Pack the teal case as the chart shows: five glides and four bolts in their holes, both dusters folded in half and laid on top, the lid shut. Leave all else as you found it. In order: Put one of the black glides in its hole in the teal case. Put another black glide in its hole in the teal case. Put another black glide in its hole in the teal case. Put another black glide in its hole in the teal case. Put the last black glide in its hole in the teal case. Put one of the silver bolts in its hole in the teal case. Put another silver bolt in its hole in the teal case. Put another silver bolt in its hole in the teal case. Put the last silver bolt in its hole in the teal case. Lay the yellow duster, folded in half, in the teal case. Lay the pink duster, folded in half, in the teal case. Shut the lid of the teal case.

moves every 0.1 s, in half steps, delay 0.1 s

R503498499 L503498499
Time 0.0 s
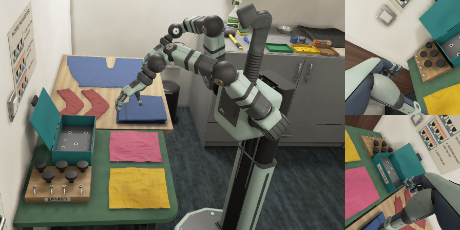C532 R498682650500600500411500455081t513490603i518589604m503590605r489590602e556614618 L478683559500600500590500544081t513510603i518411604m503411605r489410602e563634547

B502500497
B506501488
L504500497 B511502475
B517502463
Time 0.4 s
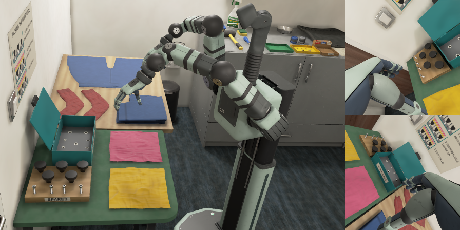C532 R499682652500600500410500457081t513490603i518589604m503590605r489590602e555614618 L476683561500600500591500542081t513510603i518411604m503411605r489410602e562635547

B522502452
B527503443
B530503434
B533503428
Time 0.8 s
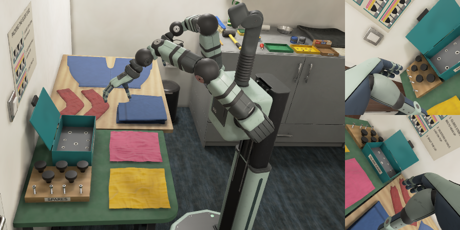C532 R498682663500600500404500471081t513490603i518589604m503590605r489590602e550614621 L463684577500600500596500528081t513510603i518411604m503411605r489410602e547635550

B535503424
B536503422
B536503422
B535503425
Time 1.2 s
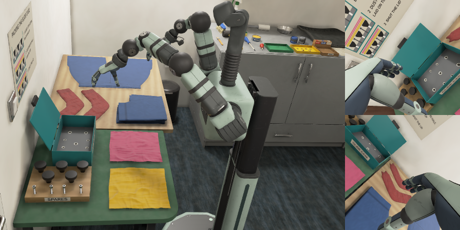C532 R502682679500600500400500494081t513490603i518589604m503590605r489590602e543614627 L448683604500600500600500505081t513510603i518411604m503411605r489410602e524634558

B533503429
B530503435
B526503442
B522502452
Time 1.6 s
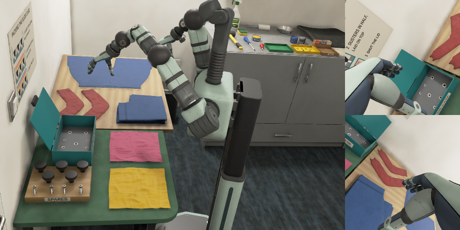C532 R508682694500600500401500515081t513490603i518589604m503590605r489590602e538614634 L439684631500600500599500485081t513510603i518411604m503411605r489410602e505634571

B517502463
B511501475
R503498495 B506501487
hold
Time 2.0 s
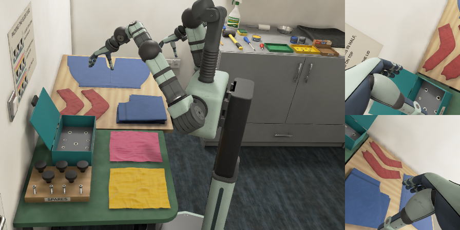C532 R512682700500600500403500525081t513490603i518589604m503590605r489590602e536614638 L438684645500600500597500475081t513510603i518411604m503411605r489410602e495634579

hold
hold
L501500498
hold
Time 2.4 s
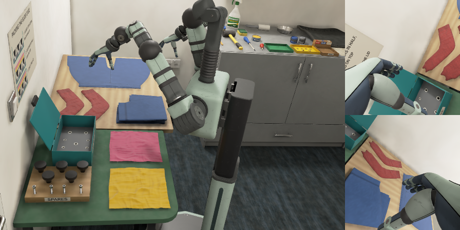C532 R513682700500600500403500525081t513490603i518589604m503590605r489590602e535614638 L438683644500600500597500475081t513510603i518411604m503411605r489410602e495634580

hold
hold
hold
hold
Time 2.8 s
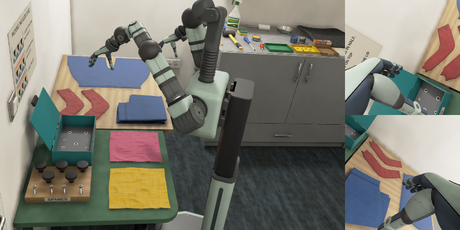C532 R513682700500600500403500525081t513490603i518589604m503590605r489590602e535614638 L438684645500600500597500475081t513510603i518411604m503411605r489410602e495634580

hold
Li501500500r500509501
Lm501500500r500536496
Li502500500m502500500r502554473
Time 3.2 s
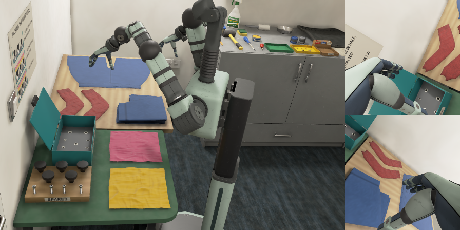C532 R513682700500600500403500525081t513490603i518589604m503590605r489590602e535614638 L438683645500600500597500475081t513510603i518411604m503411605r489416603e495634580

Lr502544457
Lr502520462
hold
Lr500501494
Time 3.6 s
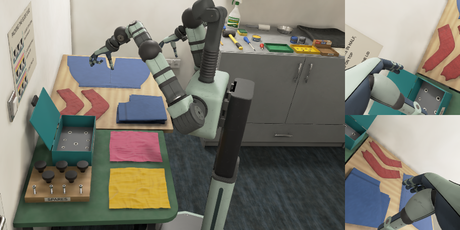C532 R513682700500600500403500525081t513490603i518589604m503590605r489590602e535614638 L438683645500600500597500475081t513510603i520411604m505411605r491467561e495634580

Li500501501r500499496
L501502494t500497501i500506501m500504500
L501504489500502500500t500493501i500507501m500507500
L502510480500504500500t500490501i500507500m500510500
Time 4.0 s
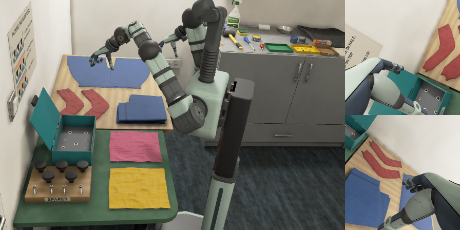C532 R513682700500600500403500525081t513490603i518589604m503590605r489590602e535614638 L438684644500600500597500475081t513509604i520416606m505413605r491466556e494634580

L501518470500506500500t500494501i500499499m500503500
L498526458500508500500t500482502i500506500m500509500r500500498
L497532448500510500500t500499500i500496499m500502500r500500499
L498538442501512498500t500500499i500500499m500502500
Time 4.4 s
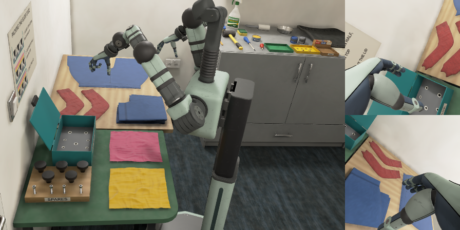C532 R513682700500600500403500525081t513490603i518589604m503590605r489590602e535614638 L437688638500600499595500470061t513495606i520422606m505422605r491466555e490633572

L499542440501512498500i500500499r500500501
L499542437500512500500i500503499
L497540436500512500500t500485500i500507501m500508499r500500499
L499540437500512500500t500501500i500501500m500501500r501500500
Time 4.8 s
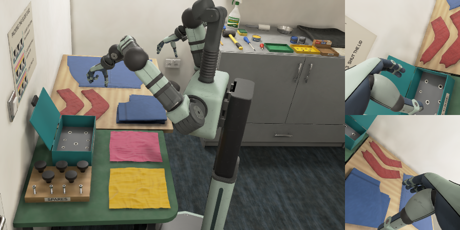C532 R513682700500600500403500525081t513490603i518589604m503590605r489590602e535614638 L437697625500600500592500461063t513498605i520422605m505422605r491466555e483633556

L499542437500514500500t500503500m500499500
L496542438500514500500r500500501
L496542438500512500500m500498500e479528431
L497542436500512500500
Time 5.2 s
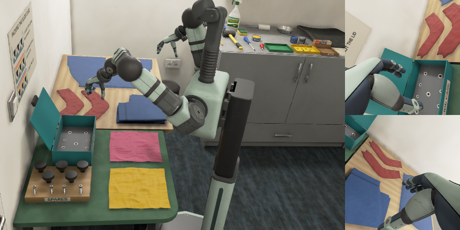C532 R513682700500600500403500525081t513490603i518589604m503590605r489590602e535614639 L436706612500600500588500452062t513498605i520423605m505423605r492466555e479636541

L498542439500512500500
L497540441500512500500
L498538442500512500500
L499532449500510500500
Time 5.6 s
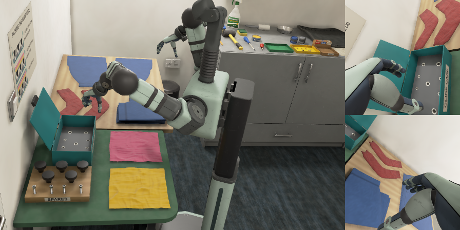C532 R513682700500600500403500525081t513490603i518589604m503590605r489590602e535614639 L435716599500600500583500445063t513498605i520423605m505423605r492466556e477642526

L500526459500508500500
L500518472500506500500
L501512482500504500500
L502506492
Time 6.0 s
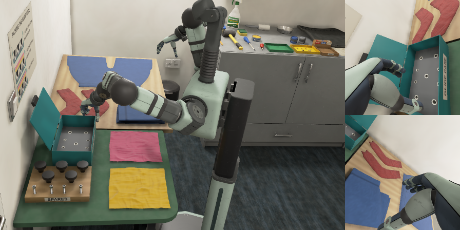C532 R513682700500600500403500525081t513490603i518589604m503590605r489590602e535614639 L434721591500600500580500440063t513498605i520423605m505423605r492466556e477646517

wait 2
L503498499
hold
L502500497
L501504494500502500500
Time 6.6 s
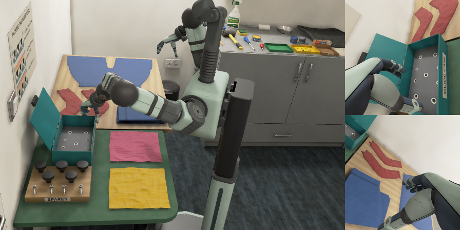C532 R513682700500600500403500525081t513490603i518589604m503590605r489590602e535614639 L434721591500600500580500440063t513498605i520423605m505423605r492466556e477647516

L500510484
L499518474
L497524464500502500500
L497532457
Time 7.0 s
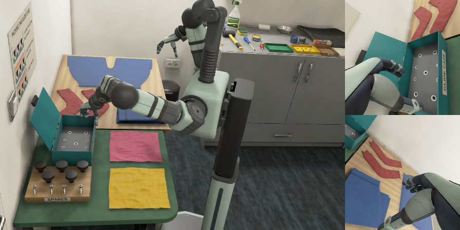C532 R513682700500600500403500525081t513490603i518589604m503590605r489590602e535614639 L434724587500600500579500439063t513498605i520423605m505423605r492466556e478649513

L496536450500504500500e507538456
L496540445500504500500
L496542442500504500500
L494540441500504500500
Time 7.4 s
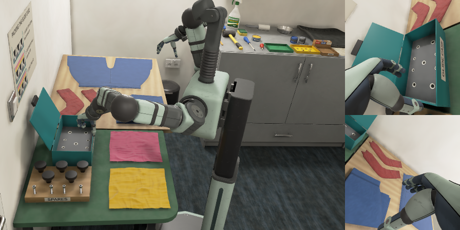C532 R513682700500600500403500525081t513490603i518589604m503590605r489590602e535614638 L433732577500600500578500437063t513498605i520423605m505423605r492466556e480656504

L495540444
L496538450500502500500
L497532457500504500500
L497526464
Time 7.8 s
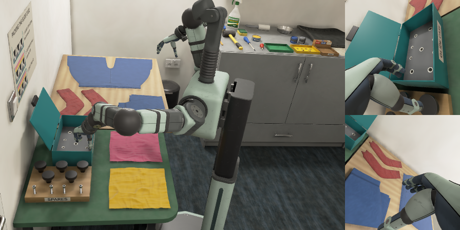C532 R513682700500600500403500525081t513490603i518589604m503590605r489590602e535614638 L431740565500600500576500435063t513498605i520423605m505423605r492466556e483663495

L499518474
L500510484
L501504494
hold
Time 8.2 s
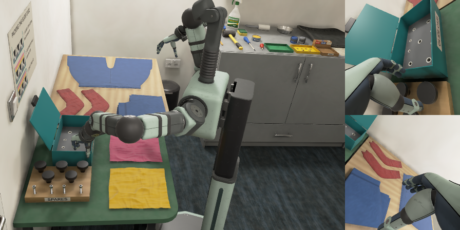C532 R512682700500600500403500525081t513490603i518589604m503590605r489590602e535614638 L430745559500600500575500434063t513498605i520423605m505423605r492466556e486666491

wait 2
L503498499
hold
L502500501
L502504501
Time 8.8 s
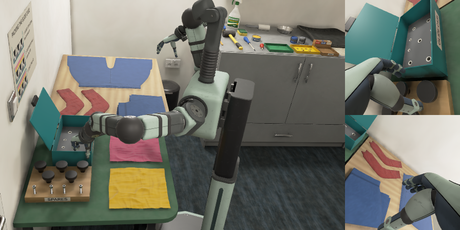C532 R513682700500600500403500525081t513490603i518589604m503590605r489590602e535614638 L430745559500600500575500434063t513498605i520423605m505423605r492466556e486666491

L502508501
L503510499
L503510499
L502510501
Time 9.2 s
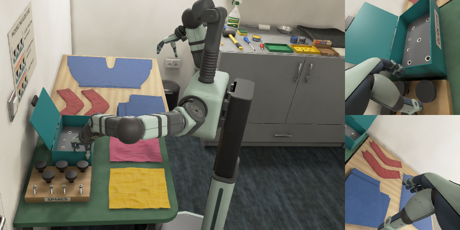C532 R512682700500600500403500525081t513490603i518589604m503590605r489590602e535614638 L430747559500600500575500434063t513498605i520423605m505423605r492466556e485667491

L502510501
L502510501
L504510500
L504510500
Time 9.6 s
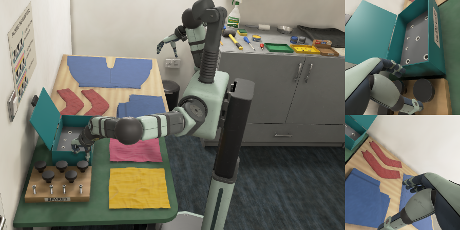C532 R513682700500600500403500525081t513490603i518589604m503590605r489590602e535614638 L430750559500600500575500434063t513498605i520423605m505423605r492466556e485668492

L502510501
L500508500
L502510501500502500500
L504510500
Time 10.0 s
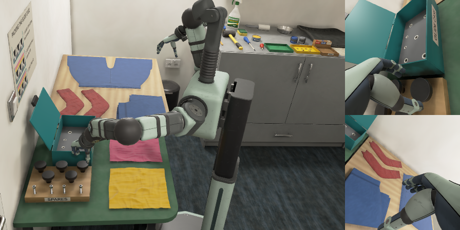C532 R513682700500600500403500525081t513490603i518589604m503590605r489590602e535614638 L430752559500600500575500434063t513498605i520423605m505423605r492466556e484669492

L503510499
L503510499
L502510501
L502510501
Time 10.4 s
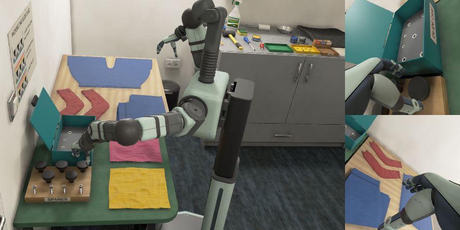C532 R513682700500600500403500525081t513490603i518589604m503590605r489590602e535614638 L430754558501600500575500434063t513498605i520423605m505423605r492466556e484670492

L502510501
L502510501
L502510501
L504510500
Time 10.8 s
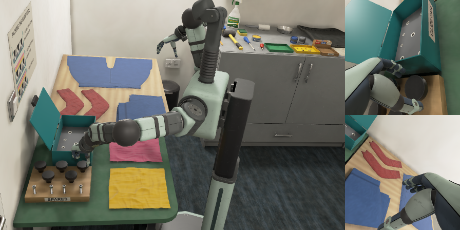C532 R513682700500600500403500525081t513490603i518589604m503590605r489590602e535614638 L430757559501600500575500434063t513498605i520423605m505423605r492466556e483671493

L504510500
L502510501
L502508501
L502508501
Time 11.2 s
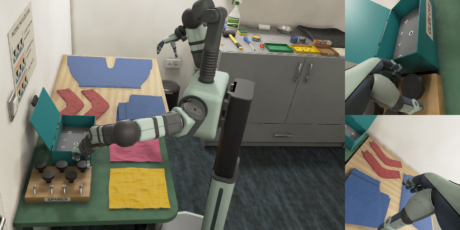C532 R513682700500600500403500525081t513490603i518589604m503590605r489590602e535614638 L431760559501600500575500434063t513498605i520423605m505423605r492466556e482672494

L502510501
L503508499
L503506499
hold
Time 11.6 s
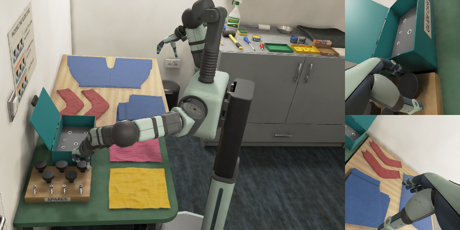C532 R512682700500600500403500525081t513490603i518589604m503590605r489590602e535614638 L431762559501600500575500433063t513498605i520423605m505423605r492466556e481673494

hold
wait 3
L503496502
hold
hold
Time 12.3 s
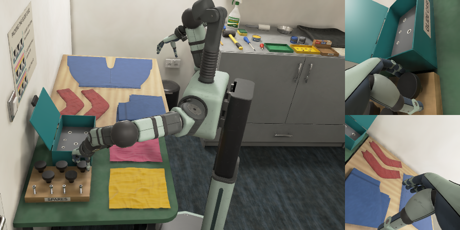C532 R513682700500600500403500525081t513490603i518589604m503590605r489590602e535614638 L431762559500600500575500434063t513498605i520423605m505423605r492466556e481673494

hold
Lt500499500i500503500m500503500
Lt500495500i500506500m500506500
Lt500492500i500509500m500509500
L502500501499498502500t500490500i500510500m500511500
Lt500491500i500505500m500505500
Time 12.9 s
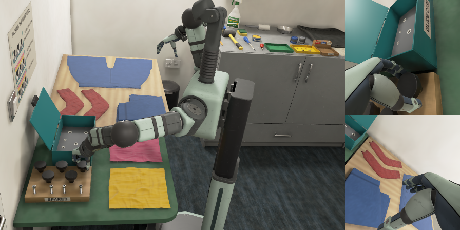C532 R513682700500600500403500525081t513490603i518589604m503590605r489590602e535614638 L431762559500600500575500434050t513493605i520430605m505430605r492466556e481673494

L503498499t500502500i500501500m500505500
L503498499t500495499i500503499m500502499r500500499
Lt501487498i500507499m500506498r500500497
Lt501479497i499509499m500508498
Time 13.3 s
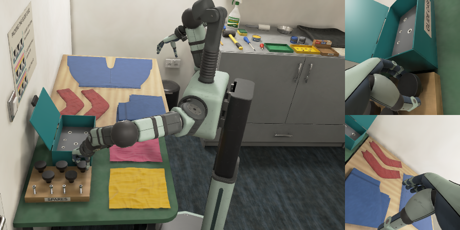C532 R513682700500600500403500525081t513490603i518589604m503590605r489590602e535614638 L431762559500600500575500434045t513491605i520433605m505434605r492466555e481673494

L502494501t501481497
L502490501t501479497i499512499m500511498r500500498
L502484501r500500498e507498492
L502476501r500500498
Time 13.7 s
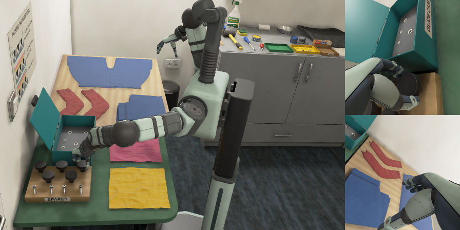C532 R512682700500600500403500525081t513490603i518589604m503590605r489590602e535614638 L431761559500600500575500434043t512489605i520434605m505434605r492466552e482672494

L502468501t502479496r500500498
L502462501500502500500
L502460501r500499498
L502458501
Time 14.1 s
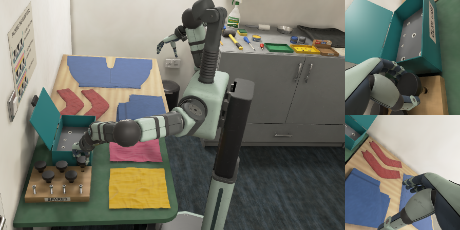C532 R513682700500600500403500525081t513490603i518589604m503590605r489590602e535614638 L431754559500600500575500434043t513489605i520434606m505435605r492466550e483670492

L501458503
L500458504r500499498
L500458504
L500458504
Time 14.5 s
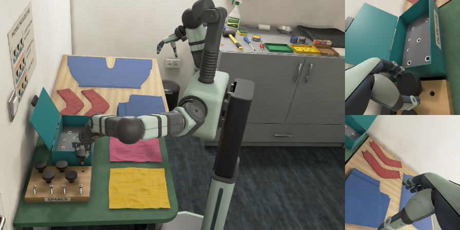C532 R513682700500600500403500525081t513490603i518589604m503590605r489590602e535614638 L430746559500600500575500434043t513489605i520434606m505435605r492464548e485667491

L501460503
L503462504
L501466503
L501472503
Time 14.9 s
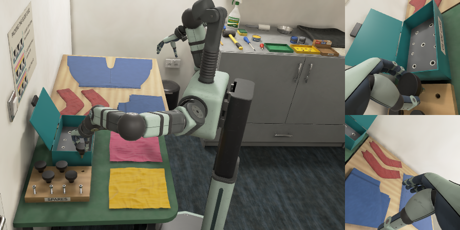C532 R513682700500600500403500525081t513490603i518589604m503590605r489590602e535614638 L430738560500600500575500434043t513489605i520434606m505435605r492464547e487663491

L501482503
L501488503
hold
hold
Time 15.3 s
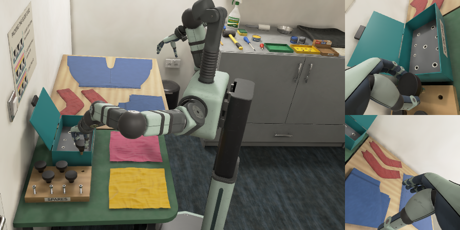C532 R513682700500600500403500525081t513490603i518589604m503590605r489590602e535614638 L430734560500600500575500434043t513489605i520434606m505435605r492464547e487661491

hold
L502498505
L499498513
L493498524
L489500535e474496529
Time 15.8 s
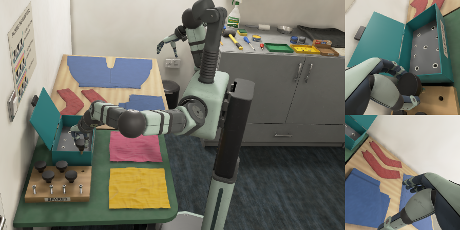C532 R513682700500600500403500525081t513490603i518589604m503590605r489590602e535614638 L429734561500600500575500434043t513489605i520434606m505435605r492464547e487661493

L484500548e466498540
L481500558e463494550
L480498564e462490559
L479498566e465490563
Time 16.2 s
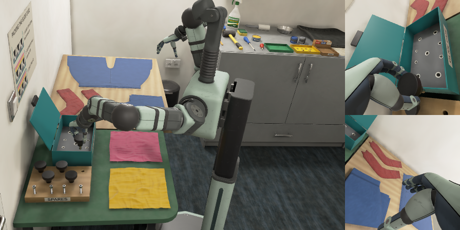C532 R512682700500600500403500525081t513490603i518589604m503590605r489590602e535614639 L426735571500600500575500434043t513489605i520434606m505435605r492464547e480659501

L479498566
L479498566
L479498566
L477500565
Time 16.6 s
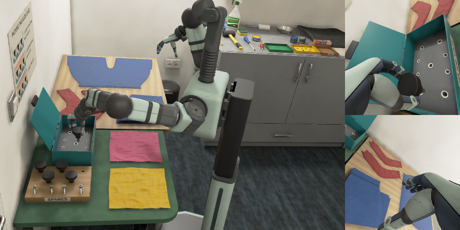C532 R513682700500600500403500525081t513490603i518589604m503590605r489590602e535614638 L420735585500600500575500434043t513489605i520434606m505435605r492464547e473658514

L477500565
L477498565
L479498566502498501500
L479500566
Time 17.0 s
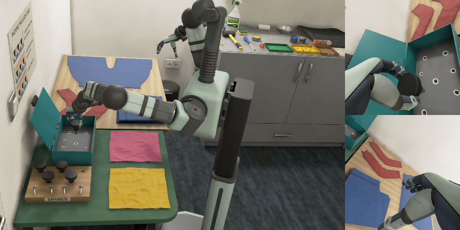C532 R512682700500600500403500525081t513490603i518589604m503590605r489590602e535614638 L415735599500600500575500434043t513489605i520434606m505435605r492464547e468658529

L476504562
L475508561t503479497
L473512560
L472516558
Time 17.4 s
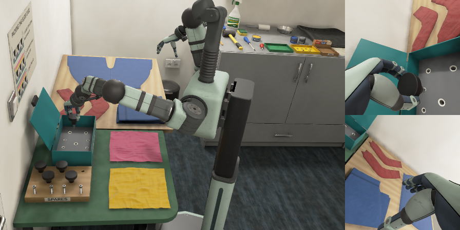C532 R513682700500600500403500525081t513490603i518589604m503590605r489590602e535614638 L409736613500600500575500434043t513489605i520434606m505435605r492464547e466661544

L471520555
L472526551
L480534539
L487540527
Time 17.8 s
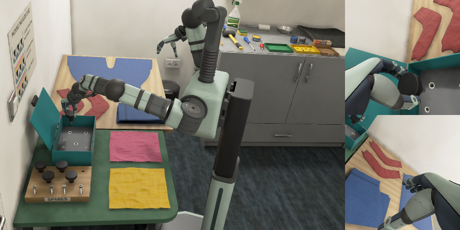C532 R513682700500600500403500525081t513490603i518589604m503590605r489590602e535614638 L403741626501600500575500434043t514490605i520434606m505435605r492464547e466669560

L493540512
L496538503
L500526500t501479496
L501516498
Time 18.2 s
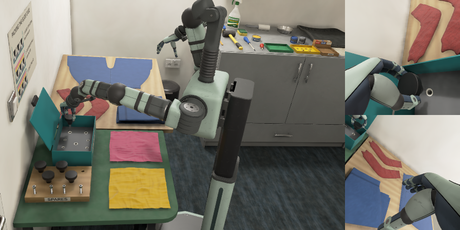C532 R513682700500600500403500525081t513490603i518589604m503590605r489590602e535614638 L400750630500600500575500434043t514490605i520434606m505435605r492464547e467678567

hold
hold
L504498497
hold
hold
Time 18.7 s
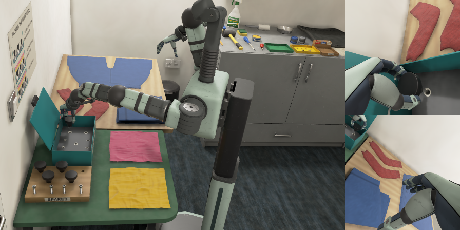C532 R513682700500600500403500525081t513490603i518589604m503590605r489590602e535614638 L400752630500600501575500434043t514490605i520434606m505435605r492464547e467680568

Lt500479496
L503498495
hold
L503498495
hold
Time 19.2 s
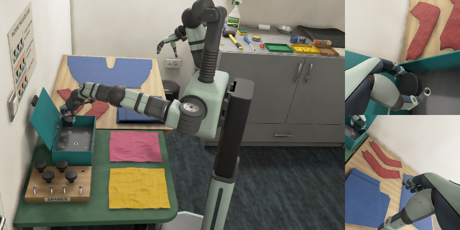C532 R513682700500600500403500525081t513490603i518589604m503590605r489590602e535614638 L400752630500600501575500434043t513490605i520434606m505435605r492464547e467680568

hold
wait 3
L502502497
L504504497
L503506499
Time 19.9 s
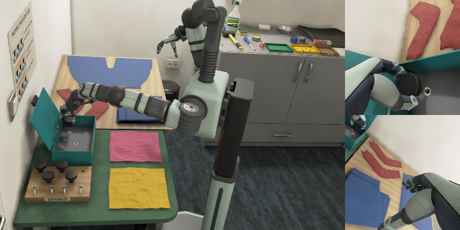C532 R513682700500600500403500525081t513490603i518589604m503590605r489590602e535614638 L400753630500600501575500434043t513490605i520434606m505435605r492464547e467680568

L503508499
L504510497
L504508497499502502500
L501508498
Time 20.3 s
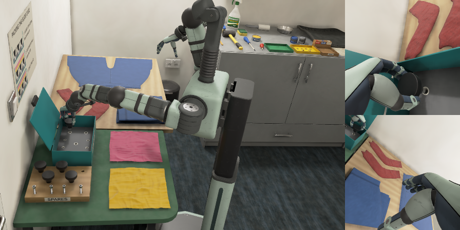C532 R513682700500600500403500525081t513490603i518589604m503590605r489590602e535614638 L400755630500600501575500434043t513490605i520434606m505435605r492464547e467681568

L503510499500500500500
L504510497
L502510497
L502510497
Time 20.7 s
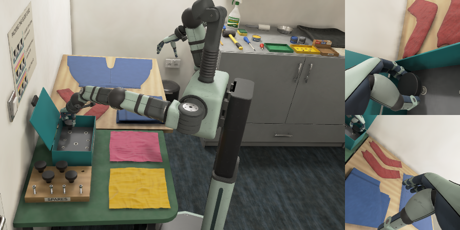C532 R513682700500600500403500525081t513490603i518589604m503590605r489590602e535614638 L400757630500600500575500434043t513490605i520434606m505435605r492464547e468683569

L504510497
L504508497
L504510497
L502510497
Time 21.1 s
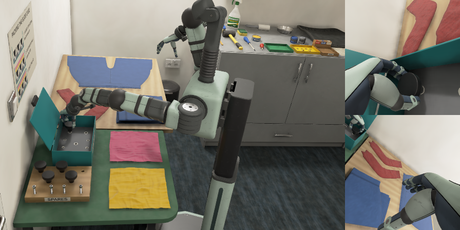C532 R513682700500600500403500525081t513490603i518589604m503590605r489590602e535614638 L400760630500600500575500434043t513490605i520434606m505435605r492464547e468685570

L502508497
L502508497
L502506497
hold
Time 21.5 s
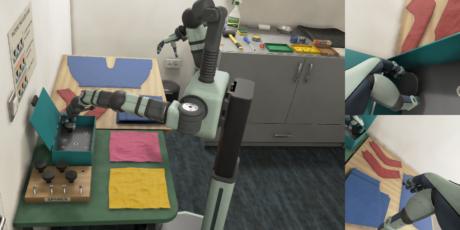C532 R513682700500600500403500525081t513490603i518589604m503590605r489590602e535614638 L400762630500600500575500434043t513490605i520435606m506435605r492464547e468687570

L502498497
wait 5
Lt501484498i498509499m500507499
Lt500495500i499503500m500503500
Lt500501500i500499500m500500499
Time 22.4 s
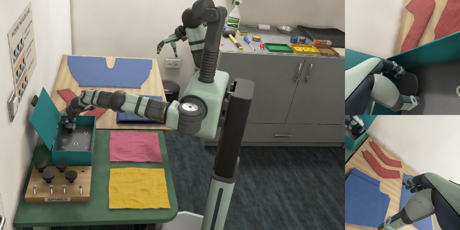C532 R513682700500600500403500525081t513490603i518589604m503590605r489590602e535614638 L400762630500600500575500434043t513490605i520434606m506434606r492464547e468687570

Lm500499500
Li500499500
Lt500501500i500499500m500498500
Lt500503500i500497500m500496500
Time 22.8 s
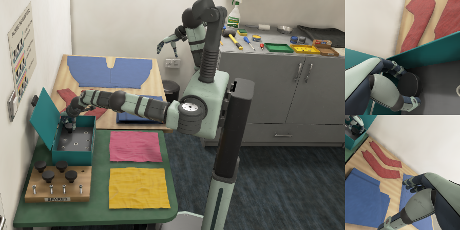C532 R513682700500600500403500525081t513490603i518589604m503590605r489590602e535614638 L400762630500600500575500434046t513492605i520433606m506434606r492464547e468687570

Lt500506500i500493500m499491500r500501502
L502498497t500507500i500491500m499487499r500502505
Lt500504500m498487499r500502506
Lm498489498
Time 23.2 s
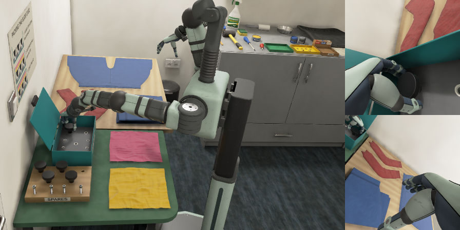C532 R513682700500600500403500525081t513490603i518589604m503590605r489590602e535614638 L401762630500600500575500434060t513498605i520425606m506427606r492466550e468687570

Lm498491499r500500504
Lm498493499
hold
hold
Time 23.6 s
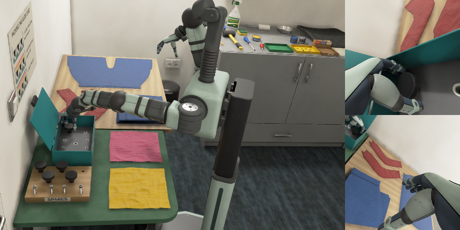C532 R513682700500600500403500525081t513490603i518589604m503590605r489590602e535614639 L400762630500600500575500434065t513499605i520423606m505419605r492466555e468687570

Lm498498499
Lm499500500
Lm499501500
Li500499500m500499500
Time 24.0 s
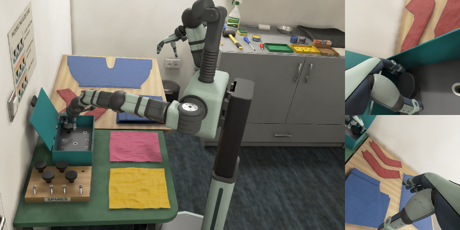C532 R513682700500600500403500525081t513490603i518589604m503590605r489590602e535614638 L400762630500600500575500434065t513499605i520423606m504418605r492466555e468687570

L504494497t500494500i500502500m501504500
L504488497t501486500i499506500m501508500r500500498
L504476497t501479499i499510500m501512500
L504464497t500506500i500497500m500500501r500500501
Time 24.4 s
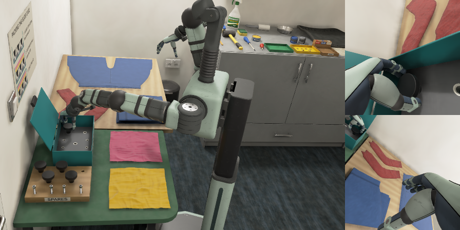C532 R513682700500600500403500525081t513490603i518589604m503590605r489590602e535614638 L400761630500600500575500434052t513490605i520427606m505424605r492466554e468686570

L504448497
L503438495m500495500
L503438490
L507446483
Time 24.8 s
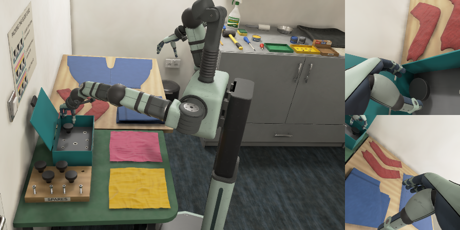C532 R513682700500600500403500525081t513490603i518589604m503590605r489590602e535614638 L400749630500600500575500434063t513498605i520423606m505423605r492466556e467678568

L510462466
L515480449
L517492436
L518496432
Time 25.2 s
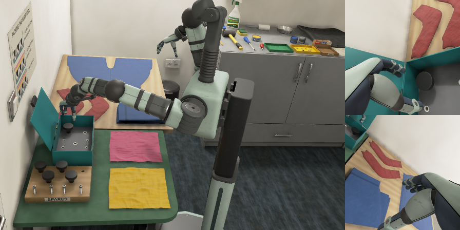C532 R513682700500600500403500525081t513490603i518589604m503590605r489590602e535614638 L402743622500600500575500434064t513499605i520422606m505423605r492466556e466669559

L519498430
L519498430e497488432
L518500432e501492434
L518500432e504492436
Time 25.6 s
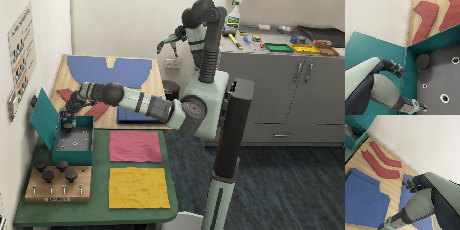C532 R513682700500600500403500525081t513490603i518589604m503590605r489590602e535614639 L406742607499600500575500434064t513499605i520422606m505423605r492466556e465664543

L519500433e508492438
L519498433
L518498432
L518498432
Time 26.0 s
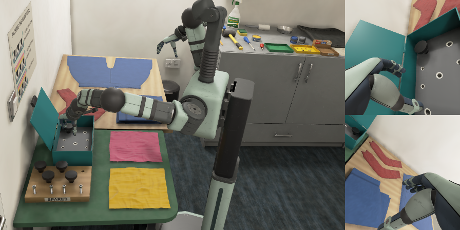C532 R513682700500600500403500525081t513490603i518589604m503590605r489590602e535614639 L409743593499600500575501434064t513499605i520422606m505423605r492466556e467662529

L519500433
L519498433
L518498432
L518500432
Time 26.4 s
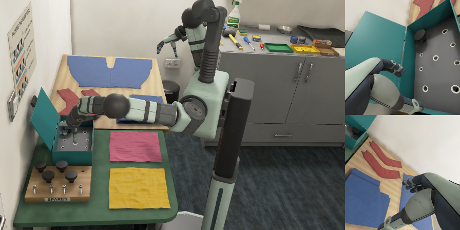C532 R513682700500600500403500525081t513490603i518589604m503590605r489590602e535614639 L413743578499600500575501434064t513499605i520422606m505423605r492466556e471660516

L518498435e526506446
L518498435e528510447
L517498434
L519500433
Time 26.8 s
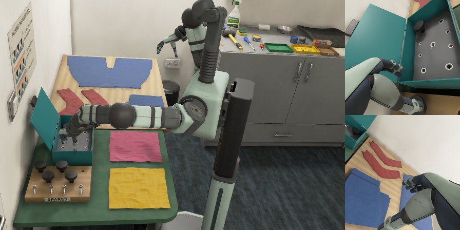C532 R513682700500600500403500525081t513490603i518589604m503590605r489590602e535614639 L417743564499600500575501434064t513499605i520422606m505423605r492466556e477661503

L519498433
L518498435
L517500436
L517506441
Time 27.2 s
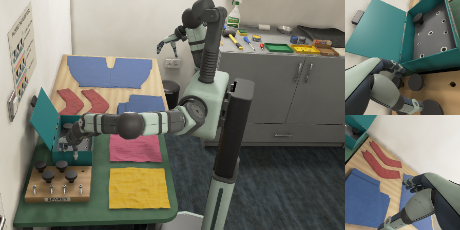C532 R513682700500600500403500525081t513490603i518589604m503590605r489590602e535614638 L420743549499600500575501434064t513499605i520422606m505423605r492466556e485663493

L514522455
L509538471
L505552487
L502558497
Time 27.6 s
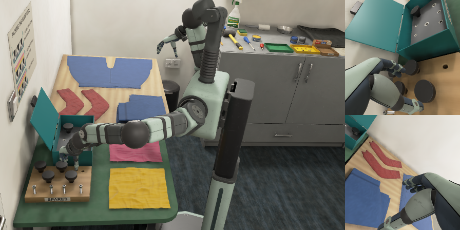C532 R513682699500600500403500525081t513490603i518589604m503590605r489590602e535614639 L422749541499600500575500434064t513499605i520422606m505423605r492466556e490667487

L502554501
L502544501
L503530502
L503518502
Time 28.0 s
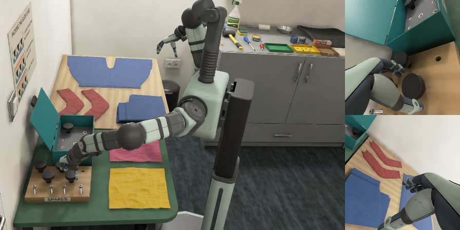C532 R512682700500600500403500525081t513490603i518589604m503590605r489590602e535614639 L422760540500600500575500434064t513499605i520422606m505423605r492466556e487671489

L502508501
L502500501
hold
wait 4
L502498505
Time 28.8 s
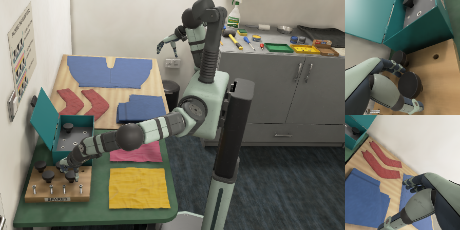C532 R513682700500600500403500525081t513490603i518589604m503590605r489590602e535614638 L422762540500600500575500434064t513499605i520422606m505423605r492466556e486672489

hold
hold
hold
Lm500503500
Lt500496499i500504499m500506500
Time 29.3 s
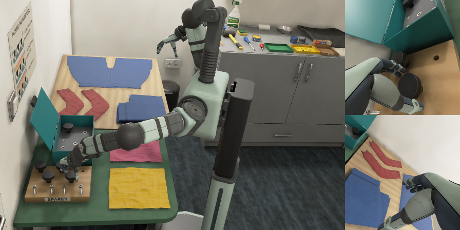C532 R512682700500600500403500525081t513490603i518589604m503590605r489590602e535614638 L422762541500600500575500434064t513499605i520422606m505423605r492466556e486672490

Lt500493499i500507499m500509500
Lt500490500i500510500m500510500
Lt500494500i500506500m500505500
Lt500495500i500506500m500505500
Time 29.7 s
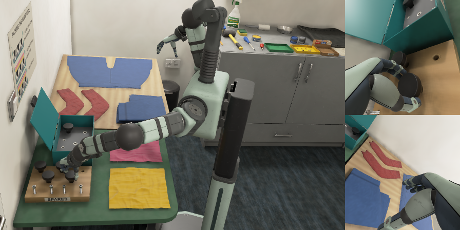C532 R513682700500600500403500525081t513490603i518589604m503590605r489590602e535614638 L422762541500600500575500434047t513491604i520431605m505433605r492466556e486672490

Lt500499500i500501500m500501500
Lt500492500i500504500m500505499r500500499
Lt501483498i499507499m500508498r500500497
Lt501479497i499509499m500510498
hold
Lt501479496i499511498m500512497r500500498
Lr500500498
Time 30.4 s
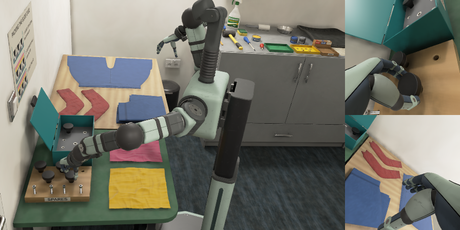C532 R513682700500600500403500525081t513490603i518589604m503590605r489590602e535614638 L422762541500600500575500434042t513489605i520434605m505434605r492466552e486672490

Lr500500498
hold
Li499510499r500500498
hold
L502496501
L502492501r500499498
L503486502e506500494
L503474502
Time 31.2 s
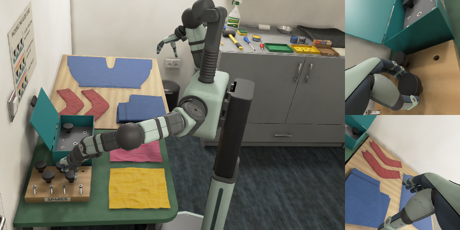C532 R512682700500600500403500525081t513490603i518589604m503590605r489590602e535614638 L422761541500600500575500434042t513489605i520434605m505434605r492466549e486671490

L503464499
L502452501r500499499
L502446501
L501442503
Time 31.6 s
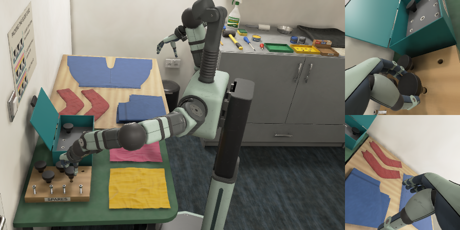C532 R513682700500600500403500525081t513490603i518589604m503590605r489590602e535614639 L422754541500600500575500434042t513489605i520434605m505434605r492465547e489670487

L501440503
L503440502
L501442503
L499450511
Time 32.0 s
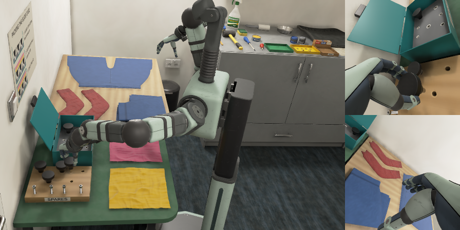C532 R512682700500600500403500525081t513490603i518589604m503590605r489590602e535614639 L422742541499600500575500434042t513489605i520434605m505434605r492464547e492665486

L494462522501502498500
L486478538501504498500
L481492549498506499500
L480496555499506502500
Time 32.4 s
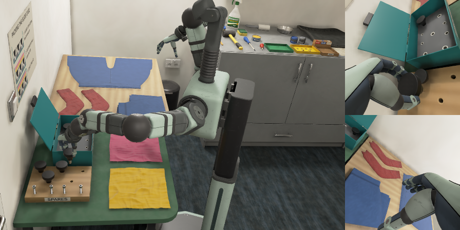C532 R513682699500600500403500525081t513490603i518589604m503590605r489590602e535614639 L421734545500600500574500433042t513489605i520434605m505434605r492464547e490661489

L481498554500506500500
L481498554500508500500e465498542
L481498554500508500500
L481498554502506501500
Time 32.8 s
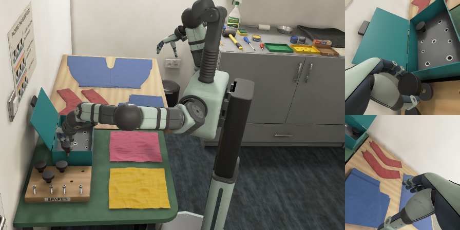C532 R512682700500600500403500525081t513490603i518589604m503590605r489590602e535614639 L416734557501600500571499429042t513489605i520434605m505434605r492464547e482658498

L480496555501506503500
L480498555499506502500
L480498555500506500500
L481498554500506500500
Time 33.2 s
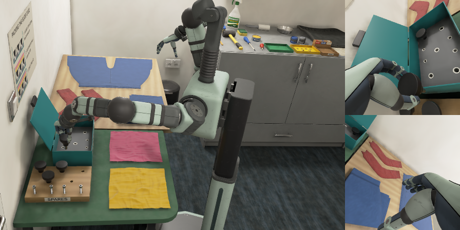C532 R512682700500600500403500525081t513490603i518589604m503590605r489590602e535614639 L411734569500600500567500426042t513489605i520434605m505434605r492464547e476658508

L481500549500506500500
L484506544502506501500
L489518535
L494534519499502502500
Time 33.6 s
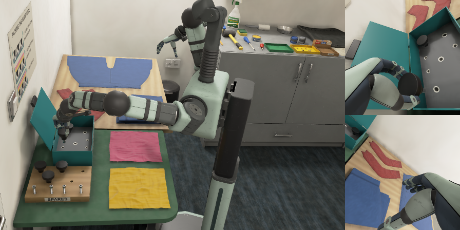C532 R512682700500600500403500525081t513490603i518589604m503590605r489590602e535614639 L406735579501600500564500423042t513489605i520434605m505434605r492464547e471659518

L498546508
L502552501
L504552497
L503542499
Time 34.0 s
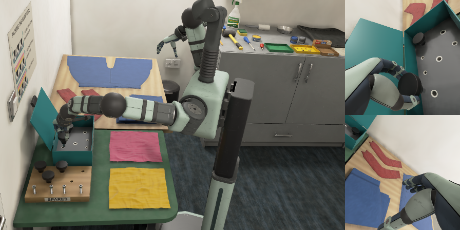C532 R513682700500600500403500525081t513490603i518589604m503590605r489590602e535614639 L405744582500600500563500422042t513489605i520434605m505434605r492464547e468664522

L503532499
L503520499
L503510499
hold
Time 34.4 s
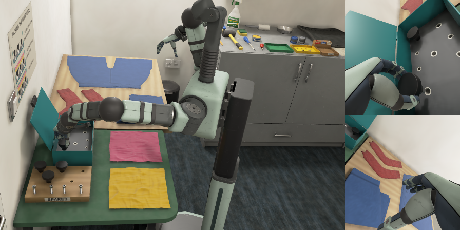C532 R513682700500600500403500525081t513490603i518589604m503590605r489590602e535614639 L405752582500600500563500422042t513489605i520434605m505434605r492464547e467668523

L503500499
hold
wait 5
L502502501
L502504501
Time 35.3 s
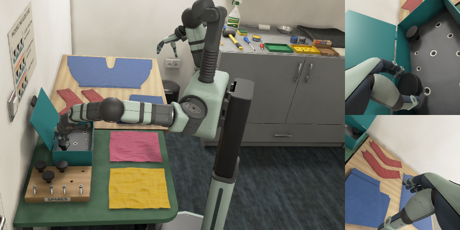C532 R513682700500600500403500525081t513490603i518589604m503590605r489590602e535614639 L405753582500600500563500422042t513489605i520434605m505434605r492464547e467669523

L503506499
L503508499
L503510499t502479496
L502510501e497516501
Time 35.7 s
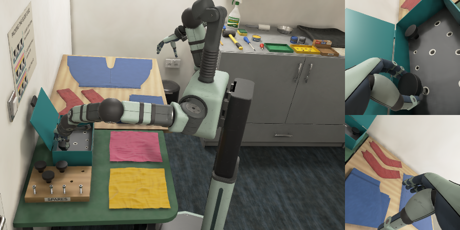C532 R513682700500600500403500525081t513490603i518589604m503590605r489590602e535614639 L405755582500600500563500422042t513489605i520434605m505434605r492464547e466670523

L502508501
L503510499
L503508499
L503510499
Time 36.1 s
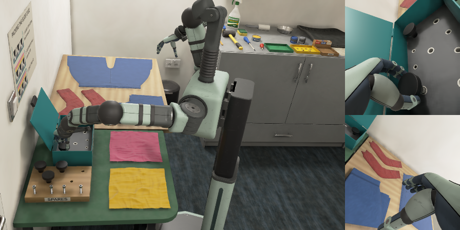C532 R513682700500600500403500525081t513490603i518589604m503590605r489590602e535614639 L405757582500600500563500422042t513489605i520434605m505434605r492464547e466672523

L502510501
L502510501
L503508499
L503508499
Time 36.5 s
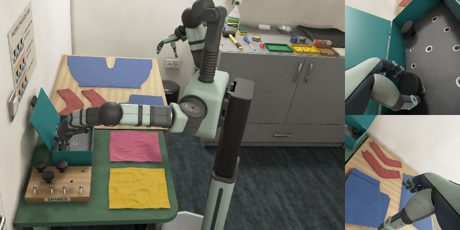C532 R513682700500600500403500525081t513490603i518589604m503590605r489590602e535614639 L405760582500600500563500422042t513489605i520434605m505434605r492464547e466673524

L503508499
L502508501
L502506501
L503504499
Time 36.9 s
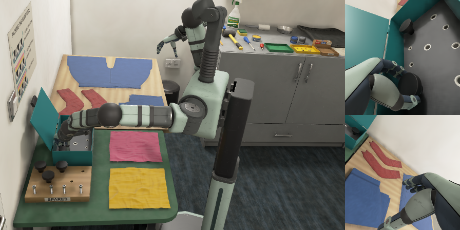C532 R513682700500600500403500525081t513490603i518589604m503590605r489590602e535614639 L405762582500600500563500422042t513489605i520434605m505434605r492464547e465675524

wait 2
L503504499t501483497i499508499m500509498
Lt500493500i499503500m500503500
Lt500500501i500499500m500499500
Lt500501500
Li500499500m500499500
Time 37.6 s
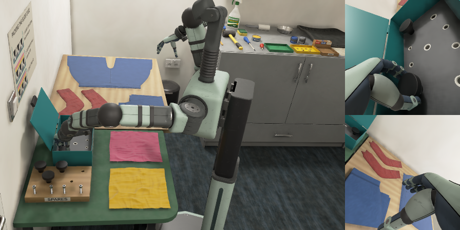C532 R513682700500600500403500525081t513490603i518589604m503590605r489590602e535614639 L405762582500600500563500422045t513491605i520433605m505433605r492464547e465675524

Lt500500499i500499500m500499500
L503498499t500502500i500497500m500497500
Lt500505500i500493500m500493500r500501502
Lt500506500r500501504
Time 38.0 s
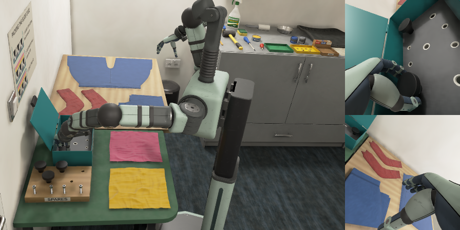C532 R512682700500600500403500525081t513490603i518589604m503590605r489590602e535614639 L405763582500600500563500422050t513493605i520430605m505431605r492464547e465675524

Lt500503500r500501505
Li500499500r500501505
Lr500501504
Lr500501503
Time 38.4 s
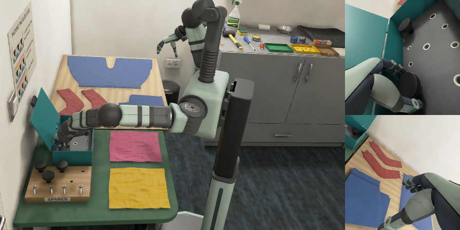C532 R513682700500600500403500525081t513490603i518589604m503590605r489590602e535614639 L405762582500600500563500422059t513497605i520425605m505426605r492466553e465675524

Lr500500502
hold
Lt499501500i500498500m500498500
L502494501t499502500i500497500m500497500
L502488501
L503476499
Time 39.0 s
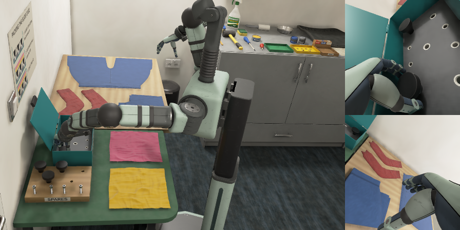C532 R513682700500600500403500525081t513490603i518589604m503590605r489590602e535614639 L405762582500600500563500422061t513497605i520424605m505424605r492466555e465675524

L503466499t500501500
L503454499
L503444499
L502442497
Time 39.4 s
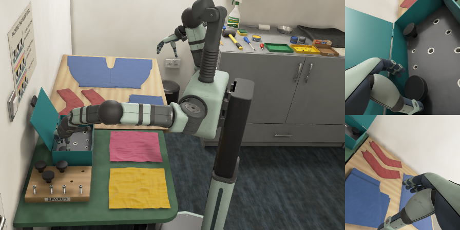C532 R513682700500600500403500525081t513490603i518589604m503590605r489590602e535614639 L405755582500600500563500422064t512499605i520423605m505423605r492466555e466671523

L502444492
L507458476501496498500
L506474460501492498500
L508488445500490500500
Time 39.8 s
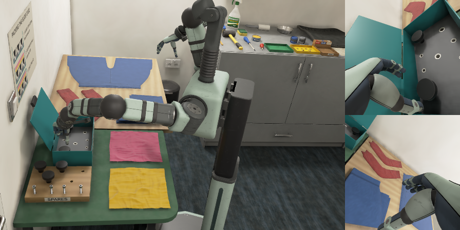C532 R513682700500600500403500525081t513490603i518589604m503590605r489590602e535614639 L406744580500600500564500423064t512499605i520423605m505423605r492466555e469664520

L509494439500490500500e518502455
L509498436500488500500
L509500436500488500500
L510504441500490500500
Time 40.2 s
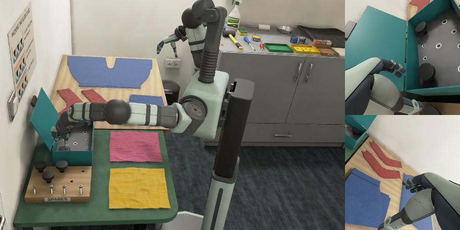C532 R513682700500600500403500525081t513490603i518589604m503590605r489590602e535614638 L407743567500600500570500428064t512499605i520423605m505423605r492466555e473663510

L510512450500490500500
L507528467
L504544481498496499500
L502554492
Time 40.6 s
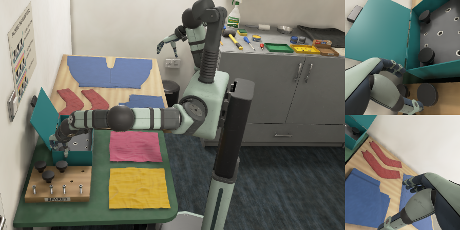C532 R513682700500600500403500525081t513490603i518589604m503590605r489590602e535614638 L409746557500600501574500433064t512499605i520423605m505423605r492466555e477665503

L503556499
L503550502
L502538501
L503524499
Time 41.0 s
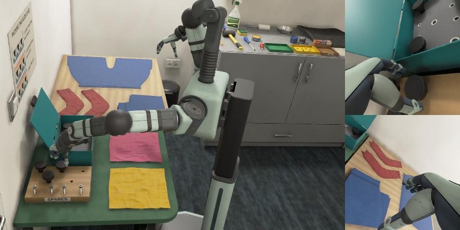C532 R512682700500600500403500525081t513490603i518589604m503590605r489590602e535614638 L408758556501600500575499434064t512499605i520423605m505423605r492466555e474670505

L504514500
L502506501
hold
L502498501
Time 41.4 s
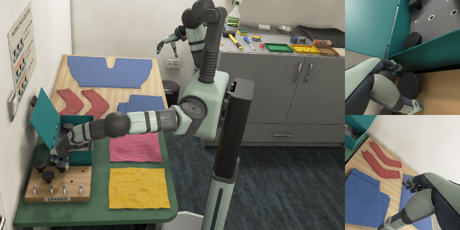C532 R513682700500600500403500525081t513490603i518589604m503590605r489590602e535614638 L409762556501600500575499434064t512499605i520423605m505423605r492466555e473672506

hold
Lt500499500i500501500m500501500
Lt500496500i500504500m500505500
Lt500492500i500508500m500508500
Lt500490500i500510500m500510500
Lt500497500i500503500m500501500
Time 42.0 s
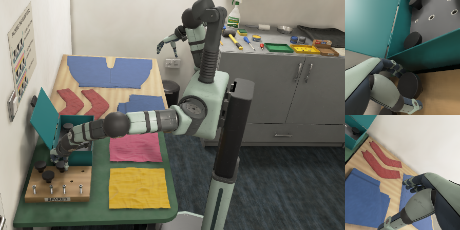C532 R513682700500600500403500525081t513490603i518589604m503590605r489590602e535614638 L408762556501600500575499434056t512495605i520427605m505427605r492466555e473672506

Lt500495500i499502500m500503500
Lt501488499i499505500m500506499r500500498
Lt501480497i499510499m500511498
Lt501481497r500500497
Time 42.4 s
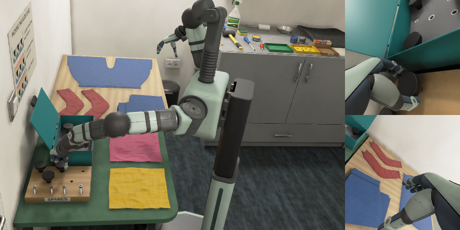C532 R513682700500600500403500525081t513490603i518589604m503590605r489590602e535614638 L409762556501600500575499434045t512489605i520431606m505432605r492466555e473672506

Lt501479496i499511498m500511497
Lr500500498
Lr500500498
Lt502479496r500500498
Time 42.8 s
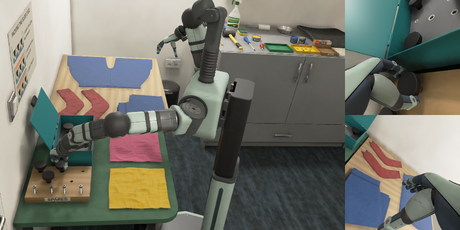C532 R513682700500600500403500525081t513490603i518589604m503590605r489590602e535614638 L409762556501600500575499434043t512488605i520433605m505434605r492466552e473672506

hold
Lr500500498
hold
L502494501
L502488501r500499499
L502476501
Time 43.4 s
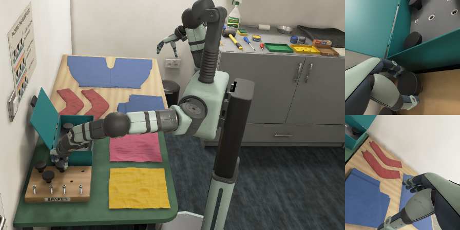C532 R513682700500600500403500525081t513490603i518589604m503590605r489590602e535614638 L408762556501600500575499434043t512489605i520433605m505434605r492466549e473672506

L502466501e509490489
L503454502r500499499e509486489
L504446500e509476492
L502442501
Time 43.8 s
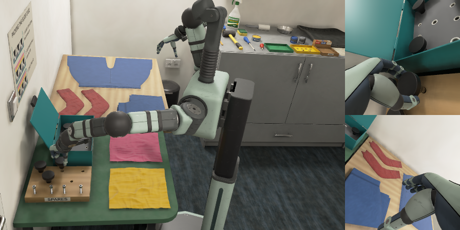C532 R512682700500600500403500525081t513490603i518589604m503590605r489590602e535614639 L409755556501600500575499434043t512488605i520433605m505434605r492465548e475670504

L503440499
L502438501
L502440501
L503450511
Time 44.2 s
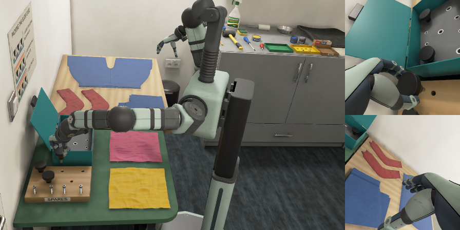C532 R513682700500600500403500525081t513490603i518589604m503590605r489590602e535614639 L408743556501600500575499434043t512488605i520433605m505434605r492464547e478663502

L504460521
L504474537
L506488551
L506496559
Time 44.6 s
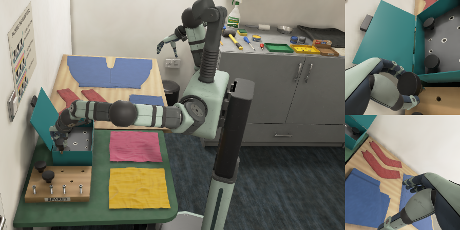C532 R513682700500600500403500525081t513490603i518589604m503590605r489590602e535614639 L409735560501600500575499434043t512488605i520433605m505434605r492464547e478659504

L505498560
L508498559
L508498559501500503500
L506496559
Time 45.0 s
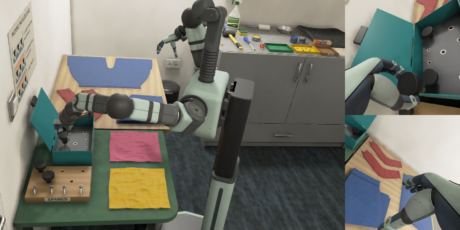C532 R512682700500600500403500525081t513490603i518589604m503590605r489590602e535614639 L410734573501600500575499434043t512488605i520433605m505434605r492464547e474657512

L506498559
L506498559e484506541
L506498559
L507498557
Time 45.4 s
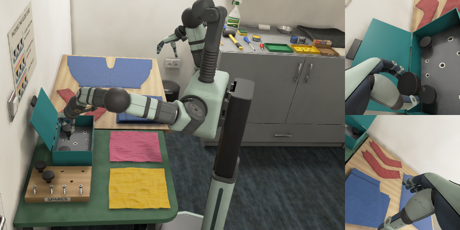C532 R513682700500600500403500525081t513490603i518589604m503590605r489590602e535614639 L410734585500600500575500434043t512488605i520433605m505434605r492464547e471657520

L506498559
L506498559
L507498557
L508504551
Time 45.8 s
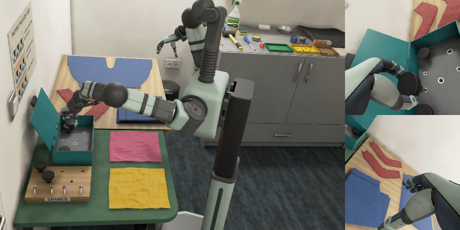C532 R513682700500600500403500525081t513490603i518589604m503590605r489590602e535614638 L411734598500600500575500434043t512488605i520433605m505434605r492464547e468657530

L506514542
L503530527
L503544511
L502552501
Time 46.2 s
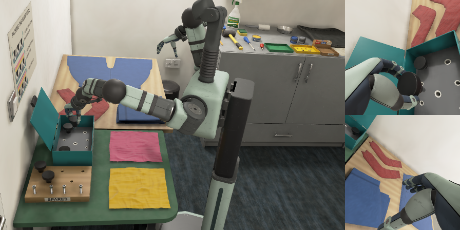C532 R513682700500600500403500525081t513490603i518589604m503590605r489590602e535614638 L412738607500600500575500434043t512488605i520433605m505434605r492464547e466659538

L501552498
L501546498
L503536499
L503524499
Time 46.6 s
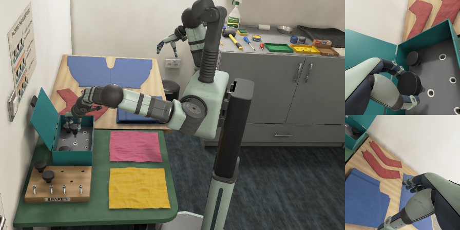C532 R512682700500600500403500525081t513490603i518589604m503590605r489590602e535614638 L412749608500600500575500434043t512488605i520433605m505434605r492464547e465665540

L504514497
L504506497
Le497510501
hold
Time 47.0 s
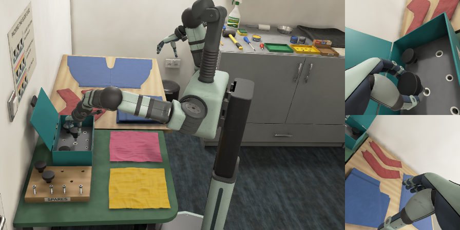C532 R513682700500600500403500525081t513490603i518589604m503590605r489590602e535614639 L412753608500600500575500434043t512488605i520433605m505434605r492464547e464668541

L501498498
hold
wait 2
L502498497
hold
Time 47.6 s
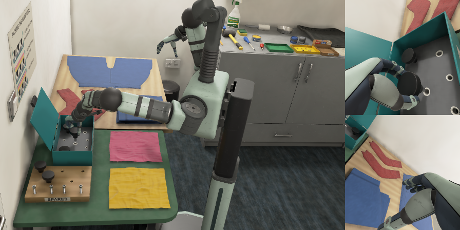C532 R513682700500600500403500525081t513490603i518589604m503590605r489590602e535614638 L412753608500600500575500434043t512488605i520433605m505434605r492464547e464668540

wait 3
L503500499
L503502499
L503506499
L501508498
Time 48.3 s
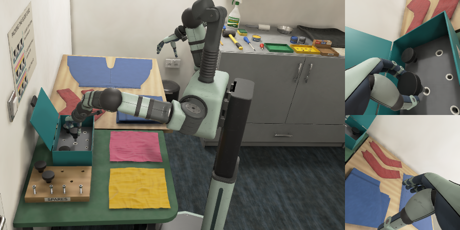C532 R513682700500600500403500525081t513490603i518589604m503590605r489590602e535614638 L412753607500600500575500434043t512488605i520433605m505434605r492464547e464669540

L501508498
L501508498
L504510497
L504510497
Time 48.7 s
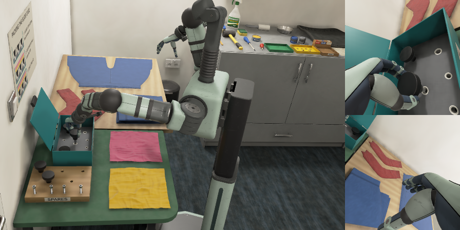C532 R513682700500600500403500525081t513490603i518589604m503590605r489590602e535614638 L412755607500600500575500434043t512488605i520433605m505434605r492464547e464670540

L503510499
L501510498
L503510499
L503510499
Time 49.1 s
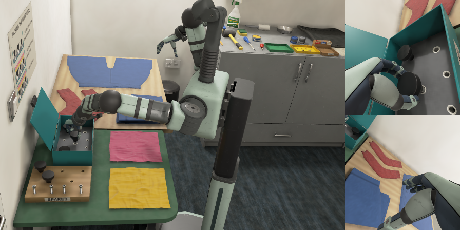C532 R513682700500600500403500525081t513490603i518589604m503590605r489590602e535614638 L412758607500600500575500434043t512488605i520433605m505434605r492464547e463671541

L503508499
L501508498
L501510498
L503510499
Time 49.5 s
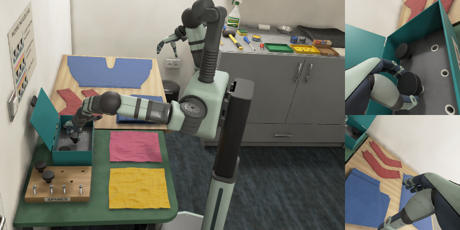C532 R513682700500600500403500525081t513490603i518589604m503590605r489590602e535614638 L412760607500600500575500434043t512488605i520433605m505434605r492464547e463673541

L503508499
hold
L503500499
L503500499
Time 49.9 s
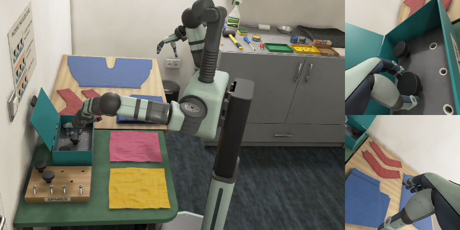C532 R513682700500600500403500525081t513490603i518589604m503590605r489590602e535614638 L412762607500600500575500434043t512488605i520433605m505434605r492464547e463674542

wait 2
Lt501487498i500506499m500506499
Lt500498500i500501500m500501500
Lt500501500i500499500m500499500
hold
Lt500501500i500499500m500499500
Li500499500m500499500
Lt500504500i500496500m500496500
Lt500506500i500494500m500493500r500501503
Lt500505500r500501504
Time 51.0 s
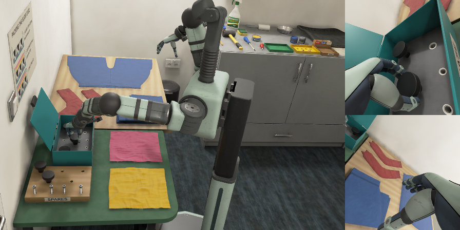C532 R513682700500600500403500525081t513490603i518589604m503590605r489590602e535614638 L412763607500600500575500434049t512492605i520430605m505431605r492464547e463674542

L501498498i500498500m500497500r500501505
Lt501500500r500501505
Lr500501504
hold
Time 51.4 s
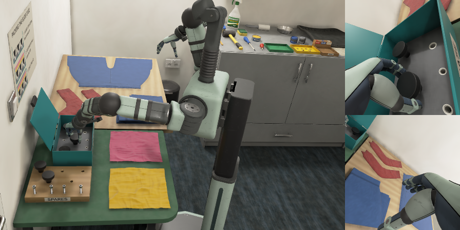C532 R513682700500600500403500525081t513490603i518589604m503590605r489590602e535614638 L412763607500600500575500434059t512496605i520425605m505425605r492466553e463674542

hold
L503494499t500503500i500497500m500497500
L503486499
L503474499
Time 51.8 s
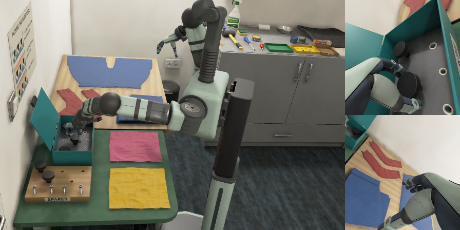C532 R513682700500600500403500525081t513490603i518589604m503590605r489590602e535614638 L412762607500600500575500434061t513497605i520424605m505424605r492466555e463674542

L503464499
L501452498
L501442498
L500440496e507470488
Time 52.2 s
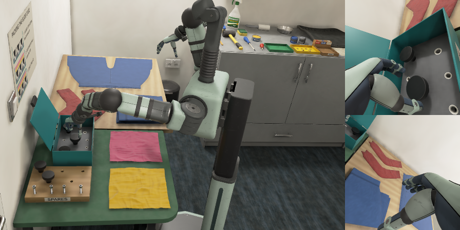C532 R513682700500600500403500525081t513490603i518589604m503590605r489590602e535614638 L412754607500600500575500434064t513499605i520423605m506422605r492466555e464669540

L500446488e507474483
L498460471e507478476
L495476456e505488466
L491490442
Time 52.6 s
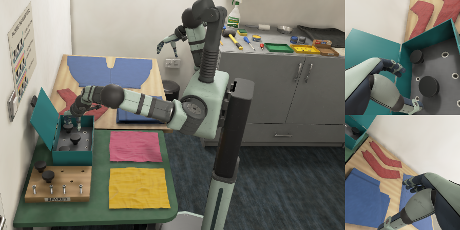C532 R513682700500600500403500525081t513490603i518589604m503590605r489590602e535614638 L411744603500600500575500434064t513499605i520423605m506422605r492466555e466663536

L490496437
L489498434
L489500434
L491500435
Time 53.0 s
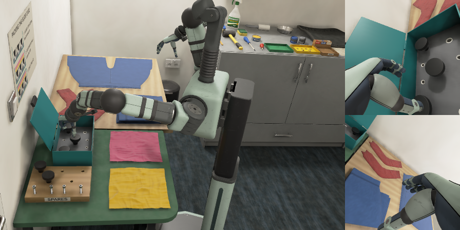C532 R513682700500600500403500525081t513490603i518589604m503590605r489590602e535614639 L409743590500600500575500434064t513499605i520423605m506422605r492466555e467662526

L491500435
L491498435
L491498435
L491498435
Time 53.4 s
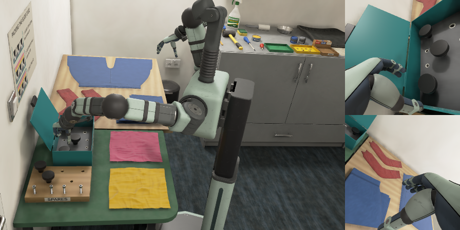C532 R513682700500600500403500525081t513490603i518589604m503590605r489590602e535614639 L406743576500600500575500434064t513499605i520423605m506422605r492466555e470662517

L490498437e512510466
L490498437e511512467
L491500435
L491498435
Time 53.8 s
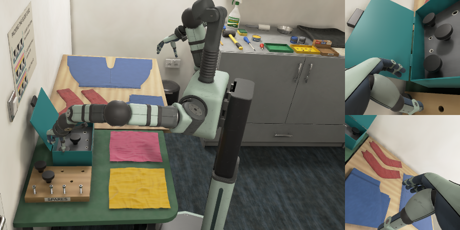C532 R513682700500600500403500525081t513490603i518589604m503590605r489590602e535614639 L404743562500600500575500434064t513499605i520423605m506422605r492466555e473663509

L490498437
L488498436
L490500437
L491502442
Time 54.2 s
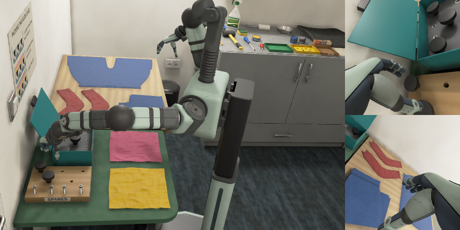C532 R513682700500600500403500525081t513490603i518589604m503590605r489590602e535614639 L401743548500600500575500434064t513499605i520423605m506422605r492466555e476664504

L493510448
L496528466
L501544482
L501556494
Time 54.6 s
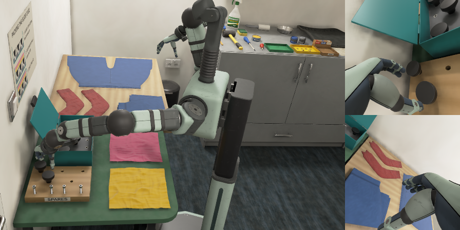C532 R513682699500600500403500525081t513490603i518589604m503590605r489590602e535614639 L399748538500600500575500434064t513499605i520423605m505422605r492466555e477667501

L501556498
L503548502
L503536502
L503524502
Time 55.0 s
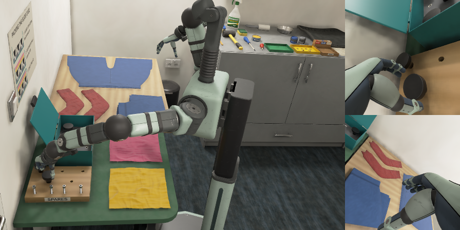C532 R512682700500600500403500525081t513490603i518589604m503590605r489590602e535614639 L399759538500600500575500434064t513499605i520423605m506422605r492466555e475673502

L502514501
L502506501
hold
hold
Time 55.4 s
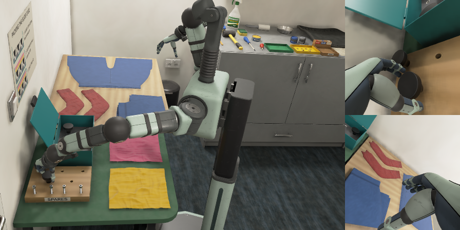C532 R512682700500600500403500525081t513490603i518589604m503590605r489590602e535614639 L399762538500600500575500434064t513499605i520423605m505422605r492466555e474675503

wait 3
L502496501
hold
hold
L503498502
hold
Lt500499500i500503500m500502500
Lt500496500i500506500m500505500
Lt500492500i500509500m500509500
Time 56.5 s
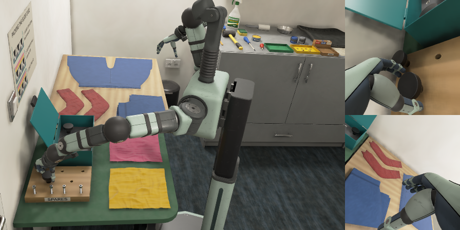C532 R513682700500600500403500525081t513490603i518589604m503590605r489590602e535614639 L399762538500600500575500434062t513498605i520424605m505423605r492466555e474675503

Lt500490500m500510500
Lt500490500i500505500m500505500
Lt500497500i500505500m500505500
Lt500498500i499502500m500502500
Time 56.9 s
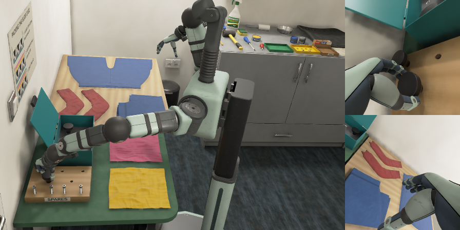C532 R513682700500600500403500525081t513490603i518589604m503590605r489590602e535614639 L399762538500600500575500434046t513490605i520431605m505432605r492466555e474675503

Lt501490499i499505500m500505499r500500499
Lt501481497i499508499m500507498r500500497
Lt501480497i499509499m500508498
Lt501479496i499512498m500510498
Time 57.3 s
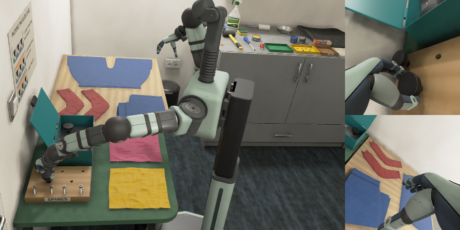C532 R512682700500600500403500525081t513490603i518589604m503590605r489590602e535614639 L399762538500600500575500434043t513489605i520433605m505434605r492466553e474675503

Lm500511498r500500498
Lr500500498
Lr500500498
hold
Lr500500498
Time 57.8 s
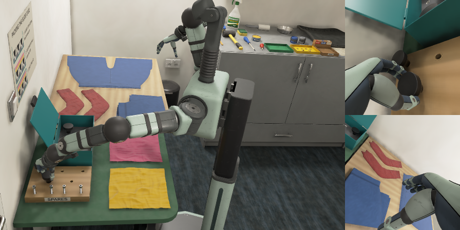C532 R513682700500600500403500525081t513490603i518589604m503590605r489590602e535614639 L399762538500600500575500434043t512489605i520433605m506434605r492466550e474675503

hold
L502496501
L502492501t502479496r500499499
L502486501
L503474502e506490494
L503462502e507486492
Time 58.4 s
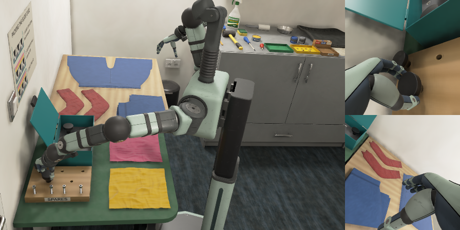C532 R512682700500600500403500525081t513490603i518589604m503590605r489590602e535614639 L399761538500600500575500434043t513489605i520433605m506434605r492466548e474675503

L502450501r500499499
L502442501
L503438502
L503436502
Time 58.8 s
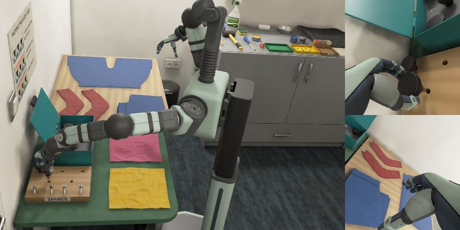C532 R513682700500600500403500525081t513490603i518589604m503590605r489590602e535614639 L399751538500600500575500434043t513489605i520433605m506434605r492465547e476670501

L503436502
L503440506
L506454517
L507468532
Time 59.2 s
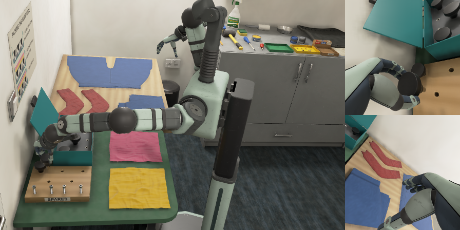C532 R513682700500600500403500525081t513490603i518589604m503590605r489590602e535614639 L399738538500600500575500434043t513489605i520433605m506434605r492464547e479663500

L510482547
L513492558
L516498562
L516498562500502500500e487498523
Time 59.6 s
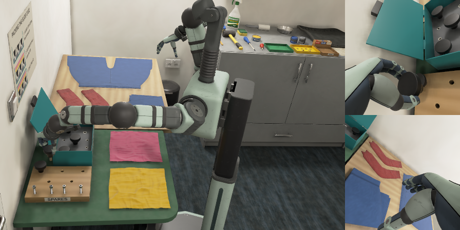C532 R512682700500600500403500525081t513490603i518589604m503590605r489590602e535614639 L401734547500600500575500434043t513489605i520433605m506434605r492464547e478660503

L516498562e486500524
L515498559e485500526
L514498561
L516498562500502500500
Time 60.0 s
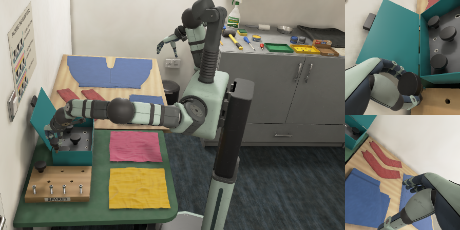C532 R513682700500600500403500525081t513490603i518589604m503590605r489590602e535614638 L404734560500600500574500433043t513489605i520433605m506434605r492464547e476659507

L516498562
L516496562
L514496561
L515498559
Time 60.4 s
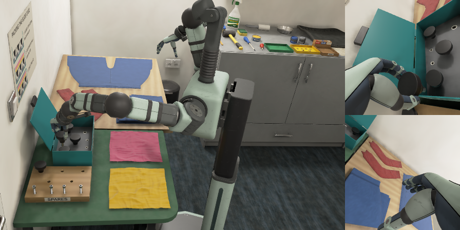C532 R512682700500600500403500525081t513490603i518589604m503590605r489590602e535614638 L406734573500600500574500433043t513489605i520433605m506434605r492464547e473657514

L515500559500502500500
L514498561
L514498561
L515498559e487504543
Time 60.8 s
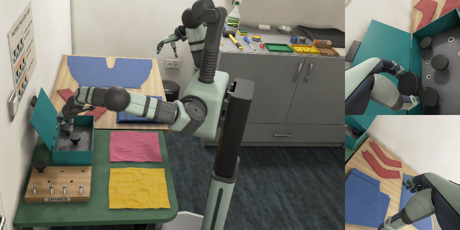C532 R513682700500600500403500525081t513490603i518589604m503590605r489590602e535614638 L409734586500600500573500432043t513489605i520433605m506434605r492464547e470656522

L515498559e488506542
L515498559e489506544
L515498559500502500500
L514498561
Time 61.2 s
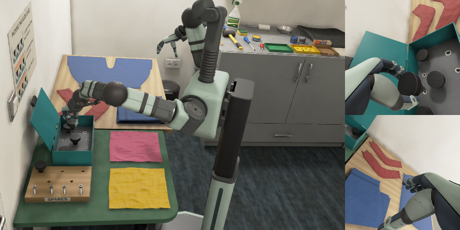C532 R513682700500600500403500525081t513490603i518589604m503590605r489590602e535614639 L412734599500600500573500432043t513489605i520433605m506434605r492464547e468657531

L514498561
L515498559
L515498559501502503500
L513498558
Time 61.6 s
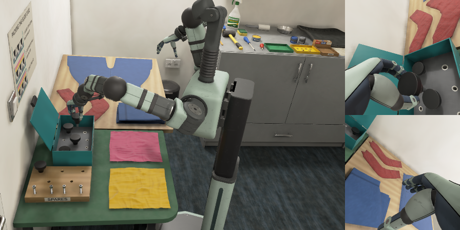C532 R513682700500600500403500525081t513490603i518589604m503590605r489590602e535614639 L414734613501600500573499431043t513489605i520433605m506434605r492464547e467657542

L513498558
L515498559
L515502554
L513510546500502500500
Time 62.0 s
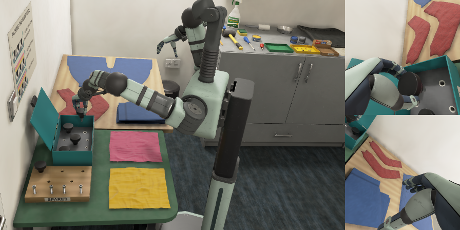C532 R513682700500600500403500525081t513490603i518589604m503590605r489590602e535614639 L417734626500600500572500431043t513489605i520433605m506434605r492464547e467658553

L509528528
L505544512
L501554503
L501554498
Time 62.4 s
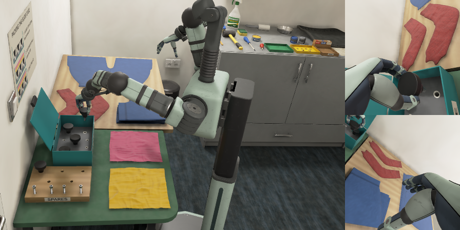C532 R513682700500600500403500525081t513490603i518589604m503590605r489590602e535614639 L418740633500600500572500430043t513489605i520433605m506434605r492464547e468662560

L502548497e493540505
L504538497
L502526497
L501514498
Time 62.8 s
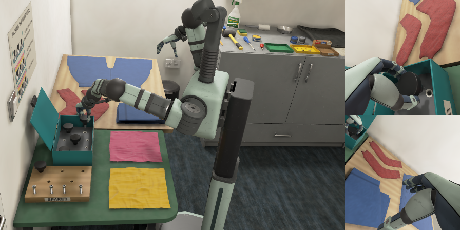C532 R513682700500600500403500525081t513490603i518589604m503590605r489590602e535614638 L418751633500600500572500430043t513489605i520433605m506434605r492464547e466670561

hold
hold
hold
L502498497
hold
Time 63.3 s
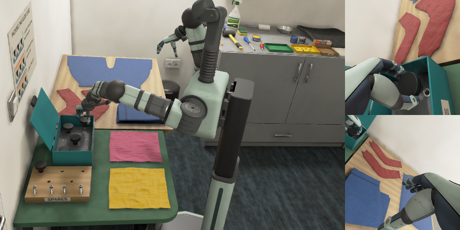C532 R513682700500600500403500525081t513490603i518589604m503590605r489590602e535614638 L418753633500600500572500430043t513489605i520433605m506434605r492464547e466671561

hold
L502500497
L502502497
L503504495
L501506494
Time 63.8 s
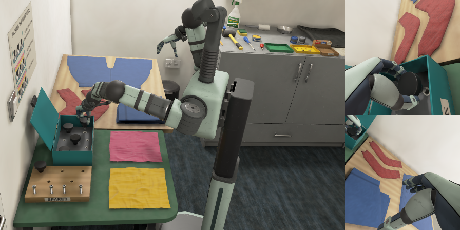C532 R513682700500600500403500525081t513490603i518589604m503590605r489590602e535614638 L418754633500600500572500430043t513489605i520433605m506434605r492464547e466671561

L501508494
L500508496
L502510497
L503510499
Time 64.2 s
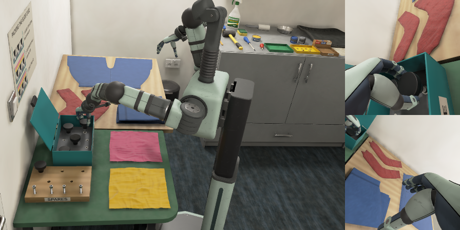C532 R513682700500600500403500525081t513490603i518589604m503590605r489590602e535614638 L418756632500600500572500430043t513489605i520433605m506434605r492464547e466672561

L503510499
L501510498
L502510497
L504510497
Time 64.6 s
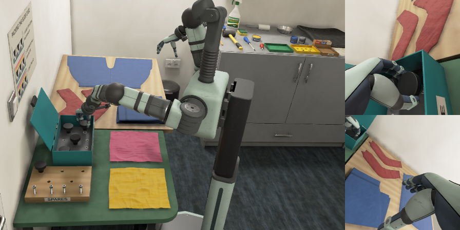C532 R513682700500600500403500525081t513490603i518589604m503590605r489590602e535614638 L418758632500600500572500430043t513489605i520433605m506434605r492464547e466674561

L504510497
L502510497
L502510497
L503508499
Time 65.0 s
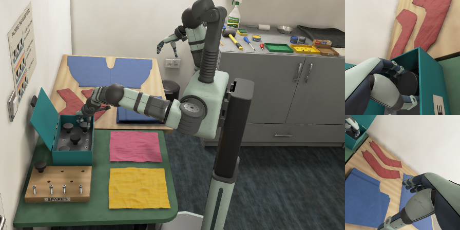C532 R513682700500600500403500525081t513490603i518589604m503590605r489590602e535614638 L418761632500600500572500430043t513489605i520433605m506434605r492464547e466676562

L503506499
L502504497
L502502497
hold
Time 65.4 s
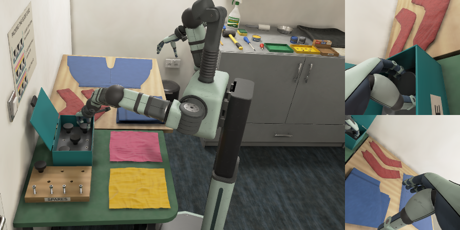C532 R513682700500600500403500525081t513490603i518589604m503590605r489590602e535614638 L418762632500600500572500430043t513489605i520433605m506434605r492464547e466677562

hold
Lt501485498i499508499m499508498
Lt500496500i500502500m500502500
Lt500501500i500499500m500499500
hold
Li500499500m500499500
Lt500501500i500499500m500499500
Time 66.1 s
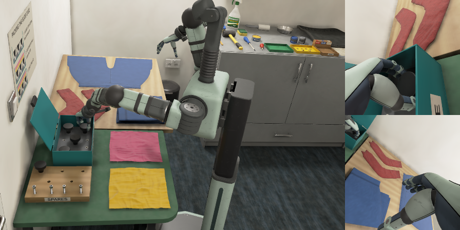C532 R513682700500600500403500525081t513490603i518589604m503590605r489590602e535614638 L418762632500600500572500430046t513491605i520432605m505433605r492464547e466677562

Lt500503500i500497500m500497500
Lt500507500i500493500m500492500r500501503
Lt500505500m500493500r500501504
Li499497500m500496500r500500505
Lr500501505
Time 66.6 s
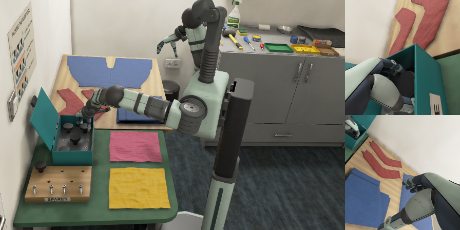C532 R513682700500600500403500525081t513490603i518589604m503590605r489590602e535614638 L418763632500600500572500430058t513496605i521425605m505426605r492465549e466677562

Lt500499500r500501504
Li500501500r500501503
hold
hold
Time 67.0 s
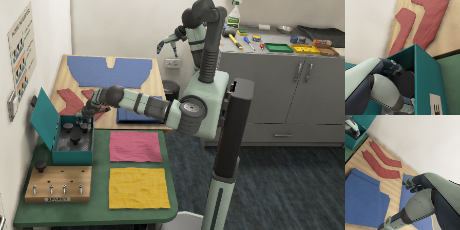C532 R513682700500600500403500525081t513490603i518589604m503590605r489590602e535614638 L418763632500600500572500430058t513496605i520426605m505425605r492466555e466677562

hold
hold
L502500497
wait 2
Lt500501500i500499500
L501492498t500503500i500497500m500498500
L501484498
L501472498
L502460497
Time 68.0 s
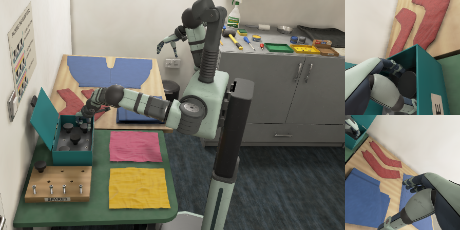C532 R513682700500600500403500525081t513490603i518589604m503590605r489590602e535614638 L418762632500600500572500430062t513498605i520423605m505424605r492466555e466676562

L502446497
L502438497
L500438491
L501446482501498498500
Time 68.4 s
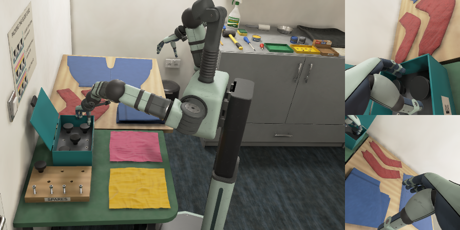C532 R513682700500600500403500525081t513490603i518589604m503590605r489590602e535614638 L418751632500600500572500430063t513498605i520423605m505423605r492466555e466669560

L497464464501496498500e496480466
L494482446500494500500e493490455
L492494433500494500500
L494498430500494500500
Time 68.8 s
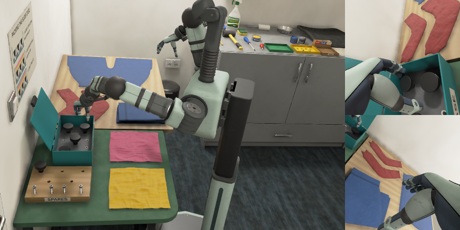C532 R513682700500600500403500525081t513490603i518589604m503590605r489590602e535614639 L417743625500600500573500432063t513498605i520423605m505423605r492466555e466663553

L494498430500494500500
L494500430500494500500
L494500430500494500500
L494498430500492500500
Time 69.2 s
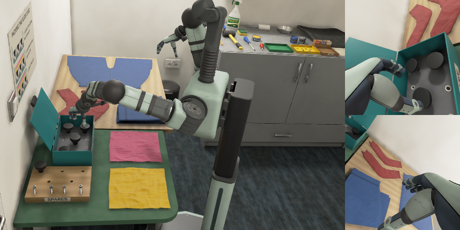C532 R513682700500600500403500525081t513490603i518589604m503590605r489590602e535614638 L415743610500600500576500435063t513498605i520423605m505423605r492466555e466661540

L493498432500492500500
L493500432498494499500
L493500432500494500500e508504449
L494500430500494500500e509508448
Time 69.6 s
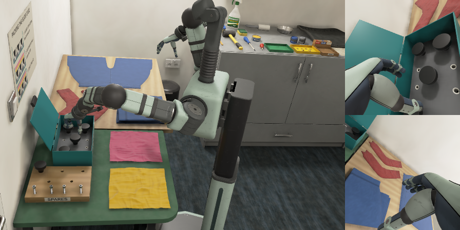C532 R513682700500600500403500525081t513490603i518589604m503590605r489590602e535614638 L414743595500600500580500440063t513498605i520423605m505423605r492466555e468659529

L494498430500494500500
L494498430500494500500
L493498432500492500500
L493500432498492499500
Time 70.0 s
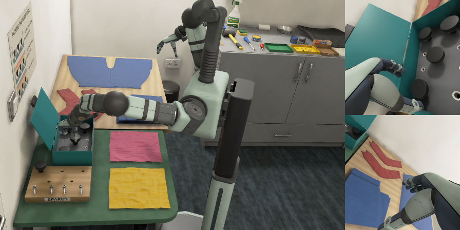C532 R513682700500600500403500525081t513490603i518589604m503590605r489590602e535614639 L412743580500600500582500443063t513498605i520423605m505423605r492466555e471660518

L493498432500494500500
L493498432500494500500
L492498433500494500500
L490498437500494500500
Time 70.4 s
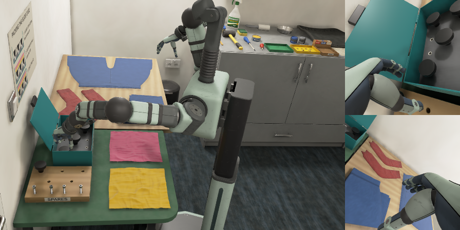C532 R513682700500600500403500525081t513490603i518589604m503590605r489590602e535614639 L410743565500600500585500448063t513498605i520423605m505423605r492466555e475660509

L478500449500494500500
L462500465e495514502
L446502481e480518523
L438502492e473518540
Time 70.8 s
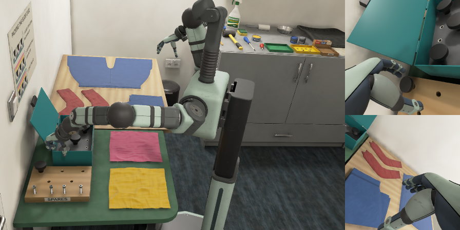C532 R513682699500600500403500525081t513490603i518589604m503590605r489590602e535614639 L405743554500600501587500451063t513498605i520423605m505423605r492466555e476662505

L436502496e472520546
L442506497e471526548
L455520498e475534541
L473538499
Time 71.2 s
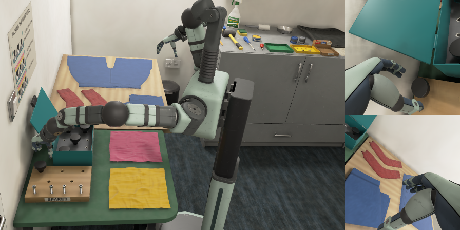C532 R512682700500600500403500525081t513490603i518589604m503590605r489590602e535614638 L391745552501600500587499451063t513498605i520423605m505423605r492466555e471666513

L489552499
L498558499
L502552501
L502542501
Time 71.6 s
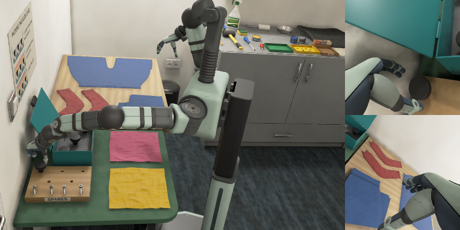C532 R513682700500600500403500525081t513490603i518589604m503590605r489590602e535614638 L387755552501600501587500451063t513498605i520423605m505423605r492466555e467674518

L503528499
L504516500
hold
L502500501
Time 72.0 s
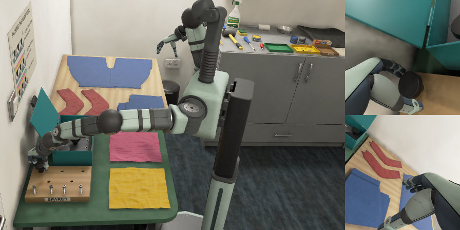C532 R512682700500600500403500525081t513490603i518589604m503590605r489590602e535614638 L387762552501600501587500451063t513498605i520423605m505423605r492466555e466679519

hold
hold
L504498500
hold
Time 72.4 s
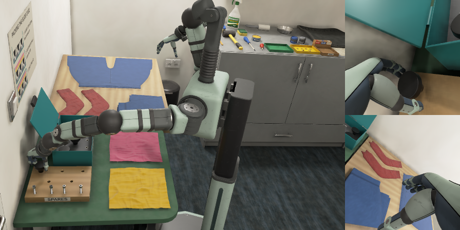C532 R513682700500600500403500525081t513490603i518589604m503590605r489590602e535614638 L387762552501600501587500451063t513498605i520423605m505423605r492466555e466679519

Lt500497500i500504500m500503500
Lt500494500i500508500m500507500
Lt500491500i500510500m500510500
Lt500489500i500505500m500510500
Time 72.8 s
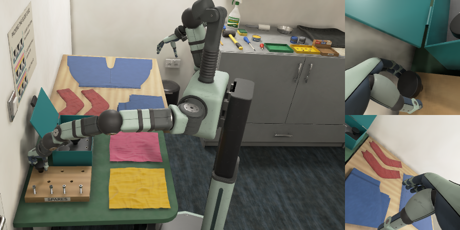C532 R513682700500600500403500525081t513490603i518589604m503590605r489590602e535614638 L387762552501600501587500451054t513495605i520428605m505428605r492466555e466679519

Lt500496500i500505500m500505500
Lt500501500i500501500m500500499
Lt500494499i500505500m500503499r500500499
Lt501484498i499508499m500506498r500500497
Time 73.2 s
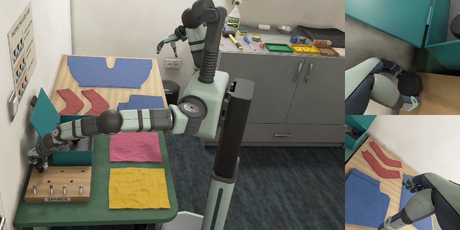C532 R513682700500600500403500525081t513490603i518589604m503590605r489590602e535614638 L387762552501600501587500451046t513491605i520432605m505433605r492466555e466679519

Lt501480497i499510499m500509498
hold
Lt502480496i499512498m500510498r500500498
Lr500500498
Lr500500498
Lr500500498
hold
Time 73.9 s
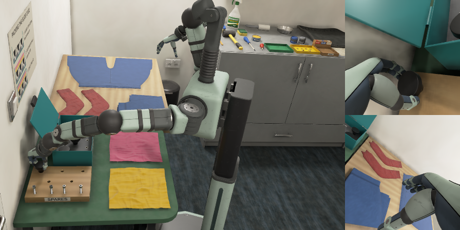C532 R512682700500600500403500525081t513490603i518589604m503590605r489590602e535614638 L387763552501600501587500451042t513489604i520433605m505435605r492466550e466679519

Lr500499498
hold
hold
hold
L503498502r500499499
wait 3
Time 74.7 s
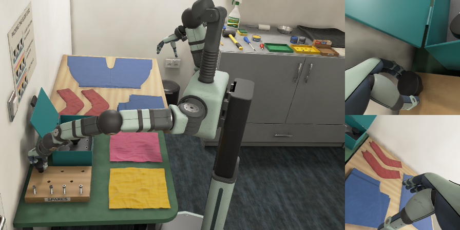C532 R513682700500600500403500525081t513490603i518589604m503590605r489590602e535614638 L387762552500600501587500451042t513489604i520433605m505435605r492465548e466679519

L503492502
L503486502
L502476501
L502466501
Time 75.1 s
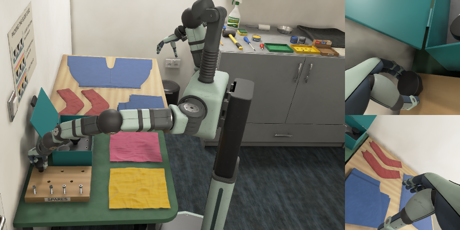C532 R512682700500600500403500525081t513490603i518589604m503590605r489590602e535614638 L387761552501600501587500451042t513489604i520433605m505435605r492464547e467678519

L503456499
L504448500
L511448501
L517450503
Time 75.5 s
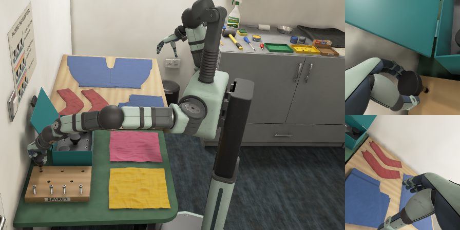C532 R513682700500600500403500525081t513490603i518589604m503590605r489590602e535614638 L387753552500600501587500451042t513489604i520433605m505435605r492464547e468673517

L529458505498504499500
L540464506500506500500
L547470506500506500500e521476466
L550470505500506500500e522480464
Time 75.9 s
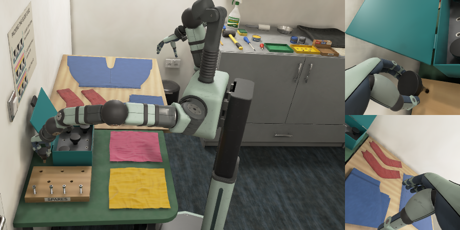C532 R512682700500600500403500525081t513490603i518589604m503590605r489590602e535614638 L392744553500600500586500449042t513489604i520433605m505435605r492464547e471665513

L551470508499508502500
L550470510500508500500
L549472511500506500500
L544476516500506500500
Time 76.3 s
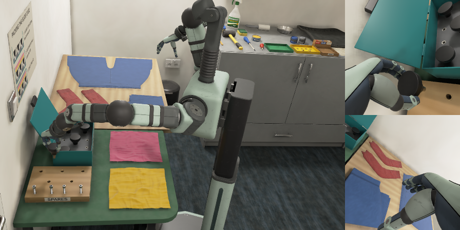C532 R513682700500600500403500525081t513490603i518589604m503590605r489590602e535614639 L403738555500600500583500444042t513489604i520433605m505435605r492464547e476660505

L540484527498506499500
L534492537498508499500
L531496547500508500500
L530498549500508500500
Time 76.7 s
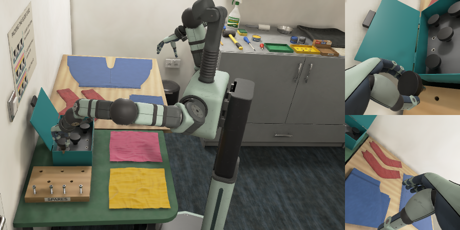C532 R513682700500600500403500525081t513490603i518589604m503590605r489590602e535614639 L411735560500600499580500441042t513489604i520433605m505435605r492464547e479657504

L530498549500508500500
L530496549500508500500
L530498549501506498500
L530498549500506500500
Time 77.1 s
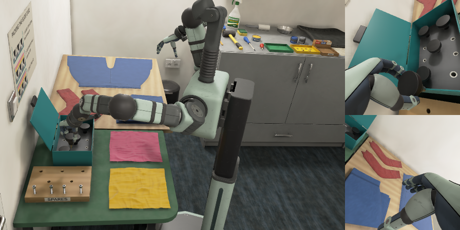C532 R512682700500600500403500525081t513490603i518589604m503590605r489590602e535614639 L417735570500600499577500436042t513489604i520433605m505435605r492464547e477655507

L528500548500508500500
L528500548502508501500e489504519
L525506542502506501500
L520518530500504500500
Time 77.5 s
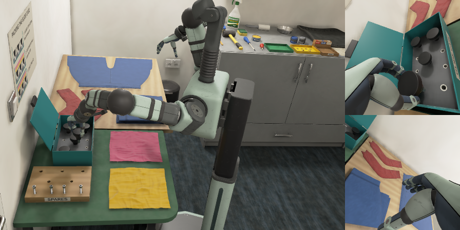C532 R513682700500600500403500525081t513490603i518589604m503590605r489590602e535614639 L422735581500600500573500432042t513489604i520433605m505435605r492464547e475654512

L514534517
L506546506
L503550499
L501548498
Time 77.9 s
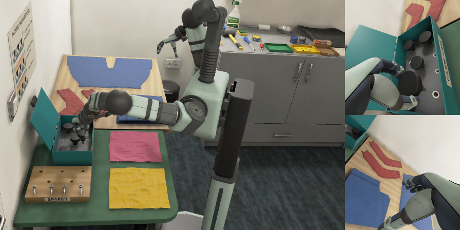C532 R513682700500600500403500525081t513490603i518589604m503590605r489590602e535614638 L425742586500600499572500431042t513489604i520433605m505435605r492464547e472657516

L503542499t503479497r499499499
L503534499
L503522499
L502512501
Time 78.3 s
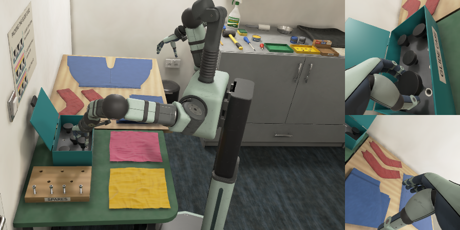C532 R512682700500600500403500525081t513490603i518589604m503590605r489590602e535614638 L425751585500600500572500431042t514489605i520433605m505436605r491464547e470662517

hold
L503500499
hold
hold
Lt501479496
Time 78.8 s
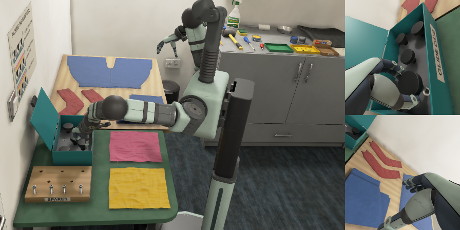C532 R513682700500600500403500525081t513490603i518589604m503590605r489590602e535614638 L425753585500600500572500431042t514489605i520433605m505436605r491463546e470663517

L500498500
L501500498
L502502497500502500500
L502504497
L500506496
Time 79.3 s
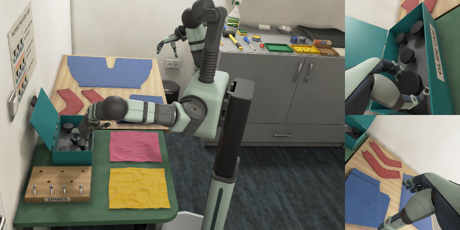C532 R513682700500600500403500525081t513490603i518589604m503590605r489590602e535614639 L425754585500600500572500430042t514489605i520433605m505436605r491463546e470664517

L500508496
L500510496
L502510497t500479496
L503510499
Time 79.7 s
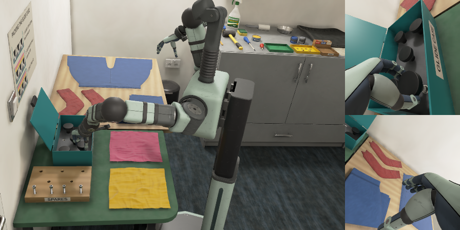C532 R513682700500600500403500525081t513490603i518589604m503590605r489590602e535614639 L424756584500600500571500430042t514489605i520433605m505436605r491463546e469665517

L502508501
L502508501
L503510499
L503510499
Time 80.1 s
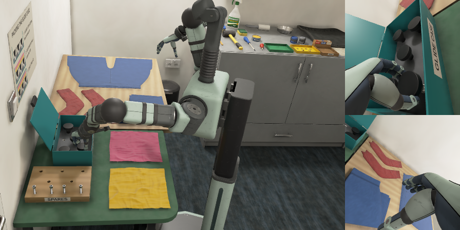C532 R513682700500600500403500525081t513490603i518589604m503590605r489590602e535614639 L424758584500600500571500430042t513489605i520433605m505435605r491463546e469666518

L503510499
L503510499
L503510499
L501510498
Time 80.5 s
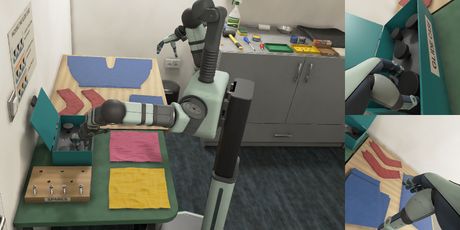C532 R513682700500600500403500525081t513490603i518589604m503590605r489590602e535614638 L425761584500600500572500430042t513489605i520433605m505435605r491463546e468668518

L501508498
L503506499
hold
L503502499
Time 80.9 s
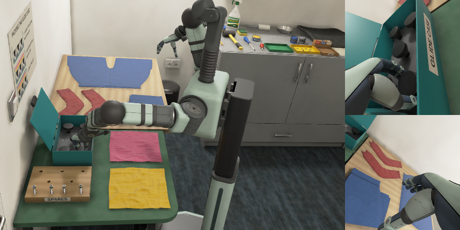C532 R513682700500600500403500525081t513490603i518589604m503590605r489590602e535614638 L424763584500600500572500430042t513489605i520433605m505435605r491463546e468669518

hold
hold
L503498499
hold
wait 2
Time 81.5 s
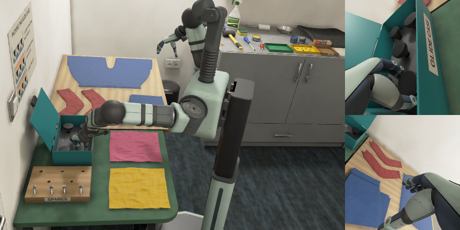C532 R512682700500600500403500525081t513490603i518589604m503590605r489590602e535614639 L424763584500600500572500430042t513489605i520433605m505435605r491463546e468669519

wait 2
Lt501487498i499507499m500506499
Lt500498500i500501500m500501500
Lt500501500i500499500m500499500
L503500499
Lt500501500i500499500m500499500
hold
Lt500504500i500496500m500496500
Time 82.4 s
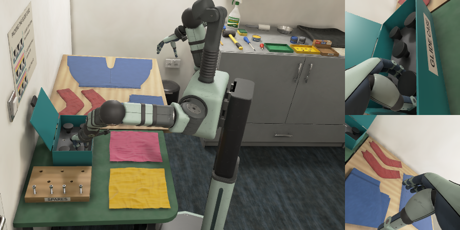C532 R513682700500600500403500525081t513490603i518589604m503590605r489590602e535614638 L424763584500600500572500430046t513491605i520431605m505433605r491463546e468669518

Lt500506500i500492500m500491500r500502503
Lt500505500i500494500r501503505
Li500498500m500496500r501502506
Lr500501505
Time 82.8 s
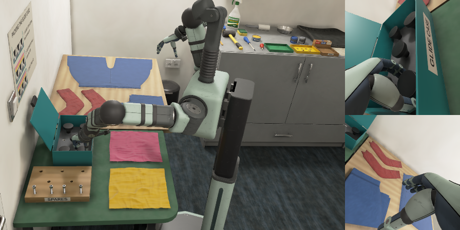C532 R513682700500600500403500525081t513490603i518589604m503590605r489590602e535614638 L425763584500600500572500430058t513496605i520424605m505426605r491465549e468669518

Lr500500504
hold
Lt500499500
Lr500500501
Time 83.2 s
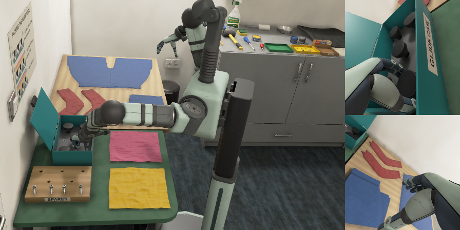C532 R513682700500600500403500525081t513490603i518589604m503590605r489590602e535614638 L425763584500600500572500430059t513496605i520425605m505425605r492466555e468669518

L502496501
L502492501
L503484499
L503472499
L503460499
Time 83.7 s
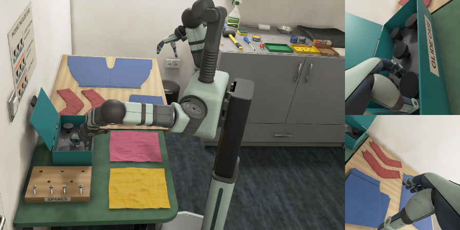C532 R512682700500600500403500525081t513490603i518589604m503590605r489590602e535614638 L425760584500600500571500430059t513496605i520425605m505425605r492466556e468668518

L502448501
L502442497
L504442493
L504452484500502500500
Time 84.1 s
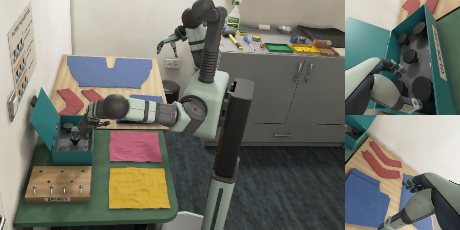C532 R513682700500600500403500525081t513490603i518589604m503590605r489590602e535614638 L425750584500600500572500430058t513496605i520425605m505425605r492466556e471662516

L507468467500504500500
L510484450500506500500
L512494438502506501500
L516500435500506500500e529516441
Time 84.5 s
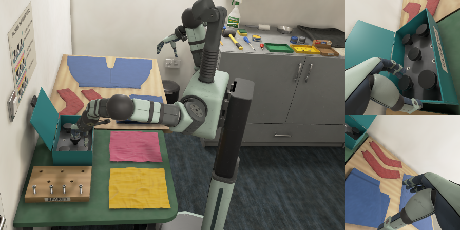C532 R513682700500600500403500525081t513490603i518589604m503590605r489590602e535614639 L426744576500600500569500428058t513496605i520425605m505425605r492466556e475657509

L514500434500506500500e531514444
L513498436500506500500e533512450
L514498439500506500500
L515500437500506500500
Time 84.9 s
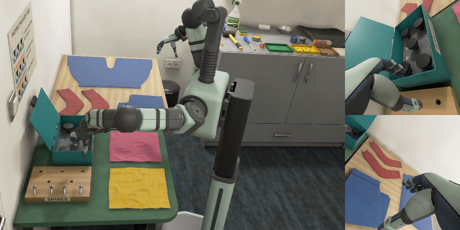C532 R513682700500600500403500525081t513490603i518589604m503590605r489590602e535614639 L429744562499600500566501425058t513496605i520425605m505425605r492466556e483660497

L513500436500506500500
L513498436500506500500
L513498436500506500500
L515500437500506500500
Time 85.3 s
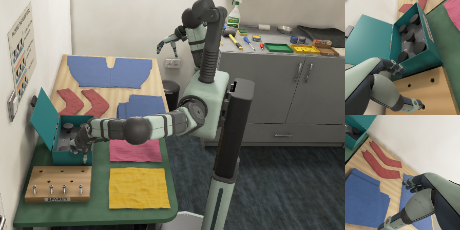C532 R513682700500600500403500525081t513490603i518589604m503590605r489590602e535614639 L431744548499600501562501422058t513496605i520425605m505425605r492466556e491663487

L515500437498506499500
L514498439498506499500
L512498438500506500500
L512504442500506500500
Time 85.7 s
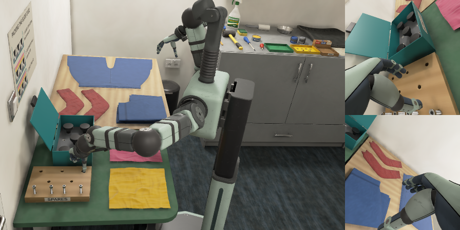C532 R513682700500600500403500525081t513490603i518589604m503590605r489590602e535614639 L434744534500600500559501419058t513496605i520425605m505425605r492466556e500668479

L511516456
L509526473
L505532487
L504530497
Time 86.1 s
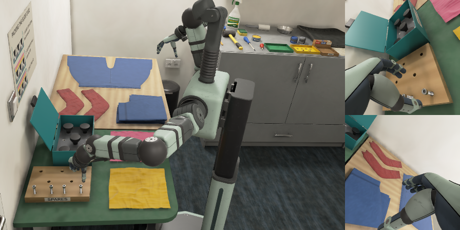C532 R513682699500600500403500525081t513490603i518589604m503590605r489590602e535614639 L435748525500600501557501418058t513496605i520425605m505425605r492466556e505674476

L502520501500502500500
L502510501
hold
hold
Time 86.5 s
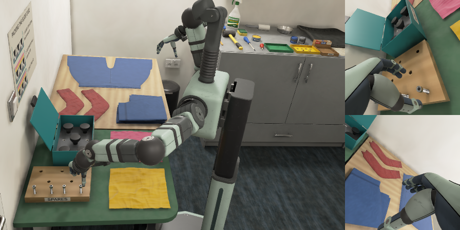C532 R512682700500600500403500525081t513490603i518589604m503590605r489590602e535614639 L435753525500600501556501417058t513496605i520425605m505425605r492466556e504674476

L503498502
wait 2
L502500501i500502500m500501500
L502502501t500497500i500505500m500505500
L503506502t500493500i500508500m500508500
L503512502500498500500t500490500i500510500m500510500
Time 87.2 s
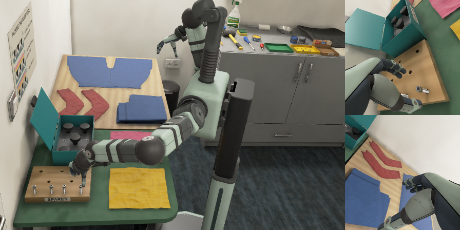C532 R512682700500600500403500525081t513490603i518589604m503590605r489590602e535614639 L435753525500600501556501417056t513495605i520427605m505427605r492466556e504674477

L504516500498498499500t500490500i500511500m500511500
L504520500t500491500i500505500m500505500
L504522500t500497500i500504500m500504500
L502520501t500497500m500502500
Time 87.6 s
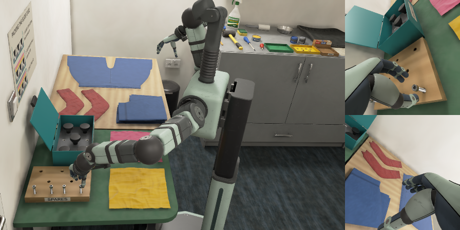C532 R513682700500600500403500525081t513490603i518589604m503590605r489590602e535614639 L436757525500600500557500418033t513484605i520439605m505438605r492466556e502674477

L502516501t500496499i499503500m500503500
L502514501t500499500i500501500m500501500
L502508501t500499500
L502504501
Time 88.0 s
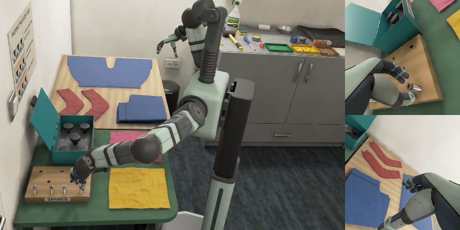C532 R512682700500600500403500525081t513490603i518589604m503590605r489590602e535614639 L436761525500600500557500418027t513481604i520441605m505441605r492466556e500674478

hold
hold
hold
Lt500496500i500503500m500503500
Lt500495500i500505500m500505500
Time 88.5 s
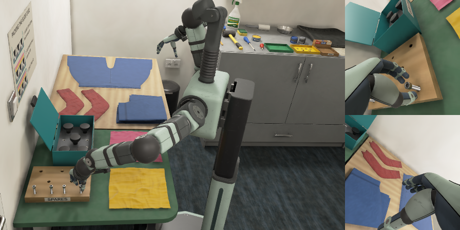C532 R513682700500600500403500525081t513490603i518589604m503590605r489590602e535614639 L435762525500600500557500418027t513481605i520441605m505441605r492466556e500674479

Lt500495500m500505500
Lt500495500i500505500m500505500
Lt500495500i500505500m500505500
Lt500495500i500505500m500505500
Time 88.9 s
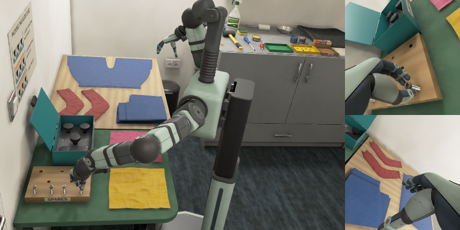C532 R512682700500600500403500525081t513490603i518589604m503590605r489590602e535614639 L436762525500600500557500418015t513474605i520447605m505447605r492466556e500674479

Lt500495500i500505500m500505500
Lt500495500i499505500m500505500
Lt500500499i499503500m500505500
Lt500494498i499503499m500502499
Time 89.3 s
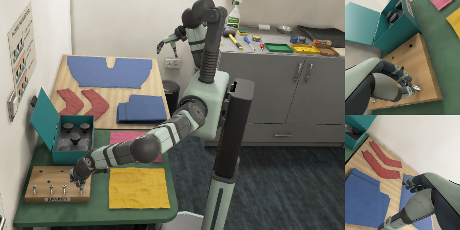C532 R513682700500600500403500525081t513490603i518589604m503590605r489590602e535614639 L436762525500600500557500418007t513471605i520451606m505452606r492466556e500674479

Lt501488496i499505498m500503498r500500498
Lt501487496i499504498
Lm499503498r500500497
Lt501490497i499505498
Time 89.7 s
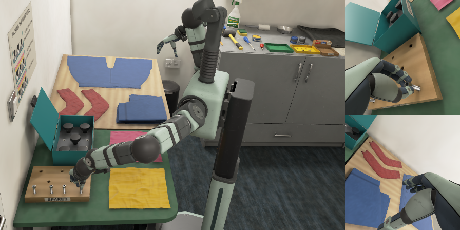C532 R512682700500600500403500525081t513490603i518589604m503590605r489590602e535614639 L435762525500600500557500418005t513469604i520451606m506452605r492466554e500674479

Lt501491497i499506498r500500498
Lm500504498r500500498
hold
Lr500500498
Lt501490497i498507498r500500498
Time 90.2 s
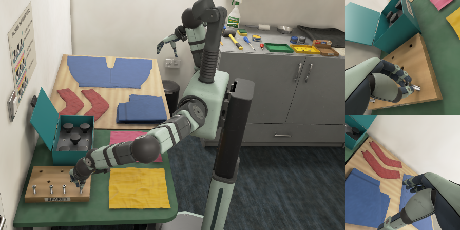C532 R512682700500600500403500525081t513490603i518589604m503590605r489590602e535614639 L436762525500600500557500418005t513469604i520451606m505452605r492466551e500674479

L503496502r500499498
L503494502m500504498r500499498
L502488501t501489496i499507497
L502482501r500499499
L503474502499500502500r500499499
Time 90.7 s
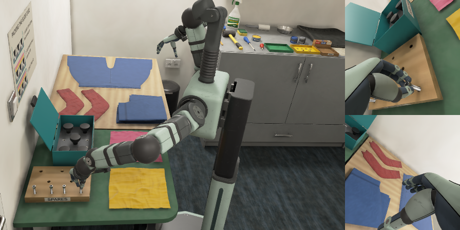C532 R512682700500600500403500525081t513490603i518589604m503590605r489590602e535614639 L436761525500600500557500418005t513469604i520451606m505453605r492465548e500674478

L504468500t501488496m500505498
L503464502r500499499
L502464508
L501464514500502500500i498508498e504500497
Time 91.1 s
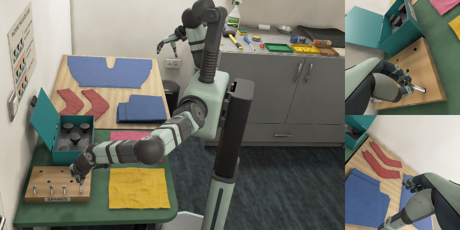C532 R513682699500600500403500525081t513490603i518589604m503590605r489590602e535614639 L436755525499600500557500418005t512469604i521451605m505453605r492464547e503674477

L501466519t502488496e500496500
L500468521500502500500i498508497e495484504
L499468522500504500500e492478507
L500466525
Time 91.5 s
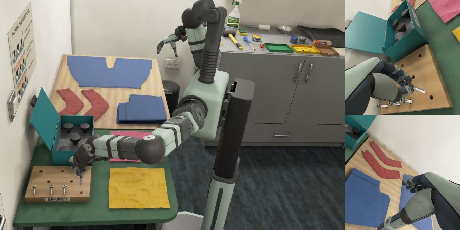C532 R512682699500600500403500525081t513490603i518589604m503590605r489590602e535614639 L435748529499600500556500417005t512469604i520451606m505453605r492464547e504673477

L500466525500502500500
L500468525500502500500
L501470523500504500500
L500474521
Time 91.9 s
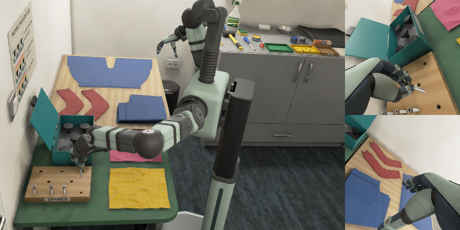C532 R513682700500600500403500525081t513490603i518589604m503590605r489590602e535614639 L435741534500600500555500416005t513469604i520451605m505453605r492464547e502669478

L502478517
L502482513
L502488508500502500500
hold
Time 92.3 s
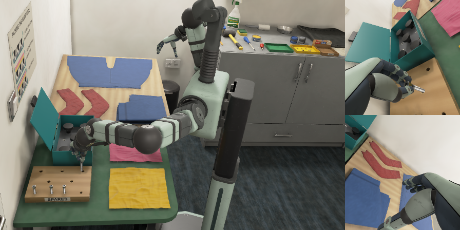C532 R512682700500600500403500525081t513490603i518589604m503590605r489590602e535614639 L434737537500600500553500415005t513469604i520451605m505453605r492464547e501666480

L501496503
hold
hold
hold
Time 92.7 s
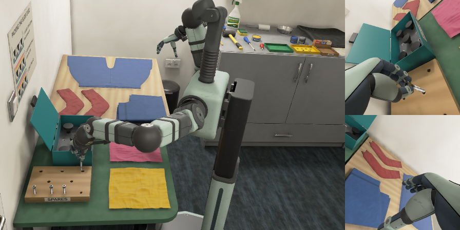C532 R512682700500600500403500525081t513490603i518589604m503590605r489590602e535614639 L434736538500600500553500415005t513469604i520451605m505453605r492464547e500665480

L503498506
L502498513
L500498525
L497498537500502500500
L496496553502504501500
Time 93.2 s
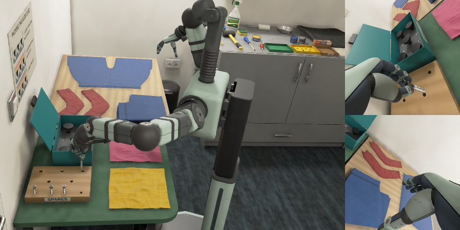C532 R513682699500600500403500525081t513490603i518589604m503590605r489590602e535614639 L434736541500600500553500415005t513469604i520451605m505453605r492464547e499664482

L495496562502504501500
L497496567
L496496569500504500500
L495494570502504501500
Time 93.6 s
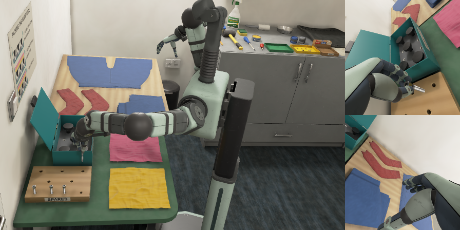C532 R512682700500600500403500525081t513490603i518589604m503590605r489590602e535614639 L432736553500600501550500414005t513469604i520451605m505453605r492464547e491659488

L493496570502504501500
L493496570502504501500
L495496570502504501500e464496548
L495496570503504499500e465498549
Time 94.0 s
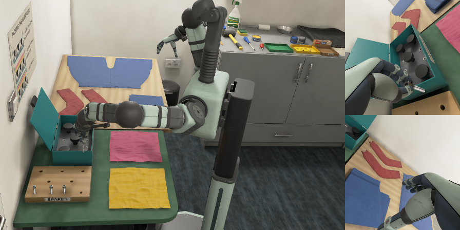C532 R513682700500600500403500525081t513490603i518589604m503590605r489590602e535614638 L430735568500600501548501412005t513469604i520451605m505453605r492464547e483656499

L494496568e468498553
L494496568500504500500e470498554
L493494570502504501500
L495496570502504501500
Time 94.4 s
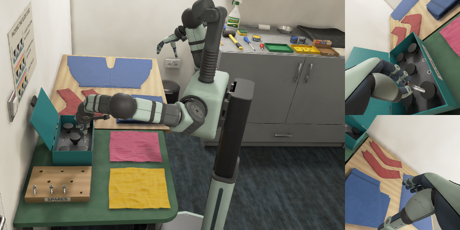C532 R512682700500600500403500525081t513490603i518589604m503590605r489590602e535614639 L428735583501600502545502411005t513469604i520451605m505453605r492464547e476655509

L495496570502504501500
L493496570502504501500
L494496568502504501500i498509497
L494496568502504501500
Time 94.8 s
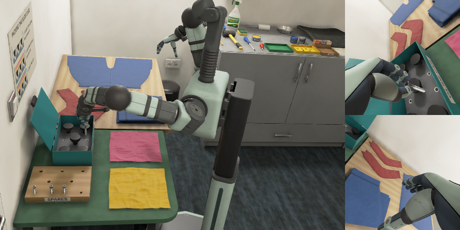C532 R513682700500600500403500525081t513490603i518589604m503590605r489590602e535614639 L427735598501600503542503409005t513469604i520451605m505453605r492464547e471655522

L494496568502504501500
L496504560500504500500
L497514546
L497524526502502501500
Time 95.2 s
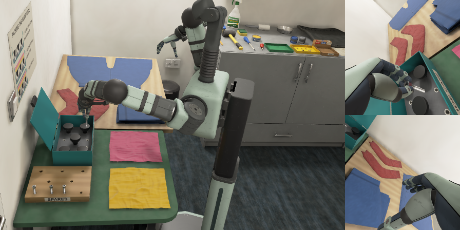C532 R513682700500600500403500525081t513490603i518589604m503590605r489590602e535614639 L425735613501600504539503408004t513469604i520451606m505453605r492464547e468656534

L500530509
L503526499
L502516497
hold
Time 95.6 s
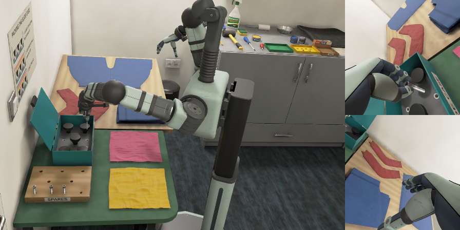C532 R513682700500600500403500525081t513490603i518589604m503590605r489590602e535614639 L424740617501600504539504408004t513469604i520451606m505453605r492464547e466660538

hold
hold
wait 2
L502498497
hold
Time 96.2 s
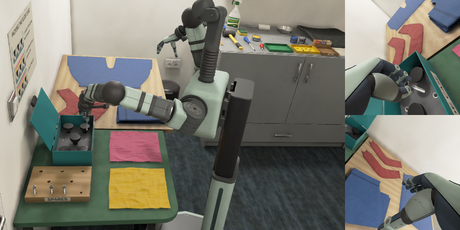C532 R513682700500600500403500525081t513490603i518589604m503590605r489590602e535614639 L424741616500600504539504408004t513469604i520451606m505453605r492464547e466661538

L501498498
hold
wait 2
L503500499
L503502499
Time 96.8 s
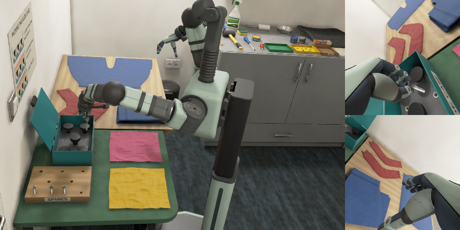C532 R513682700500600500403500525081t513490603i518589604m503590605r489590602e535614639 L424741616500600504539504408004t513469604i520451606m505453605r492464547e466661538

L503504499
L503506499
L503506499
L503508499
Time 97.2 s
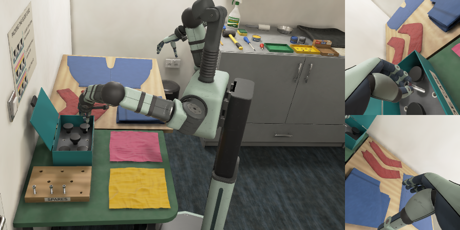C532 R513682700500600500403500525081t513490603i518589604m503590605r489590602e535614639 L424743616501600504539504408004t513469604i520451606m505453605r492464547e466661538

L501510498
L504510497i498510496m500504498
L504510497
L504512497
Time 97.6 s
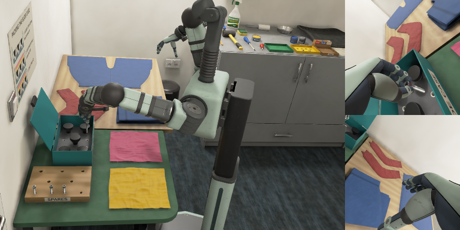C532 R513682700500600500403500525081t513490603i518589604m503590605r489590602e535614639 L425745616500600504539504408004t513469604i521452605m505453605r492464547e465662539

L503512499
L503510499
L503508499e496514503
L503510499e497514501
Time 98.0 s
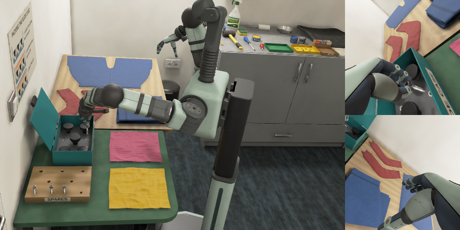C532 R513682700500600500403500525081t513490603i518589604m503590605r489590602e535614639 L425748616501600504539504408004t512469604i521452605m505453605r492464547e465664539

L503510499e498510503
L503510499e497510505
L503510499e497510505
L503510499e498510503
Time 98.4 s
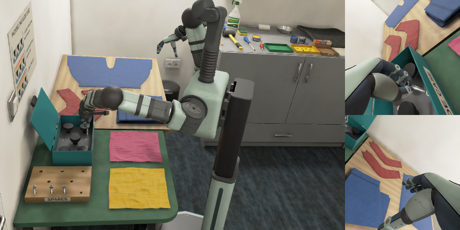C532 R513682700500600500403500525081t513490603i518589604m503590605r489590602e535614638 L425750616501600504539504408004t512469604i521452605m505453605r492464547e465666539

L503510499e498510503
L503510499e498510503
L501510498e498510503
L501510498e498510503
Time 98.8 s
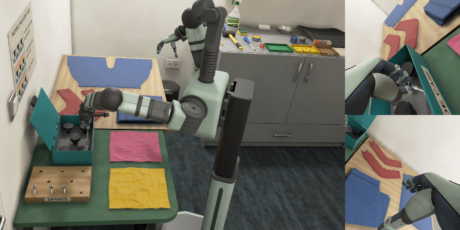C532 R513682700500600500403500525081t513490603i518589604m503590605r489590602e535614638 L425753616501600504539504408004t512469604i521452605m505453605r492464547e464668539

L503510499e498510503
L503510499
L503510499t503487496
L503510499
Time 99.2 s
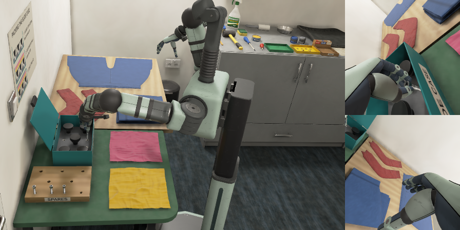C532 R513682700500600500403500525081t513490603i518589604m503590605r489590602e535614638 L425755616501600505539504408004t512469604i521452605m505453605r492464547e464669540

L503510499
L501510498
L501510498
L503510499
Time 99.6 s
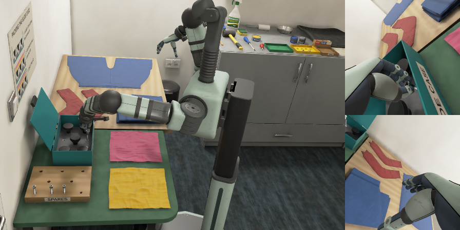C532 R513682700500600500403500525081t513490603i518589604m503590605r489590602e535614638 L425758616501600504539504408004t513469605i521452605m505453605r492464547e464671540

L503510499
L501510498
L501510498
L503508499
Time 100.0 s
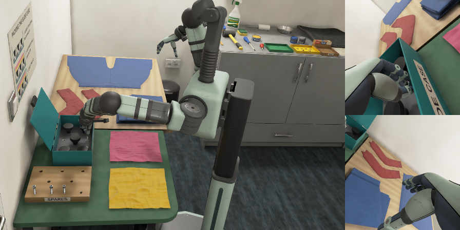C532 R513682700500600500403500525081t513490603i518589604m503590605r489590602e535614638 L425760616500600504539504408004t513469605i521452605m505453605r492464547e463673541

L503508499
L503506499
hold
L501500498i497510496m500503499
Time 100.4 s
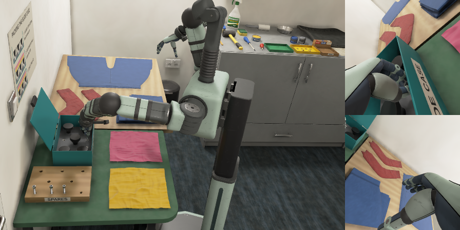C532 R513682700500600500403500525081t513490603i518589604m503590605r489590602e535614638 L425762616501600504539504408004t513469605i521452605m505453605r492464547e463674541

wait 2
Lt502489496i498509497m500503499
Lt501495499i499504499m500501500
Lt500501500i501500500m500499500
Li500500499
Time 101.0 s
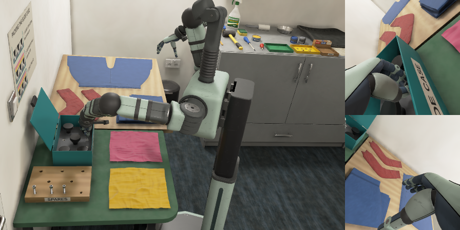C532 R513682700500600500403500525081t513490603i518589604m503590605r489590602e535614638 L425762616500600505539504408005t513469605i520451606m505453605r492464547e463674541

Li500499500m500499500
Lt500501500m500499500
Lt500502500i499498500m500497500
Lt500506500i500494500m500493500r500501502
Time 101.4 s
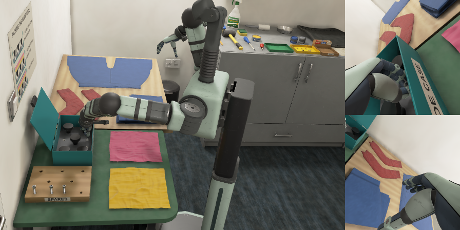C532 R513682700500600500403500525081t513490603i518589604m503590605r489590602e535614638 L425762616501600504539504408008t513471605i521450606m505452605r492464547e463674541

Lt500508500i499492500m500491500r500502505
L503498499t500506500i500494500r500502505
Lm500497500r500501505
Lr500501504
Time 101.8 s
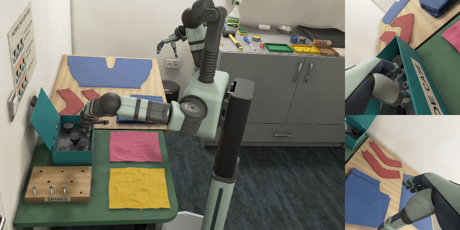C532 R513682700500600500403500525081t513490603i518589604m503590605r489590602e535614638 L425762616501600504539504408023t513478605i520443606m505443605r492466551e463674541

hold
Lr500500502
hold
hold
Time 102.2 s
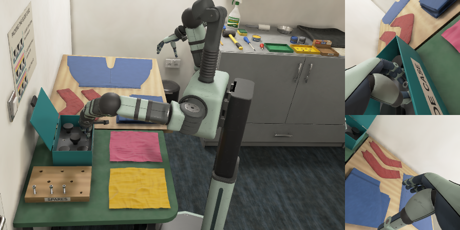C532 R513682700500600500403500525081t513490603i518589604m503590605r489590602e535614638 L425762616501600504539504408025t513479605i520442606m505442605r492466555e463674541

hold
L503494499t500501500i500499500m500498500
L503486499
L501472498
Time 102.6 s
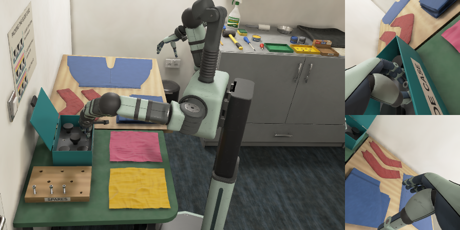C532 R513682700500600500403500525081t513490603i518589604m503590605r489590602e535614638 L425762616501600504539504408025t513479605i520442606m505442605r492466555e463674541

L503462499
L503448499
L501442498498500499500
L500444488
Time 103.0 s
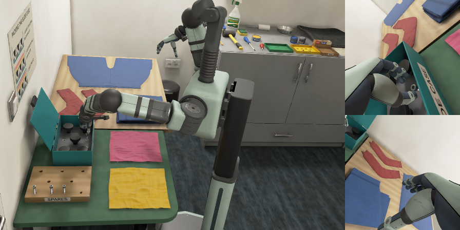C532 R513682700500600500403500525081t513490603i518589604m503590605r489590602e535614638 L425754616500600504539504408027t513480605i520441606m505440605r492466555e464669540

L500456475500498500500
L500474454500496500500e506486460
L498490439e507496451
L497498432500496500500e509498448
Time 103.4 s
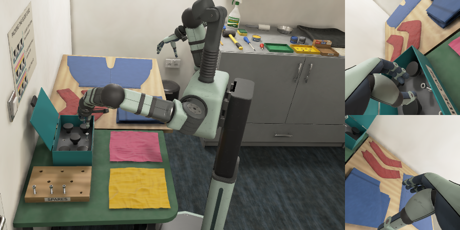C532 R513682700500600500403500525081t513490603i518589604m503590605r489590602e535614639 L425745611501600504540503408027t513480605i520441606m505440605r492466555e466662534

L498498430498496499500e511496449
L499498433498496499500
L499498433500496500500
L499498433499496502500
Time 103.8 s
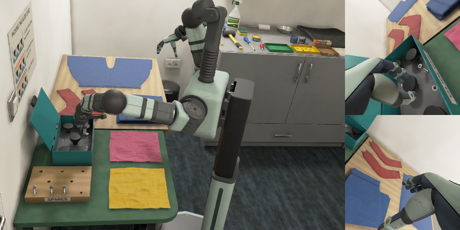C532 R513682700500600500403500525081t513490603i518589604m503590605r489590602e535614639 L424745596501600503543503410027t513480605i520441606m505440605r492466555e468661523

L497500432497496501500
L497498432498494499500
L497498432
L499498433500496500500
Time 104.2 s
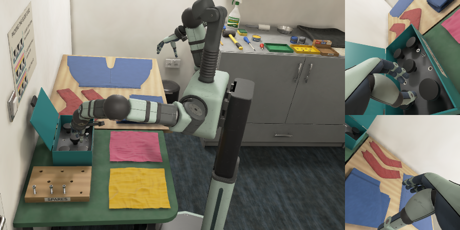C532 R513682700500600500403500525081t513490603i518589604m503590605r489590602e535614639 L423745582501600502546502411027t513480605i520441606m505440605r492466555e473660512

L499500433498496499500
L499498433497496501500
L497498432497496501500e522510462
L499498433500496500500
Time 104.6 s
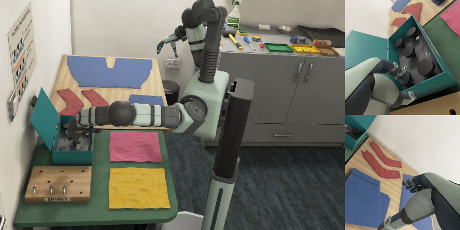C532 R513682700500600500403500525081t513490603i518589604m503590605r489590602e535614639 L422745567500600502548501413027t513480605i520441606m505440605r492466555e478660503

L497498432500494500500
L498498435
L498498435497496501500
L499498433498496499500
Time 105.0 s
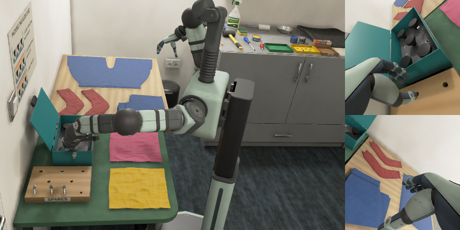C532 R513682700500600500403500525081t513490603i518589604m503590605r489590602e535614639 L421745552500600502551501414027t513480605i520441606m505440605r492466555e483662495

L499498433498496499500
L498500435497496501500
L498498435497494501500
L498498435
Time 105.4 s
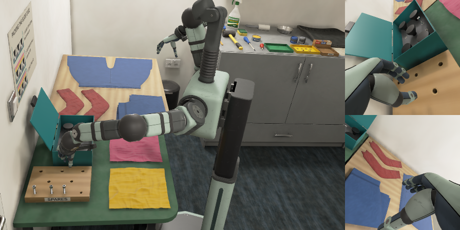C532 R513682700500600500403500525081t513490603i518589604m503590605r489590602e535614639 L421745538500600500554500416027t513480605i520441606m505440605r492466555e489663489

L499502437500496500500
L500516452
L501532466498498499500
L502546485
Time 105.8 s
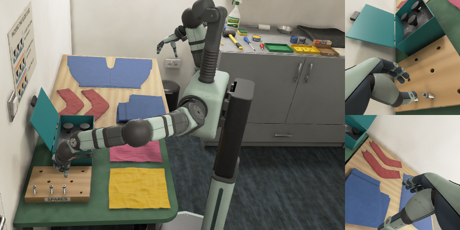C532 R513682699500600500403500525081t513490603i518589604m503590605r489590602e535614639 L420746525500600500556500417027t513480605i520441606m505440605r492466555e492665486

L502556497
L502552501
L503540502
L503526502
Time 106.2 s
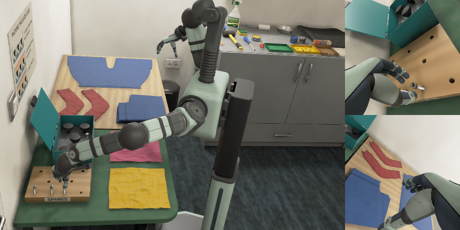C532 R512682700500600500403500525081t513490603i518589604m503590605r489590602e535614639 L420758522501600499557499418027t513480605i520441606m505440605r492466555e489670487

L504514500
L502504501
L502500501
hold
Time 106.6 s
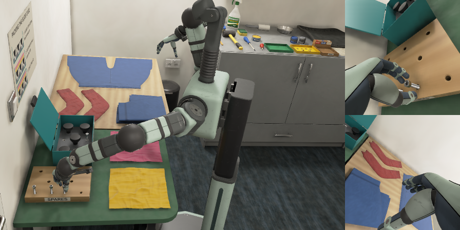C532 R513682700500600500403500525081t513490603i518589604m503590605r489590602e535614639 L420762522501600500557499418027t513480605i520441606m505440605r492466555e488672488

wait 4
L503498504
hold
hold
hold
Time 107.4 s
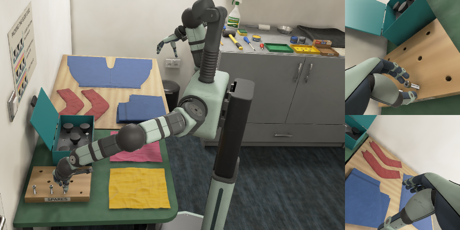C532 R512682700500600500403500525081t513490603i518589604m503590605r489590602e535614639 L420762523501600500557499418027t513480605i520441606m505440605r492466555e487672488

Lt500495500i500505500m500503500
Lt500493500i500506500m500505500
Li500506499
Lt500494499i500506499m500505500
Lt500494500i500505500m500505500
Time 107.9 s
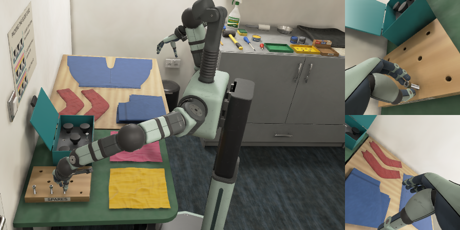C532 R512682700500600500403500525081t513490603i518589604m503590605r489590602e535614639 L420762523501600500557499418015t513474605i520447605m505445605r492466555e487672488

Lt500495500m500505500
Lt500496500i499504500m500505500
Lt500500499i499500500m500505500
Lt500494498i499503499m500502499
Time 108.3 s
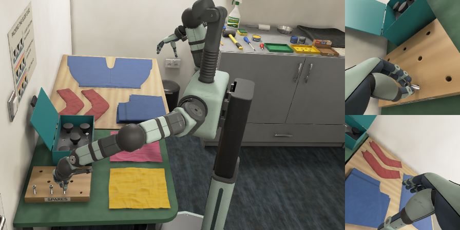C532 R513682700500600500403500525081t513490603i518589604m503590605r489590602e535614639 L420762523501600500557499418008t513470605i520451606m505450606r492466555e487672488

Lt501488496i499505498m500503498r500500498
Lt501487496
Lt501489496r500500497
Lt501491497i499506498
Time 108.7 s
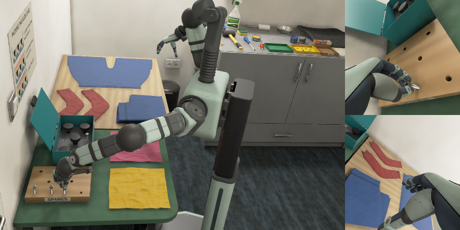C532 R512682700500600500403500525081t513490603i518589604m503590605r489590602e535614639 L420762523501600500557499418005t512468604i520450605m505450605r492466554e487672488

Lm500504498r500500498
Lr500500498
hold
Lt502491497r500500498
hold
Lt502490497i498507498r500499498
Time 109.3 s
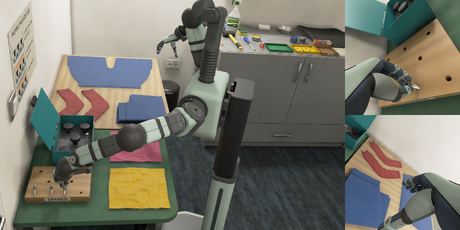C532 R512682700500600500403500525081t513490603i518589604m503590605r489590602e535614639 L420762523501600500557499418005t512468604i521451605m506450605r492466550e487672488

L503494502r500499498
L503490502m499505498
L502482501t502489496r500499499
L502470501i499508497r500499499e512494491
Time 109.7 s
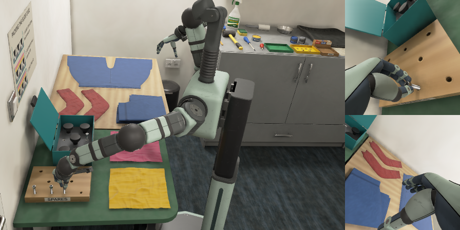C532 R512682700500600500403500525081t513490603i518589604m503590605r489590602e535614639 L420761523501600500557499418005t512468604i520451606m505451605r492465548e488671488

L503460502e515488490
L503448502
L502442501
L502438501t502488496i498508497
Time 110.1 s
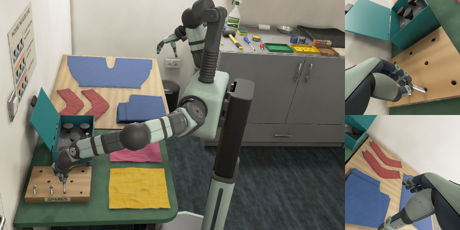C532 R513682699500600500403500525081t513490603i518589604m503590605r489590602e535614639 L420752523500600500557499418003t513467604i521451605m505452605r492464547e491669486

L502438501m500505498
L503438504
L504446509500500500500
L504456521
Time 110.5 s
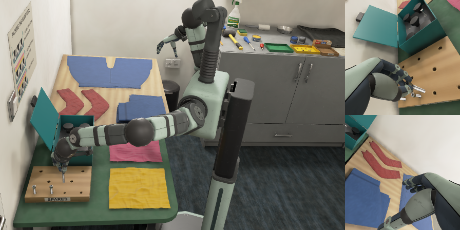C532 R512682700500600500403500525081t513490603i518589604m503590605r489590602e535614639 L420739523501600500557499418003t513467604i521452605m505452605r492464547e494663485

L505470535500502500500
L507486550500504500500
L506494559500506500500
L507498561
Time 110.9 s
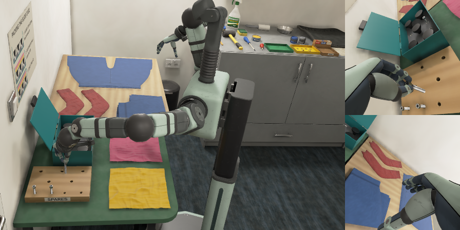C532 R513682700500600500403500525081t513490603i518589604m503590605r489590602e535614639 L421734531501600500555499417003t513467604i521452605m505452605r492464547e494660486

L509498562500504500500
L510498560501506503500e480498519
L510498560e479498520
L508498559500504500500e477496524
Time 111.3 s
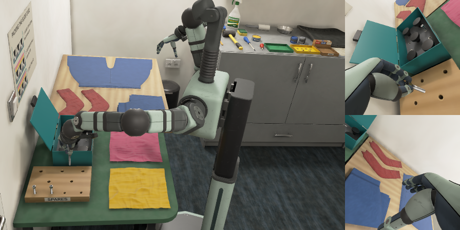C532 R512682700500600500403500525081t513490603i518589604m503590605r489590602e535614638 L422734544500600500552500415003t513467604i521452605m505452605r492464547e490658490

L507498561500504500500
L507498561500506500500
L509498562
L510498560502504501500
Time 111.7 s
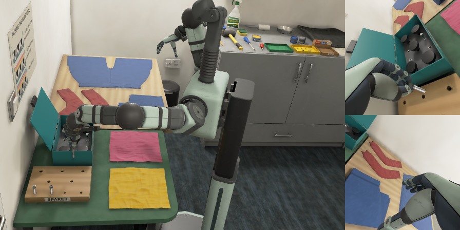C532 R512682700500600500403500525081t513490603i518589604m503590605r489590602e535614638 L423734557500600499549499413003t513467604i521452605m505452605r492464547e485657496

L508496559502504501500t501488496i497509497
L508498559500504500500
L508498559500506500500
L508498559
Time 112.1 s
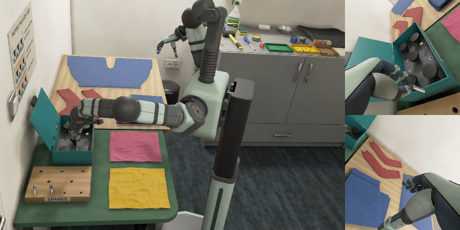C532 R513682700500600500403500525081t513490603i518589604m503590605r489590602e535614639 L424734570501600500547500412003t512467604i520452605m505452605r492464547e480655503

L508498559502504501500
L508498559500506500500
L508498559
L508498559499504502500
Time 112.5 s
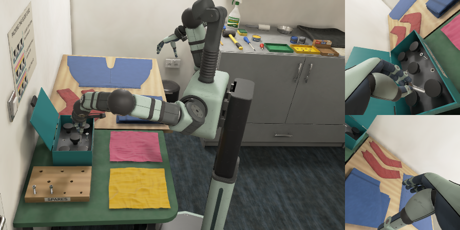C532 R513682700500600500403500525081t513490603i518589604m503590605r489590602e535614638 L425734583500600500543500410003t512467604i520452605m505452605r492464547e476654511

L508498559501504503500
L508498559502506501500e483506543
L508502555e482512540
L507510545500504500500
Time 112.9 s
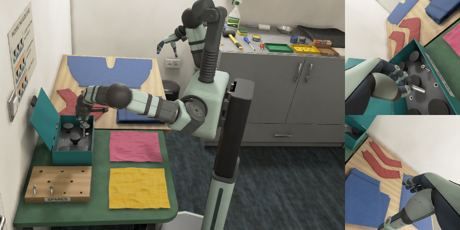C532 R513682700500600500403500525081t513490603i518589604m503590605r489590602e535614638 L426734596500600500540500408003t512467604i520452605m505452605r492464547e472653521

L504518530
L503524515
L503524504
L503518499
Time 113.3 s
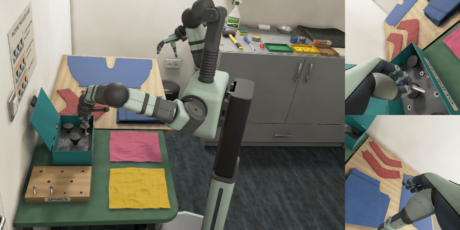C532 R513682700500600500403500525081t513490603i518589604m503590605r489590602e535614638 L427739602500600500539500408003t512467604i520452605m505452605r492464547e469656527

L501508498
L501502498
L503500499
hold
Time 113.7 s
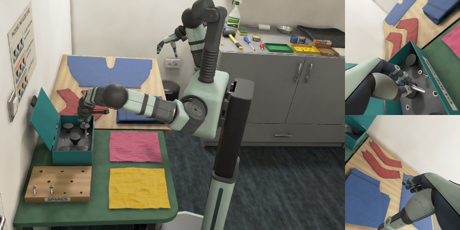C532 R513682700500600500403500525081t513490603i518589604m503590605r489590602e535614638 L426741602500600500539500408003t512467604i520452605m505452605r492464547e469657527

hold
hold
hold
L502498497
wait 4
L502500501
L502502501
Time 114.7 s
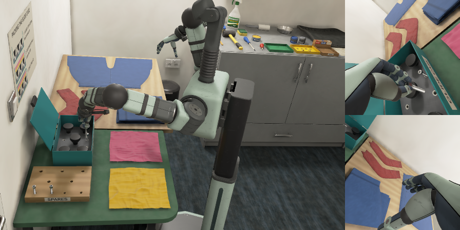C532 R513682700500600500403500525081t513490603i518589604m503590605r489590602e535614639 L427741601500600500539500408003t512467604i520452605m505452605r492464547e469657527

L503504499
L503508499t503488495i498509496
L503510499503500499500
L503510499
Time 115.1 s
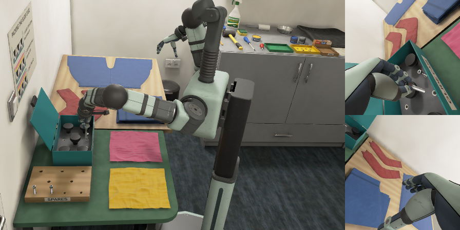C532 R513682700500600500403500525081t513490603i518589604m503590605r489590602e535614639 L427742602500600500539500408003t512467604i520452605m505452605r492464547e468658527

L502510497503500499500
L502510497
L501510498503500499500
L503510499
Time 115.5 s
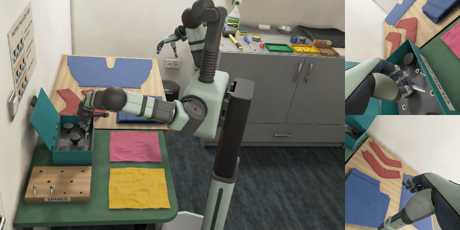C532 R513682700500600500403500525081t513490603i518589604m503590605r489590602e535614639 L427745601501600502539501408003t512468604i520452605m505452605r492464547e468660526

L503510499
L503510499503500499500
L503510499
L503510499
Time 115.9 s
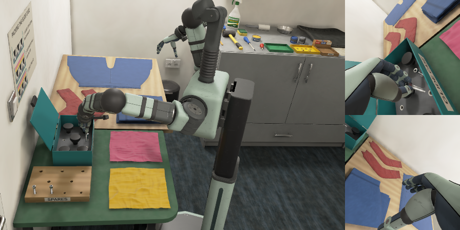C532 R513682700500600500403500525081t513490603i518589604m503590605r489590602e535614639 L427747601501600503539503408003t512468604i520452605m505452605r492464547e467662526

L503510499
L503510499501500498500
L501510498
L501510498
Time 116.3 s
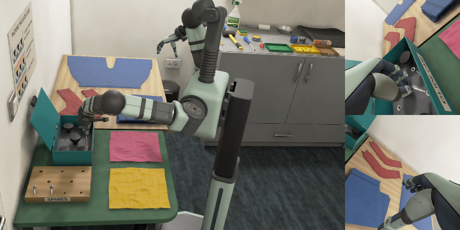C532 R513682700500600500403500525081t513490603i518589604m503590605r489590602e535614639 L427750601502600504539503408003t512468604i520452605m505452605r492464547e467664526

L503510499
L503510499
L502510501
L502510501
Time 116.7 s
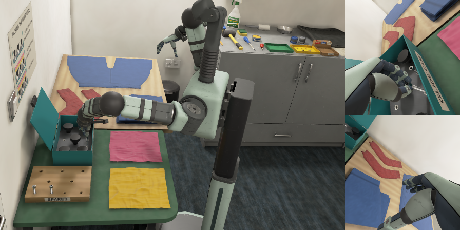C532 R513682700500600500403500525081t513490603i518589604m503590605r489590602e535614639 L427752601502600504539503408003t512468604i520452605m505452605r492464547e466665527

L503510499
L501510498
L501510498
L503510499
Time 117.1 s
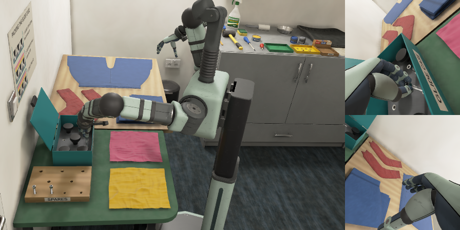C532 R513682700500600500403500525081t513490603i518589604m503590605r489590602e535614639 L427755601502600504539503408003t512468604i520452605m505452605r492464547e466667527

L503510499
L503510499
L503510499
L503510499
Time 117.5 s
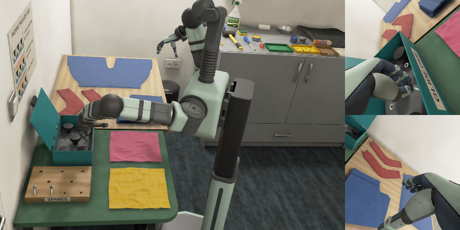C532 R513682700500600500403500525081t513490603i518589604m503590605r489590602e535614639 L427757601502600504539503408003t512468604i520452605m505452605r492464547e465668528

L503510499
L502510501
L502510501
L503508499
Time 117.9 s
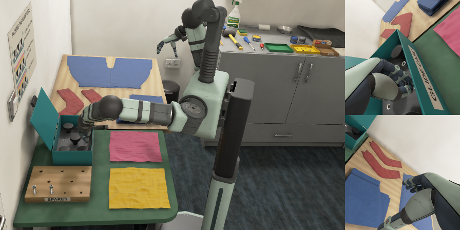C532 R513682700500600500403500525081t513490603i518589604m503590605r489590602e535614639 L427760601502600504539503408003t512468604i520452605m505452605r492464547e465670528

L501506498
L501504498
L503502499
hold
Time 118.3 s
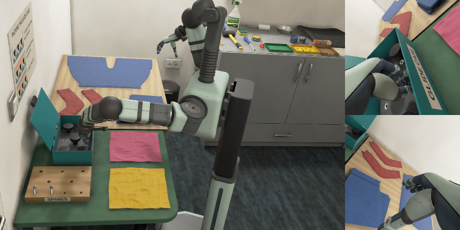C532 R513682700500600500403500525081t513490603i518589604m503590605r489590602e535614639 L427761601502600504539503408003t512468604i520452605m505452605r492464547e465671529

hold
hold
Lt501493498i499505498m500503499
Lt500499500i500501500m500501500
Lt500501500i500499500m500499500
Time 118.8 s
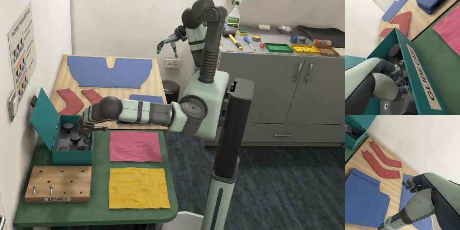C532 R513682700500600500403500525081t513490603i518589604m503590605r489590602e535614639 L427762601502600504539503408004t512468604i520452605m505452605r492464547e465671529

hold
Lt500500499i500499500m500498500
Lt500501500
Lt500504500i499496500m500495500
Lt501510500i500492499m500491500r500501503
Li500491499m501491500r500502505
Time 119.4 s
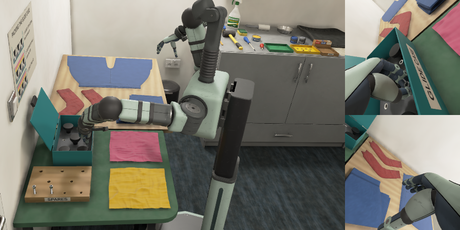C532 R513682700500600500403500525081t513490603i518589604m503590605r489590602e535614639 L427762601502600504539503408010t512471604i520449605m504449605r492464547e465671529

Lt501505500i500495500m501496500r500502506
Lr500501505
hold
Li500501500r500500502
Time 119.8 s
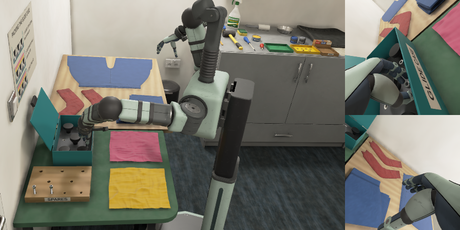C532 R513682700500600500403500525081t513490603i518589604m503590605r489590602e535614639 L427762601502600504539503408025t513479604i520441605m505442605r492466553e465671529

hold
hold
hold
L502492501t500502500i500498500m500499500
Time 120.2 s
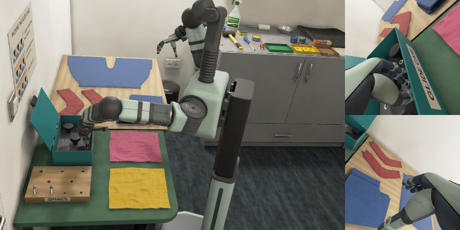C532 R513682700500600500403500525081t513490603i518589604m503590605r489590602e535614638 L427762601502600504539503408024t513479604i520442605m505442605r492466555e465671529

L503486499
L503472499i500499500
L501460498
L501446498e507476488
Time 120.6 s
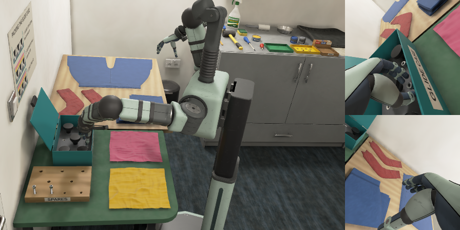C532 R513682700500600500403500525081t513490603i518589604m503590605r489590602e535614638 L427759601502600504539503408027t513480604i520441605m506441605r492466555e465669528

L502442497
L499448486
L495460472499498502500
L491478451498496503500
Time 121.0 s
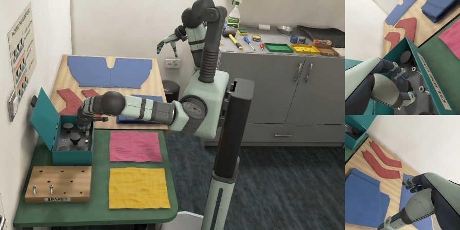C532 R513682700500600500403500525081t513490603i518589604m503590605r489590602e535614639 L426748600502600504539503408027t513481604i520441605m506441605r492466555e467663525

L487492438498496503500
L485498432498496503500
L485498432497494505500
L485500432495494504500
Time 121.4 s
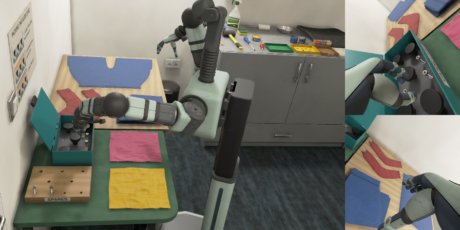C532 R513682700500600500403500525081t513490603i518589604m503590605r489590602e535614639 L423745588499600503541503409027t513481604i520441605m506441605r492466555e471660516

L484500434495494504500
L486500435
L487498433498496503500
L485498432497494505500e518508464
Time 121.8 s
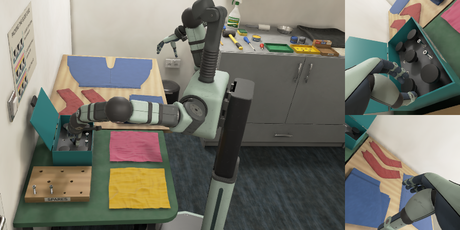C532 R513682700500600500403500525081t513490603i518589604m503590605r489590602e535614639 L420745574497600501545502411027t513481604i520441605m506441605r492466555e475660509

L484498434495494504500
L485498432495494504500
L486498435
L486498435498496503500
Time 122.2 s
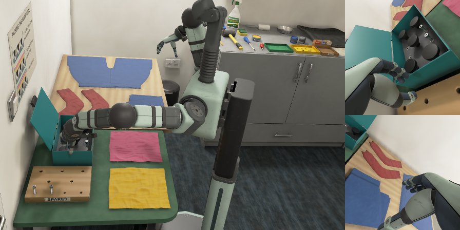C532 R513682700500600500403500525081t513490603i518589604m503590605r489590602e535614639 L416745559494600498549501413027t513481604i520441605m506441605r492466555e479661501

L486498435497494505500
L486500435495494504500
L484498434495494504500
L486498435496496503500
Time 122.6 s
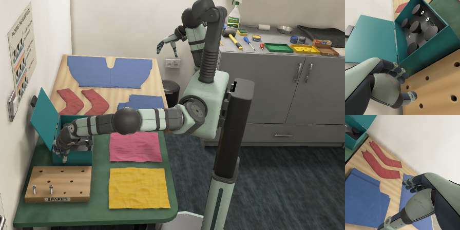C532 R513682700500600500403500525081t513490603i518589604m503590605r489590602e535614639 L413745544491599496552501415027t513481604i520441605m506441605r492466555e483662496

L486498435498496503500
L486498435497494505500e513514482
L488502436495494504500
L491514451496496503500
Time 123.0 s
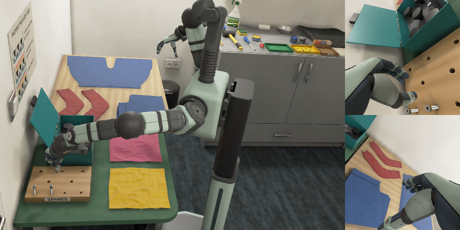C532 R512682700500600500403500525081t513490603i518589604m503590605r489590602e535614639 L409745530488599493555501417027t513481604i520441605m506441605r492466555e486663492

L494530467
L498548483499498502500
L500556496
L502552501
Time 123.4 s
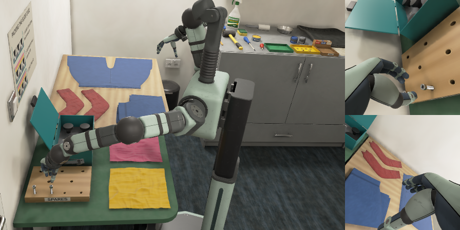C532 R513682700500600500403500525081t513490603i518589604m503590605r489590602e535614638 L407751521487599491557500418027t513481604i520441605m506441605r492466555e485667491

L502542501
L503528502
L503516502
hold
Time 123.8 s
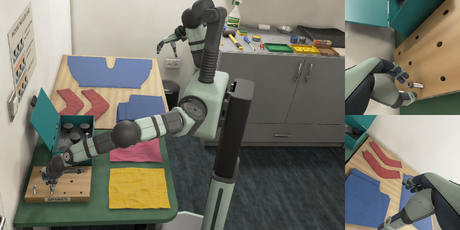C532 R512682700500600500403500525081t513490603i518589604m503590605r489590602e535614638 L407761521487599491557500418027t513481604i520441605m506441605r492466555e483672493

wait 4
L503498502
hold
hold
hold
Lt500497500i500503500m500503500
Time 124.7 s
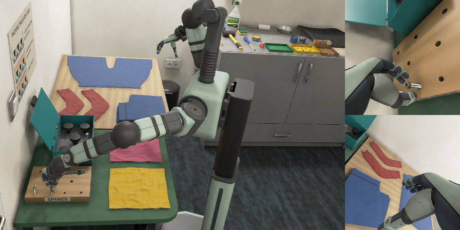C532 R512682700500600500403500525081t513490603i518589604m503590605r489590602e535614638 L407762522487599491557500418027t513481604i520441605m506441605r492466555e482673493

Lt500495500i500504500m500504500
Li500504500
Lt500496500i500504500m500504500
Lt500497500i500504500m500504500
Lt500497500i500504500m500504500
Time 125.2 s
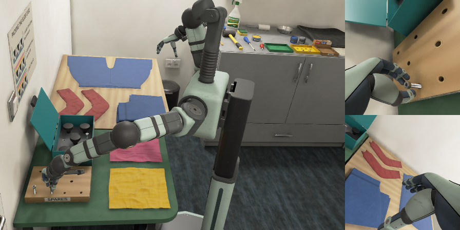C532 R512682700500600500403500525081t513490603i518589604m503590605r489590602e535614638 L407762522487599491557500418018t513476604i520445605m505445605r492466555e482673493

Lt500496500i500504500m500504500
Lt500496500i500504500m500504500
Lt500496500i500505500m500504500
Lt500501500i500502500m500504500
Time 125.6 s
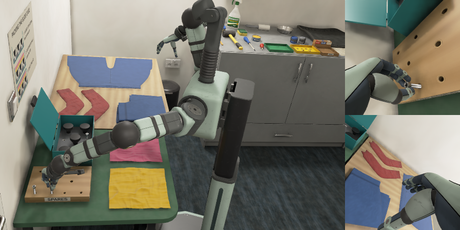C532 R512682700500600500403500525081t513490603i518589604m503590605r489590602e535614638 L407762522487599491557500418010t513472604i520450605m505450605r492466555e482673493

Li500499500
Lt500494498i499502499m500501499
Lt501488497i499504499m500501499r500500498
Lt501489497
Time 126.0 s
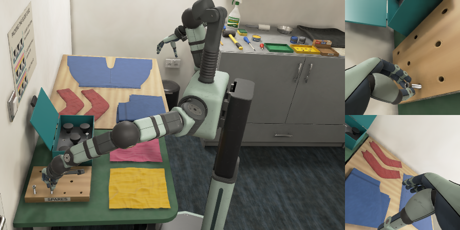C532 R513682700500600500403500525081t513490603i518589604m503590605r489590602e535614638 L407762522487599491557500418008t513473604i520451605m506453605r492466555e482673493

Lt501492498i499505498m499503499r500500497
Li499507498m499504498
Lr500500498
Li499506498r500500498
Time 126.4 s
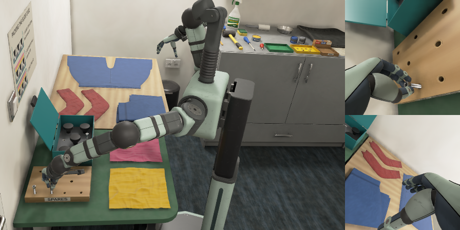C532 R513682700500600500403500525081t513490603i518589604m503590605r489590602e535614638 L407762522487599491557500418006t513470604i520451606m505453605r492466552e482673493

Lt501492497m500502499r500500498
Lr500500498
Lt501491497r500499498
L502494501r500499498
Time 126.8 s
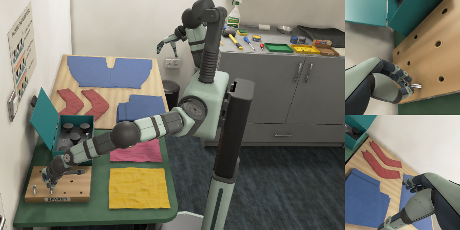C532 R512682700500600500403500525081t513490603i518589604m503590605r489590602e535614638 L407762522487599491557500418005t513470604i520451605m505453604r492466550e482673493

L503490502i498506498m500503499
L503480502r500499499
L502470501t501491497r500499499
L502458501i499507498
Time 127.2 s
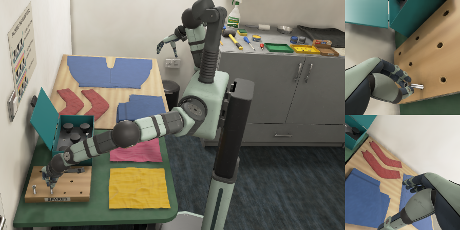C532 R512682700500600500403500525081t513490603i518589604m503590605r489590602e535614638 L407760522487599491557500418005t513470604i520451606m505453605r492465548e483672493

L503448502t501490497r500499499
L503440502i499507497
L502438501
L501436503i498507497e513478493
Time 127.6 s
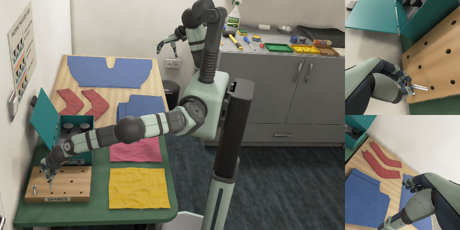C532 R513682700500600500403500525081t513490603i518589604m503590605r489590602e535614638 L408749521487599491557500418005t512470604i520451605m505453605r492464547e486666491

L503436504
L501444510
L502458522500502500500
L499474538500504500500
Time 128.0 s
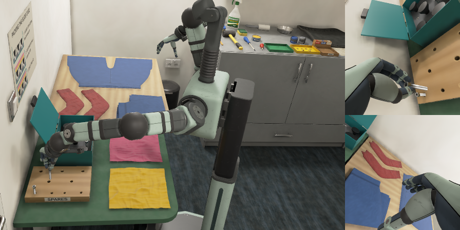C532 R513682699500600500403500525081t513490603i518589604m503590605r489590602e535614639 L407736523487599491557500418005t512470604i519451605m505453605r492464547e489661490

L497486551500504500500
L496494560500504500500
L497498563500504500500
L497498563500506500500
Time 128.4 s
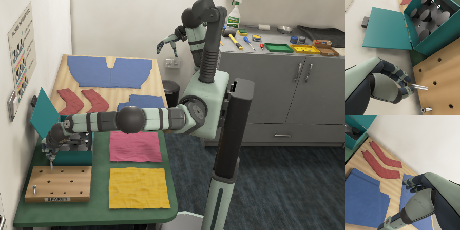C532 R512682700500600500403500525081t513490603i518589604m503590605r489590602e535614639 L406734534487599492554500416005t512470604i519451605m505453605r492464547e486658494

L497498563500506500500
L495498562500504500500
L496498560500504500500
L497498563499504502500
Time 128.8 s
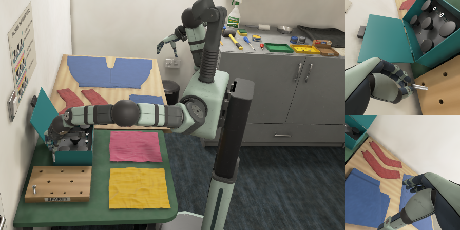C532 R513682700500600500403500525081t513490603i518589604m503590605r489590602e535614639 L405734547487599492551500414005t512470604i519451605m505453605r492464547e481657501

L498498561499504502500
L496496560502506501500
L495496562502506501500
L497498563500504500500
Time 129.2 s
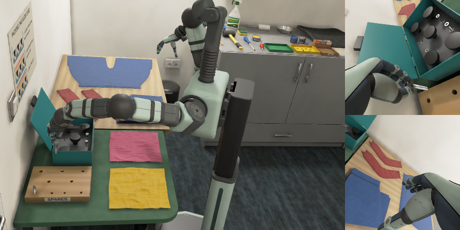C532 R513682700500600500403500525081t513490603i518589604m503590605r489590602e535614639 L403734560486599493548500412005t512470604i519451605m505453605r492464547e476656508

L498498561500504500500
L496498560500504500500e480510539
L496498560500506500500
L496498560
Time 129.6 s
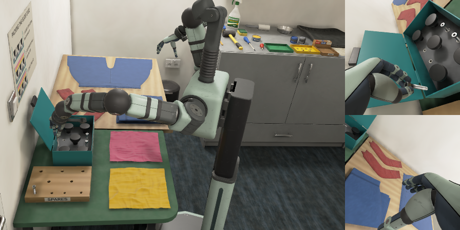C532 R513682700500600500403500525081t513490603i518589604m503590605r489590602e535614639 L402734573486599493545500411005t512470604i519451605m505453605r492464547e472657517

L498498561500504500500
L498498561499506502500
L496498560
L495498562502504501500
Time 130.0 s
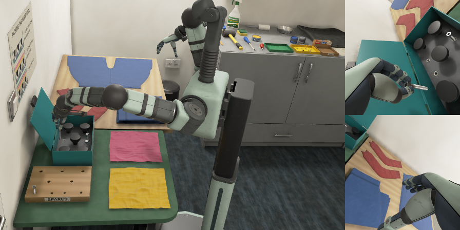C532 R513682700500600500403500525081t513490603i518589604m503590605r489590602e535614639 L401734586486599493542500409005t512470604i519451605m505453605r492464547e469658526

L495498562502506501500
L496498560500506500500
L497498558500504500500
L497498558500504500500
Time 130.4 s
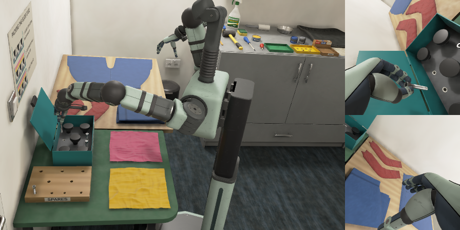C532 R513682700500600500403500525081t513490603i518589604m503590605r489590602e535614638 L399734600486599494538500408005t512470604i519451605m505453605r492464547e466660537

L497500558500504500500
L498508549499504502500
L498524536
L499538518502502501500
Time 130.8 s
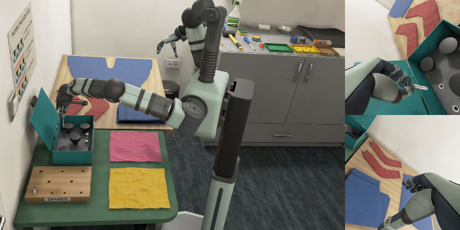C532 R513682700500600500403500525081t513490603i518589604m503590605r489590602e535614638 L398736611485599494536499407005t512470604i519451605m505453605r492464547e465663549

L502550505
L503548499
L502542497
L502530497t500490497
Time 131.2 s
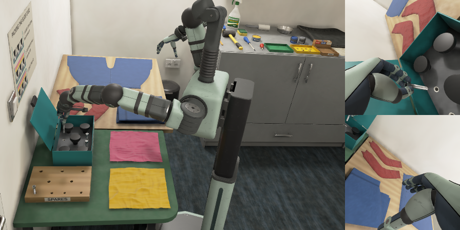C532 R512682700500600500403500525081t513490603i518589604m503590605r489590602e535614638 L398746613485599495535500406005t512470604i519451605m505453605r492464547e464670552

L504520497
L503508499
hold
hold
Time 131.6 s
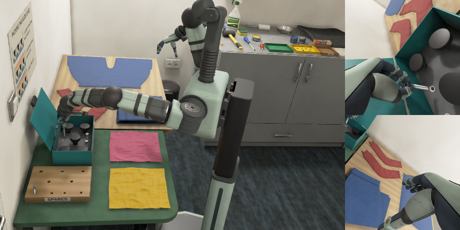C532 R513682700500600500403500525081t513490603i518589604m503590605r489590602e535614638 L398750613485599495535500406005t511470604i519451605m505453605r492464547e464673552

hold
hold
hold
L502498497
L503498495
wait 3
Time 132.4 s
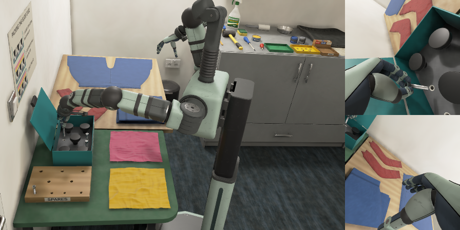C532 R513682700500600500403500525081t513490603i518589604m503590605r489590602e535614639 L398750612485599495535500406005t511470604i519451605m505453605r492464547e464673552

L503500499
hold
L503502499
L503504499502500501500
L504506497503500502500
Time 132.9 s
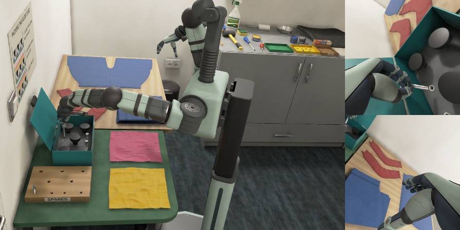C532 R513682700500600500403500525081t513490603i518589604m503590605r489590602e535614639 L398750613485599495535500406005t511470604i519451605m505453605r492464547e464674552

L502508497504500505500
L502510497504500505500
L504510497505500503500
L503510499t502490497i499508497
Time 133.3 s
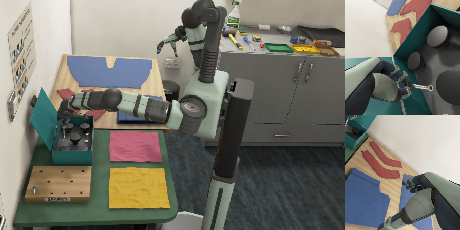C532 R513682700500600500403500525081t513490603i518589604m503590605r489590602e535614639 L398753613483598497535504406005t511470604i519451605m505453605r492464547e463675550

L503510499502500501500
L503510499502500501500
L504510497
L503510499
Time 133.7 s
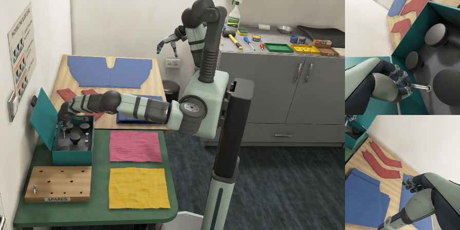C532 R513682700500600500403500525081t513490603i518589604m503590605r489590602e535614639 L398755613482598499535506406005t512470604i520452605m505453605r492464547e463677550

L501510498
L501510498
L503510499
L503508499
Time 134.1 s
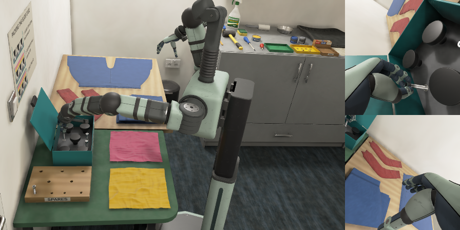C532 R513682700500600500403500525081t513490603i518589604m503590605r489590602e535614639 L397758612482598500535506407005t512470604i520452605m505453605r492464547e463679550

L504508497
L504510497
L503510499
L501508498
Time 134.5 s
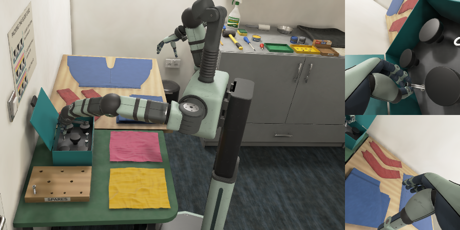C532 R513682700500600500403500525081t513490603i518589604m503590605r489590602e535614639 L398760613482598500535506407005t512470604i520452605m505453605r492464547e463680551

L501506498
L503506499
hold
hold
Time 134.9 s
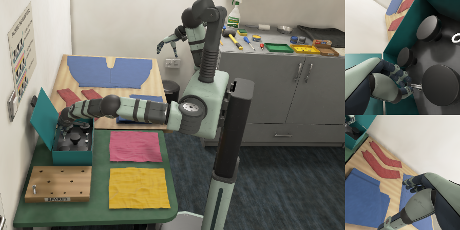C532 R513682700500600500403500525081t513490603i518589604m503590605r489590602e535614639 L397762613482598500535506407005t512470604i520452605m505453605r492464547e463682551

Lt503491497
Lt501496499i499504499m500502499
Lt499500500i500499500m500499500
Lt499500500
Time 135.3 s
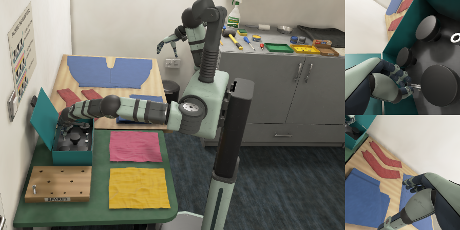C532 R513682700500600500403500525081t513490603i518589604m503590605r489590602e535614639 L398762613482598500535506407005t512470604i520451605m505453605r492464547e463682551

Lt500501500i500499500m500499500
Lm500499500
L504500497t500502500i500499500m500498500
Lt500505500i500495500m500493500r500500501
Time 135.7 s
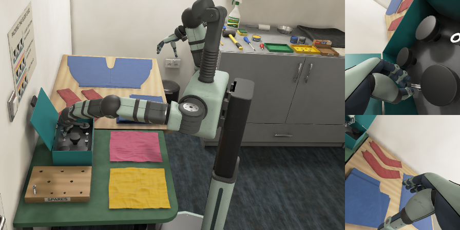C532 R513682700500600500403500525081t513490603i518589604m503590605r489590602e535614639 L397762613482598500535506407009t512472604i520450605m505452605r492464547e463682551

Li500494500m500493500r500501504
Lt501504500i500496500r500501504
Lr500503505
Lr500501506
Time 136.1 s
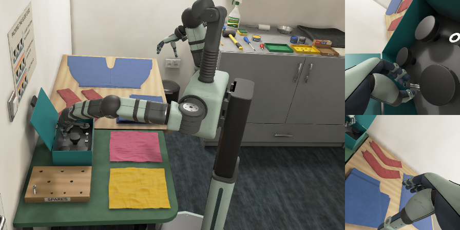C532 R513682700500600500403500525081t513490603i518589604m503590605r489590602e535614639 L398762612482598500535506407019t512476605i520444605m505445605r492465550e463682551

Lr500501506
Lr500500505
Lr500500504
Lr500499502
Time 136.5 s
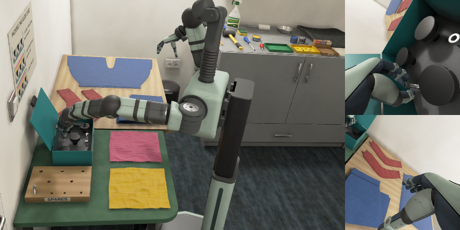C532 R513682700500600500403500525081t513490603i518589604m503590605r489590602e535614639 L398762612482598500535506407021t512477604i520444605m505444605r492467556e463682551

hold
hold
hold
L501492498t500502500i500498500m501498500
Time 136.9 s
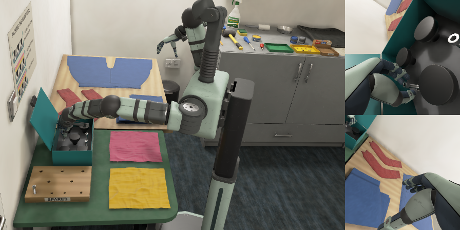C532 R513682700500600500403500525081t513490603i518589604m503590605r489590602e535614639 L398762612482598500535506407021t512477604i520444605m505444605r492466558e463682551

L503484499r500500499e498500495
L505472498e498488487
L508462498r500500498e500472491
L509446496e501460489
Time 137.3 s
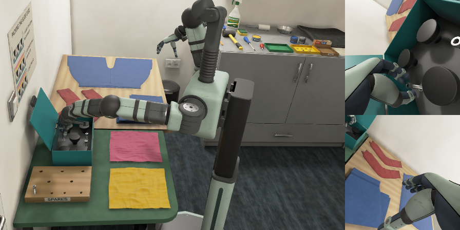C532 R512682700500600500403500525081t513490603i518589604m503590605r489590602e535614639 L398760612482598500535506407024t512479604i520443605m506442605r492466557e463681549

L513440493
L513444485500498500500
L513454473
L513472452497494501500
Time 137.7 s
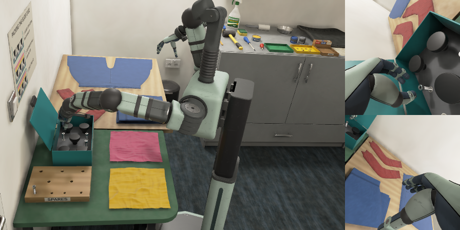C532 R513682700500600500403500525081t513490603i518589604m503590605r489590602e535614638 L400748611482598499535506407024t512479604i520442605m506442605r492466556e464671545

L512488438497492501500
L511496431497490501500
L511498431497490501500
L511498431497492501500
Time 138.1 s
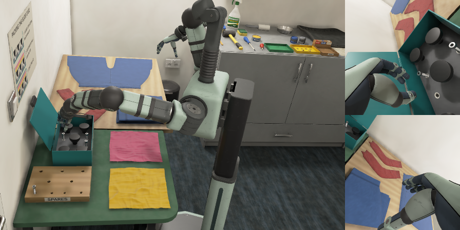C532 R513682700500600500403500525081t513490603i518589604m503590605r489590602e535614638 L402745599481598497540505409024t512479604i520442605m506442605r492466556e465664535

L511498431496492500500e511494449
L512496433496492500500e512494450
L512498433497490501500e515492453
L510498432497490501500
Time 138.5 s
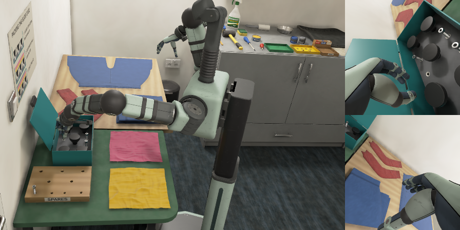C532 R513682700500600500403500525081t513490603i518589604m503590605r489590602e535614639 L404744584481598493546503411024t512479604i520442605m506442605r492466556e468662523

L511498431497492501500
L510496432497492501500
L512498433497490501500
L510498434497492501500
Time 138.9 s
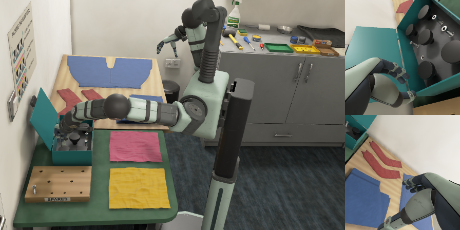C532 R513682700500600500403500525081t513490603i518589604m503590605r489590602e535614639 L406744569481598490552502415024t512479604i520442605m506442605r492466556e473660513

L505498434497492501500
L493498434
L483500436498498499500
L475500438
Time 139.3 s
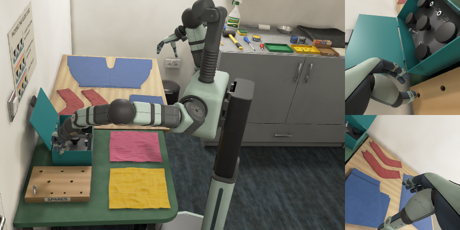C532 R513682700500600500403500525081t513490603i518589604m503590605r489590602e535614639 L407744555481597487557500418024t512479604i520442605m506442605r492466556e477659505

L475502438e504518484
L474502437
L474502437
L475502438
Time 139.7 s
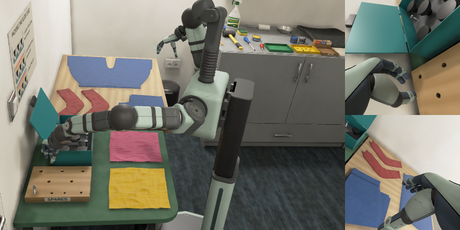C532 R512682700500600500403500525081t513490603i518589604m503590605r489590602e535614638 L401745541482597487557500418024t512479604i520442605m506442605r492466556e479662501

L475502438
L474500440
L474502440
L480514450
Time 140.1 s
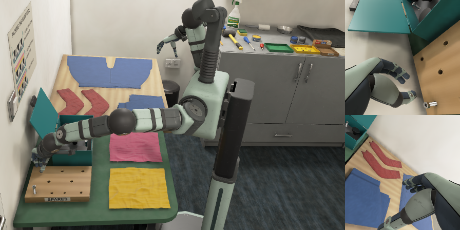C532 R513682700500600500403500525081t513490603i518589604m503590605r489590602e535614638 L395745528482597487557500418024t512479604i520442605m506442605r492466556e478666500

L487528463
L493542480
L498552495
L502552501
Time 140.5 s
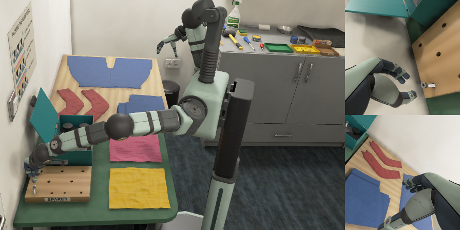C532 R512682699500600500403500525081t513490603i518589604m503590605r489590602e535614638 L391751519482597487557500418024t512479604i520442605m506442605r492466556e476672501

L503542502
L503526502
L503514502
L502506501
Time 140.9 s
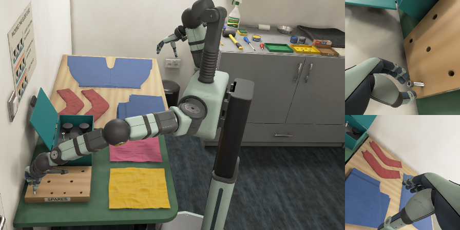C532 R512682700500600500403500525081t513490603i518589604m503590605r489590602e535614638 L391761519482598487557500418024t512479604i520442605m506442605r492466556e474678503

hold
hold
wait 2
L503496502
L504496505
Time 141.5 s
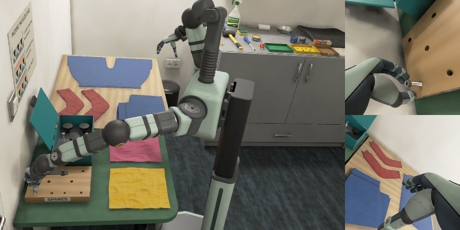C532 R512682700500600500403500525081t513490603i518589604m503590605r489590602e535614638 L391762519482597487557500418024t512479604i520442605m506442605r492466556e474679503

hold
hold
hold
Lt500496500i500504500m500503500
Lt500495500i500506500m500504500
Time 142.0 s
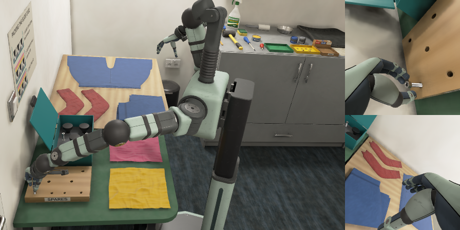C532 R512682700500600500403500525081t513490603i518589604m503590605r489590602e535614638 L391762519482597487557500418024t512479604i520442605m506442605r492466556e474679503

Lt500495500m500504500
Lt500496500i500506500m500504500
Lt500496500i500506500m500504500
Lt500496500i500506500m500505500
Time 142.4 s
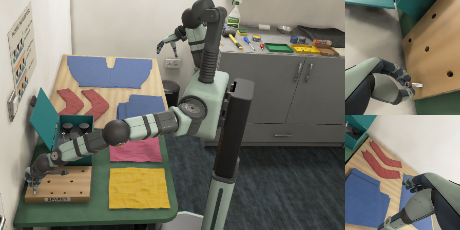C532 R512682700500600500403500525081t513490603i518589604m503590605r489590602e535614638 L391762519482597487557500418012t512473604i520450606m506447605r492466556e474679503

Li500503500m500505500
Lt500501500i499501499m500505500
Lm500505500
Lt501496499i499504499m499500500
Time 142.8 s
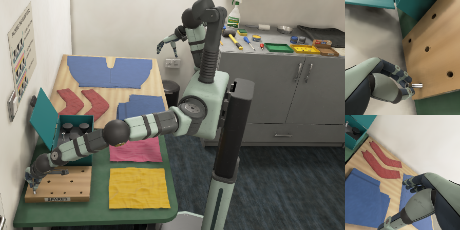C532 R513682700500600500403500525081t513490603i518589604m503590605r489590602e535614638 L391762519482597487557500418009t512473605i520452606m506453605r492466556e474679503

Lt501490497i499505499m499500499r500500499
Lt501487496i499506498m499501498r500500497
Lt501489497i499506498m500503498
Lt502491498i499507498
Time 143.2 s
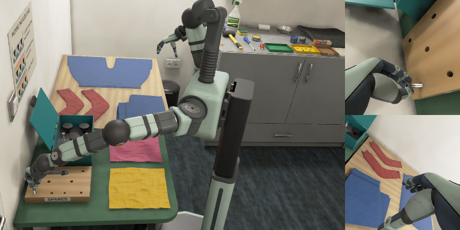C532 R513682700500600500403500525081t513490603i518589604m503590605r489590602e535614638 L391762519482597487557500418005t511470604i520452606m505453605r492466554e474679503

Lt502492498r500500498
Lr500500498
hold
Lt502491497r500500498
Lr500500498
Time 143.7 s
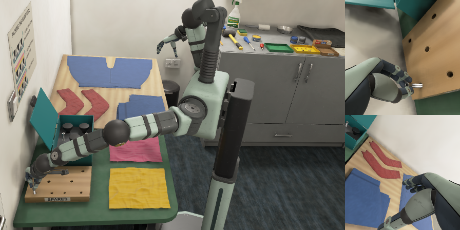C532 R513682700500600500403500525081t513490603i518589604m503590605r489590602e535614638 L391762519482597487557500418005t512470604i521453606m505453604r492466551e474679503

L502494501t502490497i498507497m500503499r500500498
L502490501i498508497r500499498
L502480501
L503470502m500504498
L503456502r500499499
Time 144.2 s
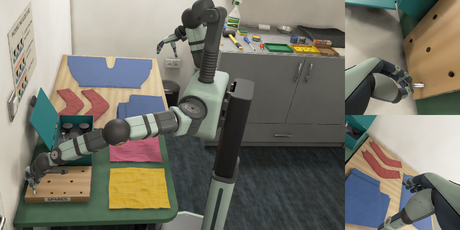C532 R512682700500600500403500525081t513490603i518589604m503590605r489590602e535614638 L391760519482597487557500418005t511470604i521453606m505453605r492465548e474678503

L502446501t502489496
L504442505
L506442510t503489496i497508497
L510452519500502500500e510474494
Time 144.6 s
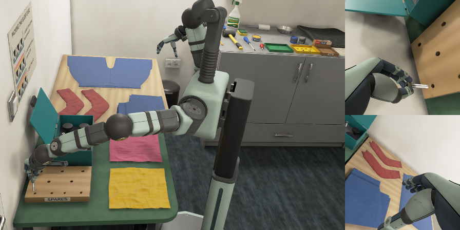C532 R513682700500600500403500525081t513490603i518589604m503590605r489590602e535614638 L391750520481597487557500418004t511470604i521453606m506453604r492464547e476671501

L515464534500504500500e507480495
L519474548500506500500
L524480555500508500500
L525484558500508500500
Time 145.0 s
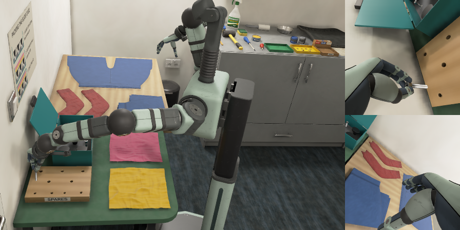C532 R512682699500600501403500525081t513490603i518589604m503590605r489590602e535614639 L394742526481597488555500416005t512470604i520453606m506454604r492464547e478665500

L525484558500508500500
L525484558500508500500
L525484558500508500500
L523482557500508500500
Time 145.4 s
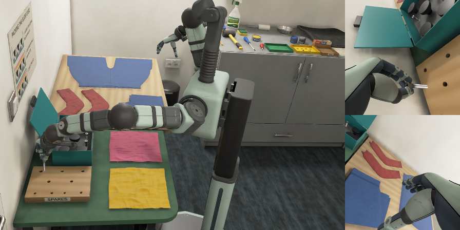C532 R513682700500600500403500525081t513490603i518589604m503590605r489590602e535614639 L398739538480597489550500413005t512470604i520453606m506454604r492464547e479661501

L523484557500506500500
L523484557500506500500
L523484557500508500500
L518486558500508500500
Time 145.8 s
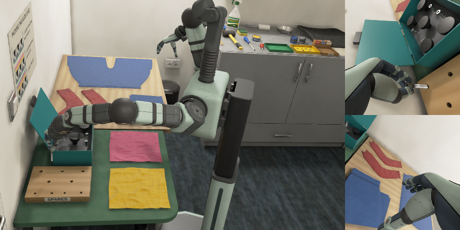C532 R512682700500600500403500525081t513490603i518589604m503590605r489590602e535614639 L403736550480597490545500411005t512470604i520453606m506454604r492464547e479657504

L510490560500508500500
L502496561500506500500e481504533
L496498560500506500500
L494498559500506500500
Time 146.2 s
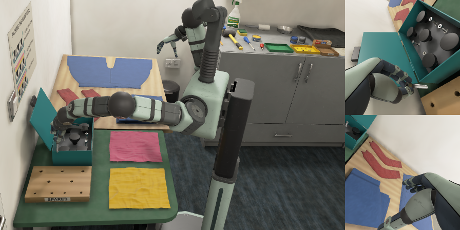C532 R513682700500600500403500525081t513490603i518589604m503590605r489590602e535614639 L405734563479597491540500408005t512470604i520453606m506454604r492464547e476655510

L493496561502508501500
L493498561502508501500
L495498562500506500500
L495498562500506500500
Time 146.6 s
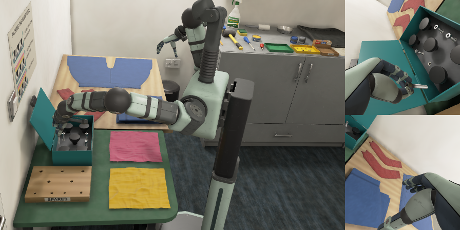C532 R512682700500600500403500525081t513490603i518589604m503590605r489590602e535614638 L403734576479597492535500406005t512470604i520453606m506454604r492464547e472656519

L493498561500506500500
L492498560499506502500
L494500559499508502500
L495508550502506501500
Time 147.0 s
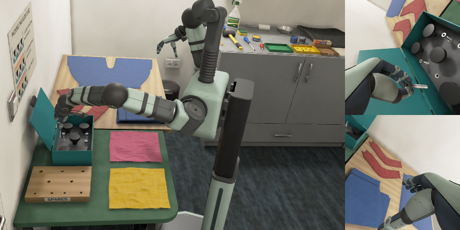C532 R513682700500600500403500525081t513490603i518589604m503590605r489590602e535614638 L401734589479597493531499405005t512470604i520453606m506454604r492464547e468657530

L498522536502504501500
L498536520
L501548507
L503552499
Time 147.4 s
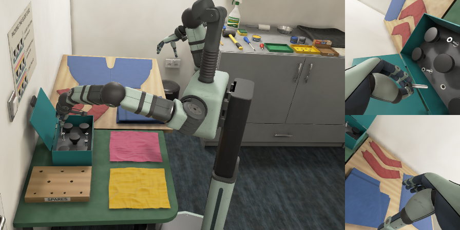C532 R513682700500600500403500525081t513490603i518589604m503590605r489590602e535614638 L399739598478597494528500404005t512470604i520453606m506454604r492464547e466662537

L502544497500500500500
L503530499
L503518499
L503508499
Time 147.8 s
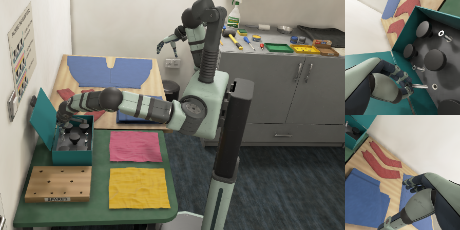C532 R512682700500600500403500525081t513490603i518589604m503590605r489590602e535614638 L399749598478597494527500404005t512470604i520453606m506454604r492464547e464667538

L503502499
Lt501488496m499502499
hold
hold
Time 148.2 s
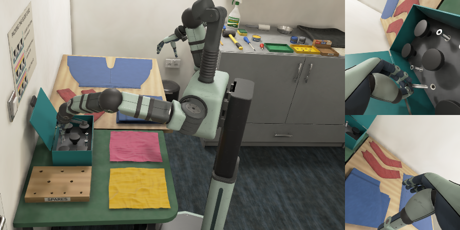C532 R513682700500600500403500525081t513490603i518589604m503590605r489590602e535614638 L400750598478597494527500404005t512470604i520453606m505454604r492464547e464668539

hold
L501498498
hold
L502500497
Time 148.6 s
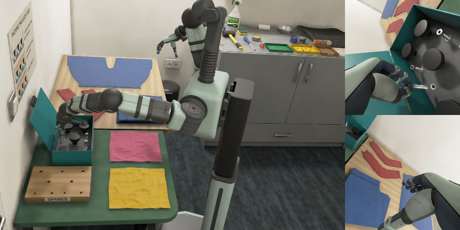C532 R513682700500600500403500525081t513490603i518589604m503590605r489590602e535614638 L399750598478597494527500404004t510469604i520453606m505453604r492464547e464668539

Lt504489497i498509497m500504499
hold
hold
hold
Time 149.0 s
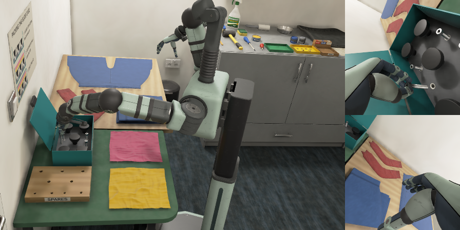C532 R513682700500600500403500525081t513490603i518589604m503590605r489590602e535614638 L399750598478597494527500404004t511470604i520453606m505454605r492464547e464668538

hold
L503500499
L502502501501502498500
L502504501
L502506501502502497500
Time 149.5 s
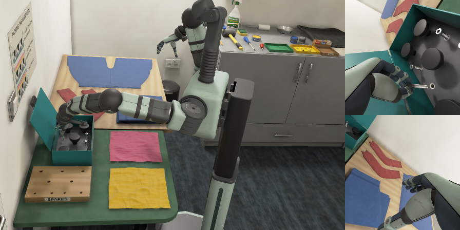C532 R513682700500600500403500525081t513490603i518589604m503590605r489590602e535614638 L399751598479598494527500404004t512470604i520453606m505454605r492464547e464669539

L501510498502502497500
L501510498502502497500
L502510501502502497500
L502508501
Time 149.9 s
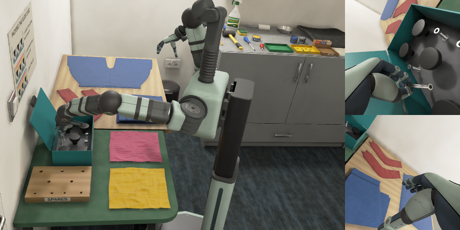C532 R513682700500600500403500525081t513490603i518589604m503590605r489590602e535614638 L399753598481598496526501403004t512470604i520453606m505454605r492464547e464671539

L503510499501500498500
L503510499
L503510499
L503510499
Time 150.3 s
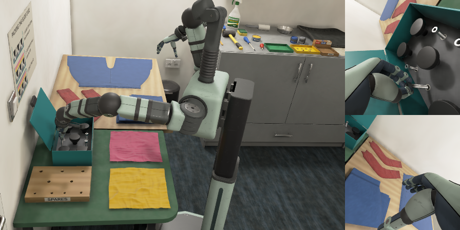C532 R513682700500600500403500525081t513490603i518589604m503590605r489590602e535614638 L399755598483598496525501403004t512470604i520453606m505454605r492464547e463674540

L503510499
L503510499
L501510498
L501510498
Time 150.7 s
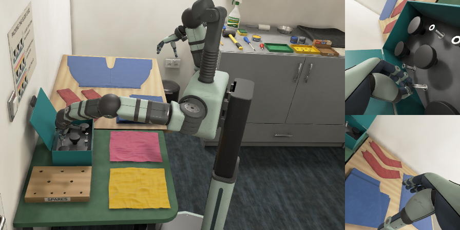C532 R513682700500600500403500525081t513490603i518589604m503590605r489590602e535614638 L399758598483598496525501403004t512470604i520453606m505454605r492464547e463675540

L503510499t502489497i498510496m500502499
L503508499
L503506499
L503506499
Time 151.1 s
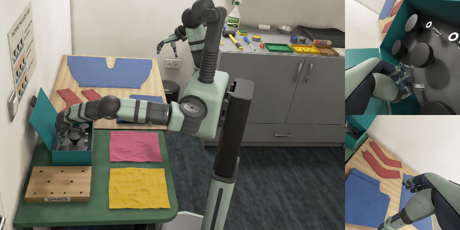C532 R513682700500600500403500525081t513490603i518589604m503590605r489590602e535614638 L399760598483598496525501403004t511470605i521454606m505453605r492464547e463677541

hold
L503500499
hold
L503500499t503489496m500504498
hold
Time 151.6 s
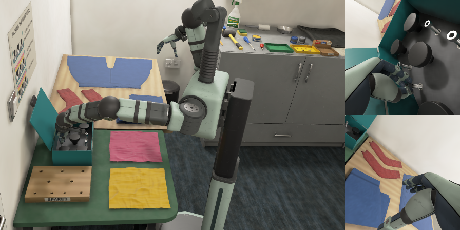C532 R513682700500600500403500525081t513490603i518589604m503590605r489590602e535614638 L399762598483598496525501403004t511470605i521454606m505453605r492464547e463678541

hold
Lt503492498i498507498m500503499
Lt501497499i499502499m500501499
Lt500501500i500499500m500499500
hold
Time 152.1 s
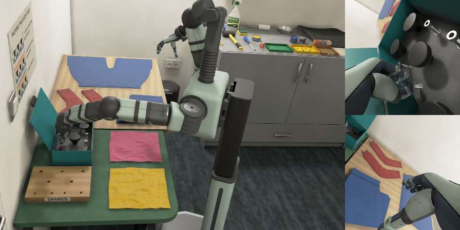C532 R513682700500600500403500525081t513490603i518589604m503590605r489590602e535614638 L399762598483598497525501403005t511470605i521453606m505453605r492464547e463678541

Li500499500m500499500
Lt500501500m500499500
Lt500503500i500497500m500496500
Lt501507500i500492499m500492500r500501502
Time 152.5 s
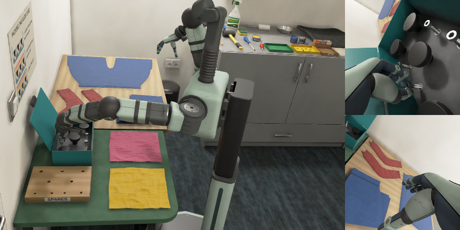C532 R513682700500600500403500525081t513490603i518589604m503590605r489590602e535614638 L399762598483598496525501403008t510472605i521451606m505452605r492464547e463678541

Li499492499m500492500r500501504
Lt502503500m500495501r500502505
Li499498500r500501505
Lr500500502
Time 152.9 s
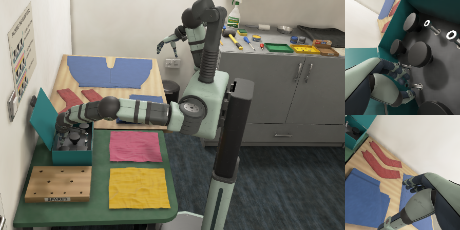C532 R513682700500600500403500525081t513490603i518589604m503590605r489590602e535614638 L399762598483598496525501403022t511478605i520444605m505444605r492466551e463678541

Lr500500503
Lr500500503
Lr500500503
Lr500500503
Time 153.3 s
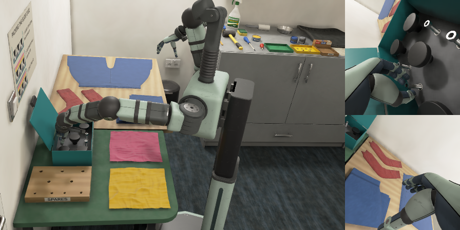C532 R513682700500600500403500525081t513490603i518589604m503590605r489590602e535614638 L399762598483598497525501403022t512478605i520444605m505443606r492466556e463678541

hold
Lt500501500
L503492499
L503486499r500500499
L504474500e500492491
L507462499r500500498e502480488
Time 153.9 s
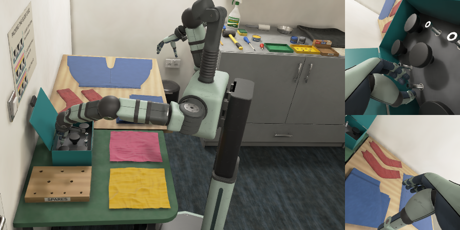C532 R512682700500600500403500525081t513490603i518589604m503590605r489590602e535614638 L399760598482598496525501403023t512478605i520444605m505443606r492466557e463677541

L512450500
L516442500
L519438499500498500500
L523442499501494498500
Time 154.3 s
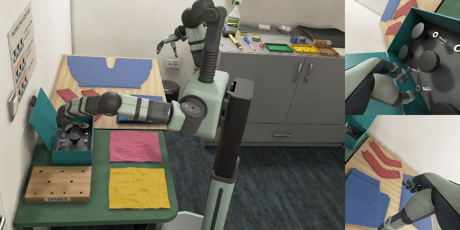C532 R513682700500600500403500525081t513490603i518589604m503590605r489590602e535614639 L401751598482598497525501403023t512478605i520444605m505443606r492466556e464670537

L536454497502486497500
L548466493502478497500
L557474488504474497500
L560476488505470496500
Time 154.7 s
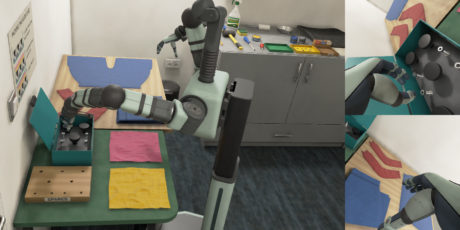C532 R513682700500600500403500525081t513490603i518589604m503590605r489590602e535614639 L408741598484599496535502406023t512478605i520444605m505443606r492466556e467660531

L559478489503468495500
L559480489503470495500e516480472
L559480489505470496500
L559478489505470496500
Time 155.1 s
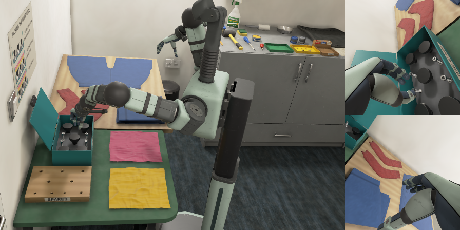C532 R513682700500600500403500525081t513490603i518589604m503590605r489590602e535614639 L421736595488599496555503417023t512478605i520444605m505443606r492466556e471654524

L559478489503470495500
L560478488503468495500
L560478488503468495500
L559478489503470495500
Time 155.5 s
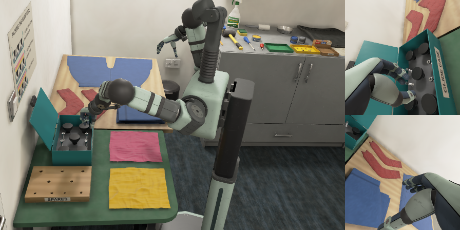C532 R513682700500600500403500525081t513490603i518589604m503590605r489590602e535614638 L433732593492600497573503432023t512478605i520444605m505443606r492466556e475648521

L559480489503470495500
L559480489503468495500
L557478488503470495500
L554480489503472495500e516470525
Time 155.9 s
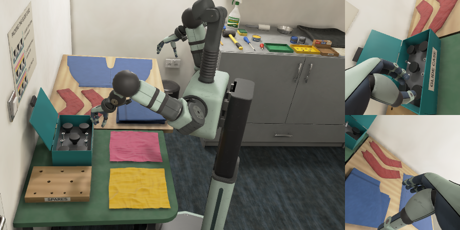C532 R513682700500600500403500525081t513490603i518589604m503590605r489590602e535614638 L445728591496600498587502450023t512478605i520444605m505443606r492466556e479641524

L546484492502474497500
L537488491502480497500
L526490494501486498500
L516494495501492498500
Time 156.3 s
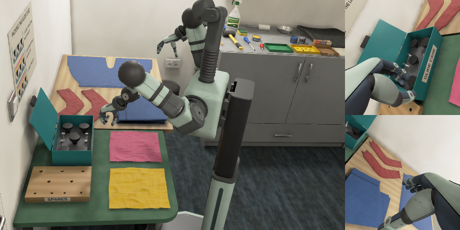C532 R513682700500600500403500525081t513490603i518589604m503590605r489590602e535614639 L455724589499600499594500466023t512478605i520444605m505443606r492466556e482634528

hold
L503498499
hold
hold
B500501501
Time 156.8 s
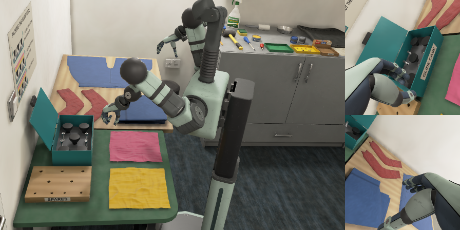C532 R513682700500600500403500525081t513490603i518589604m503590605r489590602e535614639 L457724588500600500595500470023t512478605i520444605m505443606r492466556e483633530

B496505509
B489512524
B481520542
B475527555
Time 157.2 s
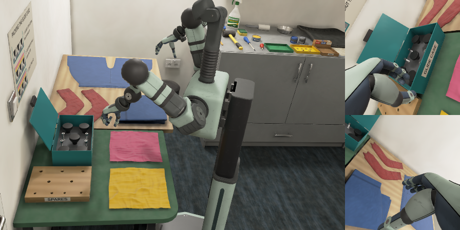C532 R510683697500600500402500522081t513490603i518589604m503590605r489590602e535614635 L458724584500600499596499473023t512478605i520444605m505443606r492466556e486633524

B470532564
B468534568
B469532566
B473528559
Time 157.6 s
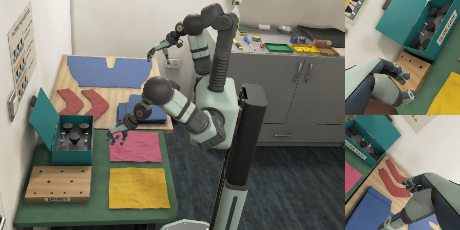C532 R501682667500600501400500504081t513490603i518589604m503590605r489590602e537614613 L471724547500600500600500491023t512478605i520444605m505443606r492466556e509633495

B479522547
B486515531
B494507514
hold
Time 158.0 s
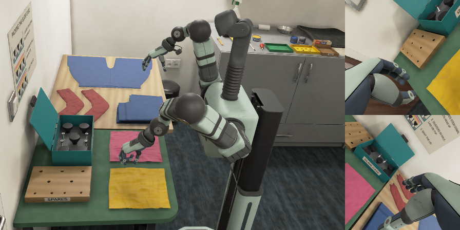C532 R498682645500600501401500489081t513490603i518589604m503590605r489590602e540614597 L485724522500600500600500505023t512478605i520444605m505443606r492466556e530633477

hold
hold
hold
hold
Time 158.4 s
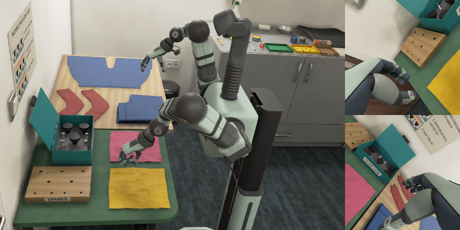C532 R497683646500600500401500489081t513490603i518589604m503590605r489590602e540614596 L484724522501600500600499505023t512478605i520444605m505443606r492466556e530633476

hold
hold
hold
hold
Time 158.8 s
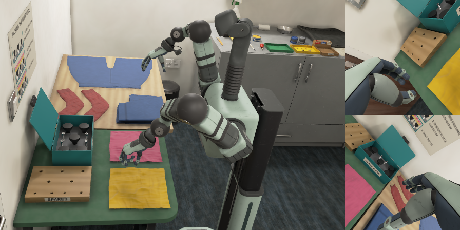C532 R498682645500600500401500489081t513490603i518589604m503590605r489590602e540614596 L485724521500600500600500506023t512478605i520444605m505443606r492466556e530633476

Rr500499500
Ri501500500r500485501
Ri502500500m501500500r501459492
Rm502500500r502448467
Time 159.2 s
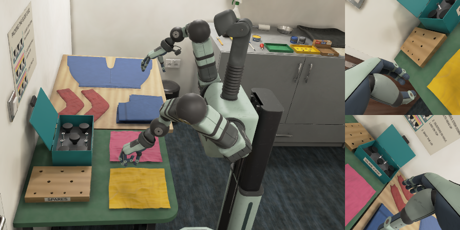C532 R497682645500600500401500489081t513490603i518589604m503590605r489586603e540614596 L485724521500600500600500506023t512478605i520444605m505443606r492466556e530633476

Rr502463457
Rr502485466
hold
Rr500499494
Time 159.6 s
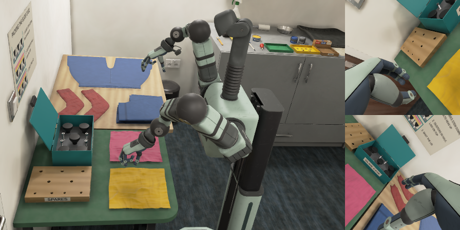C532 R497682645500600500401500489081t513490603i520589604m505590605r492534563e540614596 L485724521500600500600500506023t512478605i520444605m505443606r492466556e530633476

Rt500501500i500496501m500499500r500500496 Lt500501500i500499500m501499499
R501502498t500504501i500493501m500495500 L504500500t500504500i500495500m501495499
R497508494t500508501i500490501m500492500 L504504500t500508500i500492500m500492500
R491520488t500510501i500490500m500490500 L504506500t500509500i500490500m500490500
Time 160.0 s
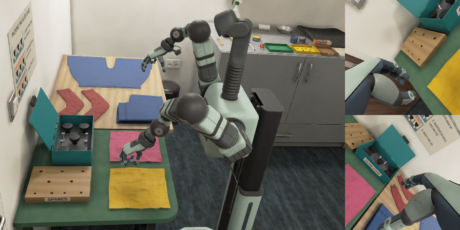C532 R497682645500600500401500489081t513491604i520585605m505588605r492534556e540614596 L485724521500600500600500506025t512480605i520442605m505442605r492466556e530633476

R485530482t500511500i500490500m500489500 L503506499
R479540477t500511500i500489500m500489500 L505508498
R473548471t500511500i500496500m500489500 L507512499i500499500m500499500
R469554469t500506500i500496500m500495500 L507514499500498500500
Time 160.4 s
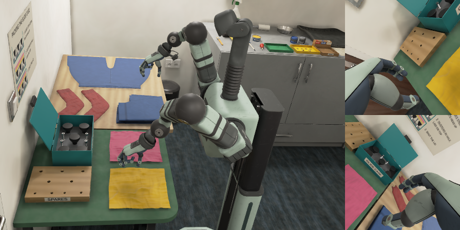C532 R494689642500600500401500489057t513504604i520572606m505575605r492534556e536616594 L486725521500600500600500506043t512488605i520433605m505432605r492466556e529633476

R469558469i500499500m500499500e475516491 L507516499
R469558469t501515498i500491499m500494499r500500498e488506498 L510518499
R470556467t500501500i500499500m500498500r499500500e484508500 L512520500
R470556467e478512502 L512522500500498500500
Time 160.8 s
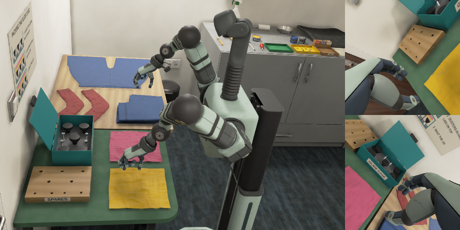C532 R487701635500600500401500488042t513513604i520567605m505569605r492534555e531619592 L487729521500600500600500506044t512488605i520432605m505432605r492466556e527635478

R470558467r500500501e471518498 L512526500
R468558468e466524495 L512528500500498500500
R468558468e468522500 L512528500
R469558469e473516508 L513528498499498502500
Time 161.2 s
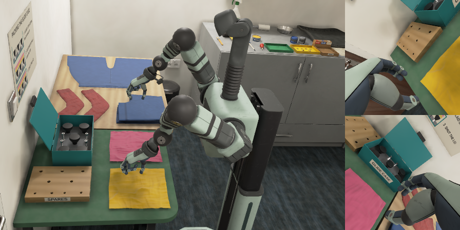C532 R480714627500600500401500488043t513511604i520567606m505567605r492534556e525623591 L489735521501600500600499508044t512488605i520432605m505432605r492466556e524637480

R470558467e474514513 L513528498499498502500
R469558469500500500500e473516515 L512530500500498500500
R472556468e471518516 L513530501500498500500
R477552464e474516513 L512530500
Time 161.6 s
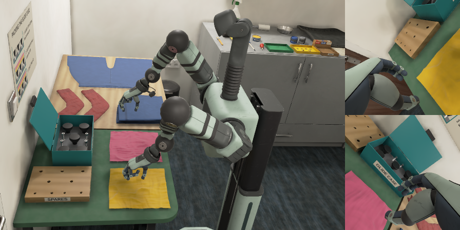C532 R472727620500600500401500488044t513511605i520567606m505567605r492534556e520626594 L491741521500600500600500509044t512488605i520432605m505432605r492466556e519641483

R486550460e478516511 L513530498500498500500
R502542451e487510502 L513530498
R516534443e497506494 L513528501
R524528438500500500500e501504487 L512528500
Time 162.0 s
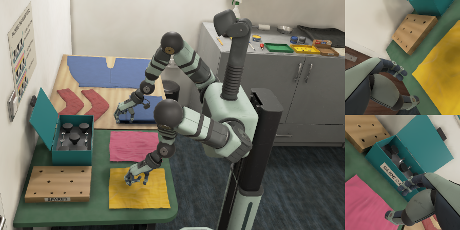C532 R469738611500600500401500488044t513511605i520567606m505567605r492534556e515629596 L493748521500600500599500510044t512488605i520432605m505432605r492466556e514646487

R526526437e501506482 L513530498500498500500
R529526436e499508477 L510530499
R529528436e499512474 L507530499
R529528436e498516471 L506530501
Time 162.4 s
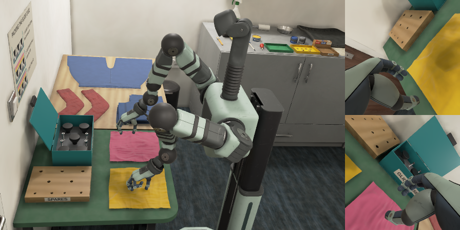C532 R474744598500600500401500488044t513511605i520567606m505567605r492534556e516630592 L495754521500600500599500511044t512488605i520432605m505432605r492466556e510652490

R529528436501502498500e496518466 L506528501
R525522443e495518468 L507524499
R516512468500500500500e497512480 L507522499
R506504490e498506495 L503514502
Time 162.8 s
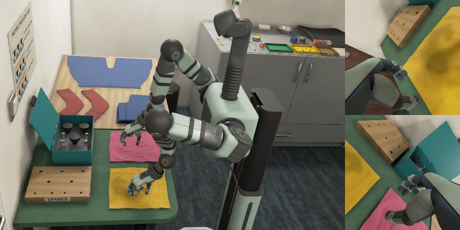C532 R480749584500600500401500488044t513511605i520567606m505567605r492534556e516633585 L496761520500600500599500511044t512488605i520432605m505432605r492466556e508657492

R502500501
hold
hold
hold
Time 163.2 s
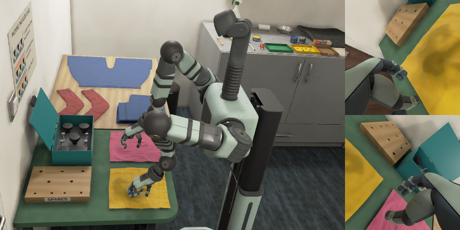C532 R481750583500600500401500488044t513511605i520567606m505567605r492534556e516634584 L496763521500600500599500511044t512488605i520432605m505432605r492466556e507659493

hold
hold
R503498502
hold
hold
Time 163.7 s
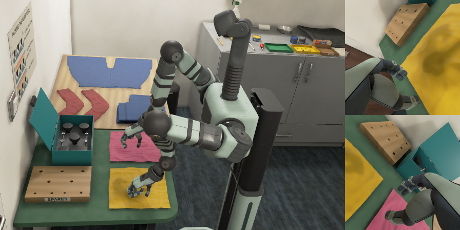C532 R481750583500600500401500488044t513511605i520567606m505567605r492534556e516633585 L496763521500600500599500511044t512488605i520432605m505432605r492466556e507659493

R503498499
hold
R503500499
R503502499e492504507 L503502502
R505508496e486508508 L503504502
R508512493e485514503 L502504501
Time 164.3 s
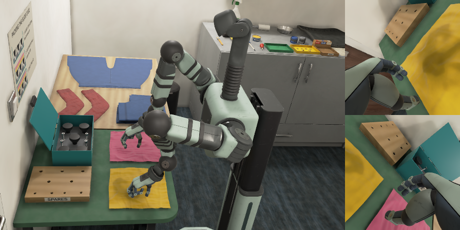C532 R481750583500600500401500488044t513511605i520567606m505567605r492534556e515634585 L496763521500600500599500511044t512488605i520432605m505432605r492466556e507660493

R511518488e483520497 L502506501
R513524485e479526497 L504510500499498502500
R515530481e475534495 L504512500
R516530479e476536493 L503512502500500500500
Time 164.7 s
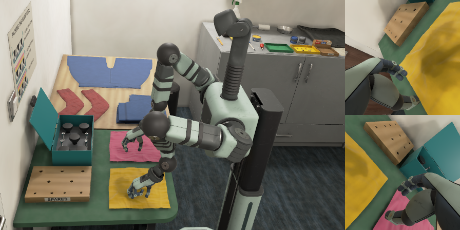C532 R483754580500600500401500488044t513511605i520567606m505567605r492534556e512637585 L496765521500600500599500512044t512488605i520432605m505432605r492466556e506661494

R516532479502500501500e474540492 L503514504
R516532479e474542492 L503516502
R516532479e476544493 L503518502
R516532479e478546494 L503516502
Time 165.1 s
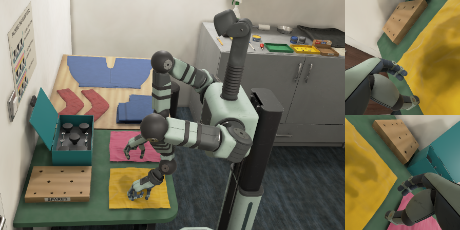C532 R486761576500600500401500488044t513511605i520567606m505567605r492534556e507645583 L496768521500600500599500512044t512488605i520432605m505432605r492466556e505665495

R516532484e478548499 L503514502
R513532489e474548506 L503512502
R511532492e476546510 L503510502
R508526498e481540510 L503508504
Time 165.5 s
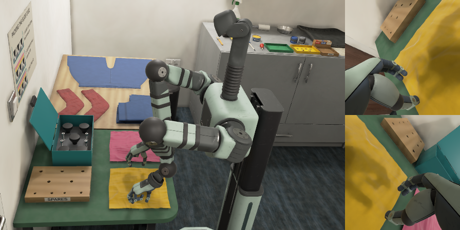C532 R489768572500600500401500488044t513511605i520567606m505567605r492534556e502655582 L497771521500600500599500512044t512488605i520432605m505432605r492466556e504668495

R506520501e484530512 L503506504
R503512502e487522515 L503504502
R504508500e490516513
Re495506509
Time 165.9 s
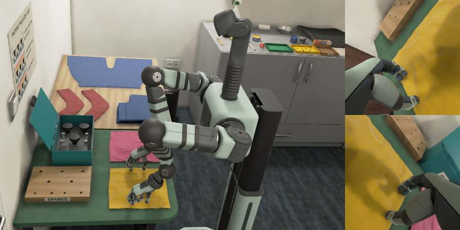C532 R490773571500600500401500488044t513511605i520567606m505567605r492534556e499662584 L497773521500600500599500512044t512488605i520432605m505432605r492466556e504670495

hold
R503498502
hold
hold
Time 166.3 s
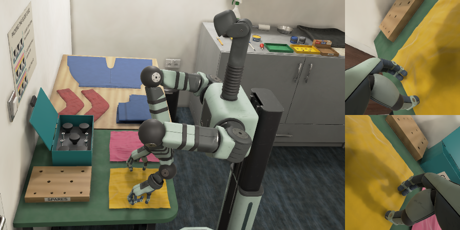C532 R490773571500600500401500488044t513511605i520567606m505567605r492534556e498663585 L497773521500600500599500512044t512488605i520432605m505432605r492466556e504670495

R502500501 L502500501
R503502499 L502502501
R503502499
R502502501 L502502501
R502502501 L503502502
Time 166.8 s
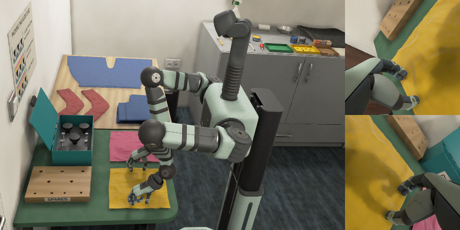C532 R490773571500600500401500488044t513511605i520567606m505567605r492534556e498663585 L497774521500600500599500512044t512488605i520432605m505432605r492466556e504670495

R502502501 L503502502
R502502501 L503502502
R502502501 L502502501
R503502499 L502502501
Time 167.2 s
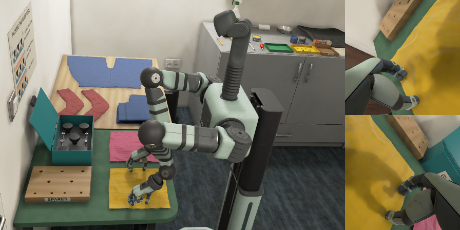C532 R490774571500600500401500488044t513511605i520567606m505567605r492534556e498664585 L497774521500600500599500512044t512488605i520432605m505432605r492466556e504671495

R503502499
hold
hold
hold
R502500501 L503500502
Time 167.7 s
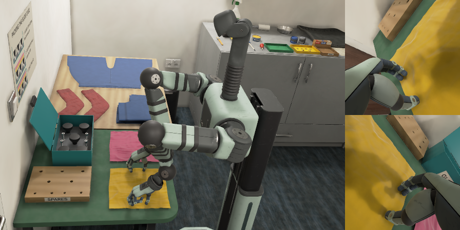C532 R490775571500600500401500488044t513511605i520567606m505567605r492534556e498664585 L497775521500600500599500512044t512488605i520432605m505432605r492466556e504671495

R502502501 L503502502
hold
R502502501 L503502499
L503502499
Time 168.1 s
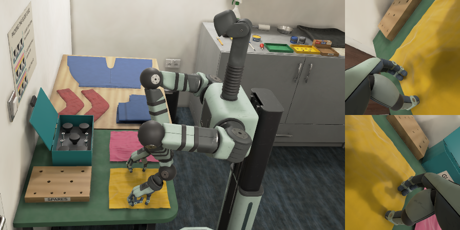C532 R490775571500600500401500488044t513511605i520567605m505567605r492534556e498665585 L497775521500600500599500512044t512488605i520432605m505432605r492466556e503672496

L502502501
R503502502 L501502503
Ri501501500 L501502503
Rm500501500 L502502501
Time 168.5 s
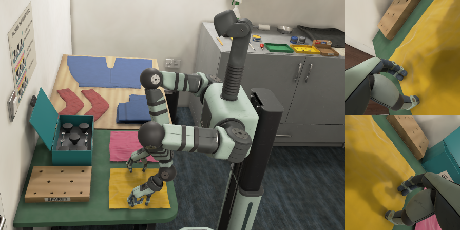C532 R490775571499600499401499488044t513511605i520567605m505567605r492534556e498665585 L497776521500600500599500512044t512488605i520432605m505432605r492466556e503672495

hold
hold
L502502501t501500500
hold
Rm500501501
Lt501500500
hold
Lm500499501
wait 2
Rt500503500i500497500m500497500 Lt500497500i500503500m500503500
Rt500505500i500495500m500495500 L503500502t500495500i500505500m500505500
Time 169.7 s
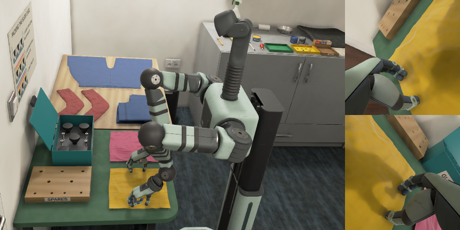C532 R490775571499600500401499488044t513511604i520568605m505567605r492534556e498665585 L497776521500600500599500512044t512489605i520433605m505433605r492466556e503673495

Rt500505500i500495500
R504502500t500505500i500495500m500495500 L503502502t500495500i500505500m500505500
Rt500504500i500495500m500495500 Lt500495500i500505500m500505500
R507502499501500498500t500504500i500494500m500495500 Li500505500m500505500
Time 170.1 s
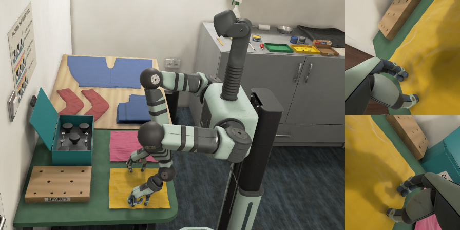C532 R489775571499600500401499488035t513516605i520563606m506564605r492534556e498665585 L496776521500600500599500512037t512486605i520438605m505436605r492466556e503672495

Rt500504500i500494500m500494500 Lt500495500i500505500m500505500
Rt500504500i499494500 Lt500494500i500505500m500505500
R506504501t500504500i499493500m500494500 L503500502i500505500m500501500
Rt500504500i500492500m500494500 Lt500494500i500505500
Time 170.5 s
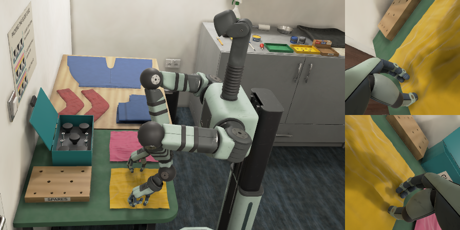C532 R489775571499600500401499488026t513521605i520560606m506559606r492534556e498665584 L496776521500600500599500512029t512482605i520444605m505438606r492466556e503672495

Rt500504500i500497499m500494500 Lt500494500i500505500
R508502502t499504500m500494500 L504502500t500494500i500505500
Rt499504500m500494500 Lt500493499i500505500
R504502500t500504500m500494500 Lt500492499i500506500
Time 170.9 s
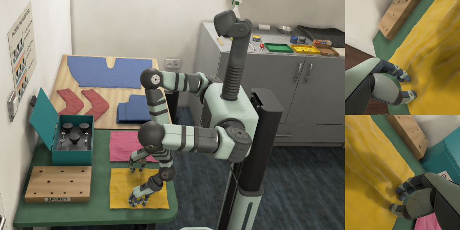C532 R490775571499600500401499488017t513525605i520558606m506553606r492534556e498665584 L497776521500600500599500512022t512478605i520450605m505437606r492466556e503672495

Rt500505500m500497499 L502500501t500492499i500506500
Rt500505500m500499499 L502500501i500506500
Rt500505500 Lt500494500i500507499
Rt500505500 L503502502i500507498
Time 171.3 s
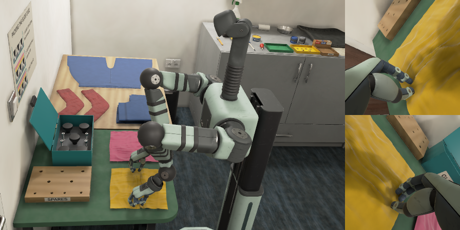C532 R489775571499600500401499488011t513531605i520557605m506551605r492534556e498665585 L497776521500600500599500512011t512471605i520456606m505438605r492466556e503672495

Rt500505500 Lt500495500
Rt500506500 Lt500494500
Rt500506500 Lt500493500
R503502499t501510498i499497500m499496499 Lt501490497i497505498m500505499
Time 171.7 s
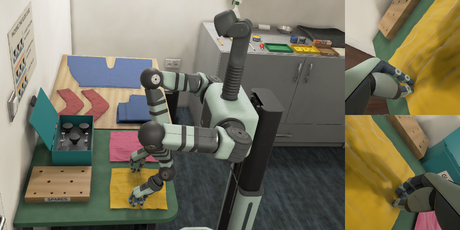C532 R490775571500600500401500488007t513535605i520558605m506551606r492534556e498665584 L497776521500600500599500512007t512468606i522459605m505438605r492466556e503672495

Rt503524489i498487497m499487495r500500498 Lt503474488i494512494m500513496r500500498
Rt505536478i497480493m498480490 L500500500t506461476i491518490m499521492
Rt505535474i497478491m498480488r500500497 L502500501t508462474i491519489m499519492r500500497
Rt504530477m498484490 Lt507473480m499513494
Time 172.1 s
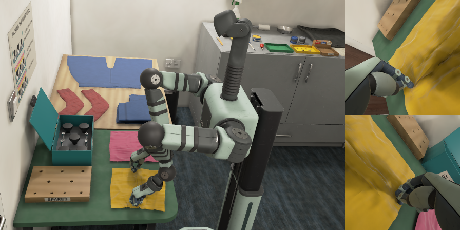C532 R490775571500600500401500488000t514550601i519553605m505540601r492534554e498665584 L497776521500600500599500512000t511451600i519465603m505448603r492466554e503672495

Rt505528479m499492496r500500498 Li493514491r500500498
Rr500500498 L502500501r500500498
R501502503i502478491r500500498 L502502501r500500498
Rt507528478r500500498 L502502501r500500498
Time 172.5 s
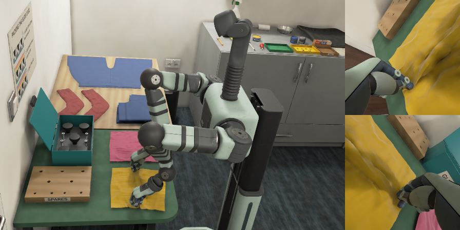C532 R490775571500600500401500488000t512551600i515554605m504536599r492534551e498665584 L497776521500600500599500512000t511450600i518466603m504448602r492466551e503673495

Rr500500498 L501502503r500500498
Rr500501498 L501502503r500499498
Rr500501498 L503502502r500499498
hold
Rr500501499 Lr500499499
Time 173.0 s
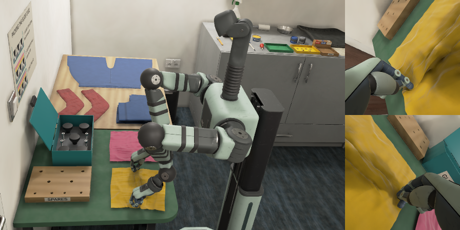C532 R490775571500600500401500488000t513551600i515554605m504536599r492535548e498665584 L497777521500600500599500512000t511450600i518466602m504449602r492465548e503673495

hold
Rr500501499 Lr500499499
Rr500501499
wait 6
R501500503e495504509 L502500501
R501498503e492504518 L502498501
R501494503e492500523 L501492503
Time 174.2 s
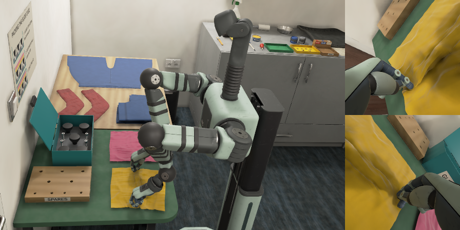C532 R490775571500600500401500488000t513551600i515555605m504536599r492536547e497665585 L497777521500600500599500512000t511450600i518466602m504449602r492464547e503673495

R501488503e494496519 L503486504
R502482501e498486512 L502480501
R501478498e501482510 L502478501
R501476498 L502476501
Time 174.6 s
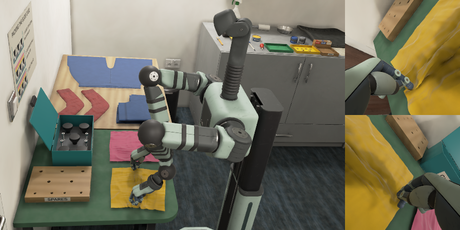C532 R490772571500600500401500488000t513551600i515555605m504536599r492536547e496664588 L496774521500600500599500512000t511450600i518466602m504449602r492464547e504671495

R500474500t505521481i502479492m499495497 L502474501
R500476500t504514487i503484495m499498499r500501498 L502474501t507478483i496509494m501512495r499499499
R503478499t502506492i503489497m499502500 L502476501t505485488i498505497m501508497r500499498
R503482499t501498498i502494499m500506502 L502480501t503492493i499502499m501504499r500499498
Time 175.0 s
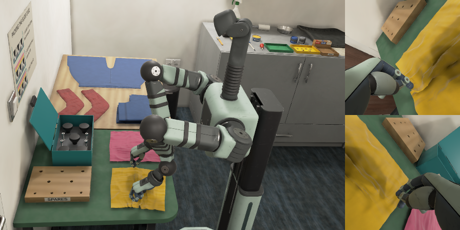C532 R489767571500600500401500488000t513552598i518553605m504535599r492537546e497659590 L496768521500600500599500512000t511450600i518465602m504448603r491464546e505666495

R500486500t500489503i501500501m501510505r500501498 L502484501t502499499i501499501m500500501r500499498
R500490500t500488504i501502502r500500501 L502490501t501507503i503495501m500495502
R502494501t498484505m501509505r500497511 L499494502t500509504i502495501m500495502r500500501
R502496501t498489504i500496501m501503503 L502496501t500508504i501496500r500501503
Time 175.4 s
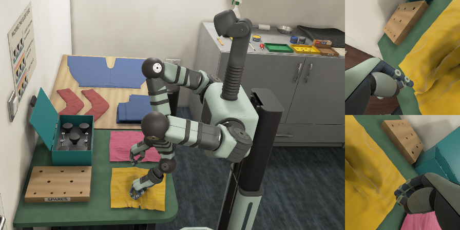C532 R489765571500600500401500488000t514544600i520554606m504543602r492536545e498656590 L496766521500600500599500512000t510454600i520462604m504446604r491463545e506662495

Rt498492503i500492500m500500502 Li502496500r500501504
Rt499496501i500490498m500497500 Li502496500r500501504
Rt500498501i500492498m500497500 Li502496500r500501503
Lt502501501i501496500m501500500
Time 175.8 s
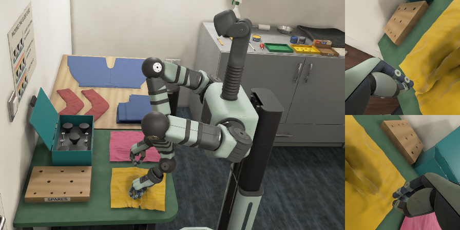C532 R489764571500600500401500488000t512533603i520545606m505544605r492534556e498655591 L496765521500600500599500512000t509460603i520462604m504443605r492465549e506662495

Li501496500
Rt500501500 Li501497500r500500501
Rt500502500 L503500504t503500501i501497500m500501500
Rt500502501i499499500 Li501497500
Rt500503501 L502500501t503500500i500497499
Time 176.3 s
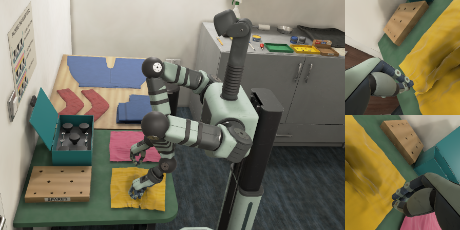C532 R489764571500600500401500488000t512533604i520543605m505542605r492534556e498655591 L496766521500600500599500512000t509460604i520462604m505443605r492465551e506662495

Lm500501500
Rt502515493i498492496m500492496r500500499 Li500498499
Rt502511495i499495498m500495497 Lt502505501i501496501m500499500
R504500500t500494500i502512502m500510501 L503500502t501518504i503485503m500492501r500501502
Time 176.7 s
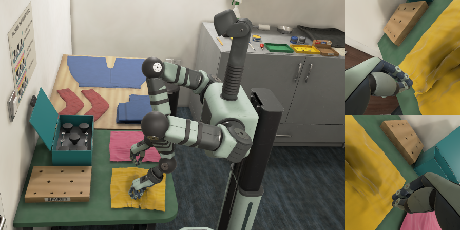C532 R489764571500600500401500488000t512536605i520542605m506542605r492534556e498655591 L496766521500600500599500512000t510458603i520460603m505445605r492465551e506662495

R504502500t500475501i501526501m500525501 L503502504t502529503i502472502m500484500r500501504
R503504499t500469501i500526501m500526501r500500501 L501504503t501533501i501474500m500484500r500501504
R503504499t500475500i499518499m499522500 L501504503501500503500i500480499
R505506498i499511498m499512499 L501504503t500512498i498490499
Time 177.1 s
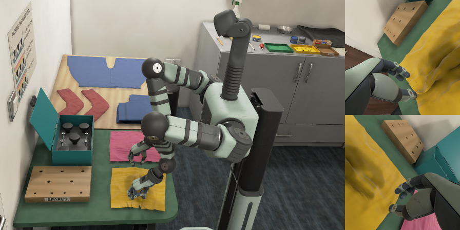C532 R489765571500600500401500488032t513518605i521562607m506562606r492534555e498656590 L496766522500600500599500512038t512484607i522436606m505431605r492466554e505663495

R505508498499500502500i499506499 L501506503499500502500
R505508498 L501508503
R504508497501500503500 L503508504499500502500t501500499i499500500
R503508499 L503508504
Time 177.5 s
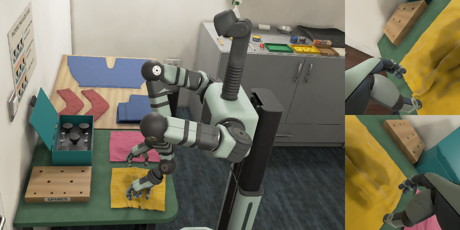C532 R490767571499600500401499488056t513505605i520573606m505574605r492534556e498658589 L495768522499600500599501512057t512495605i520426605m505427605r492466555e505665497

R504508500 L501508503
R505508498 L501508503501500503500
R505508498499500502500 L502508501
R504508500e493518505 L503508502
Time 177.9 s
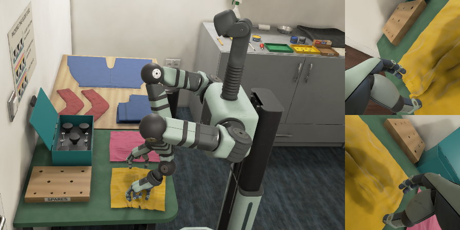C532 R490769570498600500401498488056t513505604i520573606m505574605r492534556e498660586 L495770522497600500599503512056t513495604i520426605m505427605r492466555e504667498

R503508499e488520516 L502508501
R502510501e488520516 L501508503
R502510501e491518511 L501508503
R502508501e494514506 L503508502
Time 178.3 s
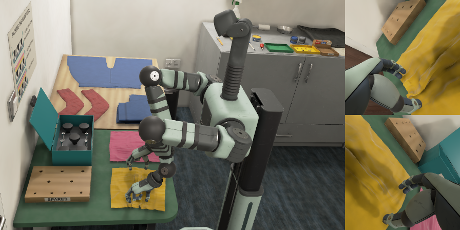C532 R490771570498600500401498488056t513505604i520573606m505574605r492534556e497664588 L495772522497600500599503512056t513495604i520426605m505427605r492466555e504669498

R504508500e496514503 L504508500
R503508502 L503508499
R502506501 L503506499
R502506501 L502504501
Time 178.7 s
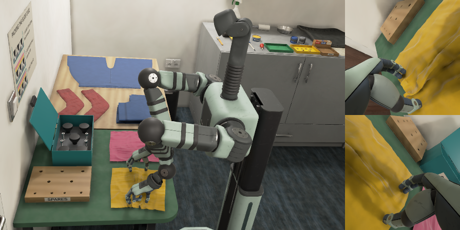C532 R490773570498600500401498488056t513505604i520573606m505574605r492534556e496667588 L495774522497600500599503512056t513495604i520426605m505427605r492466555e503671498

L503504502
R503502499 L503502502
hold
hold
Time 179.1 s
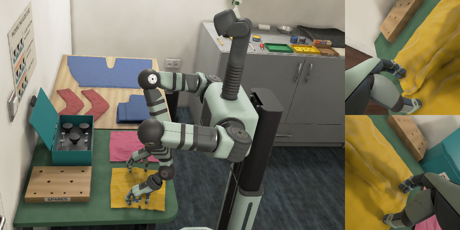C532 R490774570498600500401498488056t513505604i520573606m505574605r492534556e495668588 L495775522497600500599503512056t513495604i520426605m505427605r492466555e503672498

hold
R503500502 L502500501
R503502502 L502502501
R502502501
R501502498 L503502502
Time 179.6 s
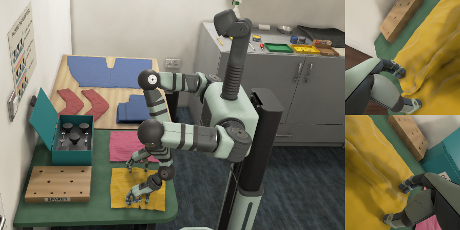C532 R490774570498600500401498488056t513505604i520573606m505574605r492534556e495668588 L495775522497600500599503512056t513495604i520426605m505427605r492466555e503672498

R503504499 L503502502
L502502501
R502502501 L502502501
R502502501 L502502501
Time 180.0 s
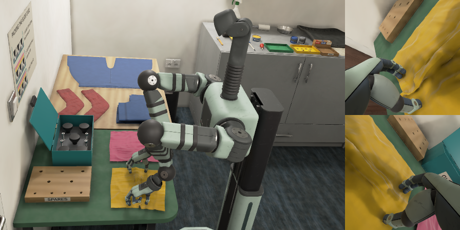C532 R490775570498600500401498488056t513505604i520573606m505574605r492534556e495669588 L495776522497600500599503512057t513495604i520426605m505427605r492466555e503673498

L502504501
R502504501
L503502499t500500501
Rt500501500
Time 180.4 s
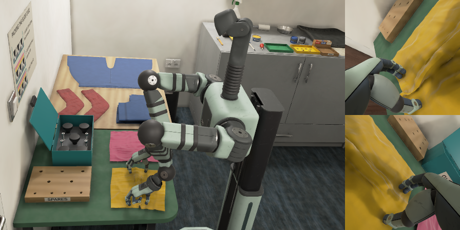C532 R490775570498600499401498488056t513504604i520573606m505574605r492534556e495669588 L495776522497600500599503512056t513495604i520426605m505427605r492466555e503673498

R502502501i500501500 Lt500500501
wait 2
Ri501501499m500500501
L503502502
hold
Lt499500499
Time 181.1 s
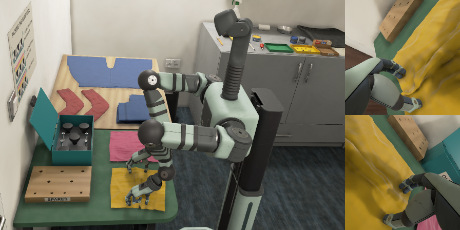C532 R490775570498600499401497488057t513504604i520574605m505573605r492534556e495669588 L495776522497600500599502512056t513495605i520426605m505427605r492466555e503672498

Rt499502500i499500500
Ri499500501 Lt500501499
hold
R503504502 L500504500
R503506502502500501500i500499500 L502504501500500500500
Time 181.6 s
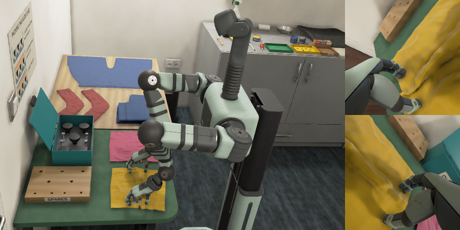C532 R490775570497600499401497488057t512505604i520575605m505573605r492534556e495669588 L495776523497600500599503512056t513495604i520426605m505427605r492466555e503673498

R503506502501500503500 L503504499
L502506501
L502506501498500499500t500501501
hold
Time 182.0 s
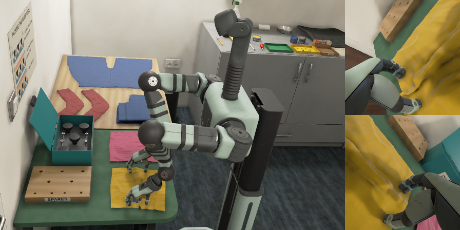C532 R490775570496600500401496488056t513505604i520574605m505574606r492534556e496669587 L495776522498600500599502512057t513495604i520426605m505427605r492466555e503672498

Rt500502501m501501500
Lm500499500
R502504501 L503506499
hold
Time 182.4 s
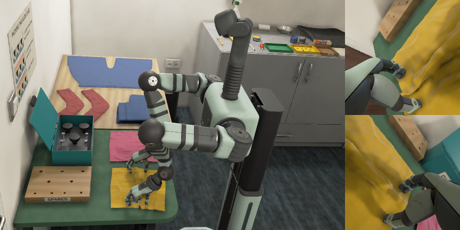C532 R490775570497600500401497488056t513505605i520573605m506574606r492534556e495669587 L495776523498600500599502512056t512495605i520426605m505427605r492466555e503672498

R502506501m499500500 L503504499
Rt500501500i500499500m499499500
Rt500507500i500496500m499496499r500500499
Rt501514499i500493500m500492499r500500497 Lm501499501
Rt501516499i500492500m500492499
Rt501512499
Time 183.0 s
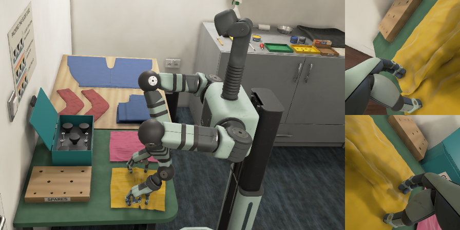C532 R491775570497600500401497488051t512506605i520570605m505570605r492534555e495669587 L495776522498600500599502512056t513495605i520426605m505426605r492466555e503672498

Rt501517498i500493499m500494499r500500498 Lt500498500i500505501m500503500
R496504503t501519497i499493499m500494499r500500498 Lt500495500i500508501m500507500
Rt501520497i499493499m500493499r500500498 L502504501t500491499i500511500m500510499
R496502500t501518497i500493499m500493499r500500498 Lt500489500i500511500m500512500
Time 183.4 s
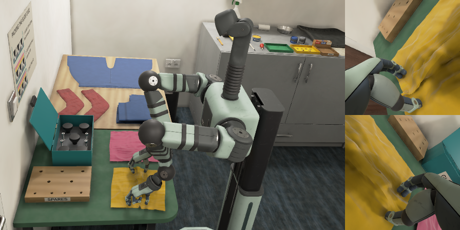C532 R491775570497600500401497488036t513513604i519561605m505562604r492534552e495669587 L495776522498600500599502512053t513495605i520430606m506427606r492466555e503672498

R500500500500500500500t501513497i500493499m500494499r500500498 Lt500501500i500511500m500512500
Rt501508498i500493499m500494499r500500498 L502502501i500506500m500512500
R502502501t500506499i500494499m500495499r500501498 Lt500503500i500506500m500502500
Ri500495500m500495500 Lt500496500i500503499m499502499
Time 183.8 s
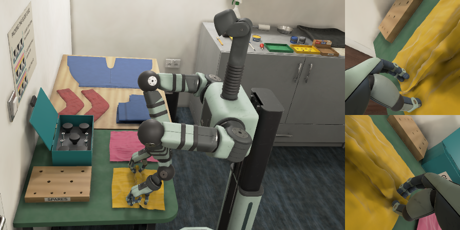C532 R490775570497600500401497488010t514532601i519554604m505555603r492534549e495669587 L494776522498600499599502512042t513494605i520442606m506437606r492466555e503672498

Rt500504500i500495500m500496500r500501499 Lt500488499i499506498m499505498r500500499
Rt500504499i499495499m500496500r500501499 Lt501482498i499507497m499508497r500500497
Rt500504499i499494499m500496500 Lt501481497i499507498m500509497
R504504500t500504499i499495499m500496500r500501499 Lt501482497i499507499m500507498
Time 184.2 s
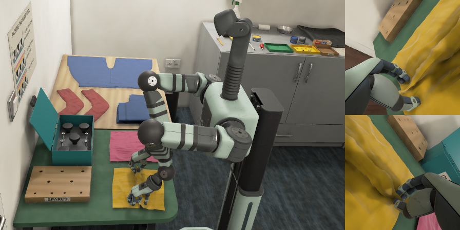C532 R490775570497600499401497488001t514536601i519550604m505549603r492535548e495670587 L495776523498600499599502512030t513488604i519449604m505443604r492466554e503672498

Rt500502500m500498500 Lt501488498i500506500m500506500r500500498
Rt500500501i500497500 Lt500493499i500506500m500506500r500500498
Rt500498501i500498500m500500501 L503500502t500495499i500506499m500506499r500500498
Rt500496502r500500501 L503502502t500494499i499506499m500506499r500500498
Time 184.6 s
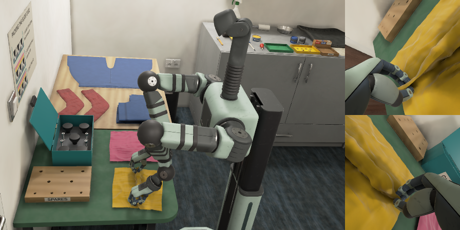C532 R490775570496600499401496488000t514536601i519548604m505548603r492536547e495670587 L495776522498600500599502512004t514471602i519457603m505451603r492466551e503673498

R504502500i501499500r500499502 L502504501t500495499i499506499r500499498
Rt499496501m500501500r500499503 Lt500498500i499504500m500502501r500499498
R504504500t499497501r500499503 Lt500500501i500503500r500499498
Rr500499503 Lt500500501m500500502r500499499
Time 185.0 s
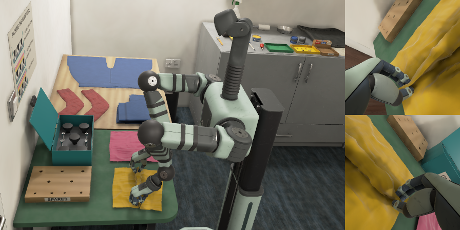C532 R490775570496600500401496488003t513532603i520549605m505548604r492535549e495669587 L495776522498600499599502512001t513471602i519459604m505456602r492465549e503673498

Rm500501501 Lt500501501r500499500
Rt499497501i500500501r500499502 Li500502500r500500502
Rr500500502 Lt499502501
Rt500501500i500498500m500499500 Lt500498500i500504499m500502500r500501503
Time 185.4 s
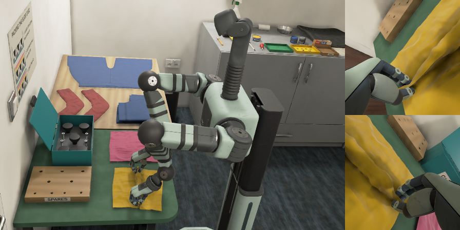C532 R490775570496600500401496488004t513532603i520548605m505549605r492534552e495669587 L495776522498600499599502512001t514472603i519460605m505456604r492465549e503672498

Rt501508497i499495498m500495498r500500499 Lt500491497i498506497m500505498r500500501
Rt501514495i499492497m499493497r500500498 Lt501486495i497509496m500507497r500500499
Rm499494497
Rr500500498 Lr500499498
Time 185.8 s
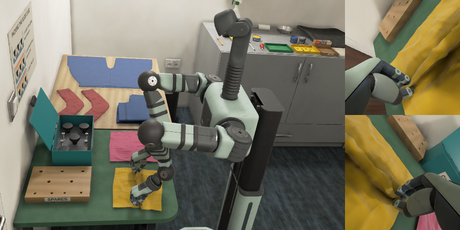C532 R490775570496600499401496488000t513535603i520547605m505546604r492534551e495669587 L495776523498600500599502512000t513471603i520461605m505460603r492465550e503672498

R507502499r500500498 Lt501486495m499505498r500499498
Rm500494498r500500498 L504504500
R505502498r500501498 Lt501485495
Ri498492497r500501498
R505500498t501511495m500494497 L504502500
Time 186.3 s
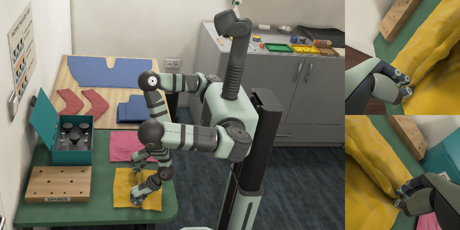C532 R490775570496600500401496488000t513535603i520547605m505546604r492535549e495669587 L495776523498600500599502512000t513471603i521461605m505461603r492464547e503672498

Rr500501499 Lm499505497
hold
hold
hold
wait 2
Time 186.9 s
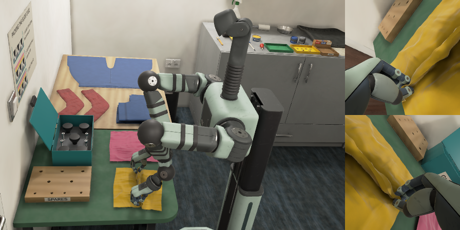C532 R490775570497600500401497488000t513535603i520547605m505546604r492536547e496669587 L495776523498600500599502512000t513470603i521461605m504461603r492464547e503672498

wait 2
R502498501 L503500499
R502496501 L503498499
R501492498 L503494499
R501488498 L502488501
R500482500 L502482501
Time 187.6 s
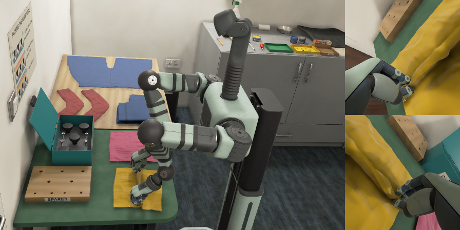C532 R490774570497600500401497488000t513535603i520547605m505546604r492536547e496669587 L495775522498600499599502512000t513470603i521461605m504461603r492464547e503672498

R502480501 L502480501
R501478498 L502478501
R501478498 L502478501
R501478498 L502478501
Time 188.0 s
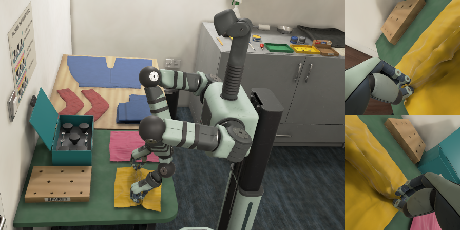C532 R490770570497600500401497488000t513535603i520547605m505546604r492536547e496665588 L495771522498600499599502512000t513470603i521461605m504461603r492464547e504668498

R500480500 L499478502
R502482501 L501482503
R503486499 L502486501
R501490498 L502490501
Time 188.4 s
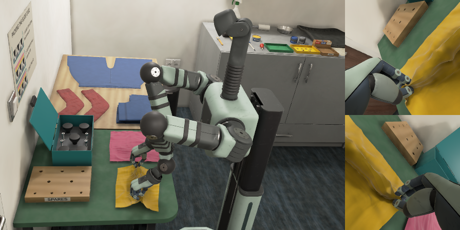C532 R490766570497600500401497488000t513535603i520547605m505546604r492536547e497660589 L494767522498600499599502512000t513470603i521461605m504461603r492464547e505664498

L502494501
R502496501
L502498501
hold
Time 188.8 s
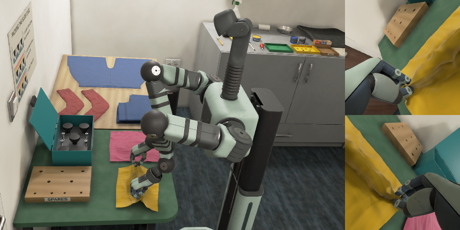C532 R490765570497600500401497488000t513535603i520547605m505546604r492536547e498659589 L494766522498600499599502512000t513470603i521461605m504461603r492464547e505663498

hold
R503498499 L502498501
R503496499 L502494501
R500490500 L500488500
R499484502 L500484500
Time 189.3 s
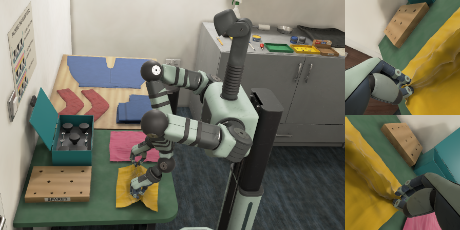C532 R490764569497600500401497488000t513535603i520547605m505546604r492536547e498658589 L494766522498600499599502512000t513470603i521461605m504461603r492464547e505662497

R497478501 L499480502
R497474498 L497474501
R497474498 L497472501
R496474500 L496472500
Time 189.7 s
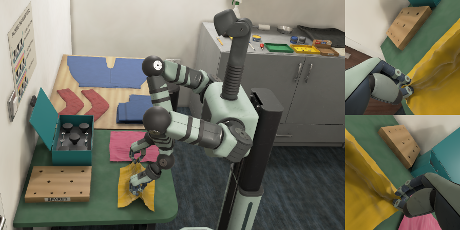C532 R488760569497600500401497488000t513535603i520547605m505546604r492536547e499654591 L493761522498600499599502512000t513470603i521461605m504461603r492464547e507658496

R494472499 L493472501
R492472498 L493474501
R489474499e503482531 L490474501
R488476500 L488474500
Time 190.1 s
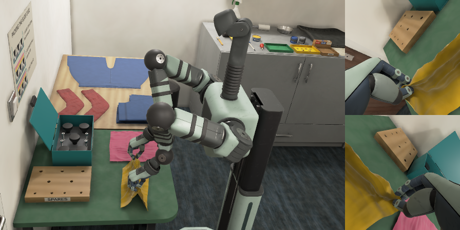C532 R486754569497600500401497488000t513535603i520547605m505546604r492536547e500648595 L491755522498600499599502512000t513470603i521461605m504461603r492464547e509652493

R487476499 L487476499
R485476498 L485476498502500501500
R485478498 L485476498
R486478497498500499500 L485476498e513490473
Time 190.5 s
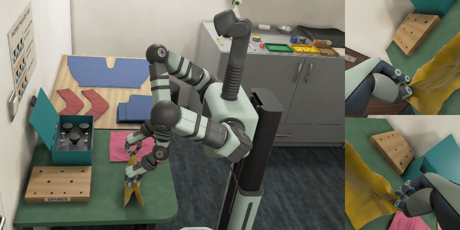C532 R483749569497600500401497488000t513535603i520547605m505546604r492536547e501645601 L488750522498600500599502512000t513470603i521461605m504461603r492464547e513648489

R485476498 L485478498
R484478500 L483478497
R485478498 L484476500
R486480497 L487478499
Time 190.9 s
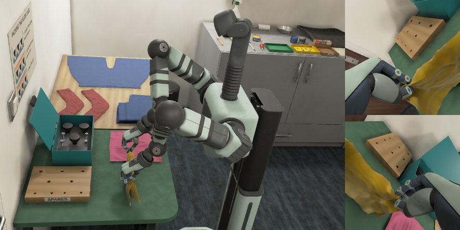C532 R479744568497600500401497488000t513535603i520547605m505546604r492536547e503641606 L484746521498600500599502512000t513470603i521461605m504461603r492464547e516645485

R489482499 L489482499
R491486500 L491486500
R493490501 L493490501
R497494501 L496494500
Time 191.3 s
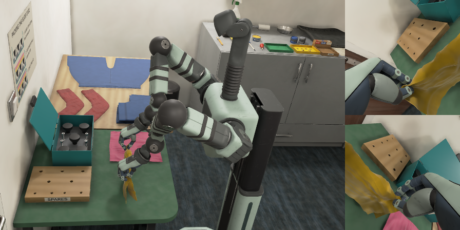C532 R477741568497600500401497489000t513535603i520547605m505546604r492536547e504639608 L481742521498600500599502512000t513470603i521461605m504461603r492464547e518643483

L500496500
R502498501
hold
hold
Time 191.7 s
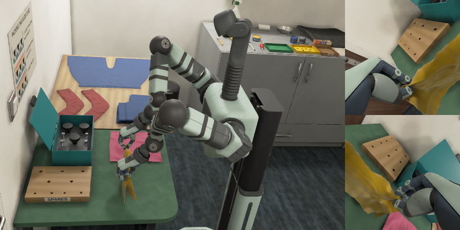C532 R476740568497600500401497489000t513535603i520547605m505546604r492536547e504639609 L481742521498600500599502512000t513470603i521461605m504461603r492464547e518643483

hold
hold
hold
hold
hold
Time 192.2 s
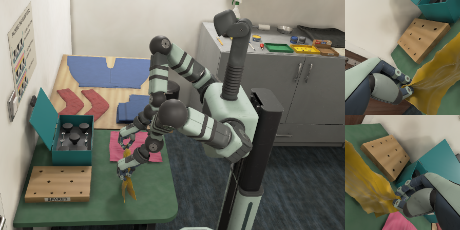C532 R476740568497600500401497489000t513535603i520547605m505546604r492536547e504639609 L481742521498600500599502512000t513470603i521461605m504461603r492464547e518643483

hold
hold
B500495500
B500485500
B501473500
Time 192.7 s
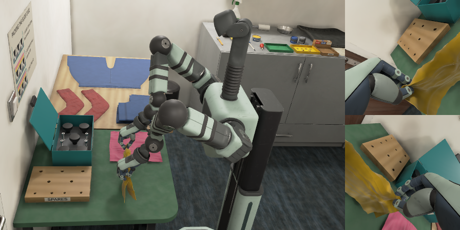C532 R476740569497600500401497489000t513535603i520547605m505546604r492536547e504639610 L480742521498600500599502512000t513470603i521461605m504461603r492464547e518643483

B501462501
B501452501
B501445500
B501440500
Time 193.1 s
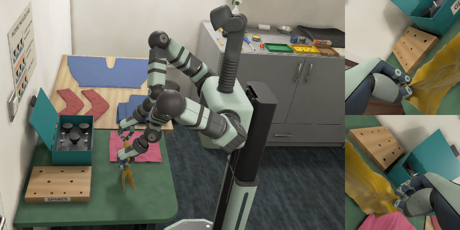C532 R473741586497600500401497488000t513535603i520547605m505546604r492536547e502639625 L478742539498600500599502512000t513470603i521461605m504461603r492464547e516643499

B501437501
B501437501
B502438500
B502442500
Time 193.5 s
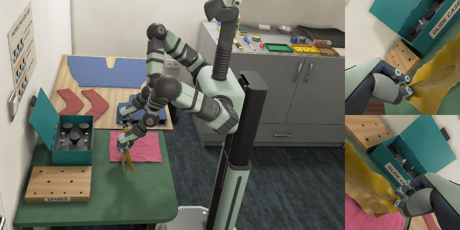C532 R470740613497600500401497488000t513535603i520547605m505546604r492536547e499639651 L475742566498600500599502512000t513470603i521461605m504461603r492464547e513643524

B501449501
B500457501
B500466500
B501477500
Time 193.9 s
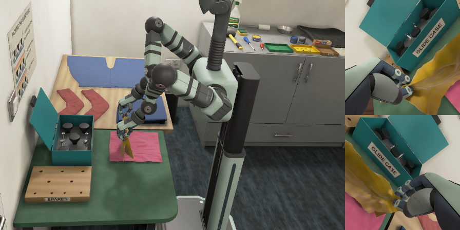C532 R467741635497600499401497488000t513535603i520547605m505546604r492536547e495639673 L472742587498600500599502512000t513470603i521461605m504461603r492464547e510643547

B501489500
hold
hold
hold
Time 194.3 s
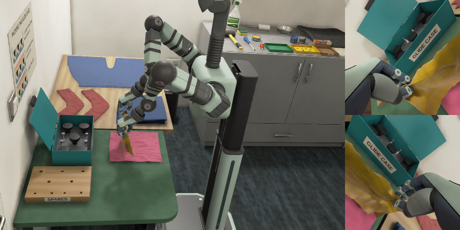C532 R466741638497600500401497488000t513535603i520547605m505546604r492536547e494639679 L471742591498600500599502512000t513470603i521461605m504461603r492464547e509643553

hold
hold
hold
hold
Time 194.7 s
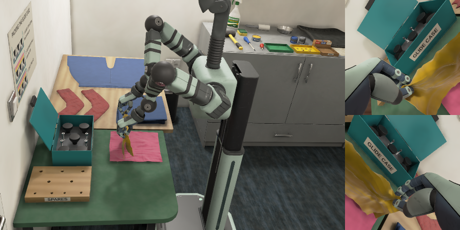C532 R466740638497600500401497488000t513535603i520547605m505546604r492536547e494639679 L471742591498600500599502512000t513470603i521461605m504461603r492464547e509643553

hold
hold
hold
hold
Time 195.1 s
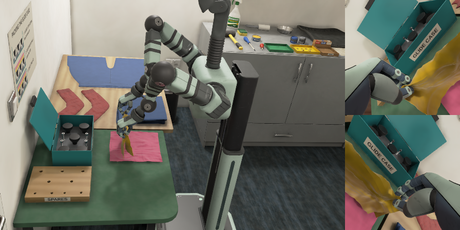C532 R466740638497600500401497488000t513535603i520547605m505546604r492536547e494639679 L471742591498600500599502512000t513470603i521461605m504461603r492464547e509643553

hold
hold
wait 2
R500498500 L500498500
R496498500 L496498500
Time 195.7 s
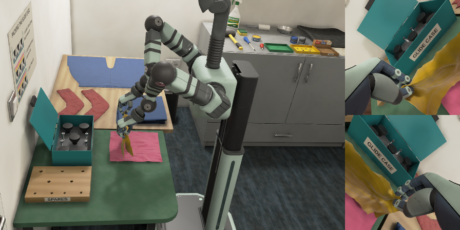C532 R466740638497600500401497488000t513535603i520547605m505546604r492536547e494639679 L471742591498600500599502512000t513470603i521461605m504461603r492464547e509643553

R488500500 L488500500
R482500499499500502500 L482500499499500502500
R473500499 L476500498
R469500498501500503500 L472500496501500503500
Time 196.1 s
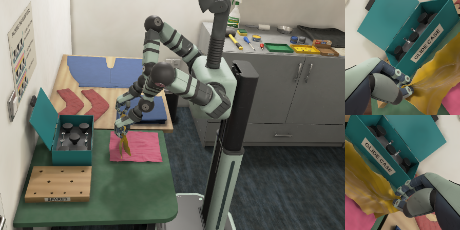C532 R463740638496600499401496488000t513535603i520547605m505546604r492536547e494639680 L468742590497600500599503512000t513470603i521461605m504461603r492464547e509643552

R467500497501500503500 L470500497500500504500
R466500495500500504500 L468500496
R465500496 L467498497
R465500496 L467498497500500504500
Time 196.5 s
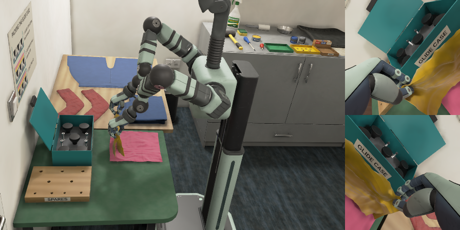C532 R455741637494600500401494488000t513535603i520547605m505546604r492536547e492641681 L460742589495600499599505512000t513470603i521461605m504461603r492464547e508645551

R464500498498500503500 L467500497
R464500498 L468500496
R465500496501500503500 L465500496501500503500
R465500496501500503500 L466498495500500504500
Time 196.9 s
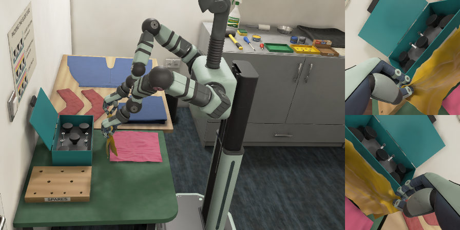C532 R447741636493600499401493488000t513535603i520547605m505546604r492536547e491643682 L453742588493600499599507512000t513470603i521461605m504461603r492464547e507647551

R465500496500500504500 L468500496
R465500496 L468500496498500503500
R465500496500500504500 L467500497500500504500
R464502498 L467500497500500504500
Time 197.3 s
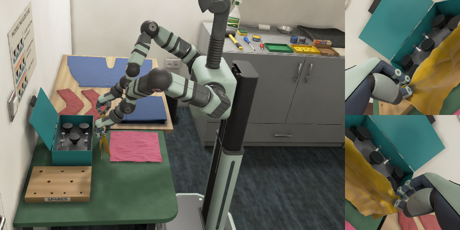C532 R439741635491600499401491488000t513535603i520547605m505546604r492536547e490646681 L445742587491600499599509512000t513470603i521461605m504461603r492464547e506649552

R467502497500500504500 L467502497500500504500e489522499
R468504496500498504500 L467504497499500506500e488522500
R465506496499500506500 L468504496499500506500
R465506496499500506500 L468506496499500506500
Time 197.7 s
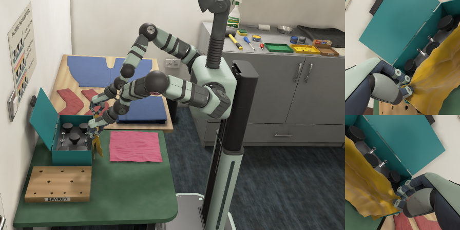C532 R431742634488599499401488488000t513535603i520547605m505546604r492536547e488649680 L437743586487599498598513512000t513470603i521461605m504461603r492464547e504652552

R467506497499500506500 L467506497501500507500
R467506497498500508500 L468508496501500507500
R467508497500500509500 L470508497499500506500
R467510497501500507500 L470508497499500506500
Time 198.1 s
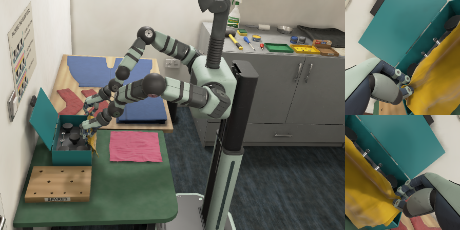C532 R423744633483599498402483489000t513535603i520547605m505546604r492536547e486653678 L430745585483599498598517512000t513470603i521461605m504461603r492464547e502656553

R469512498499500506500 L470510497499500506500
R469510498499500506500 L470510497499500506500
R469512498499500506500 L470512497499500506500
R469512498501500507500 L470512497499500506500
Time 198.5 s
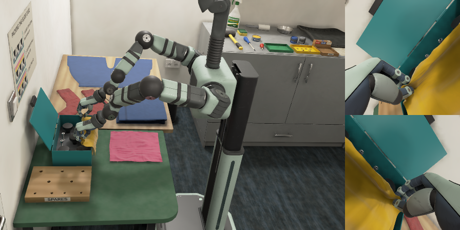C532 R415746632479598497403479489000t513535602i520547605m505546604r492536547e485658676 L422747585479598497597521512000t513470603i521461605m504461603r492464547e499659556

R470514497 L471514498499500506500
R470514497500500504500 L471514498
R470514497499498506500 L471516498500500504500
R469516498499498506500 L470514497501500507500
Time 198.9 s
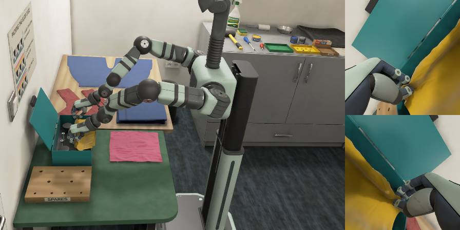C532 R408750631475597497404475489000t513535602i520547605m505546604r492536547e483663673 L415751584476597497596525512000t513470603i521461605m504461603r492464547e497664558

R469516498500500504500 L471514498
R470514497500500504500 L472516496500500504500
R471514498499500506500 L472514496500500504500
R473512499 L474512497499500506500
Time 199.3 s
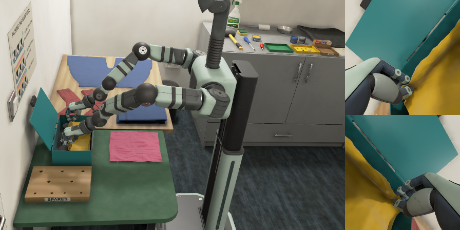C532 R401754630472596497405472488000t513535602i520547605m505546604r492536547e482671670 L408755583472596497595528512000t513470603i521461605m504461603r492464547e495670561

R478510499500500504500 L480510498
R482508499 L485508498
R489504499501500503500 L491506500499500502500
R494502499 L496502500
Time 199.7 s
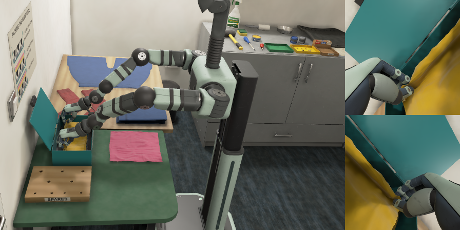C532 R395756630470595497405470489000t513535602i520547605m505546604r492536547e482677668 L403757583470595496595530512000t513470603i521461605m504461603r492464547e494675564

hold
hold
L503498499
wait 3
R503498502 L503498499
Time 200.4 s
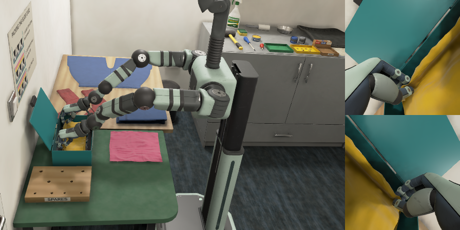C532 R395756629469595497406469489000t513535602i520547605m505546604r492536547e482679667 L403757582470595496594531511000t513470603i521461605m504461603r492464547e494677564

R505498503
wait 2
L503498499
hold
Rt501509497i499494498m500496498 Lt501487496i496506497m500503498
Rt500500499i500500499m500502499r500499503 Lt500496499i499498500m501494501r500501503
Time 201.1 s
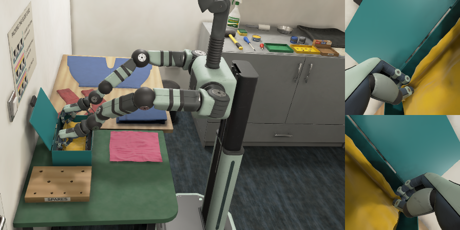C532 R395756630469595497406469489000t513535602i520547605m505546604r492536547e482678667 L403757582470595496594531511000t513470603i521461605m504461603r492464547e494677564

Rt500490502i500507501m500509501r500500505 Lt500505501i500486502m501485502r500502507
Rt499487502i500510501m500511501r500498507 Lt500509501i500485501m501483502r500501506
Rt499487502i500509501m500509501r500498506 Lt500510501i500485500r500501505
Li499492499
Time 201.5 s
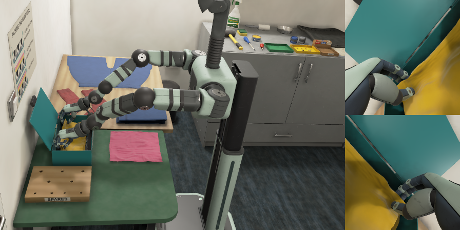C532 R395756630469595497406469489014t513528604i520554606m505555605r492534553e482678667 L403757582470595496594531511015t513474604i521448606m505446605r492466554e494677564

Rt500492501r500500501 Lt500504501
Rt500492501 Lt500503501i499500500
Lt500503501
Rt500493501
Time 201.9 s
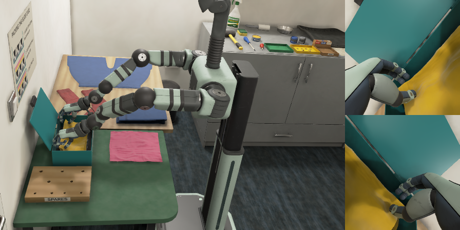C532 R395756630469595497406469489021t512523604i520557606m505556605r492534555e482678667 L403757582469595496594531512023t513478604i520443605m505443605r492466555e494677564

Rt500493501 Lt500503500
Rm501502501
Rt501494501 Lt500503500
Rt501494501
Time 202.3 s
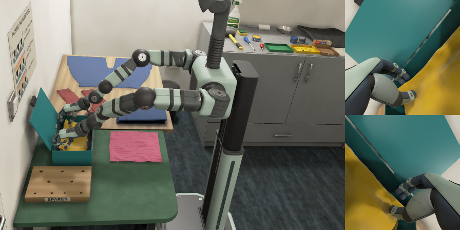C532 R395755630469595497406469489023t512522604i520557606m505557605r492534555e482678667 L403757582469595496594531511023t513478604i520443605m505443605r492466555e494677564

hold
hold
R503502499 L502496501
R504496500m499502500 L502492501
R504486500t501495501 L502484501
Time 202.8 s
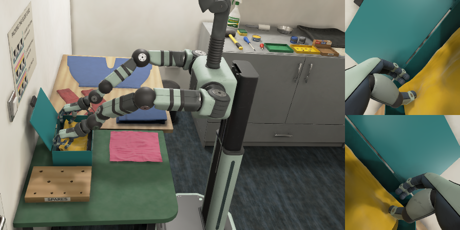C532 R395755630469595497406469489024t512521604i520557606m506557605r492534555e482678667 L403757582470595496595531511024t512479604i520443605m505443605r492466555e494676564

R503476502m499501500 L504474500t500499500
R508464502t500501501m500499500 L509464500t500498500
R512458502498500499500t499504500 L511458501
R519458504499500497500t499505499e502470517 L514458503501500498500
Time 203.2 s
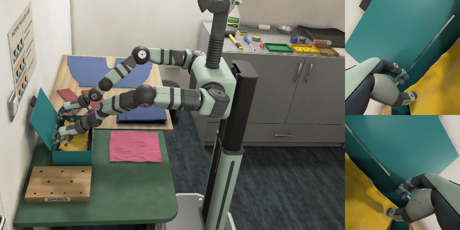C532 R395751630469595497406469489029t513516605i520557606m505558605r492534555e482674669 L403752582470595496594531511024t513480604i520443605m505443605r492466555e494672563

R523462508501500494500 L519460504501500494500
R526464510502500492500 L525462505501500494500
R529466509499500493500 L528464507501500494500
R532466509499500493500 L531466506500500491500e510476487
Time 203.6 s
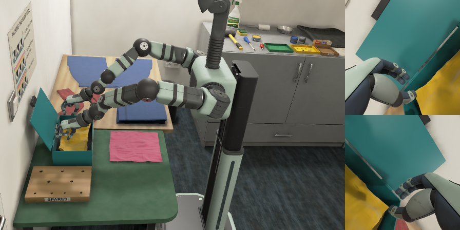C532 R399743631473596497404473488024t512521604i520557606m505558605r492534555e483665673 L407744583472596497595528512023t513479604i520443605m505443605r492466555e496664561

R532466509500500491500 L531464506500500491500e511474488
R531466510500500491500 L531464506502502492500
R532468509500500491500 L528468507502500492500
R527472509 L525474505499500493500
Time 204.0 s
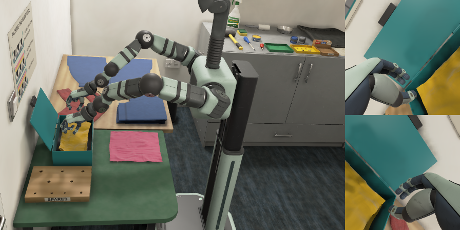C532 R406736633479598497403478488023t512521604i520557606m505558605r492534555e485656677 L413737584478598498597522511023t513479604i520443605m505443605r492466555e500657558

R519478506500500496500 L519478504500500496500
R513486505500500496500 L512484502502500497500
R510490503 L508490502
hold
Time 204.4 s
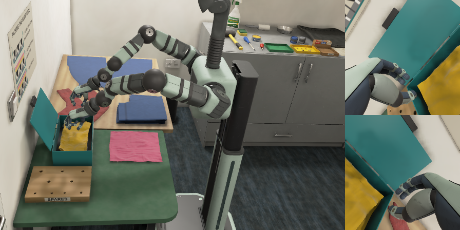C532 R410732635482598498402482488023t512521604i520557606m505558605r492534555e487651679 L417732585482598498598518512023t513479604i520443605m505443605r492466555e502653557

hold
L504498500
hold
hold
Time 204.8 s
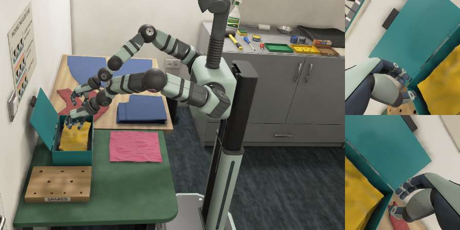C532 R411731635483598498402483488023t512521604i520557606m505558605r492534555e487650679 L418732585482598499598518511023t513479604i520443605m505443605r492466555e502652557

R508500502t500498500i500502500m500502500 L506500501498500499500t500501500i500498500m500498500
R515502502501500498500t500495500i500505500m500505500 L514502503t500505500i500495500m500495500
R527504506t500491500i500508500m500508500 L527504506499500497500t500508500i500491500m500492500
R538506505500500496500t500489500i500510500m500510500 L538506505502500497500t500511500i500490500m500490500
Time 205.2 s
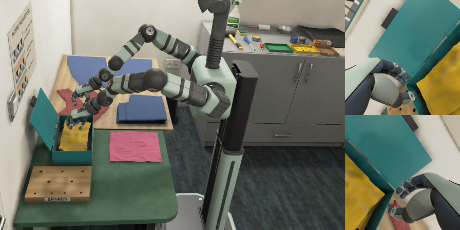C532 R412732635483599498402483488030t512518604i520561606m505561605r492534555e488650679 L419732586483599498598517511029t513481605i520440605m505439605r492466555e502652557

R551508508500500496500t500489500i500511500m500511500 L551510508501500494500t500511500i500489500m500489500
R561510509500500496500t500489500i500511500m500511500 L560512511501500494500t500512500i500489500m500489500
R566512510499502493500t500490500i500510500m500510500 L565514511501500494500t500511500i500490500m500490500
R568512510499502493500 L568516510499500493500i500493500
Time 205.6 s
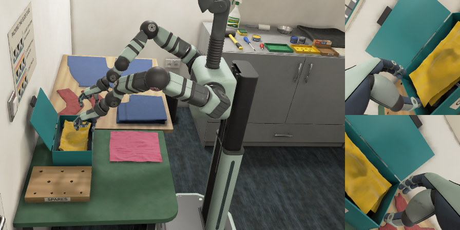C532 R423734637487599498402486488056t512505604i520574606m505574606r492534555e489647682 L430735588487599499598513512056t512495605i520426606m505426606r492466555e504649555

R568514510501500494500 L567514512499500493500
R568514510501500494500 L567514512499500493500
R568514510501500494500e504494514 L565516511501500494500e502500492
R568512510501500494500 L565516511502500492500
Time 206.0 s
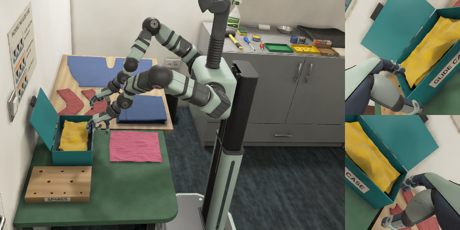C532 R438737639491600499401491488066t512500604i520579606m505579605r492534555e491643685 L444738590492600499599508511067t512501605i520421606m505422606r492466555e506647554

R566514510501500494500 L567516512500500491500
R566516510499502493500 L568516510499500493500
R565520511 L563520510500500496500
R561524509500500496500 L561528509500500496500
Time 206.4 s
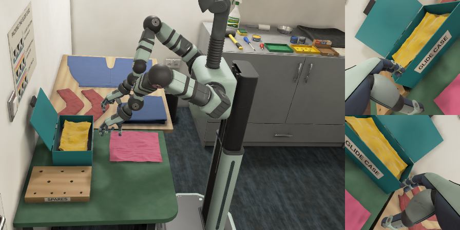C532 R451741642495600499401495489066t512500604i520579606m505579605r492534555e492641686 L458742592497600500599503512067t512501605i520421606m505422606r492466555e506646554

R558532507 L558534507
R556540506501500498500 L556538506
R556542506 L554542505
R554542505 L554544505
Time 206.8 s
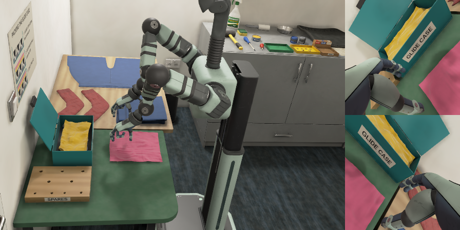C532 R463749644497600499401497488066t512500604i520579606m505579605r492534555e491643683 L470750594499600500599502512067t512501605i520421606m505422606r492466555e504648557

R553542504 L553544507e475536532
R552544506 L552544506e475542536
R547546506 L547546506e476546539
R538548505 L539546504
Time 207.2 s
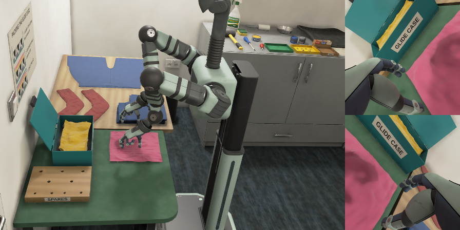C532 R474758645497600499401497488066t512500604i520579606m505579605r492534555e488650674 L481760595499600500599501512067t512501605i520421606m505422606r492466555e499655565

R528544504502500501500 L530544503
R520536502 L521538503
R513524501 L512526502
R506516501 L506514501
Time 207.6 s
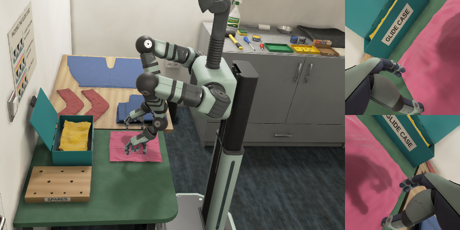C532 R479767645497600500401497488066t512500604i520579606m505579605r492534555e486660665 L486769596499600500599501512067t512501605i520421606m505422606r492466555e495665573

L504506500
hold
R504498500
hold
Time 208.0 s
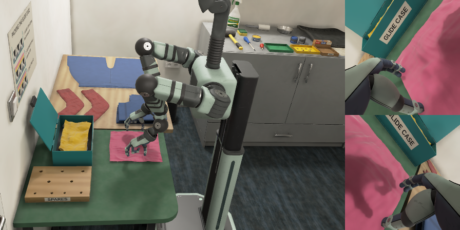C532 R479769646497600500401497488066t512500604i520579606m505579605r492534555e485662664 L487770596499600500599501512067t512501605i520421606m505422606r492466555e494667573

hold
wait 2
R501500498
hold
hold
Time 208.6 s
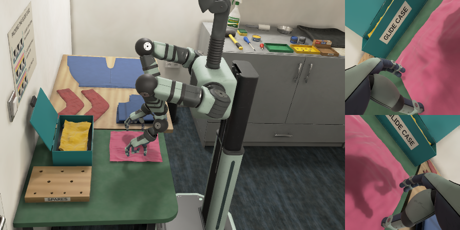C532 R479769645497600500401497488066t512500604i520579606m505579605r492534555e485662663 L487770596499600500599501512067t512501605i520421606m505422606r492466555e494667573

hold
R503500499 L503500502
R503502499 L503502502
R503506499 L502506501
R503510499 L502510501
R504514497 L503514499
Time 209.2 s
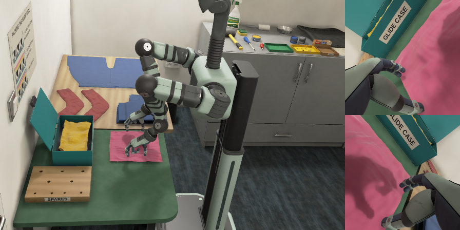C532 R480770645497600500401497488066t512500604i520579606m505579605r492534555e485663663 L487771596499600500599501511067t512501605i520421606m505422606r492466555e494667574

R502514497 L504514500
R502512497 L504512500
R503512499 L502510501
R503508499 L502508501
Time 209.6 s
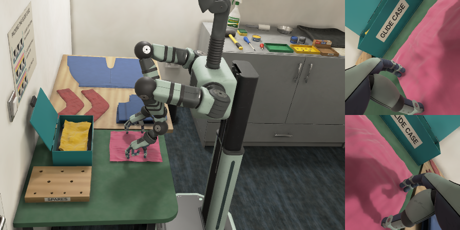C532 R480773644497600500401497488066t512500604i520579606m505579605r492534555e485666662 L487774596499600500599501512067t512501605i520421606m505422606r492466555e493670574

R503504499
L503502502
hold
hold
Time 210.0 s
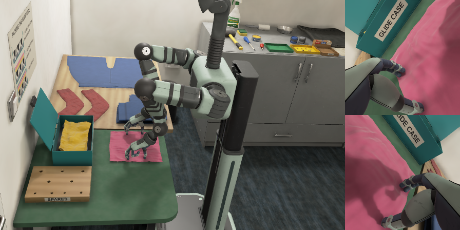C532 R480774644497600500401497488066t512500604i520579606m505579605r492534555e485668662 L487775596499600500599501512067t512501605i520421606m505422606r492466555e493672574

hold
R503500499
R503502499 L503502499
R503504499 L503504499
R502504501 L502504501
R502504501 L502504501
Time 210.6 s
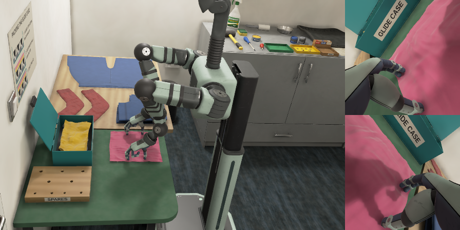C532 R480775644497600500401497488066t512500604i520579606m505579605r492534555e485668662 L487776596499600500599501512067t512501605i520421606m505421606r492466555e493672574

R502504501 Lm500499500
R502504501
R502506501
Rt501500500 Lt501499500
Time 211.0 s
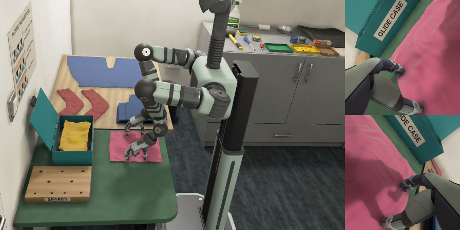C532 R480775644497600499401497488066t512500604i520579606m505579605r492534555e484669662 L487776596498600500599502511067t512501605i520421606m505421605r492466555e493673574

R503504499 L502504501
Rt501500500
hold
Rm500501500
Lm501499500
hold
Ri500500499
R502502501
Rt501504500i500499499m500496500 Lt501495500i500502500m500504501
R502504501t501508500i500495500m500493500 Lt500492500i500506499m500507500
Rt500511500i500492500m500489500 Lt500489500i500509499m500511500
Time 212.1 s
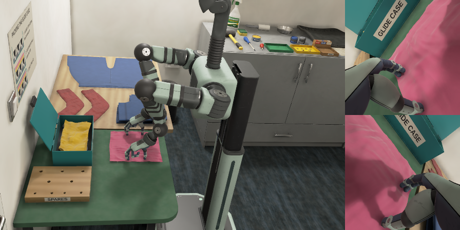C532 R480775644497600499401497488066t512500604i520578605m505579605r492534555e484669662 L487776596498600500599502512066t512500604i520422606m505422605r492466555e493673574

Rt500506501i500490501m500488501 Lt500487500i500510500m500512500
Rt500501500i500489500m500501500 Lt500499500i500510500m500512500
Ri500489500 Li500511500m500499500
Ri500489500 Li500511500
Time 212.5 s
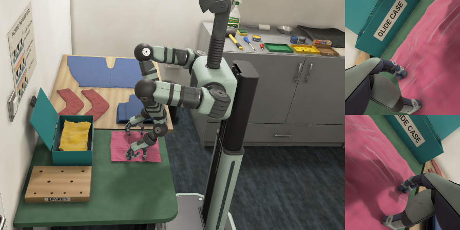C532 R479775644497600499401497488055t512502604i520566605m505574605r492534555e484669662 L487776596498600500599502512052t512496604i520434605m505430605r492466555e493672574

Ri500488500 L504502500t501498500i500509500m500501500
Rt500507501i500498500m500496500 Lt501491501i500501500m500504500r500500499
R507504499t501515500i499495498m500491499r500500498 L506504501t501483499i499504498m500509499r500500498
Rt501521499i499492498m500488499 Lt501479498i499508498m500511498r500500497
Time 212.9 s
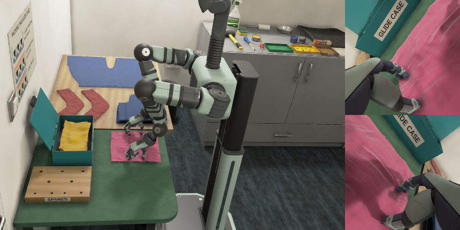C532 R479775644496600499401496488053t512503604i520564606m505575605r492534555e484669662 L487776596498600500599502512047t512494604i520438606m505431605r492466555e493672574

Rt501520498r500500497
Rt502519498i499493499m500493500 Lt501483497i500507499m500507499r500500498
Rt502517497i499493499m500493499r500500498 Lt501486497i500507499m500507499r500500498
R498500499500500500500t502515497i500493499m500493499r500500498 L500500500500500500500t501489498i500507499m500506500r500500498
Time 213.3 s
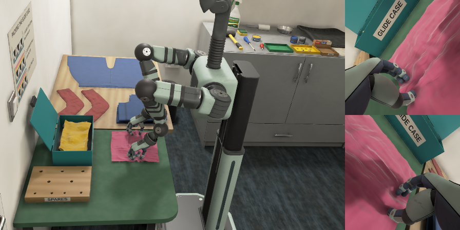C532 R480775644497600500401497488027t513519604i519554604m505563604r492534552e484669662 L487776596499600500599501512019t513476602i519447604m505442603r492466552e493673574

Rt501512497i500493499m500493499r500500498 Lt501491499m500505500r500500498
Rt500508498i500494499m500494499r500500498 Lt500494499i499505500m500505500r500500498
Rt500505499i500495499m500495499r500500498 Lt500495499i499505500m500505500r500499498
Rt500504500i500495500m500496500r500501498 Lt500495498i499505499m500505499r500499498
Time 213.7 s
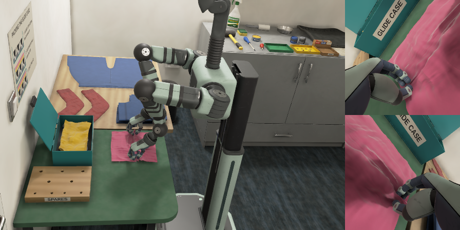C532 R480775644498600499401498488005t514532601i519546603m505555603r492534550e484669662 L487776596499600500599501512003t514467601i519454603m505449603r492466549e493673574

Rt500504500m500496500 Lt500495499i500505499m500504499
Rt500505499i499495499m500496500r500501499 Lt500497499r500499499
Rt500506499i499494499m500496500r500501499 Lt500500501i500503500m500500501r500499499
Rt500505499 Lt500501501
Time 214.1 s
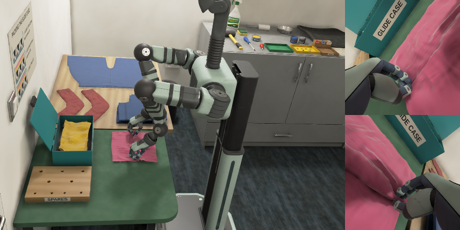C532 R480775644498600500401497488001t514533602i519544604m505550603r492535548e484669662 L487776596499600500599501512000t514466601i519456604m505453602r492465548e493673574

Rt501508498i499493498m500497500 L502496501t500506502i501496501m500494502r500500501
Rt501510496i498492497m499496499 L502490501t499518503i501482502m500483503r500501504
Rt501511496i498491497 L502488501t499526502i501474501m500476502r500502507
L502488501t499522501i500477500m500480500r500501507
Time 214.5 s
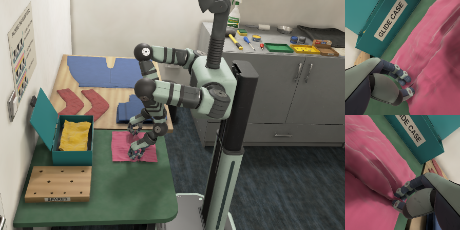C532 R480775644497600499401497488000t513533603i520543605m505547603r492536547e484669662 L487775596499600500599501511021t513477604i520446606m506442605r492465550e493672574

Ri498491497m500497499 L499490502i500485499
Rt501512496i498491497 L497490501t500506500m500496500
Rm500497499 L497494501
Rt501513495i497491496m500496499 L497496501
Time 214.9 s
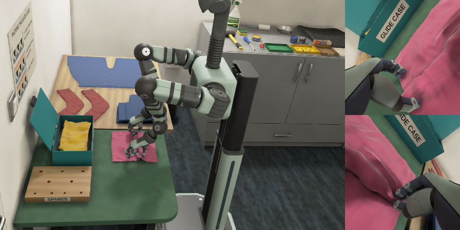C532 R480775644497600500401497488000t513532603i520542605m505546603r492536547e484669662 L486773596499600500599501512056t512495605i520426605m506426605r492466555e494669574

Rt501514495i497491496
L500498500
Ri497490496 L500500500
Rm500496498 L502502501
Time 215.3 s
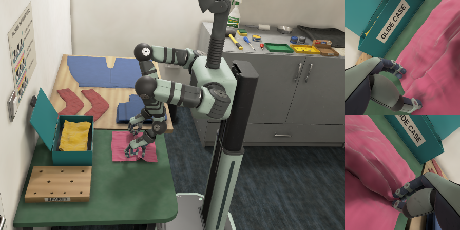C532 R480775644497600500401497488000t513532603i521542605m505546604r492536547e484669662 L486773596499600500599501511057t512495605i520426605m506426606r492466556e494669573

L502504501
L502504501
Rt502514495m500495498 L503506502
L504508500
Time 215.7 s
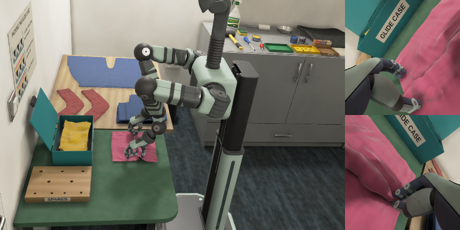C532 R480775644497600499401497488000t513532603i521542605m505546604r492536547e484669662 L485774596499600500599501512057t512495605i520426605m506426606r492466556e494669573

L503508499
Rt502515494i496490496 L502506501
hold
hold
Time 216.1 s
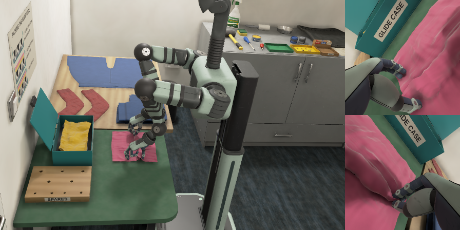C532 R480775644497600499401497488000t513532604i521542605m505546604r492536547e484669662 L486776596499600500599501512057t512495605i520426605m506426606r492466556e493671573

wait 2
L503502499
L503504499
L502504501
L502504501
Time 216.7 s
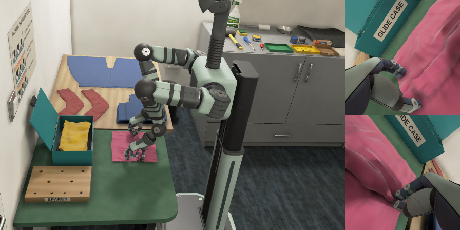C532 R480775644498600499401497488000t512532604i520541605m505545604r492536547e484669662 L486776596499600500599501512057t512496605i520426605m506427605r492466556e493672573

hold
Lm500499500
Lt501499500
hold
hold
Lt501498499m500498500
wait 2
Lt501498500
hold
Lt501499501m499498501
hold
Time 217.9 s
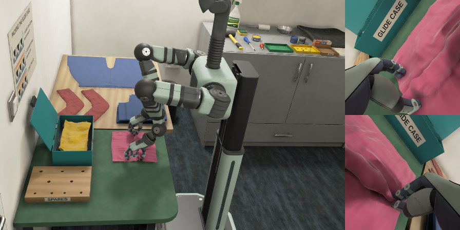C532 R480775644497600499401497488000t512532604i520541605m505545604r492536547e484669662 L486776596499600500599501511057t512495604i520426605m505427605r492466556e493672573

Lt501494501i500504500m500503501
Lt500491500i500508500m500506500
Lt500488500i500510500m500510500
Lt500488500i500511500m500512500
L503502499t500501500i499511500m500512500
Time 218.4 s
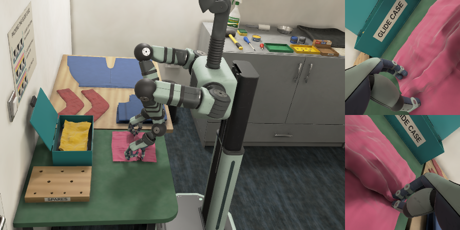C532 R480775644497600499401497488000t512532604i520541605m505545604r492536547e484669662 L486776596499600500599501511046t512491605i520435605m505431605r492466556e493672573

Li499511500m500512500
Li500505500m500511500
Lt500499500i500499500m500501500
Lt501491499i500501499m500504498r500500499
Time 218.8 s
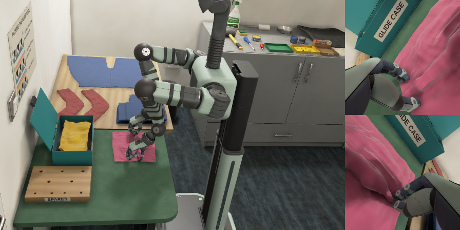C532 R480775644498600499401498488000t512532604i520541605m505545604r492536547e484669662 L485776596498600500599502511038t512493605i520445605m505440606r492466556e493672573

Lt501484498i499505498m500507497r500500497
L506502501t501481497i499509498m500510497
Lt501482497m500508498
Lt501488498i500507499m499506499r500500498
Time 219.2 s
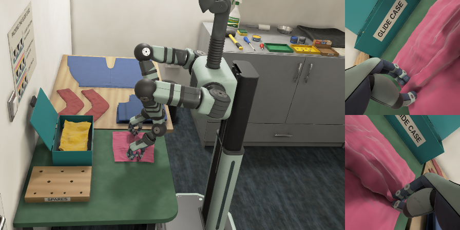C532 R480775644497600499401497488000t512532604i520541605m505545604r492536547e484669662 L486776596499600500599501512016t513477603i519451603m505447603r492466553e493672573

L502500501t501492498i500506499m499506499r500500498
Ri497490496 Lt499507503i501494503m500497503r500500503
Lt499505503i501492503
R503498499 Lt499502501i500497501m501498501
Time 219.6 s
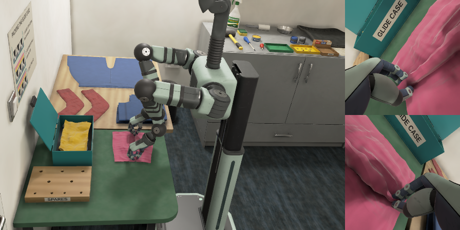C532 R480775644498600500401497488000t512532604i521541605m505545604r492536547e484669662 L486776596499600500599501512007t513472603i519454604m505451604r492466553e493672573

Rt502516494m499495498 Lt500492498i500504499m500504499r500500499
Lt501486495i499508497m500508497r500500497
R502500501 Lt501490497i499506498m500506498
Lt500498500i500502500m500501500r500500498
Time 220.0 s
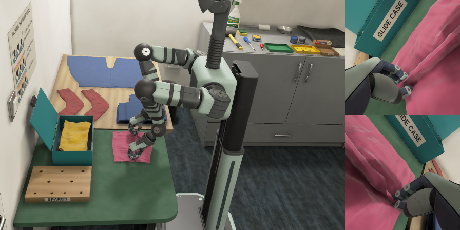C532 R480775644498600500401498488000t511533603i521539605m505545604r492536547e484668662 L485776596499600500599501512000t513466602i519455604m505454603r492466553e493672573

Lt500501501i500501501m500499501r500500498
Lr500500498
Lt500504501i500496501m500496501r500500499
L503500502499500502500t499513502i501486501m500487502r500500502
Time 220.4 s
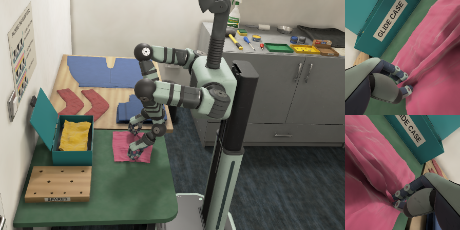C532 R480775644497600499401497488000t511533603i521539605m505545604r492536547e484668662 L485776596499600500599501512001t513468603i519456605m505454604r492466550e493672573

L504498500500500504500t499520502i500481501m500481502r500500505
L502498501500500504500t499519501i501478501m500482501
L502500501500500504500t500517500i500485500m500485500
L503500502500500504500t500513499i500494499m500493499
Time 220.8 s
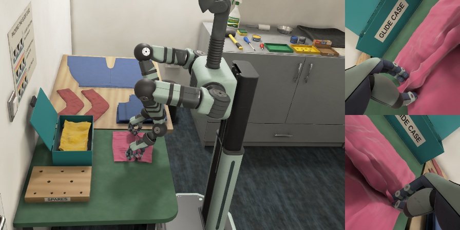C532 R480775644498600499401498488000t511533603i521539605m505545604r492536547e484669662 L485776596496600500599504511037t512484604i520435606m505434606r492466555e493672575

Lt500511500i500499500m500499500
L504500500t500509500m500502500
hold
hold
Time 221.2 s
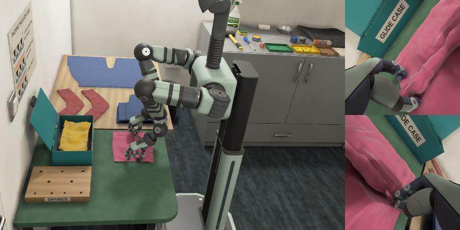C532 R480775644498600499401497488000t511533603i521539605m505545604r492536547e484668662 L486776596495600500599505511048t513492604i520432605m505431605r492466555e493673576

Lt500504500
L503502502t500503500
hold
Lt500502501
Lt500502501
Lt500501501
hold
Lt501501500
Lt501501500
L503502499t501500500
L503500499
L502500501500498500500
L502498501t501500500
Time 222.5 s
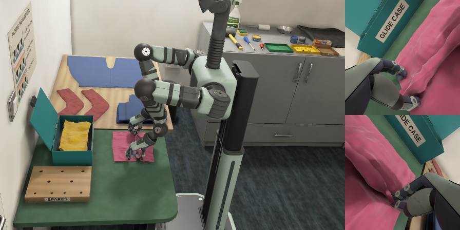C532 R480775644498600499401497488000t511533603i521539605m505545604r492536547e484669662 L486776596495600500599505511047t513491605i520432606m505432605r492466555e493673576

L502498501500500500500
Lt500499499
L502498501500500500500
Lt499499500
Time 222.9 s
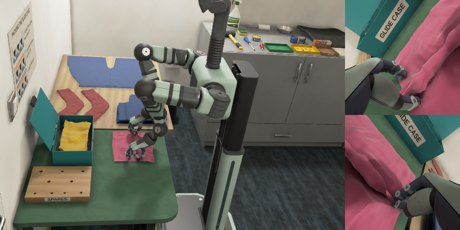C532 R480775644498600499401497488000t511533603i521539605m505545604r492536547e484668662 L486776596496600500599504512046t513490604i520432606m505432605r492466555e493673576

Lt500499500i500501500m500501500
Lt500495500i500504500m500505500
Lt500495500i500505500
Lt500495500i500505500m500505500
Lt500496500i500506500m500505500
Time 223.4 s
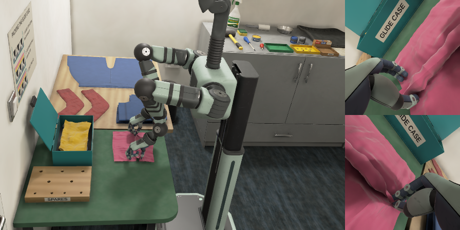C532 R480775644498600499401497488000t511533603i521539605m505545604r492536547e484668662 L486775596496600500599504512038t513486604i520436606m505436605r492466555e493673576

Lt500496500i500506500m500505500
Lt500496500i500506500m500505500
Lt500496500i500506500m500505500
Lt500496500i500506500m500505500
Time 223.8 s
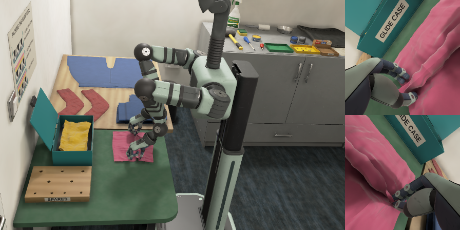C532 R480775644498600499401497488000t511533603i521539605m505545604r492536547e484668662 L486776596496600500599504512027t513481604i520443606m505442605r492466555e493673576

Lt500496500i500506500m500505500
Lt500496500i500506500m500505500
Lt500496500i500506500m500505500
Lt500496500i500507500m500505500
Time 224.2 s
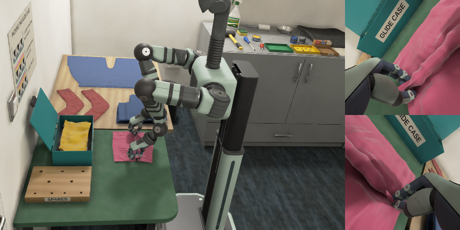C532 R480775644498600499401497488000t511533603i521539605m505545604r492536547e484668662 L486776596496600500599504512015t513477604i520450606m505448605r492466555e493673576

Lt499495500i500507500m500505500
Lt499495500i500507499m500505500
Lt500495500i500507498m500505500
Lt500495500m500506500
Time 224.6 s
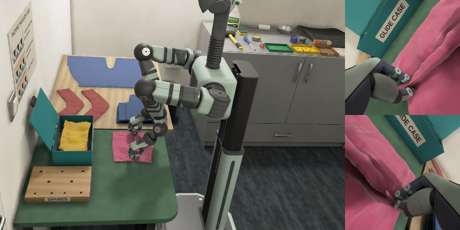C532 R480775644498600499401497488000t511533603i521539605m505545604r492536547e484668662 L486776596496600500599504512003t512472605i520458606m505454606r492466555e493673576

Lt500495500m500506500
Lt500494499m500506499
Lt500492499
Lt500494498i498503499
Lt501487496i497506498m499507497r500500499
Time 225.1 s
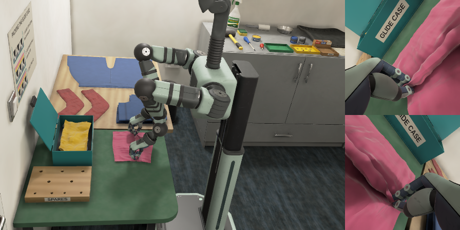C532 R480775644498600499401497488000t511533603i521539605m505545604r492536547e484668662 L486775596496600500599504512000t513470606i521460605m506459607r492466555e493673576

Lt502481492i496509496m498510494r500500497
Lt502479492i496510496m498511494
hold
Lr500500498
Lr500500498
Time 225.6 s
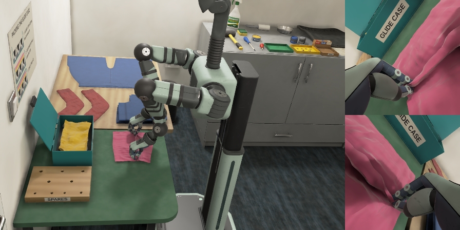C532 R480775644498600499401497488000t511533603i521539605m505545604r492536547e484668662 L486775596496600500599504512000t512469605i521462604m506459606r492466553e493673576

Lr500500498
Lr500500498
Lr500500498
Lr500499498
Lr500499498
hold
Lr500499499
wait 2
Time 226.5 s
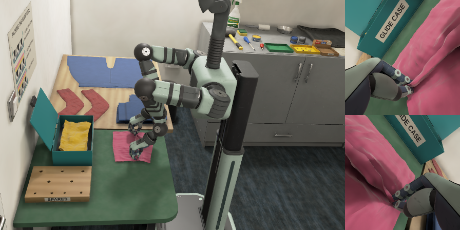C532 R480775644498600499401497488000t511533603i521539605m505545604r492536547e484668662 L486775596496600500599504512000t512469605i521462604m505460606r492464547e493673576

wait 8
R503498499
R503496499 L503496499
R501492498 L503492499
R500488500 L502488501
R500484500 L502486501
R500480500 L502482501
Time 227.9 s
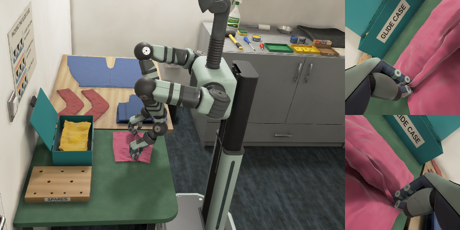C532 R480774644498600500401498488000t511533603i521539605m505545604r492536547e485667662 L486774596496600500599504512000t512469605i521462604m505460606r492464547e493671576

R500478500 L502480501
R501478498 L502478501
R501478498 L501478503
R500478500 L499480502
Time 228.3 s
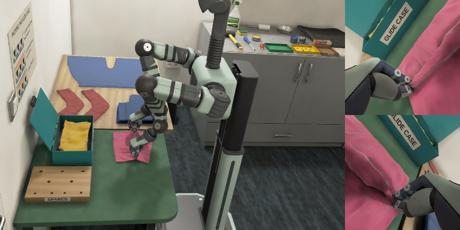C532 R479769644497600500401497488000t511533603i521539605m505545604r492536547e486663663 L486770596496600500599504512000t512469605i521462604m505460606r492464547e494667575

R500482500 L502484501
R501486498 L502486501
R501490498 L502490501
hold
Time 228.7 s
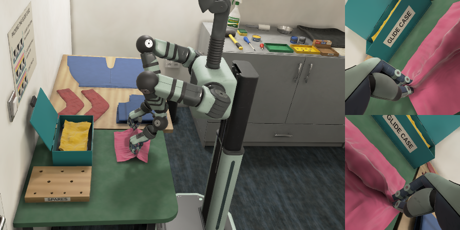C532 R479766644497600500401497488000t511533603i521539605m505545604r492536547e487659664 L485767596496600500599504512000t512469605i521462604m505460606r492464547e495664575

R503498499
hold
R502498501
hold
hold
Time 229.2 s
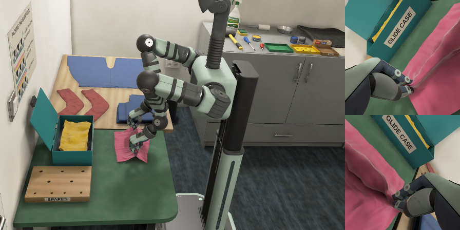C532 R479765644497600500401497488000t511533603i521539605m505545604r492536547e487658664 L485766596496600500599504512000t512469605i521462604m505460606r492464547e495663575

R503496499 L502496501
R503494499 L502492501
R500488500 L502488501
R498484499 L500484500
R498478499 L498478499
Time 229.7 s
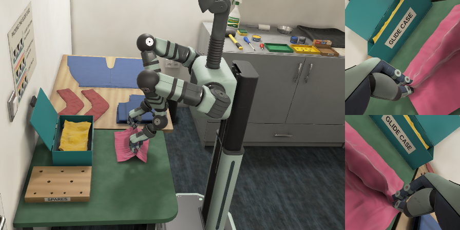C532 R478764644497600500401497488000t511533603i521539605m505545604r492536547e487657665 L485765596496600500599504512000t512469605i521462604m505460606r492464547e495662575

R498474499 L497474501
R496472500m500494497 L497472501
R494472499 L496472500
R492472498 L494472499
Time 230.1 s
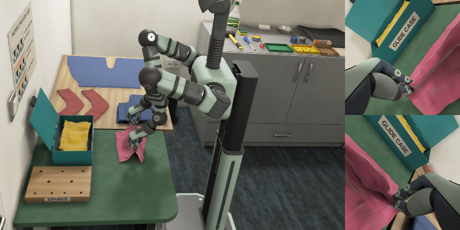C532 R477759644497600500401497488000t511533603i521539605m505545604r492536547e489652667 L484760596496600500599504512000t512469605i521462604m505460606r492464547e497657573

R490474497 L492474498
R490476494 L489476496
R486478492 L485476494
R483480493499500502500 L483478493
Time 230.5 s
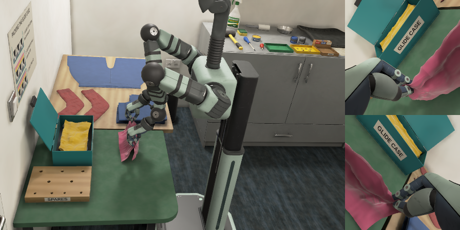C532 R475753643497600500401497488000t511533603i521539605m505545604r492536547e491646671 L481755596496600499599504512000t512469605i521462604m505460606r492464547e500651568

R481480494 L483480493e511492465
R481480494 L481480494
R482480492 L481480494
R482482492 L482480492
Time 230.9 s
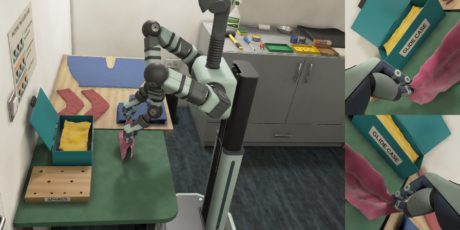C532 R471749641497600500401497488000t511533603i521539605m505545604r492536547e492643674 L477750594496600499599504512000t512469605i521462604m505460606r492464547e503648562

R480480491499500502500e501496519 L482480492499500502500
R482480492 L483480493
R481482494 L482480495
R481482494499500502500 L481480494
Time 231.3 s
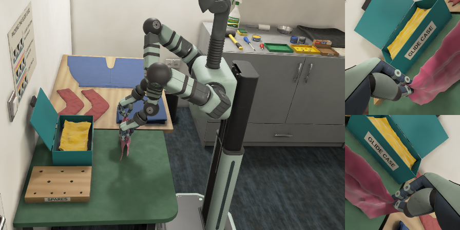C532 R466745639496600499401496488000t511533603i521539605m505545604r492536547e493641678 L473746592496600499599504512000t512469605i521462604m505460606r492464547e505646557

R483482493 L483482493
R487484495 L486484492501500503500
R489486496 L490488494
R493492496 L495492497
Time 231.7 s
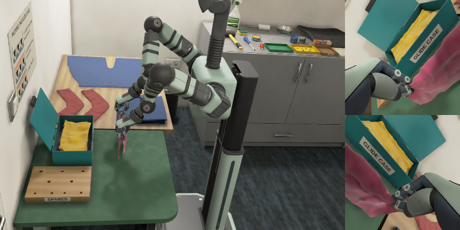C532 R462742638495600499401495488000t511533603i521539605m505545604r492536547e494639679 L469743591495600499599505512000t512469605i521462604m505460606r492464547e508644553

R497496498 L497494501
R500498500
hold
hold
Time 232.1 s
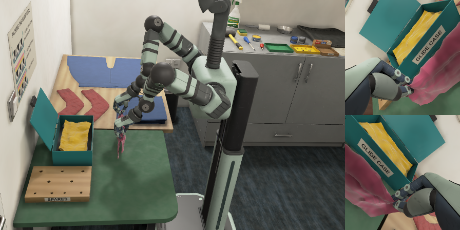C532 R461740637495600499401495488000t511533603i521539605m505545604r492536547e494639680 L467741590494600499599506512000t512469605i521462604m505460606r492464547e508644552

hold
hold
hold
hold
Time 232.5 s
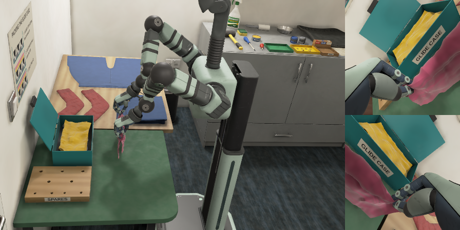C532 R461740637495600499401495488000t511533603i521539605m505545604r492536547e494639680 L467741590494600499599506512000t512469605i521462604m505460606r492464547e508644553

hold
hold
hold
hold
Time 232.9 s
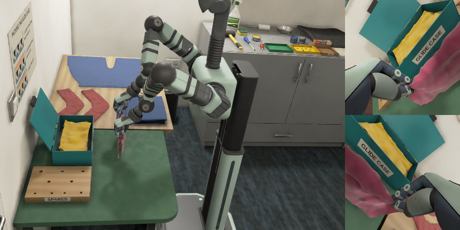C532 R461740637495600499401495488000t511533603i521539605m505545604r492536547e494639680 L467741590494600499599506512000t512469605i521462604m505460606r492464547e508644553

hold
hold
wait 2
R500498500 L498500499
R496498500501500503500 L496500500
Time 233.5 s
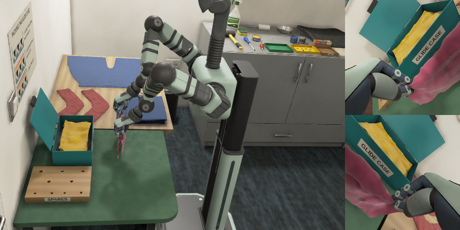C532 R461740637495600499401495488000t511533603i521539605m505545604r492536547e494639680 L467741590494600499599506512000t512469605i521462604m505460606r492464547e508644553

R489500499 L491500500
R482500499 L485502498
R476500498499500502500 L479504497499500502500
R471500498 L474504497
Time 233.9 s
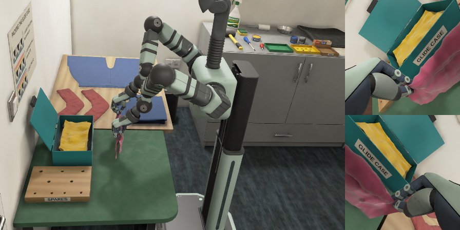C532 R457740637494600499401494488000t511533603i521539605m505545604r492536547e494640680 L464742590494600499599506512000t512469605i521462604m505460606r492464547e508644552

R469500498500500504500 L471502498501500503500
R467498497 L470502497501500503500
R466498495500500504500 L470504497
R465500496 L470506497499500502500
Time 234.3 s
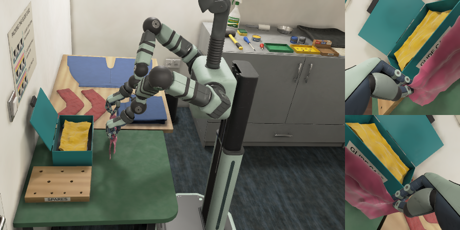C532 R450740636492600499401492489000t511533603i521539605m505545604r492536547e492642680 L458743589493600499599507512000t512469605i521462604m505460606r492464547e507647551

R467500497 L469504498500500504500e491520495
R467500497500500504500 L469504498
R467500497 L470504497
R467500497500498504500 L470504497499500502500
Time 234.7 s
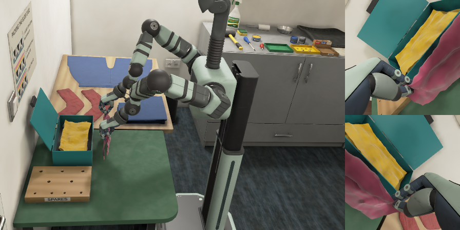C532 R442741635490599499401490489000t511533603i521539605m505545604r492536547e491644680 L450744588491600499599509512000t512469605i521462604m505460606r492464547e506650551

R467500497 L470504497500500504500
R467502497500500504500 L470502497
R467502497499500506500 L470502497500500504500
R467502497499500506500 L470502497
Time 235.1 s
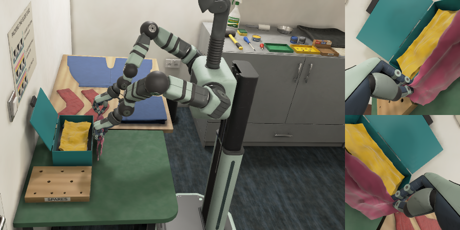C532 R434741634487599499402487488000t511533603i521539605m505545604r492536547e489646679 L443745587489599499599511512000t512469605i521462604m505460606r492464547e504652551

R469504498499500506500 L469502498500500504500
R470506497499500506500 L469502498500500504500
R468506496499500506500 L470502497500500504500
R467506497501500507500 L471502495500500504500
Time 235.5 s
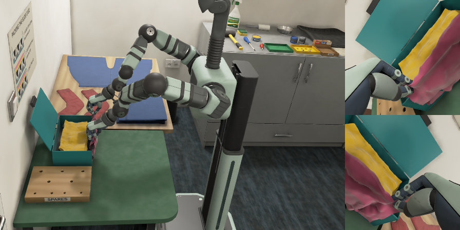C532 R427742633483599498402483488000t511533603i521539604m505545604r492536547e488650678 L436746587486599499598514512000t512469605i521462604m505460606r492464547e502655552

R469506498501500507500 L470504497500500504500
R470506497499500506500 L470504497500500504500
R470508497499500506500 L471506498498500503500
R469510498 L471506498498500503500
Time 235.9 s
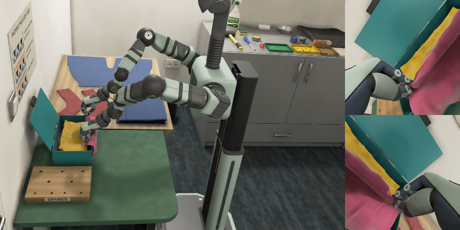C532 R419744632479598498403478489000t511533603i521539604m505545604r492536547e486654676 L429747586484599498598516512000t512469605i521462604m505460606r492464547e501657554

R469510498500500504500 L470506497500500504500
R470510497499500506500 L470508497500500504500
R470510497499500506500 L471508498500500504500
R469512498501500507500 L472510496
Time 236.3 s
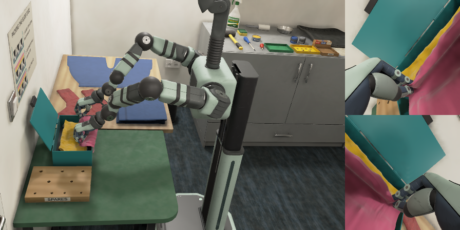C532 R412747631475597497404475489000t511533603i521539604m505545604r492536547e484659674 L422749585481598498598519512000t512469605i521462604m505460606r492464547e499661556

R470512497 L472510496500500504500
R471512498500500504500 L471510498
R471512498499498506500 L470508497500500504500
R471512498499498506500 L472510496
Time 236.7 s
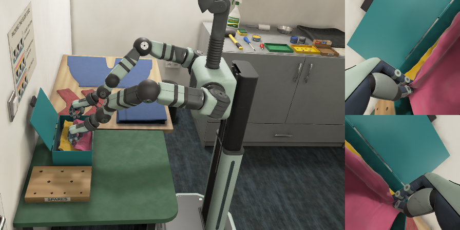C532 R405750630472596497405472489000t511533603i521539604m505545604r492536547e483665671 L415752584479598498597521512000t512469605i521462604m505460606r492464547e497665559

R471512498500500504500 L474510497
R471510498500500504500 L476508498499500502500
R476508498500500504500 L479506497500500504500
R485506498500500504500 L485506498
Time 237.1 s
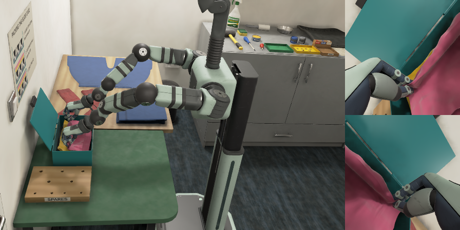C532 R398752630469595496406469489000t511533603i521539604m505545604r492536547e482671669 L409754583477597497597523512000t512469605i521462604m505460606r492464547e495670561

R491504500 L489502499
R495500502 L496500500499500502500
R499500502 L500500500
hold
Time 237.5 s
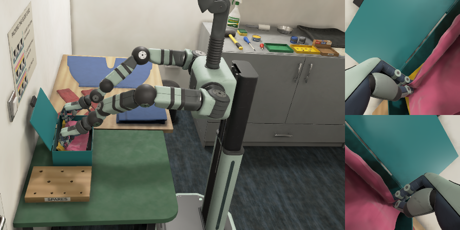C532 R396753629467594496406467489000t511533603i521539604m505545604r492536547e482675668 L406755583476597497596524511000t512469605i521462604m505460606r492464547e494673563

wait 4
R503496502
hold
hold
hold
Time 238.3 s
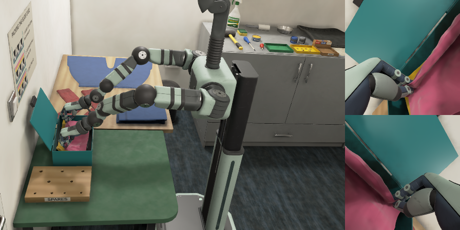C532 R396753629467594496406467489000t511533603i521539604m505545604r492536547e482675668 L406755583476597497596524511000t512469605i521462604m505460606r492464547e494673563

Rt503513495i497494497m500496498 Lt502482493i497505498m499507495
Rt502504498i499502500m500502500r500499503 Lt502493497i499496501m500497498r500501503
Rt502493500i500512501m500508501r500499504 Lt501506499i500485502m501485500r500502506
Rt502490501i499513501m500510501r500499505 Lt501512500i499481501m502482500r500501505
Rt502488501i500518500r500499505 Lt500514500i500482500m501484500r500500505
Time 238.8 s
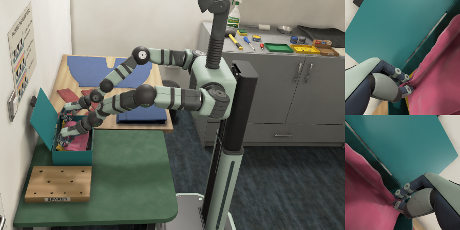C532 R396753629467594496406467489003t512531603i521544606m505550604r492535550e482675668 L406755583476597497596524511005t513470604i521454606m505452605r492466551e494673563

Rt500494501i499510500r500499504 Lt500508500i499490499m500492500r500500503
Lm500498500
hold
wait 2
Ri500499500 Lt500499500
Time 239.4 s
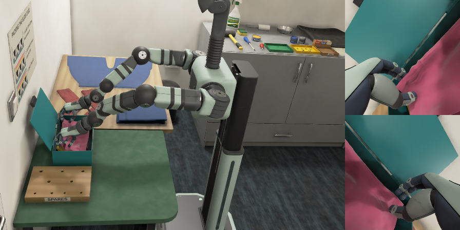C532 R396753629467594496406467489021t512523604i520556605m505556605r492534555e482675668 L406755583476597497596524511027t513480604i520441605m505441605r492466555e494673563

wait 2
R502494501 L500494500
R502490501 L497490501
R503482502 L494484499
R503476502 L491478500
R502466501 L491468500
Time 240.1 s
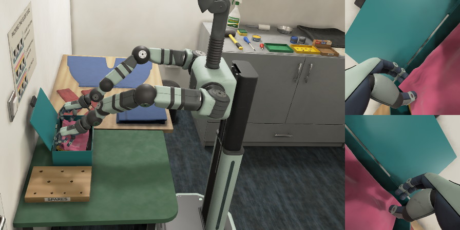C532 R396752629467594496406467489020t512523604i520555605m505556605r492534555e482674668 L405754583476597497596524511027t513480604i520441605m505441605r492466555e494672563

R503460502 L491460500
R506456501 L494456499
R508456502e503476511 L497456501e504488497
R514458503 L507458499
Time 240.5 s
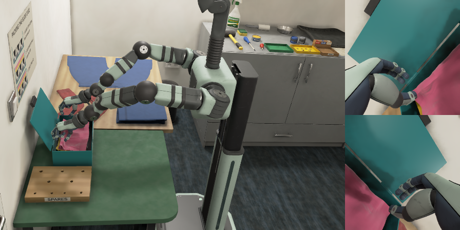C532 R396744630467594496406467489020t512523604i520555605m505556605r492534555e483667669 L402746582476597497596525511027t513480604i520441605m505441605r492466555e495669564

R520462509499500497500 L516460495
R527464509 L525462496
R531466510499500497500 L531466497
R533468511502502497500 L534466496
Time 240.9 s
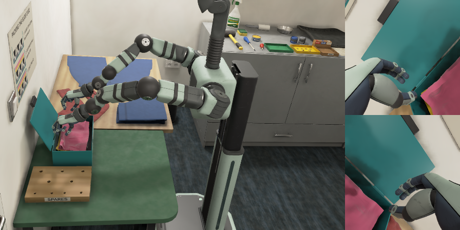C532 R399736631468595496406468489020t512523604i520555605m505556605r492534555e484659673 L405738582476597497596525511027t513480604i520441605m505441605r492466555e497662560

R533468511500502496500 L534466496
R531468510 L534466496
R532466509499500497500 L534466496
R531466510500500496500 L532466495499500502500
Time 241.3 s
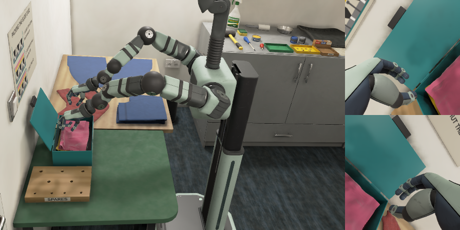C532 R406729633470595496405470489020t512523604i520555605m505556605r492534555e487651677 L412731581476597497596525511027t513480604i520441605m505441605r492466555e501654556

R531468510 L532466495
R529470509501500498500 L532468495
R529470509501500498500 L531468497
R526474508499500497500 L527474497
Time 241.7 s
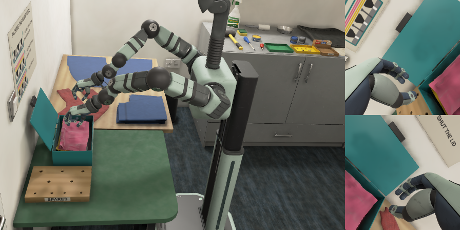C532 R412723635472596497405472489020t512523604i520555605m505556605r492534555e491644680 L418724580475597497596526511027t513480604i520441605m505441605r492466555e506648552

R520478505499500497500 L522478498
R513486505 L514484499
R509492505501500498500 L510490499
R505496503
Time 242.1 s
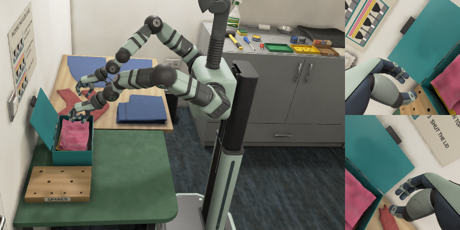C532 R416718636474596497404473489020t512523604i520555605m505556605r492534555e494640683 L423719580475597497596525511027t513480604i520441605m505441605r492466555e509644550

hold
hold
hold
L503502502
L501506503
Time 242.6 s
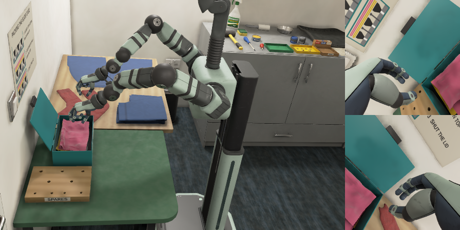C532 R417718637474597497404474489020t512523604i520555605m505556605r492534555e494639683 L423719579475597497596525511027t513480604i520441605m505441605r492466555e510643550

L498514503
L496520503
L494530503501500498500
L493536505
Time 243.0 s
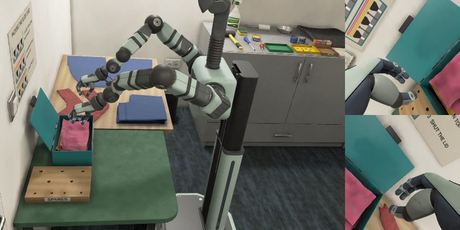C532 R417718637474597497404474489020t512523604i520555605m505556605r492534555e494639683 L422722580475597497596525511027t513480604i520441605m505441605r492466555e508645551

L492540507501500498500
L490542506
L490542506499500497500e477538508
L491542504e479538509
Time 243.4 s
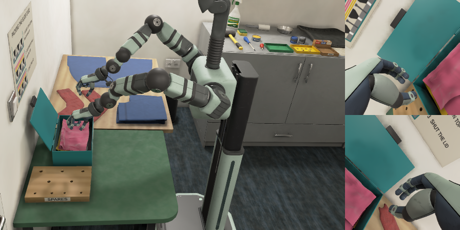C532 R417718637474597497404474489020t512523604i520555605m505556605r492534555e494639683 L420731581476597497596524511027t513480604i520441605m505441605r492466555e504650553

L491542504501500498500
L492544507501500498500
L492542507501500498500
L494542503
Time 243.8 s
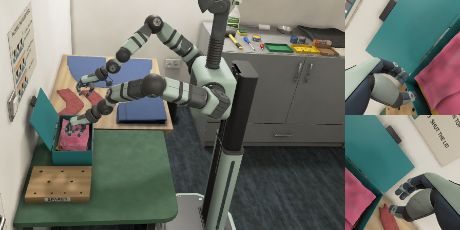C532 R417718637474597497404474489020t512523604i520555605m505556605r492534555e494639683 L417740582478598498597522511027t513480604i520441605m505441605r492466555e501657555

L496542503
L500540500
L500532500500500500500
L500524500
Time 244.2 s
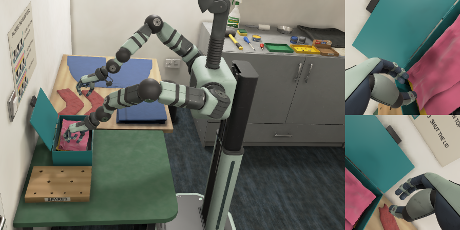C532 R417718637474597497404474489020t512523604i520555605m505556605r492534555e494639683 L416749582479598498597521511027t513480604i520441605m505441605r492466555e498664557

L500516500
L502508501
hold
L503500499
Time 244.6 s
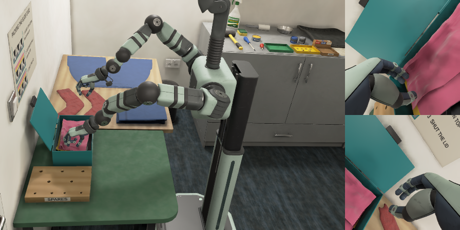C532 R417718637474597497404474489020t512523604i520555605m505556605r492534555e494639683 L416754582479598498597521511027t513480604i520441605m505441605r492466555e497667557

hold
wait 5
L502500501
L502502501
hold
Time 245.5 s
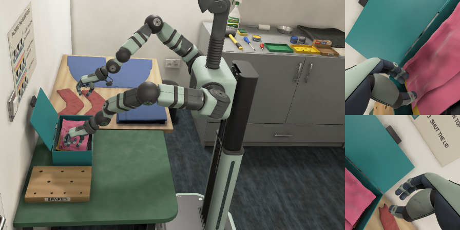C532 R417718637474597497404474489020t512523604i520555605m505556605r492534555e494639683 L416754582479598498597521511027t513480604i520441605m505441605r492466555e497667557

L503502499
L503502499
L503502499
L503502499
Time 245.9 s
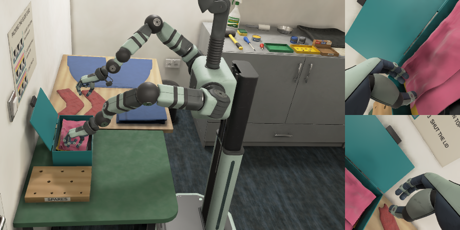C532 R417718637474597497404474489020t512523604i520555605m505556605r492534555e494639683 L416755582479598498597521511027t513480604i520441605m505441605r492466555e497668558

L503502502
L503502502
L502502501
L503502499
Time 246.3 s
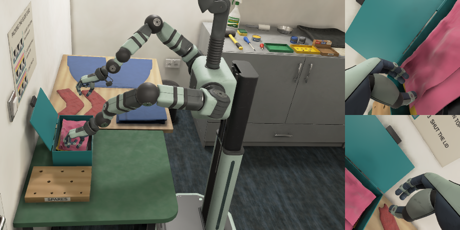C532 R417718637474597497404474489020t512523604i520555605m505556605r492534555e494639683 L416756582479598498597521511027t513480604i520441605m505441605r492466555e496668558

L503502499
L503502499
L502502501
L502502501
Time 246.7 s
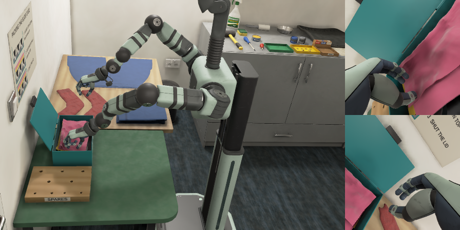C532 R417718637474597497404474489020t512523604i520555605m505556605r492534555e494639683 L416756582479598498597521511027t513480604i520441605m505441605r492466555e496669558

L503502499
L503498499
hold
Lt500501501
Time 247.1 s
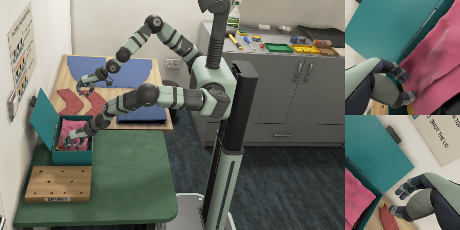C532 R417718637474597497404474489020t512523604i520555605m505556605r492534555e494639683 L416757582479598498597521511026t513480604i520441605m505441605r492466555e496669558

hold
hold
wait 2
L504498500
L506498501
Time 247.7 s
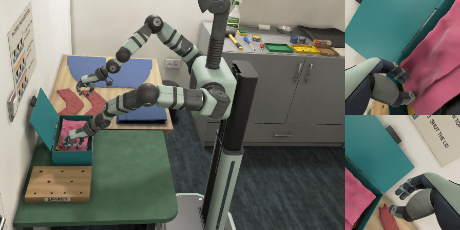C532 R417718637474597497404474489020t512523604i520555605m505556605r492534555e494639683 L416757582479598498597521511026t513480605i520441605m505441605r492466555e496669558

L506500501
L508500502t499502499
L510498503
L510498503
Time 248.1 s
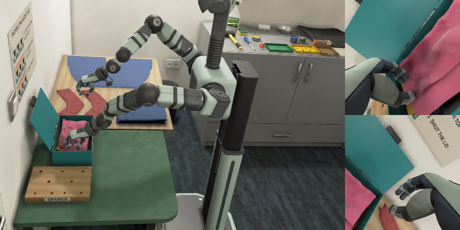C532 R417718637474597497404474489020t512523604i520555605m505556605r492534555e494639683 L417757583479598498597521511026t512479604i520441605m505441605r492466555e496669558

L508498502t500502500
L508498502
L508498502
L508498502
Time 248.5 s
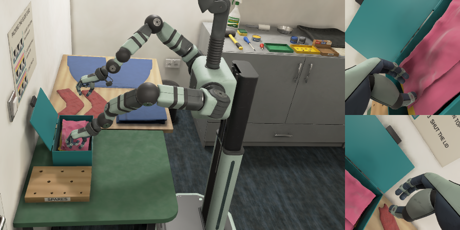C532 R417718637474597497404474489020t512523604i520555605m505556605r492534555e494639683 L418757583479598498597521512028t512481604i520441605m505441605r492466555e497668557

L508498502t500500501
hold
L504500500
Lt501500500
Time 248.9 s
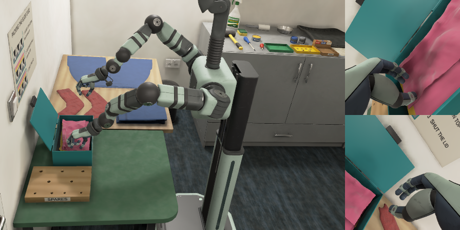C532 R417718637474597497404474489020t512523604i520555605m505556605r492534555e494639683 L419757583479598498597521511027t512481605i520441605m505441605r492466555e497667557

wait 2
L502494501
L502488501
L502478501
L502468501
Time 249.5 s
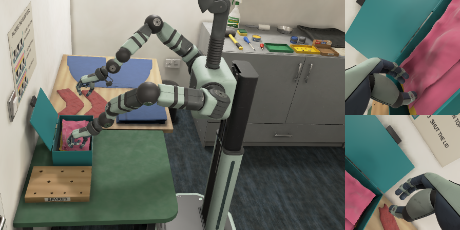C532 R417718637474597497404474489020t512523604i520555605m505556605r492534555e494639683 L419756583479598498597521511027t513480605i520441605m505441605r492466555e497667557

L502456501
L504450500
L508448498500502500500
L514452492
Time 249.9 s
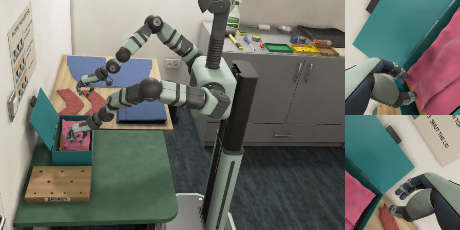C532 R417718637474597497404474489020t512523604i520555605m505556605r492534555e494639683 L419747583479598498597521511027t513481605i520441605m505441605r492466555e499661556

L522458485500506500500
L532464479500510500500
L539468476500512500500
L542470475500512500500
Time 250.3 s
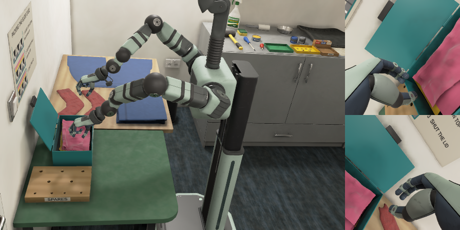C532 R417718637474597497404474489020t512523604i520555605m505556605r492534555e494639683 L423739580479598498598521507027t513481605i520441605m505441605r492466555e504653551

L543470473500512500500
L543470473500512500500e539484451
L543472473500512500500
L543472476501512498500
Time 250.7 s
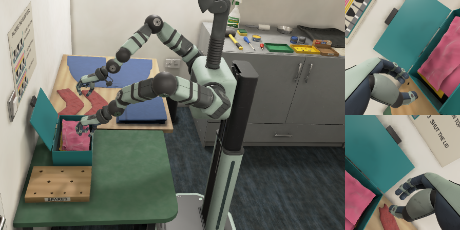C532 R417718637474597497404474489020t512523604i520555605m505556605r492534555e494639683 L432732575479598500598521498027t513481605i520441605m505441605r492466555e512648540

L542472475501510498500
L539472476500510500500
L533476482500510500500
L528482486500508500500
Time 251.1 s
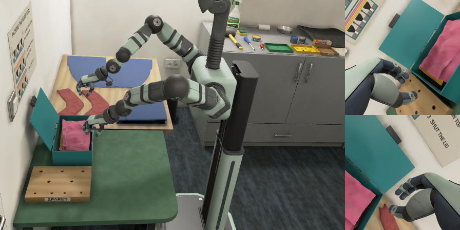C532 R417718637474597497404474489020t512523604i520555605m505556605r492534555e494639683 L441727569479598502597521490027t513481605i520441605m505441605r492466555e523645531

L518488492
L512492495498502499500
L505496498498502499500
hold
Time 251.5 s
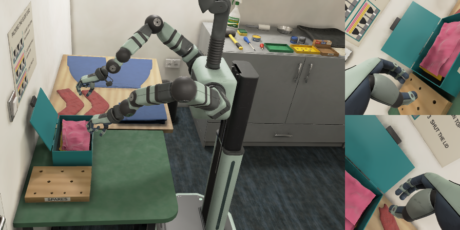C532 R417718637474597497404474489020t512523604i520555605m505556605r492534555e494639683 L445724567479598503597521486027t513481605i520441605m505441605r492466555e528644528

hold
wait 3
L503498504
hold
hold
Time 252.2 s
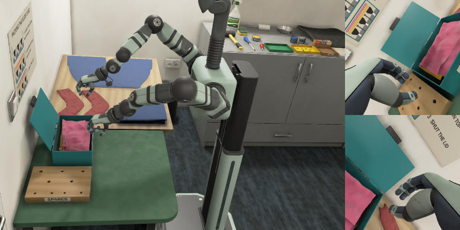C532 R417718637474597497404474489020t512523604i520555605m505556605r492534555e494639683 L445724567480598503597521486027t513481605i520441605m505441605r492466555e528644527

hold
B502504500
B508514500
B516527499
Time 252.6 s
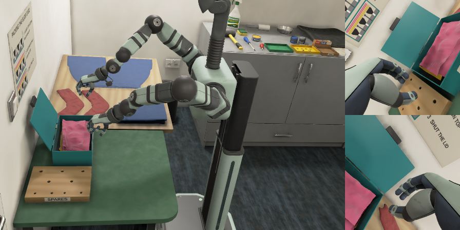C532 R416717636474597497404474489020t512523604i520555605m505556605r492534555e494639682 L445724567479598502597521486027t513481605i520441605m505441605r492466555e528644527

B524539499
B528545499
B528546499
B524541499
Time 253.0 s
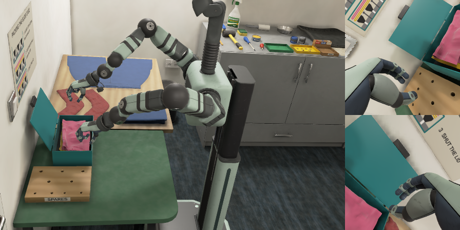C532 R408718618474597497404474489020t512523604i520555605m505556605r492534555e486640666 L436724548480598503597520486027t513481605i520441605m505441605r492466555e520644511

B518530499
B509515500
hold
hold
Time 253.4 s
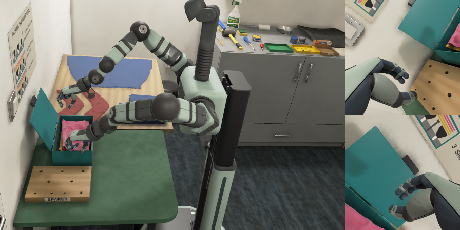C532 R403718606474597498404474489020t512523604i520555605m505556605r492534555e481639653 L430724536480598503597521486027t513481605i520441605m505441605r492466555e514643497

hold
hold
hold
hold
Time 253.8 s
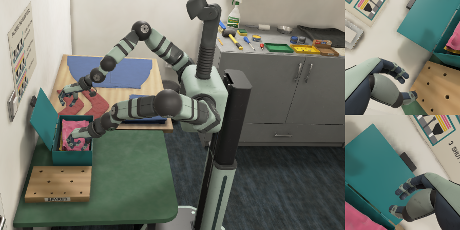C532 R403718608474597497404474489020t512523604i520555605m505556605r492534555e481639653 L431724538479598503597521485027t513481605i520441605m505441605r492466555e514644498

hold
hold
hold
Ri500501500
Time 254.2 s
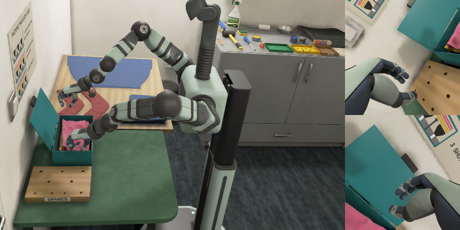C532 R403718607474597497404474489020t512523604i520555605m505556605r492534555e481639653 L431724537480598503597521485027t513481605i520441605m505441605r492466555e514644498

R498496499t500496500i500504500m500504500
R497494498t500493500i500508500m500508500
R495488497t500490500i500510500m500510500
R490480497499498502500t500489500i500511500m500511500
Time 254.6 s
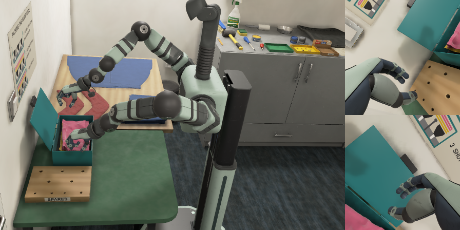C532 R402717607474597497404474489031t512518604i520561605m505561605r492534555e481639653 L431724537480598503597521485027t513481605i520441605m505441605r492466555e514644498

R484472496t500488500i500511500m500511500
R481468494499498502500t500488500i500511500m500511500
R477468492t500490500i500510500m500510500
R475468491500498500500m500506500
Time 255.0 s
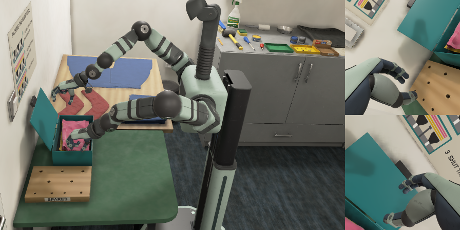C532 R398711605473596496404473488058t512504605i520575606m505575605r492534555e481639652 L431724538480598503597521485027t513481605i520441605m505441605r492466555e514644498

R473472491499498502500
R472476493501498503500
R471482495
R468488496500498500500
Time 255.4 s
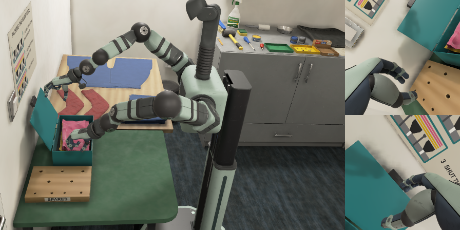C532 R392706603473596496405473487067t512499605i520579606m505579605r492534555e481639649 L431724537480598503597521485027t513481605i520441605m505441605r492466555e514644498

R464496496
R461498496
R463502497
R464502498501500503500
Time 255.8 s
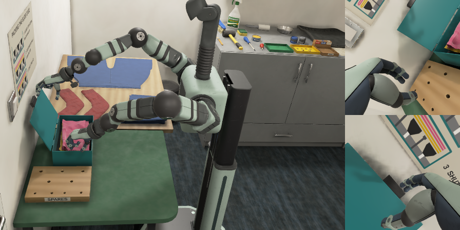C532 R384705601474596496405473486067t512499605i520579606m505579605r492534555e478644645 L431724537480598503597521485027t513481605i520441605m505441605r492466555e514644498

R469502498
R477502501
R486500501
R492500502
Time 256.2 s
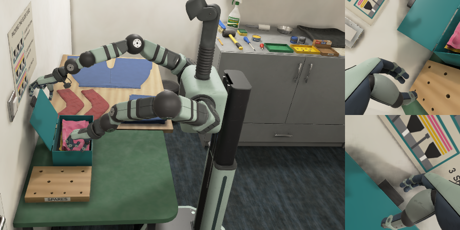C532 R377706601473596496405473486067t512499605i520579606m505578605r492534555e475651640 L431724537480598503597521485027t513481605i520441605m505441605r492466555e514644498

hold
Rm500505500
Rm500506500
Rm500507500
Rm501508500
R503500504m501509500
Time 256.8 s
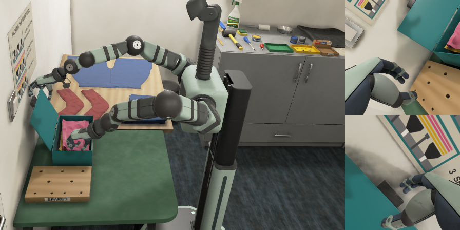C532 R376706601472596496405472486065t512499605i520579606m505575605r492534555e474652640 L431724537479598503597521485027t513481605i520441605m505441605r492466555e514644498

R505500503m501510500
R507500504m500510499
R510500503
R510498503
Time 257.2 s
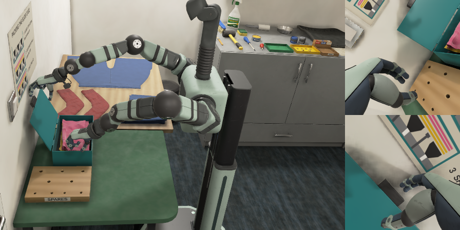C532 R377706601472596496405472486068t512499605i520579606m505580606r492534555e475651640 L431724537480598503597521485027t513481605i520441605m505441605r492466555e514644498

R507496504
R507496504m500503499
Rm500501500
hold
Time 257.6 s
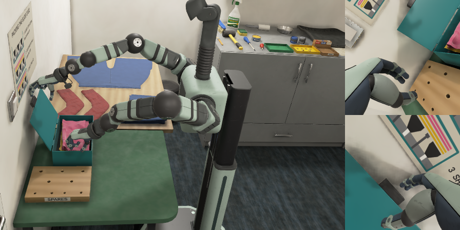C532 R378706601472596496405472486070t512499605i520579606m505585605r492534555e475650641 L431724537480598503597521485027t513481605i520441605m505441605r492466555e514644498

Rm500496501
Rm500495500
hold
R503500502m500498500
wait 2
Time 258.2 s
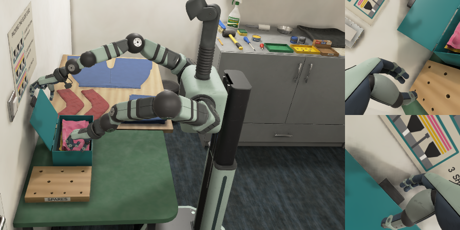C532 R378706601473596496405472486068t512499605i520579606m505580605r492534555e475650641 L431724537480598503597521485027t513481605i520441605m505441605r492466555e514644498

hold
R503500506
R504500509
R503498515
R502498522
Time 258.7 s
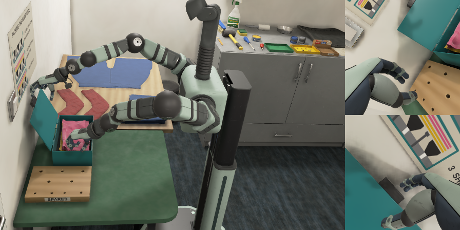C532 R378706602473596496405472486067t512499605i520579606m505580605r492534555e475650642 L431724537480598503597521485027t513481605i520441605m505441605r492466555e514644498

R500498528
R499498534
R500498537
R501500535
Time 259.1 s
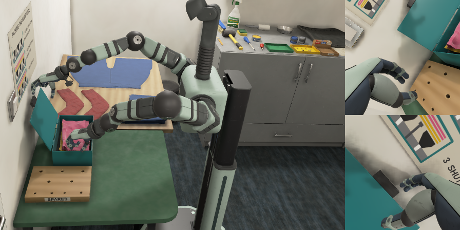C532 R378706607472596496405472486067t512499605i520579606m505580605r492534555e475649645 L431724537480598503597521485027t513481605i520441605m505441605r492466555e514644498

R500506528498500499500
R502514522
R502518513
R503516506
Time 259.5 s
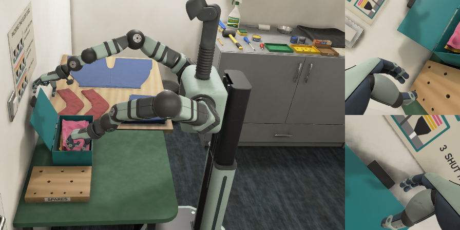C532 R377708613473596496405473486067t512499605i520579606m505580605r492534555e475649650 L431724538480598503597521485027t513481605i520441605m505441605r492466555e514644498

R503512504
R503506502
hold
hold
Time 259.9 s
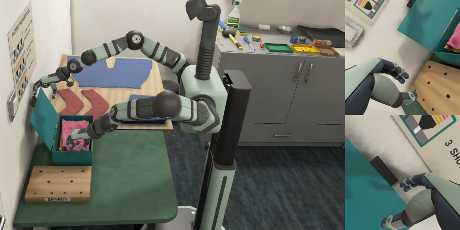C532 R377711613473596496405473486067t512499605i520579606m505580605r492534555e474650650 L431724537480598503597521485027t513481605i520441605m505441605r492466555e514644498

hold
R503500502
hold
R502502501
R502504501
R503508502
R503510502
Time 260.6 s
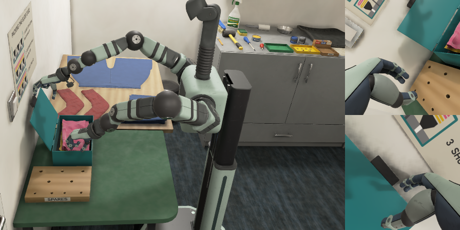C532 R377711613473596496405473486067t512499605i520579606m505580605r492534555e474650650 L431724537480598503597521485027t513481605i520441605m505441605r492466555e514644498

R503510502
R503510502
R503510502
R503510502
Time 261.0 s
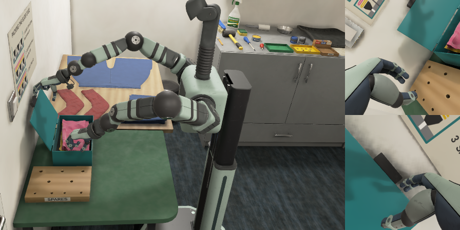C532 R377714613473596496405473486067t512499605i520579606m505580605r492534555e474651650 L431724537480598503597521485027t513481605i520441605m505441605r492466555e514644498

R503510502
R503510502
R503510502
R503510502502498501500i500499500
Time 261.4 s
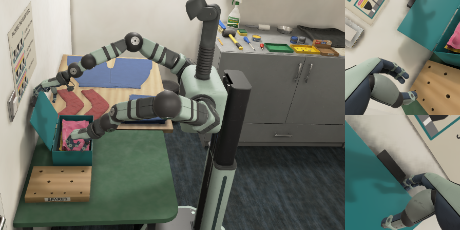C532 R377716613473596496405472486068t512499605i520580605m505580605r492534555e473652650 L431724537480598503597521485027t513481605i520441605m505441605r492466555e514644498

R503508502
R502506501500500500500
hold
R503500502
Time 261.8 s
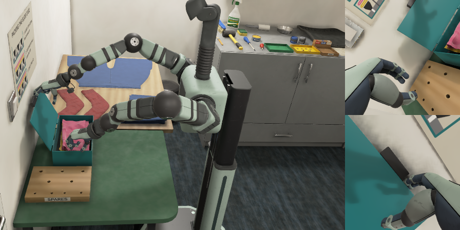C532 R377718613473596496405472486068t512499605i520580605m505580605r492534555e473653650 L431724537480598503597521485027t513481605i520441605m505441605r492466555e514644498

Ri500498500
hold
hold
Ri501497500
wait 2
Ri500498501
Ri500496501
R504498500t501503500i499497501m500496500
R506496501t501507500i499499500m500493500
R510494503501500498500t500510500m500490500
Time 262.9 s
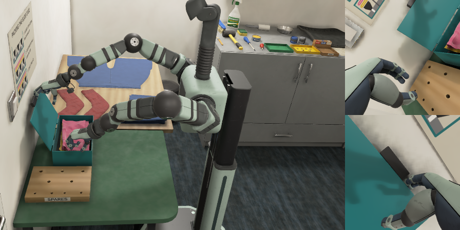C532 R377718613473596496405472486064t512501605i520579605m505578605r492534555e473653650 L431724537480598503597521485027t513481605i520441605m505441605r492466555e514644498

R510492503t500511500m500489500
R510490503t500511500
R512490502498500499500t500510500m500502500
R512490502499500497500t500503500i500499500m500499500
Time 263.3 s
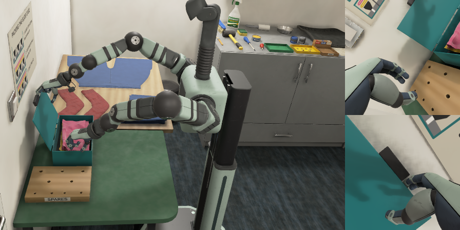C532 R379717613474596496405473486047t513514605i520578605m505567606r492534555e473652650 L431724537480598503597521485027t513481605i520441605m505441605r492466555e514644498

R511490504i500496500m500497499
R512492502t501505499i500493501m500492499r500500498
R512492502t501512497i500491501m500491498
R511490504501500498500r500500497
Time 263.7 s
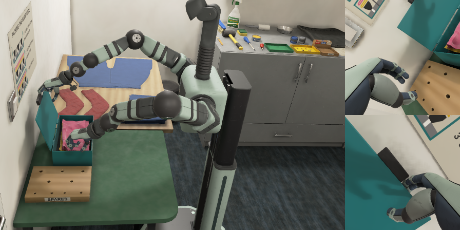C532 R381715613475597496404474486038t513518604i520573606m505565605r492534554e474649651 L431724537480598503597521485027t513481605i520441605m505441605r492466555e514644498

R511492504t501512497i500491499m500491498
R512492502499500497500t500508498i500493499m500492499r500500498
R512492502t500508499i500492499m500491499r500500498
R511492504t500506499i500494499m500493499r500500498
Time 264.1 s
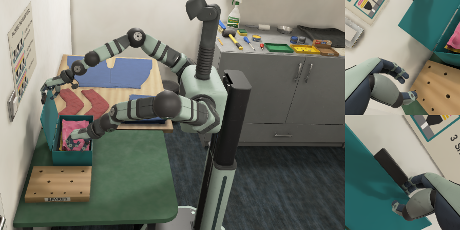C532 R383714614476597496404476486015t514532601i520563605m505555603r492534551e475647652 L431724537480598503597521485027t513481605i520441605m505441605r492466555e514644498

R511494504501500498500t500505499i500494499m500494499r500500498
R510496503t499486504i500498501m500507503r500500505
R511496501t498483504m500509503r500500505
R508496502
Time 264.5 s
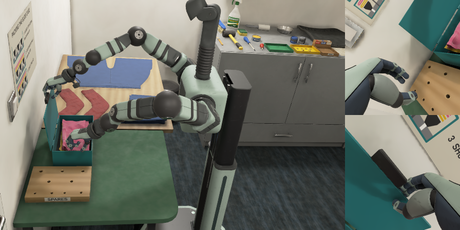C532 R385713614477597497404477485014t513529603i520558605m505554605r492533552e476646653 L431724537480598503597521485027t513481605i520441605m505441605r492466555e514644498

R506496501t500495501m500502500r500500502
Rm500499499r500500501
hold
Rt500501500m500499500
hold
R505498503
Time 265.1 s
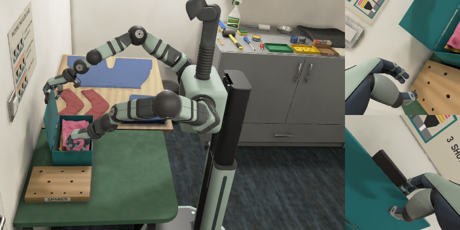C532 R385713614477597497404477485025t513521605i520558606m505558605r492533555e477645653 L431724537480598503597521485027t513481605i520441605m505441605r492466555e514644498

R510498503
R514498503499502502500
R520500505497502505500
R528500507498500508500
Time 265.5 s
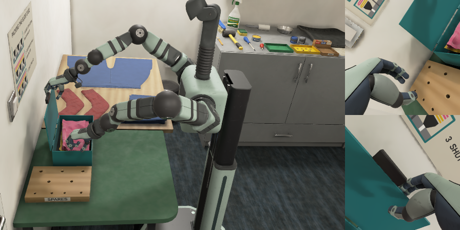C532 R387713614476597497404476486025t513521605i520558606m505558605r492533555e477644654 L431724537480598503597521485027t513481605i520441605m505441605r492466555e514644498

R534498505500500509500
R536500506500500509500
R537502507499500511500
R539504508497500510500
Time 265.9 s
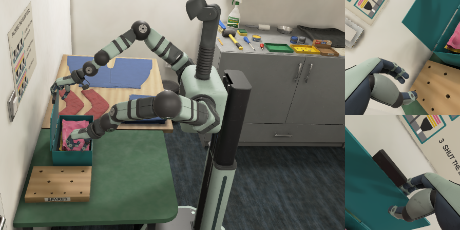C532 R393713616470595496406469486025t513521605i520558606m505558606r492533555e480640658 L431724537480598503597521485027t513481605i520441605m505441605r492466555e514644498

R538504505497500510500
R536506506500500509500
R534508505500500509500
R530508503498500508500
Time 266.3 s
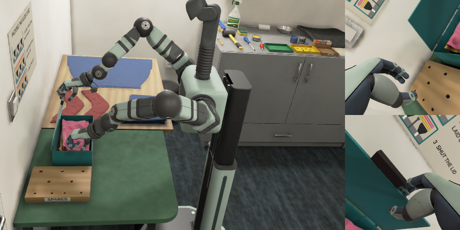C532 R401714617463593495408462486024t513521605i520558606m505558605r492533555e483637661 L431724538480598503597521485027t513481605i520441605m505441605r492466555e514644498

R524506502499500506500
R516502504
R510502503499500502500
R506500501
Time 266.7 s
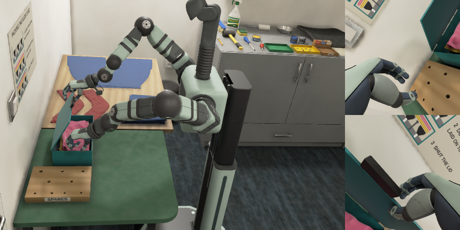C532 R405715617459591494410459487025t513520605i520558606m505558605r492533555e483636663 L431724538480598503597521485027t513481605i520441605m505441605r492466555e514644498

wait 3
Rt500501499
hold
R500498500
Rt500502500
hold
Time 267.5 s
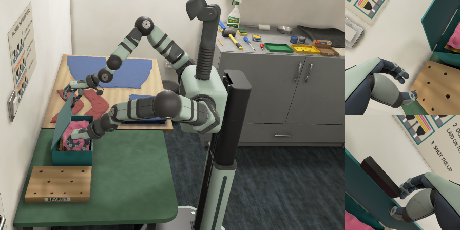C532 R405716617459591493410458487025t512520604i520558606m505558605r492533555e483637663 L431724538480598503597521485027t513481605i520441605m505441605r492466555e514644498

hold
hold
Re493512512
R502500501e485530535
Rt501501500e481542549
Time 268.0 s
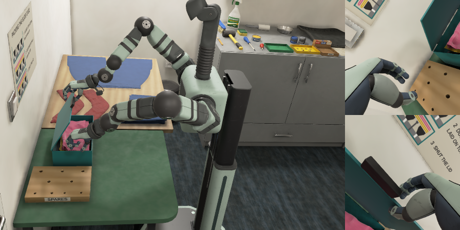C532 R405715617459591493410458487024t512521604i520558606m505558605r492533555e483637664 L431724537480598503597521485027t513481605i520441605m505441605r492466555e514644498

R502500501e481548549
R502500501e482552545
Re484554541
R503500499e485556535
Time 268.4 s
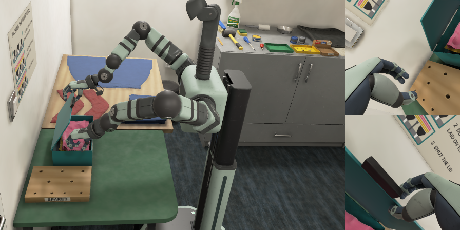C532 R405715617459591493410458487024t513521605i520558606m505558605r492533555e480646674 L431724538480598503597521485027t513481605i520441605m505441605r492466555e514644498

Re485558531
R503500499502500501500e487558527
Re489558524
Re493556521
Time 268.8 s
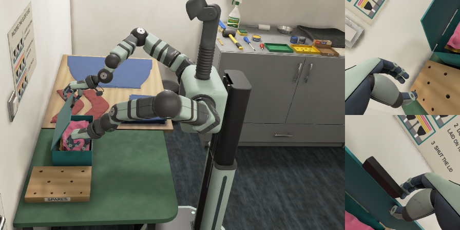C532 R405715617459591494410458487024t513521605i520558606m505558605r492533555e477658682 L431724538480598503597521485027t513481605i520441605m505441605r492466555e514644498

Re493556517
R503498499e493558512
Re494544506
R505500498
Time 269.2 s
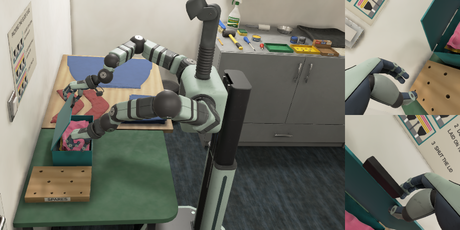C532 R405715617459591494410458487024t513521605i520558606m505558605r492533555e475670686 L431724538480598503597521485027t513481605i520441605m505441605r492466555e514644498

R509500496499500502500
R514502492500500504500t500500499
R516506488500500504500
R520508486500500504500
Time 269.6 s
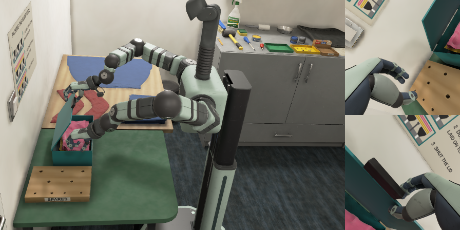C532 R406716617457590494411457487024t513521604i520558606m505558605r492533555e475673686 L431724538480598503597521485027t513481605i520441605m505441605r492466555e514644498

R524510486499500506500
R527510485499500506500t500500501
R526510487499500506500
R526512487501500507500e493516492
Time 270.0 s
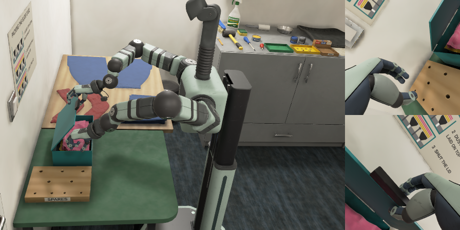C532 R410718614454588493412453488025t513521604i520558606m505558605r492533555e474674685 L431724538480598503597521485027t513481605i520441605m505441605r492466555e514644498

R526512487501500507500t500501500
R526512490499500506500
R527514492498500508500t500502500
R526514494498500508500
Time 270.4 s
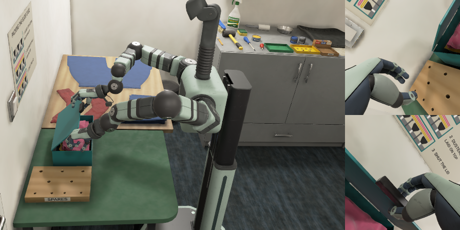C532 R415721611449586493415449488025t513520605i520558606m505558605r492533555e473677683 L431724538480598503597521485027t513481605i520441605m505441605r492466555e514644498

R528516495499500506500
R527516497501500507500
R526516499501500507500
R527516501499500506500
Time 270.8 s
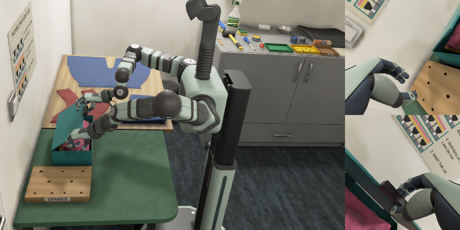C532 R420725610444583492418444488024t513521605i520558606m505558605r492533555e473680682 L431724538480598503597521485027t513481605i520441605m505441605r492466555e514644498

R527516501498500508500
R524518502498500508500t500500499
R524520502499500506500
R521520503501500507500
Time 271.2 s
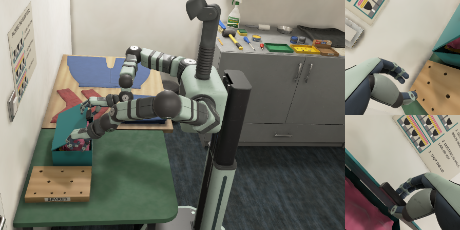C532 R424729610440579491421439489024t513521605i520558606m505558605r492533555e473681682 L431724538480598503597521485027t513481605i520441605m505441605r492466555e514644498

R520522505501500507500
R519520504499502506500
R516522504499502506500
R514524503499500506500
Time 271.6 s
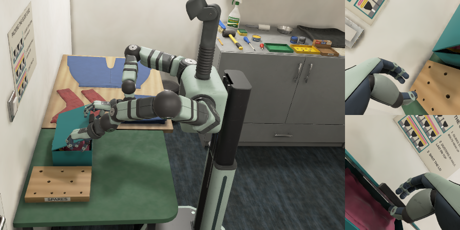C532 R428734611436576491425435489024t513521604i520558606m505558605r492533555e471679679 L431724537480598503597521485027t513481605i520441605m505441605r492466555e514644498

R512520502
R510518503500500504500
R510514503t500501501
R506506501
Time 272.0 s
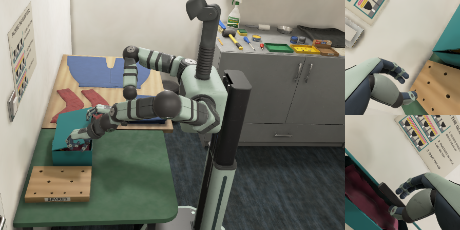C532 R430739611433574490427432490024t513521604i520558606m505558605r492533555e470678674 L431724537480598503597521485027t513481605i520441605m505441605r492466555e514644498

R504504500
R503500502
hold
hold
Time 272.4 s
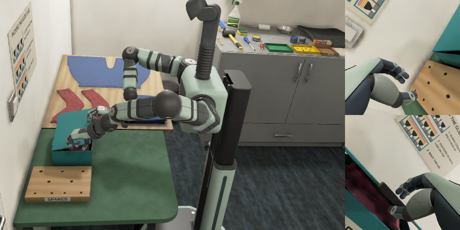C532 R431740611433573490427432490025t513521605i520558606m505558605r492533555e469679673 L431724538480598503597521485027t513481605i520441605m505441605r492466555e514644498

Rt500501499
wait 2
R503500499
R504502500499500502500t499501500
R504504500
R503506502
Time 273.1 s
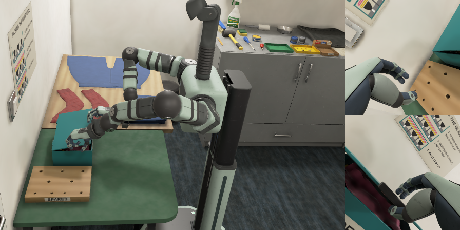C532 R431741611432573490428432490024t512521604i520558606m505558605r492533555e469679672 L431724538480598503597521485027t513481605i520441605m505441605r492466555e514644498

R503508502
R504508500501500503500
R504508500
R503508502
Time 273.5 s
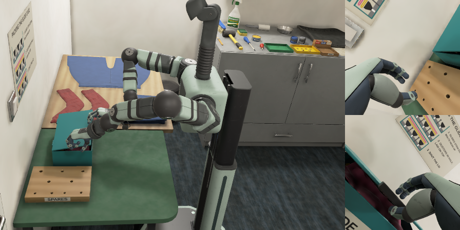C532 R431743611432572490429431490024t512521604i520558606m505558605r492533555e469679671 L431724538480598503597521485027t513481605i520441605m505441605r492466555e514644498

R505508503t500502500
R506508501
R503508502
R503508502t501501500
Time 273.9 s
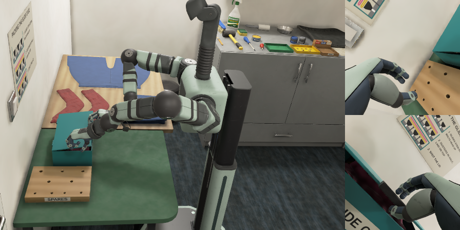C532 R432745611431572490429431490024t512522605i520558606m505558605r492533555e468680669 L431724537480598503597521485027t513481605i520441605m505441605r492466555e514644498

R503508502499500502500
R504508500
R503508499
R502508501
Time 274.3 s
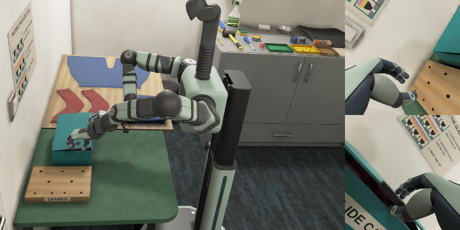C532 R432747611431572490429430490024t513522605i520558606m505558605r492533555e468681667 L431724538480598503597521485027t513481605i520441605m505441605r492466555e514644498

R503508502
R503508502t500500499
R502508501
R502508501t500499500
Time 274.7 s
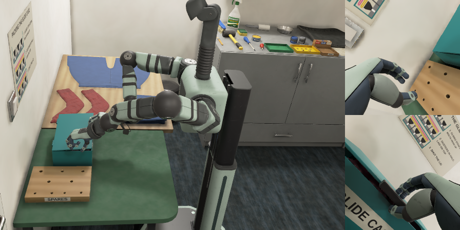C532 R432749611431572490429430490023t513522604i520558606m505558605r492533555e468681666 L431724537480598503597521485027t513481605i520441605m505441605r492466555e514644498

R503508502
R503508502
R502508501
R502510501i500499499
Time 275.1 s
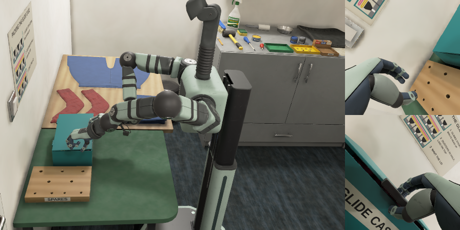C532 R432751611431571490429430490025t513521604i520558606m505559605r492533555e467682664 L431724537479598503597521485027t513481605i520441605m505441605r492466555e514644498

R502498501m500498500
hold
Rm500497499
hold
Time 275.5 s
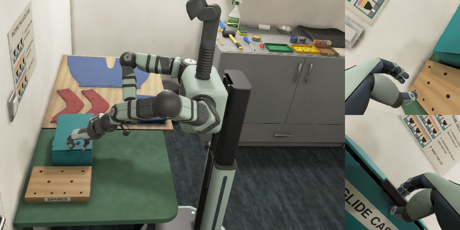C532 R432750611431572490429430490025t513521604i520558605m505559606r492533555e467682664 L431724537480598503597521485027t513481605i520441605m505441605r492466555e514644498

hold
Rm500497499
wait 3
R502502501i501499501
Rm499496500
R503504502
R503506502
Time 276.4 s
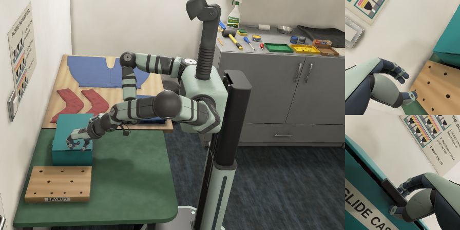C532 R432750611431571490429430490024t513521604i520558606m505558606r492533555e467682664 L431724537479598503597521485027t513481605i520441605m505441605r492466555e514644498

R502508501m500496499
R501510503i500499499
R501510503501500498500i499499499
R502512501m500495499
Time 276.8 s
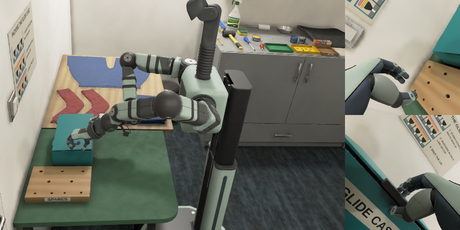C532 R432751611430571490430430490025t513521604i521558606m505559606r492533555e467682663 L431724537479598503597521485027t513481605i520441605m505441605r492466555e514644498

R502512501
R502514501
R501516503m500494499
R501516503
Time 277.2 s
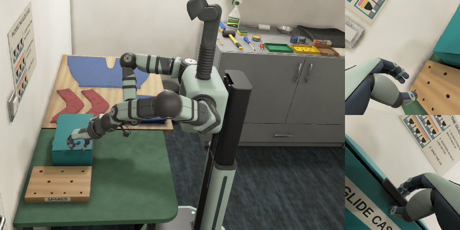C532 R432751611430571490430429490025t513521604i520558605m505559605r492533555e467683663 L431724538479598503597521485027t513481605i520441605m505441605r492466555e514644498

R501514503m500493499
R501514503i500498500
R502514501
Rm500493499
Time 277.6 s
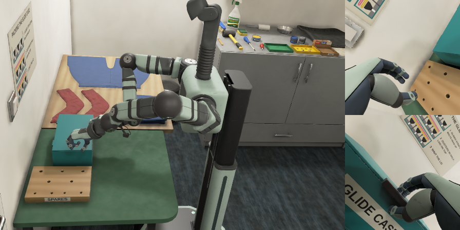C532 R432752611430571490430429490025t513521604i520558605m505559605r492533555e467683662 L431724537479598503597521485027t513481605i520441605m505441605r492466555e514644498

R499500502500500500500i500497499
R499500502501500498500m500492498
Rm500492498
hold
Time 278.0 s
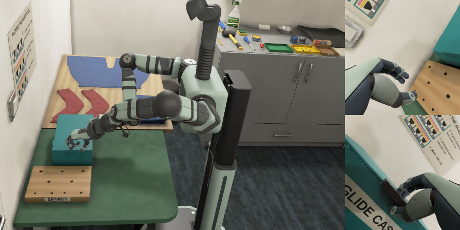C532 R431752611430570490430429490023t513521604i520556605m506557605r492533555e467683662 L431724537480598503597521485027t513481605i520441605m505441605r492466555e514644498

hold
Ri499500500m499495499
R504504500499500497500i499501500 Li500499500m500499500
R504502500500500496500t500496500i500505500m499499499 Lt500504500i500496500m500496500
R503500502t500493500i500509501m500504499 Lt500508500i500492500m500492500
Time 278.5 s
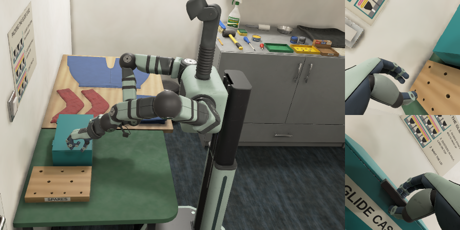C532 R432752611430571490430429490023t513521604i519556605m505557605r492533555e467683663 L431724537480598503597521485027t513481605i520441605m505441605r492466555e514644498

R503498502t500490500i501511501m500509499 L503498502t500511500i500490500m500490500
R503496502t500489500i500512500m500514499 L506496501t500512500i500489500m500489500
Rt500488500i500511500m500515501 L509494500t500512500i500489500m500489500
R504496500t500488500i500511500m500513501 L511494501t500511500i500489500m500489500
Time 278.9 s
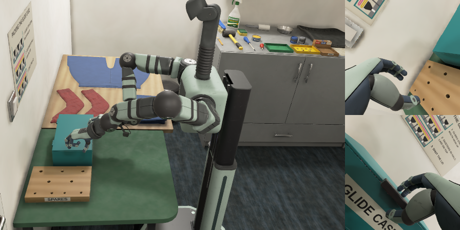C532 R432752611431572490429431490043t513511605i520568606m505566605r492533555e467683664 L431724537480598503597521485048t513491605i520430605m505430605r492466555e514643497

R506494501t500488500i500511500m500512501 L511492501t500511500i500489500m500489500
R508494502t500488500i500510500m500511500 L511492501t500511499i500489500m500489500
R512492502t500489499i500510499m500511500 L513492501t500509499i500492499m500491500
R520488502 L515492502
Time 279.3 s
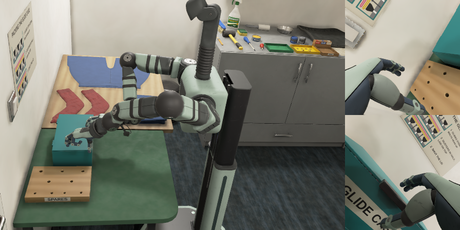C532 R433751612431572490429430490074t513496605i520583606m505582606r492533555e467683665 L433723537479598503597521485077t513505605i520415605m506416606r492466555e516643497

R529482502i500503499 L515488502
R533478503 L516488500
R534474505 L520488502
R532470509499500497500 L521486500
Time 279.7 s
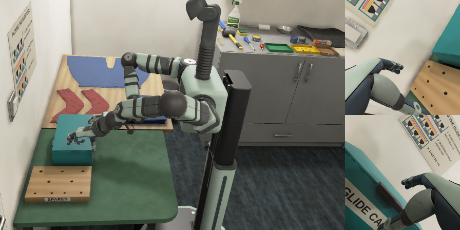C532 R438748612431572490429430490081t513490603i520588605m505589606r492533555e469685671 L436721537480598503597521485081t513510603i520411604m506411606r492466555e518642496

R524466511500500491500 L521486500
R516464516501498487500 L521488500
R508462518502498485500 L521488500
R503460520501500482500 L518488501
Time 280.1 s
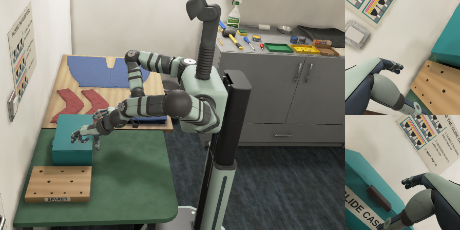C532 R443741615435576491425435489081t513489603i520589604m505589606r492533555e472685682 L440718537479598503597521485081t513510603i520411604m506411606r492466555e522640495

R502462517501500482500e557540587 L515490502
R504468514501498487500e561562571 L513492501
R503470511501498489500e561572555 L509492500
R501468507503496490500 L509494500
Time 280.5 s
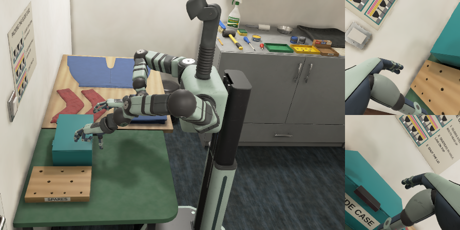C532 R443734619445583492418445489081t513489603i520589604m505589606r492533555e484693699 L443716537479598503597521486081t513510603i520411604m506411606r492466555e525639494

R497468510502498492500 L509494500
R495470513501500494500 L508496498
R496472516502500492500 L508496498
R496470519504500489500 L507494499
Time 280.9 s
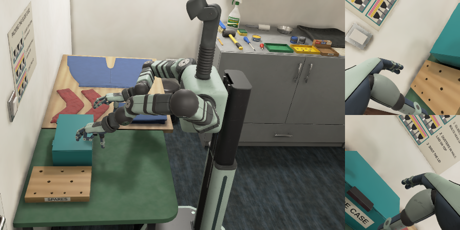C532 R443728621452587492414451488081t513489603i520589604m505589606r492533555e494710703 L444715537480598503597521485081t513510603i520411604m506411606r492466555e527639493

R498468520503500486500 L507494499
R499470518503500486500 L507494499
R499474513503498490500 L507496499
R501480510501498494500 L506496501
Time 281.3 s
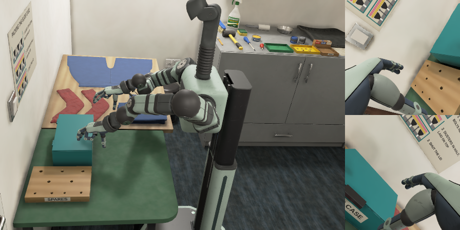C532 R443722626461592494409461487081t513489603i520589604m505589606r492533555e495723695 L446714537479598503597521485081t513510603i520411604m506411606r492466555e528639493

R502488505500500496500
L503498502
R502498501
hold
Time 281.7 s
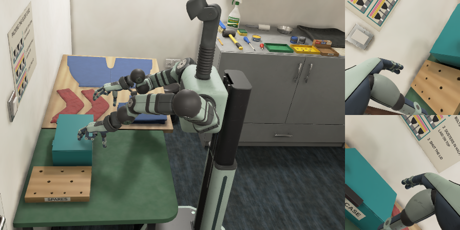C532 R442719627465593494408464486081t513489603i520589604m505589606r492533555e493723693 L446714537480598503597521485081t513510603i520411604m506411606r492466555e528639493

hold
hold
hold
hold
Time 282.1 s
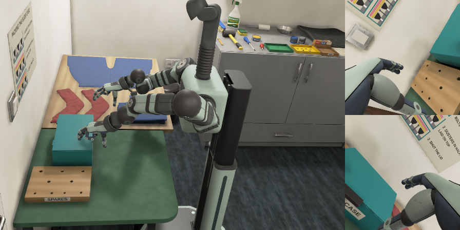C532 R443719627464593494408464486081t513489603i520589604m505589606r492533555e493723693 L446714537480598503597521485081t513510603i520411604m506411606r492466555e528639493

hold
hold
hold
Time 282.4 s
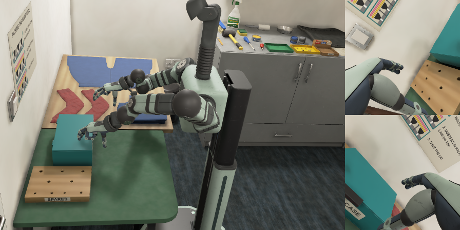C532 R443719627464593494408464486081t513489603i520589604m505589606r492533555e493723693 L446714537480598503597521485081t513510603i520411604m506411606r492466555e528639493

hold
hold
hold
hold
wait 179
done
